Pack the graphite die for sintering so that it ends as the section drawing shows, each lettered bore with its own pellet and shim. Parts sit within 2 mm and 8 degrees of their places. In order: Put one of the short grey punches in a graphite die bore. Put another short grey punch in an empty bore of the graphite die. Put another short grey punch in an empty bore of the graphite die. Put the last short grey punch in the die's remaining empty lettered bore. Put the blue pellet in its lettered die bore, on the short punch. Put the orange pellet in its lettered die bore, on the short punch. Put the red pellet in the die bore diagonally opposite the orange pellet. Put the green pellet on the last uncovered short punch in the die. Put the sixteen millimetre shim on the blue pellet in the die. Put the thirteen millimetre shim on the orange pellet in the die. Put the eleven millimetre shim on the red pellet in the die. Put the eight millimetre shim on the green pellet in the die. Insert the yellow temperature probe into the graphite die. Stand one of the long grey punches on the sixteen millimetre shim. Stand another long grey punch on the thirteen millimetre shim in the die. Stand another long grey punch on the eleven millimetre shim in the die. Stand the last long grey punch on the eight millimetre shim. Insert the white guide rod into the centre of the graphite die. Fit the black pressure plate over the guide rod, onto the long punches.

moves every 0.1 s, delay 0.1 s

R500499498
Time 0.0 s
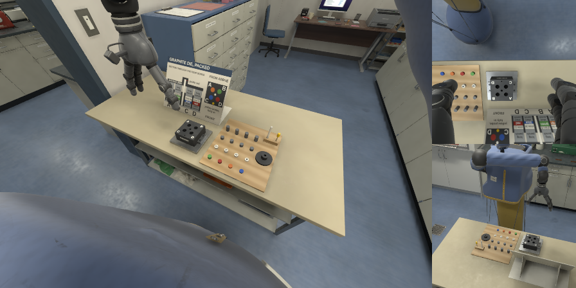C550 R449565359500600500415500552152t500408677i515590678m485590678e551474322

B499504500
B496516500
B492529500
B489540500
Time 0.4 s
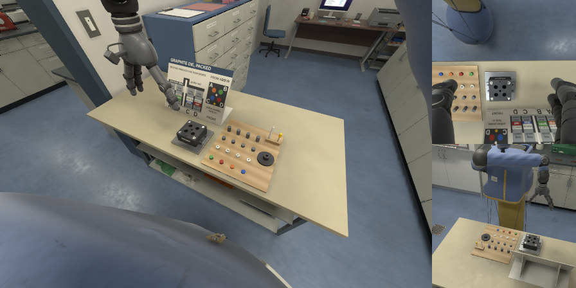C550 R448565359499600500415499552152t500408677i515590678m485590678e549474323

B488548500
R506497497 B500500501
B500502500
R507497501 B500502500
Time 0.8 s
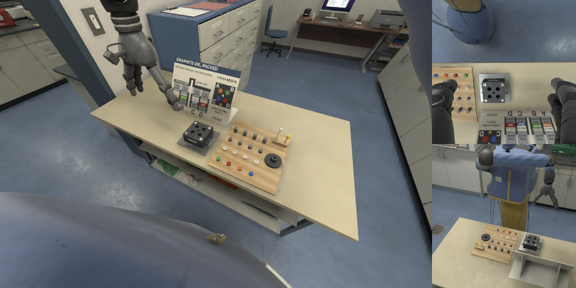C550 R450565358500600501415499552152t500408677i515590678m485590678e552474322

hold
hold
R497500499500500500500
hold
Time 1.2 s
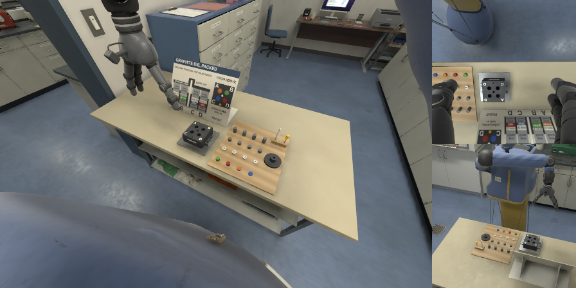C550 R449565359500600500415500552152t500408677i515590678m485590678e552474322

hold
hold
hold
hold
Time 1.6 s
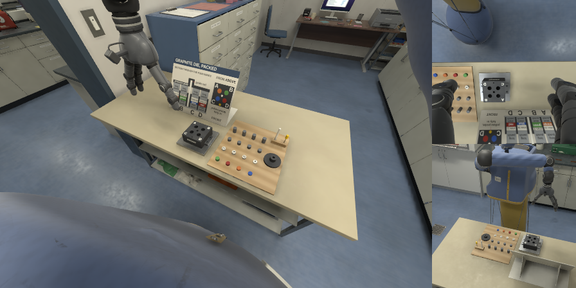C550 R449565359499600500415499552152t500408677i515590678m485590678e551474323

hold
hold
hold
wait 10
R505502500500498500500t500503500i500497500m500497500e504493496
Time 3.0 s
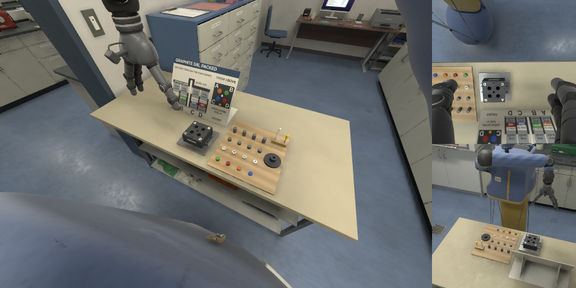C550 R449565359499600500415500552152t500408677i515590678m485590678e552474323

R511507502500495500500t500512500i500489500m500489500e508485490
R518511504500491500500i500488500m500488500e513480487
R524515506500488500500t500510499i500489499m500489499e515478485
R529518507500486501500t500508499i500490499m500490499e519482487
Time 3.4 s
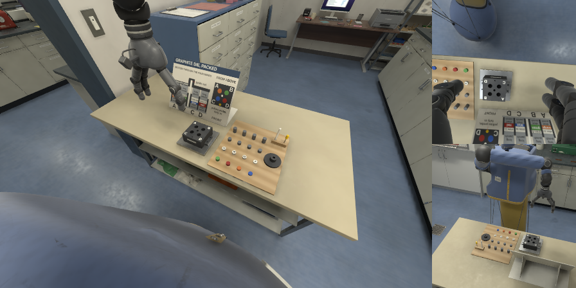C550 R457571361500600500409500541134t500421677i515577678m485577678e555466317

R532521508500485501500t500507500i500489500m500489500e524495494
R533523509501485501500t500506500i500488500m500488500e525504500
R532524509501485500500t500506500i500487500m500487500e524507503
R532524509500484500500t500507500i500488500m500488500e524511505
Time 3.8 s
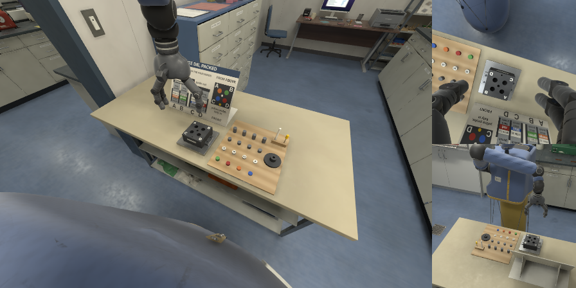C550 R471581365500600500402500518111t500429677i515563678m485563678e565465316

R531524508500484500500t500508500i500488500m500488500e526516508
R531525508501485500500t500509500i500488500m500488500
R532526509501485500500t500509500i500488495m500488495
R532527509500485500500t500509500i500488490m500488490
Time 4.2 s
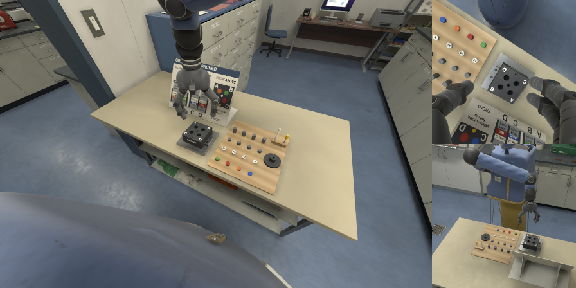C550 R485594370499600500400499494085t500440677i515547677m485547677e576471318

R531528509500485499500t500510500i500487483m500487483
R530529509501484499500t500509500i500488487m500488487
R531529509501484500500t500511493i500489492m500489492e516509501
R531529509500485500500t500512488i500490498m500490498
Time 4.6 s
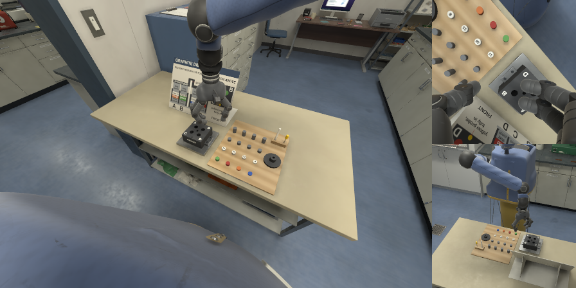C550 R499607374500600500405500469057t500452675i515531661m485531661e584475319

R531529508500485500500t500512484i500494499m500494499
R530529509501486500500t500512488i500495500m500495500
R528528508501487500500t500509493i500496500m500496500
R523525506501488500500t500507498e509510503
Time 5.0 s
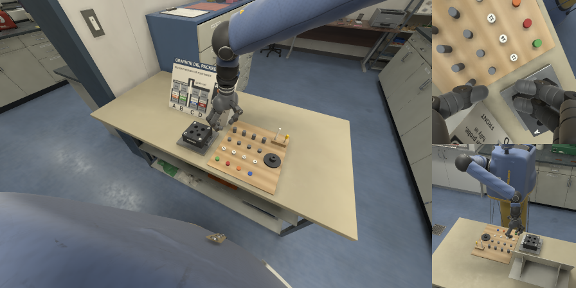C550 R513621378499600500414499449034t500468659i515524660m485524660e590481320

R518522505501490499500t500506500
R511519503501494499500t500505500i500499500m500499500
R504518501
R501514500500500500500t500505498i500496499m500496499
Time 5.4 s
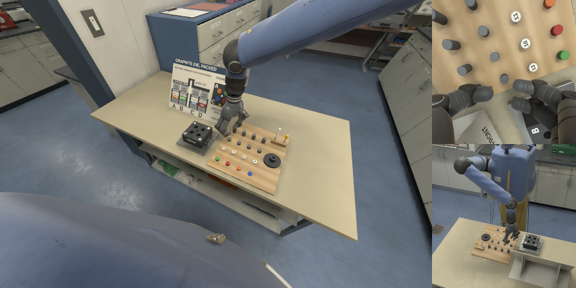C550 R519630380500600500420500441026t500474658i515522660m485522660e592485322

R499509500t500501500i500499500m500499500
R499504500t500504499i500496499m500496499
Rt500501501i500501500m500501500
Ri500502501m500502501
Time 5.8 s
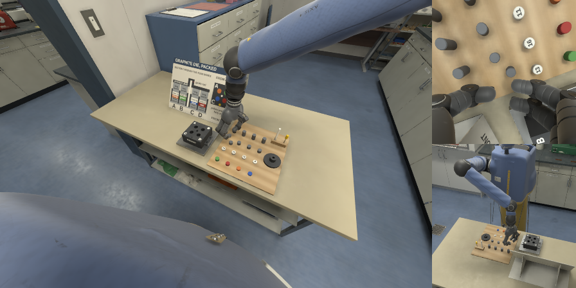C550 R519633380500600500419500441019t500477658i515519659m485519659e592487323

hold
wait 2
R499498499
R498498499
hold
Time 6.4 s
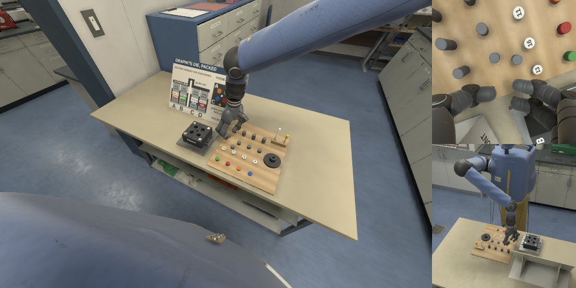C550 R519633380500600500419500441022t500477658i515522660m485522660e592487323

hold
hold
R501499495500506500500
R503500490500512500500
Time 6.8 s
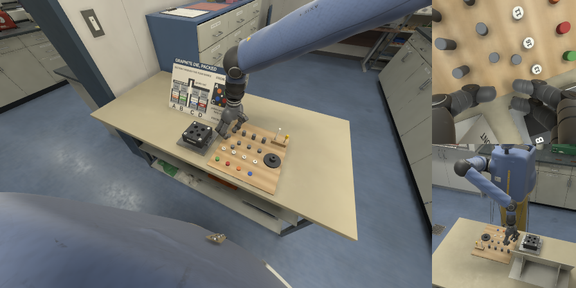C550 R519633379500600500417500444022t500477658i515522660m485522660e593487323

R504501487500515500500e511504498
R503502486500515500500
R503502486500515499500
R503503486500516499500
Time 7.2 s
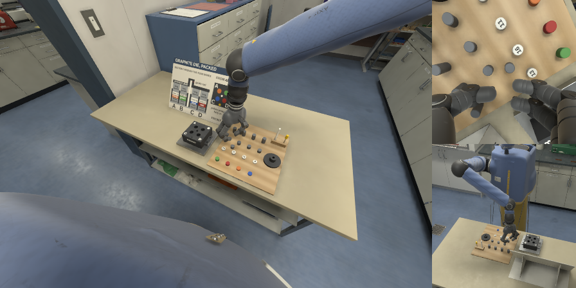C550 R521634373500600500407500464022t500477658i515522660m485522660e597489322

R504503487500516500500
R503503488500515500500
R502503489500513500500
R502503491500510500500
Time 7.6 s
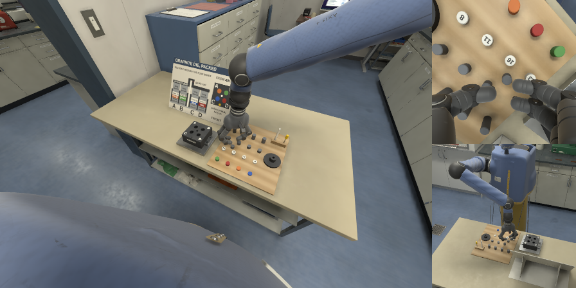C550 R522636368500600501401500487022t500477658i515522660m485522660e603493321

R501502495499506500500
hold
hold
hold
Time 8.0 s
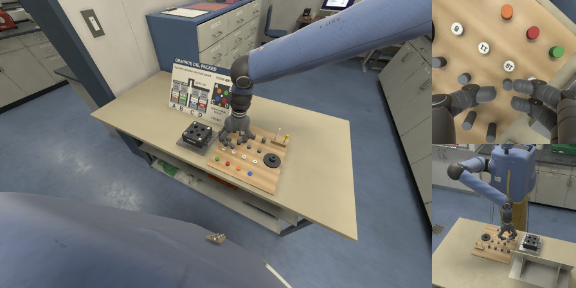C550 R523637367500600500400500492022t500477658i515522660m485522660e604494321

R498506499e497503502
R498512499
R498512500
R499509500
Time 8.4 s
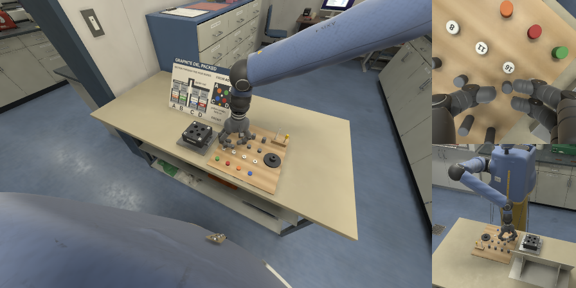C550 R523640367500600500400500492022t500477658i515522660m485522660e603495322

R499506499
R499502499
R499500499501500499500
Rt500504500i500495500m500495500
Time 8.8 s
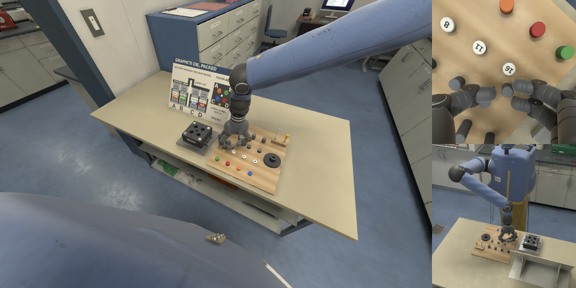C550 R523642367500600500400500492022t500477658i515522660m485522660e602497323

Rt500505500
Ri500495500m500495500
Rt500503501i500495500m500495500
Rt500503501i500495500m500495500
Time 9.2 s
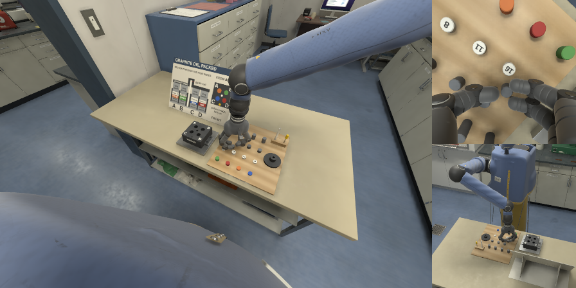C550 R523642367501600500400501492011t500482659i515516660m485516660e602497323

Rt500503500i500495500m500495500
Rt500504500i500495500m500494500
Rt500500499i500499499m500499499
Rt500502498i500498498m500498498
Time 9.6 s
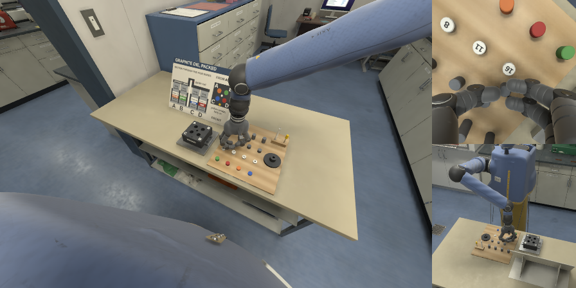C550 R523642367501600500400501492006t500483660i515512661m485513661e602497323

Rt500503497m500498497
R499499500
hold
hold
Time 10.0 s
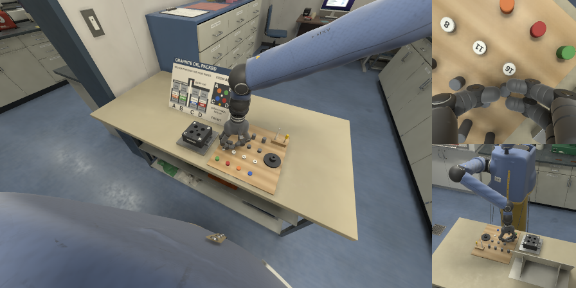C550 R523642367501600500400501492007t500484659i515513660m485513660e602497323

Rm500497499
Re508513502
Re516524503
Re517528503
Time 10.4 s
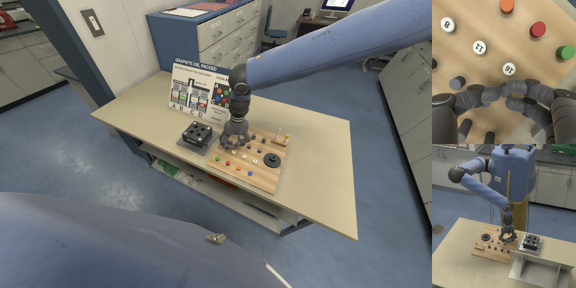C550 R523642367500600500400501492007t500484659i515513660m485513660e606502324

R498499500500500500500e515528503
R498499499e515528502
Re513529502
Re511528502
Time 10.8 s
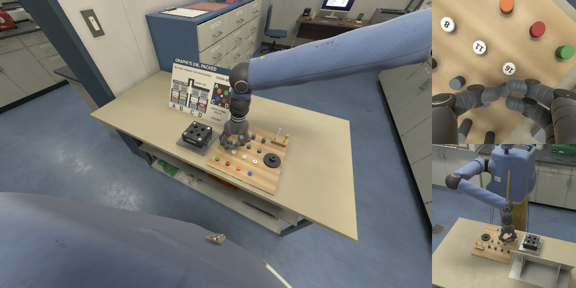C550 R522642367500600500400500492007t500484659i515513660m485513660e612514325

Re510528502
Re510531502
R498499500e507527502
R496494501500499500500e499503501
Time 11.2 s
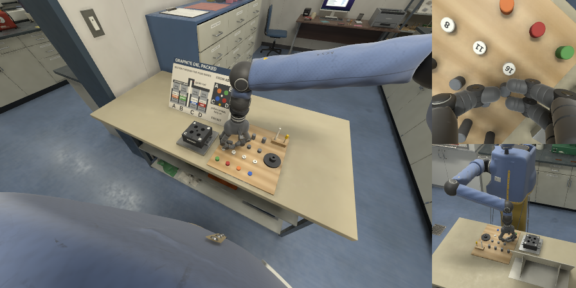C550 R522642367500600500400500492007t500484659i515513660m485513660e616526325

R491487501500497500500e488475501
R479483504500494499500e474459504
R468481507500491499500e464464508
R460479509500489500500e461477510
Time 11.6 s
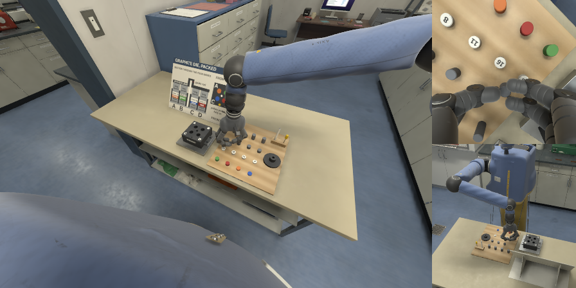C550 R514636369501600500401501483007t500484659i515513660m485513660e605512327

R456478511500488500500e462484510
R455478511500487500500e460486510
R454478511500486500500e459487509
R453483511500486501500e458490508
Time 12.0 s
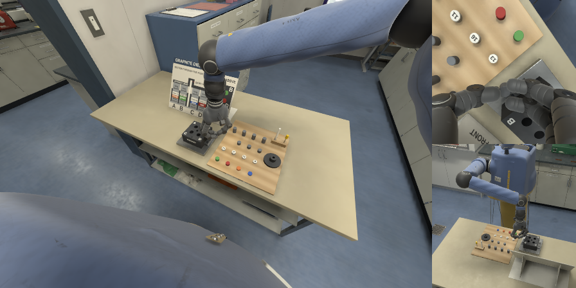C550 R495626374501600500407501464007t500484659i515513660m485513660e587504331

R454489511500487501500
R458494510501488500500
R463496508501489500500
R469497507501491501500e475510507
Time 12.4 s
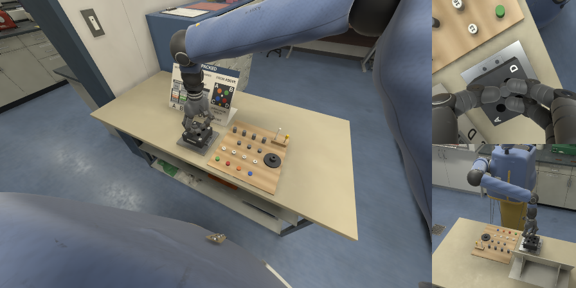C550 R477623379501600500415501447007t500484659i515513660m485513660e569502334

R476499505500493501500e485520508
R486503503500496500500e493522507
R494506501501498500500e499520506
R498503499
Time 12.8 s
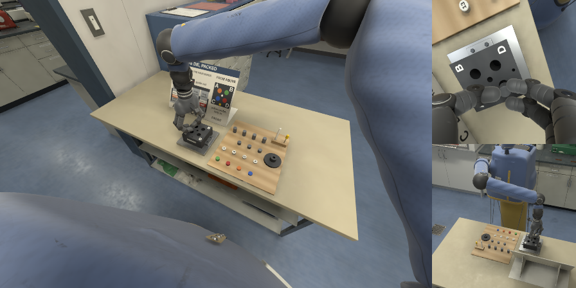C550 R469625381500600500419500441007t500484659i515513660m485513660e564510337

hold
R500499498
hold
hold
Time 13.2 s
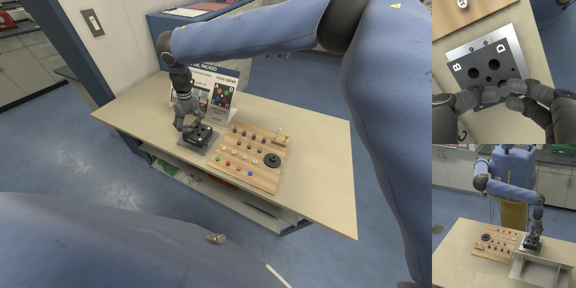C550 R469625381500600500420500441007t500484659i515513660m485513660e564511338

hold
hold
R501498498
hold
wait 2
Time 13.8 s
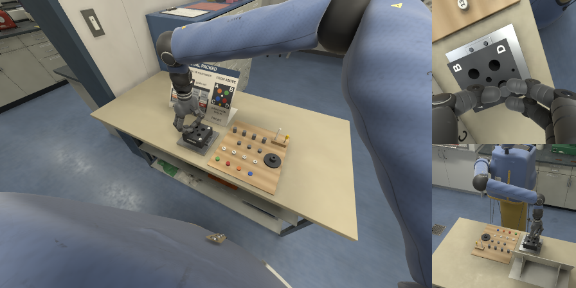C550 R469625380500600500420500441007t500484659i515513660m485513660e564511337

R501502500e500497499
R502504500e499496499
R501503500e498499500
R500502499e500501500
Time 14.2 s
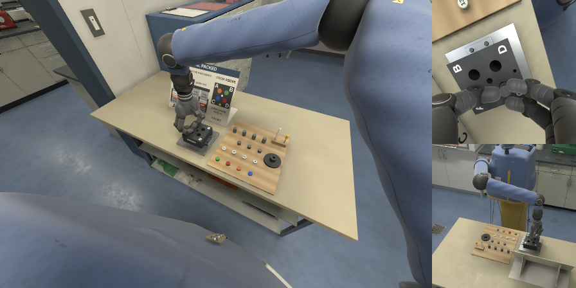C550 R470627381500600500420501441007t500484659i515513660m485513660e564509337

R500502499t500502499i500497498m500497498
R500501499
R500501499
R500501499
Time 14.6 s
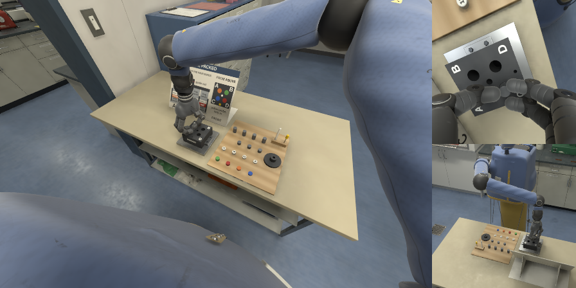C550 R470628381500600500420500441007t500483659i515512660m485513660e564510337

hold
hold
hold
R500502499
R500505499
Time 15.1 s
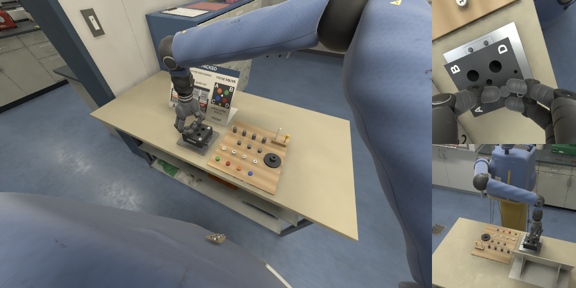C550 R470628381500600500419500441007t500483659i515512660m485513660e564510337

R500505499
R500503498t500502499i500498499m500498499
R500501498t500501500i500499500m500499500
Rt500499500i500501500m500501500
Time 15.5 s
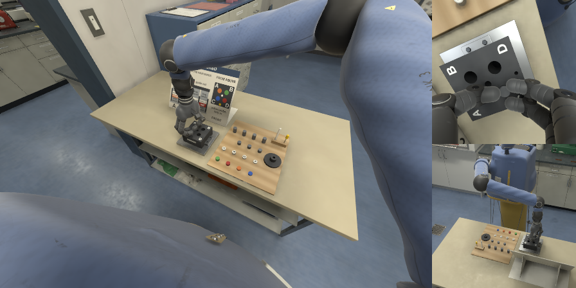C550 R470631381500600500420500441007t500483659i515512660m485513660e563511338

Rt500498500i500502500m500502500
Rt500496500i500504500m500504500
Ri500504500m500504500
Ri500504500m500504500
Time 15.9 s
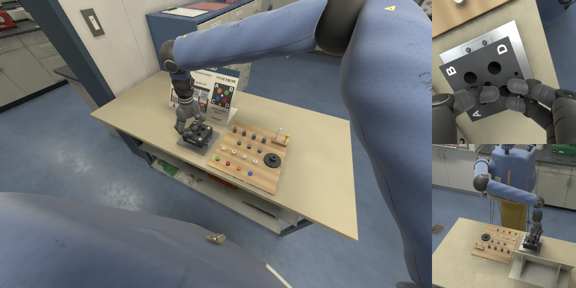C550 R470631381500600500420500441013t500480659i515516660m485516660e563512338

Rt500500499
hold
Ri500501500
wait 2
R505494499t500497500i500503500m500503500
R511489498
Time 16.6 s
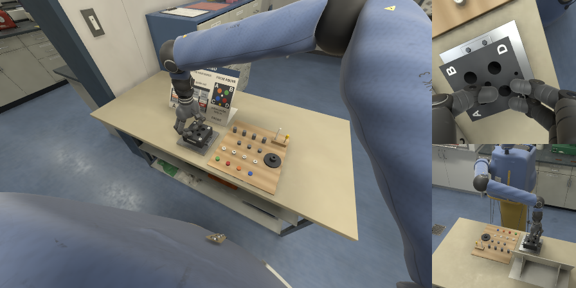C550 R470630381500600500420500441016t500480658i515518660m485518660e564511337

R524491496
R537496494
R547498493i500501500
R551499493e546495489
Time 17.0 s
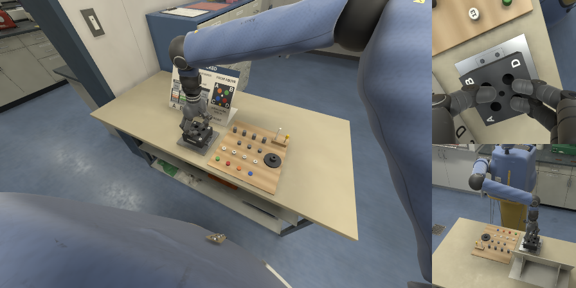C550 R483628379500600501420501441022t500477658i515521660m485521660e579509335

R552502493
R552504493
R551507493
R549508493
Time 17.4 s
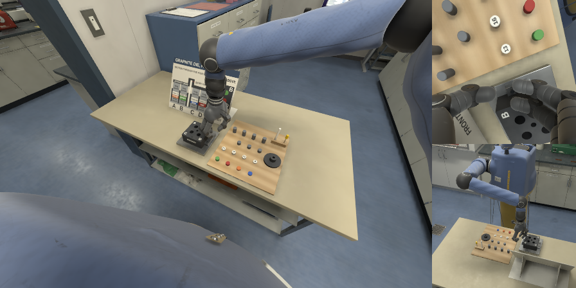C550 R506630376500600501420500441022t500477658i515522660m485521660e599509329

R544508494e535502486
R538508495e530502487
R530507496e523504490
R524507497e518505492
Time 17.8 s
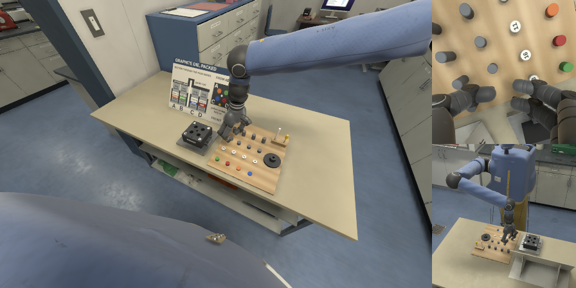C550 R525634374500600501420500441022t500477658i515522660m485521660e613510323

R515507498e512505495
R507507498
R503504499
hold
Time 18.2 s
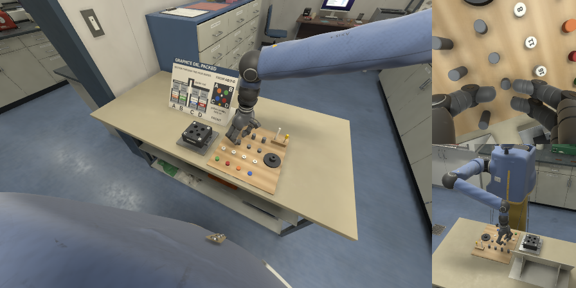C550 R531637373500600500420500441022t500477658i515522660m485521660e617511321

hold
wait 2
R498499500
R497499500
R497499500
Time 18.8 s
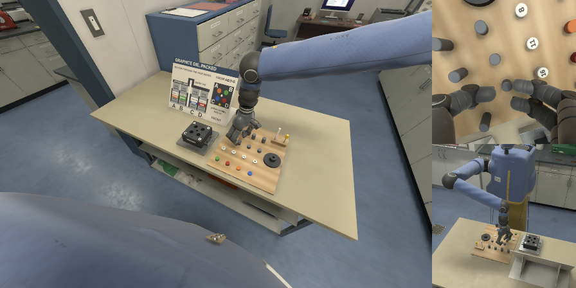C550 R531637373500600500419500441022t500477658i515522660m485521660e616511321

hold
hold
hold
R499506500
R500511500
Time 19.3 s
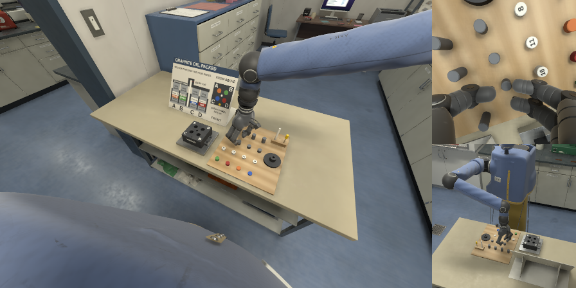C550 R531638374500600500419500441022t500477658i515522660m485521660e616512322

R500511500
R499507500
R498504500
R498502500
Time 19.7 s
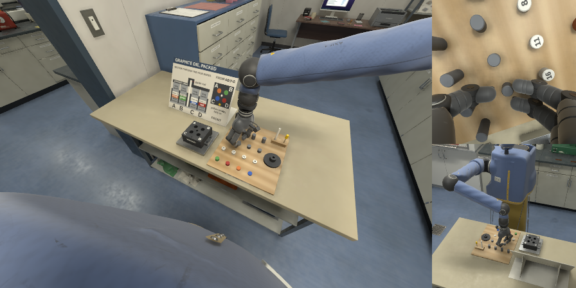C550 R531642374500600500419500441022t500477658i515522660m485521660e616515322

hold
hold
Rt500504500i500496500m500496500
R499499499t500505500i500495500m500495500
Ri500495500m500495500
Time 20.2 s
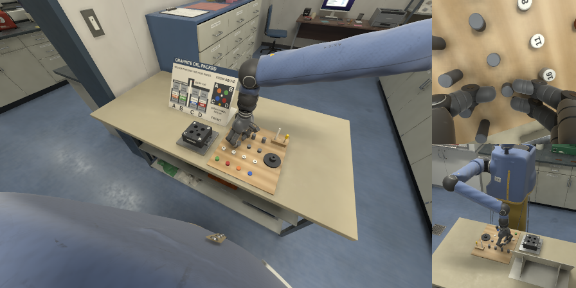C550 R531642374500600500419500441019t500479658i515520660m485519660e616515323

Rt500503500i500495500m500495500
Rt500503500i500495500m500495500
Ri500495500m500495500
Rt500503500i500495500m500495500
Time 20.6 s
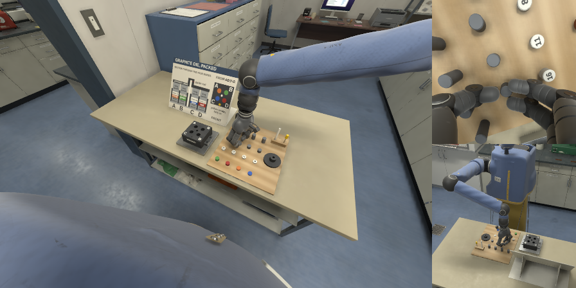C550 R531642374500600500419500441008t500483658i515514660m485513660e616515322

Rt500499500i500499500m500499500
Rt500501499i500499499m500499499
Rt500503498i500498498m500499498
hold
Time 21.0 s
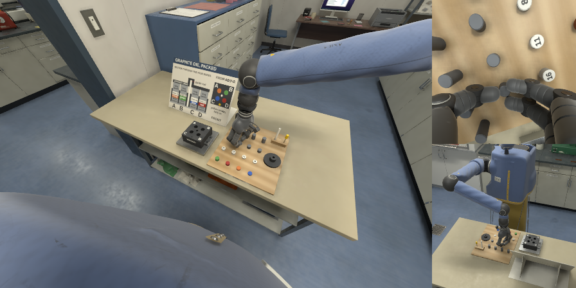C550 R531642374500600500419500441007t500483658i515512660m485512660e616515323

Ri500497499m500497499
hold
hold
R495493501
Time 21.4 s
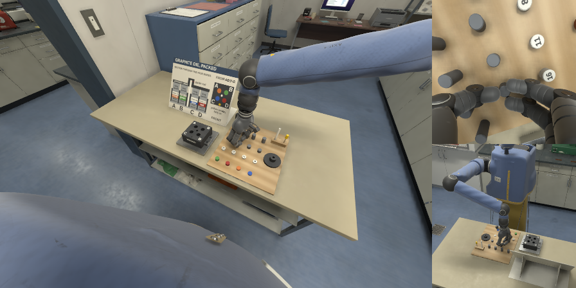C550 R531642374500600500419500441007t500483659i515512660m485512660e616515323

R489486503
R478483506
R466482509e471491512
R457480511e464490514
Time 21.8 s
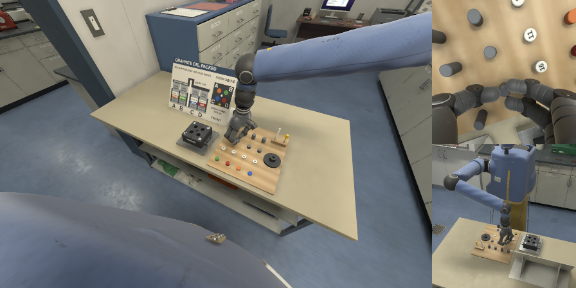C550 R524637376500600500419500441007t500483659i515512660m485512660e609511325

R453479513e459492515
R452480513e458493514
R451479513
R451484513
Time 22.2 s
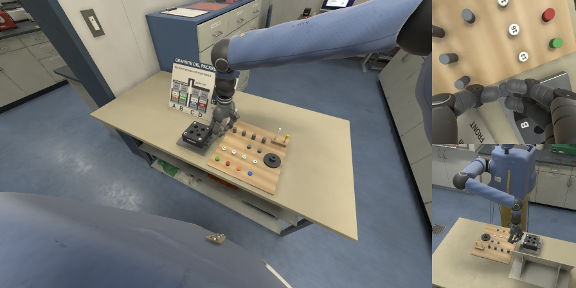C550 R504628382500600500419500441007t500483659i515512660m485512660e590507331

R451489513
R455494512
R461497510
R468499508e469502505
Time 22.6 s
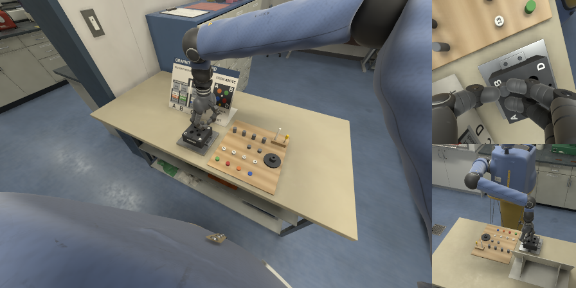C550 R484624388501600500420500441007t500483659i515512660m485512660e571508336

R474500506e475503504
R484503503e487510504
R493506501e497514504
R498504500e501511503
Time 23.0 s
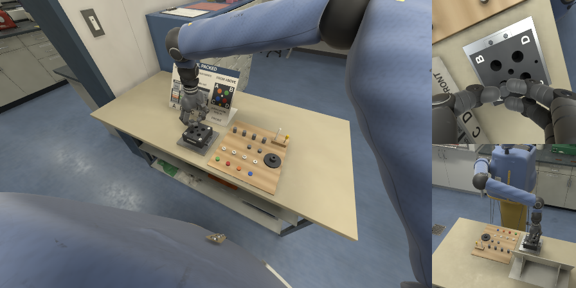C550 R475626390501600500419501441007t500483659i515512660m485512660e564511338

hold
hold
hold
hold
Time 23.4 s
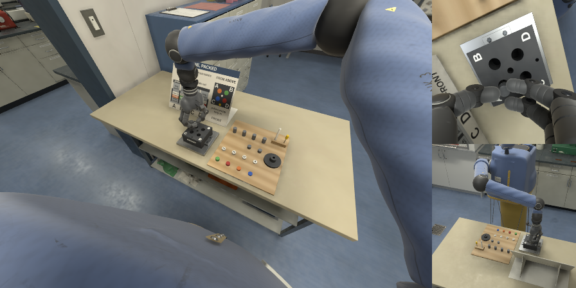C550 R474627390500600500419500441007t500483659i515512660m485512660e564512338

hold
R501499499
R502499498
R501498498
hold
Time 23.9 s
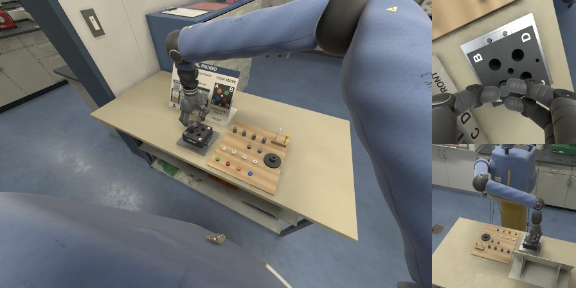C550 R474627390500600500420500441007t500483659i515512660m485512660e565512338

hold
R500500499e500497499
R500502499e498496499
R500501498e500497499
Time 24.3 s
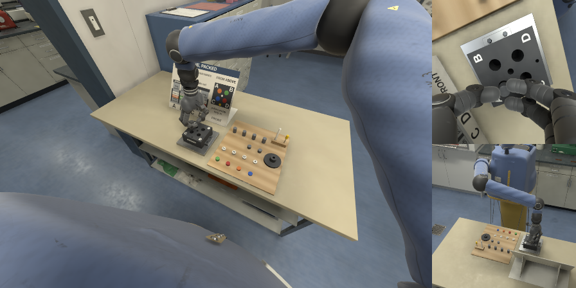C550 R474627390500600500420500441007t500483659i515512660m485512660e564510337

R500501498
R501501499
R500501499
R500500499
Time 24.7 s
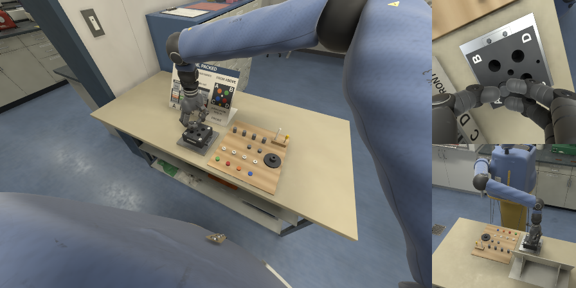C550 R475628390500600500420501441007t500483659i515512660m485512660e564510337

hold
hold
R500502499
R500505499
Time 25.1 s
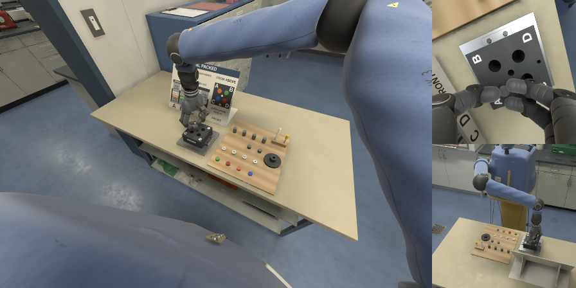C550 R475629390500600500420500441007t500483659i515512660m485512660e564511338

R500505499
R500503499i500498499m500498499
Rt500501500i500499500m500499500
Rt500499500i500501500m500501500
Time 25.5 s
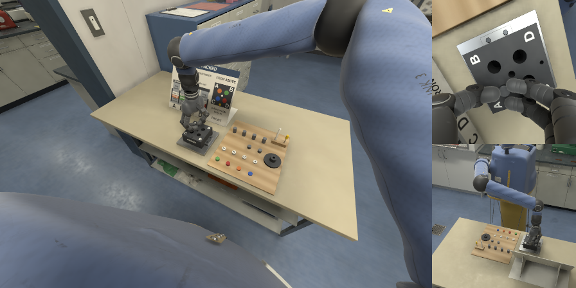C550 R474631390500600500420500441007t500483659i515512661m485512660e564512338

Rt500497500i500502500m500502500
R500499499t500496500i500504500m500504500
Ri500506500m500506500
Rt500499500
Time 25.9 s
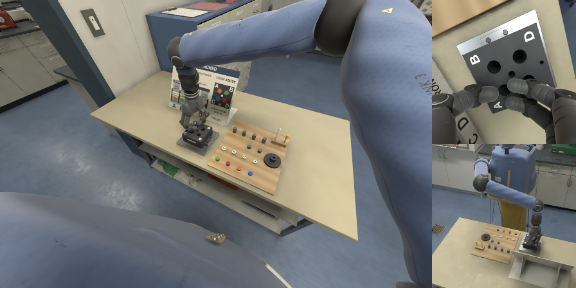C550 R474631390500600500420500441014t500479659i515516661m485515660e564512338

hold
Rt500501500
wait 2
R504493497t500497500i500503500m500503500
R511489495
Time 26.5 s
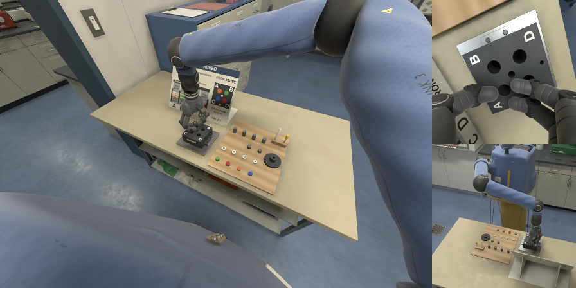C550 R475631390500600500420500441016t500480659i515519661m485518660e565512338

R523491491
R535495487
R544497485
R549498484e547494488
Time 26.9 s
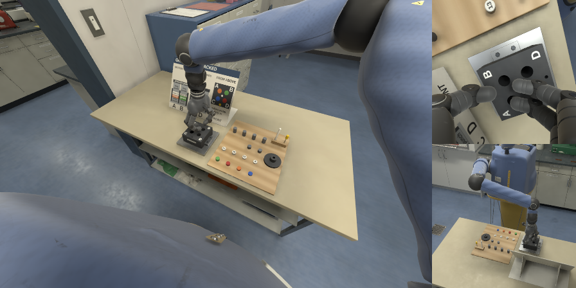C550 R487628386500600501419501441022t500477659i515522661m485521661e580509335

R550500483
R550501482
R549503482
R549505483e544501483
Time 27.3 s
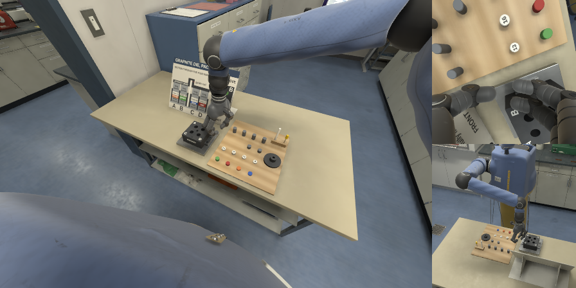C550 R509628379500600501420501441022t500477659i515522661m485521661e601508328

R548507484e541501482
R546508485e540503481
R541508486e535504482
R535508488
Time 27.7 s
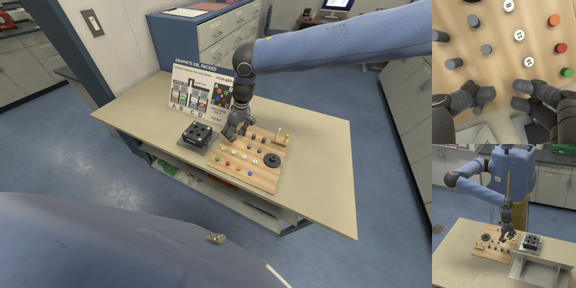C550 R530632372500600501420500441022t500477659i515522661m485521661e619508319

R528507490
R522506492
R515507494
R508507497
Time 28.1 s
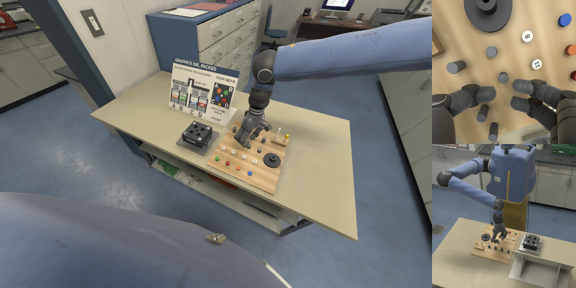C550 R542635368500600501419500441022t500477659i515522661m485521661e627510314

hold
R499500500
hold
hold
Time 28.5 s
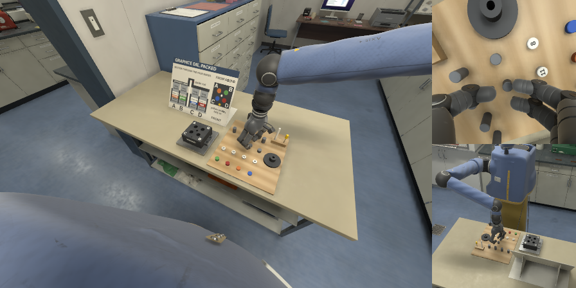C550 R543637367500600500420500441022t500477659i515522661m485521661e628511314

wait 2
R498499500
hold
R498500500
hold
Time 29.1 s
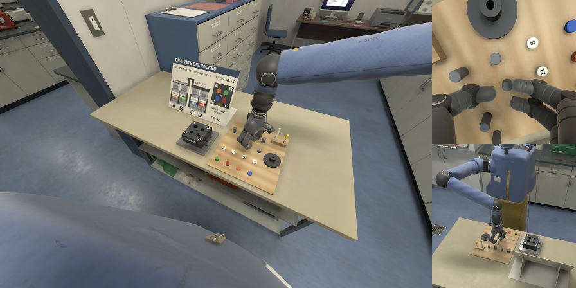C550 R543637367500600500419500441022t500477659i515522661m485521661e628511314

hold
R499505499
R498510499
R498510500
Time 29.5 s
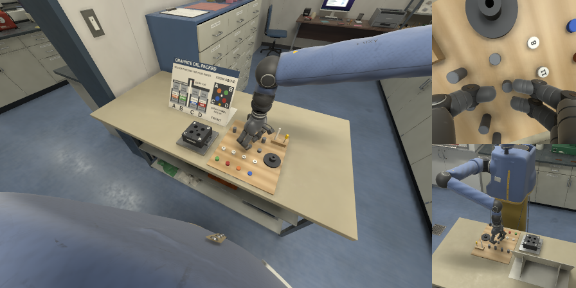C550 R543640367500600500419500441022t500477659i515522661m485521661e628513315

R499507500
R499504499
R498502499
hold
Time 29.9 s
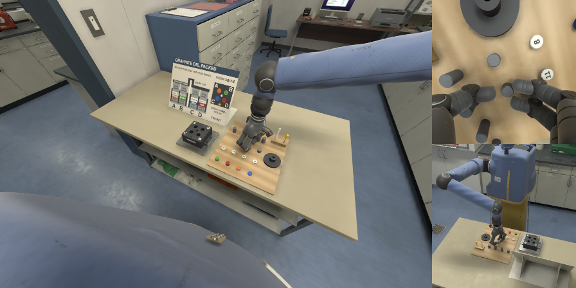C550 R543642367500600500419500441022t500477659i515522661m485521661e628515316

R499500500
Rt500506500i500495500m500495500
Ri500494500m500494500
Rt500506500
Rt500504500i500494500m500494500
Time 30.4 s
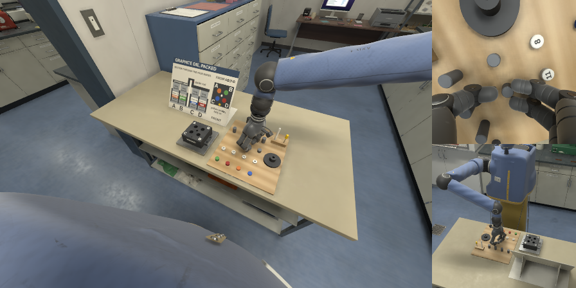C550 R543643367500600500419500441013t500482659i515517661m485517661e628515316

Rt500503500i500494500m500494500
Rt500503500i500494500m500494500
Rt500499499i500499499m500499499
Rt500501498i500498498m500498498
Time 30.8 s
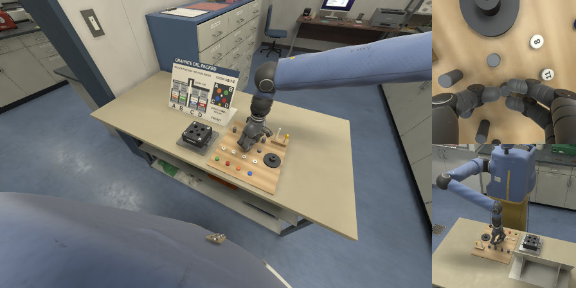C550 R543642367500600500419500441006t500484660i515513662m485513662e628515316

Rt500502497i500498497m500498497
Rt500503498
Rm500498499
Ri500498499
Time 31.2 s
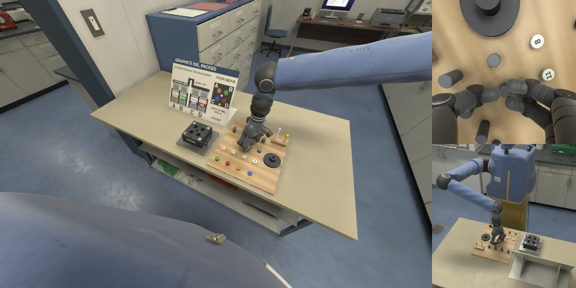C550 R543643367500600500419500441007t500483658i515513660m485513660e628515316

hold
R498498500
R495493500
R491487501e493491502
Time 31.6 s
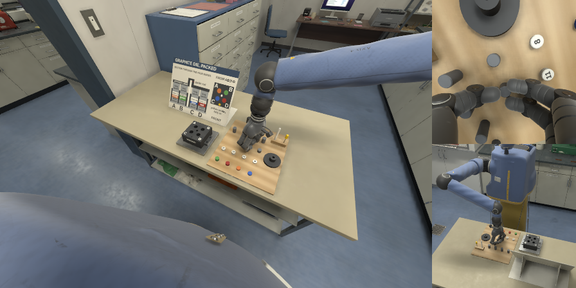C550 R543642367500600500419500441007t500484658i515513660m485513660e627514316

R480484502
R468484503
R459484505
R454483506
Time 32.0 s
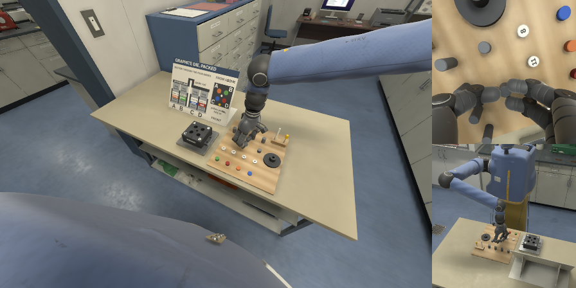C550 R533636369500600500419500441007t500484658i515513660m485513660e618510320

R452484506e463493517
R451485506e462493516
R451486506e460496516
R451488506e455487513
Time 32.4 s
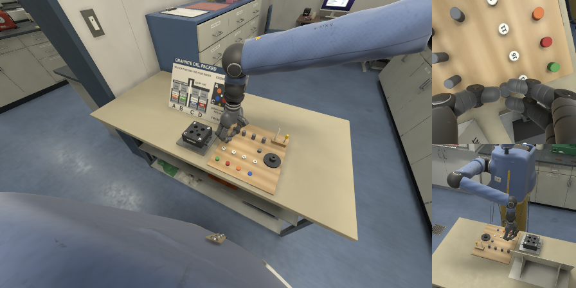C550 R512629372500600500419500441007t500484658i515513660m485513660e600507328

R452489506e453479509
R453490505e457486508
R458493504e465497508
R464496504
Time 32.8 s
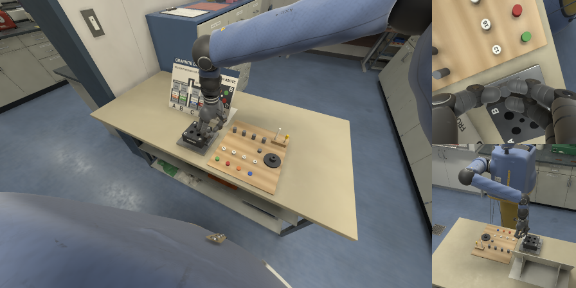C550 R491625374501600500419501441007t500484658i515513660m485513660e581500332

R471498503
R477500502
R486503501
R494506500
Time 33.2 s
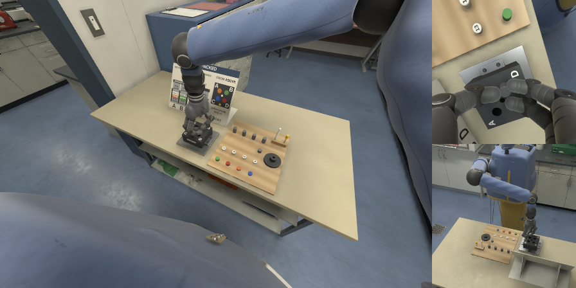C550 R479625376501600500420500441007t500484658i515513660m485513660e572502334

R498504499
hold
hold
hold
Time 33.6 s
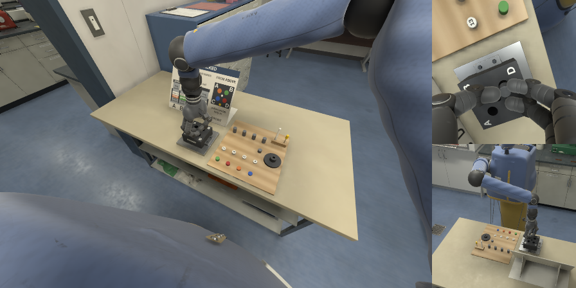C550 R478627376500600500419500441007t500484658i515513660m485513660e571503334

hold
hold
R501499499
hold
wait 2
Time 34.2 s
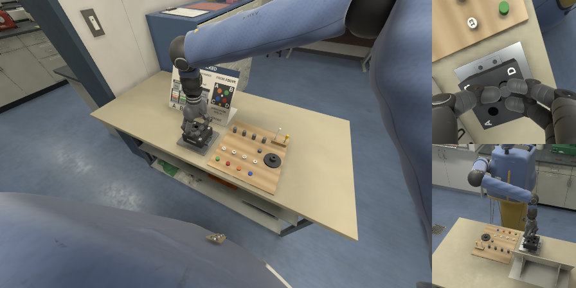C550 R479627376500600500419500441007t500484658i515513660m485513660e572503334

R500500499
R500502499
R500502499
R499501499
R499501499
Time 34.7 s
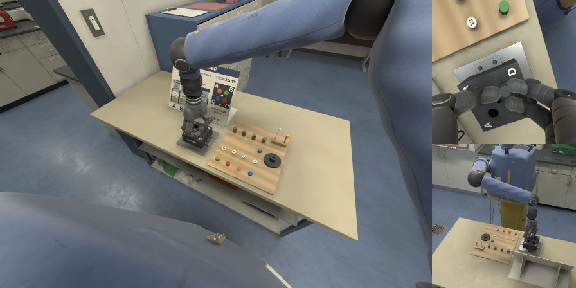C550 R479628376500600500419500441007t500484658i515513660m485513660e571504334

R500501499
R500500499
hold
hold
R500502499
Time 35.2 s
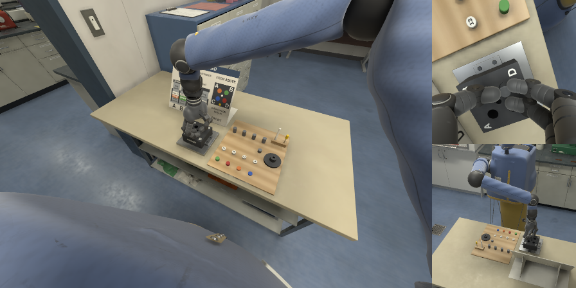C550 R479628376500600500419500441007t500484658i515513660m485513660e571504335

R500504499
R500504499
R500503499t500501499i500498499
R499502499t500501500i500499500m500499500
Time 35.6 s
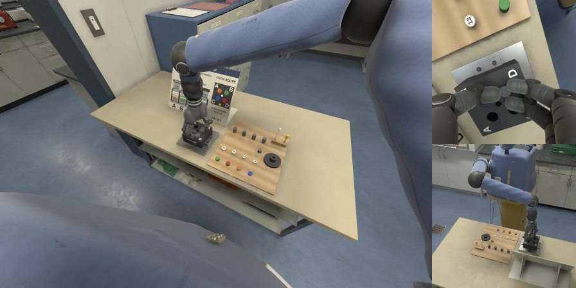C550 R479631376500600500420500441007t500483658i515513660m485513660e571506335

Rt500499500i500501500m500501500
Rt500498500i500503500m500503500
Rt500496500i500504500m500504500
Rt500497500i500505500m500505500
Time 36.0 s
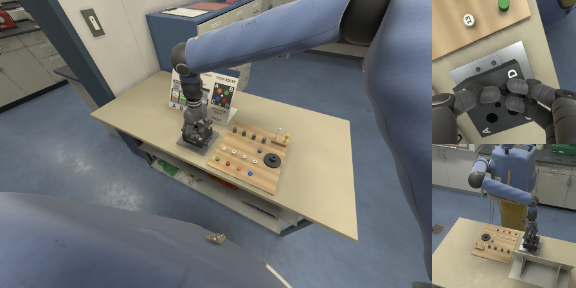C550 R479631376500600500420500441011t500481658i515516660m485515660e571506335

Ri500503500
hold
hold
hold
R504494498t500497501i500503500m500503500
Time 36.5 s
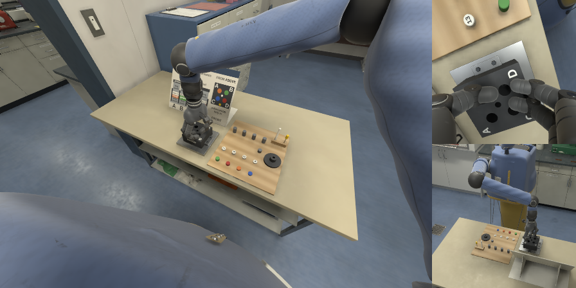C550 R479631376500600500419500441016t500480658i515518660m485518660e571506335

R510489497
R521490494
R532495492t500499500e530494492
R541497491e538493489
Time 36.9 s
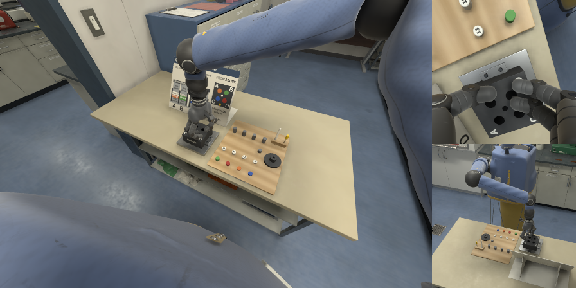C550 R488628374500600501420501441021t500477659i515521660m485521661e580503333

R546497490
R549499490
R549501490
R548502490
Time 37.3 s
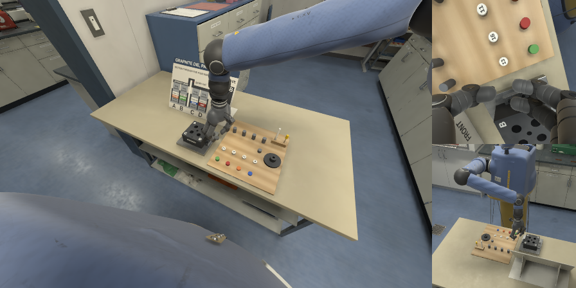C550 R509628370500600501419500441021t500477659i515521660m485521661e600501326

R548503489e540498482
R548504489e538498481
R547505490e538501480
R545507491e536504480
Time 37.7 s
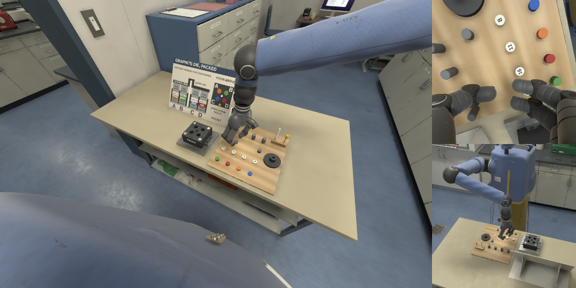C550 R531630366500600501419500441021t500477659i515521660m485521661e617501317

R543508491e533504481
R538507492
R533507493
R526506495
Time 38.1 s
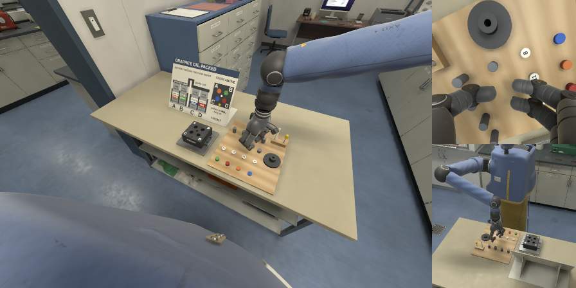C550 R548634362500600501420500441021t500477659i515521660m485521661e631502309

R521506496
R513506497
R507506498
hold
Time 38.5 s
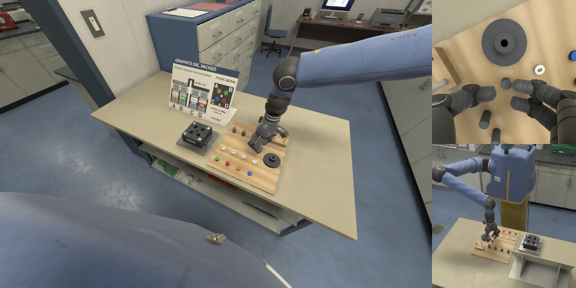C550 R555637361500600500419500441021t500477659i515521660m485521661e636505306

hold
hold
R499499499
hold
hold
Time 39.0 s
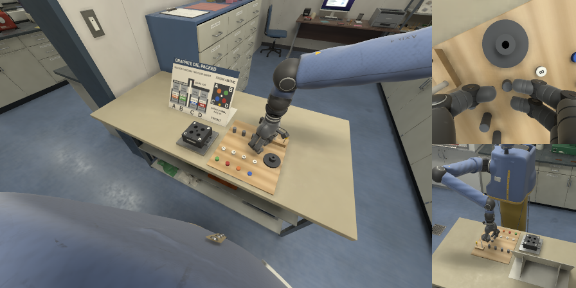C550 R556637361500600500419500441021t500477659i515521660m485521661e636505306

R498499500
R497499501
hold
hold
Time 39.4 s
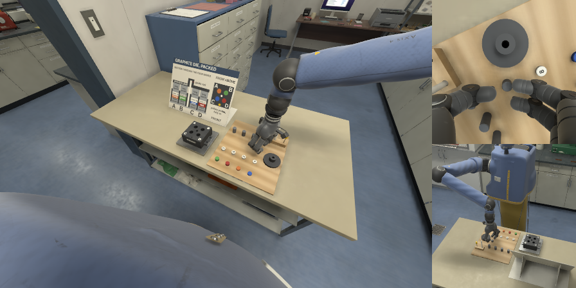C550 R555638361500600500419500441021t500477659i515521660m485521661e636505306

hold
R499505499
R499511499e499507503
R499511500
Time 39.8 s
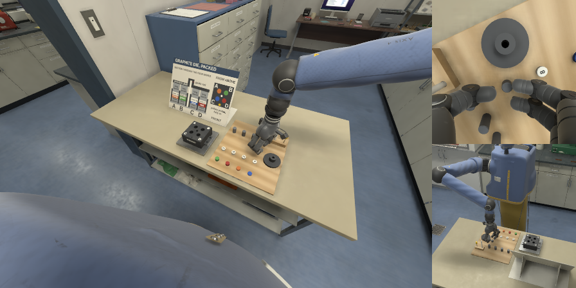C550 R555640361500600500419500441021t500477659i515521660m485521661e635506307

R498507500
R499504499
R499502499
hold
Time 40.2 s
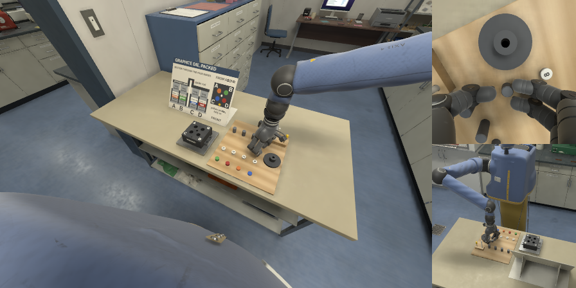C550 R555643361500600500419500441021t500477659i515521660m485521661e635507308

hold
Rt500506500i500495500m500494500
hold
Ri500495500
Rt500503500i500494500m500494500
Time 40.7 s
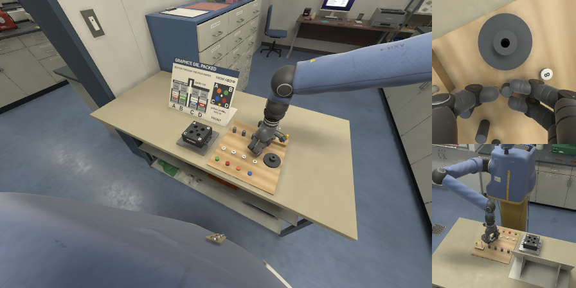C550 R555643361500600500419500441011t500482659i515517660m485516661e635507308

Rt500503500i500495500m500494500
Rt500503500i500494500m500494500
Rt500499499i500499499m500499499
Rt500501498i500498498m500498498
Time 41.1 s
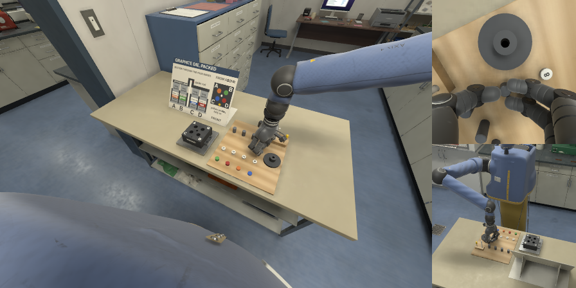C550 R555642361500600500419500441006t500483659i515513661m485512661e635507308

Rt500503498i500497498
Rt500503498
Rt500504498m500498499
hold
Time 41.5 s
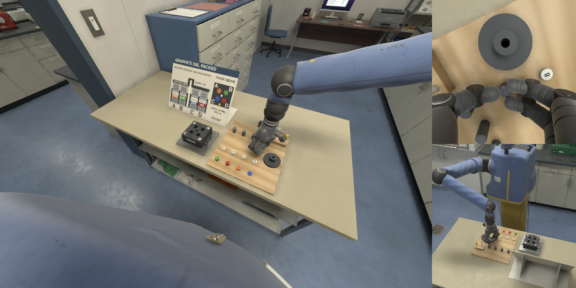C550 R555643361500600500419500441006t500483659i515513661m485512660e635507308

hold
R496493501
R491487502
R481485505
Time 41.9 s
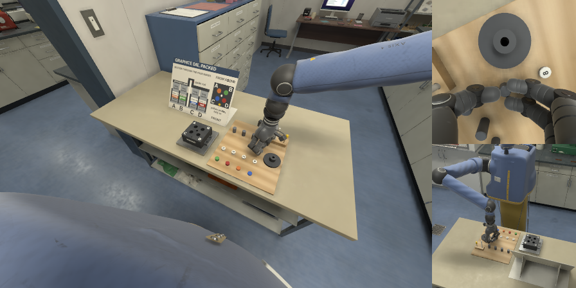C550 R553640361500600500420500441006t500483659i515513661m485512660e634506308

R470485509
R461484513e470493519
R456484515e465493521
R453485515e465495520
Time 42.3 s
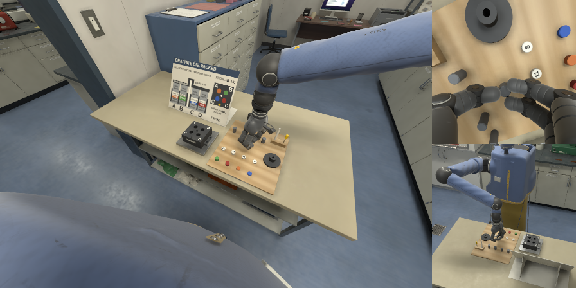C550 R538634367500600500419500441006t500483659i515513661m485512660e622503316

R453486514e462497520
R453487515e462498519
R453488515e462500518
R453490515e461501517
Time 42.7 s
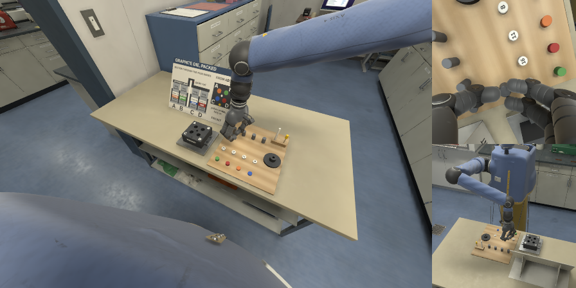C550 R518628374500600500419500441006t500483659i515513661m485512660e604501324

R452491515e459500516
R453492514
R456494514
R460496513
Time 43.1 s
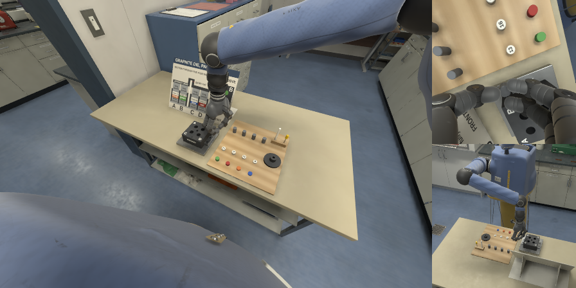C550 R498625381501600500419500441006t500483659i515513661m485512660e586501331

R465497511
R472498508
R478500506
R487503503t500503499i500496498
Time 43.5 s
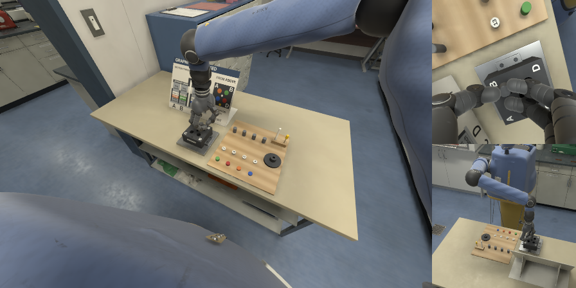C550 R485625385501600500420500441006t500483659i515513661m485512660e573503334

R494506501
R498504499
hold
hold
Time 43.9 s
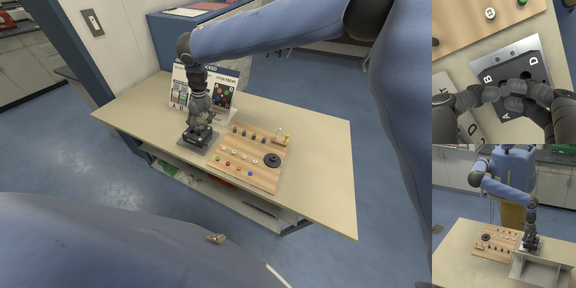C550 R483627385500600500419500441006t500483659i515513661m485511660e572504334

Rt500502499i500497498m500499500
hold
hold
R501499499
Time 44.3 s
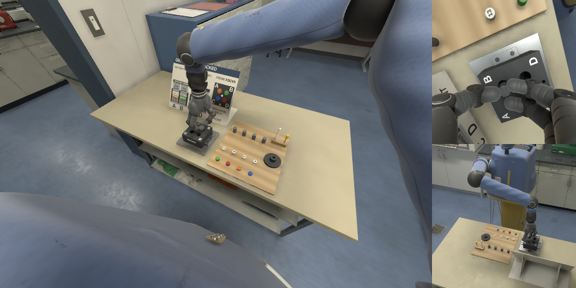C550 R483627385500600500419500441006t500483659i515513661m485511661e572504335

hold
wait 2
R500500499
R501501499
R501501499e500500500
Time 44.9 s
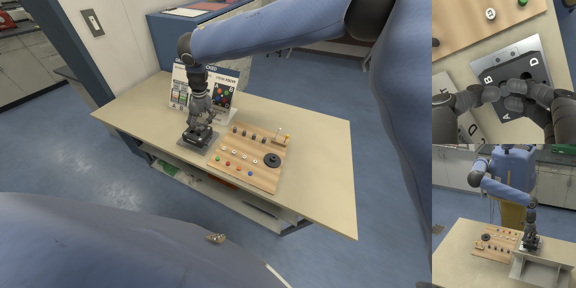C550 R484627385500600500420500441006t500483659i515513660m485511661e573505335

R500501499e499500500
R499501499
R499501499
hold
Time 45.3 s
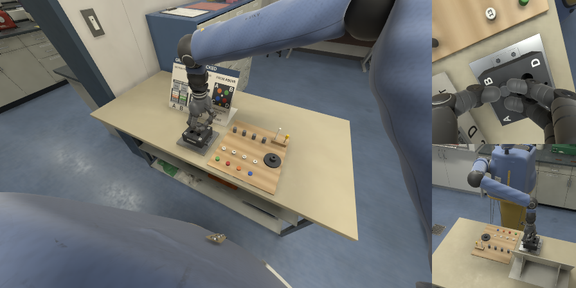C550 R484628385500600500419500441006t500483659i515513660m485511661e572504335

hold
R500499499
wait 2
R500501499
R499504499
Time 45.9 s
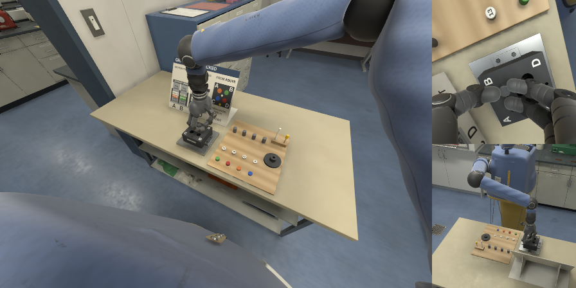C550 R484629385500600500419500441006t500483659i515513660m485511661e572505335

R499505499
R500504498
R500502498t500501500i500499500
Rt500499500i500501500m500501500
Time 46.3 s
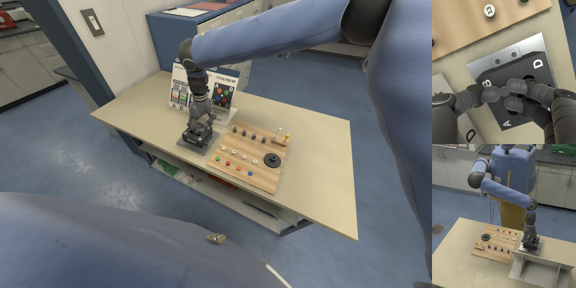C550 R484631385500600500419500441006t500483659i515513661m485511661e572506335

Rt500498500i500503500m500503500
Rt500496500i500504500m500504500
Rt500496500i500505500m500505500
Rt500498500
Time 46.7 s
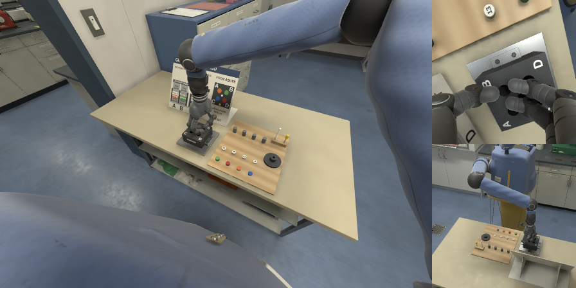C550 R484631385500600500420500441013t500480659i515517661m485515660e572506335

hold
hold
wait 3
R502494497t500497500i500503500m500505500
R507489492
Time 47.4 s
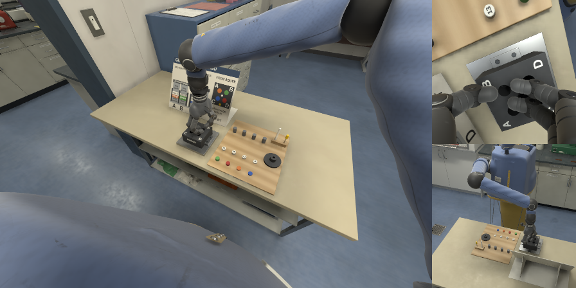C550 R484630385500600500420500441017t500479659i515519661m485518661e573506335

R515491484t500498500
R524496476
R531498469e537495490
R535499465e539495488
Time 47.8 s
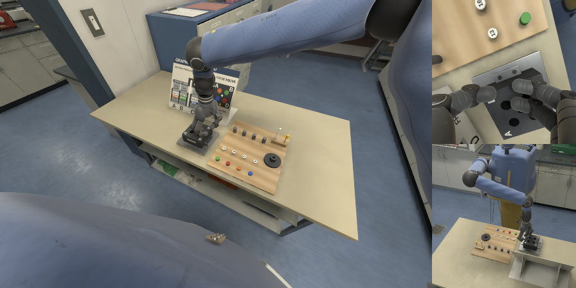C550 R494628375500600501420501441022t500477659i515521661m485522661e585503331

R535501464e541498487
R535502464e540500486
R535504464e539500485
R535505465e538501484
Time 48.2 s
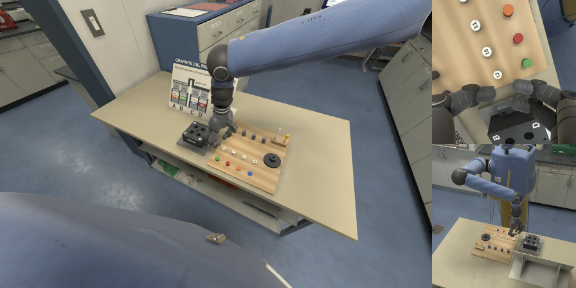C550 R509629359500600501420501441022t500477659i515522661m485522661e603502325

R535506465e537503483
R534507465e536504483
R532508466e535505483
R531509468e531506483
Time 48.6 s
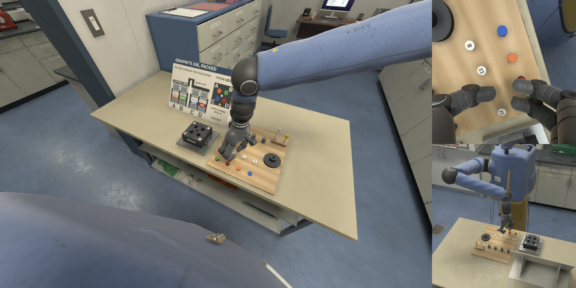C550 R525633344500600501419500441022t500477659i515522661m485522661e619503317

R528510471e530506483
R523508475e525506485
R518507480e521506488
R515507484e515506491
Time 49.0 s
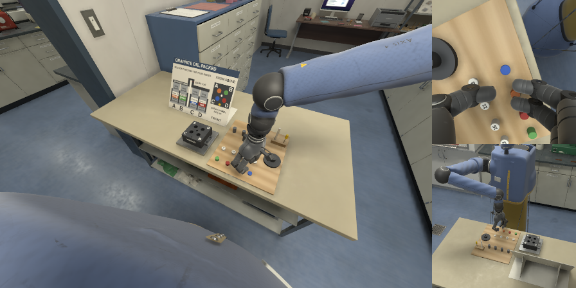C550 R536637333500600501419500441022t500477659i515522661m485522661e630505310

R510507490
R504506495
R501503497
hold
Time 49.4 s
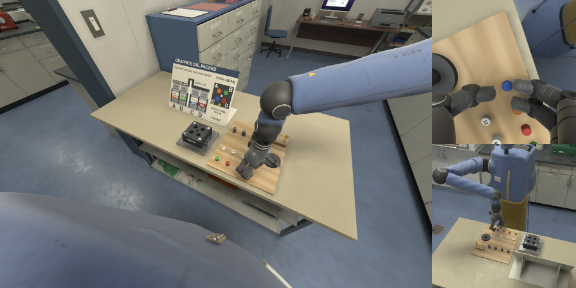C550 R539640330500600500419500441022t500477659i515522661m485522661e633506309

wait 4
R498500500
hold
R498499500
hold
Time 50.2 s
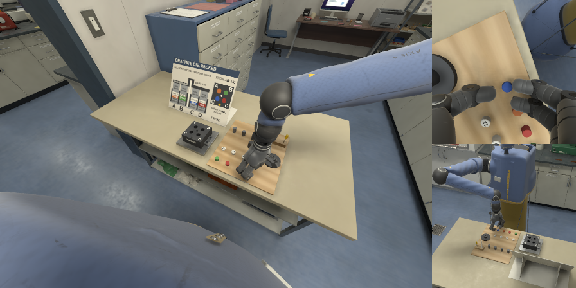C550 R539640330500600500419500441022t500477659i515522661m485522661e633507309

hold
R498505500
R498511500
R498511500
R499507500
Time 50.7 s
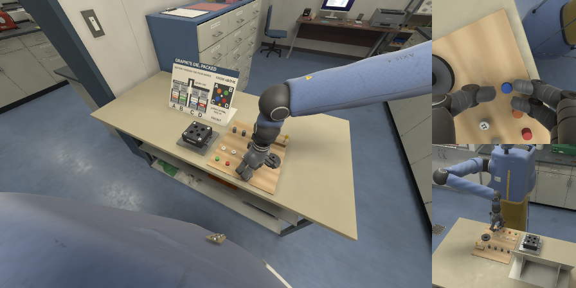C550 R539643330500600500419500441022t500477659i515522661m485522661e633510311

R499503500
R499501500
hold
hold
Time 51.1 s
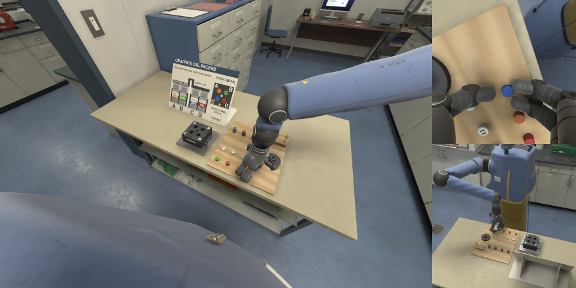C550 R539645330500600500419500441022t500477659i515522661m485522661e633511311

Rt500506500i500495500m500495500
Rt500507500i500494500m500494500
hold
Rt500504499i500494499m500494499
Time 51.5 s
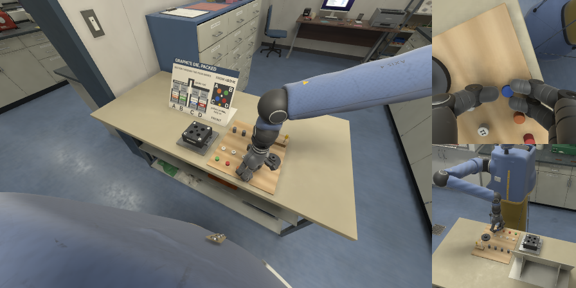C550 R539645330500600500419500441011t500483659i515517661m485517661e633511311

Ri500494499m500494499
Rt500503500i500495500m500495500
Rt500499500i500500499m500500499
Rt500501498i500499498m500499498
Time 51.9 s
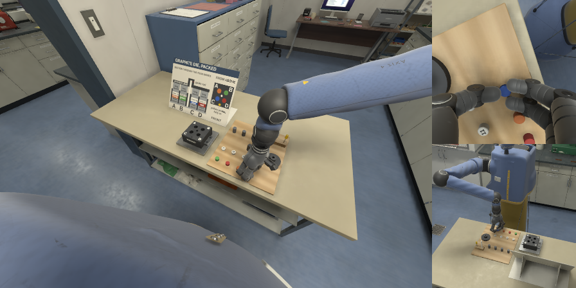C550 R539645330500600500419500441007t500484660i515513661m485513661e633511311

Rt500502497i500499498
Rt500503498i500498499m500498499
Ri500498500
hold
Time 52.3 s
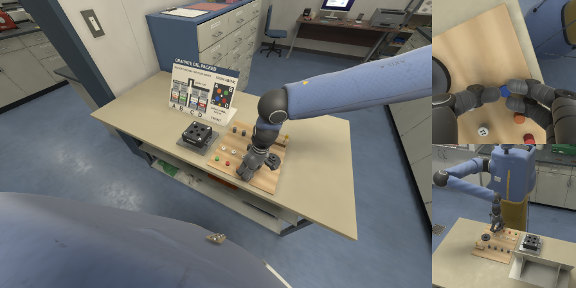C550 R539645330500600500419500441007t500484658i515513660m485514660e633511311

hold
hold
Re506513499
Re510522499
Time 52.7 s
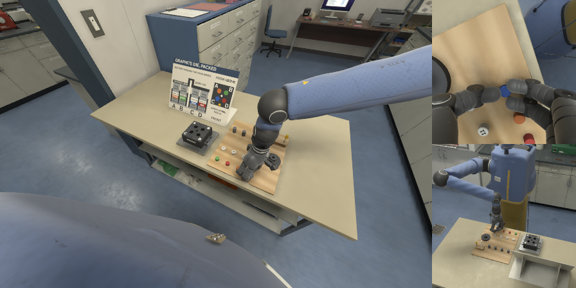C550 R539645330500600500419500441007t500484658i515513660m485514660e634513311

Re510524499
Re509523499
R496496501e502506500
R493489503e491480501
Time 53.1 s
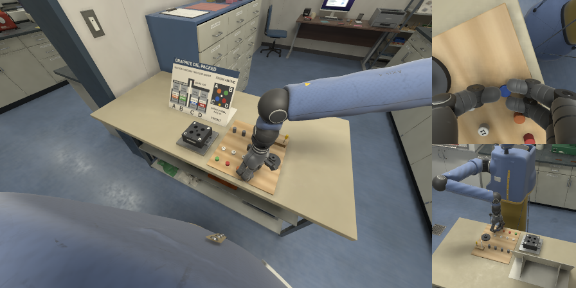C550 R538645330500600500419500441007t500484658i515513660m485514660e636520311

R484484510e477464506
R473484518e471471512
R465485524e468486517
R460486529e466493519
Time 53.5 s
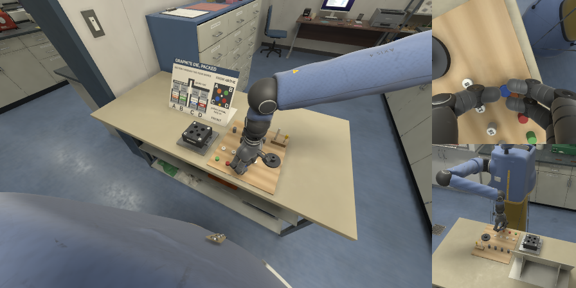C550 R528638338500600500419500441007t500484658i515513660m485514660e623508317

R457486531e462495520
R456486530e461496519
R456486530e461497518
R456488531e460498517
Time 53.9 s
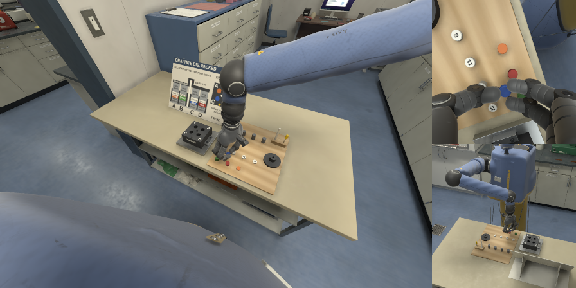C550 R510632351500600500419500441007t500484658i515513660m485514660e605505325

R456489531e458500516
R455490531i500497498e458500514
R456491531e457500513
R457492530e457502512
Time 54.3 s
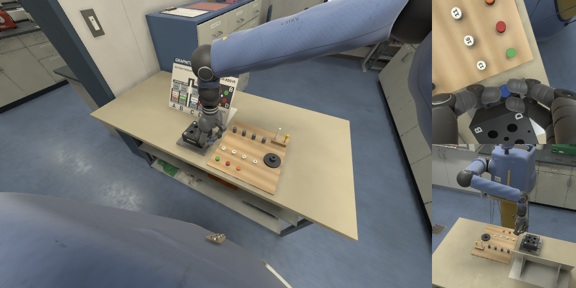C550 R490628366500600499419500441007t500484658i515513660m485513660e585504332

R459495528e459503510
R463497525
R469498521e470511508
R475499517e480521509
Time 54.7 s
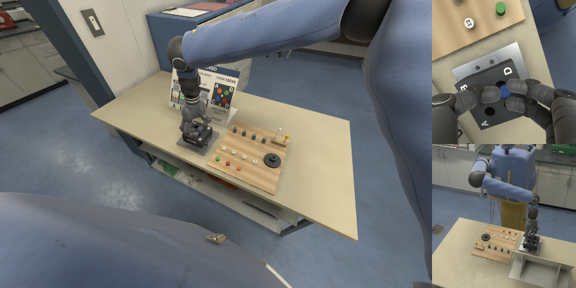C550 R474627378501600499419500441007t500484658i515513660m485513660e568506336

R484502511e489524508
R492506506e496522506
R497506502e499516504
Re501505501
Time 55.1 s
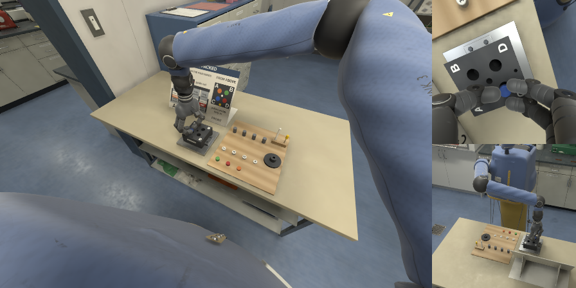C550 R469629381500600500420500441007t500484658i515513660m485513660e564515338

R500499498
hold
hold
hold
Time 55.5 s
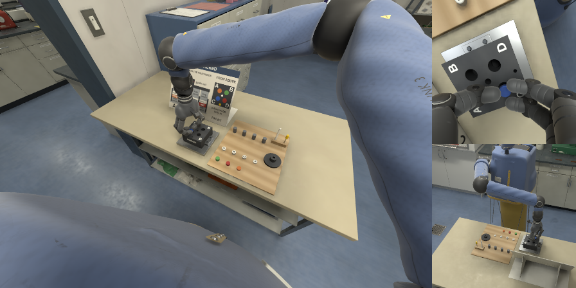C550 R469629381500600500419500441007t500484658i515513660m485513660e564514338

hold
R501498498
hold
R501499499
hold
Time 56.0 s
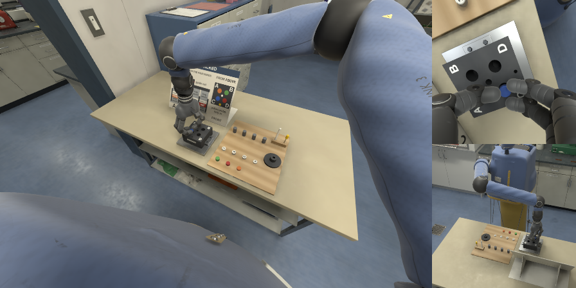C550 R470629381500600500420500441007t500484658i515513660m485513660e565514338

hold
R500500498e499499500
R500501498e498495499
R500501498e499496499
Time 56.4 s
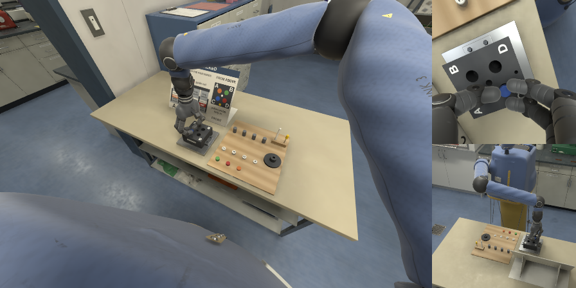C550 R470630381500600500419501441007t500484658i515513660m485513660e564513338

R500501499
R500501499
R500501499
hold
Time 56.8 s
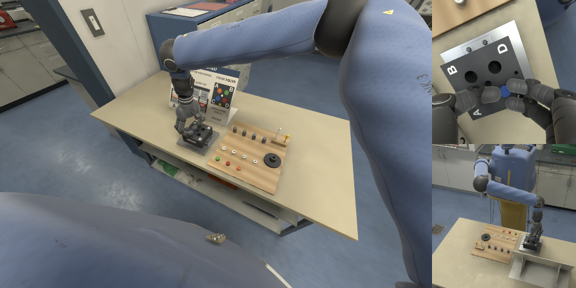C550 R470630381500600500419500441007t500484658i515513660m485513660e564513338

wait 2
R500499499t500501499i500498499m500499500
Rt500499500i500499500m500499500
Rt500498500i500502500m500502500
Rt500497500i500504500m500503500
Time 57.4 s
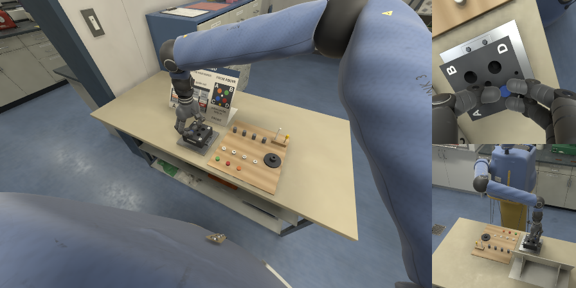C550 R470631381500600500419500441007t500483658i515513660m485513660e564513338

Rt500497500i500506500m500505500
Ri500504500
hold
hold
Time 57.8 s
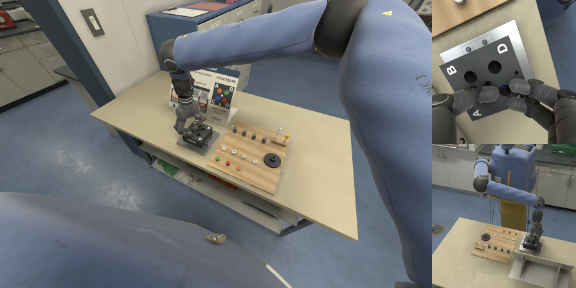C550 R470631381500600500420500441015t500480658i515518660m485518660e564513338

hold
hold
R504494496t500497500i500503500m500503500e502488497
R509490492e506476493
R519490484i500503500m500503500e520480492
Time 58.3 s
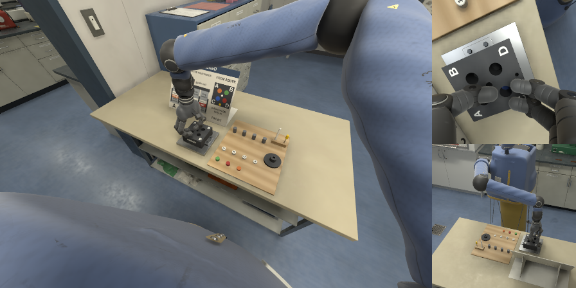C550 R472629380500600500419501441019t500478658i515520660m485520660e565508336

R529495476e534492493
R537498472e543497492
R541500468e546498490
R542501467e546499489
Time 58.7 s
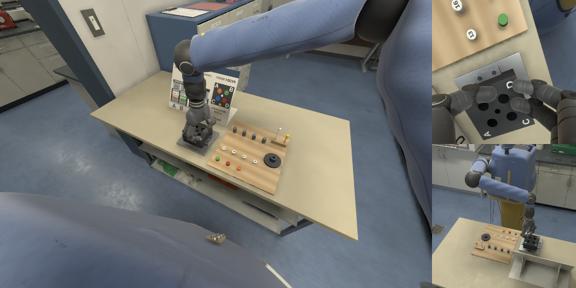C550 R487628368500600501419501441022t500477658i515522660m485522660e582504333

R541502466e544501488
R541505467e544501486
R541507468e542502485
R540508469e540505485
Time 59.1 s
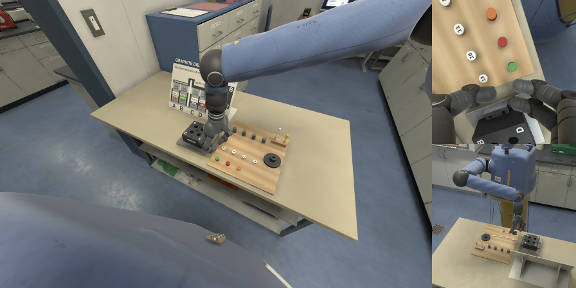C550 R505630353500600501419501441022t500477658i515522660m485522660e602504326

R538509469e539505484
R534509472e534505485
R529509476e530505486
R523508481
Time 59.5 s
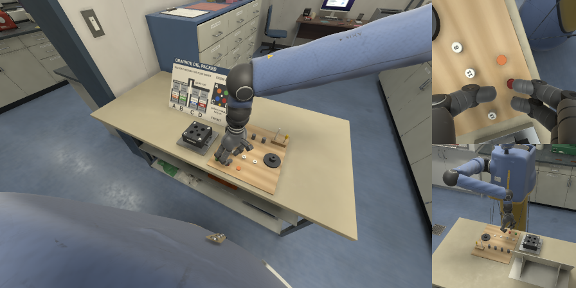C550 R521635341500600501419500441022t500477658i515522660m485522660e617506320

R518507485
R512507490
R506507494
R502504497
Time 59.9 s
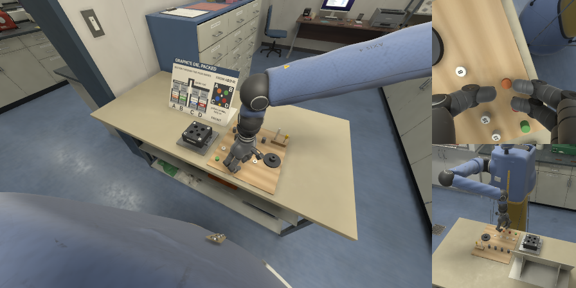C550 R527638336500600500420500441022t500477658i515522660m485522660e623508317

hold
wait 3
R498499500
R497499501
hold
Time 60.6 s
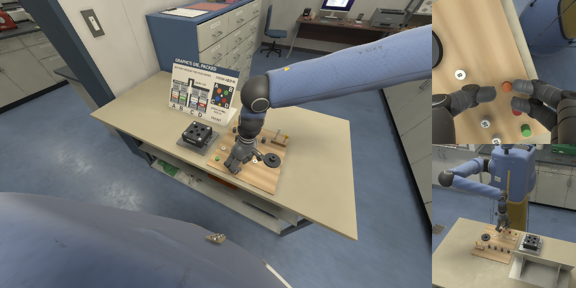C550 R527639336500600500419500441022t500477658i515522660m485522660e623509317

hold
hold
R499505500
R499511500
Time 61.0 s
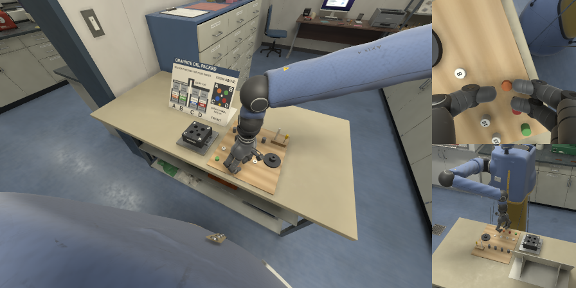C550 R527639336500600500419500441022t500477658i515522660m485522660e623509318

R498511500
R498508500
R499505499
R499502499
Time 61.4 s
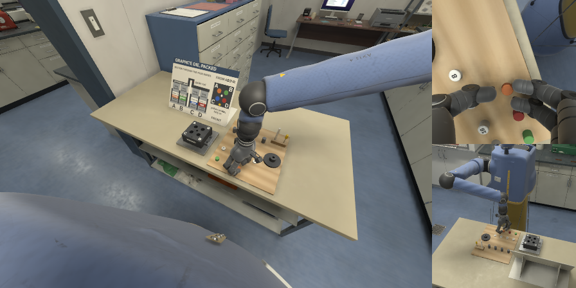C550 R527644336500600500419500441022t500477658i515522660m485522660e622513319

hold
Rt500505500i500496500m500496500
Rt500506500i500495500m500495500
Ri500495500m500495500
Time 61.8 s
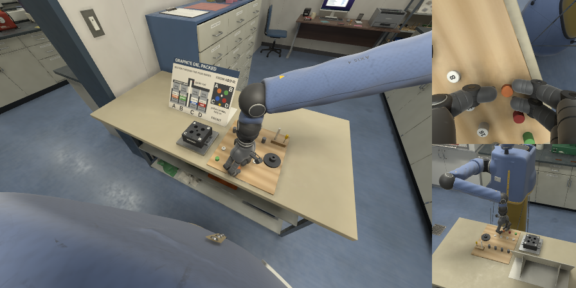C550 R527644336500600500419500441015t500481658i515519660m485519660e622513319

Rt500503500i500495500m500495500
Rt500502500i500495500m500495500
Rt500503500i500495500m500495500
Rt500503500i500495500m500495500
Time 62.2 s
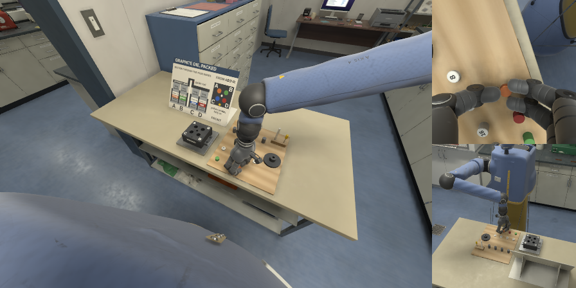C550 R527644336500600500419500441007t500484659i515513661m485513660e622513319

Rt500500499i500499499m500499499
R499500500t500502498i500498498m500498498
hold
hold
hold
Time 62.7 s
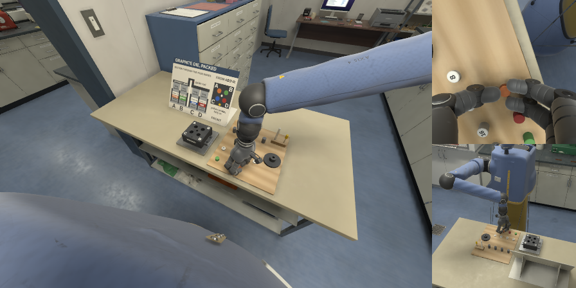C550 R527644336500600500419500441007t500484658i515513660m485513660e622513319

hold
Re506513500
Re510522500
Re510524500
Re508523500
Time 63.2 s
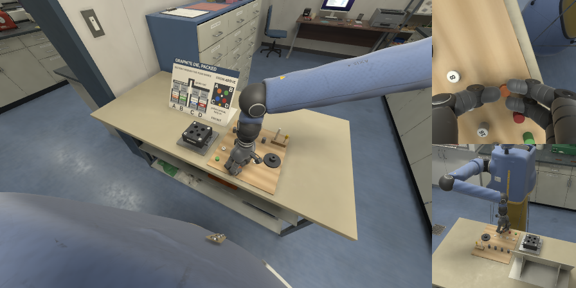C550 R527644336500600500419500441007t500484658i515513660m485513660e625520319

R497495501e502506500
R495490503e492481500
R488486509e486471502
R480485518e474468506
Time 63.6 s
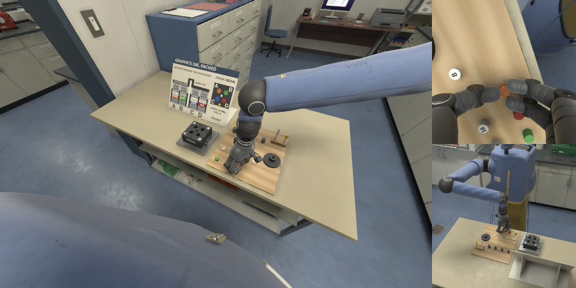C550 R525642338500600500419500441007t500484658i515513660m485513660e622515320

R473485526e467469509
R469484531e467481511
R467484532e469492512
R466485533e468496513
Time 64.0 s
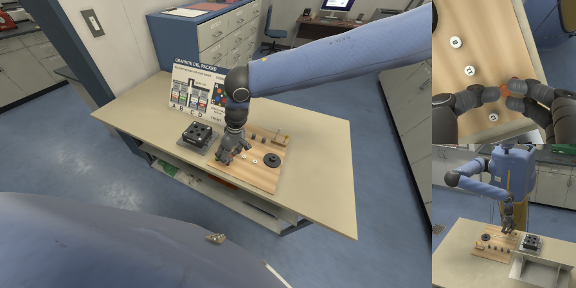C550 R514635350500600500419500441007t500484658i515513660m485513660e607505325

R466486534e467497513
R465487534e465497512
R465488533e464498511
R465488533e463499511
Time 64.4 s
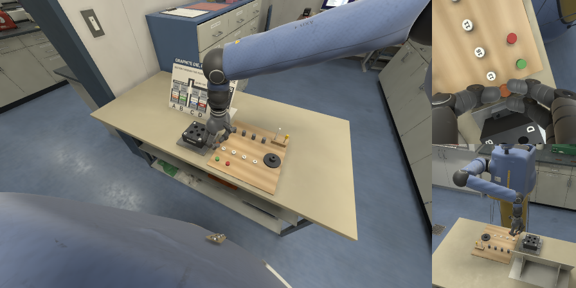C550 R499629365500600500419500441007t500484658i515513660m485513660e590503330

R465490533e463500510
R466494533e462503510
R469497530e464506509
R473498526e469506507
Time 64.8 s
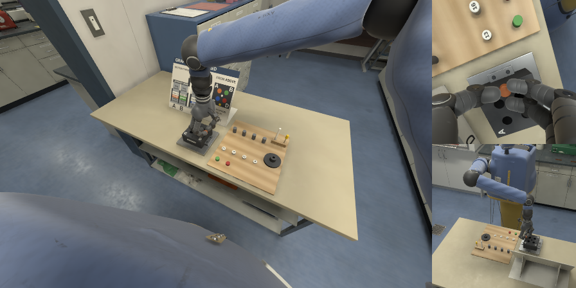C550 R484626380500600499419500441007t500484658i515513660m485513660e573504334

R478499521e476512507
R482499517e484520508
R488502511e491521507
R495506505e498519505
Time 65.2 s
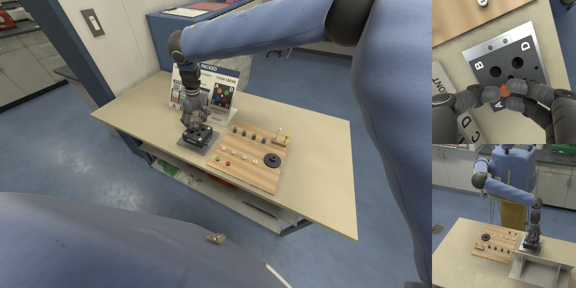C550 R475626390500600500420500441007t500484658i515513660m485513660e564511337

R498506501e501515504
hold
hold
hold
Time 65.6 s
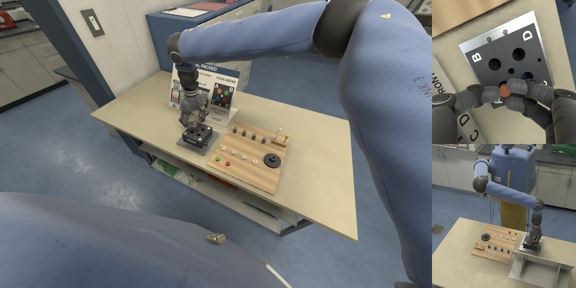C550 R474629391500600500419500441007t500484658i515513660m485513660e564514338

hold
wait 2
R501498498
hold
hold
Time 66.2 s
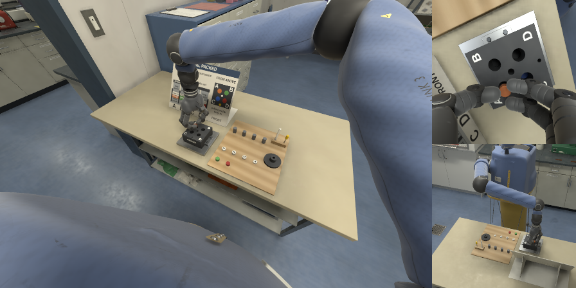C550 R474629390500600500420501441007t500484658i515513660m485513660e565514338

hold
R501500498e500497499
R501501498e499496499
R500501499e500497499
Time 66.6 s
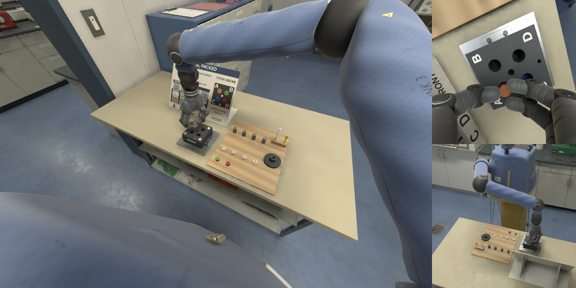C550 R475629390500600500420501441007t500484658i515513660m485513660e564512338

R500501499
R501501499
R500501499
R500500499
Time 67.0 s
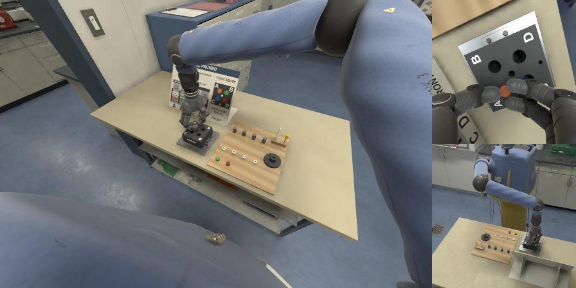C550 R475630390500600500420501441007t500484658i515513660m485513660e564512338

hold
hold
R500500499
R500502499i500499500m500499500
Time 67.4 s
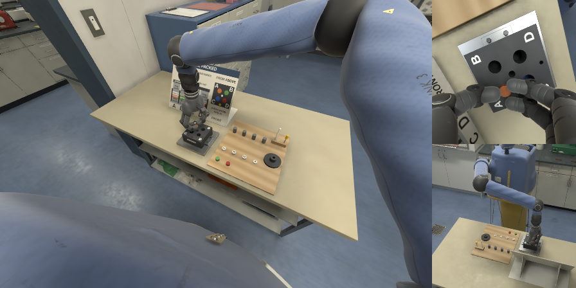C550 R475630390500600500420500441007t500484658i515513660m485513660e564512338

Rt500501500
Rt500499500i500501500m500501500
Rt500497500i500502500m500502500
Rt500496500i500504500m500504500
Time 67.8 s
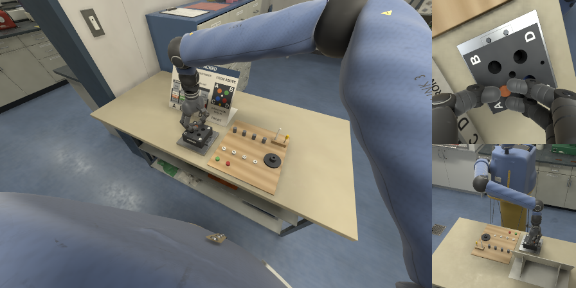C550 R475631390500600500420500441008t500483658i515514660m485514660e564513338

Ri500505500m500504500
Rm500503500
Rm500502500
hold
hold
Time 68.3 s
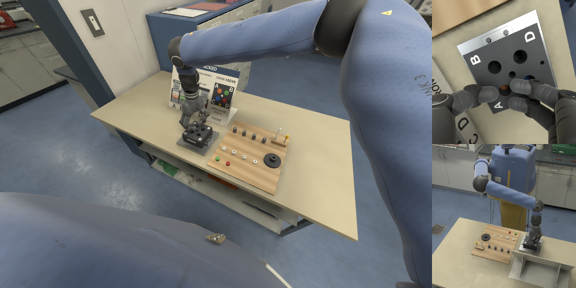C550 R475631390500600500420500441016t500480659i515519660m485518660e564513338

hold
R503494495t500497500i500503500m500503500
R508489490
R517491480t500498500e523491495
R525496470e528479490
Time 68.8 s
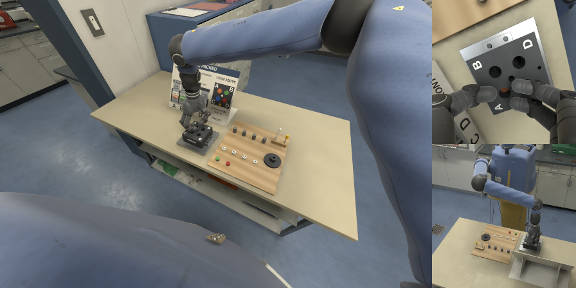C550 R479628386500600501419501441021t500477658i515521660m485521660e570510337

R530498463e534479488
R534499459e542489488
R535502459
R535505459
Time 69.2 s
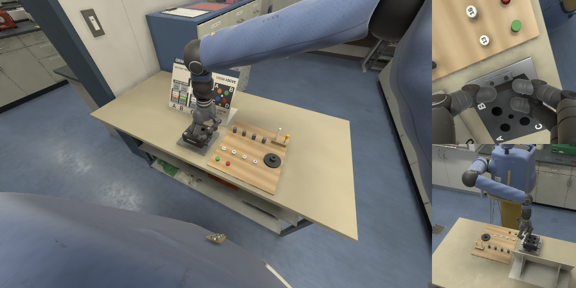C550 R493629369500600502419501441022t500477658i515521660m485521660e587504331

R533508460
R532510461e536505489
R529511464e532504489
R525510469
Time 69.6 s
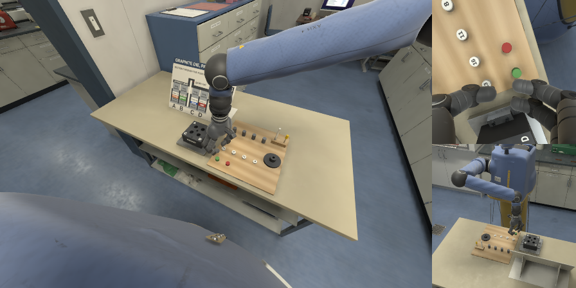C550 R507633352500600501419501441022t500477658i515521660m485521660e603505326

R520509475
R515508480
R510507487
R505507493
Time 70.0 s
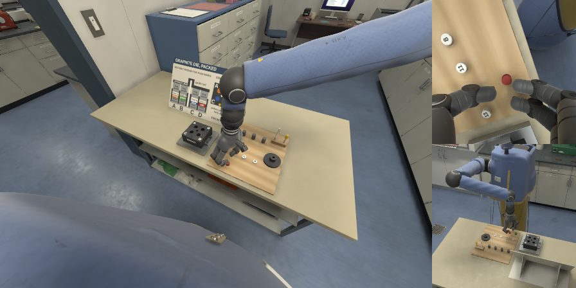C550 R514637343500600501419500441022t500477658i515521660m485521660e611508324

R501504497
hold
hold
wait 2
R498500500
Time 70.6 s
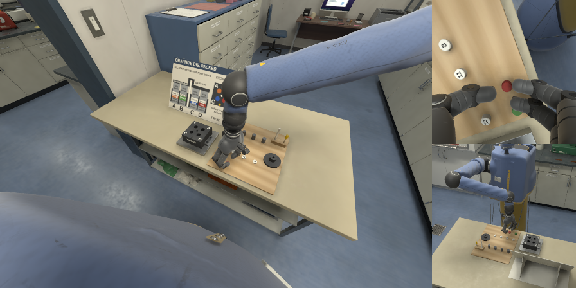C550 R515638342500600500419500441022t500477658i515521660m485521660e611508324

hold
R498499500
hold
hold
R499506500
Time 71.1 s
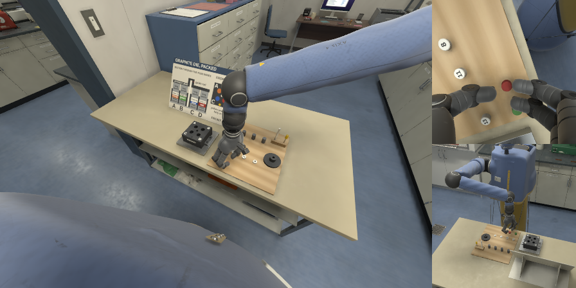C550 R515638343500600500419500441022t500477658i515521660m485521660e611508324

R499511500
R499511500
R498508500
R498504500
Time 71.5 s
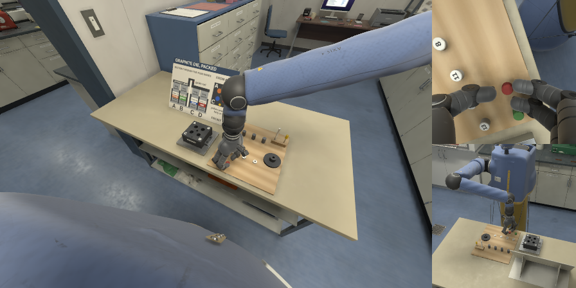C550 R515643343500600500419500441022t500477658i515521660m485521660e610512325

R499501500
R499500500
Rt500506500i500495500m500495500
hold
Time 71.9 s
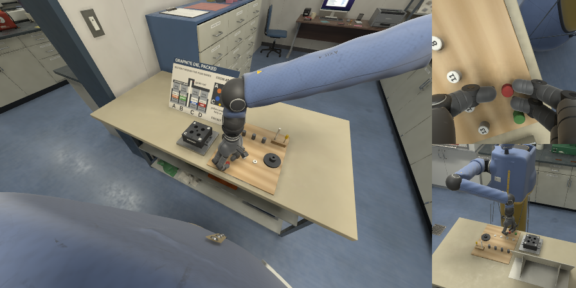C550 R515644343500600500419500441021t500477658i515521660m485521660e610513325

Rt500505500i500495500m500495500
Rt500503500i500495500m500495500
Rt500503500i500495500m500495500
Rt500503500i500495500m500495500
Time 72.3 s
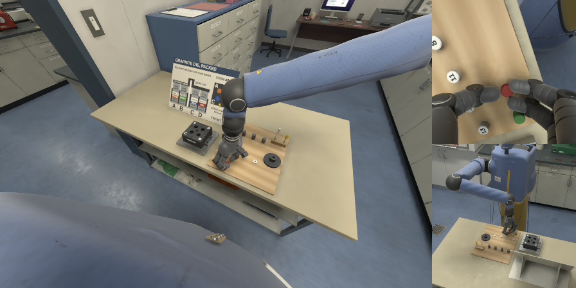C550 R515644343500600500419500441009t500484659i515515660m485515660e610513325

Rt500501500i500495500m500498500
Rt500501499i500499499m500499499
Rt500502498i500498498m500498498
hold
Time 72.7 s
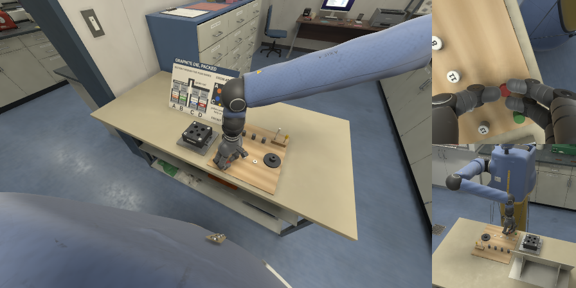C550 R515644343500600500419500441006t500484659i515513661m485513661e610513325

Rt500504498i500497499m500496499
Ri500497499
Rm500497499
hold
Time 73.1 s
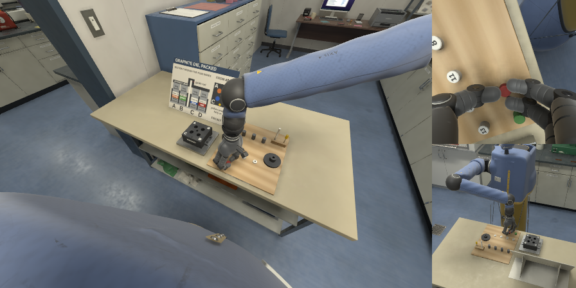C550 R515644343500600500419500441006t500484659i515513661m485512661e610513325

hold
R497494501e498494499
R493488504
R486484511
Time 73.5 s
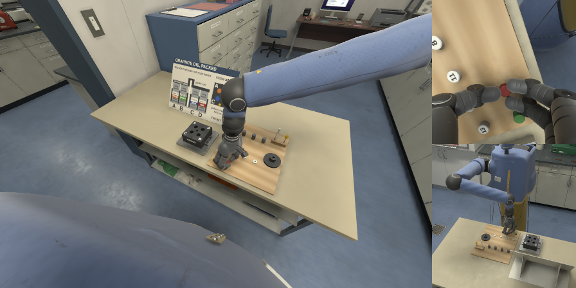C550 R514642343500600500419500441006t500484659i515513661m485512661e609510325

R479484518
R473483524
R468481528
R466481529e467490509
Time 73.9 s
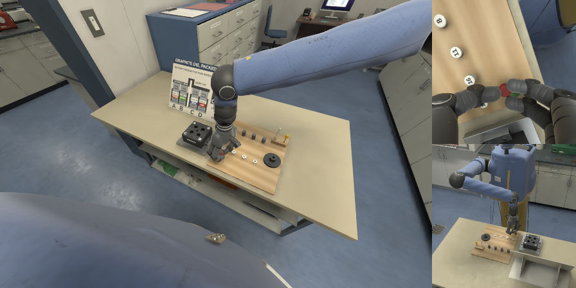C550 R505635352500600500420500441006t500484659i515513661m485512661e599507328

R466483529
R467483528
R470485527
R473490524
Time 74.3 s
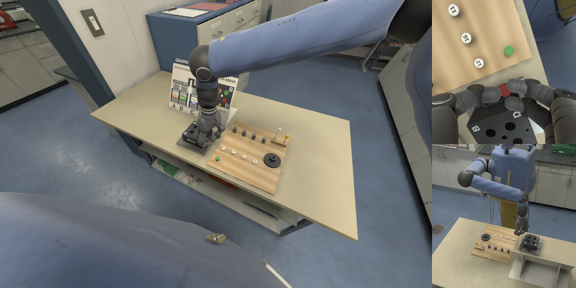C550 R490627366500600500419500441006t500484659i515513661m485512661e584503332

R475495521
R479498517e477501505
R484500514e482501504
R490503508
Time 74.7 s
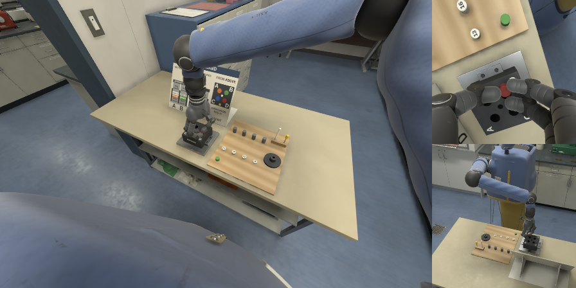C550 R480626375500600500420500441006t500484659i515513661m485512661e573504334

R496506503
R499504500
hold
hold
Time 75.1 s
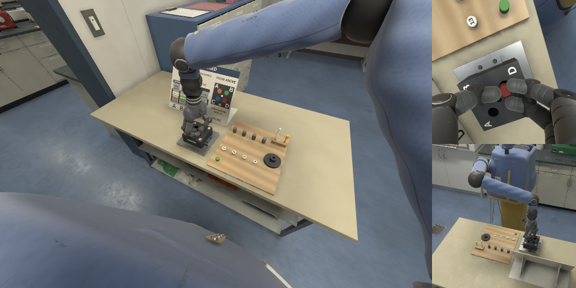C550 R479628377500600500419500441006t500484659i515513661m485512661e571505335

hold
R500499499
R501499499
R501499498
hold
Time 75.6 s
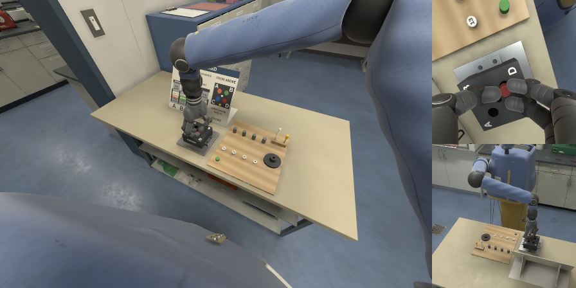C550 R479628377500600500419500441006t500484659i515513661m485512661e572505335

R500499499
hold
hold
R500500498
R499501498
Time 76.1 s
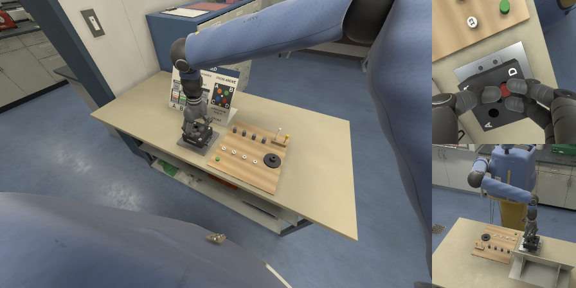C550 R479628376500600500419500441006t500484659i515513661m485512661e572505335

R499502499
hold
R500501499
R500501499
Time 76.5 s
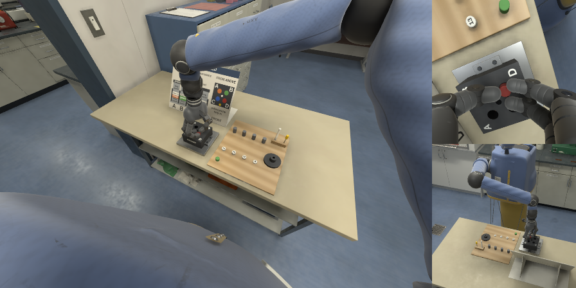C550 R479629376500600500419500441006t500484659i515513661m485512661e572506335

hold
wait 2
R500500498
R500502498
R500502499
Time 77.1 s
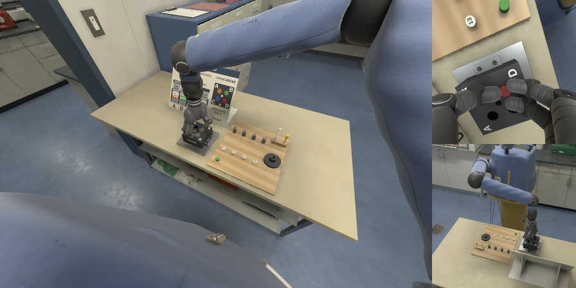C550 R479630376500600500419500441006t500484659i515513661m485512661e572507335

R499501499t500503499
R499500499t500501500i500499500m500499500
Rt500499500i500501500m500501500
R500499499t500498500i500503500m500503500
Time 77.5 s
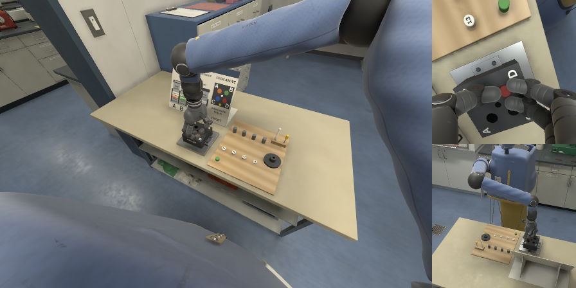C550 R479631376500600500419500441006t500484659i515513661m485512661e572507336

Rt500496500i500504500m500504500
Ri500505500m500506500
Ri500504500
hold
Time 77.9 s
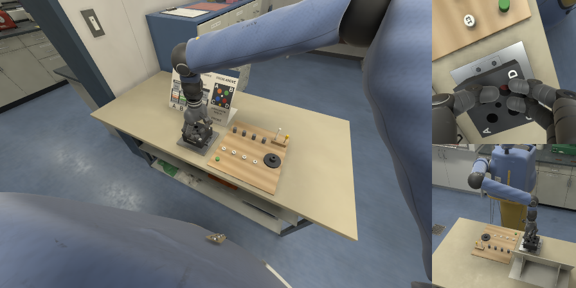C550 R479631376500600500419500441014t500480659i515517661m485517661e572507336

hold
hold
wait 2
R503494496t500497499i500503499m500503499
R507490491
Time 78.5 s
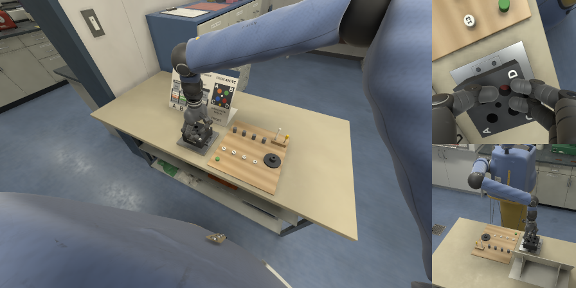C550 R480630376500600500419500441018t500479659i515520661m485519661e573507335

R516492481
R524497472t500499500
R529502467e535498491
R531506465e534501491
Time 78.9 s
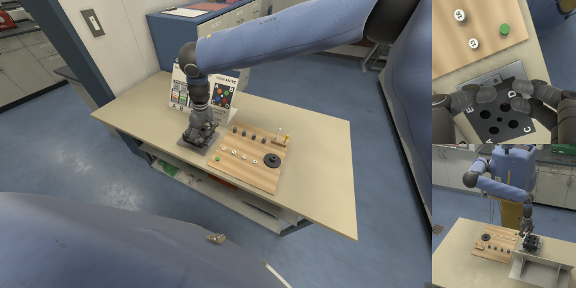C550 R489629365500600501420501441022t500477658i515522660m485522660e584504332

R528510467e533504492
R524513472
R519512478
R514510482
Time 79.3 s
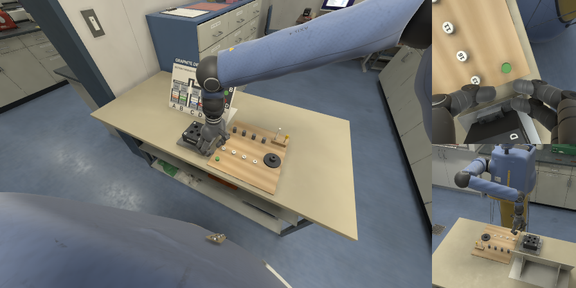C550 R500634352500600501419500441022t500477659i515522660m485522660e596507329

R509509488
R504508493
R501504497
hold
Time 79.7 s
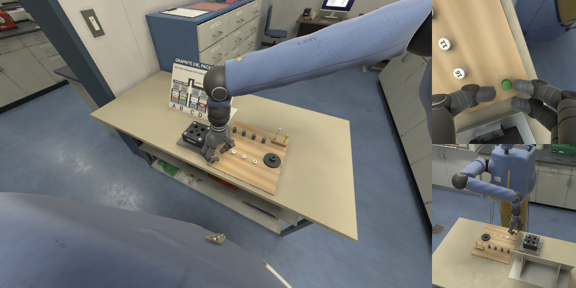C550 R503638349500600500419500441022t500477659i515522660m485522660e599509329

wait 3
R499499500
hold
hold
R499506500
R499511500
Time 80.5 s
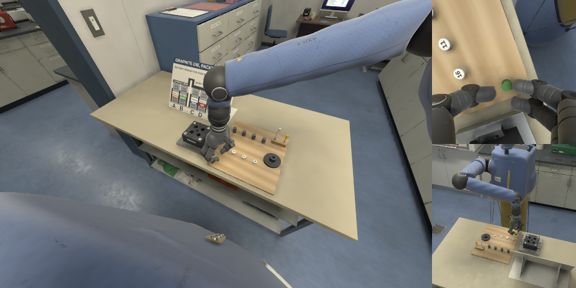C550 R503639349500600500419500441022t500477659i515522660m485522660e599510329

R499511500
R499508500
R499504499
R499501499
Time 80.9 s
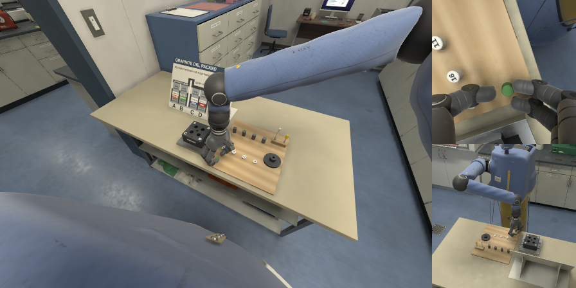C550 R503643349500600500419500441022t500477659i515522660m485522660e599513330

R499500499
Rt500505500i500496500m500496500
Ri500495500m500495500
Rt500505500i500495500m500495500
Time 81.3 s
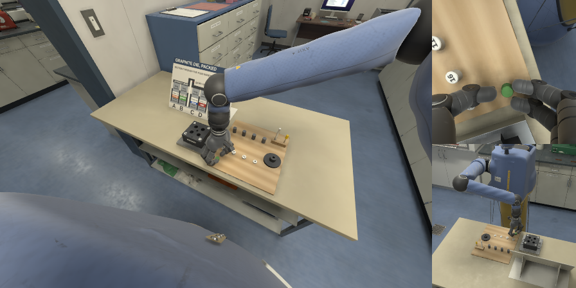C550 R503643349500600500419500441016t500480659i515519660m485519660e599513330

Rt500503500i500495500m500495500
Rt500503500i500495500m500495500
Rt500503500i500495500m500495500
Rt500503500i500495500m500495500
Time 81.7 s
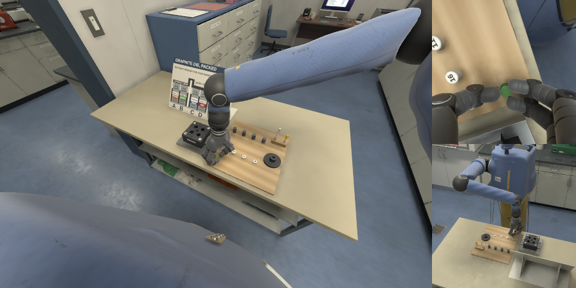C550 R503643349500600500419500441007t500484659i515514660m485514660e599513330

Rt500499500i500499500m500499500
R499500500t500501499i500499499m500499499
Rt500503497i500498498m500498498
Rt500503498i500499499
Rt500504498i500497499m500497499
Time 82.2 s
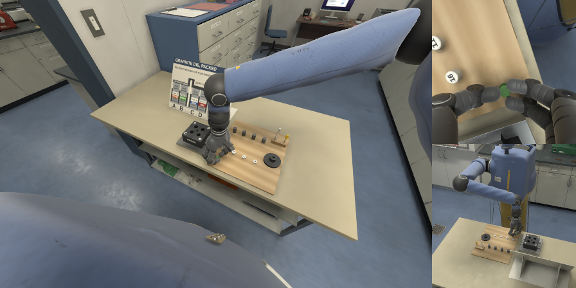C550 R503643349500600500419500441007t500483659i515513660m485513660e599513330

hold
hold
R498493502
R496486506
R491482515e490489500
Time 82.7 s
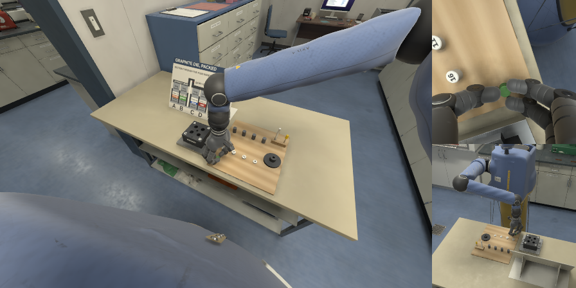C550 R502641350500600500419500441007t500484659i515513660m485513660e598511330

R485480524e484488502
R481477531e480488503
R480476536e477488503
R479477537e475490504
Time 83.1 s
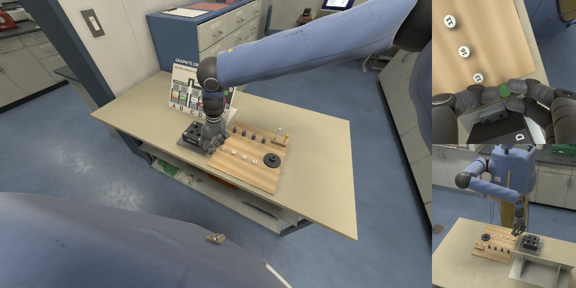C550 R496632362500600500420500441007t500484659i515513660m485513660e589505331

R479479536e473493505
R480486534e474496505
R483495530
R486498525
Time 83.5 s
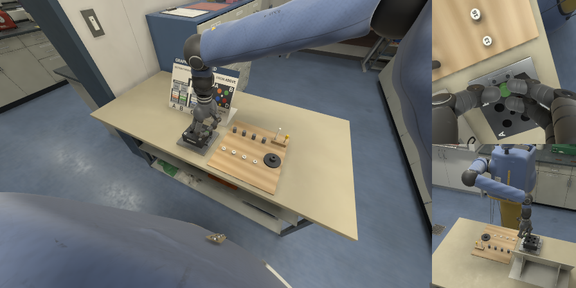C550 R488625378500600500420500441007t500484659i515513660m485513660e578503333

R489500519
R493504512
R497506505
R499504500
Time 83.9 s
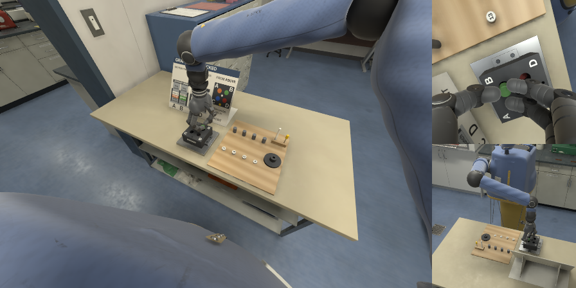C550 R484626386500600500420500441007t500484659i515513660m485513661e572505335

hold
hold
hold
hold
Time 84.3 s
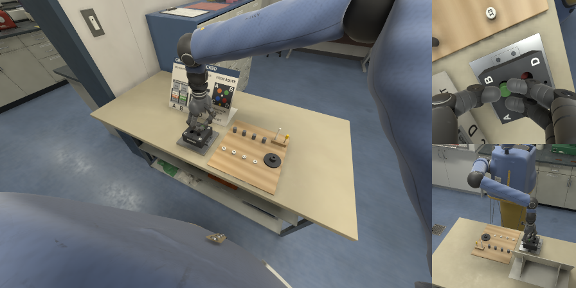C550 R484627386500600500419500441007t500484659i515513660m485513661e572505335

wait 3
R500499498
R500500498
R500501498
R500501498
R500501499
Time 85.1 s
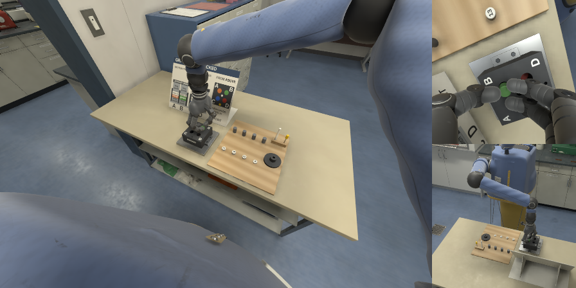C550 R484628385500600500419500441007t500484659i515513660m485513661e573506335

R500501499
hold
hold
R500499499
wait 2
R500501499
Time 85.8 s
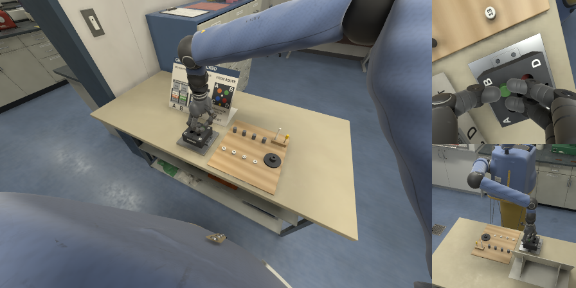C550 R484629385500600500420500441007t500484659i515513660m485513661e573506335

R500503499
R500503499
R499503499t500502499
Rt500501500i500499500m500499500
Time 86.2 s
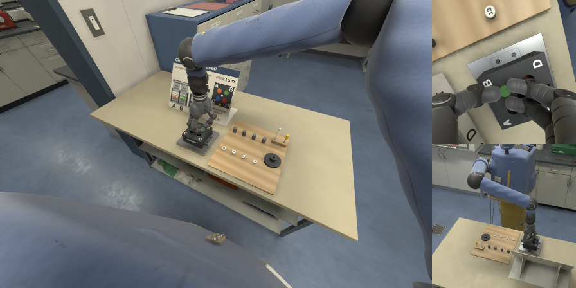C550 R484630385500600500419500441007t500484659i515513660m485513661e573507335

Rt500499500i500501500m500501500
Rt500498500i500503500m500503500
Rt500496500i500504500m500504500
R500499499i500505500m500505500
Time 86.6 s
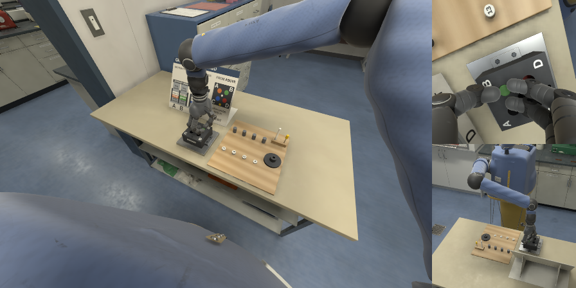C550 R484631385500600500419500441009t500482659i515514661m485514661e573507335

hold
hold
hold
hold
R504494497t500497500i500503500m500503500
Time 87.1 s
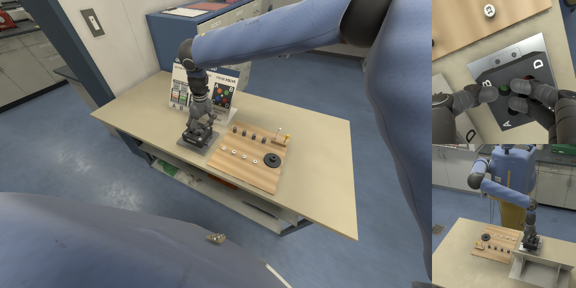C550 R484631385500600500419500441016t500480659i515519661m485518661e573507335

R509489493
R519491486
R530497479e532495492
R537501474e540496489
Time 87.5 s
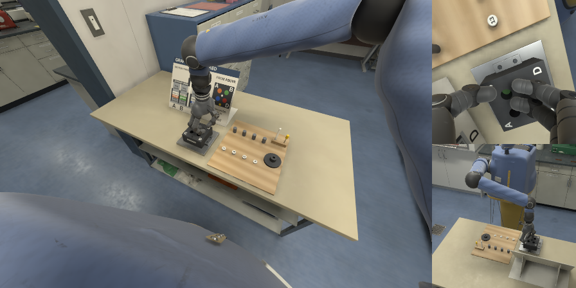C550 R490628381500600501420501441022t500477659i515521661m485521661e582504333

R541504471499500500500e544498487
R541507471
R539508473
R534509475
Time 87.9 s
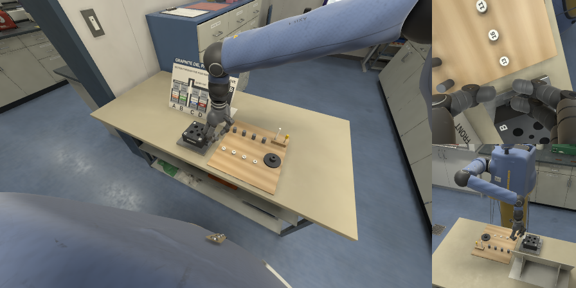C550 R508631369500600501420500441022t500477659i515521661m485521661e601504327

R530509479
R524508483e524503490
R518508486e518502492
R511508490
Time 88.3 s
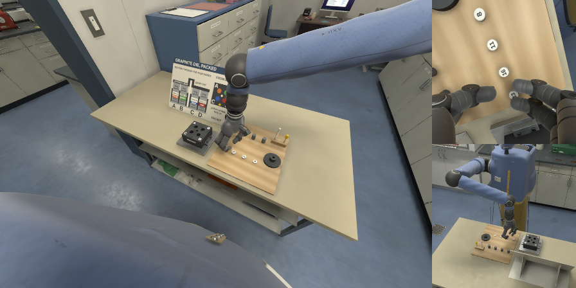C550 R520635360500600500420500441022t500477659i515521661m485521661e612506322

R506507495
hold
R499501499
hold
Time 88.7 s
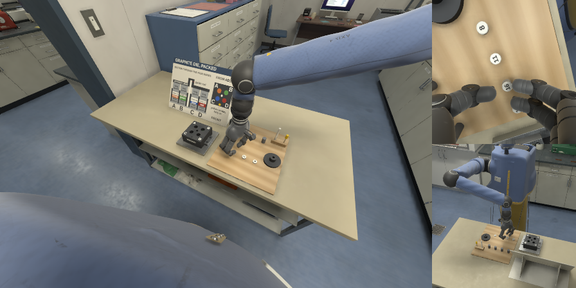C550 R523638358500600500419500441022t500477659i515521661m485521661e614507322

hold
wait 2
R498499501
hold
hold
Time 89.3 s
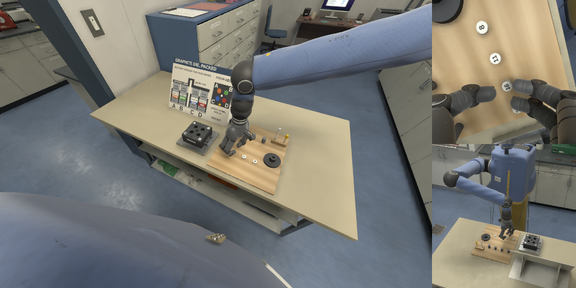C550 R523638358500600500420500441022t500477659i515521661m485521661e614507322

hold
R499505500
R499511500
R498511499
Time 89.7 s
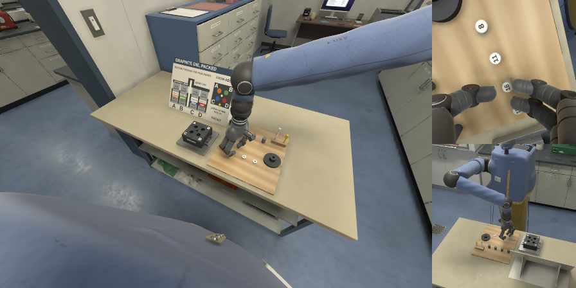C550 R523640358500600500419500441022t500477659i515521661m485521661e613509323

R498507499
R499504499
R499502500
hold
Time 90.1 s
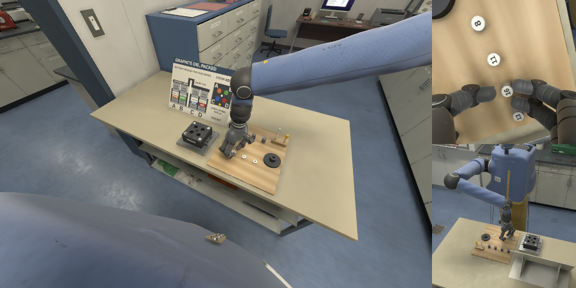C550 R523643358500600500419500441022t500477659i515521661m485521661e613511323

hold
Rt500506500i500495500m500495500
Rt500507500i500494500m500494500
Ri500494499m500494499
Rt500504499i500494499m500494499
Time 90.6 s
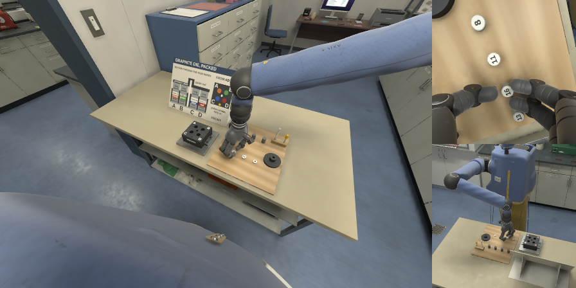C550 R523643358500600500420500441012t500482659i515517661m485517661e613511323

Rt500503500i500494500m500494500
Rt500503500i500495500m500495500
Rt500498500i500495500m500495500
Rt500500499i500497499m500497499
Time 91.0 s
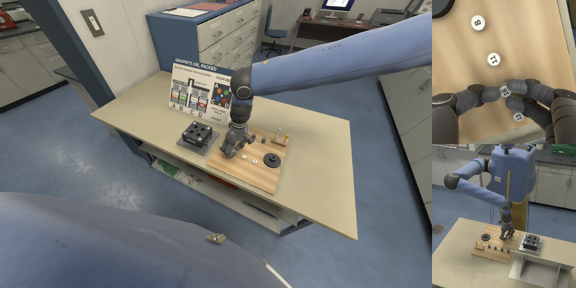C550 R523643358500600500420500441006t500484660i515513661m485513661e613511323

Rt500503498i500498498m500498498
Rt500505498i500498498m500498498
hold
Rt500504498
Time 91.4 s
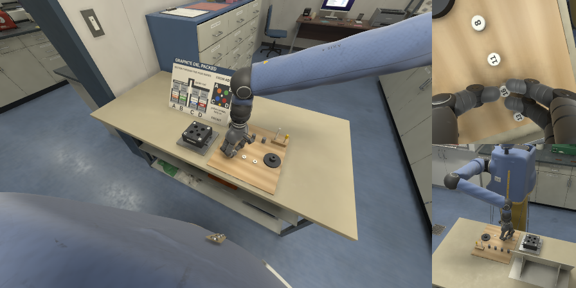C550 R523643358500600500419500441006t500483659i515512661m485512661e613511323

hold
hold
Re504506500
Re508517501
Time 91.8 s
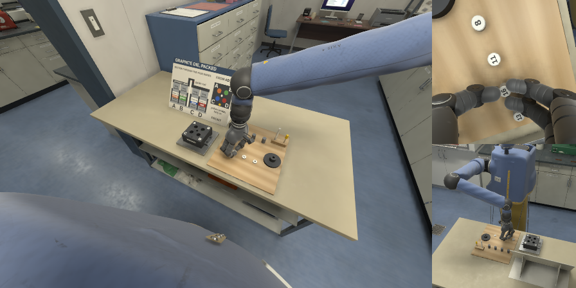C550 R523643358500600500420500441006t500483659i515512661m485512661e614512323

Re511525501
Re511528501
Re510528501
Re509528501
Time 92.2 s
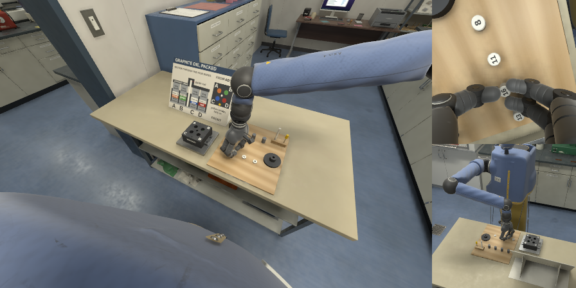C550 R523643358500600500420500441006t500483659i515512661m485512661e618523324

Re507527501
R498499500e505524501
R495493501e499500501
R490487502e490474502
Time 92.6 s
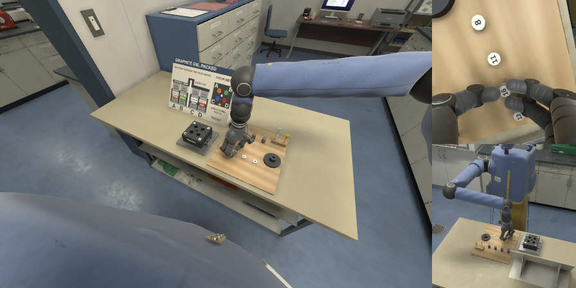C550 R522642358500600500419500441006t500483659i515512661m485512661e619530324

R479483507e475458506
R468482512e461452509
R459480517e456459510
R456479518e457476511
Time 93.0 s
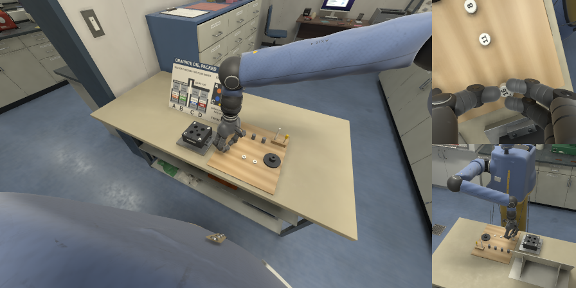C550 R510634364501600500420500441006t500483659i515512661m485512661e603511328

R455479518e459487511
R454479519
R454483519
R454489518
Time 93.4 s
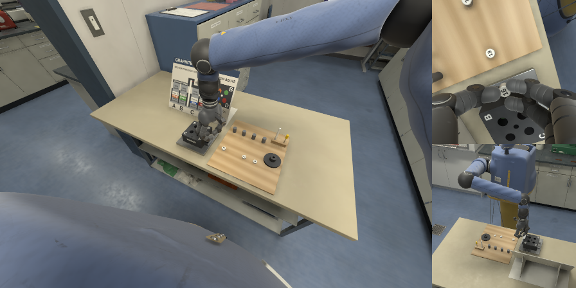C550 R490626373501600499419500441006t500483659i515512661m485512661e583506333

R457494516
R463497514
R470499512
R476500509e480511506
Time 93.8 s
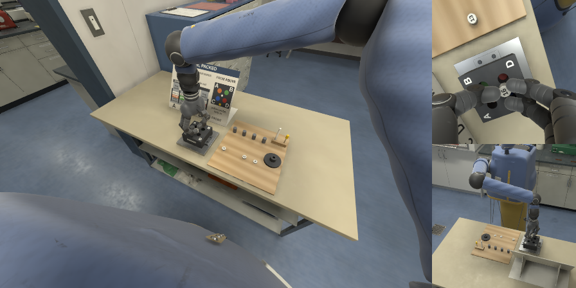C550 R473625379501600499420500441006t500483659i515512661m485512661e567507336

R485503504e491517506
R493506501e499518505
R498505500
hold
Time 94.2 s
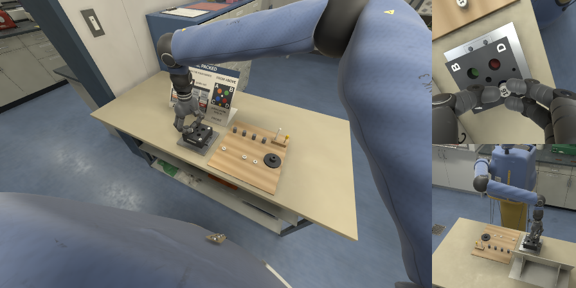C550 R469627381500600499420500441006t500483659i515512661m485512661e564514338

hold
hold
hold
hold
R501499498
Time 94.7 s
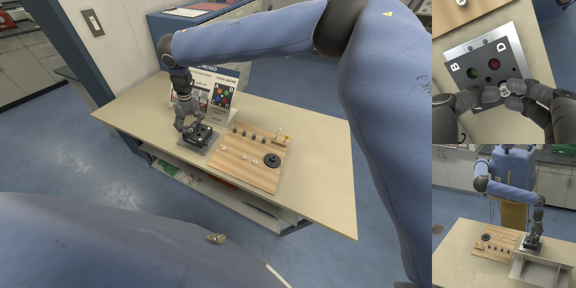C550 R469627381500600500420500441006t500483659i515512661m485512661e564514338

R502498498
hold
hold
hold
R500501499e500498499
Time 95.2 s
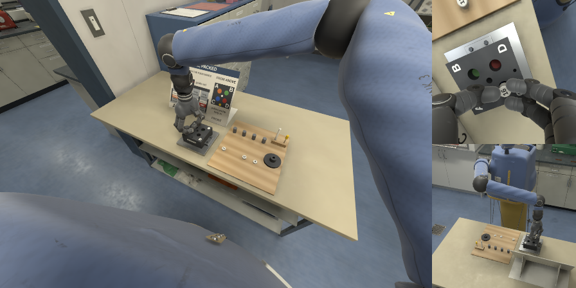C550 R470627381500600500420500441006t500483659i515512661m485512661e564513338

R500502499e498496499
R500501498e500497499
R500500498
R501501499
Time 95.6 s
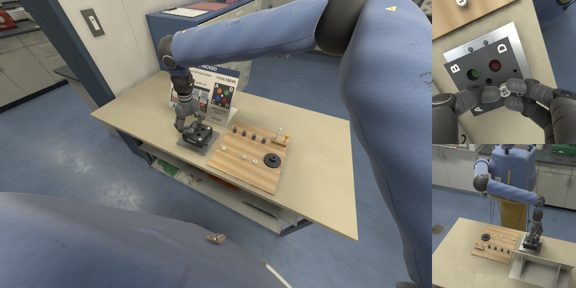C550 R470628381500600500420500441006t500483659i515512661m485512661e564512338

R501501499
R500500499
hold
hold
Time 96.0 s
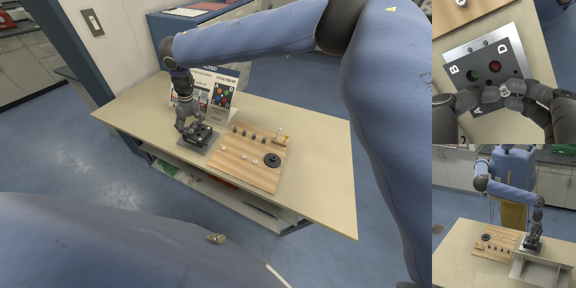C550 R470629381500600500420500441006t500483659i515512661m485512661e564512338

R500501499e500496499
R500503499e498495499
R500503499e498499500
R500503499e501501500
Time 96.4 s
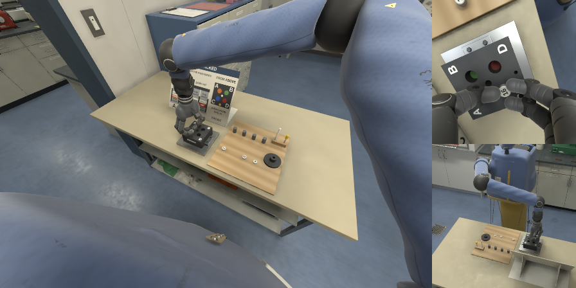C550 R470630381501600500420500441006t500483659i515512661m485512661e563511338

Rt500502498i500499498m500499498
Rt500499499i500503499m500504499
Rt500497500i500506500m500506500
Rt500496500i500506500m500506500
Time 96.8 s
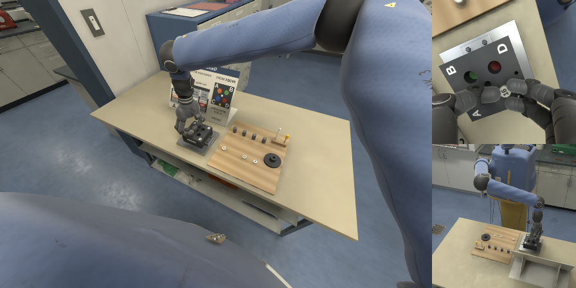C550 R470631381500600500420500441009t500483658i515515660m485515660e563510338

hold
Rt500499500
hold
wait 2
R503494497t500497500i500503500m500503500
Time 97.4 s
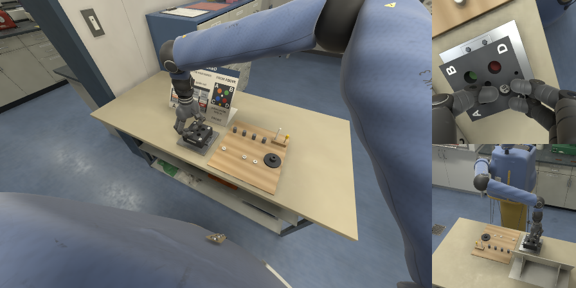C550 R470631381500600500420500441016t500480659i515519660m485518660e563510338

R509490495
R521492491
R531496486
R540498483
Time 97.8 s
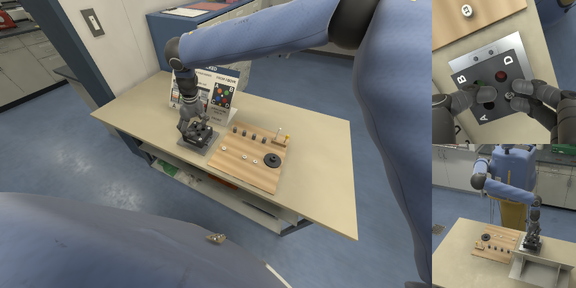C550 R479628377500600500420500441021t500477659i515521660m485521660e572508336

R545499482
R545503482e545499489
R542508482e541501489
R536512484e535505491
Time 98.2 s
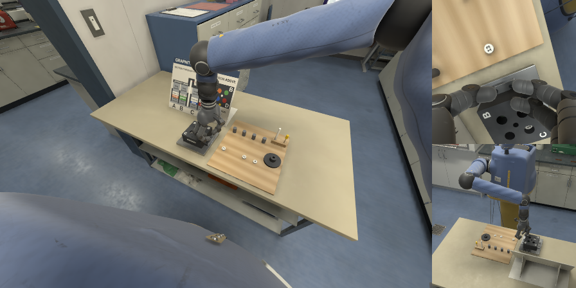C550 R498630370500600500419500441022t500477659i515522660m485521660e592508331

R530514487
R524512490
R519511493
R512509494
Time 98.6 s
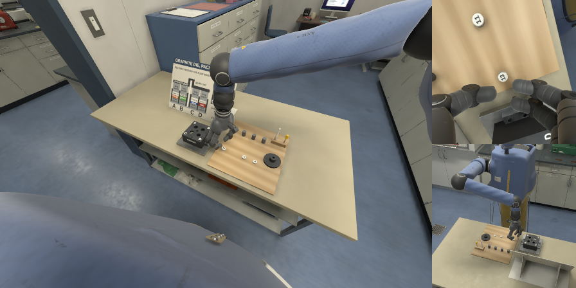C550 R509636365500600500420500441022t500477659i515522660m485521660e602511328

R505507496
R501504499
hold
hold
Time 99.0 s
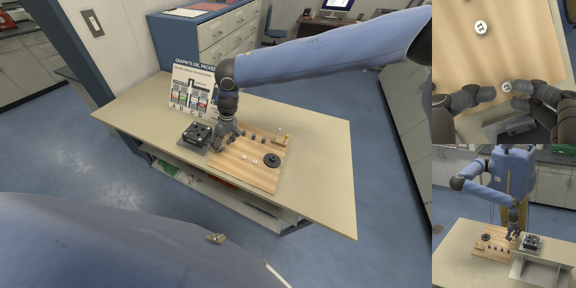C550 R511639364500600500420500441022t500477659i515522660m485521660e604513328

hold
hold
hold
R498499500
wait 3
R499505500
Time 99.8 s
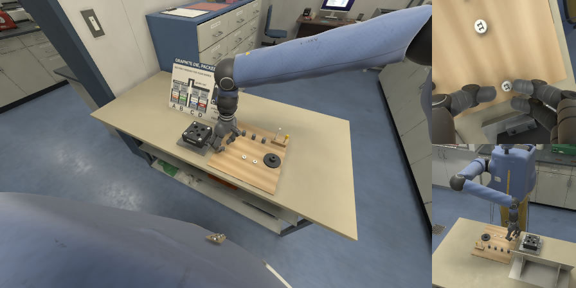C550 R511639365500600500420500441022t500477659i515522660m485521660e604513328

R499511500
R499511500
R499508499
R499505499
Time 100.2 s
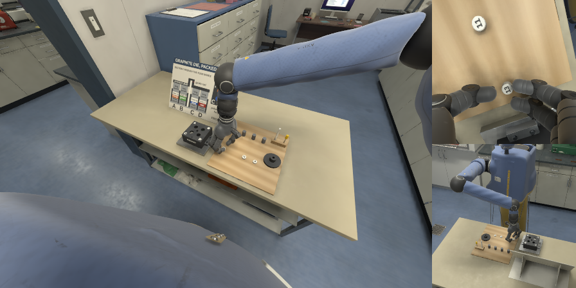C550 R511643365500600500419500441022t500477659i515522660m485521660e603516329

R499502499
hold
Rt500506500i500496500m500496500
Ri500495500m500495500
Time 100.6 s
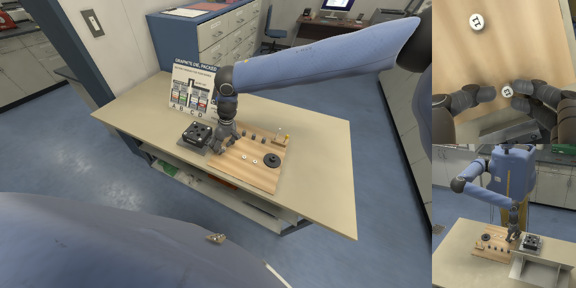C550 R511644365500600500420500441021t500477659i515522660m485521660e603516329

Rt500506500i500495500
Ri500495500m500495500
Rt500503500i500495500m500495500
Rt500503500i500495500m500495500
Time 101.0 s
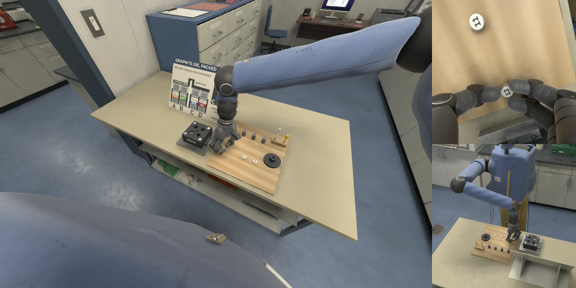C550 R511644365500600500420500441009t500484659i515515660m485515660e603516329

Rt500503500i500495500m500495500
Rt500500499i500499499m500499499
Rt500502497i500498498m500498498
Rm500499498
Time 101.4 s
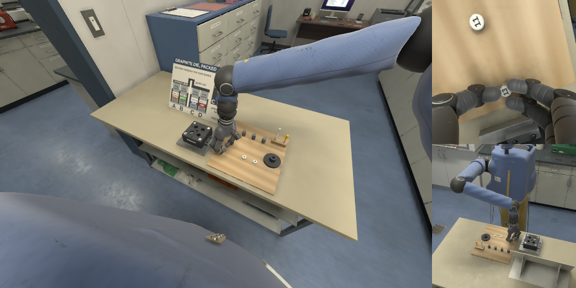C550 R511644365500600500420500441007t500484659i515513661m485513660e603516329

Rt500504498i500497499m500497499
hold
hold
hold
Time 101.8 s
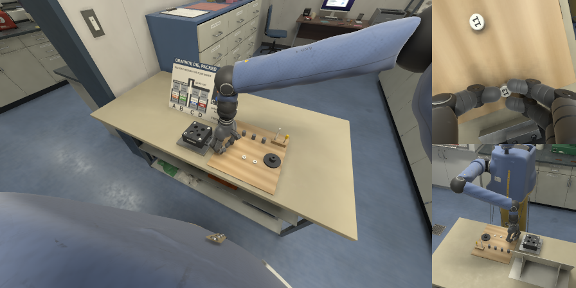C550 R511644365500600500420500441006t500484659i515514661m485513660e603516329

Re504512501
Re509521501
Re509523501
Re507521501
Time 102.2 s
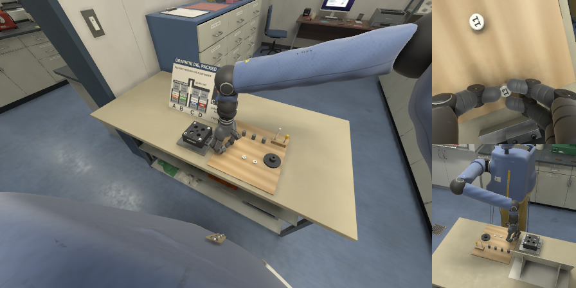C550 R511644365500600500420500441006t500484659i515514661m485513660e606523330

R497494501e501501500
R494487503e492477499
R485480508e479465501
R476475514e474470503
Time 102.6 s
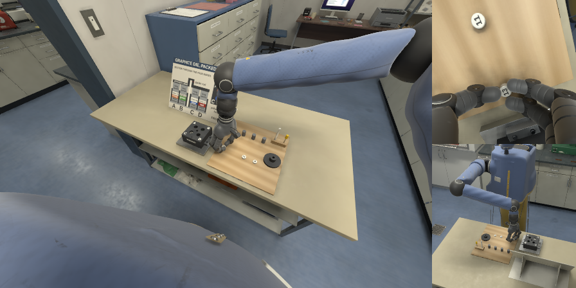C550 R509640366500600500419500441006t500484659i515514661m485513660e601516330

R469472520
R465471524e463479506
R462477526e454472505
R460485526e453481506
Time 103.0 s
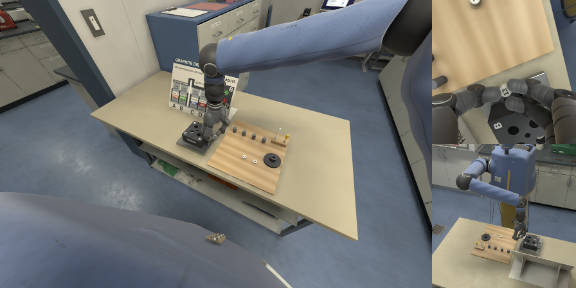C550 R496628376500600499419500441006t500484659i515514661m485513660e584504332

R461491525e458497508
R466496523e464506508
R472499519e473513508
R477500515i500496498e482521508
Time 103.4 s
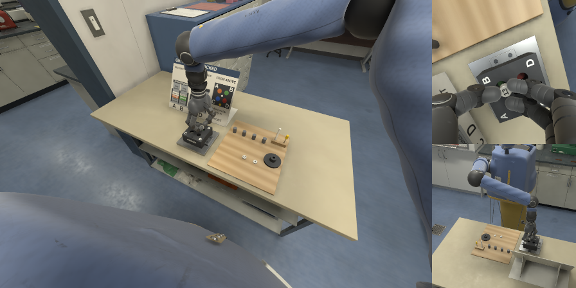C550 R480625387501600499420500441006t500484659i515514661m485513660e567505336

R485503509e491522507
R493506504e497521506
R497505500
hold
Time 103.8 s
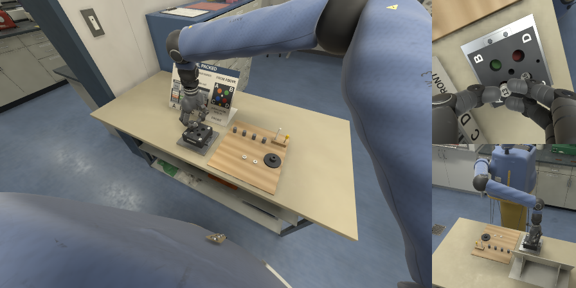C550 R474628391500600499420500441006t500484659i515514661m485513660e564513338

hold
hold
hold
hold
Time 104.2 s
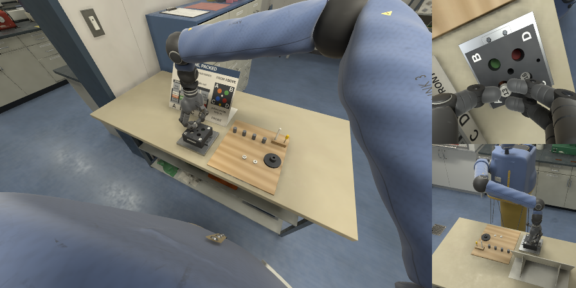C550 R474628391500600500420500441006t500484659i515514661m485513660e564513338

R501499499
hold
R501498498
hold
hold
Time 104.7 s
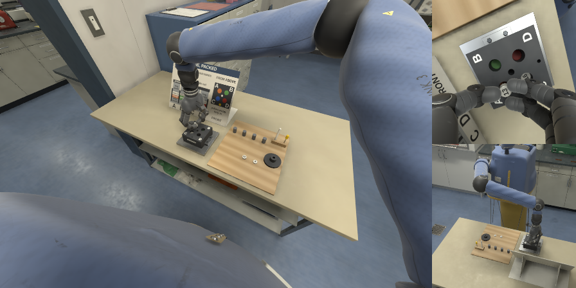C550 R474628390500600500420500441006t500484659i515514661m485513660e564513338

hold
R500500499e500497499
R501501499e498495499
R501501498e500497499
R501501498
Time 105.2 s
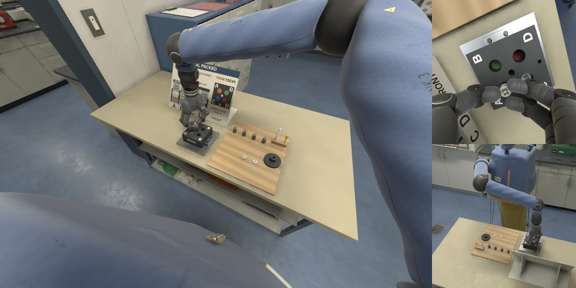C550 R475629390500600500420500441006t500484659i515514661m485513660e564511338

R500501499
R500501500
hold
hold
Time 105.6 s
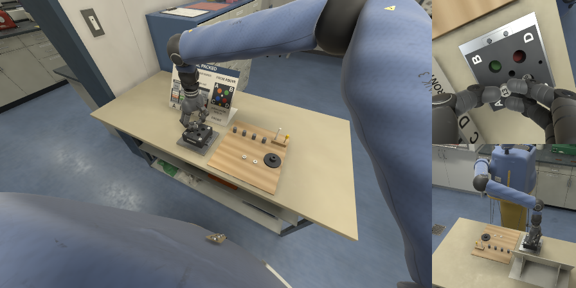C550 R475629390500600500420500441006t500484659i515513661m485513660e564512338

hold
R500500498
R500501498
R500501499
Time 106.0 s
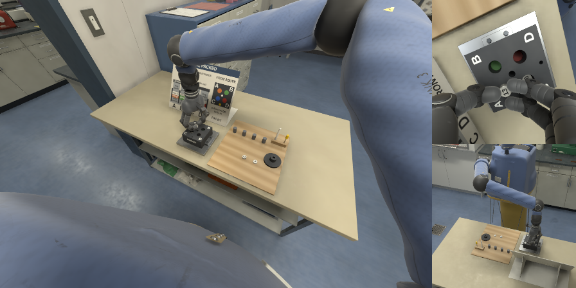C550 R475630390500600500420500441006t500484659i515513661m485513660e564512338

R500501499t500502499i500497498m500498499
R500501499t500501500i500499500m500499500
Rt500499500i500501500m500501500
Rt500498500i500503500m500503500
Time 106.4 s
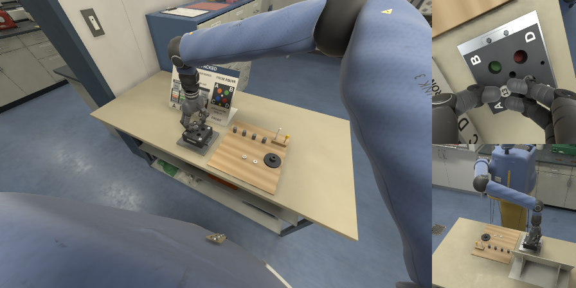C550 R475631390500600500420500441006t500484659i515513661m485513660e564512338

Rt500496500i500504500m500504500
Ri500505500m500505500
hold
hold
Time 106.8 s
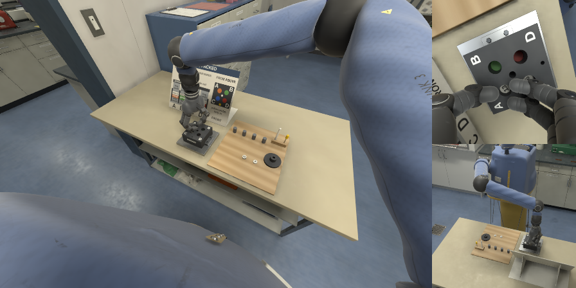C550 R475631390500600500420500441015t500480659i515519661m485518660e564512338

hold
Ri500500499
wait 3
R504493496t500497499i500503500m500503499
R509489493
R520491486m500503500
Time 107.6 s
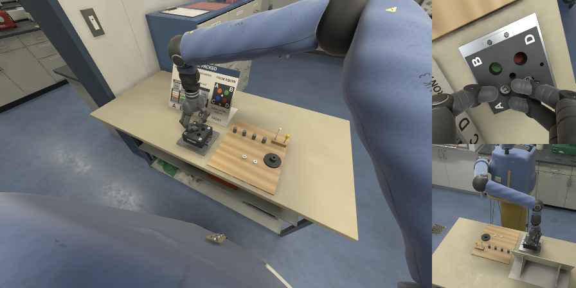C550 R477629389500600500420500441020t500478658i515521660m485520660e566511337

R531496480t500499500
R539498475
R543499472e547492488
R544501472e541478483
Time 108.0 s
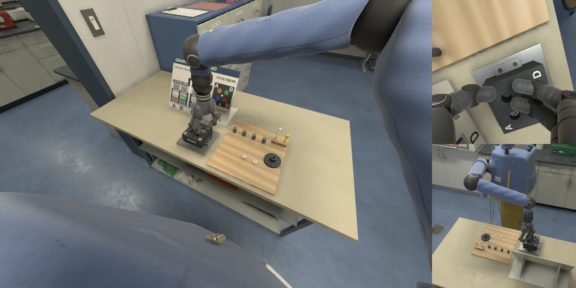C550 R493628379500600500419500441022t500477658i515522660m485521660e585508333

R544503472e540480482
R543505471e543493483
R543506472e545500483
R543508473e543503483
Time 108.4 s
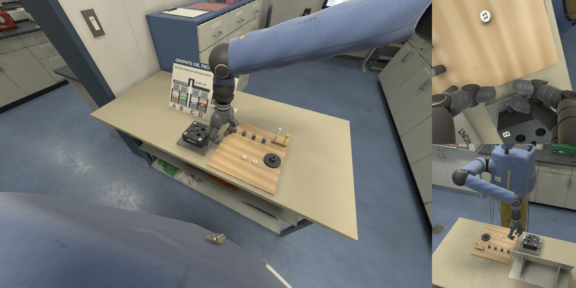C550 R512631367500600501420500441022t500477658i515522660m485522660e603503325

R541509474e542504482
R536510476e537505483
R530509480e531505485
R524508484e523504488
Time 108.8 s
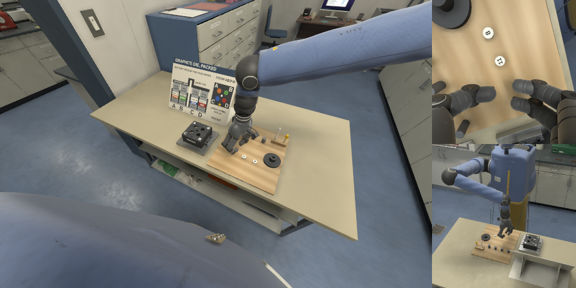C550 R528635356500600500419500441022t500477658i515522660m485522660e619504318

R519507487
R512507491
R507506495
R502504498
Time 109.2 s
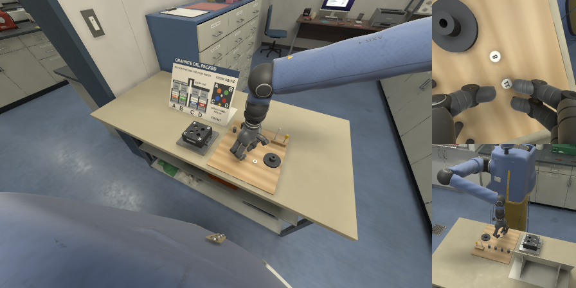C550 R535638352500600500420500441022t500477658i515522660m485522660e625506315

hold
hold
R499499499
hold
hold
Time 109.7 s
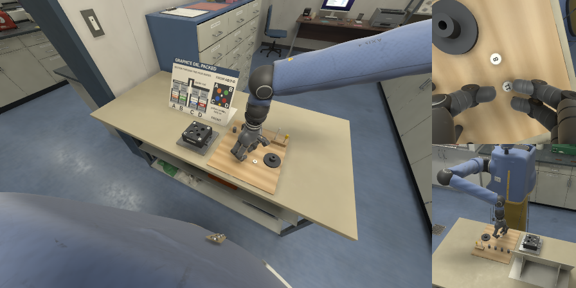C550 R535639352500600500420500441022t500477658i515522660m485522660e625506315

R498499500
R497499501
hold
hold
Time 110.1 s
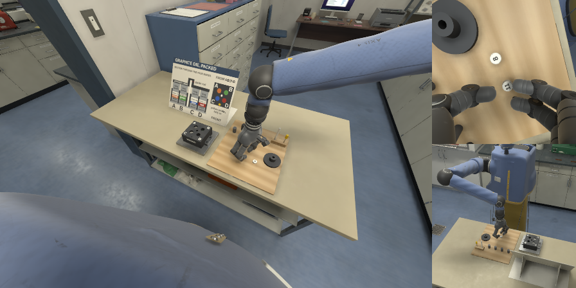C550 R535639352500600500420500441022t500477658i515522660m485522660e624506315

hold
R499506499
R499511499
R499511499
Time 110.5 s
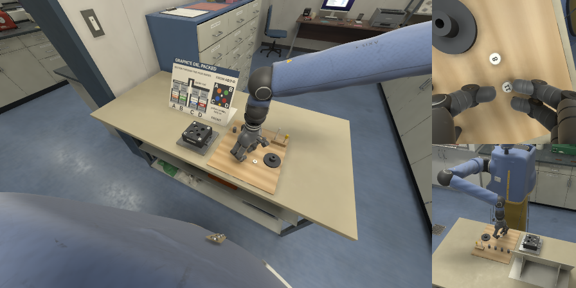C550 R535642352500600500420500441022t500477658i515522660m485522660e624509316

R498507499
R498504499
hold
R499500500
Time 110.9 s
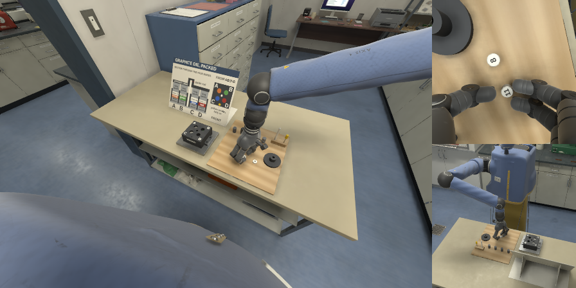C550 R535644352500600500420500441022t500477658i515522660m485522660e624510317

Rt500505500i500496500m500496500
Rt500506500i500495500m500495500
Rm500495500
Rt500503500i500495500m500495500
Rt500503500i500495500m500495500
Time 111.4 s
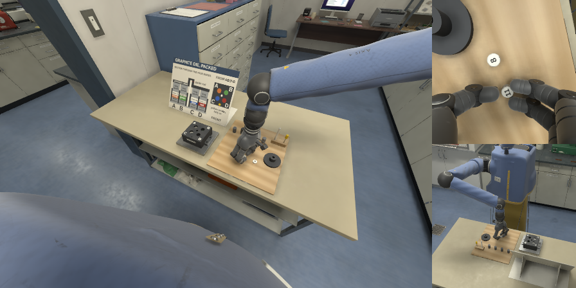C550 R535644352500600500420500441012t500482658i515517660m485517660e624510317

Rt500503500i500495500m500495500
Rt500503500i500495500m500495500
Rt500500499i500500499m500499499
Rt500502498i500498498m500499498
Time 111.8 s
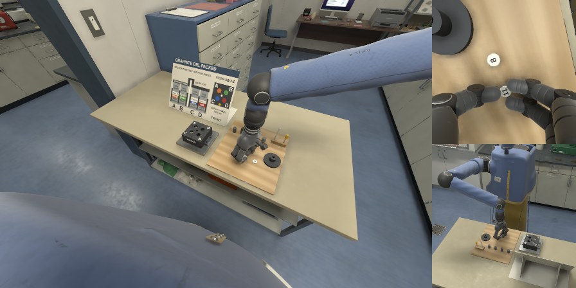C550 R535644352500600500420500441006t500484659i515513661m485513661e624510317

Rm500498498
Rt500503498i500497499
hold
hold
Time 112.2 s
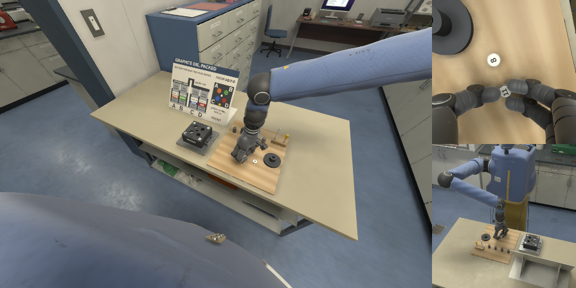C550 R535644352500600500419500441007t500484658i515514660m485513660e624510317

R495492501t500503499
R489486504
R478483509e484489507
R467483513e473490513
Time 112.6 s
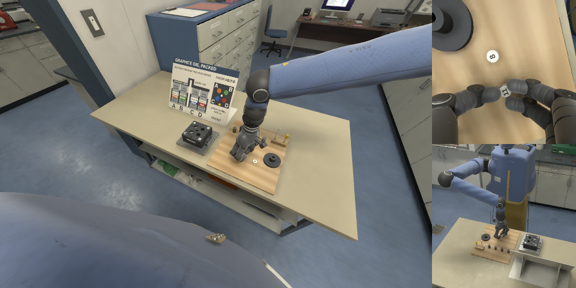C550 R532641353500600500419500441007t500484659i515513660m485513660e620507318

R458482517e465492517
R453482519e461494518
R451483520e459495517
R450484520e457496516
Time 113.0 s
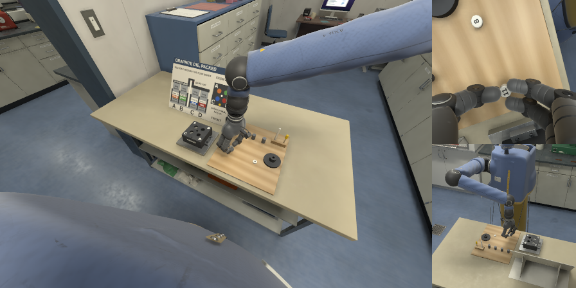C550 R514633361500600499420500441006t500484659i515513660m485513660e603504326

R451486520e457497515
R452487520e458499514
R457491518e462500511
R461493515
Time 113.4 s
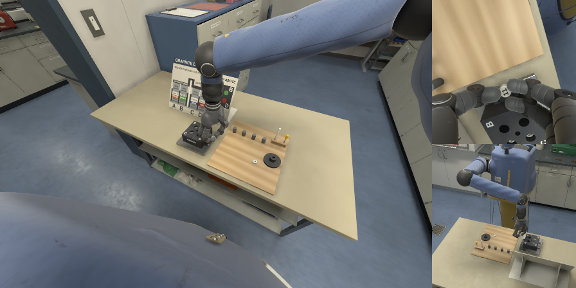C550 R493628370501600499420500441006t500484659i515513660m485513660e583503332

R468496512
R475499510
R485503506
R493506502
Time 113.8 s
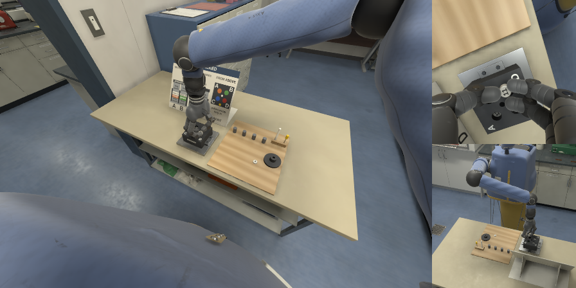C550 R480627376501600499420500441006t500484659i515513660m485513660e572504335

R497504500
R499501499
hold
hold
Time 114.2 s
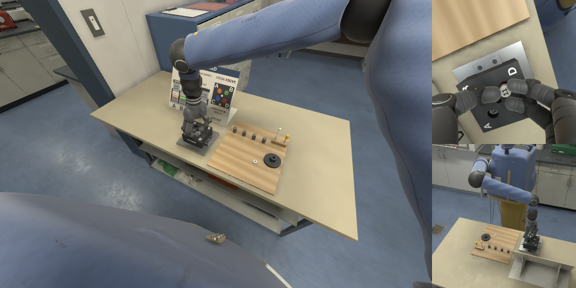C550 R479629377500600500420500441006t500484659i515513660m485513660e571505335

hold
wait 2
R501498498
hold
hold
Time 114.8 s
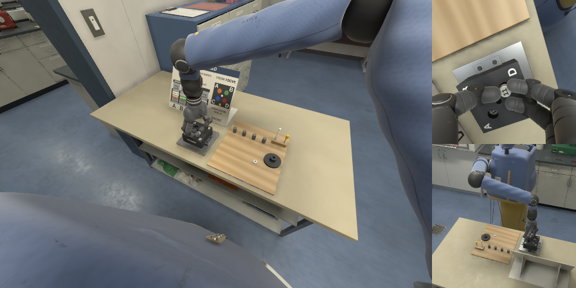C550 R479628376500600500420500441006t500484659i515513660m485513660e572505335

hold
R499501499
R500502499
R500501499
R500501499
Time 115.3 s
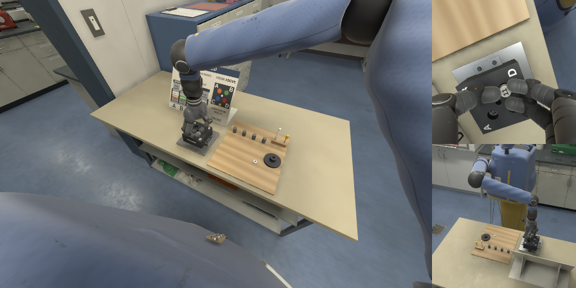C550 R479629376500600500420500441006t500484659i515513660m485513660e572506335

hold
R499501499
hold
hold
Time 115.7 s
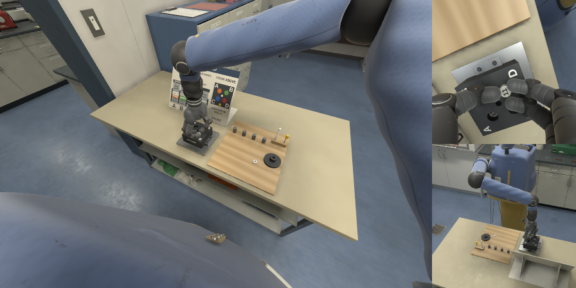C550 R479630376500600500420500441006t500484659i515513660m485513660e571506335

hold
R500500499
R500501499t500502499m500499500
Rt500501500i500499500
Rt500499500i500501500m500501500
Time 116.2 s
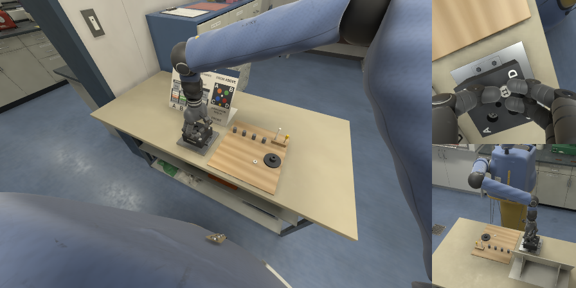C550 R479631376500600500420500441006t500484659i515513660m485513660e572507335

Rt500498500i500502500m500503500
Rt500496500i500504500m500504500
Ri500505500m500505500
hold
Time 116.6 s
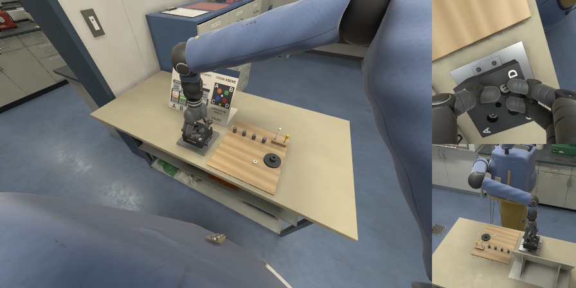C550 R479631376500600500420500441012t500481659i515516660m485516660e572507335

Ri500502500
hold
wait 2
R504494497500499500500t500497500i500503500m500503500
R511490494
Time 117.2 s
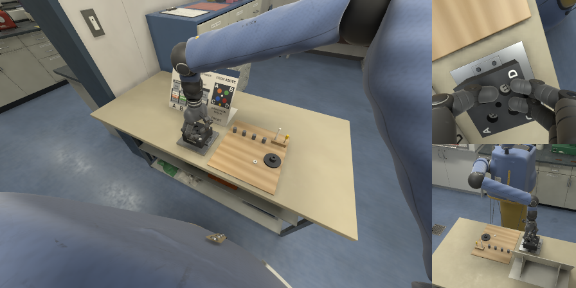C550 R479631376500600500420500440016t500480659i515519660m485518660e572506335

R523491488500499500500
R535496483500498500500e536493490
R543499480500497500500e543493487
R547500478500497500500e548495485
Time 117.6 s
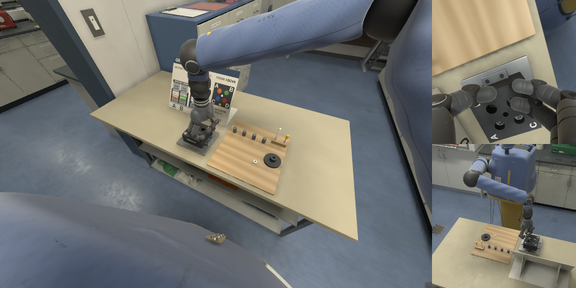C550 R491628371500600500421501438022t500477659i515521660m485521660e587502331

R549502477500497500500e549499484
R549504477499497500500e547499482
R548506478499497500500e545501481
R547506478e544500479
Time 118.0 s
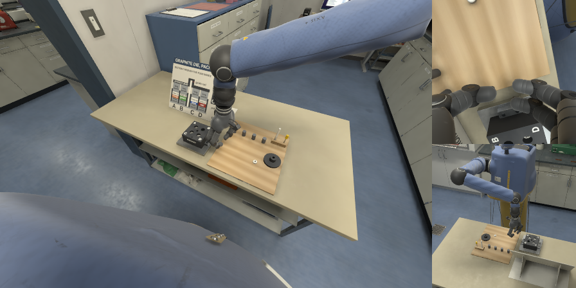C550 R513630361500600501424500435022t500477659i515522660m485521660e608501323

R547508478499498499500
R545510480499497499500
R540510482499497500500
R535510483500498499500
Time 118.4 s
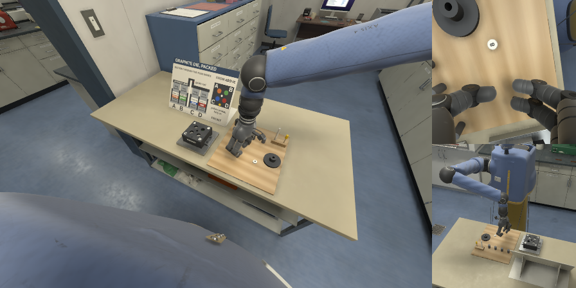C550 R533634352500600500427500432022t500477659i515522660m485521660e626503313

R529509486500498499500e524503484
R522507490
R514506493
R507507496
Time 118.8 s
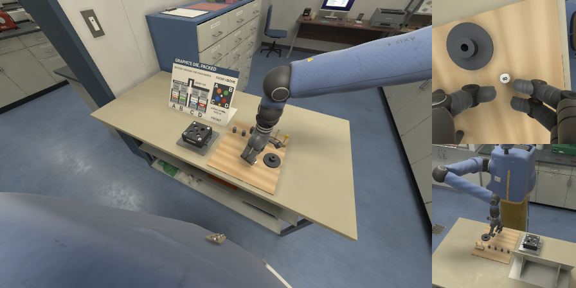C550 R546638346500600500429500430022t500477659i515522660m485521660e634504307

R502504499
hold
R499499499
R499499499
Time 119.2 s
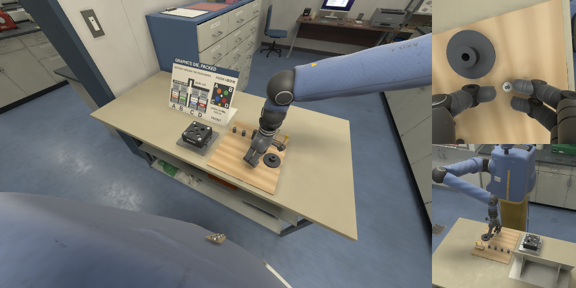C550 R547640346500600500428500430022t500477659i515522660m485521660e635505307

R499499500500499500500
hold
R498502500
R498508500
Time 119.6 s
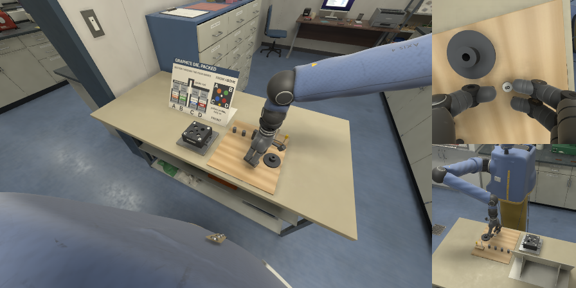C550 R547640346500600500429500430022t500477659i515522660m485521660e635506307

R499511500
R499509499
R498505499
R498503499
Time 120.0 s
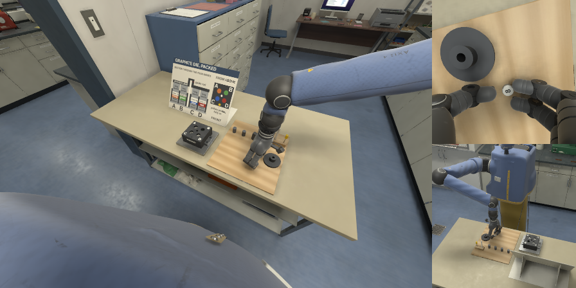C550 R547644345500600500429500430022t500477659i515522660m485521660e635509308

hold
hold
Rt500506500i500495500m500496500
Rm500495500
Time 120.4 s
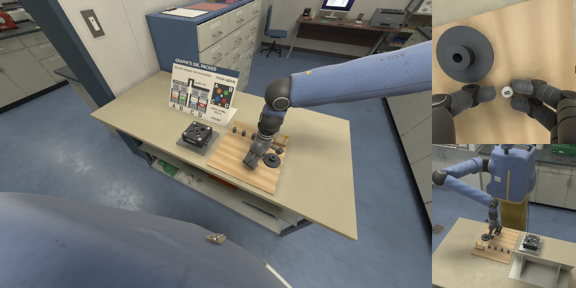C550 R547645345500600500429500430020t500478659i515521660m485521660e635509309

Rt500506500i500495500m500495500
R499499500t500504500i500494500m500495500
Rt500503500i500495500m500495500
Rt500503500i500494500m500495500
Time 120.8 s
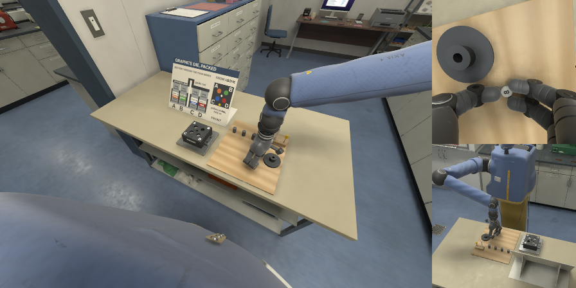C550 R547645346500600500429500430007t500485659i515514661m485514660e635509309

Rt500499500i500494500m500495500
Rt500499499i500494499m500494499
Ri500494499m500494499
Rt500503498i500498498m500499498
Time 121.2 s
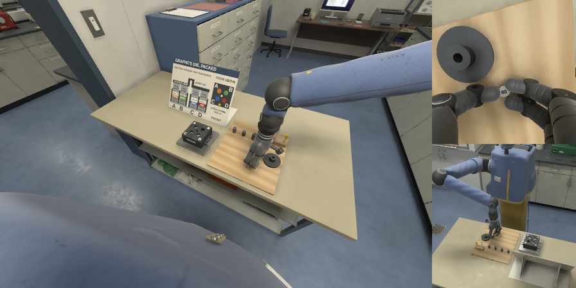C550 R547645346500600500429500430006t500482659i515510661m485511661e635509309

Rt500506498i500497498m500498498
hold
Ri500497498
hold
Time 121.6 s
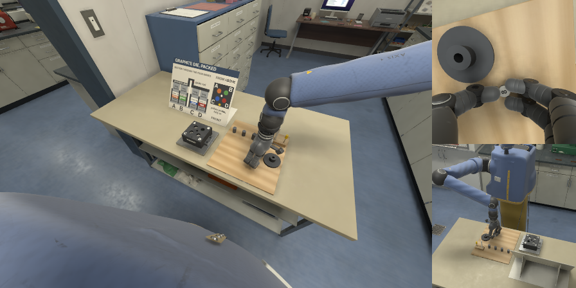C550 R547645346500600500429500430006t500483660i515511661m485512661e635509309

hold
hold
R496494501
R492488504500501500500
R483485510e486491507
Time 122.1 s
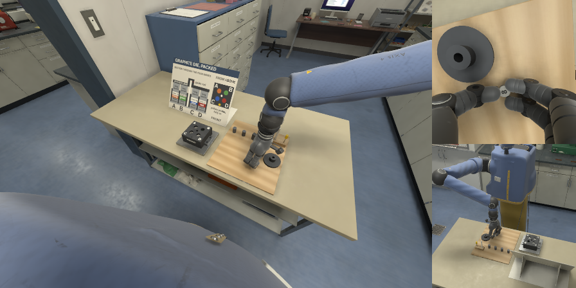C550 R546643346500600500429500430006t500483660i515511661m485512661e634508309

R473485515500501500500e478491513
R465485520500502499500e470494519
R461484523500503500500e466496520
R459484525500503500500e466495519
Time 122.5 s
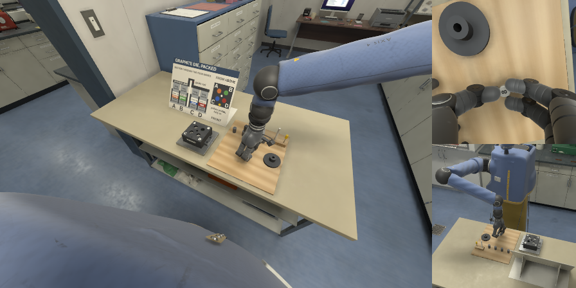C550 R534637354500600500427500432006t500483660i515511661m485512661e621504316

R459485524500502500500e464497519
R458486524500502500500e463499519
R458488525501503500500e462500518
R457490525501503500500e461501517
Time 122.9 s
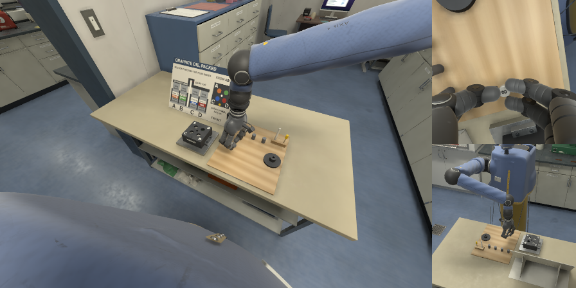C550 R516631365500600499424500434006t500483660i515511661m485512661e604502325

R457492525501502500500e461503516
R459492524501502500500e461503514
R461493523500503500500e462504513
R464495520e466504511
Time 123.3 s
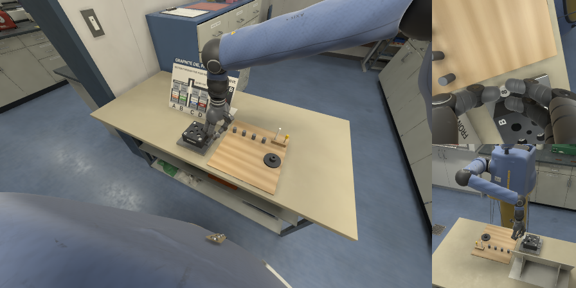C550 R498627376501600499422500438006t500483660i515511661m485512661e586503331

R469497518501502501500e471503508
R475499514e476504506
R481500511501501500500e481506505
R489503506501501500500
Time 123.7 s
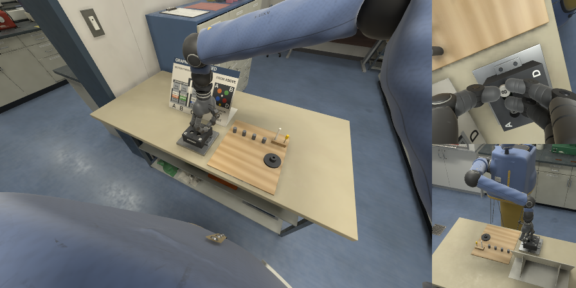C550 R486627384500600499420500440006t500483660i515511661m485512661e574504334

R495506502
R498504500
hold
hold
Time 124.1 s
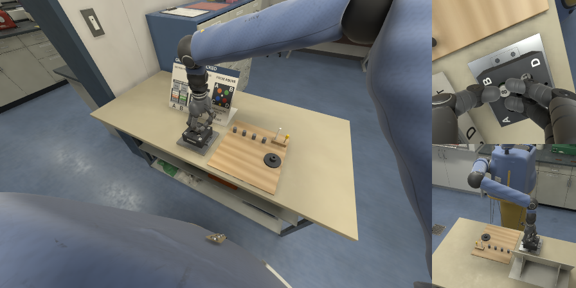C550 R483629385500600500420500440006t500483660i515511661m485512661e572506335

R500500498
R501502498
R501502499
R500501499
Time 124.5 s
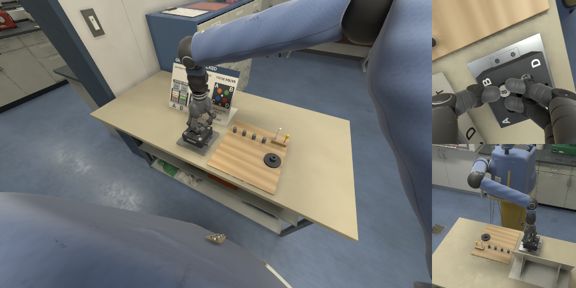C550 R484629385500600500420500440006t500483660i515511661m485512661e573506335

R500501499
R500501499
hold
R499499499
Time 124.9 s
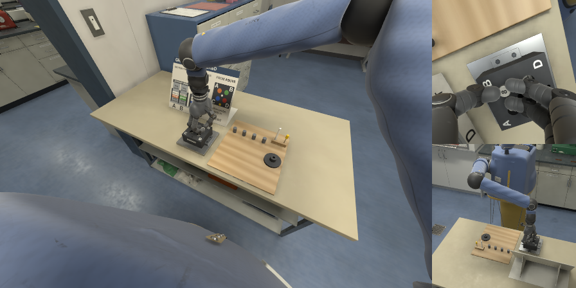C550 R484630385500600500420500440006t500483660i515511661m485512661e573507335

hold
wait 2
Rt500503498i500499498m500499499
Rt500499498i500504498m500503499
Rt500497499i500507499m500506499
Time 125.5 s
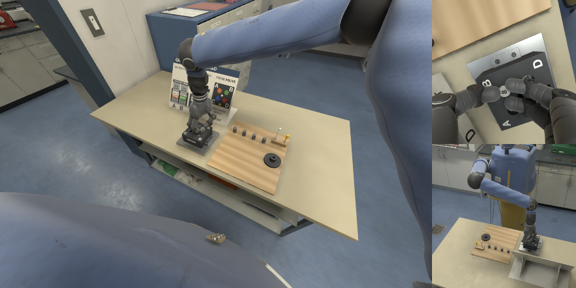C550 R484630385500600500420500440006t500483659i515512660m485513660e572507335

Ri500507500m500506500
hold
Rm500502500
hold
hold
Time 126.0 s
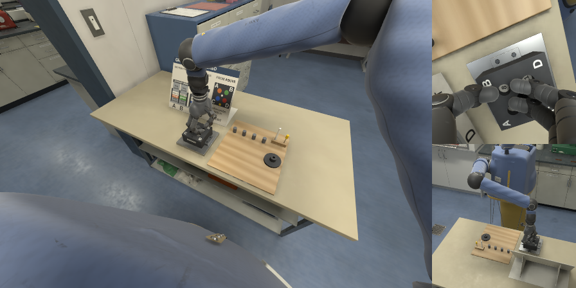C550 R484630385500600500420500440016t500480659i515519660m485519660e572507335

hold
R504493498t500497500i500503500m500503500
R510488497
R522488496
R534490496
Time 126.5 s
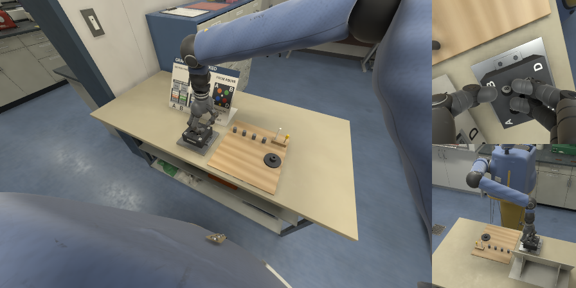C550 R489627385500600500420500440021t500478659i515521660m485521660e578504334

R543491494
R549491493e541491486
R551492493e541490484
R550492493e541491482
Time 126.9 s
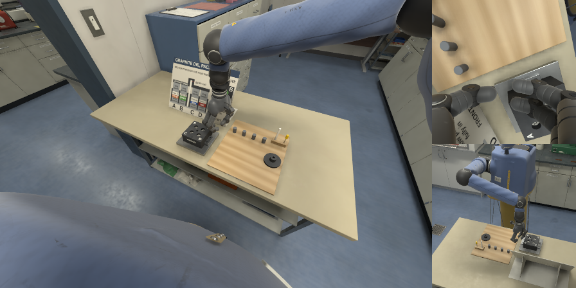C550 R509624382500600500420500440021t500477659i515521660m485521660e596500327

R549493493
R549493494
R550494494
R550495493
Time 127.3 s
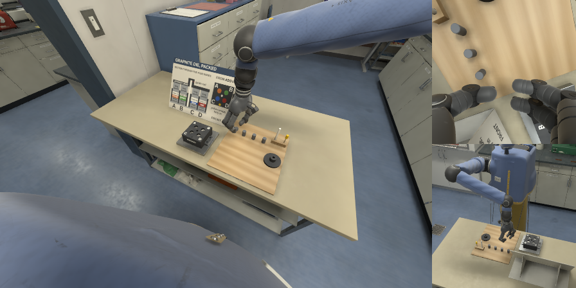C550 R532621379500600500420500440021t500477659i515521660m485521660e614497318

R549495494e534495478
R549495494e531493477
R549494494
R549494493
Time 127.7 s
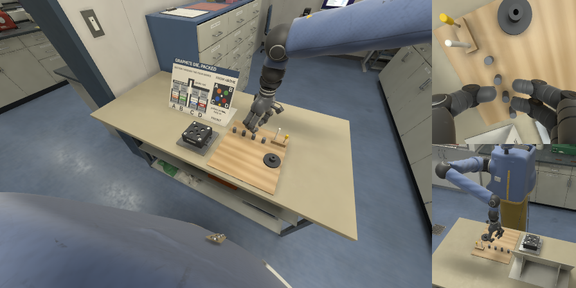C550 R554619377500600500420500440021t500477659i515521660m485521660e629495307

R548495494
R546496494e525498477
R541498495e521497479
R535500496
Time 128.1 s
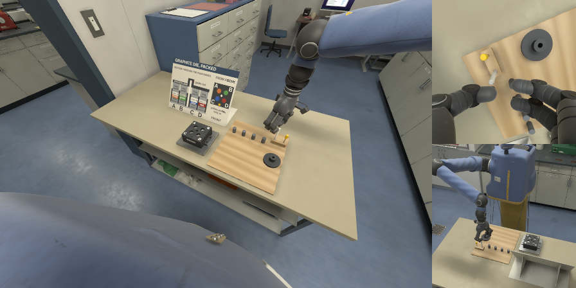C550 R575618374499600500420499440021t500477659i515521660m485521660e641494296

R527504497
R520509497
R511510498
R505508499
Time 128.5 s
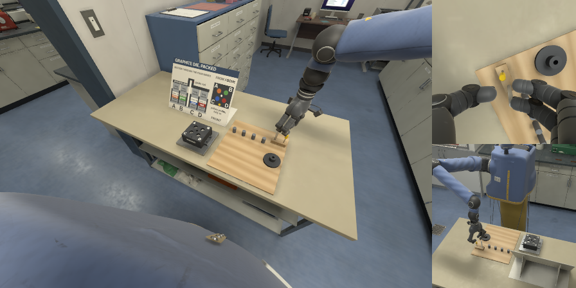C550 R585622373500600500420500440021t500477659i515521660m485521660e646496292

R501504499
hold
hold
hold
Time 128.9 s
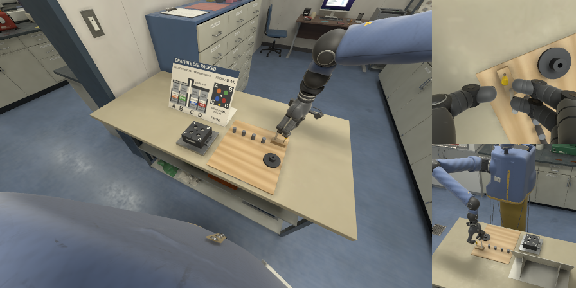C550 R586623373500600500420500440021t500477659i515521660m485521660e646497292

hold
R498499500
R497499501
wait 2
R499499499
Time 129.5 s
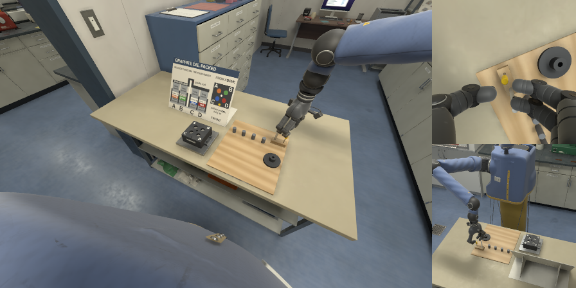C550 R585623373500600500420500440021t500477659i515521660m485521660e646497293

hold
R499503499
R499509499
R499513499
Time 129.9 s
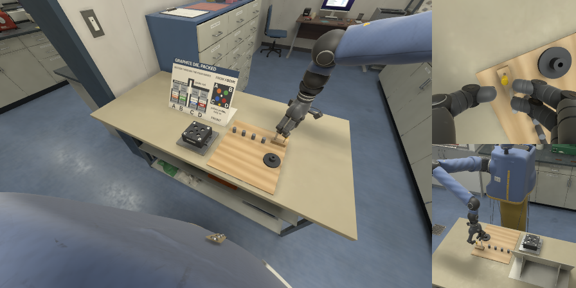C550 R585625373500600500420500440021t500477659i515521660m485521660e646498293

R499513499
R499511499
R498508499
R498505500
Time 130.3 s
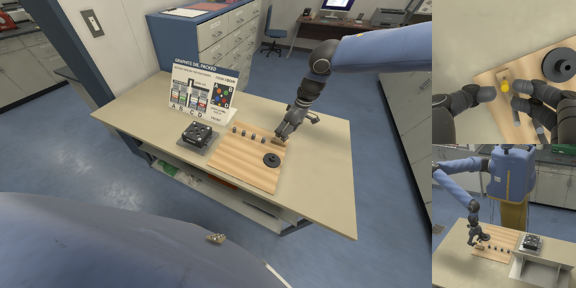C550 R586631373500600500420500440021t500477659i515521660m485521660e647502294

R499503500
hold
hold
Rt500505500i500496500m500496500
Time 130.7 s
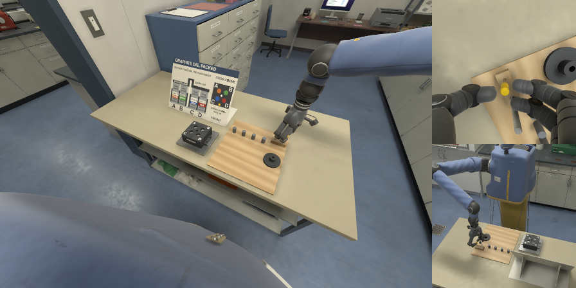C550 R586632373500600500420500440021t500477659i515521660m485521660e647503295

Rt500506500i500495500m500495500
Ri500495500m500495500
Rt500504500i500495500m500495500
Ri500495500m500495500
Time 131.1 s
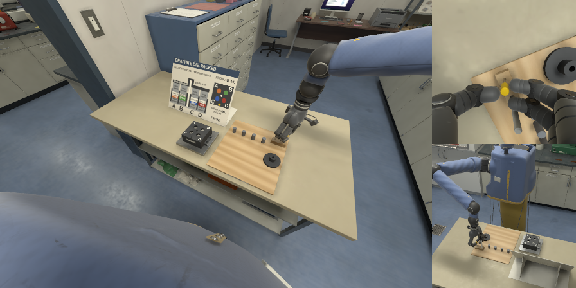C550 R586632373500600500420500440010t500483659i515516660m485516660e647503295

Rt500503500i500495500m500495500
Rt500499500i500499500m500495500
Rm500495500
Rm500495500
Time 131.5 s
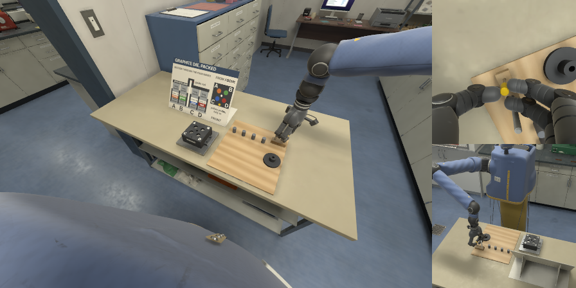C550 R586632373500600500420500440006t500484659i515514661m485510660e647503295

Rt500503499i500497499m500500499
Rt500505498i500496498m500500499
Ri500496498
Ri500495498m500499499
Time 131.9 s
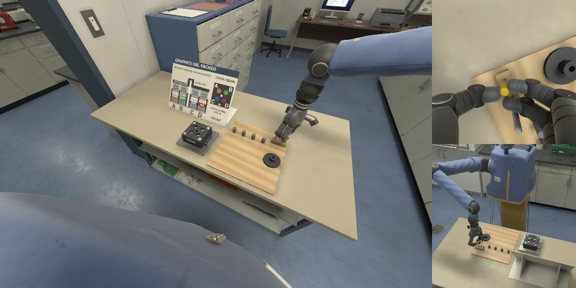C550 R586632373500600500420500440003t500485658i515513661m485509659e647503295

hold
hold
R498496500e499497500
R498492500
R498486500
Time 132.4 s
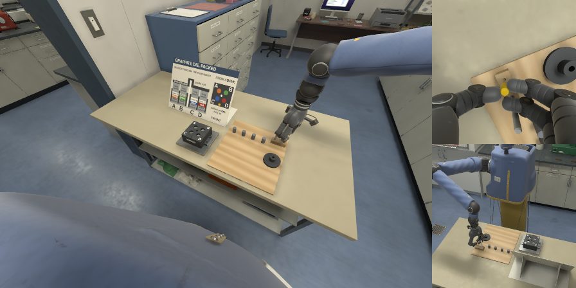C550 R585631373500600500420500440003t500485659i515513661m485508659e646501294

R499482499
R496476499
R492469500
R486461500e490478497
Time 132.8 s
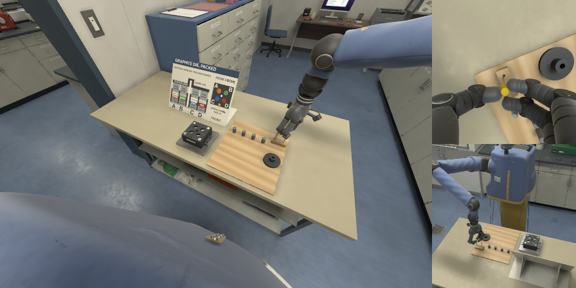C550 R584622373500600500420500440002t500486658i515513661m485508659e646495292

R477457500e486475499
R466465500e482482507
R456479500e478490515
R450493500e475497522
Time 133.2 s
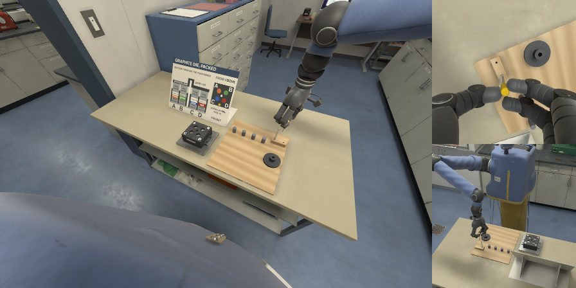C550 R573607373500600500420500440002t500486658i515513661m485508659e638486295

R446500500e473502525
R445504500e472505526
R444504499e470506526
R445503499e469506525
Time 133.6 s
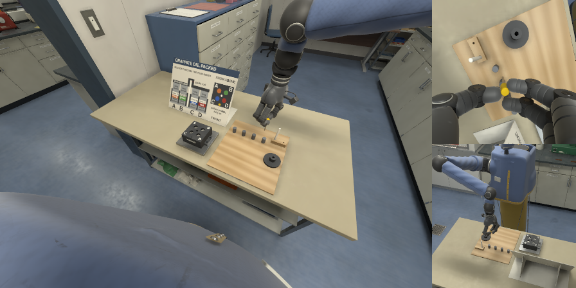C550 R550607373500600500420500440002t500486658i515513661m485508659e624486306

R445503499e467506525
R445504500e466506524
R444504500
R445504500
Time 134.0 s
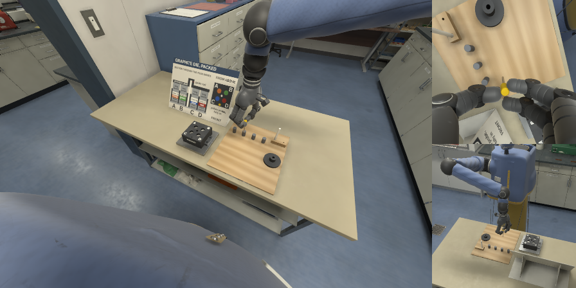C550 R526609373500600500420500440002t500486658i515513661m485508659e608488317

R445503500
R445503499
R445504499e458506518
R445504499e456505516
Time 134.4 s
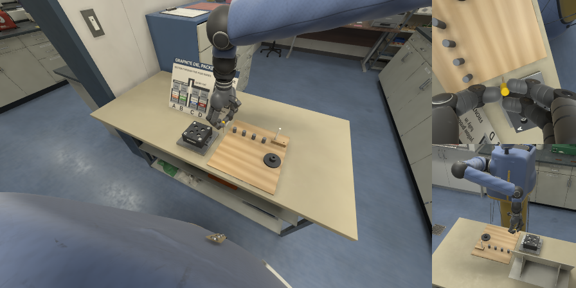C550 R502611373500600500420500440002t500486658i515513661m485508659e589491325

R447503500
R452503500
R458503499
R465502499
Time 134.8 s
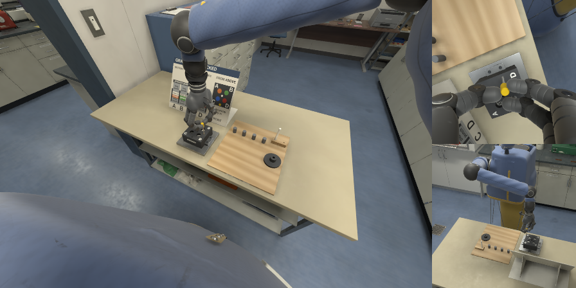C550 R480613373501600499420500440002t500486658i515513661m485508659e571494331

R473502499i500494497
R484505498
R493507499
R498505499
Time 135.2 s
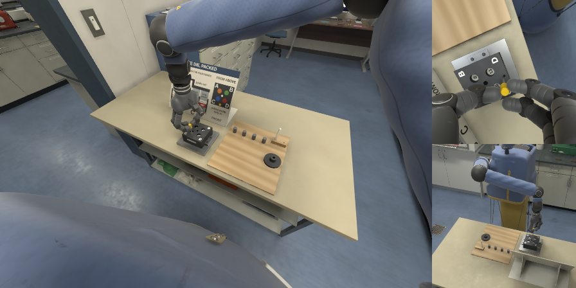C550 R470615373500600500420500440002t500486658i515513661m485508659e564497333

hold
hold
hold
hold
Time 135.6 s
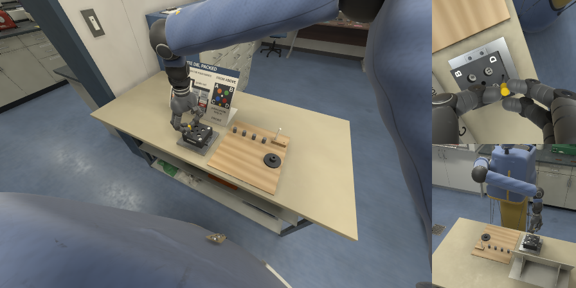C550 R469616373500600500420500440002t500486658i515513661m485508659e564497333

hold
R501498498
hold
hold
R500499499
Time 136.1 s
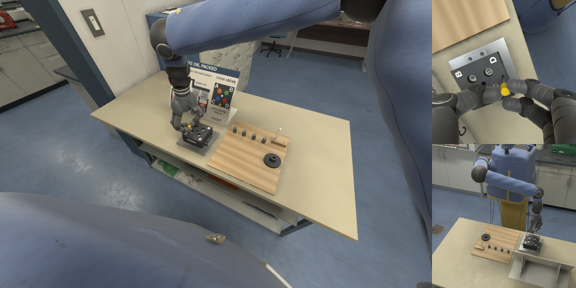C550 R469616373500600500420500440002t500486658i515513661m485508659e565497333

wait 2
R500500498
hold
R500501498
R500501498
R500502499
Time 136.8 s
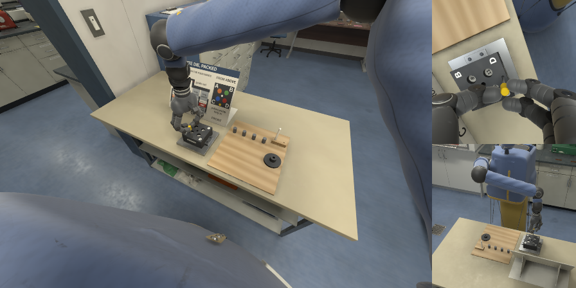C550 R469617373500600500420500440002t500486658i515513661m485508659e565497333

R500502499
hold
hold
hold
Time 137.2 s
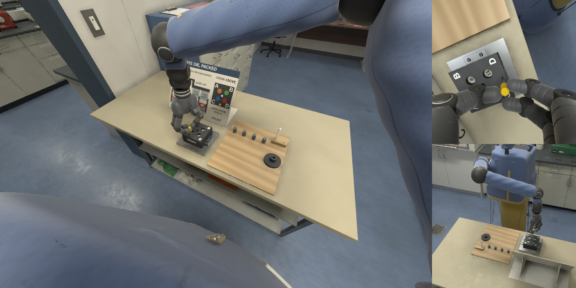C550 R470618373500600500420500440002t500486658i515513661m485508659e565498333

R500502500
R501507501e499503501
R501511501
R501513500
R501515500
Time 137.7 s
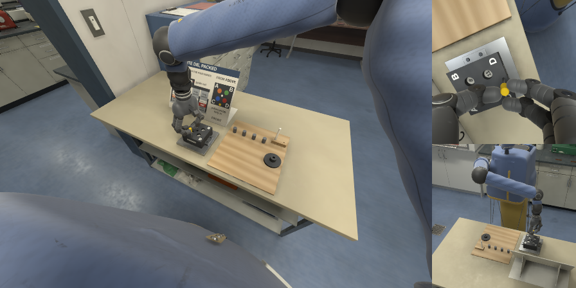C550 R470622373500600500420500440002t500486658i515513661m485508659e564500334

R501515500
R500512499
R500509498
R500505499
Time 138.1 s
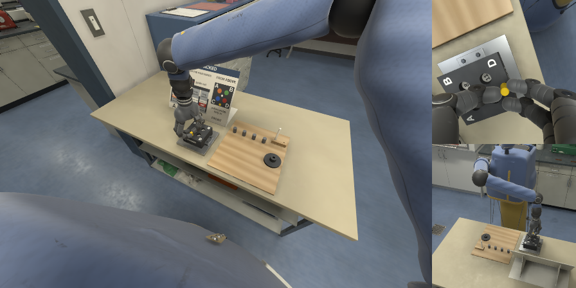C550 R470628374500600500420500440002t500486658i515513661m485508659e564504336

R500502499t500502499i500495497
Rt500501500i500498499
Rt500499500i500501500m500501500
Rt500498500i500502500m500503500
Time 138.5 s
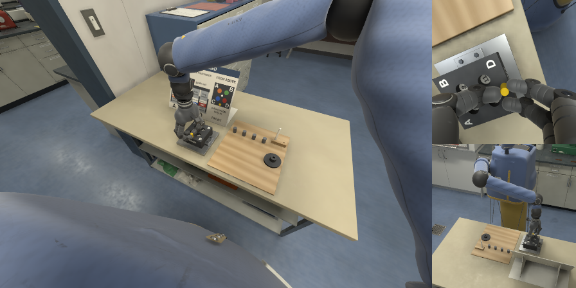C550 R470630374500600500420500440003t500485659i515513661m485508659e564505336

Rt500496500i500504500m500504500
Rt500495500i500504500m500505500
Rt500497500i500504500m500507501
Ri500502499m500506501
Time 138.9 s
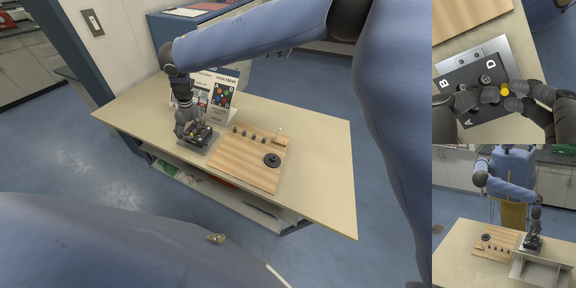C550 R470630374500600500420500440012t500481659i515517661m485512659e564505336

Rm500505501
hold
hold
hold
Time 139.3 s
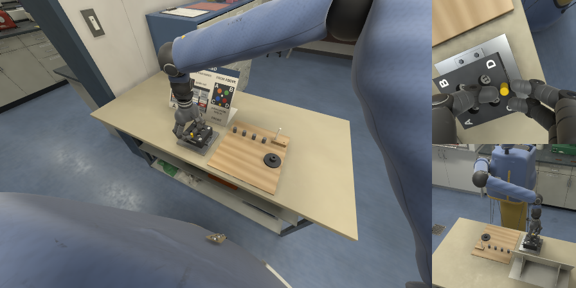C550 R470630374500600500420500440016t500480659i515519660m485518660e564505336

R500492499t500497500i500503500m500503500
R502485500
R511481503
R522481507
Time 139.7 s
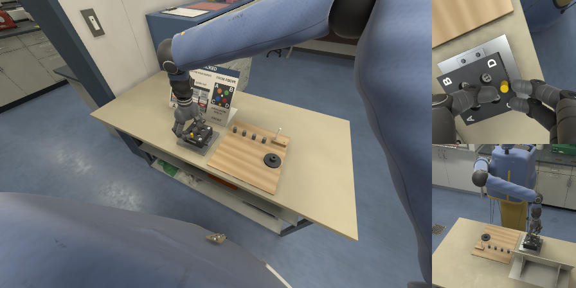C550 R471626374500600500420500440020t500478659i515521660m485521660e566501334

R534489512e526491493
R542499515e530496494
R545504516
R545505516
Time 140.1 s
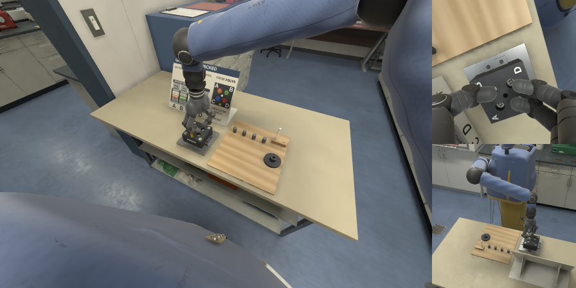C550 R487623380500600500420500440021t500477659i515521660m485521660e579499332

R546506515
R545505515
R543506515e525502493
R540506515e521502494
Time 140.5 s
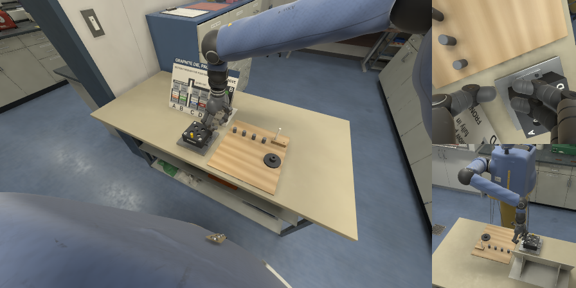C550 R507626387500600500420500440021t500477659i515521660m485521660e592500328

R535506513e519504495
R530507511e516505496
R525508509
R518507506
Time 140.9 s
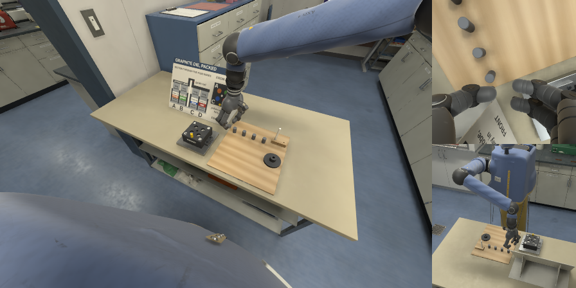C550 R522629393500600500420500440021t500477659i515521660m485521660e599502326

R510507503
R503508501
R500505500
hold
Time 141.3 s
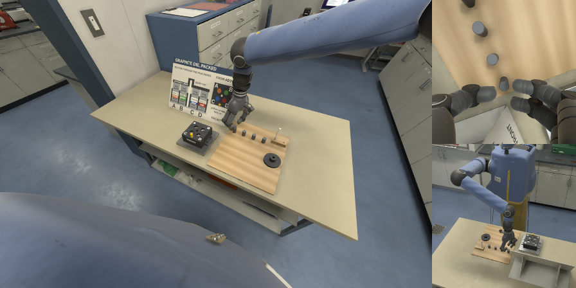C550 R527633394500600500420500440021t500477659i515521660m485521660e600504327

hold
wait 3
R498499500
R497499500
hold
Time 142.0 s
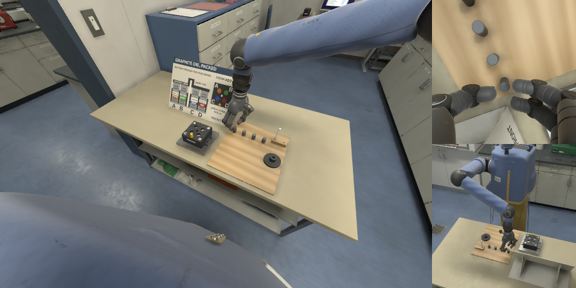C550 R526633395500600500420500440021t500477659i515521660m485521660e600504327

hold
hold
R500505500
R500511501
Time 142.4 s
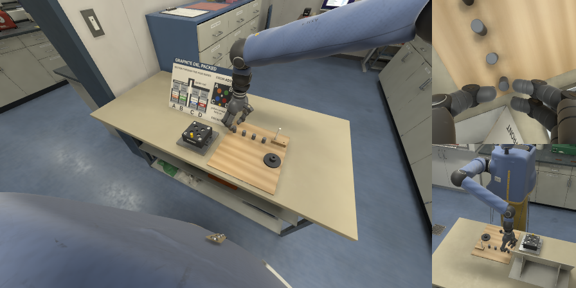C550 R526634395500600500420500440021t500477659i515521660m485521660e600505327

R500512501
R500508501
R499504499
R499501499
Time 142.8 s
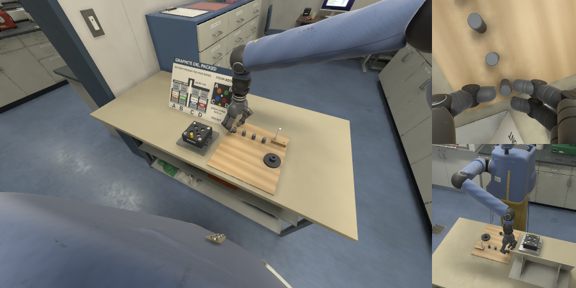C550 R526638395500600500420500440021t500477659i515521660m485521660e600508328

R499500499
Rt500506500i500496500m500496500
Ri500495500m500495500
Rt500506500i500495500
Rt500504500i500495500m500495500
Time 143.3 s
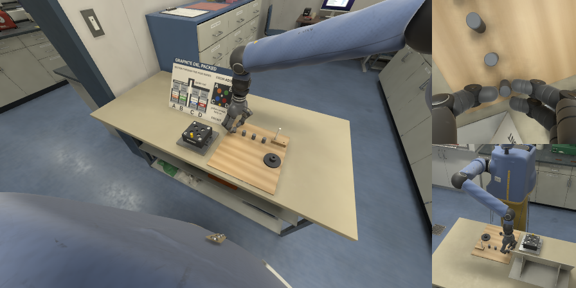C550 R526639395500600500420500440013t500482659i515518660m485518660e600508328

Ri500495500m500495500
Rt500498500i500495500m500495500
Ri500499500m500495500
Ri500501500m500495500
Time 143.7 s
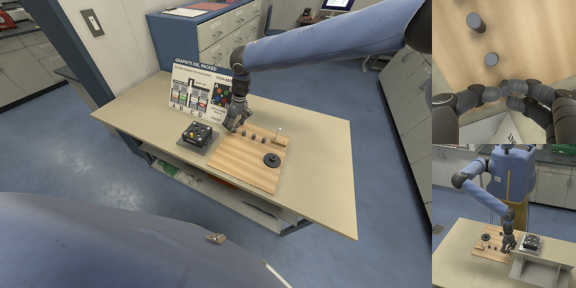C550 R526639395500600500420500440007t500483659i515513660m485513660e600508328

Rm500495500
Rt500502499i500498499m500500499
Rt500505498i500495498m500500498
Rt500504499i500496499m500500499
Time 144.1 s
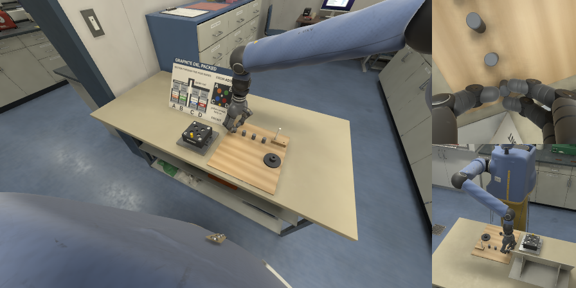C550 R526639395500600500420500440006t500483659i515514660m485509660e600508328

Rt500503499
hold
hold
hold
Re507515502
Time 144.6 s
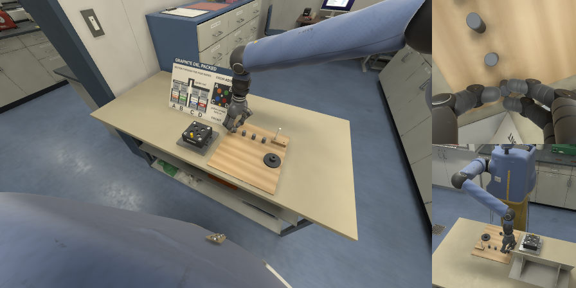C550 R526639395500600500420500440005t500483659i515514661m485509659e600508328

Re511525503
Ri500495497e510527503
Rt500503498e509528503
Rt500504498e507526503
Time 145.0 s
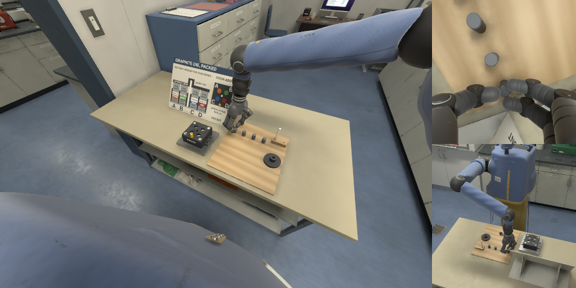C550 R527639395500600500420500440005t500483659i515514661m485509659e605518329

Re507525502
R496494499t500503499m500500501e501507501
R492487498e492483500
R480481495t500503498e479462500
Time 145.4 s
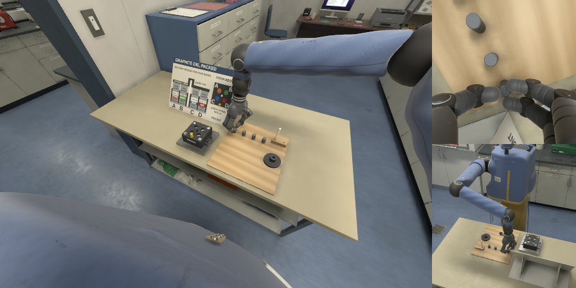C550 R525637395500600500420500440005t500483659i515514661m485509660e605520329

R469480492e474467502
R459477490e469473504
R456475489e464470503
R453475489e464476503
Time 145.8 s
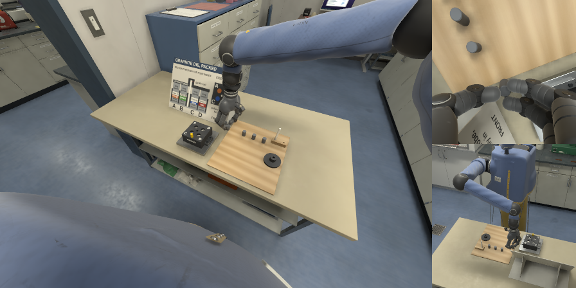C550 R511628391500600500420500440005t500483659i515514661m485509660e591504330

R452478488e467488505
R451486487e467496507
R450493487
R453498488
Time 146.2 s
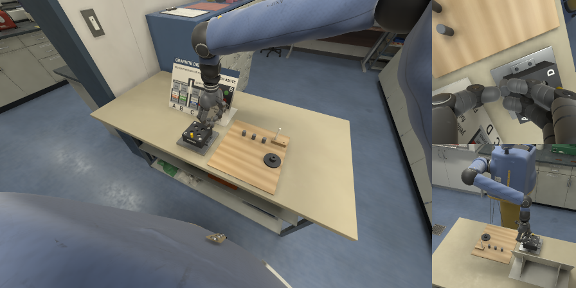C550 R490620386500600500420500440005t500483659i515514661m485509660e576501333

R458498490
R465499491e477512507
R472500492e485520508
R482503495e493523508
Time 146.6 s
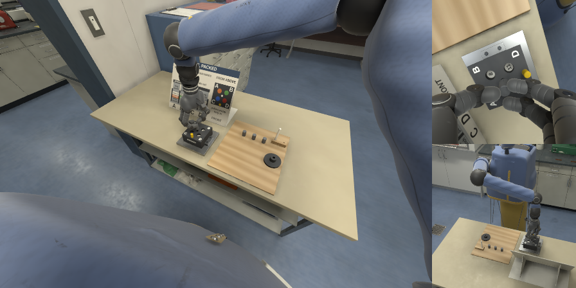C550 R473620382500600500420500440005t500483659i515514661m485509660e565505336

R492506497e499520506
R497505497e500514504
hold
hold
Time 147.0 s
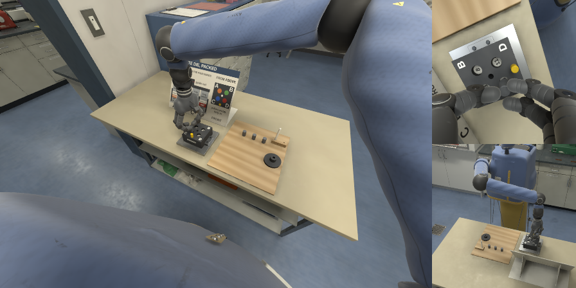C550 R469623381500600500420500440005t500483659i515514661m485509660e564511337

hold
hold
hold
R501499499
R502499499
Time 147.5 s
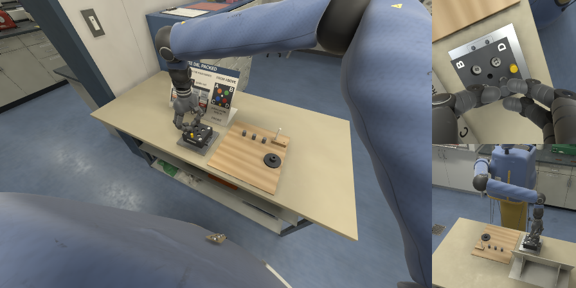C550 R469623381500600500420500440005t500483659i515514661m485509660e564511338

hold
hold
hold
R500500498e499496499
R500501498e498493498
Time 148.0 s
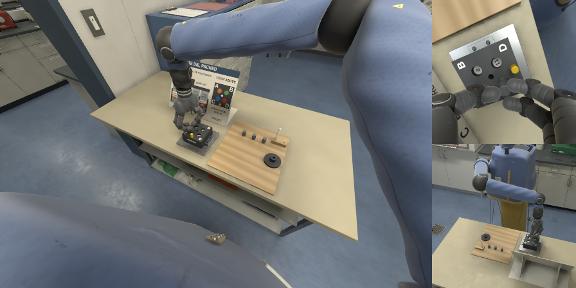C550 R469623381500600500420500440005t500483659i515514661m485509660e564510337

R499501498e499496499
R500501498
R500501499
R500502499
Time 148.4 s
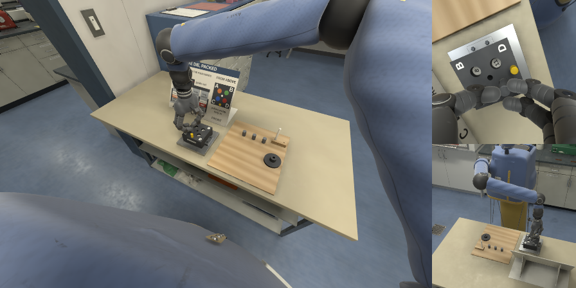C550 R470624381500600500420500440005t500483659i515514661m485509660e564509337

hold
hold
hold
hold
R500500499e499497499
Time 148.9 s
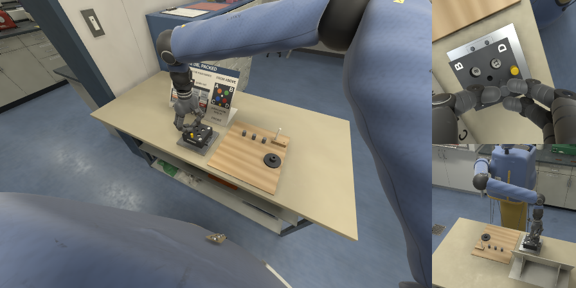C550 R469624381500600500420500440005t500483659i515514661m485509660e564509337

R500502499e498493498
R500502499
R501501499t500502499i500496498m500501500
Rt500501499i500499499m500501500
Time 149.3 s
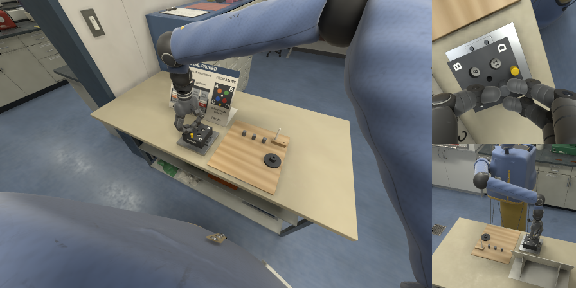C550 R470626381500600500420500440005t500483659i515514661m485509660e563508337

R500499499t500499500i500501500
Rt500497500i500502500m500502500
Rt500496500i500504500m500504500
Rt500496500i500505500m500509500
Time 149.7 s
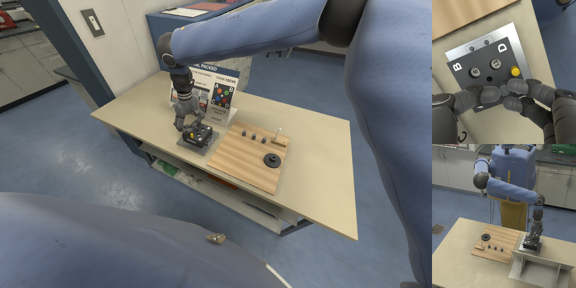C550 R469626381500600500420500440010t500481659i515516661m485511660e563508337

Rt500499500
Ri500501500
Ri500500499
hold
hold
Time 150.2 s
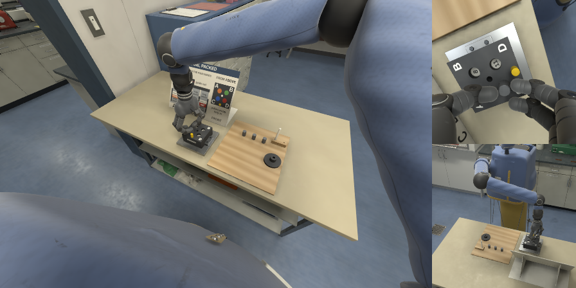C550 R469626381500600500420500440016t500480659i515518660m485519660e563508337

hold
R504493499t500497500i500503500m500503500
R510488500
R522490501
R534494503
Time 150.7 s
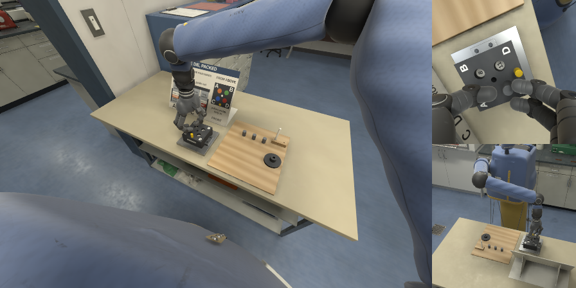C550 R475623382500600500420500440021t500477659i515521660m485521660e568505336

R544498504
R550501504
R551503504
R550503505e538497489
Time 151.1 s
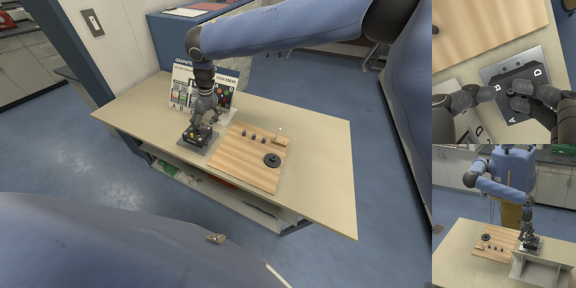C550 R495623384500600500420500440022t500477659i515521660m485521660e585505332

R550504505
R550505505
R549507505
R547508505
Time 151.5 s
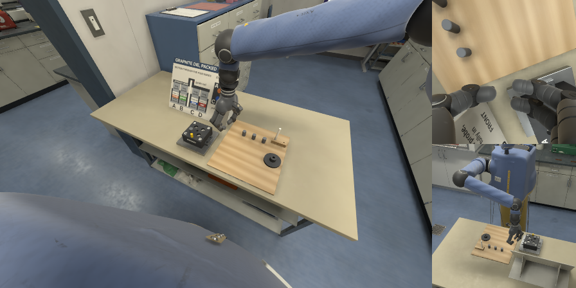C550 R518626386500600500420500440022t500477659i515521660m485521660e601505327

R541509504
R535509503
R528507502
R523506502e512503495
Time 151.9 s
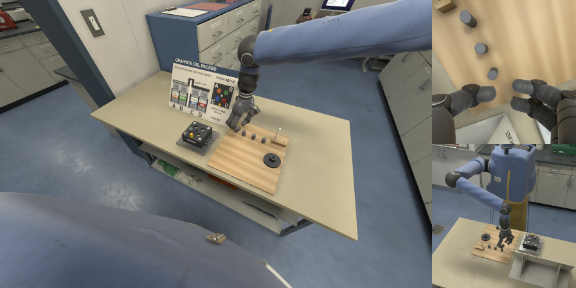C550 R534630388500600500420500440022t500477659i515521660m485521660e612507322

R515507502e507502497
R507506501
R502503500
hold
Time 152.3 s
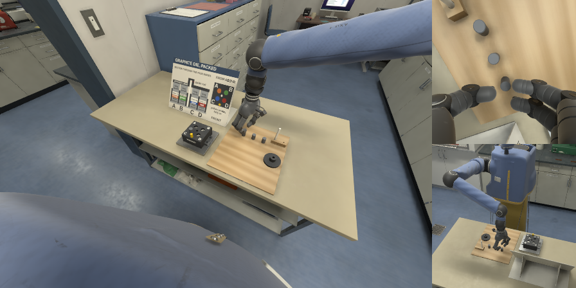C550 R539633389500600500420500440022t500477659i515521660m485521660e615508321

hold
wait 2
R498500500
R497500500
R497499500
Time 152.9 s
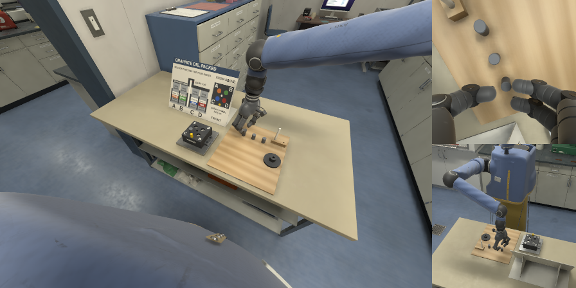C550 R539633389500600500420500440022t500477659i515521660m485521660e614508322

hold
hold
hold
R498506499
R498511499
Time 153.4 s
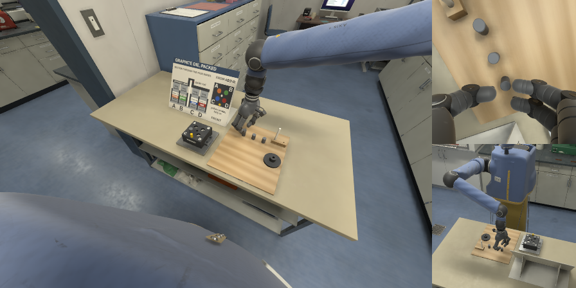C550 R539634389500600500420500440022t500477659i515521660m485521660e614509322

R499511500
R499507500
R499504499
R498502499
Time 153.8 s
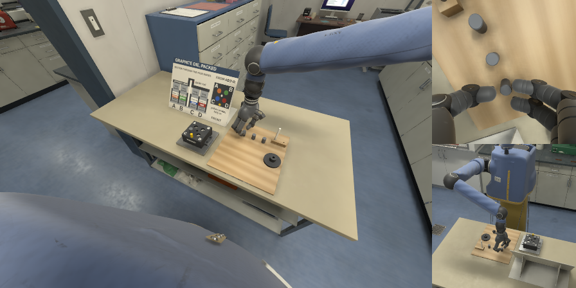C550 R539638389500600500420500440022t500477659i515521660m485521660e614511323

hold
hold
Rt500506500i500496500m500496500
Rt500507500i500495500m500495500
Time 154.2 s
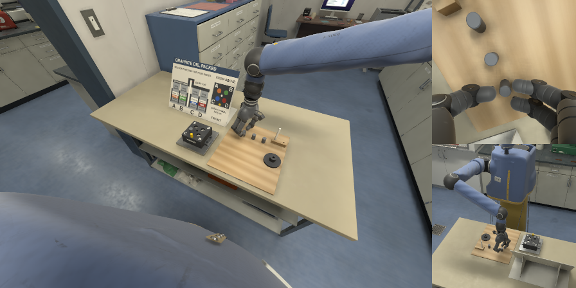C550 R538639389500600500420500440020t500478659i515521660m485521660e614512323

Ri500495500m500495500
Rt500504500i500495500m500495500
Rt500503500i500495500m500495500
Rt500503500i500495500m500495500
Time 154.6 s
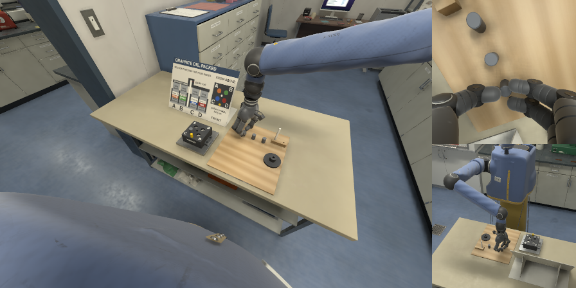C550 R538639389500600500420500440007t500485659i515515660m485514660e614512323

Rt500498500i500501500m500495500
Rt500501498i500499499m500500499
Rt500503497i500498498m500499498
Rt500502499i500498499m500501499
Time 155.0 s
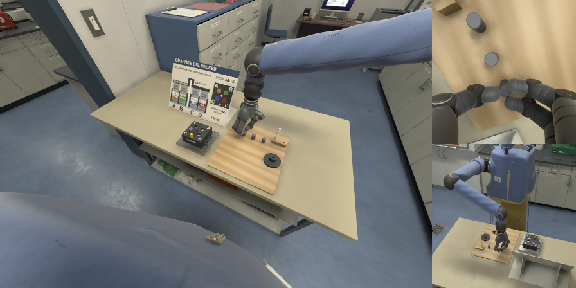C550 R538639389500600500420500440007t500484658i515514660m485512660e614512323

hold
R499499499m500499500
Rt500502499i500497499
hold
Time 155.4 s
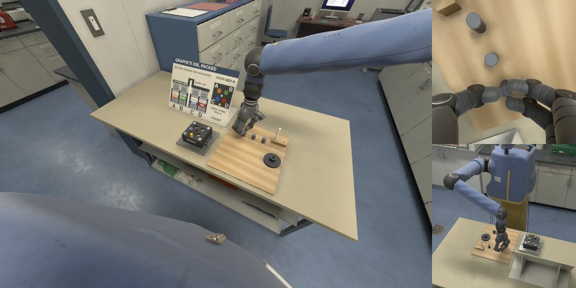C550 R539639389500600500420500440006t500484659i515514660m485513660e614512323

hold
R496493500
R491487500
R480485500
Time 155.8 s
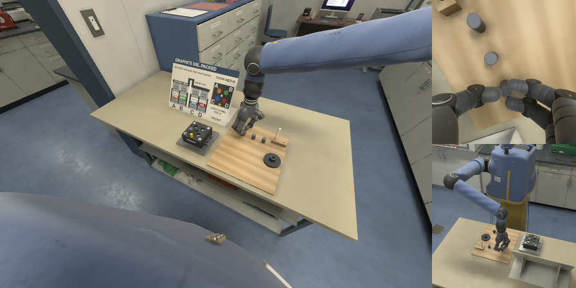C550 R537636389500600500420500440006t500484659i515514660m485513660e613510323

R468485500
R459483501
R454482501e466492512
R453482501e463491512
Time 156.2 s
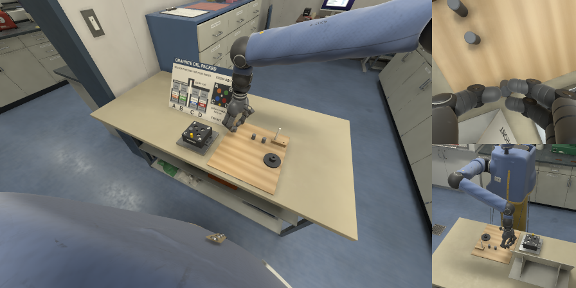C550 R521629389500600500420500440006t500484659i515514660m485513660e602507327

R452481501
R452482501
R452484501
R453489501
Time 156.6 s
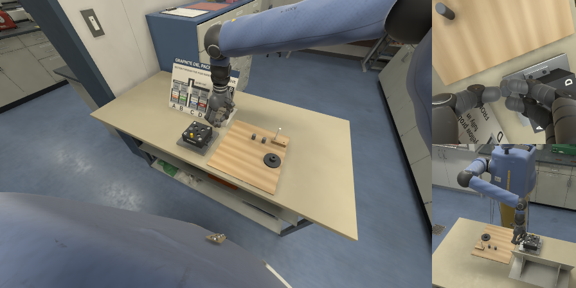C550 R500622390500600500420500440006t500484659i515514660m485513660e585504332

R454495501
R458498500e464503508
R463499499e469503506
R470499500e475503504
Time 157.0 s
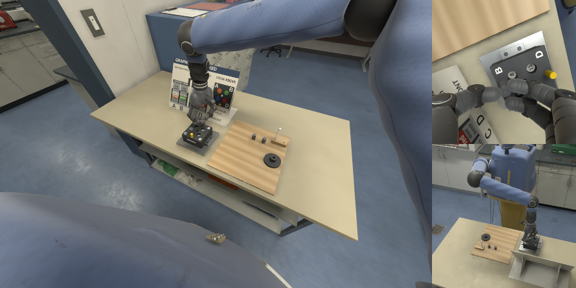C550 R481621390501600500420500440006t500484659i515514660m485513660e569504335

R477500500e481505504
R486503499e491510504
R494506499e499514504
Re502511503
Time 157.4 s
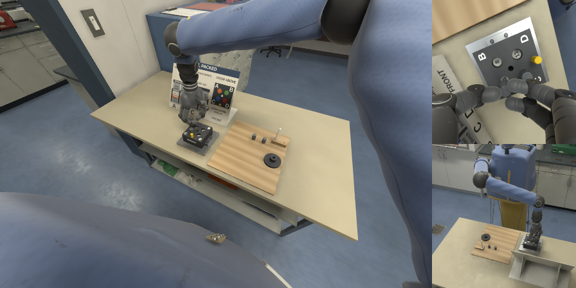C550 R474622391500600500420500440006t500484659i515514660m485513660e564508337

hold
R500499498i500496498
hold
hold
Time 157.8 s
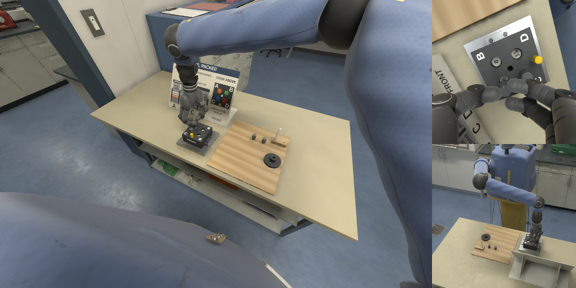C550 R474623391500600500420500440006t500484659i515514660m485513660e564509337

hold
R501498499
R502498498
hold
hold
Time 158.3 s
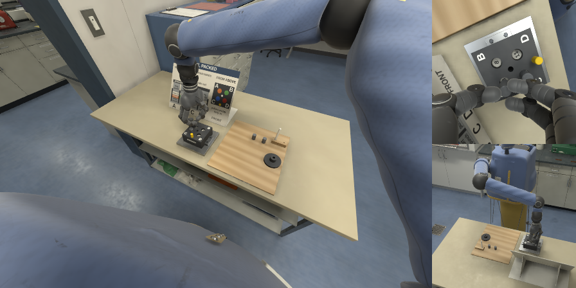C550 R475623391500600500420500440006t500484659i515514660m485513660e564509337

hold
R501500499e499497499
R501501498e499494498
R501501498t500503499i500497499e500497499
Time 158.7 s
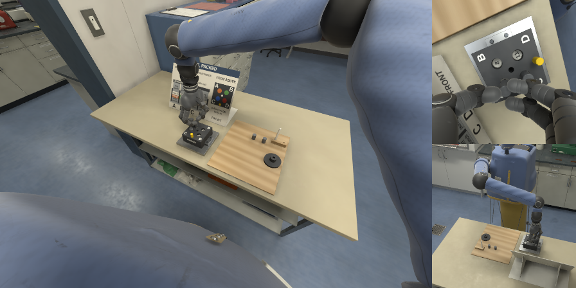C550 R475623390500600500420500440006t500484659i515514660m485513660e564507336

R500500498m500498499
R500501499
R500501499
hold
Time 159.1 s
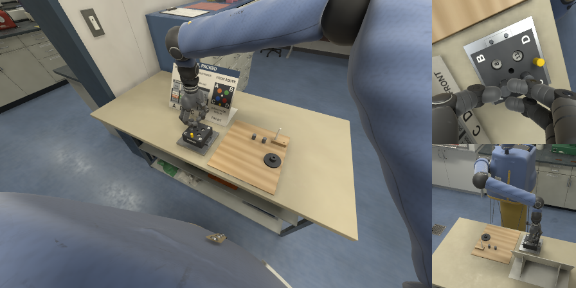C550 R475624390500600500420500440006t500484659i515514661m485513660e564507336

hold
hold
R500500499
hold
Rt500501499i500499499m500500499
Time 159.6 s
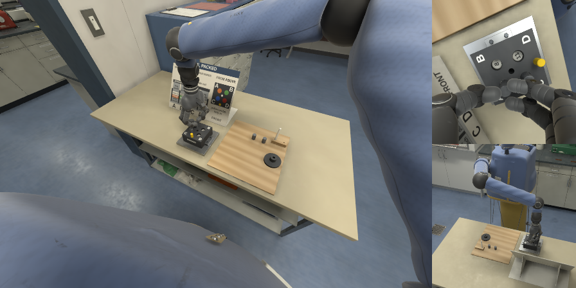C550 R475625390500600500420500440006t500484659i515514661m485513660e564507336

Rt500498499i500502499m500503500
Rt500496499i500504499m500506500
Rt500496500i500505500
hold
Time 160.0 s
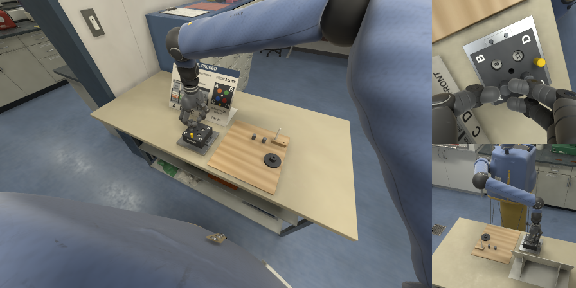C550 R475624390500600500420500440013t500481658i515517660m485517660e564507336

hold
hold
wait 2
R504494498t500497500i500503500m500503500
R509490498
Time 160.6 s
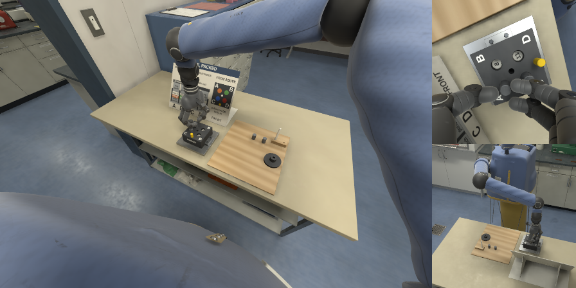C550 R476624390500600500420500440017t500480658i515519660m485519660e565507336

R521491497t500497500
R532495495
R542498495
R547499494
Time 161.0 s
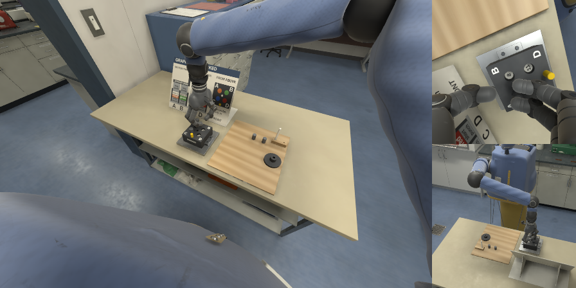C550 R489622389500600500420500440022t500477658i515522660m485521660e577505334

R549500494e542496489
R548502494
R548503494
R548504494
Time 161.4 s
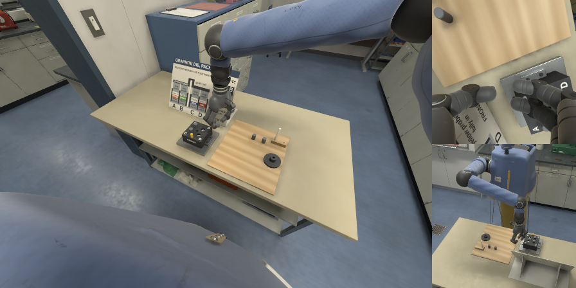C550 R510623387500600500420500440022t500477658i515522660m485521660e596504328

R548505494
R547507494e535501485
R546508495
R543508495
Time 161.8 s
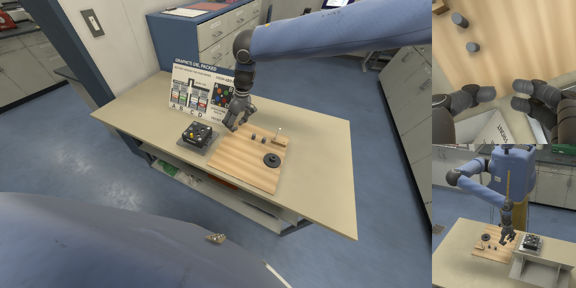C550 R532627384500600500420500440022t500477658i515522660m485521660e612504321

R538508496
R532508496
R526508497
R520507498
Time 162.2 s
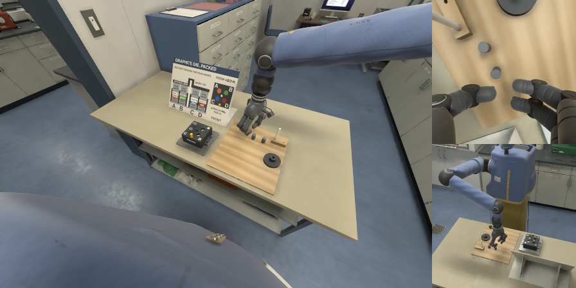C550 R547631383500600500420500440022t500477658i515522660m485521660e623507316

R512506498e507502496
R506506499
R502503499
hold
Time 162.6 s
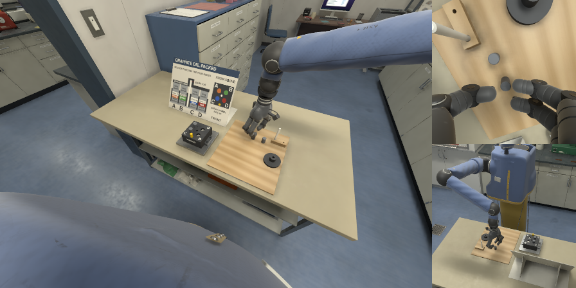C550 R551633382500600500420500440022t500477658i515522660m485521660e626507314

hold
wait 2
R498499500
R497499501
hold
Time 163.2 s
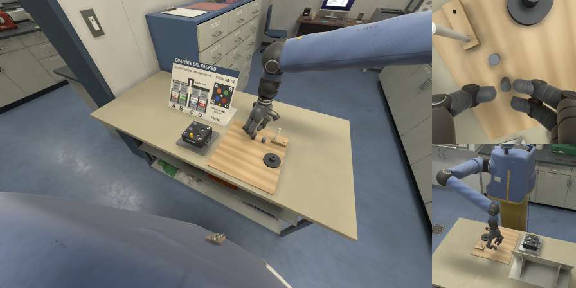C550 R551633382500600500420500440022t500477658i515522660m485521660e625507315

R497499500
hold
hold
R499505499
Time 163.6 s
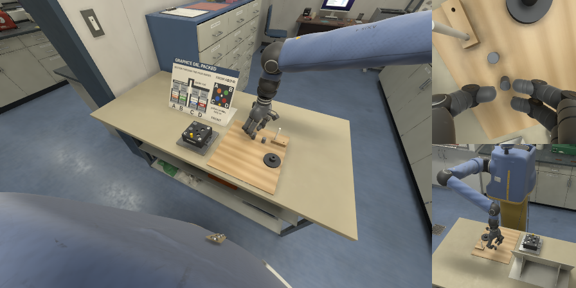C550 R550633382500600500420500440022t500477658i515522660m485521660e625507315

R499511499
R499511500
R499507500
R499504499
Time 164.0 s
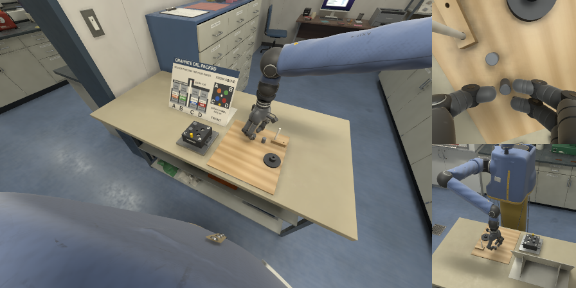C550 R550638382500600500420500440022t500477658i515522660m485521660e625510316

R499502499
hold
hold
Rt500506500i500495500m500495500
hold
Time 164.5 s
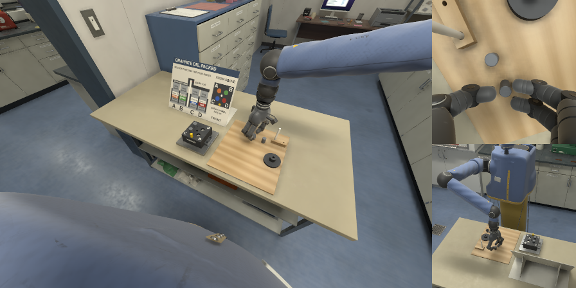C550 R551639382500600500420500440022t500477658i515522660m485521660e625511316

Ri500495500m500495500
Rt500503500i500495500m500495500
Rt500503500i500495500m500495500
Rt500503500i500495500m500495500
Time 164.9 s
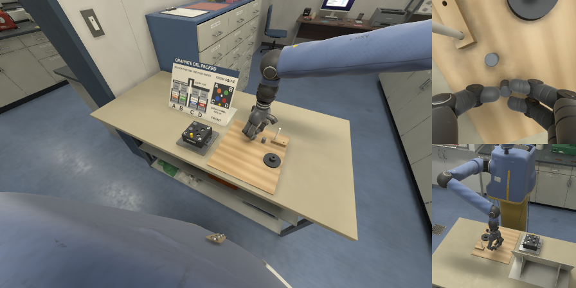C550 R551639382500600500420500440009t500483659i515515660m485515660e625511316

Rt500503500i500495500m500495500
Rt500499500i500494500m500495500
Ri500494499m500494499
Rt500502498i500498498m500498498
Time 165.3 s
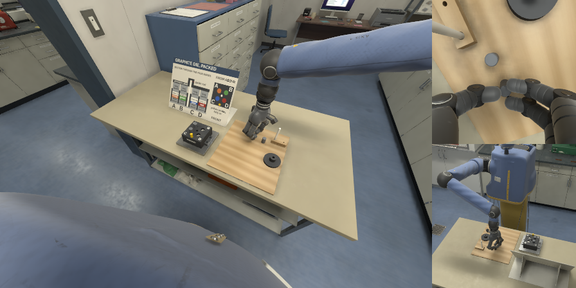C550 R551638382500600500420500440006t500483660i515512661m485511661e625511316

Rt500506497i500498497m500499498
Rt500507497m500498498
Ri500497498
hold
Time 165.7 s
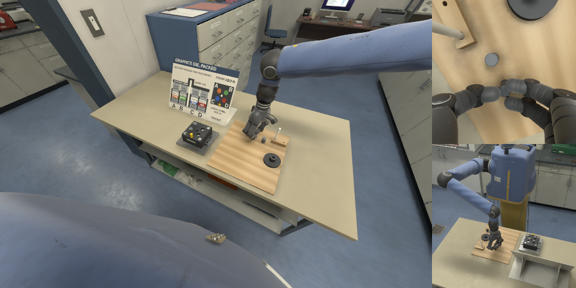C550 R551639382500600500420500440006t500483659i515512661m485512660e625511316

hold
R494493499
R488487499
R477484498
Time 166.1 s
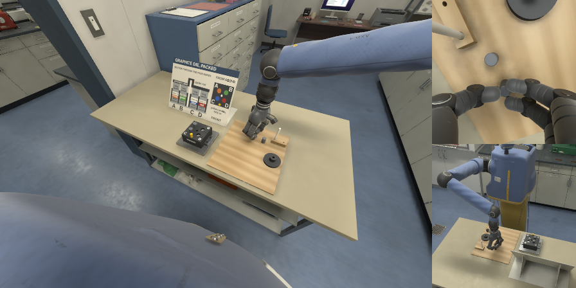C550 R549637382500600500420500440006t500484659i515513661m485512661e624510316

R464483497
R455482496e471491514
R450482496e468491515
R448484495e467494515
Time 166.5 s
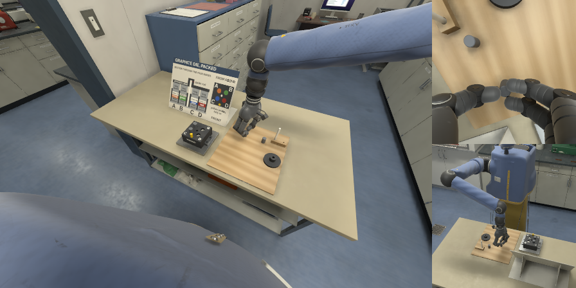C550 R533630381500600500420500440006t500484659i515513661m485512661e613505322

R447486495e465496515
R447487495
R447487495
R447489495e457488511
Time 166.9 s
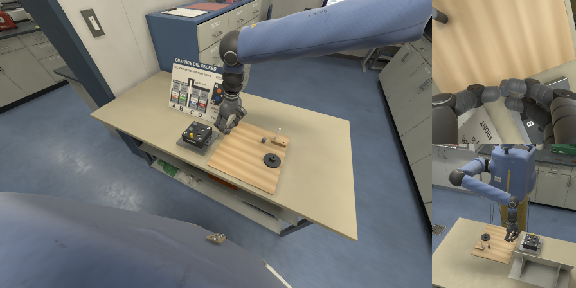C550 R510624379500600500420500440006t500484659i515513661m485512661e596503328

R448491495e453480507
R453494495e459487506
R459496496e468500507
R467497497
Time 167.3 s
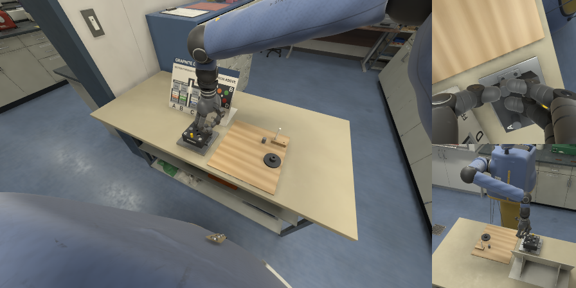C550 R489620377501600500420501440006t500484659i515513661m485512661e578497331

R474499497
R484503497
R492506498
R497504499
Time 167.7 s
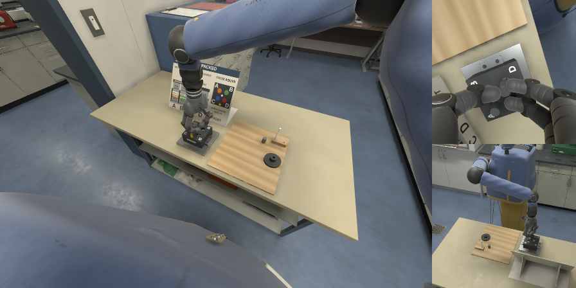C550 R479621376500600500420500440006t500484659i515513661m485512661e571499333

hold
hold
hold
hold
hold
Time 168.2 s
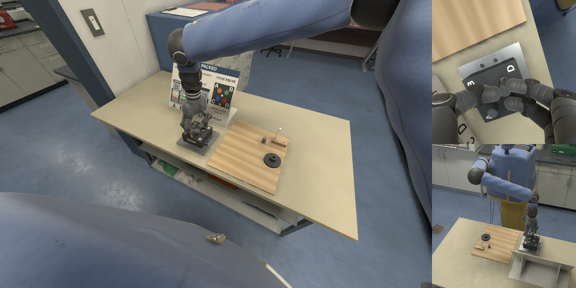C550 R479622376500600500420500440006t500484659i515513661m485512661e571500333

R501499498
hold
hold
R500499499
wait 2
R500500499
R501501500
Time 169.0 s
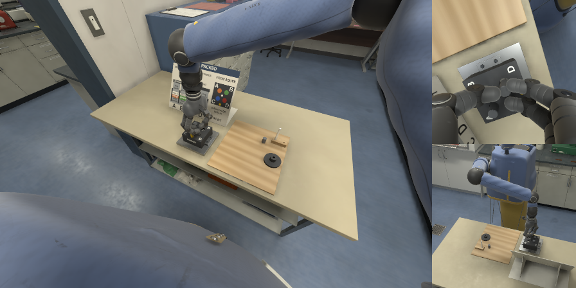C550 R479622376500600500420500440006t500484659i515513661m485512661e572500333

R500502500
R500502499
hold
R500501499
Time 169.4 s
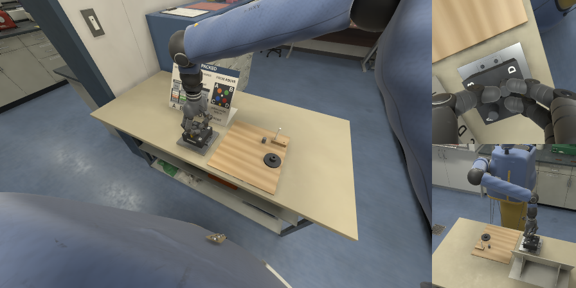C550 R479624376500600500420500440006t500484659i515513661m485512661e572500333

hold
hold
hold
R499499499
R499500499m500497498
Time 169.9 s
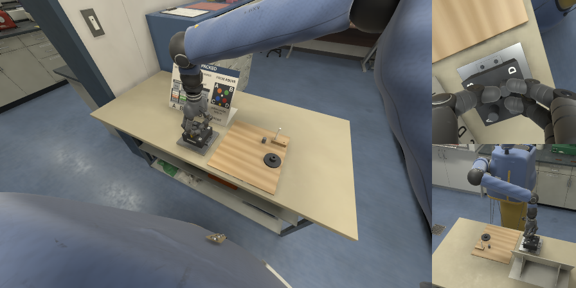C550 R479624376500600500420500440006t500484659i515513661m485512661e572501333

Rt500503498i500498498m500499499
Rt500499499i500503499m500503499
Rt500497499i500506499m500506499
Rt500496500m500507500
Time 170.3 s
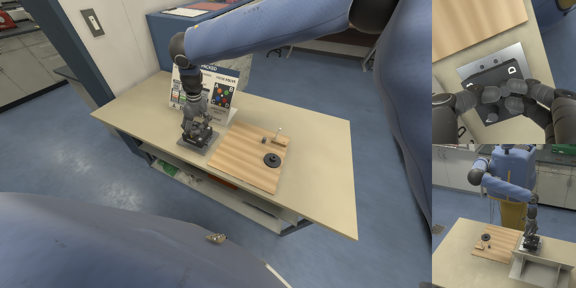C550 R479624376500600500420500440009t500483658i515515660m485514660e572501334

hold
Rm500502500
hold
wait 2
R504494498t500497500i500503500m500503500
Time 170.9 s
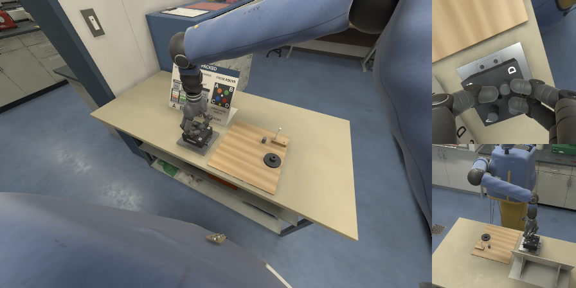C550 R479624376500600500420500440016t500480659i515518660m485519660e572501334

R511490498
R524491499
R537495499
R546498499e538494489
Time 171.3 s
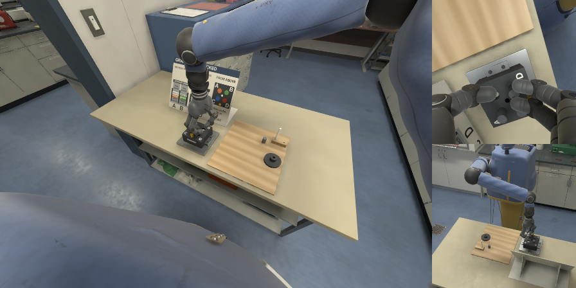C550 R489621376500600500420500440022t500477659i515521660m485521660e581499331

R551500499
R552500499
R552501499
R551503499
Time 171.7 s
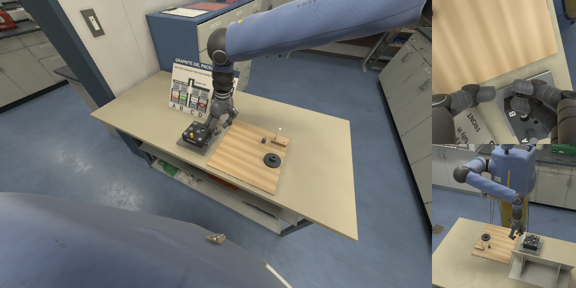C550 R512622376500600500420500440022t500477659i515521660m485521660e600497324

R551504499e537500484
R551506499e535500483
R550506500e535501482
R550508500
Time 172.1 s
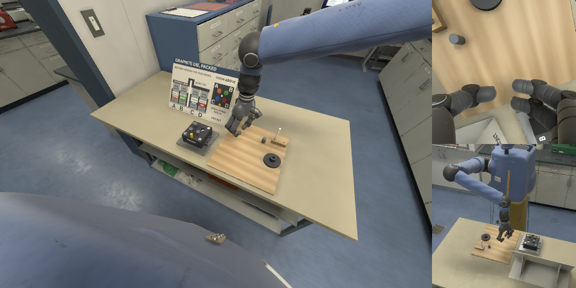C550 R535625376499600500420500440022t500477659i515521660m485521660e616497316

R548508499
R543509499
R536508500
R529507500
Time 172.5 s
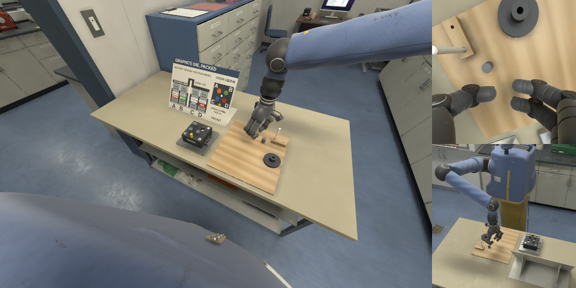C550 R555630376499600500420499440022t500477659i515521660m485521660e629500309

R523506500e512503492
R515506500
R508506499
hold
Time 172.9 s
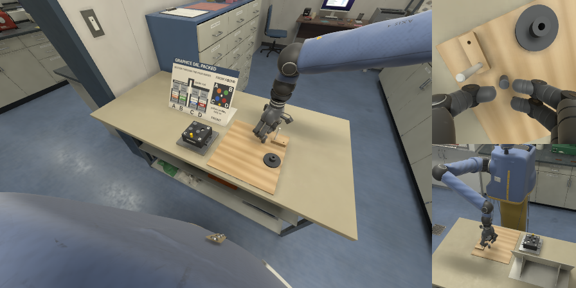C550 R563633376500600500420500440022t500477659i515521660m485521660e633501307

R500500500
hold
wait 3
R498499500
R497499500
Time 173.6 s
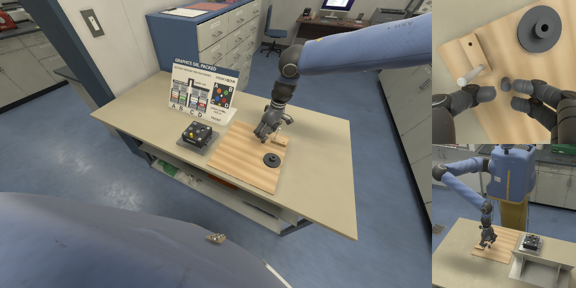C550 R563633376500600500420500440022t500477659i515521660m485521660e633501307

hold
hold
hold
R499505500
R498511500
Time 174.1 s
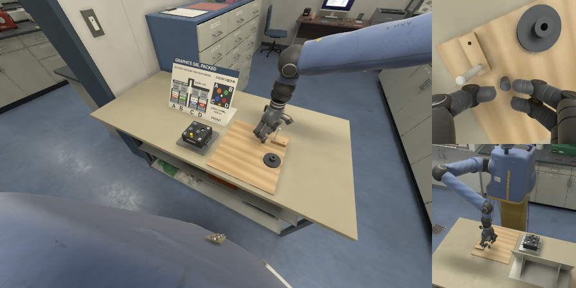C550 R563633376500600500420500440022t500477659i515521660m485521660e633502307

R498511499
R499508499
R499504499
R499502500
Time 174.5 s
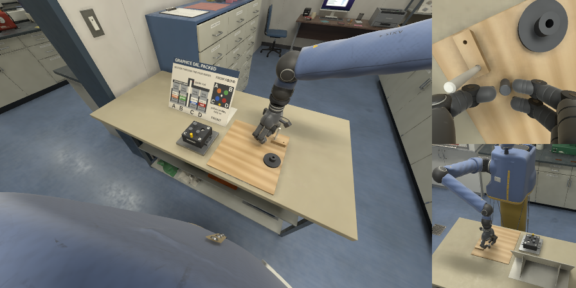C550 R563638376500600500420500440022t500477659i515521660m485521660e633505308

hold
hold
Rt500506500i500496500m500496500
Ri500495500m500495500
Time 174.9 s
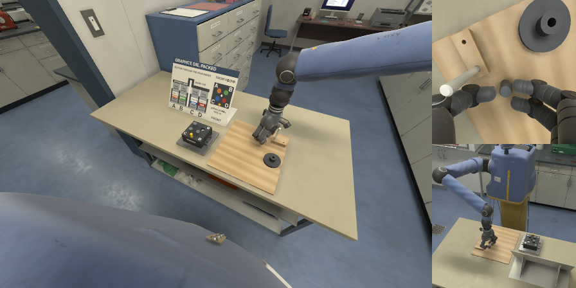C550 R563639376500600500420500440020t500478659i515521660m485521660e633505308

Rt500506500i500495500
Rt500504500i500495500m500495500
Rt500503500i500495500m500495500
Rt500503500i500495500m500495500
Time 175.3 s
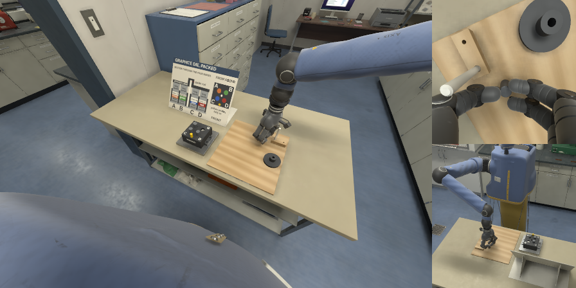C550 R563639376500600500420500440007t500484659i515514660m485515660e633505308

Rt500499500i500499500m500499500
Rt500501498i500499499
Rt500502497i500498498m500499498
Rt500502498
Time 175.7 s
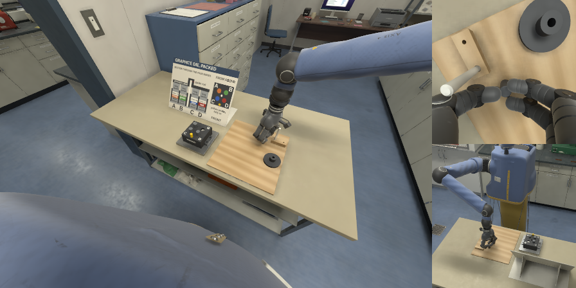C550 R563639376500600500420500440007t500484658i515514660m485514660e633505308

Rm500498499
hold
hold
R495493500t500503499i500497499
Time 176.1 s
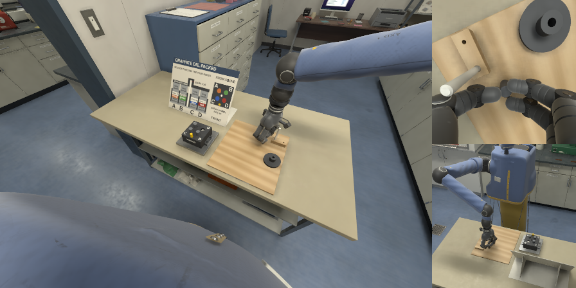C550 R563639376500600500420500440007t500484658i515514660m485514660e633505308

R489487500
R478484502e486491507
R466485504e478492513
R456485505e473495517
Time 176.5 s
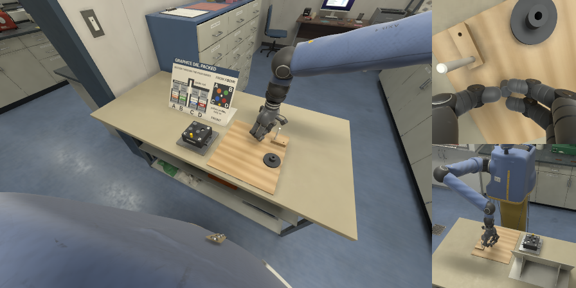C550 R554633377500600500420500440007t500484658i515514660m485514660e627501311

R452484505e469496518
R450484506e467496518
R450486505e466497518
R449487505e464498518
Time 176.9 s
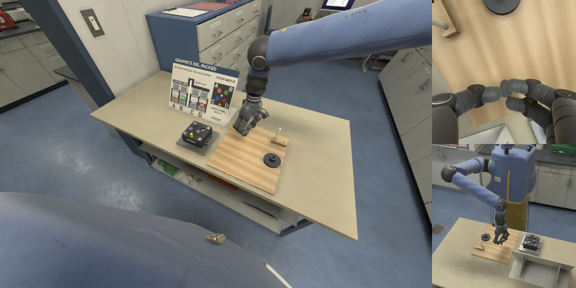C550 R533627380500600500420500440006t500484658i515514660m485514660e612499319

R449489506e464499517
R448490506e462501517
R448491505e461501516
R449492505e460503515
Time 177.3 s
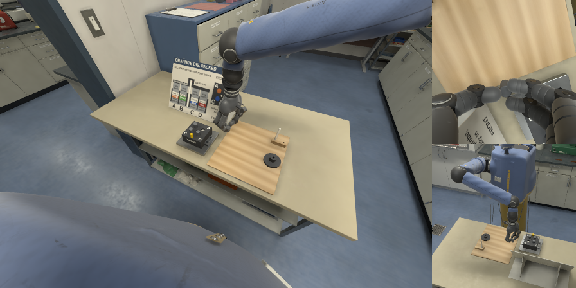C550 R510622382500600500420500440006t500484658i515514660m485514660e595498327

R451494505e461503513
R456496504
R462496504
R469498503
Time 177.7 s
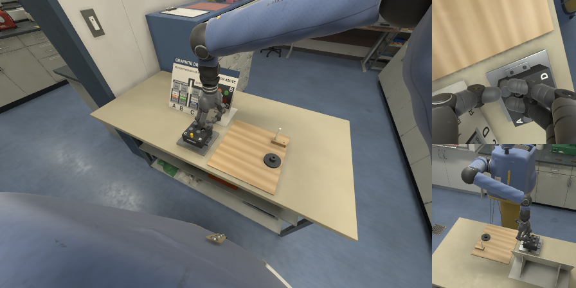C550 R491621385500600500420500440006t500484658i515514660m485514660e578499331

R475500502
R485503501
R493506500
R498504499
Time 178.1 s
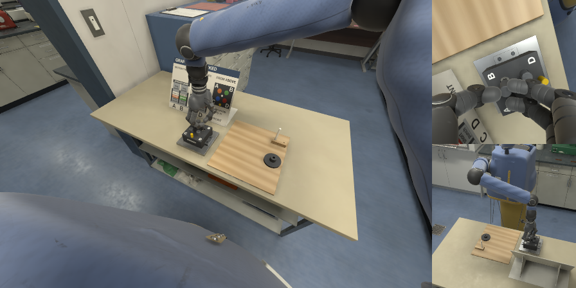C550 R484622386500600500420500440006t500484658i515514660m485514660e572501333

hold
hold
hold
hold
hold
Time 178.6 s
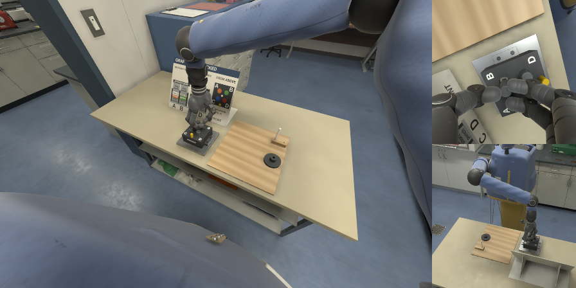C550 R483623386500600500420500440006t500484658i515514660m485514660e572501334

R501499498
hold
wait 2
R501500499
R501501498
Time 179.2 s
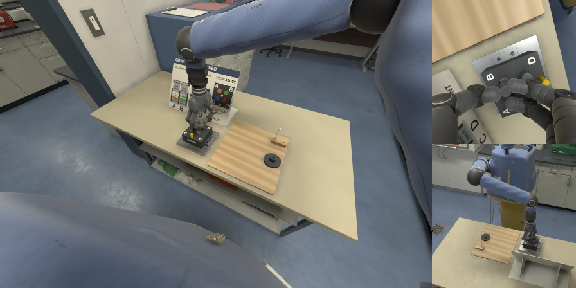C550 R484623386500600500420500440006t500484658i515514660m485514660e572501333

R501502498
R500501499
R500501499
R500501499
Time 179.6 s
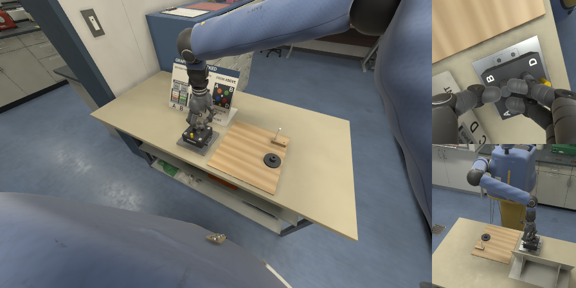C550 R484624385500600500420500440006t500484658i515514660m485514660e573502334

hold
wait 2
R500500499
Rt500502499
R499500499t500501499i500499499m500500499
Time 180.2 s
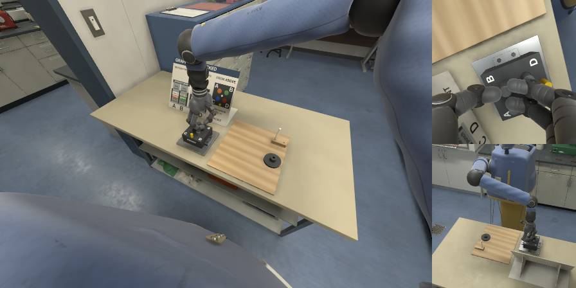C550 R484625385500600500420500440006t500484658i515514660m485514660e573502334

Rt500498500i500502500m500503500
Rt500496500i500505500m500505500
Rm500505501
Rt500497500
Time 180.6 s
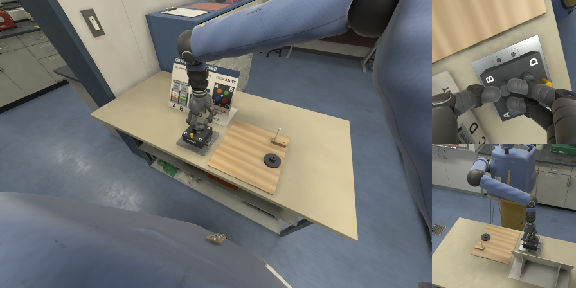C550 R484625386500600500420500440012t500482658i515516660m485517660e573503334

Rm500501500
hold
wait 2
R504493499t500498500i500502500m500502500
R510488498
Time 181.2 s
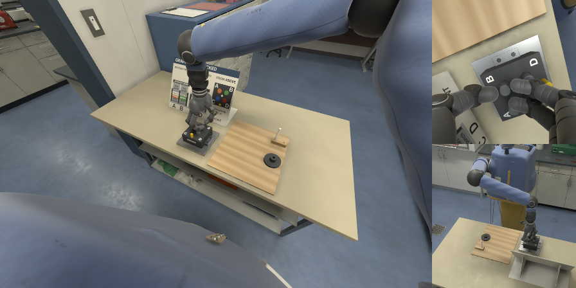C550 R484625385500600500420500440016t500480658i515519660m485519660e573502334

R521487497e518490493
R533489496e528489490
R543490496
R548490496
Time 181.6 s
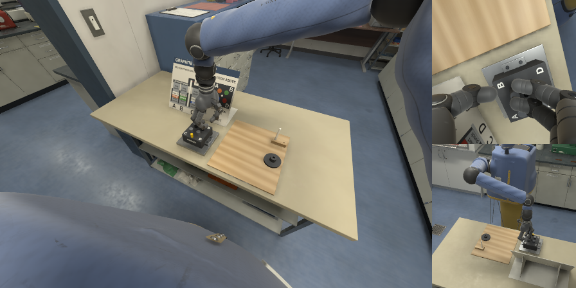C550 R496620384500600500420500440019t500478658i515520660m485520660e585497329

R550491495
R550491495
R549492495e537492482
R549493495e535492481
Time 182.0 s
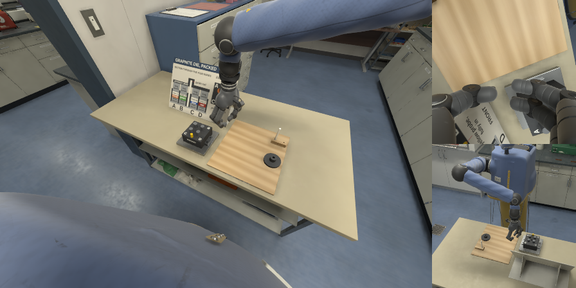C550 R518616383500600500420500440019t500478658i515520660m485520660e603493321

R549495495e535496481
R550496496e535498480
R550497496e533498480
R549497496e532498479
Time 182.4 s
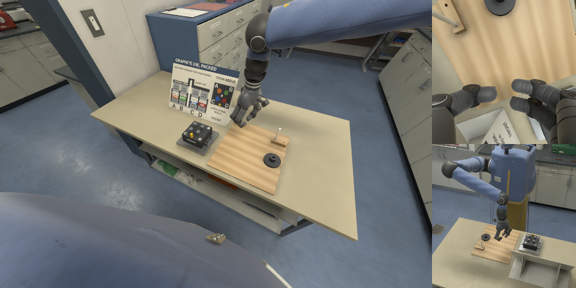C550 R540615381499600500420500440019t500478658i515520660m485520660e620491312

R548498496e529499480
R546499496
R541500496
R535501497
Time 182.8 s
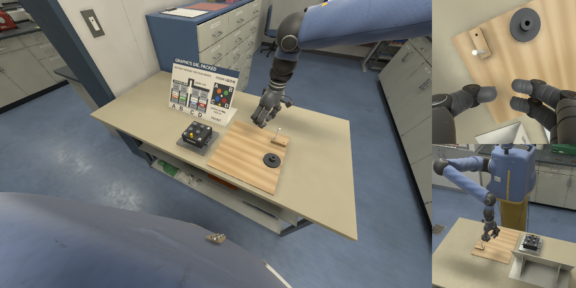C550 R562614379499600500420500440019t500478658i515520660m485520660e632491302

R529501497
R523501498
R515503498
R508505499
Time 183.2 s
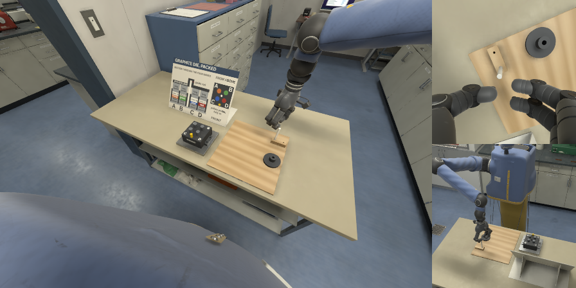C550 R574616378500600500420500440019t500478658i515520660m485520660e638492298

Re500501500
hold
hold
R499499499
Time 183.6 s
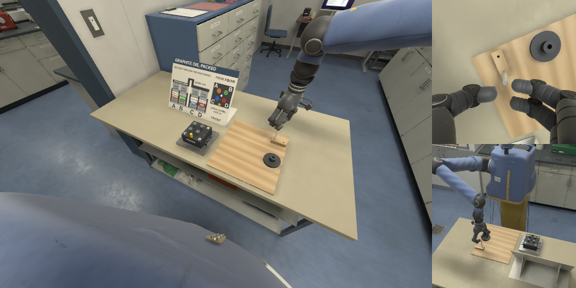C550 R576617378500600500420500440019t500478658i515520660m485520660e638492297

R499500499
R499506499
R498512499
R498514500
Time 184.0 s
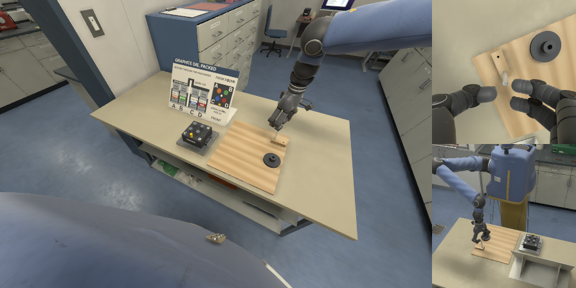C550 R576619378500600500420500440019t500478658i515520660m485520660e639494298

R498512500
R498510499
R499507499
R499504500
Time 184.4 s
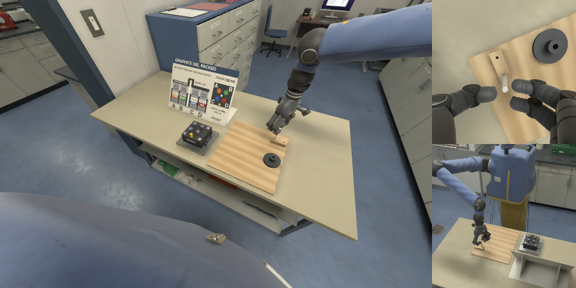C550 R576625378500600500420500440019t500478658i515520660m485520660e639497300

R499501500
hold
Rt500505500i500495499m500496500
Rt500506500m500495500
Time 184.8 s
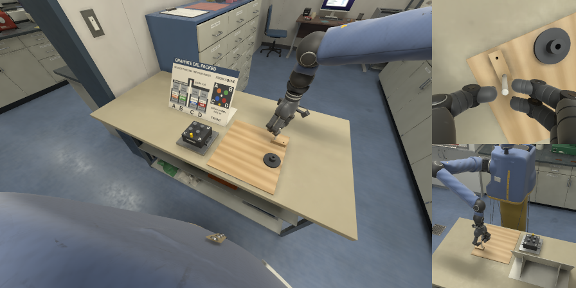C550 R576625378500600500420500440018t500479658i515520660m485520660e639497300

Ri500495500m500495500
Rt500503500i500495500m500495500
Rt500503500i500495500m500495500
Ri500495500m500495500
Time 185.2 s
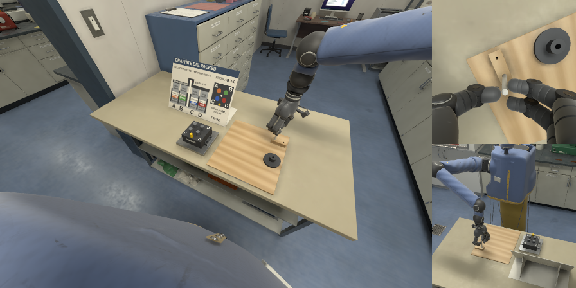C550 R576625378500600500420500440006t500485658i515513660m485513660e639497300

Rt500503500i500495500m500495500
Rt500499500i500500501m500495500
Rt500500499i500499499m500500499
R498500500t500502498i500498498m500500499
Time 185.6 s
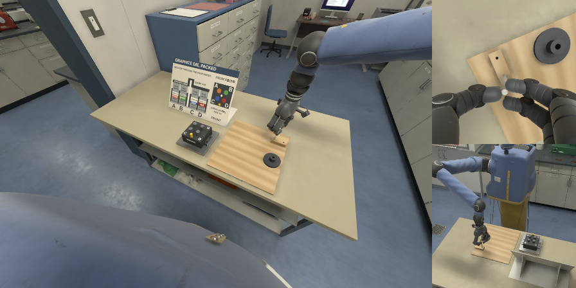C550 R576625378500600500420500440002t500485658i515511661m485508660e639497300

Rt500503498i500497498m500500499
Rt500504499
Rt500503499
Rm500499499
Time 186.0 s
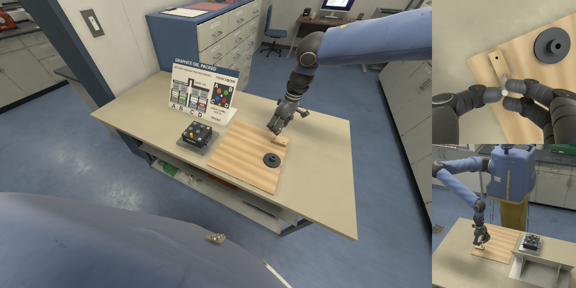C550 R576626378500600500420500440001t500487658i515511660m485509659e639498300

Ri500496498
hold
R499499499m500499500
hold
R498499500
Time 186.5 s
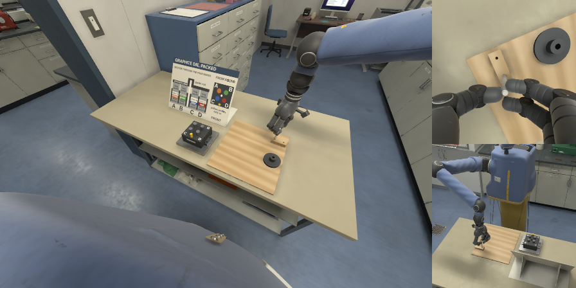C550 R576626378500600500420500440000t500487658i515511660m485508658e639498300

hold
hold
hold
R499495499
R499491499
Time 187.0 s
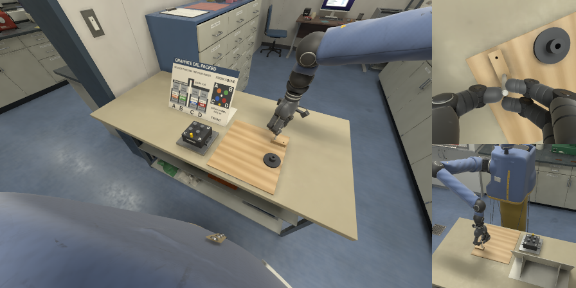C550 R576625378500600500420500440000t500487658i515511660m485507658e639497300

R498487500
R497483500e498490497
R492480500e495488498
R485479500e492490502
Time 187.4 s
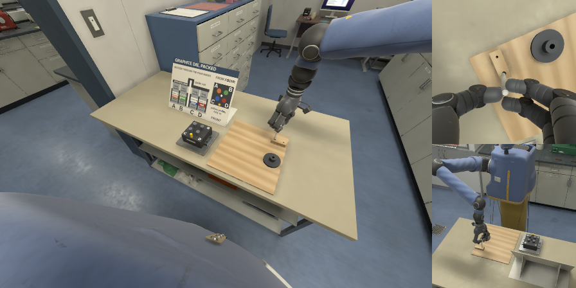C550 R574618378500600500420500440000t500487657i515511660m485507658e638493298

R471483501t500502500i500496498e484493510
R458488502e477495517
R450490503e473498520
R449490503i500495498e472498520
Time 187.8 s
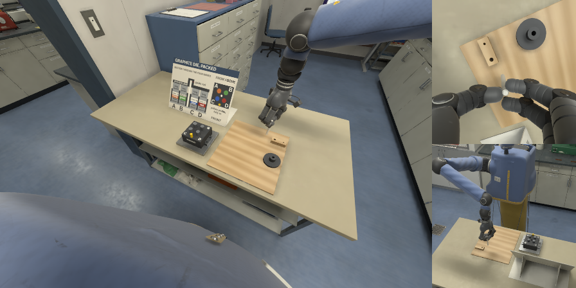C550 R558612379500600500420500440000t500488658i515511660m485507658e628489304

R449491502e471499520
R449491502e469499520
R449492502e469500519
R449492503e467500519
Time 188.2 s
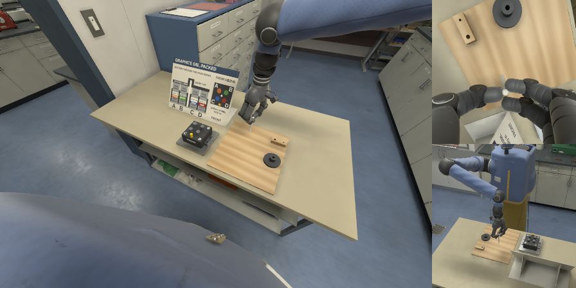C550 R536609380500600500420500440000t500487658i515510660m485507658e614488313

R449492503e466500518
R449492502e465500517
R449492502e464501516
R449492503e463501515
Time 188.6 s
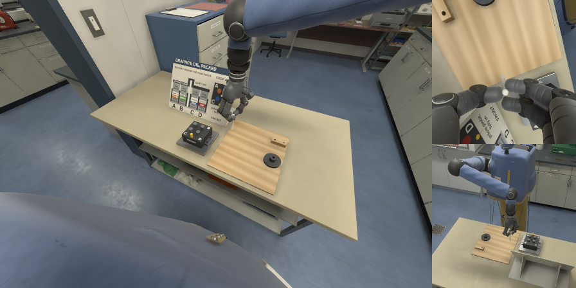C550 R514606381500600500420500440000t500487658i515510660m485507658e598487320

R449493502e462502514
R449493502e461502513
R451493502e461502511
R453493502e462501509
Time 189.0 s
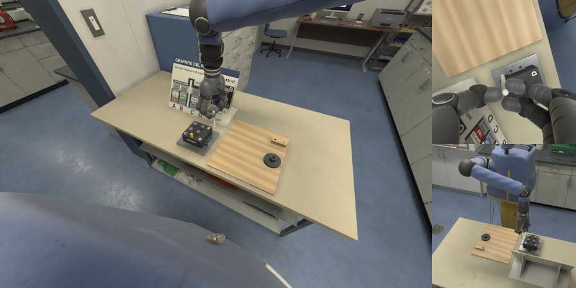C550 R492603383500600500420500440000t500487658i515510660m485507658e580487326

R458498502
R465503501
R476510500
R486515500
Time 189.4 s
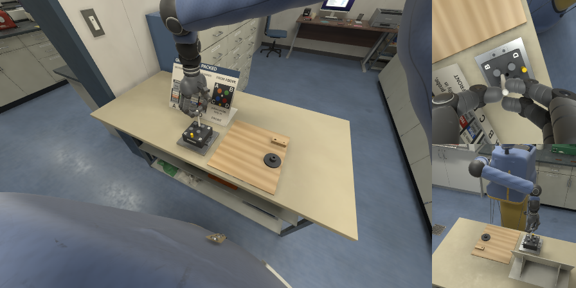C550 R477605384501600500420500440000t500487658i515510660m485507658e566489329

R493514499
R497510499
hold
R500500498
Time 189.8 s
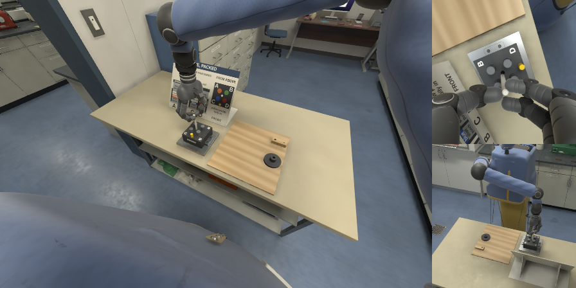C550 R475610384500600500420500440000t500487658i515510660m485507658e565492331

hold
hold
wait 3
R501498499
hold
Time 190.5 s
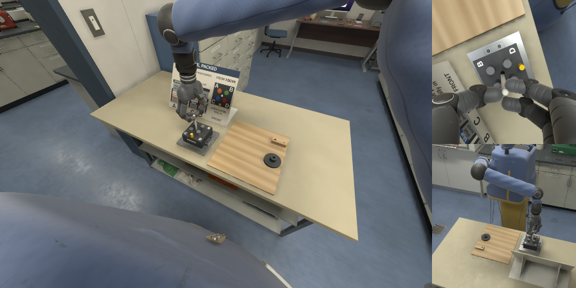C550 R475610384500600500420500440000t500487658i515510660m485507658e565492331

hold
hold
R501499496
R502498494
R502499495
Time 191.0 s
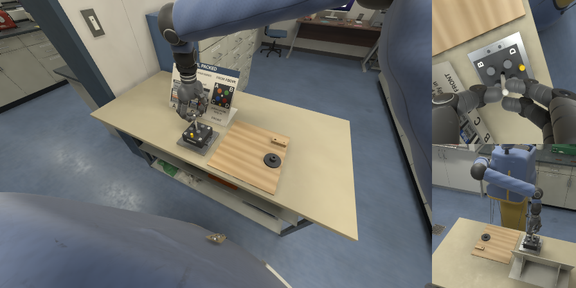C550 R475610383500600500420500440000t500487658i515510660m485507658e566492331

R501500498
R500501499
R500502499
R500502499
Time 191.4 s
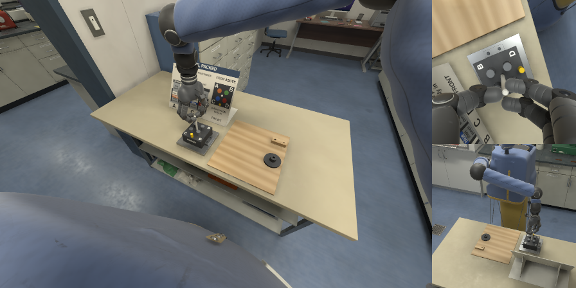C550 R476610383500600500420500440000t500487658i515510660m485507658e566493331

R500501499
hold
hold
hold
R500503500
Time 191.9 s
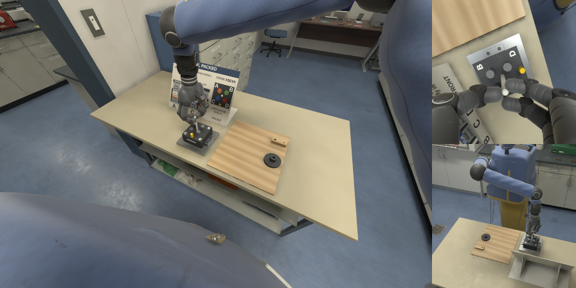C550 R476611383500600500420500440000t500487658i515510660m485507658e566493331

R500507502
R500511503
R500514503
R500515501
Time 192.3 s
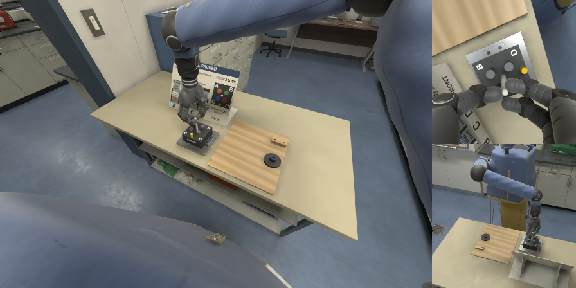C550 R476615384500600500420500440000t500487658i515510660m485507658e566497333

R500515499
R500512499501501500500
R500508499e499504502
R500504499
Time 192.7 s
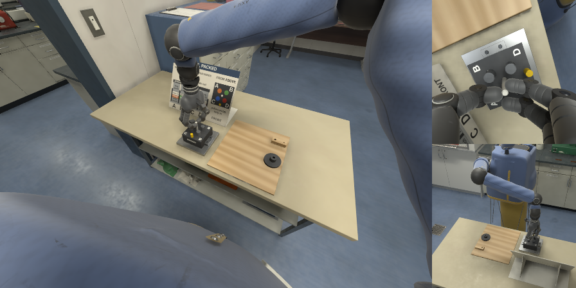C550 R476622384500600500419500441000t500487659i515511660m485507658e565500334

R500502499t500501500i500496498
Ri500499499
Rt500499500i500501500m500501500
Rt500498500i500502500m500503500
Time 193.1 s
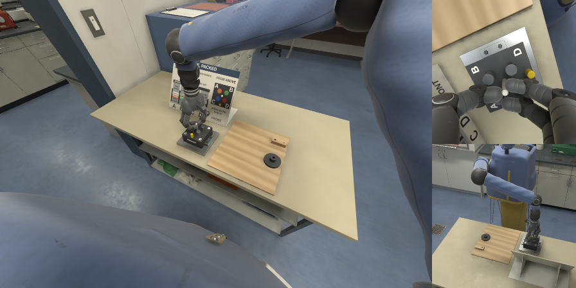C550 R476623384500600500419500441000t500487659i515511660m485507658e566501334

Rt500496500i500503500m500504500
Rt500495500i500505500m500505500
Rt500495500i500506500m500508501
hold
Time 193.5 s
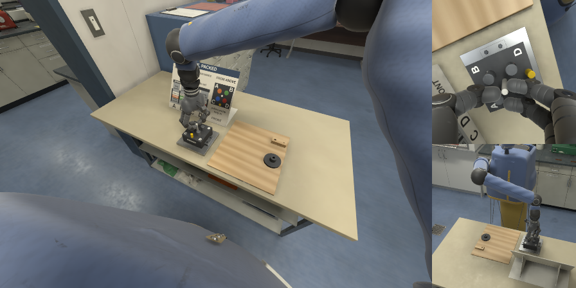C550 R476623384500600500419500441008t500482659i515515660m485512658e566501334

hold
Rm500503501
hold
hold
hold
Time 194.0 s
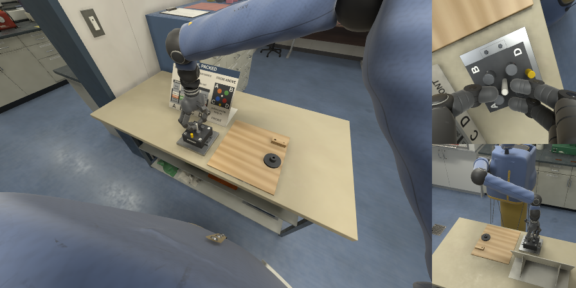C550 R476623384500600500419500441016t500480659i515518661m485518660e566501334

R502492498t500493500i500508500m500508500
R505485496t500491500i500509499m500509500
R515482492
R526484488i500504500
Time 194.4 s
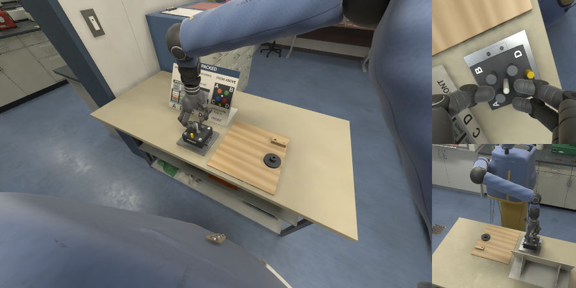C550 R479619383500600501419500441031t500472659i515526660m485526660e570497332

R538493484
R544502481e542496489
R546506481
R546507480
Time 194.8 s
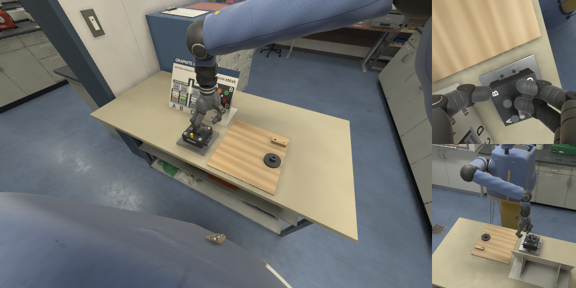C550 R497618376500600501419500441034t500471659i515527660m485527660e588494327

R545507480
R545507481
R545507481e540500483
R545507481
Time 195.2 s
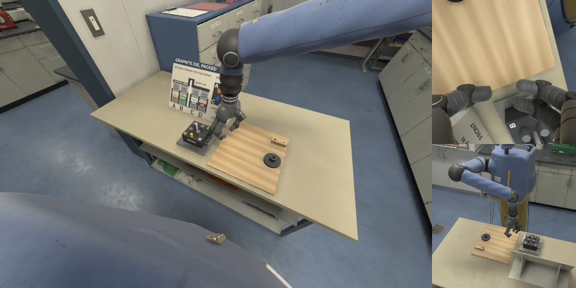C550 R518622367500600501419500441034t500471659i515527660m485527660e607495320

R545507481
R545508481
R544507481e537502477
R544508481e535501476
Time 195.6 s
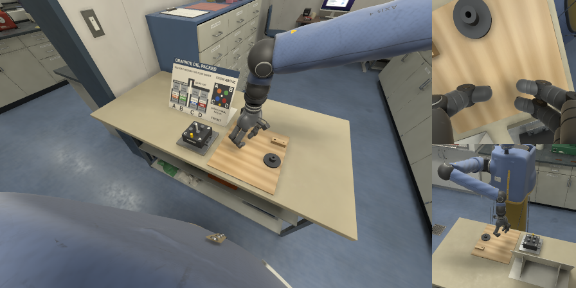C550 R538626358499600501419500441034t500471659i515527660m485527660e625496310

R543508482
R541508482
R537508484
R531507487e523504480
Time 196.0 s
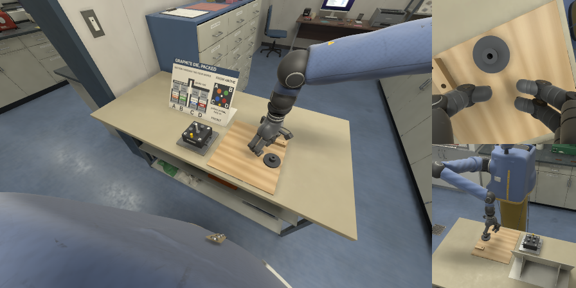C550 R557630351499600501419500441034t500471659i515527660m485527660e641499299

R525507489
R519506491
R513506494
R507506497
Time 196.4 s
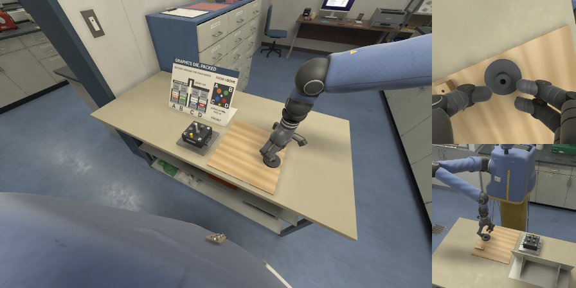C550 R566633347500600500419500441034t500471659i515527660m485527660e647500293

R502503498
R499500499
hold
hold
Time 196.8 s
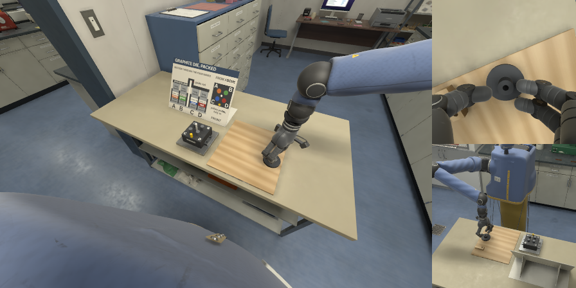C550 R567634347500600500419500441034t500471659i515527660m485527660e648501293

hold
hold
R498499500
R497499501
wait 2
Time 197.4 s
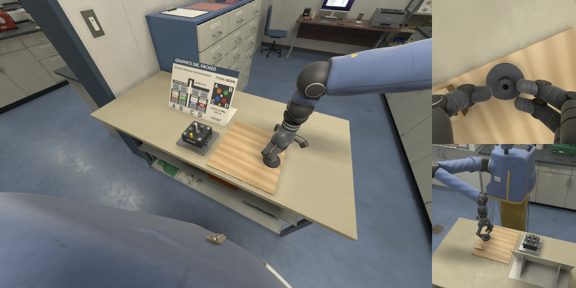C550 R567634347500600500419500441034t500471659i515527660m485527660e648501293

hold
R498506499
R498512499
R498514500
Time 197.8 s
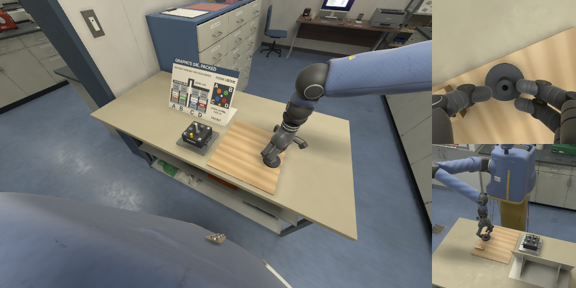C550 R567637347500600500419500441034t500471659i515527660m485527660e648503294

R499512501
R499510500e499506503
R499507499e499504502
R499504499
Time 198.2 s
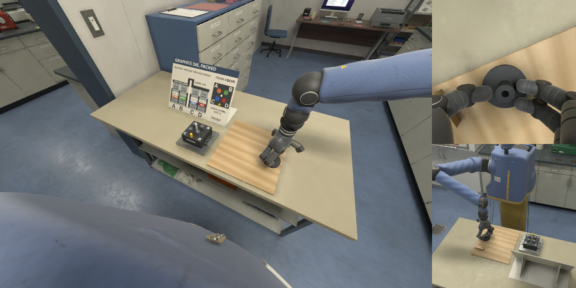C550 R567642347500600500419500441034t500471659i515527660m485527660e647506296

hold
R499500500
Rt500507500i500496500m500496500
Rt500508500i500495500m500495500
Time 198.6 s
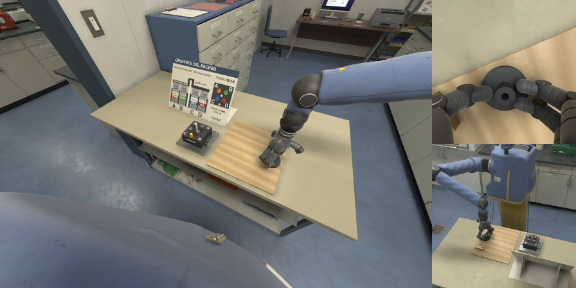C550 R567643347500600500419500441032t500472659i515527660m485527660e647506296

Ri500495500m500495500
Ri500495500m500495500
Rt500497500i500495500m500495500
Ri500495500m500495500
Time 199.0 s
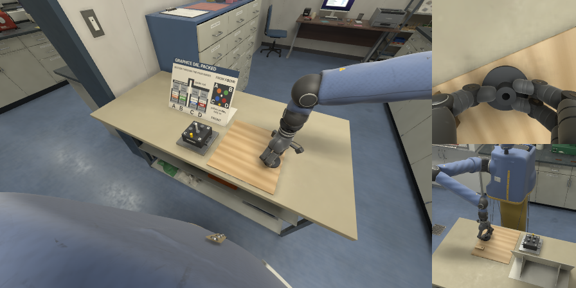C550 R567643347500600500419500441021t500477659i515521660m485521660e647506296

Rt500499500i500499500m500500499
Rt500503498i500499499m500499499
Rt500505497i500498498m500499498
Rt500503498i500498498m500499499
Rt500503499m500498499
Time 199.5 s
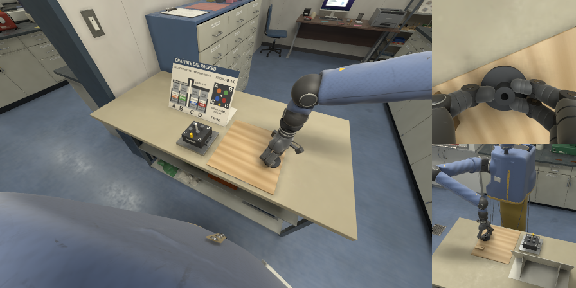C550 R567643347500600500419500441019t500477658i515519660m485519659e647506296

Rt500503499i500497499
Rm500497499
Rt500505499i500496499m500496499
hold
R498498500t500505498i500495498m500495498
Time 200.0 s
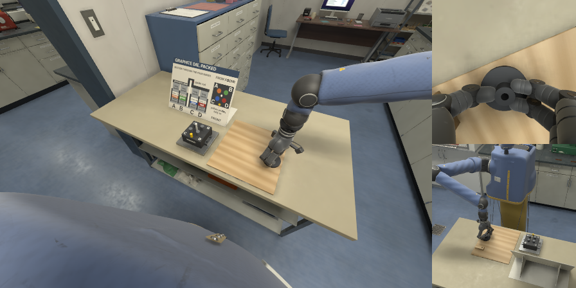C550 R567643347500600500419500441018t500478658i515519660m485519659e647506296

R496493501t500505498m500495498
R491487503
R481484507
R470484510
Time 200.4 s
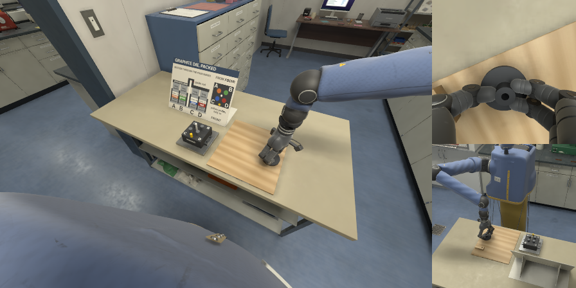C550 R562639349500600500419500441018t500478658i515519660m485519660e644504298

R461482514t500506498i500494498m500494498e472491522
R457481517t500507497i500494497m500493497e467489524
R455481517e466491523
R455482517
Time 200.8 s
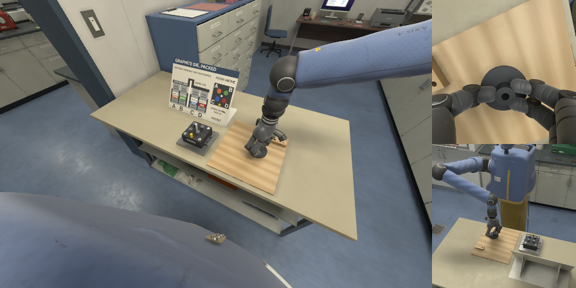C550 R545631356500600500419500441017t500478658i515519660m485519660e630499308

R455482517t500506498
R455483517
R454484517e462494520
R453485517e460494519
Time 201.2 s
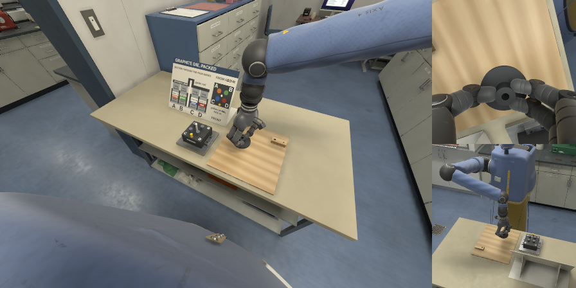C550 R525624364500600500419500441017t500478658i515519660m485519660e613496318

R453486517e460497518
R454486517e460497516
R454486518
R454487517
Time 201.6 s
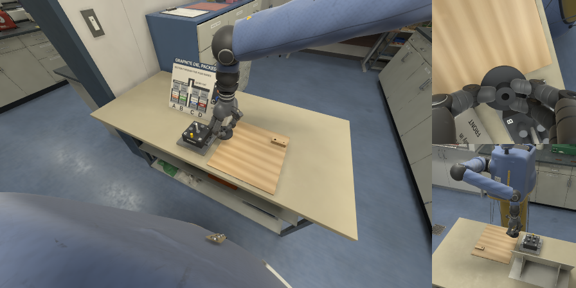C550 R505618372500600500419500441017t500478658i515519660m485519660e595494325

R455488517
R457488516
R461491514e462498508
R466493512
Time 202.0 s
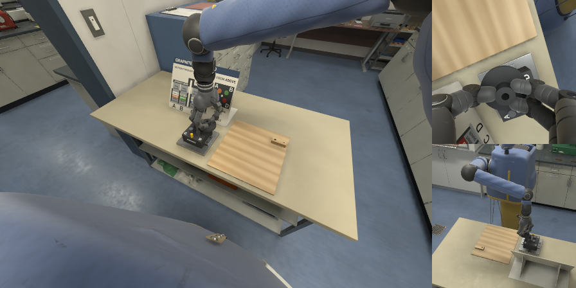C550 R487614379500600500419500441017t500478658i515519660m485519660e577493330

R472496510
R478499508
R487503504
R494506501
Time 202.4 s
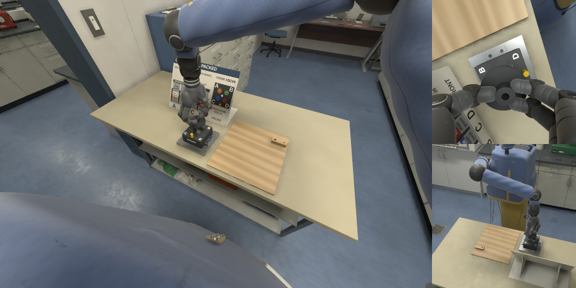C550 R477614383500600500419500441017t500478658i515519660m485519660e567495332

hold
hold
hold
hold
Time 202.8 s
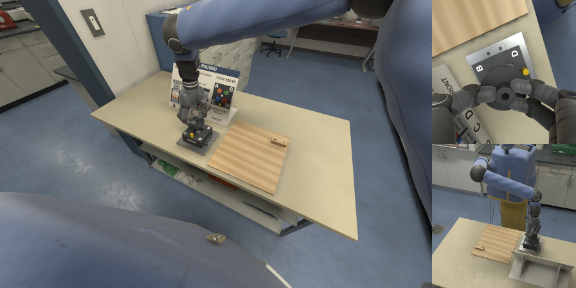C550 R476615383500600500419500441017t500478658i515519660m485519660e567496332

hold
Rt500505498m500492496
hold
R501499498
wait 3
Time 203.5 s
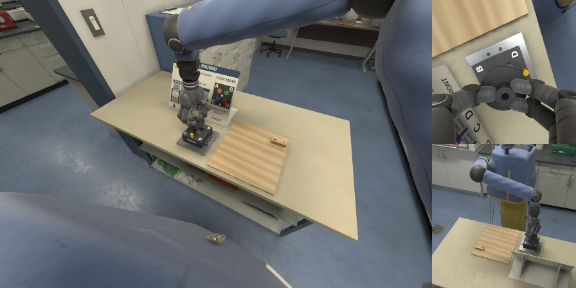C550 R477615383500600500419500441017t500478658i515519660m485518660e567496332

R499499499
R499500500
R499501500
R500501499
R500501498
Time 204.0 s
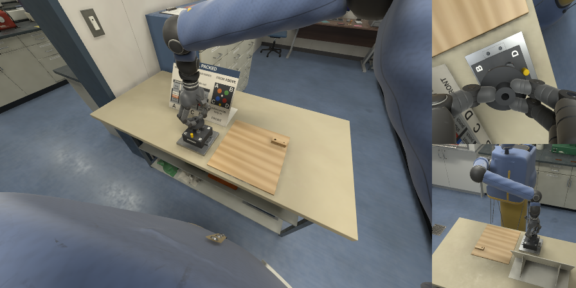C550 R476616383500600500419500441017t500478658i515519660m485518660e567496332

R500501498
R500501499
hold
hold
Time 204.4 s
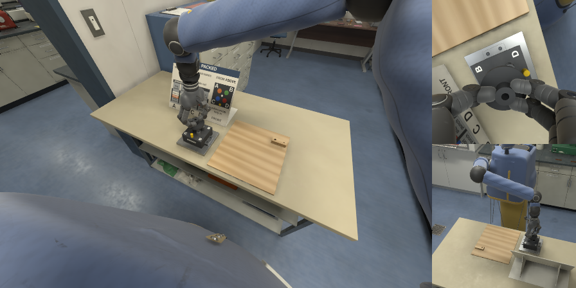C550 R476617383500600500419500441017t500478658i515519660m485518660e567497333

hold
R500501498
R500504498
R500506499t500505499m500492495
R500507499
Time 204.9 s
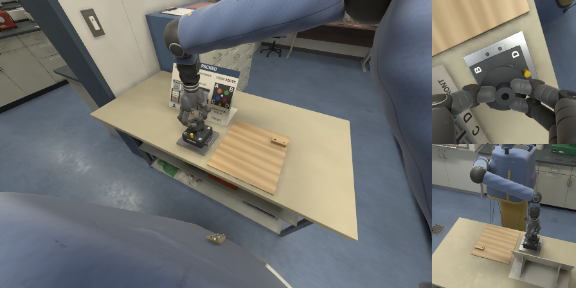C550 R477619383500600500419500441018t500478658i515519660m485518660e567498333

R500506499
R500504499
R499502499
R499501498t500504498i500496498m500494496
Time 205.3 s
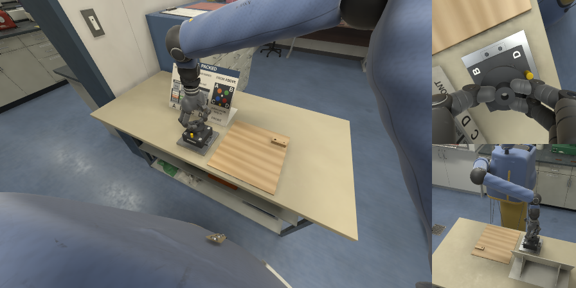C550 R476622383500600500419500441018t500478659i515518660m485518660e567500334

Rt500501500i500498500m500498499
R500499499t500499500i500501500m500501500
Rt500498500i500502500m500502500
Rt500497500i500504500m500504500
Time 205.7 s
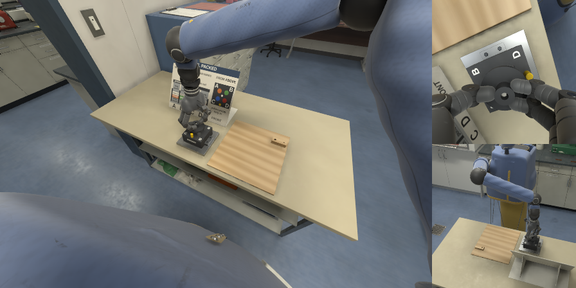C550 R476622383500600500419500441020t500476659i515519660m485519660e567500334

Rt500496500i500505500m500505500
Rt500496500i500507500m500506501
Ri500505500
Rm500503500
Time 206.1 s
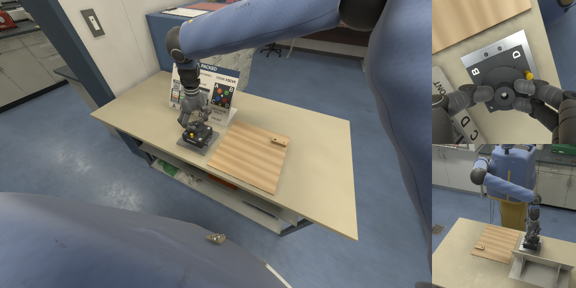C550 R476622383500600500419500441031t500472659i515526660m485525660e567500334

hold
hold
Rt500501500
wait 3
R500493499
R500486499t500498500i500502500m500502500
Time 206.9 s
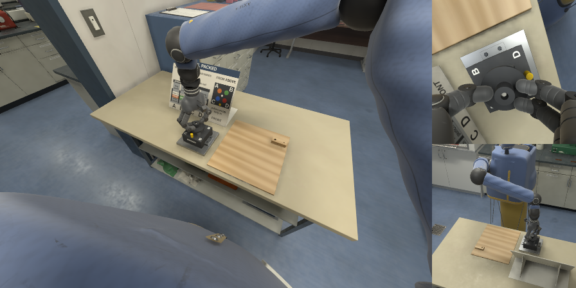C550 R476621383500600500419500441032t500472659i515527660m485527660e567500334

R500476498
R499468496t500496500i500503500m500504500e499480492
R497459492t500492501i500507501m500508501
R494454488t500497500i500503500m500503500
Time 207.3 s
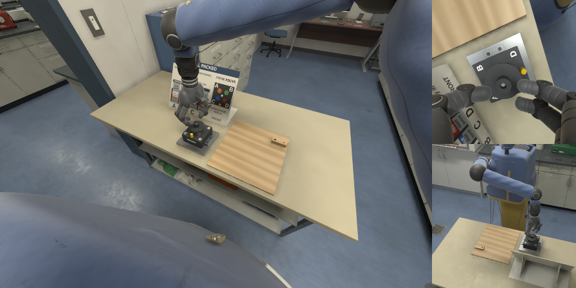C550 R476608382500600501419500441040t500468659i515531661m485531660e567491330

R492454484t500494504i500510508m500509509
R491458481t500492512i500512516m500512516e496474488
R490465481t500489515i500510514e491466483
R491472483t500493510i500505507m500506507e490468483
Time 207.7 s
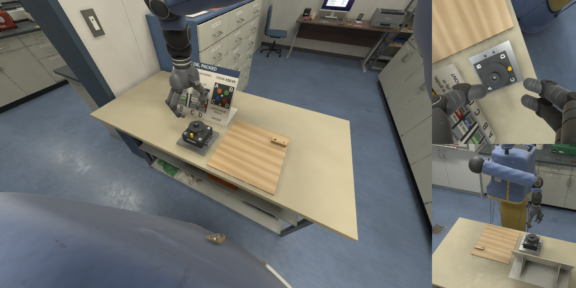C550 R472590374500600501419501441064t500458671i515544675m485544675e565477323

R494481487t500496505i500501502m500501502
R496489492t500496502
R499495497t500500499
Rt500500499
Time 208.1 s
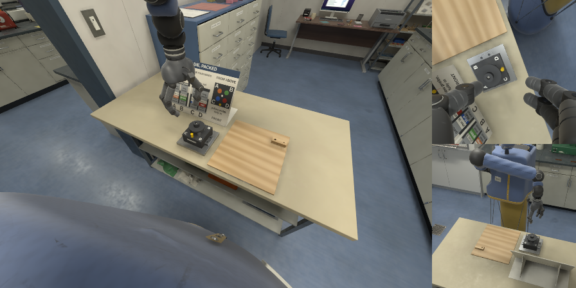C550 R470584371500600501419500441070t500452676i515545677m485546676e565472321

hold
R499499498
hold
hold
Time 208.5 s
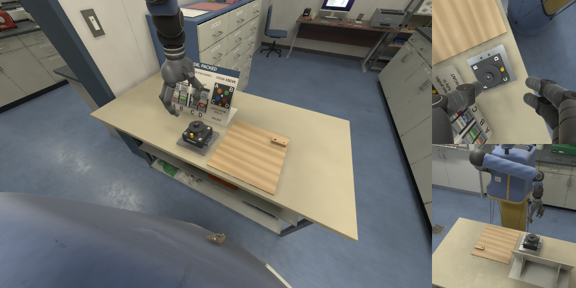C550 R470584371500600500419500441069t500453675i515545677m485546677e565472321

hold
hold
hold
hold
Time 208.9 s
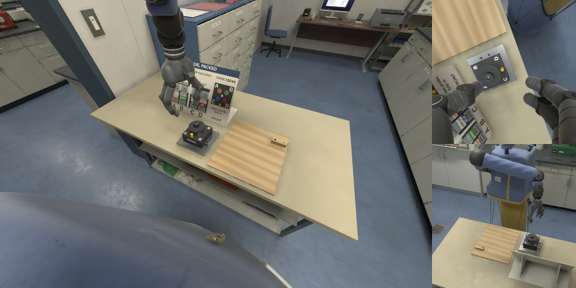C550 R470584371500600500419500441069t500453675i515545677m485546677e565472321

hold
hold
hold
hold
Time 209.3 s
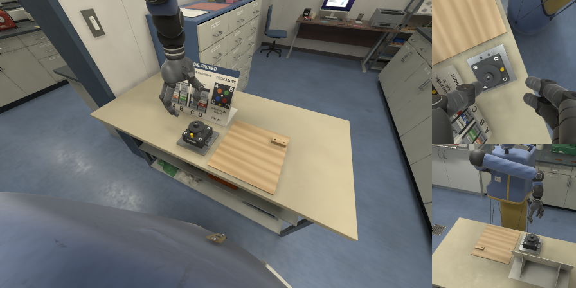C550 R470584371500600500419500441069t500453675i515545677m485546677e565472321

done
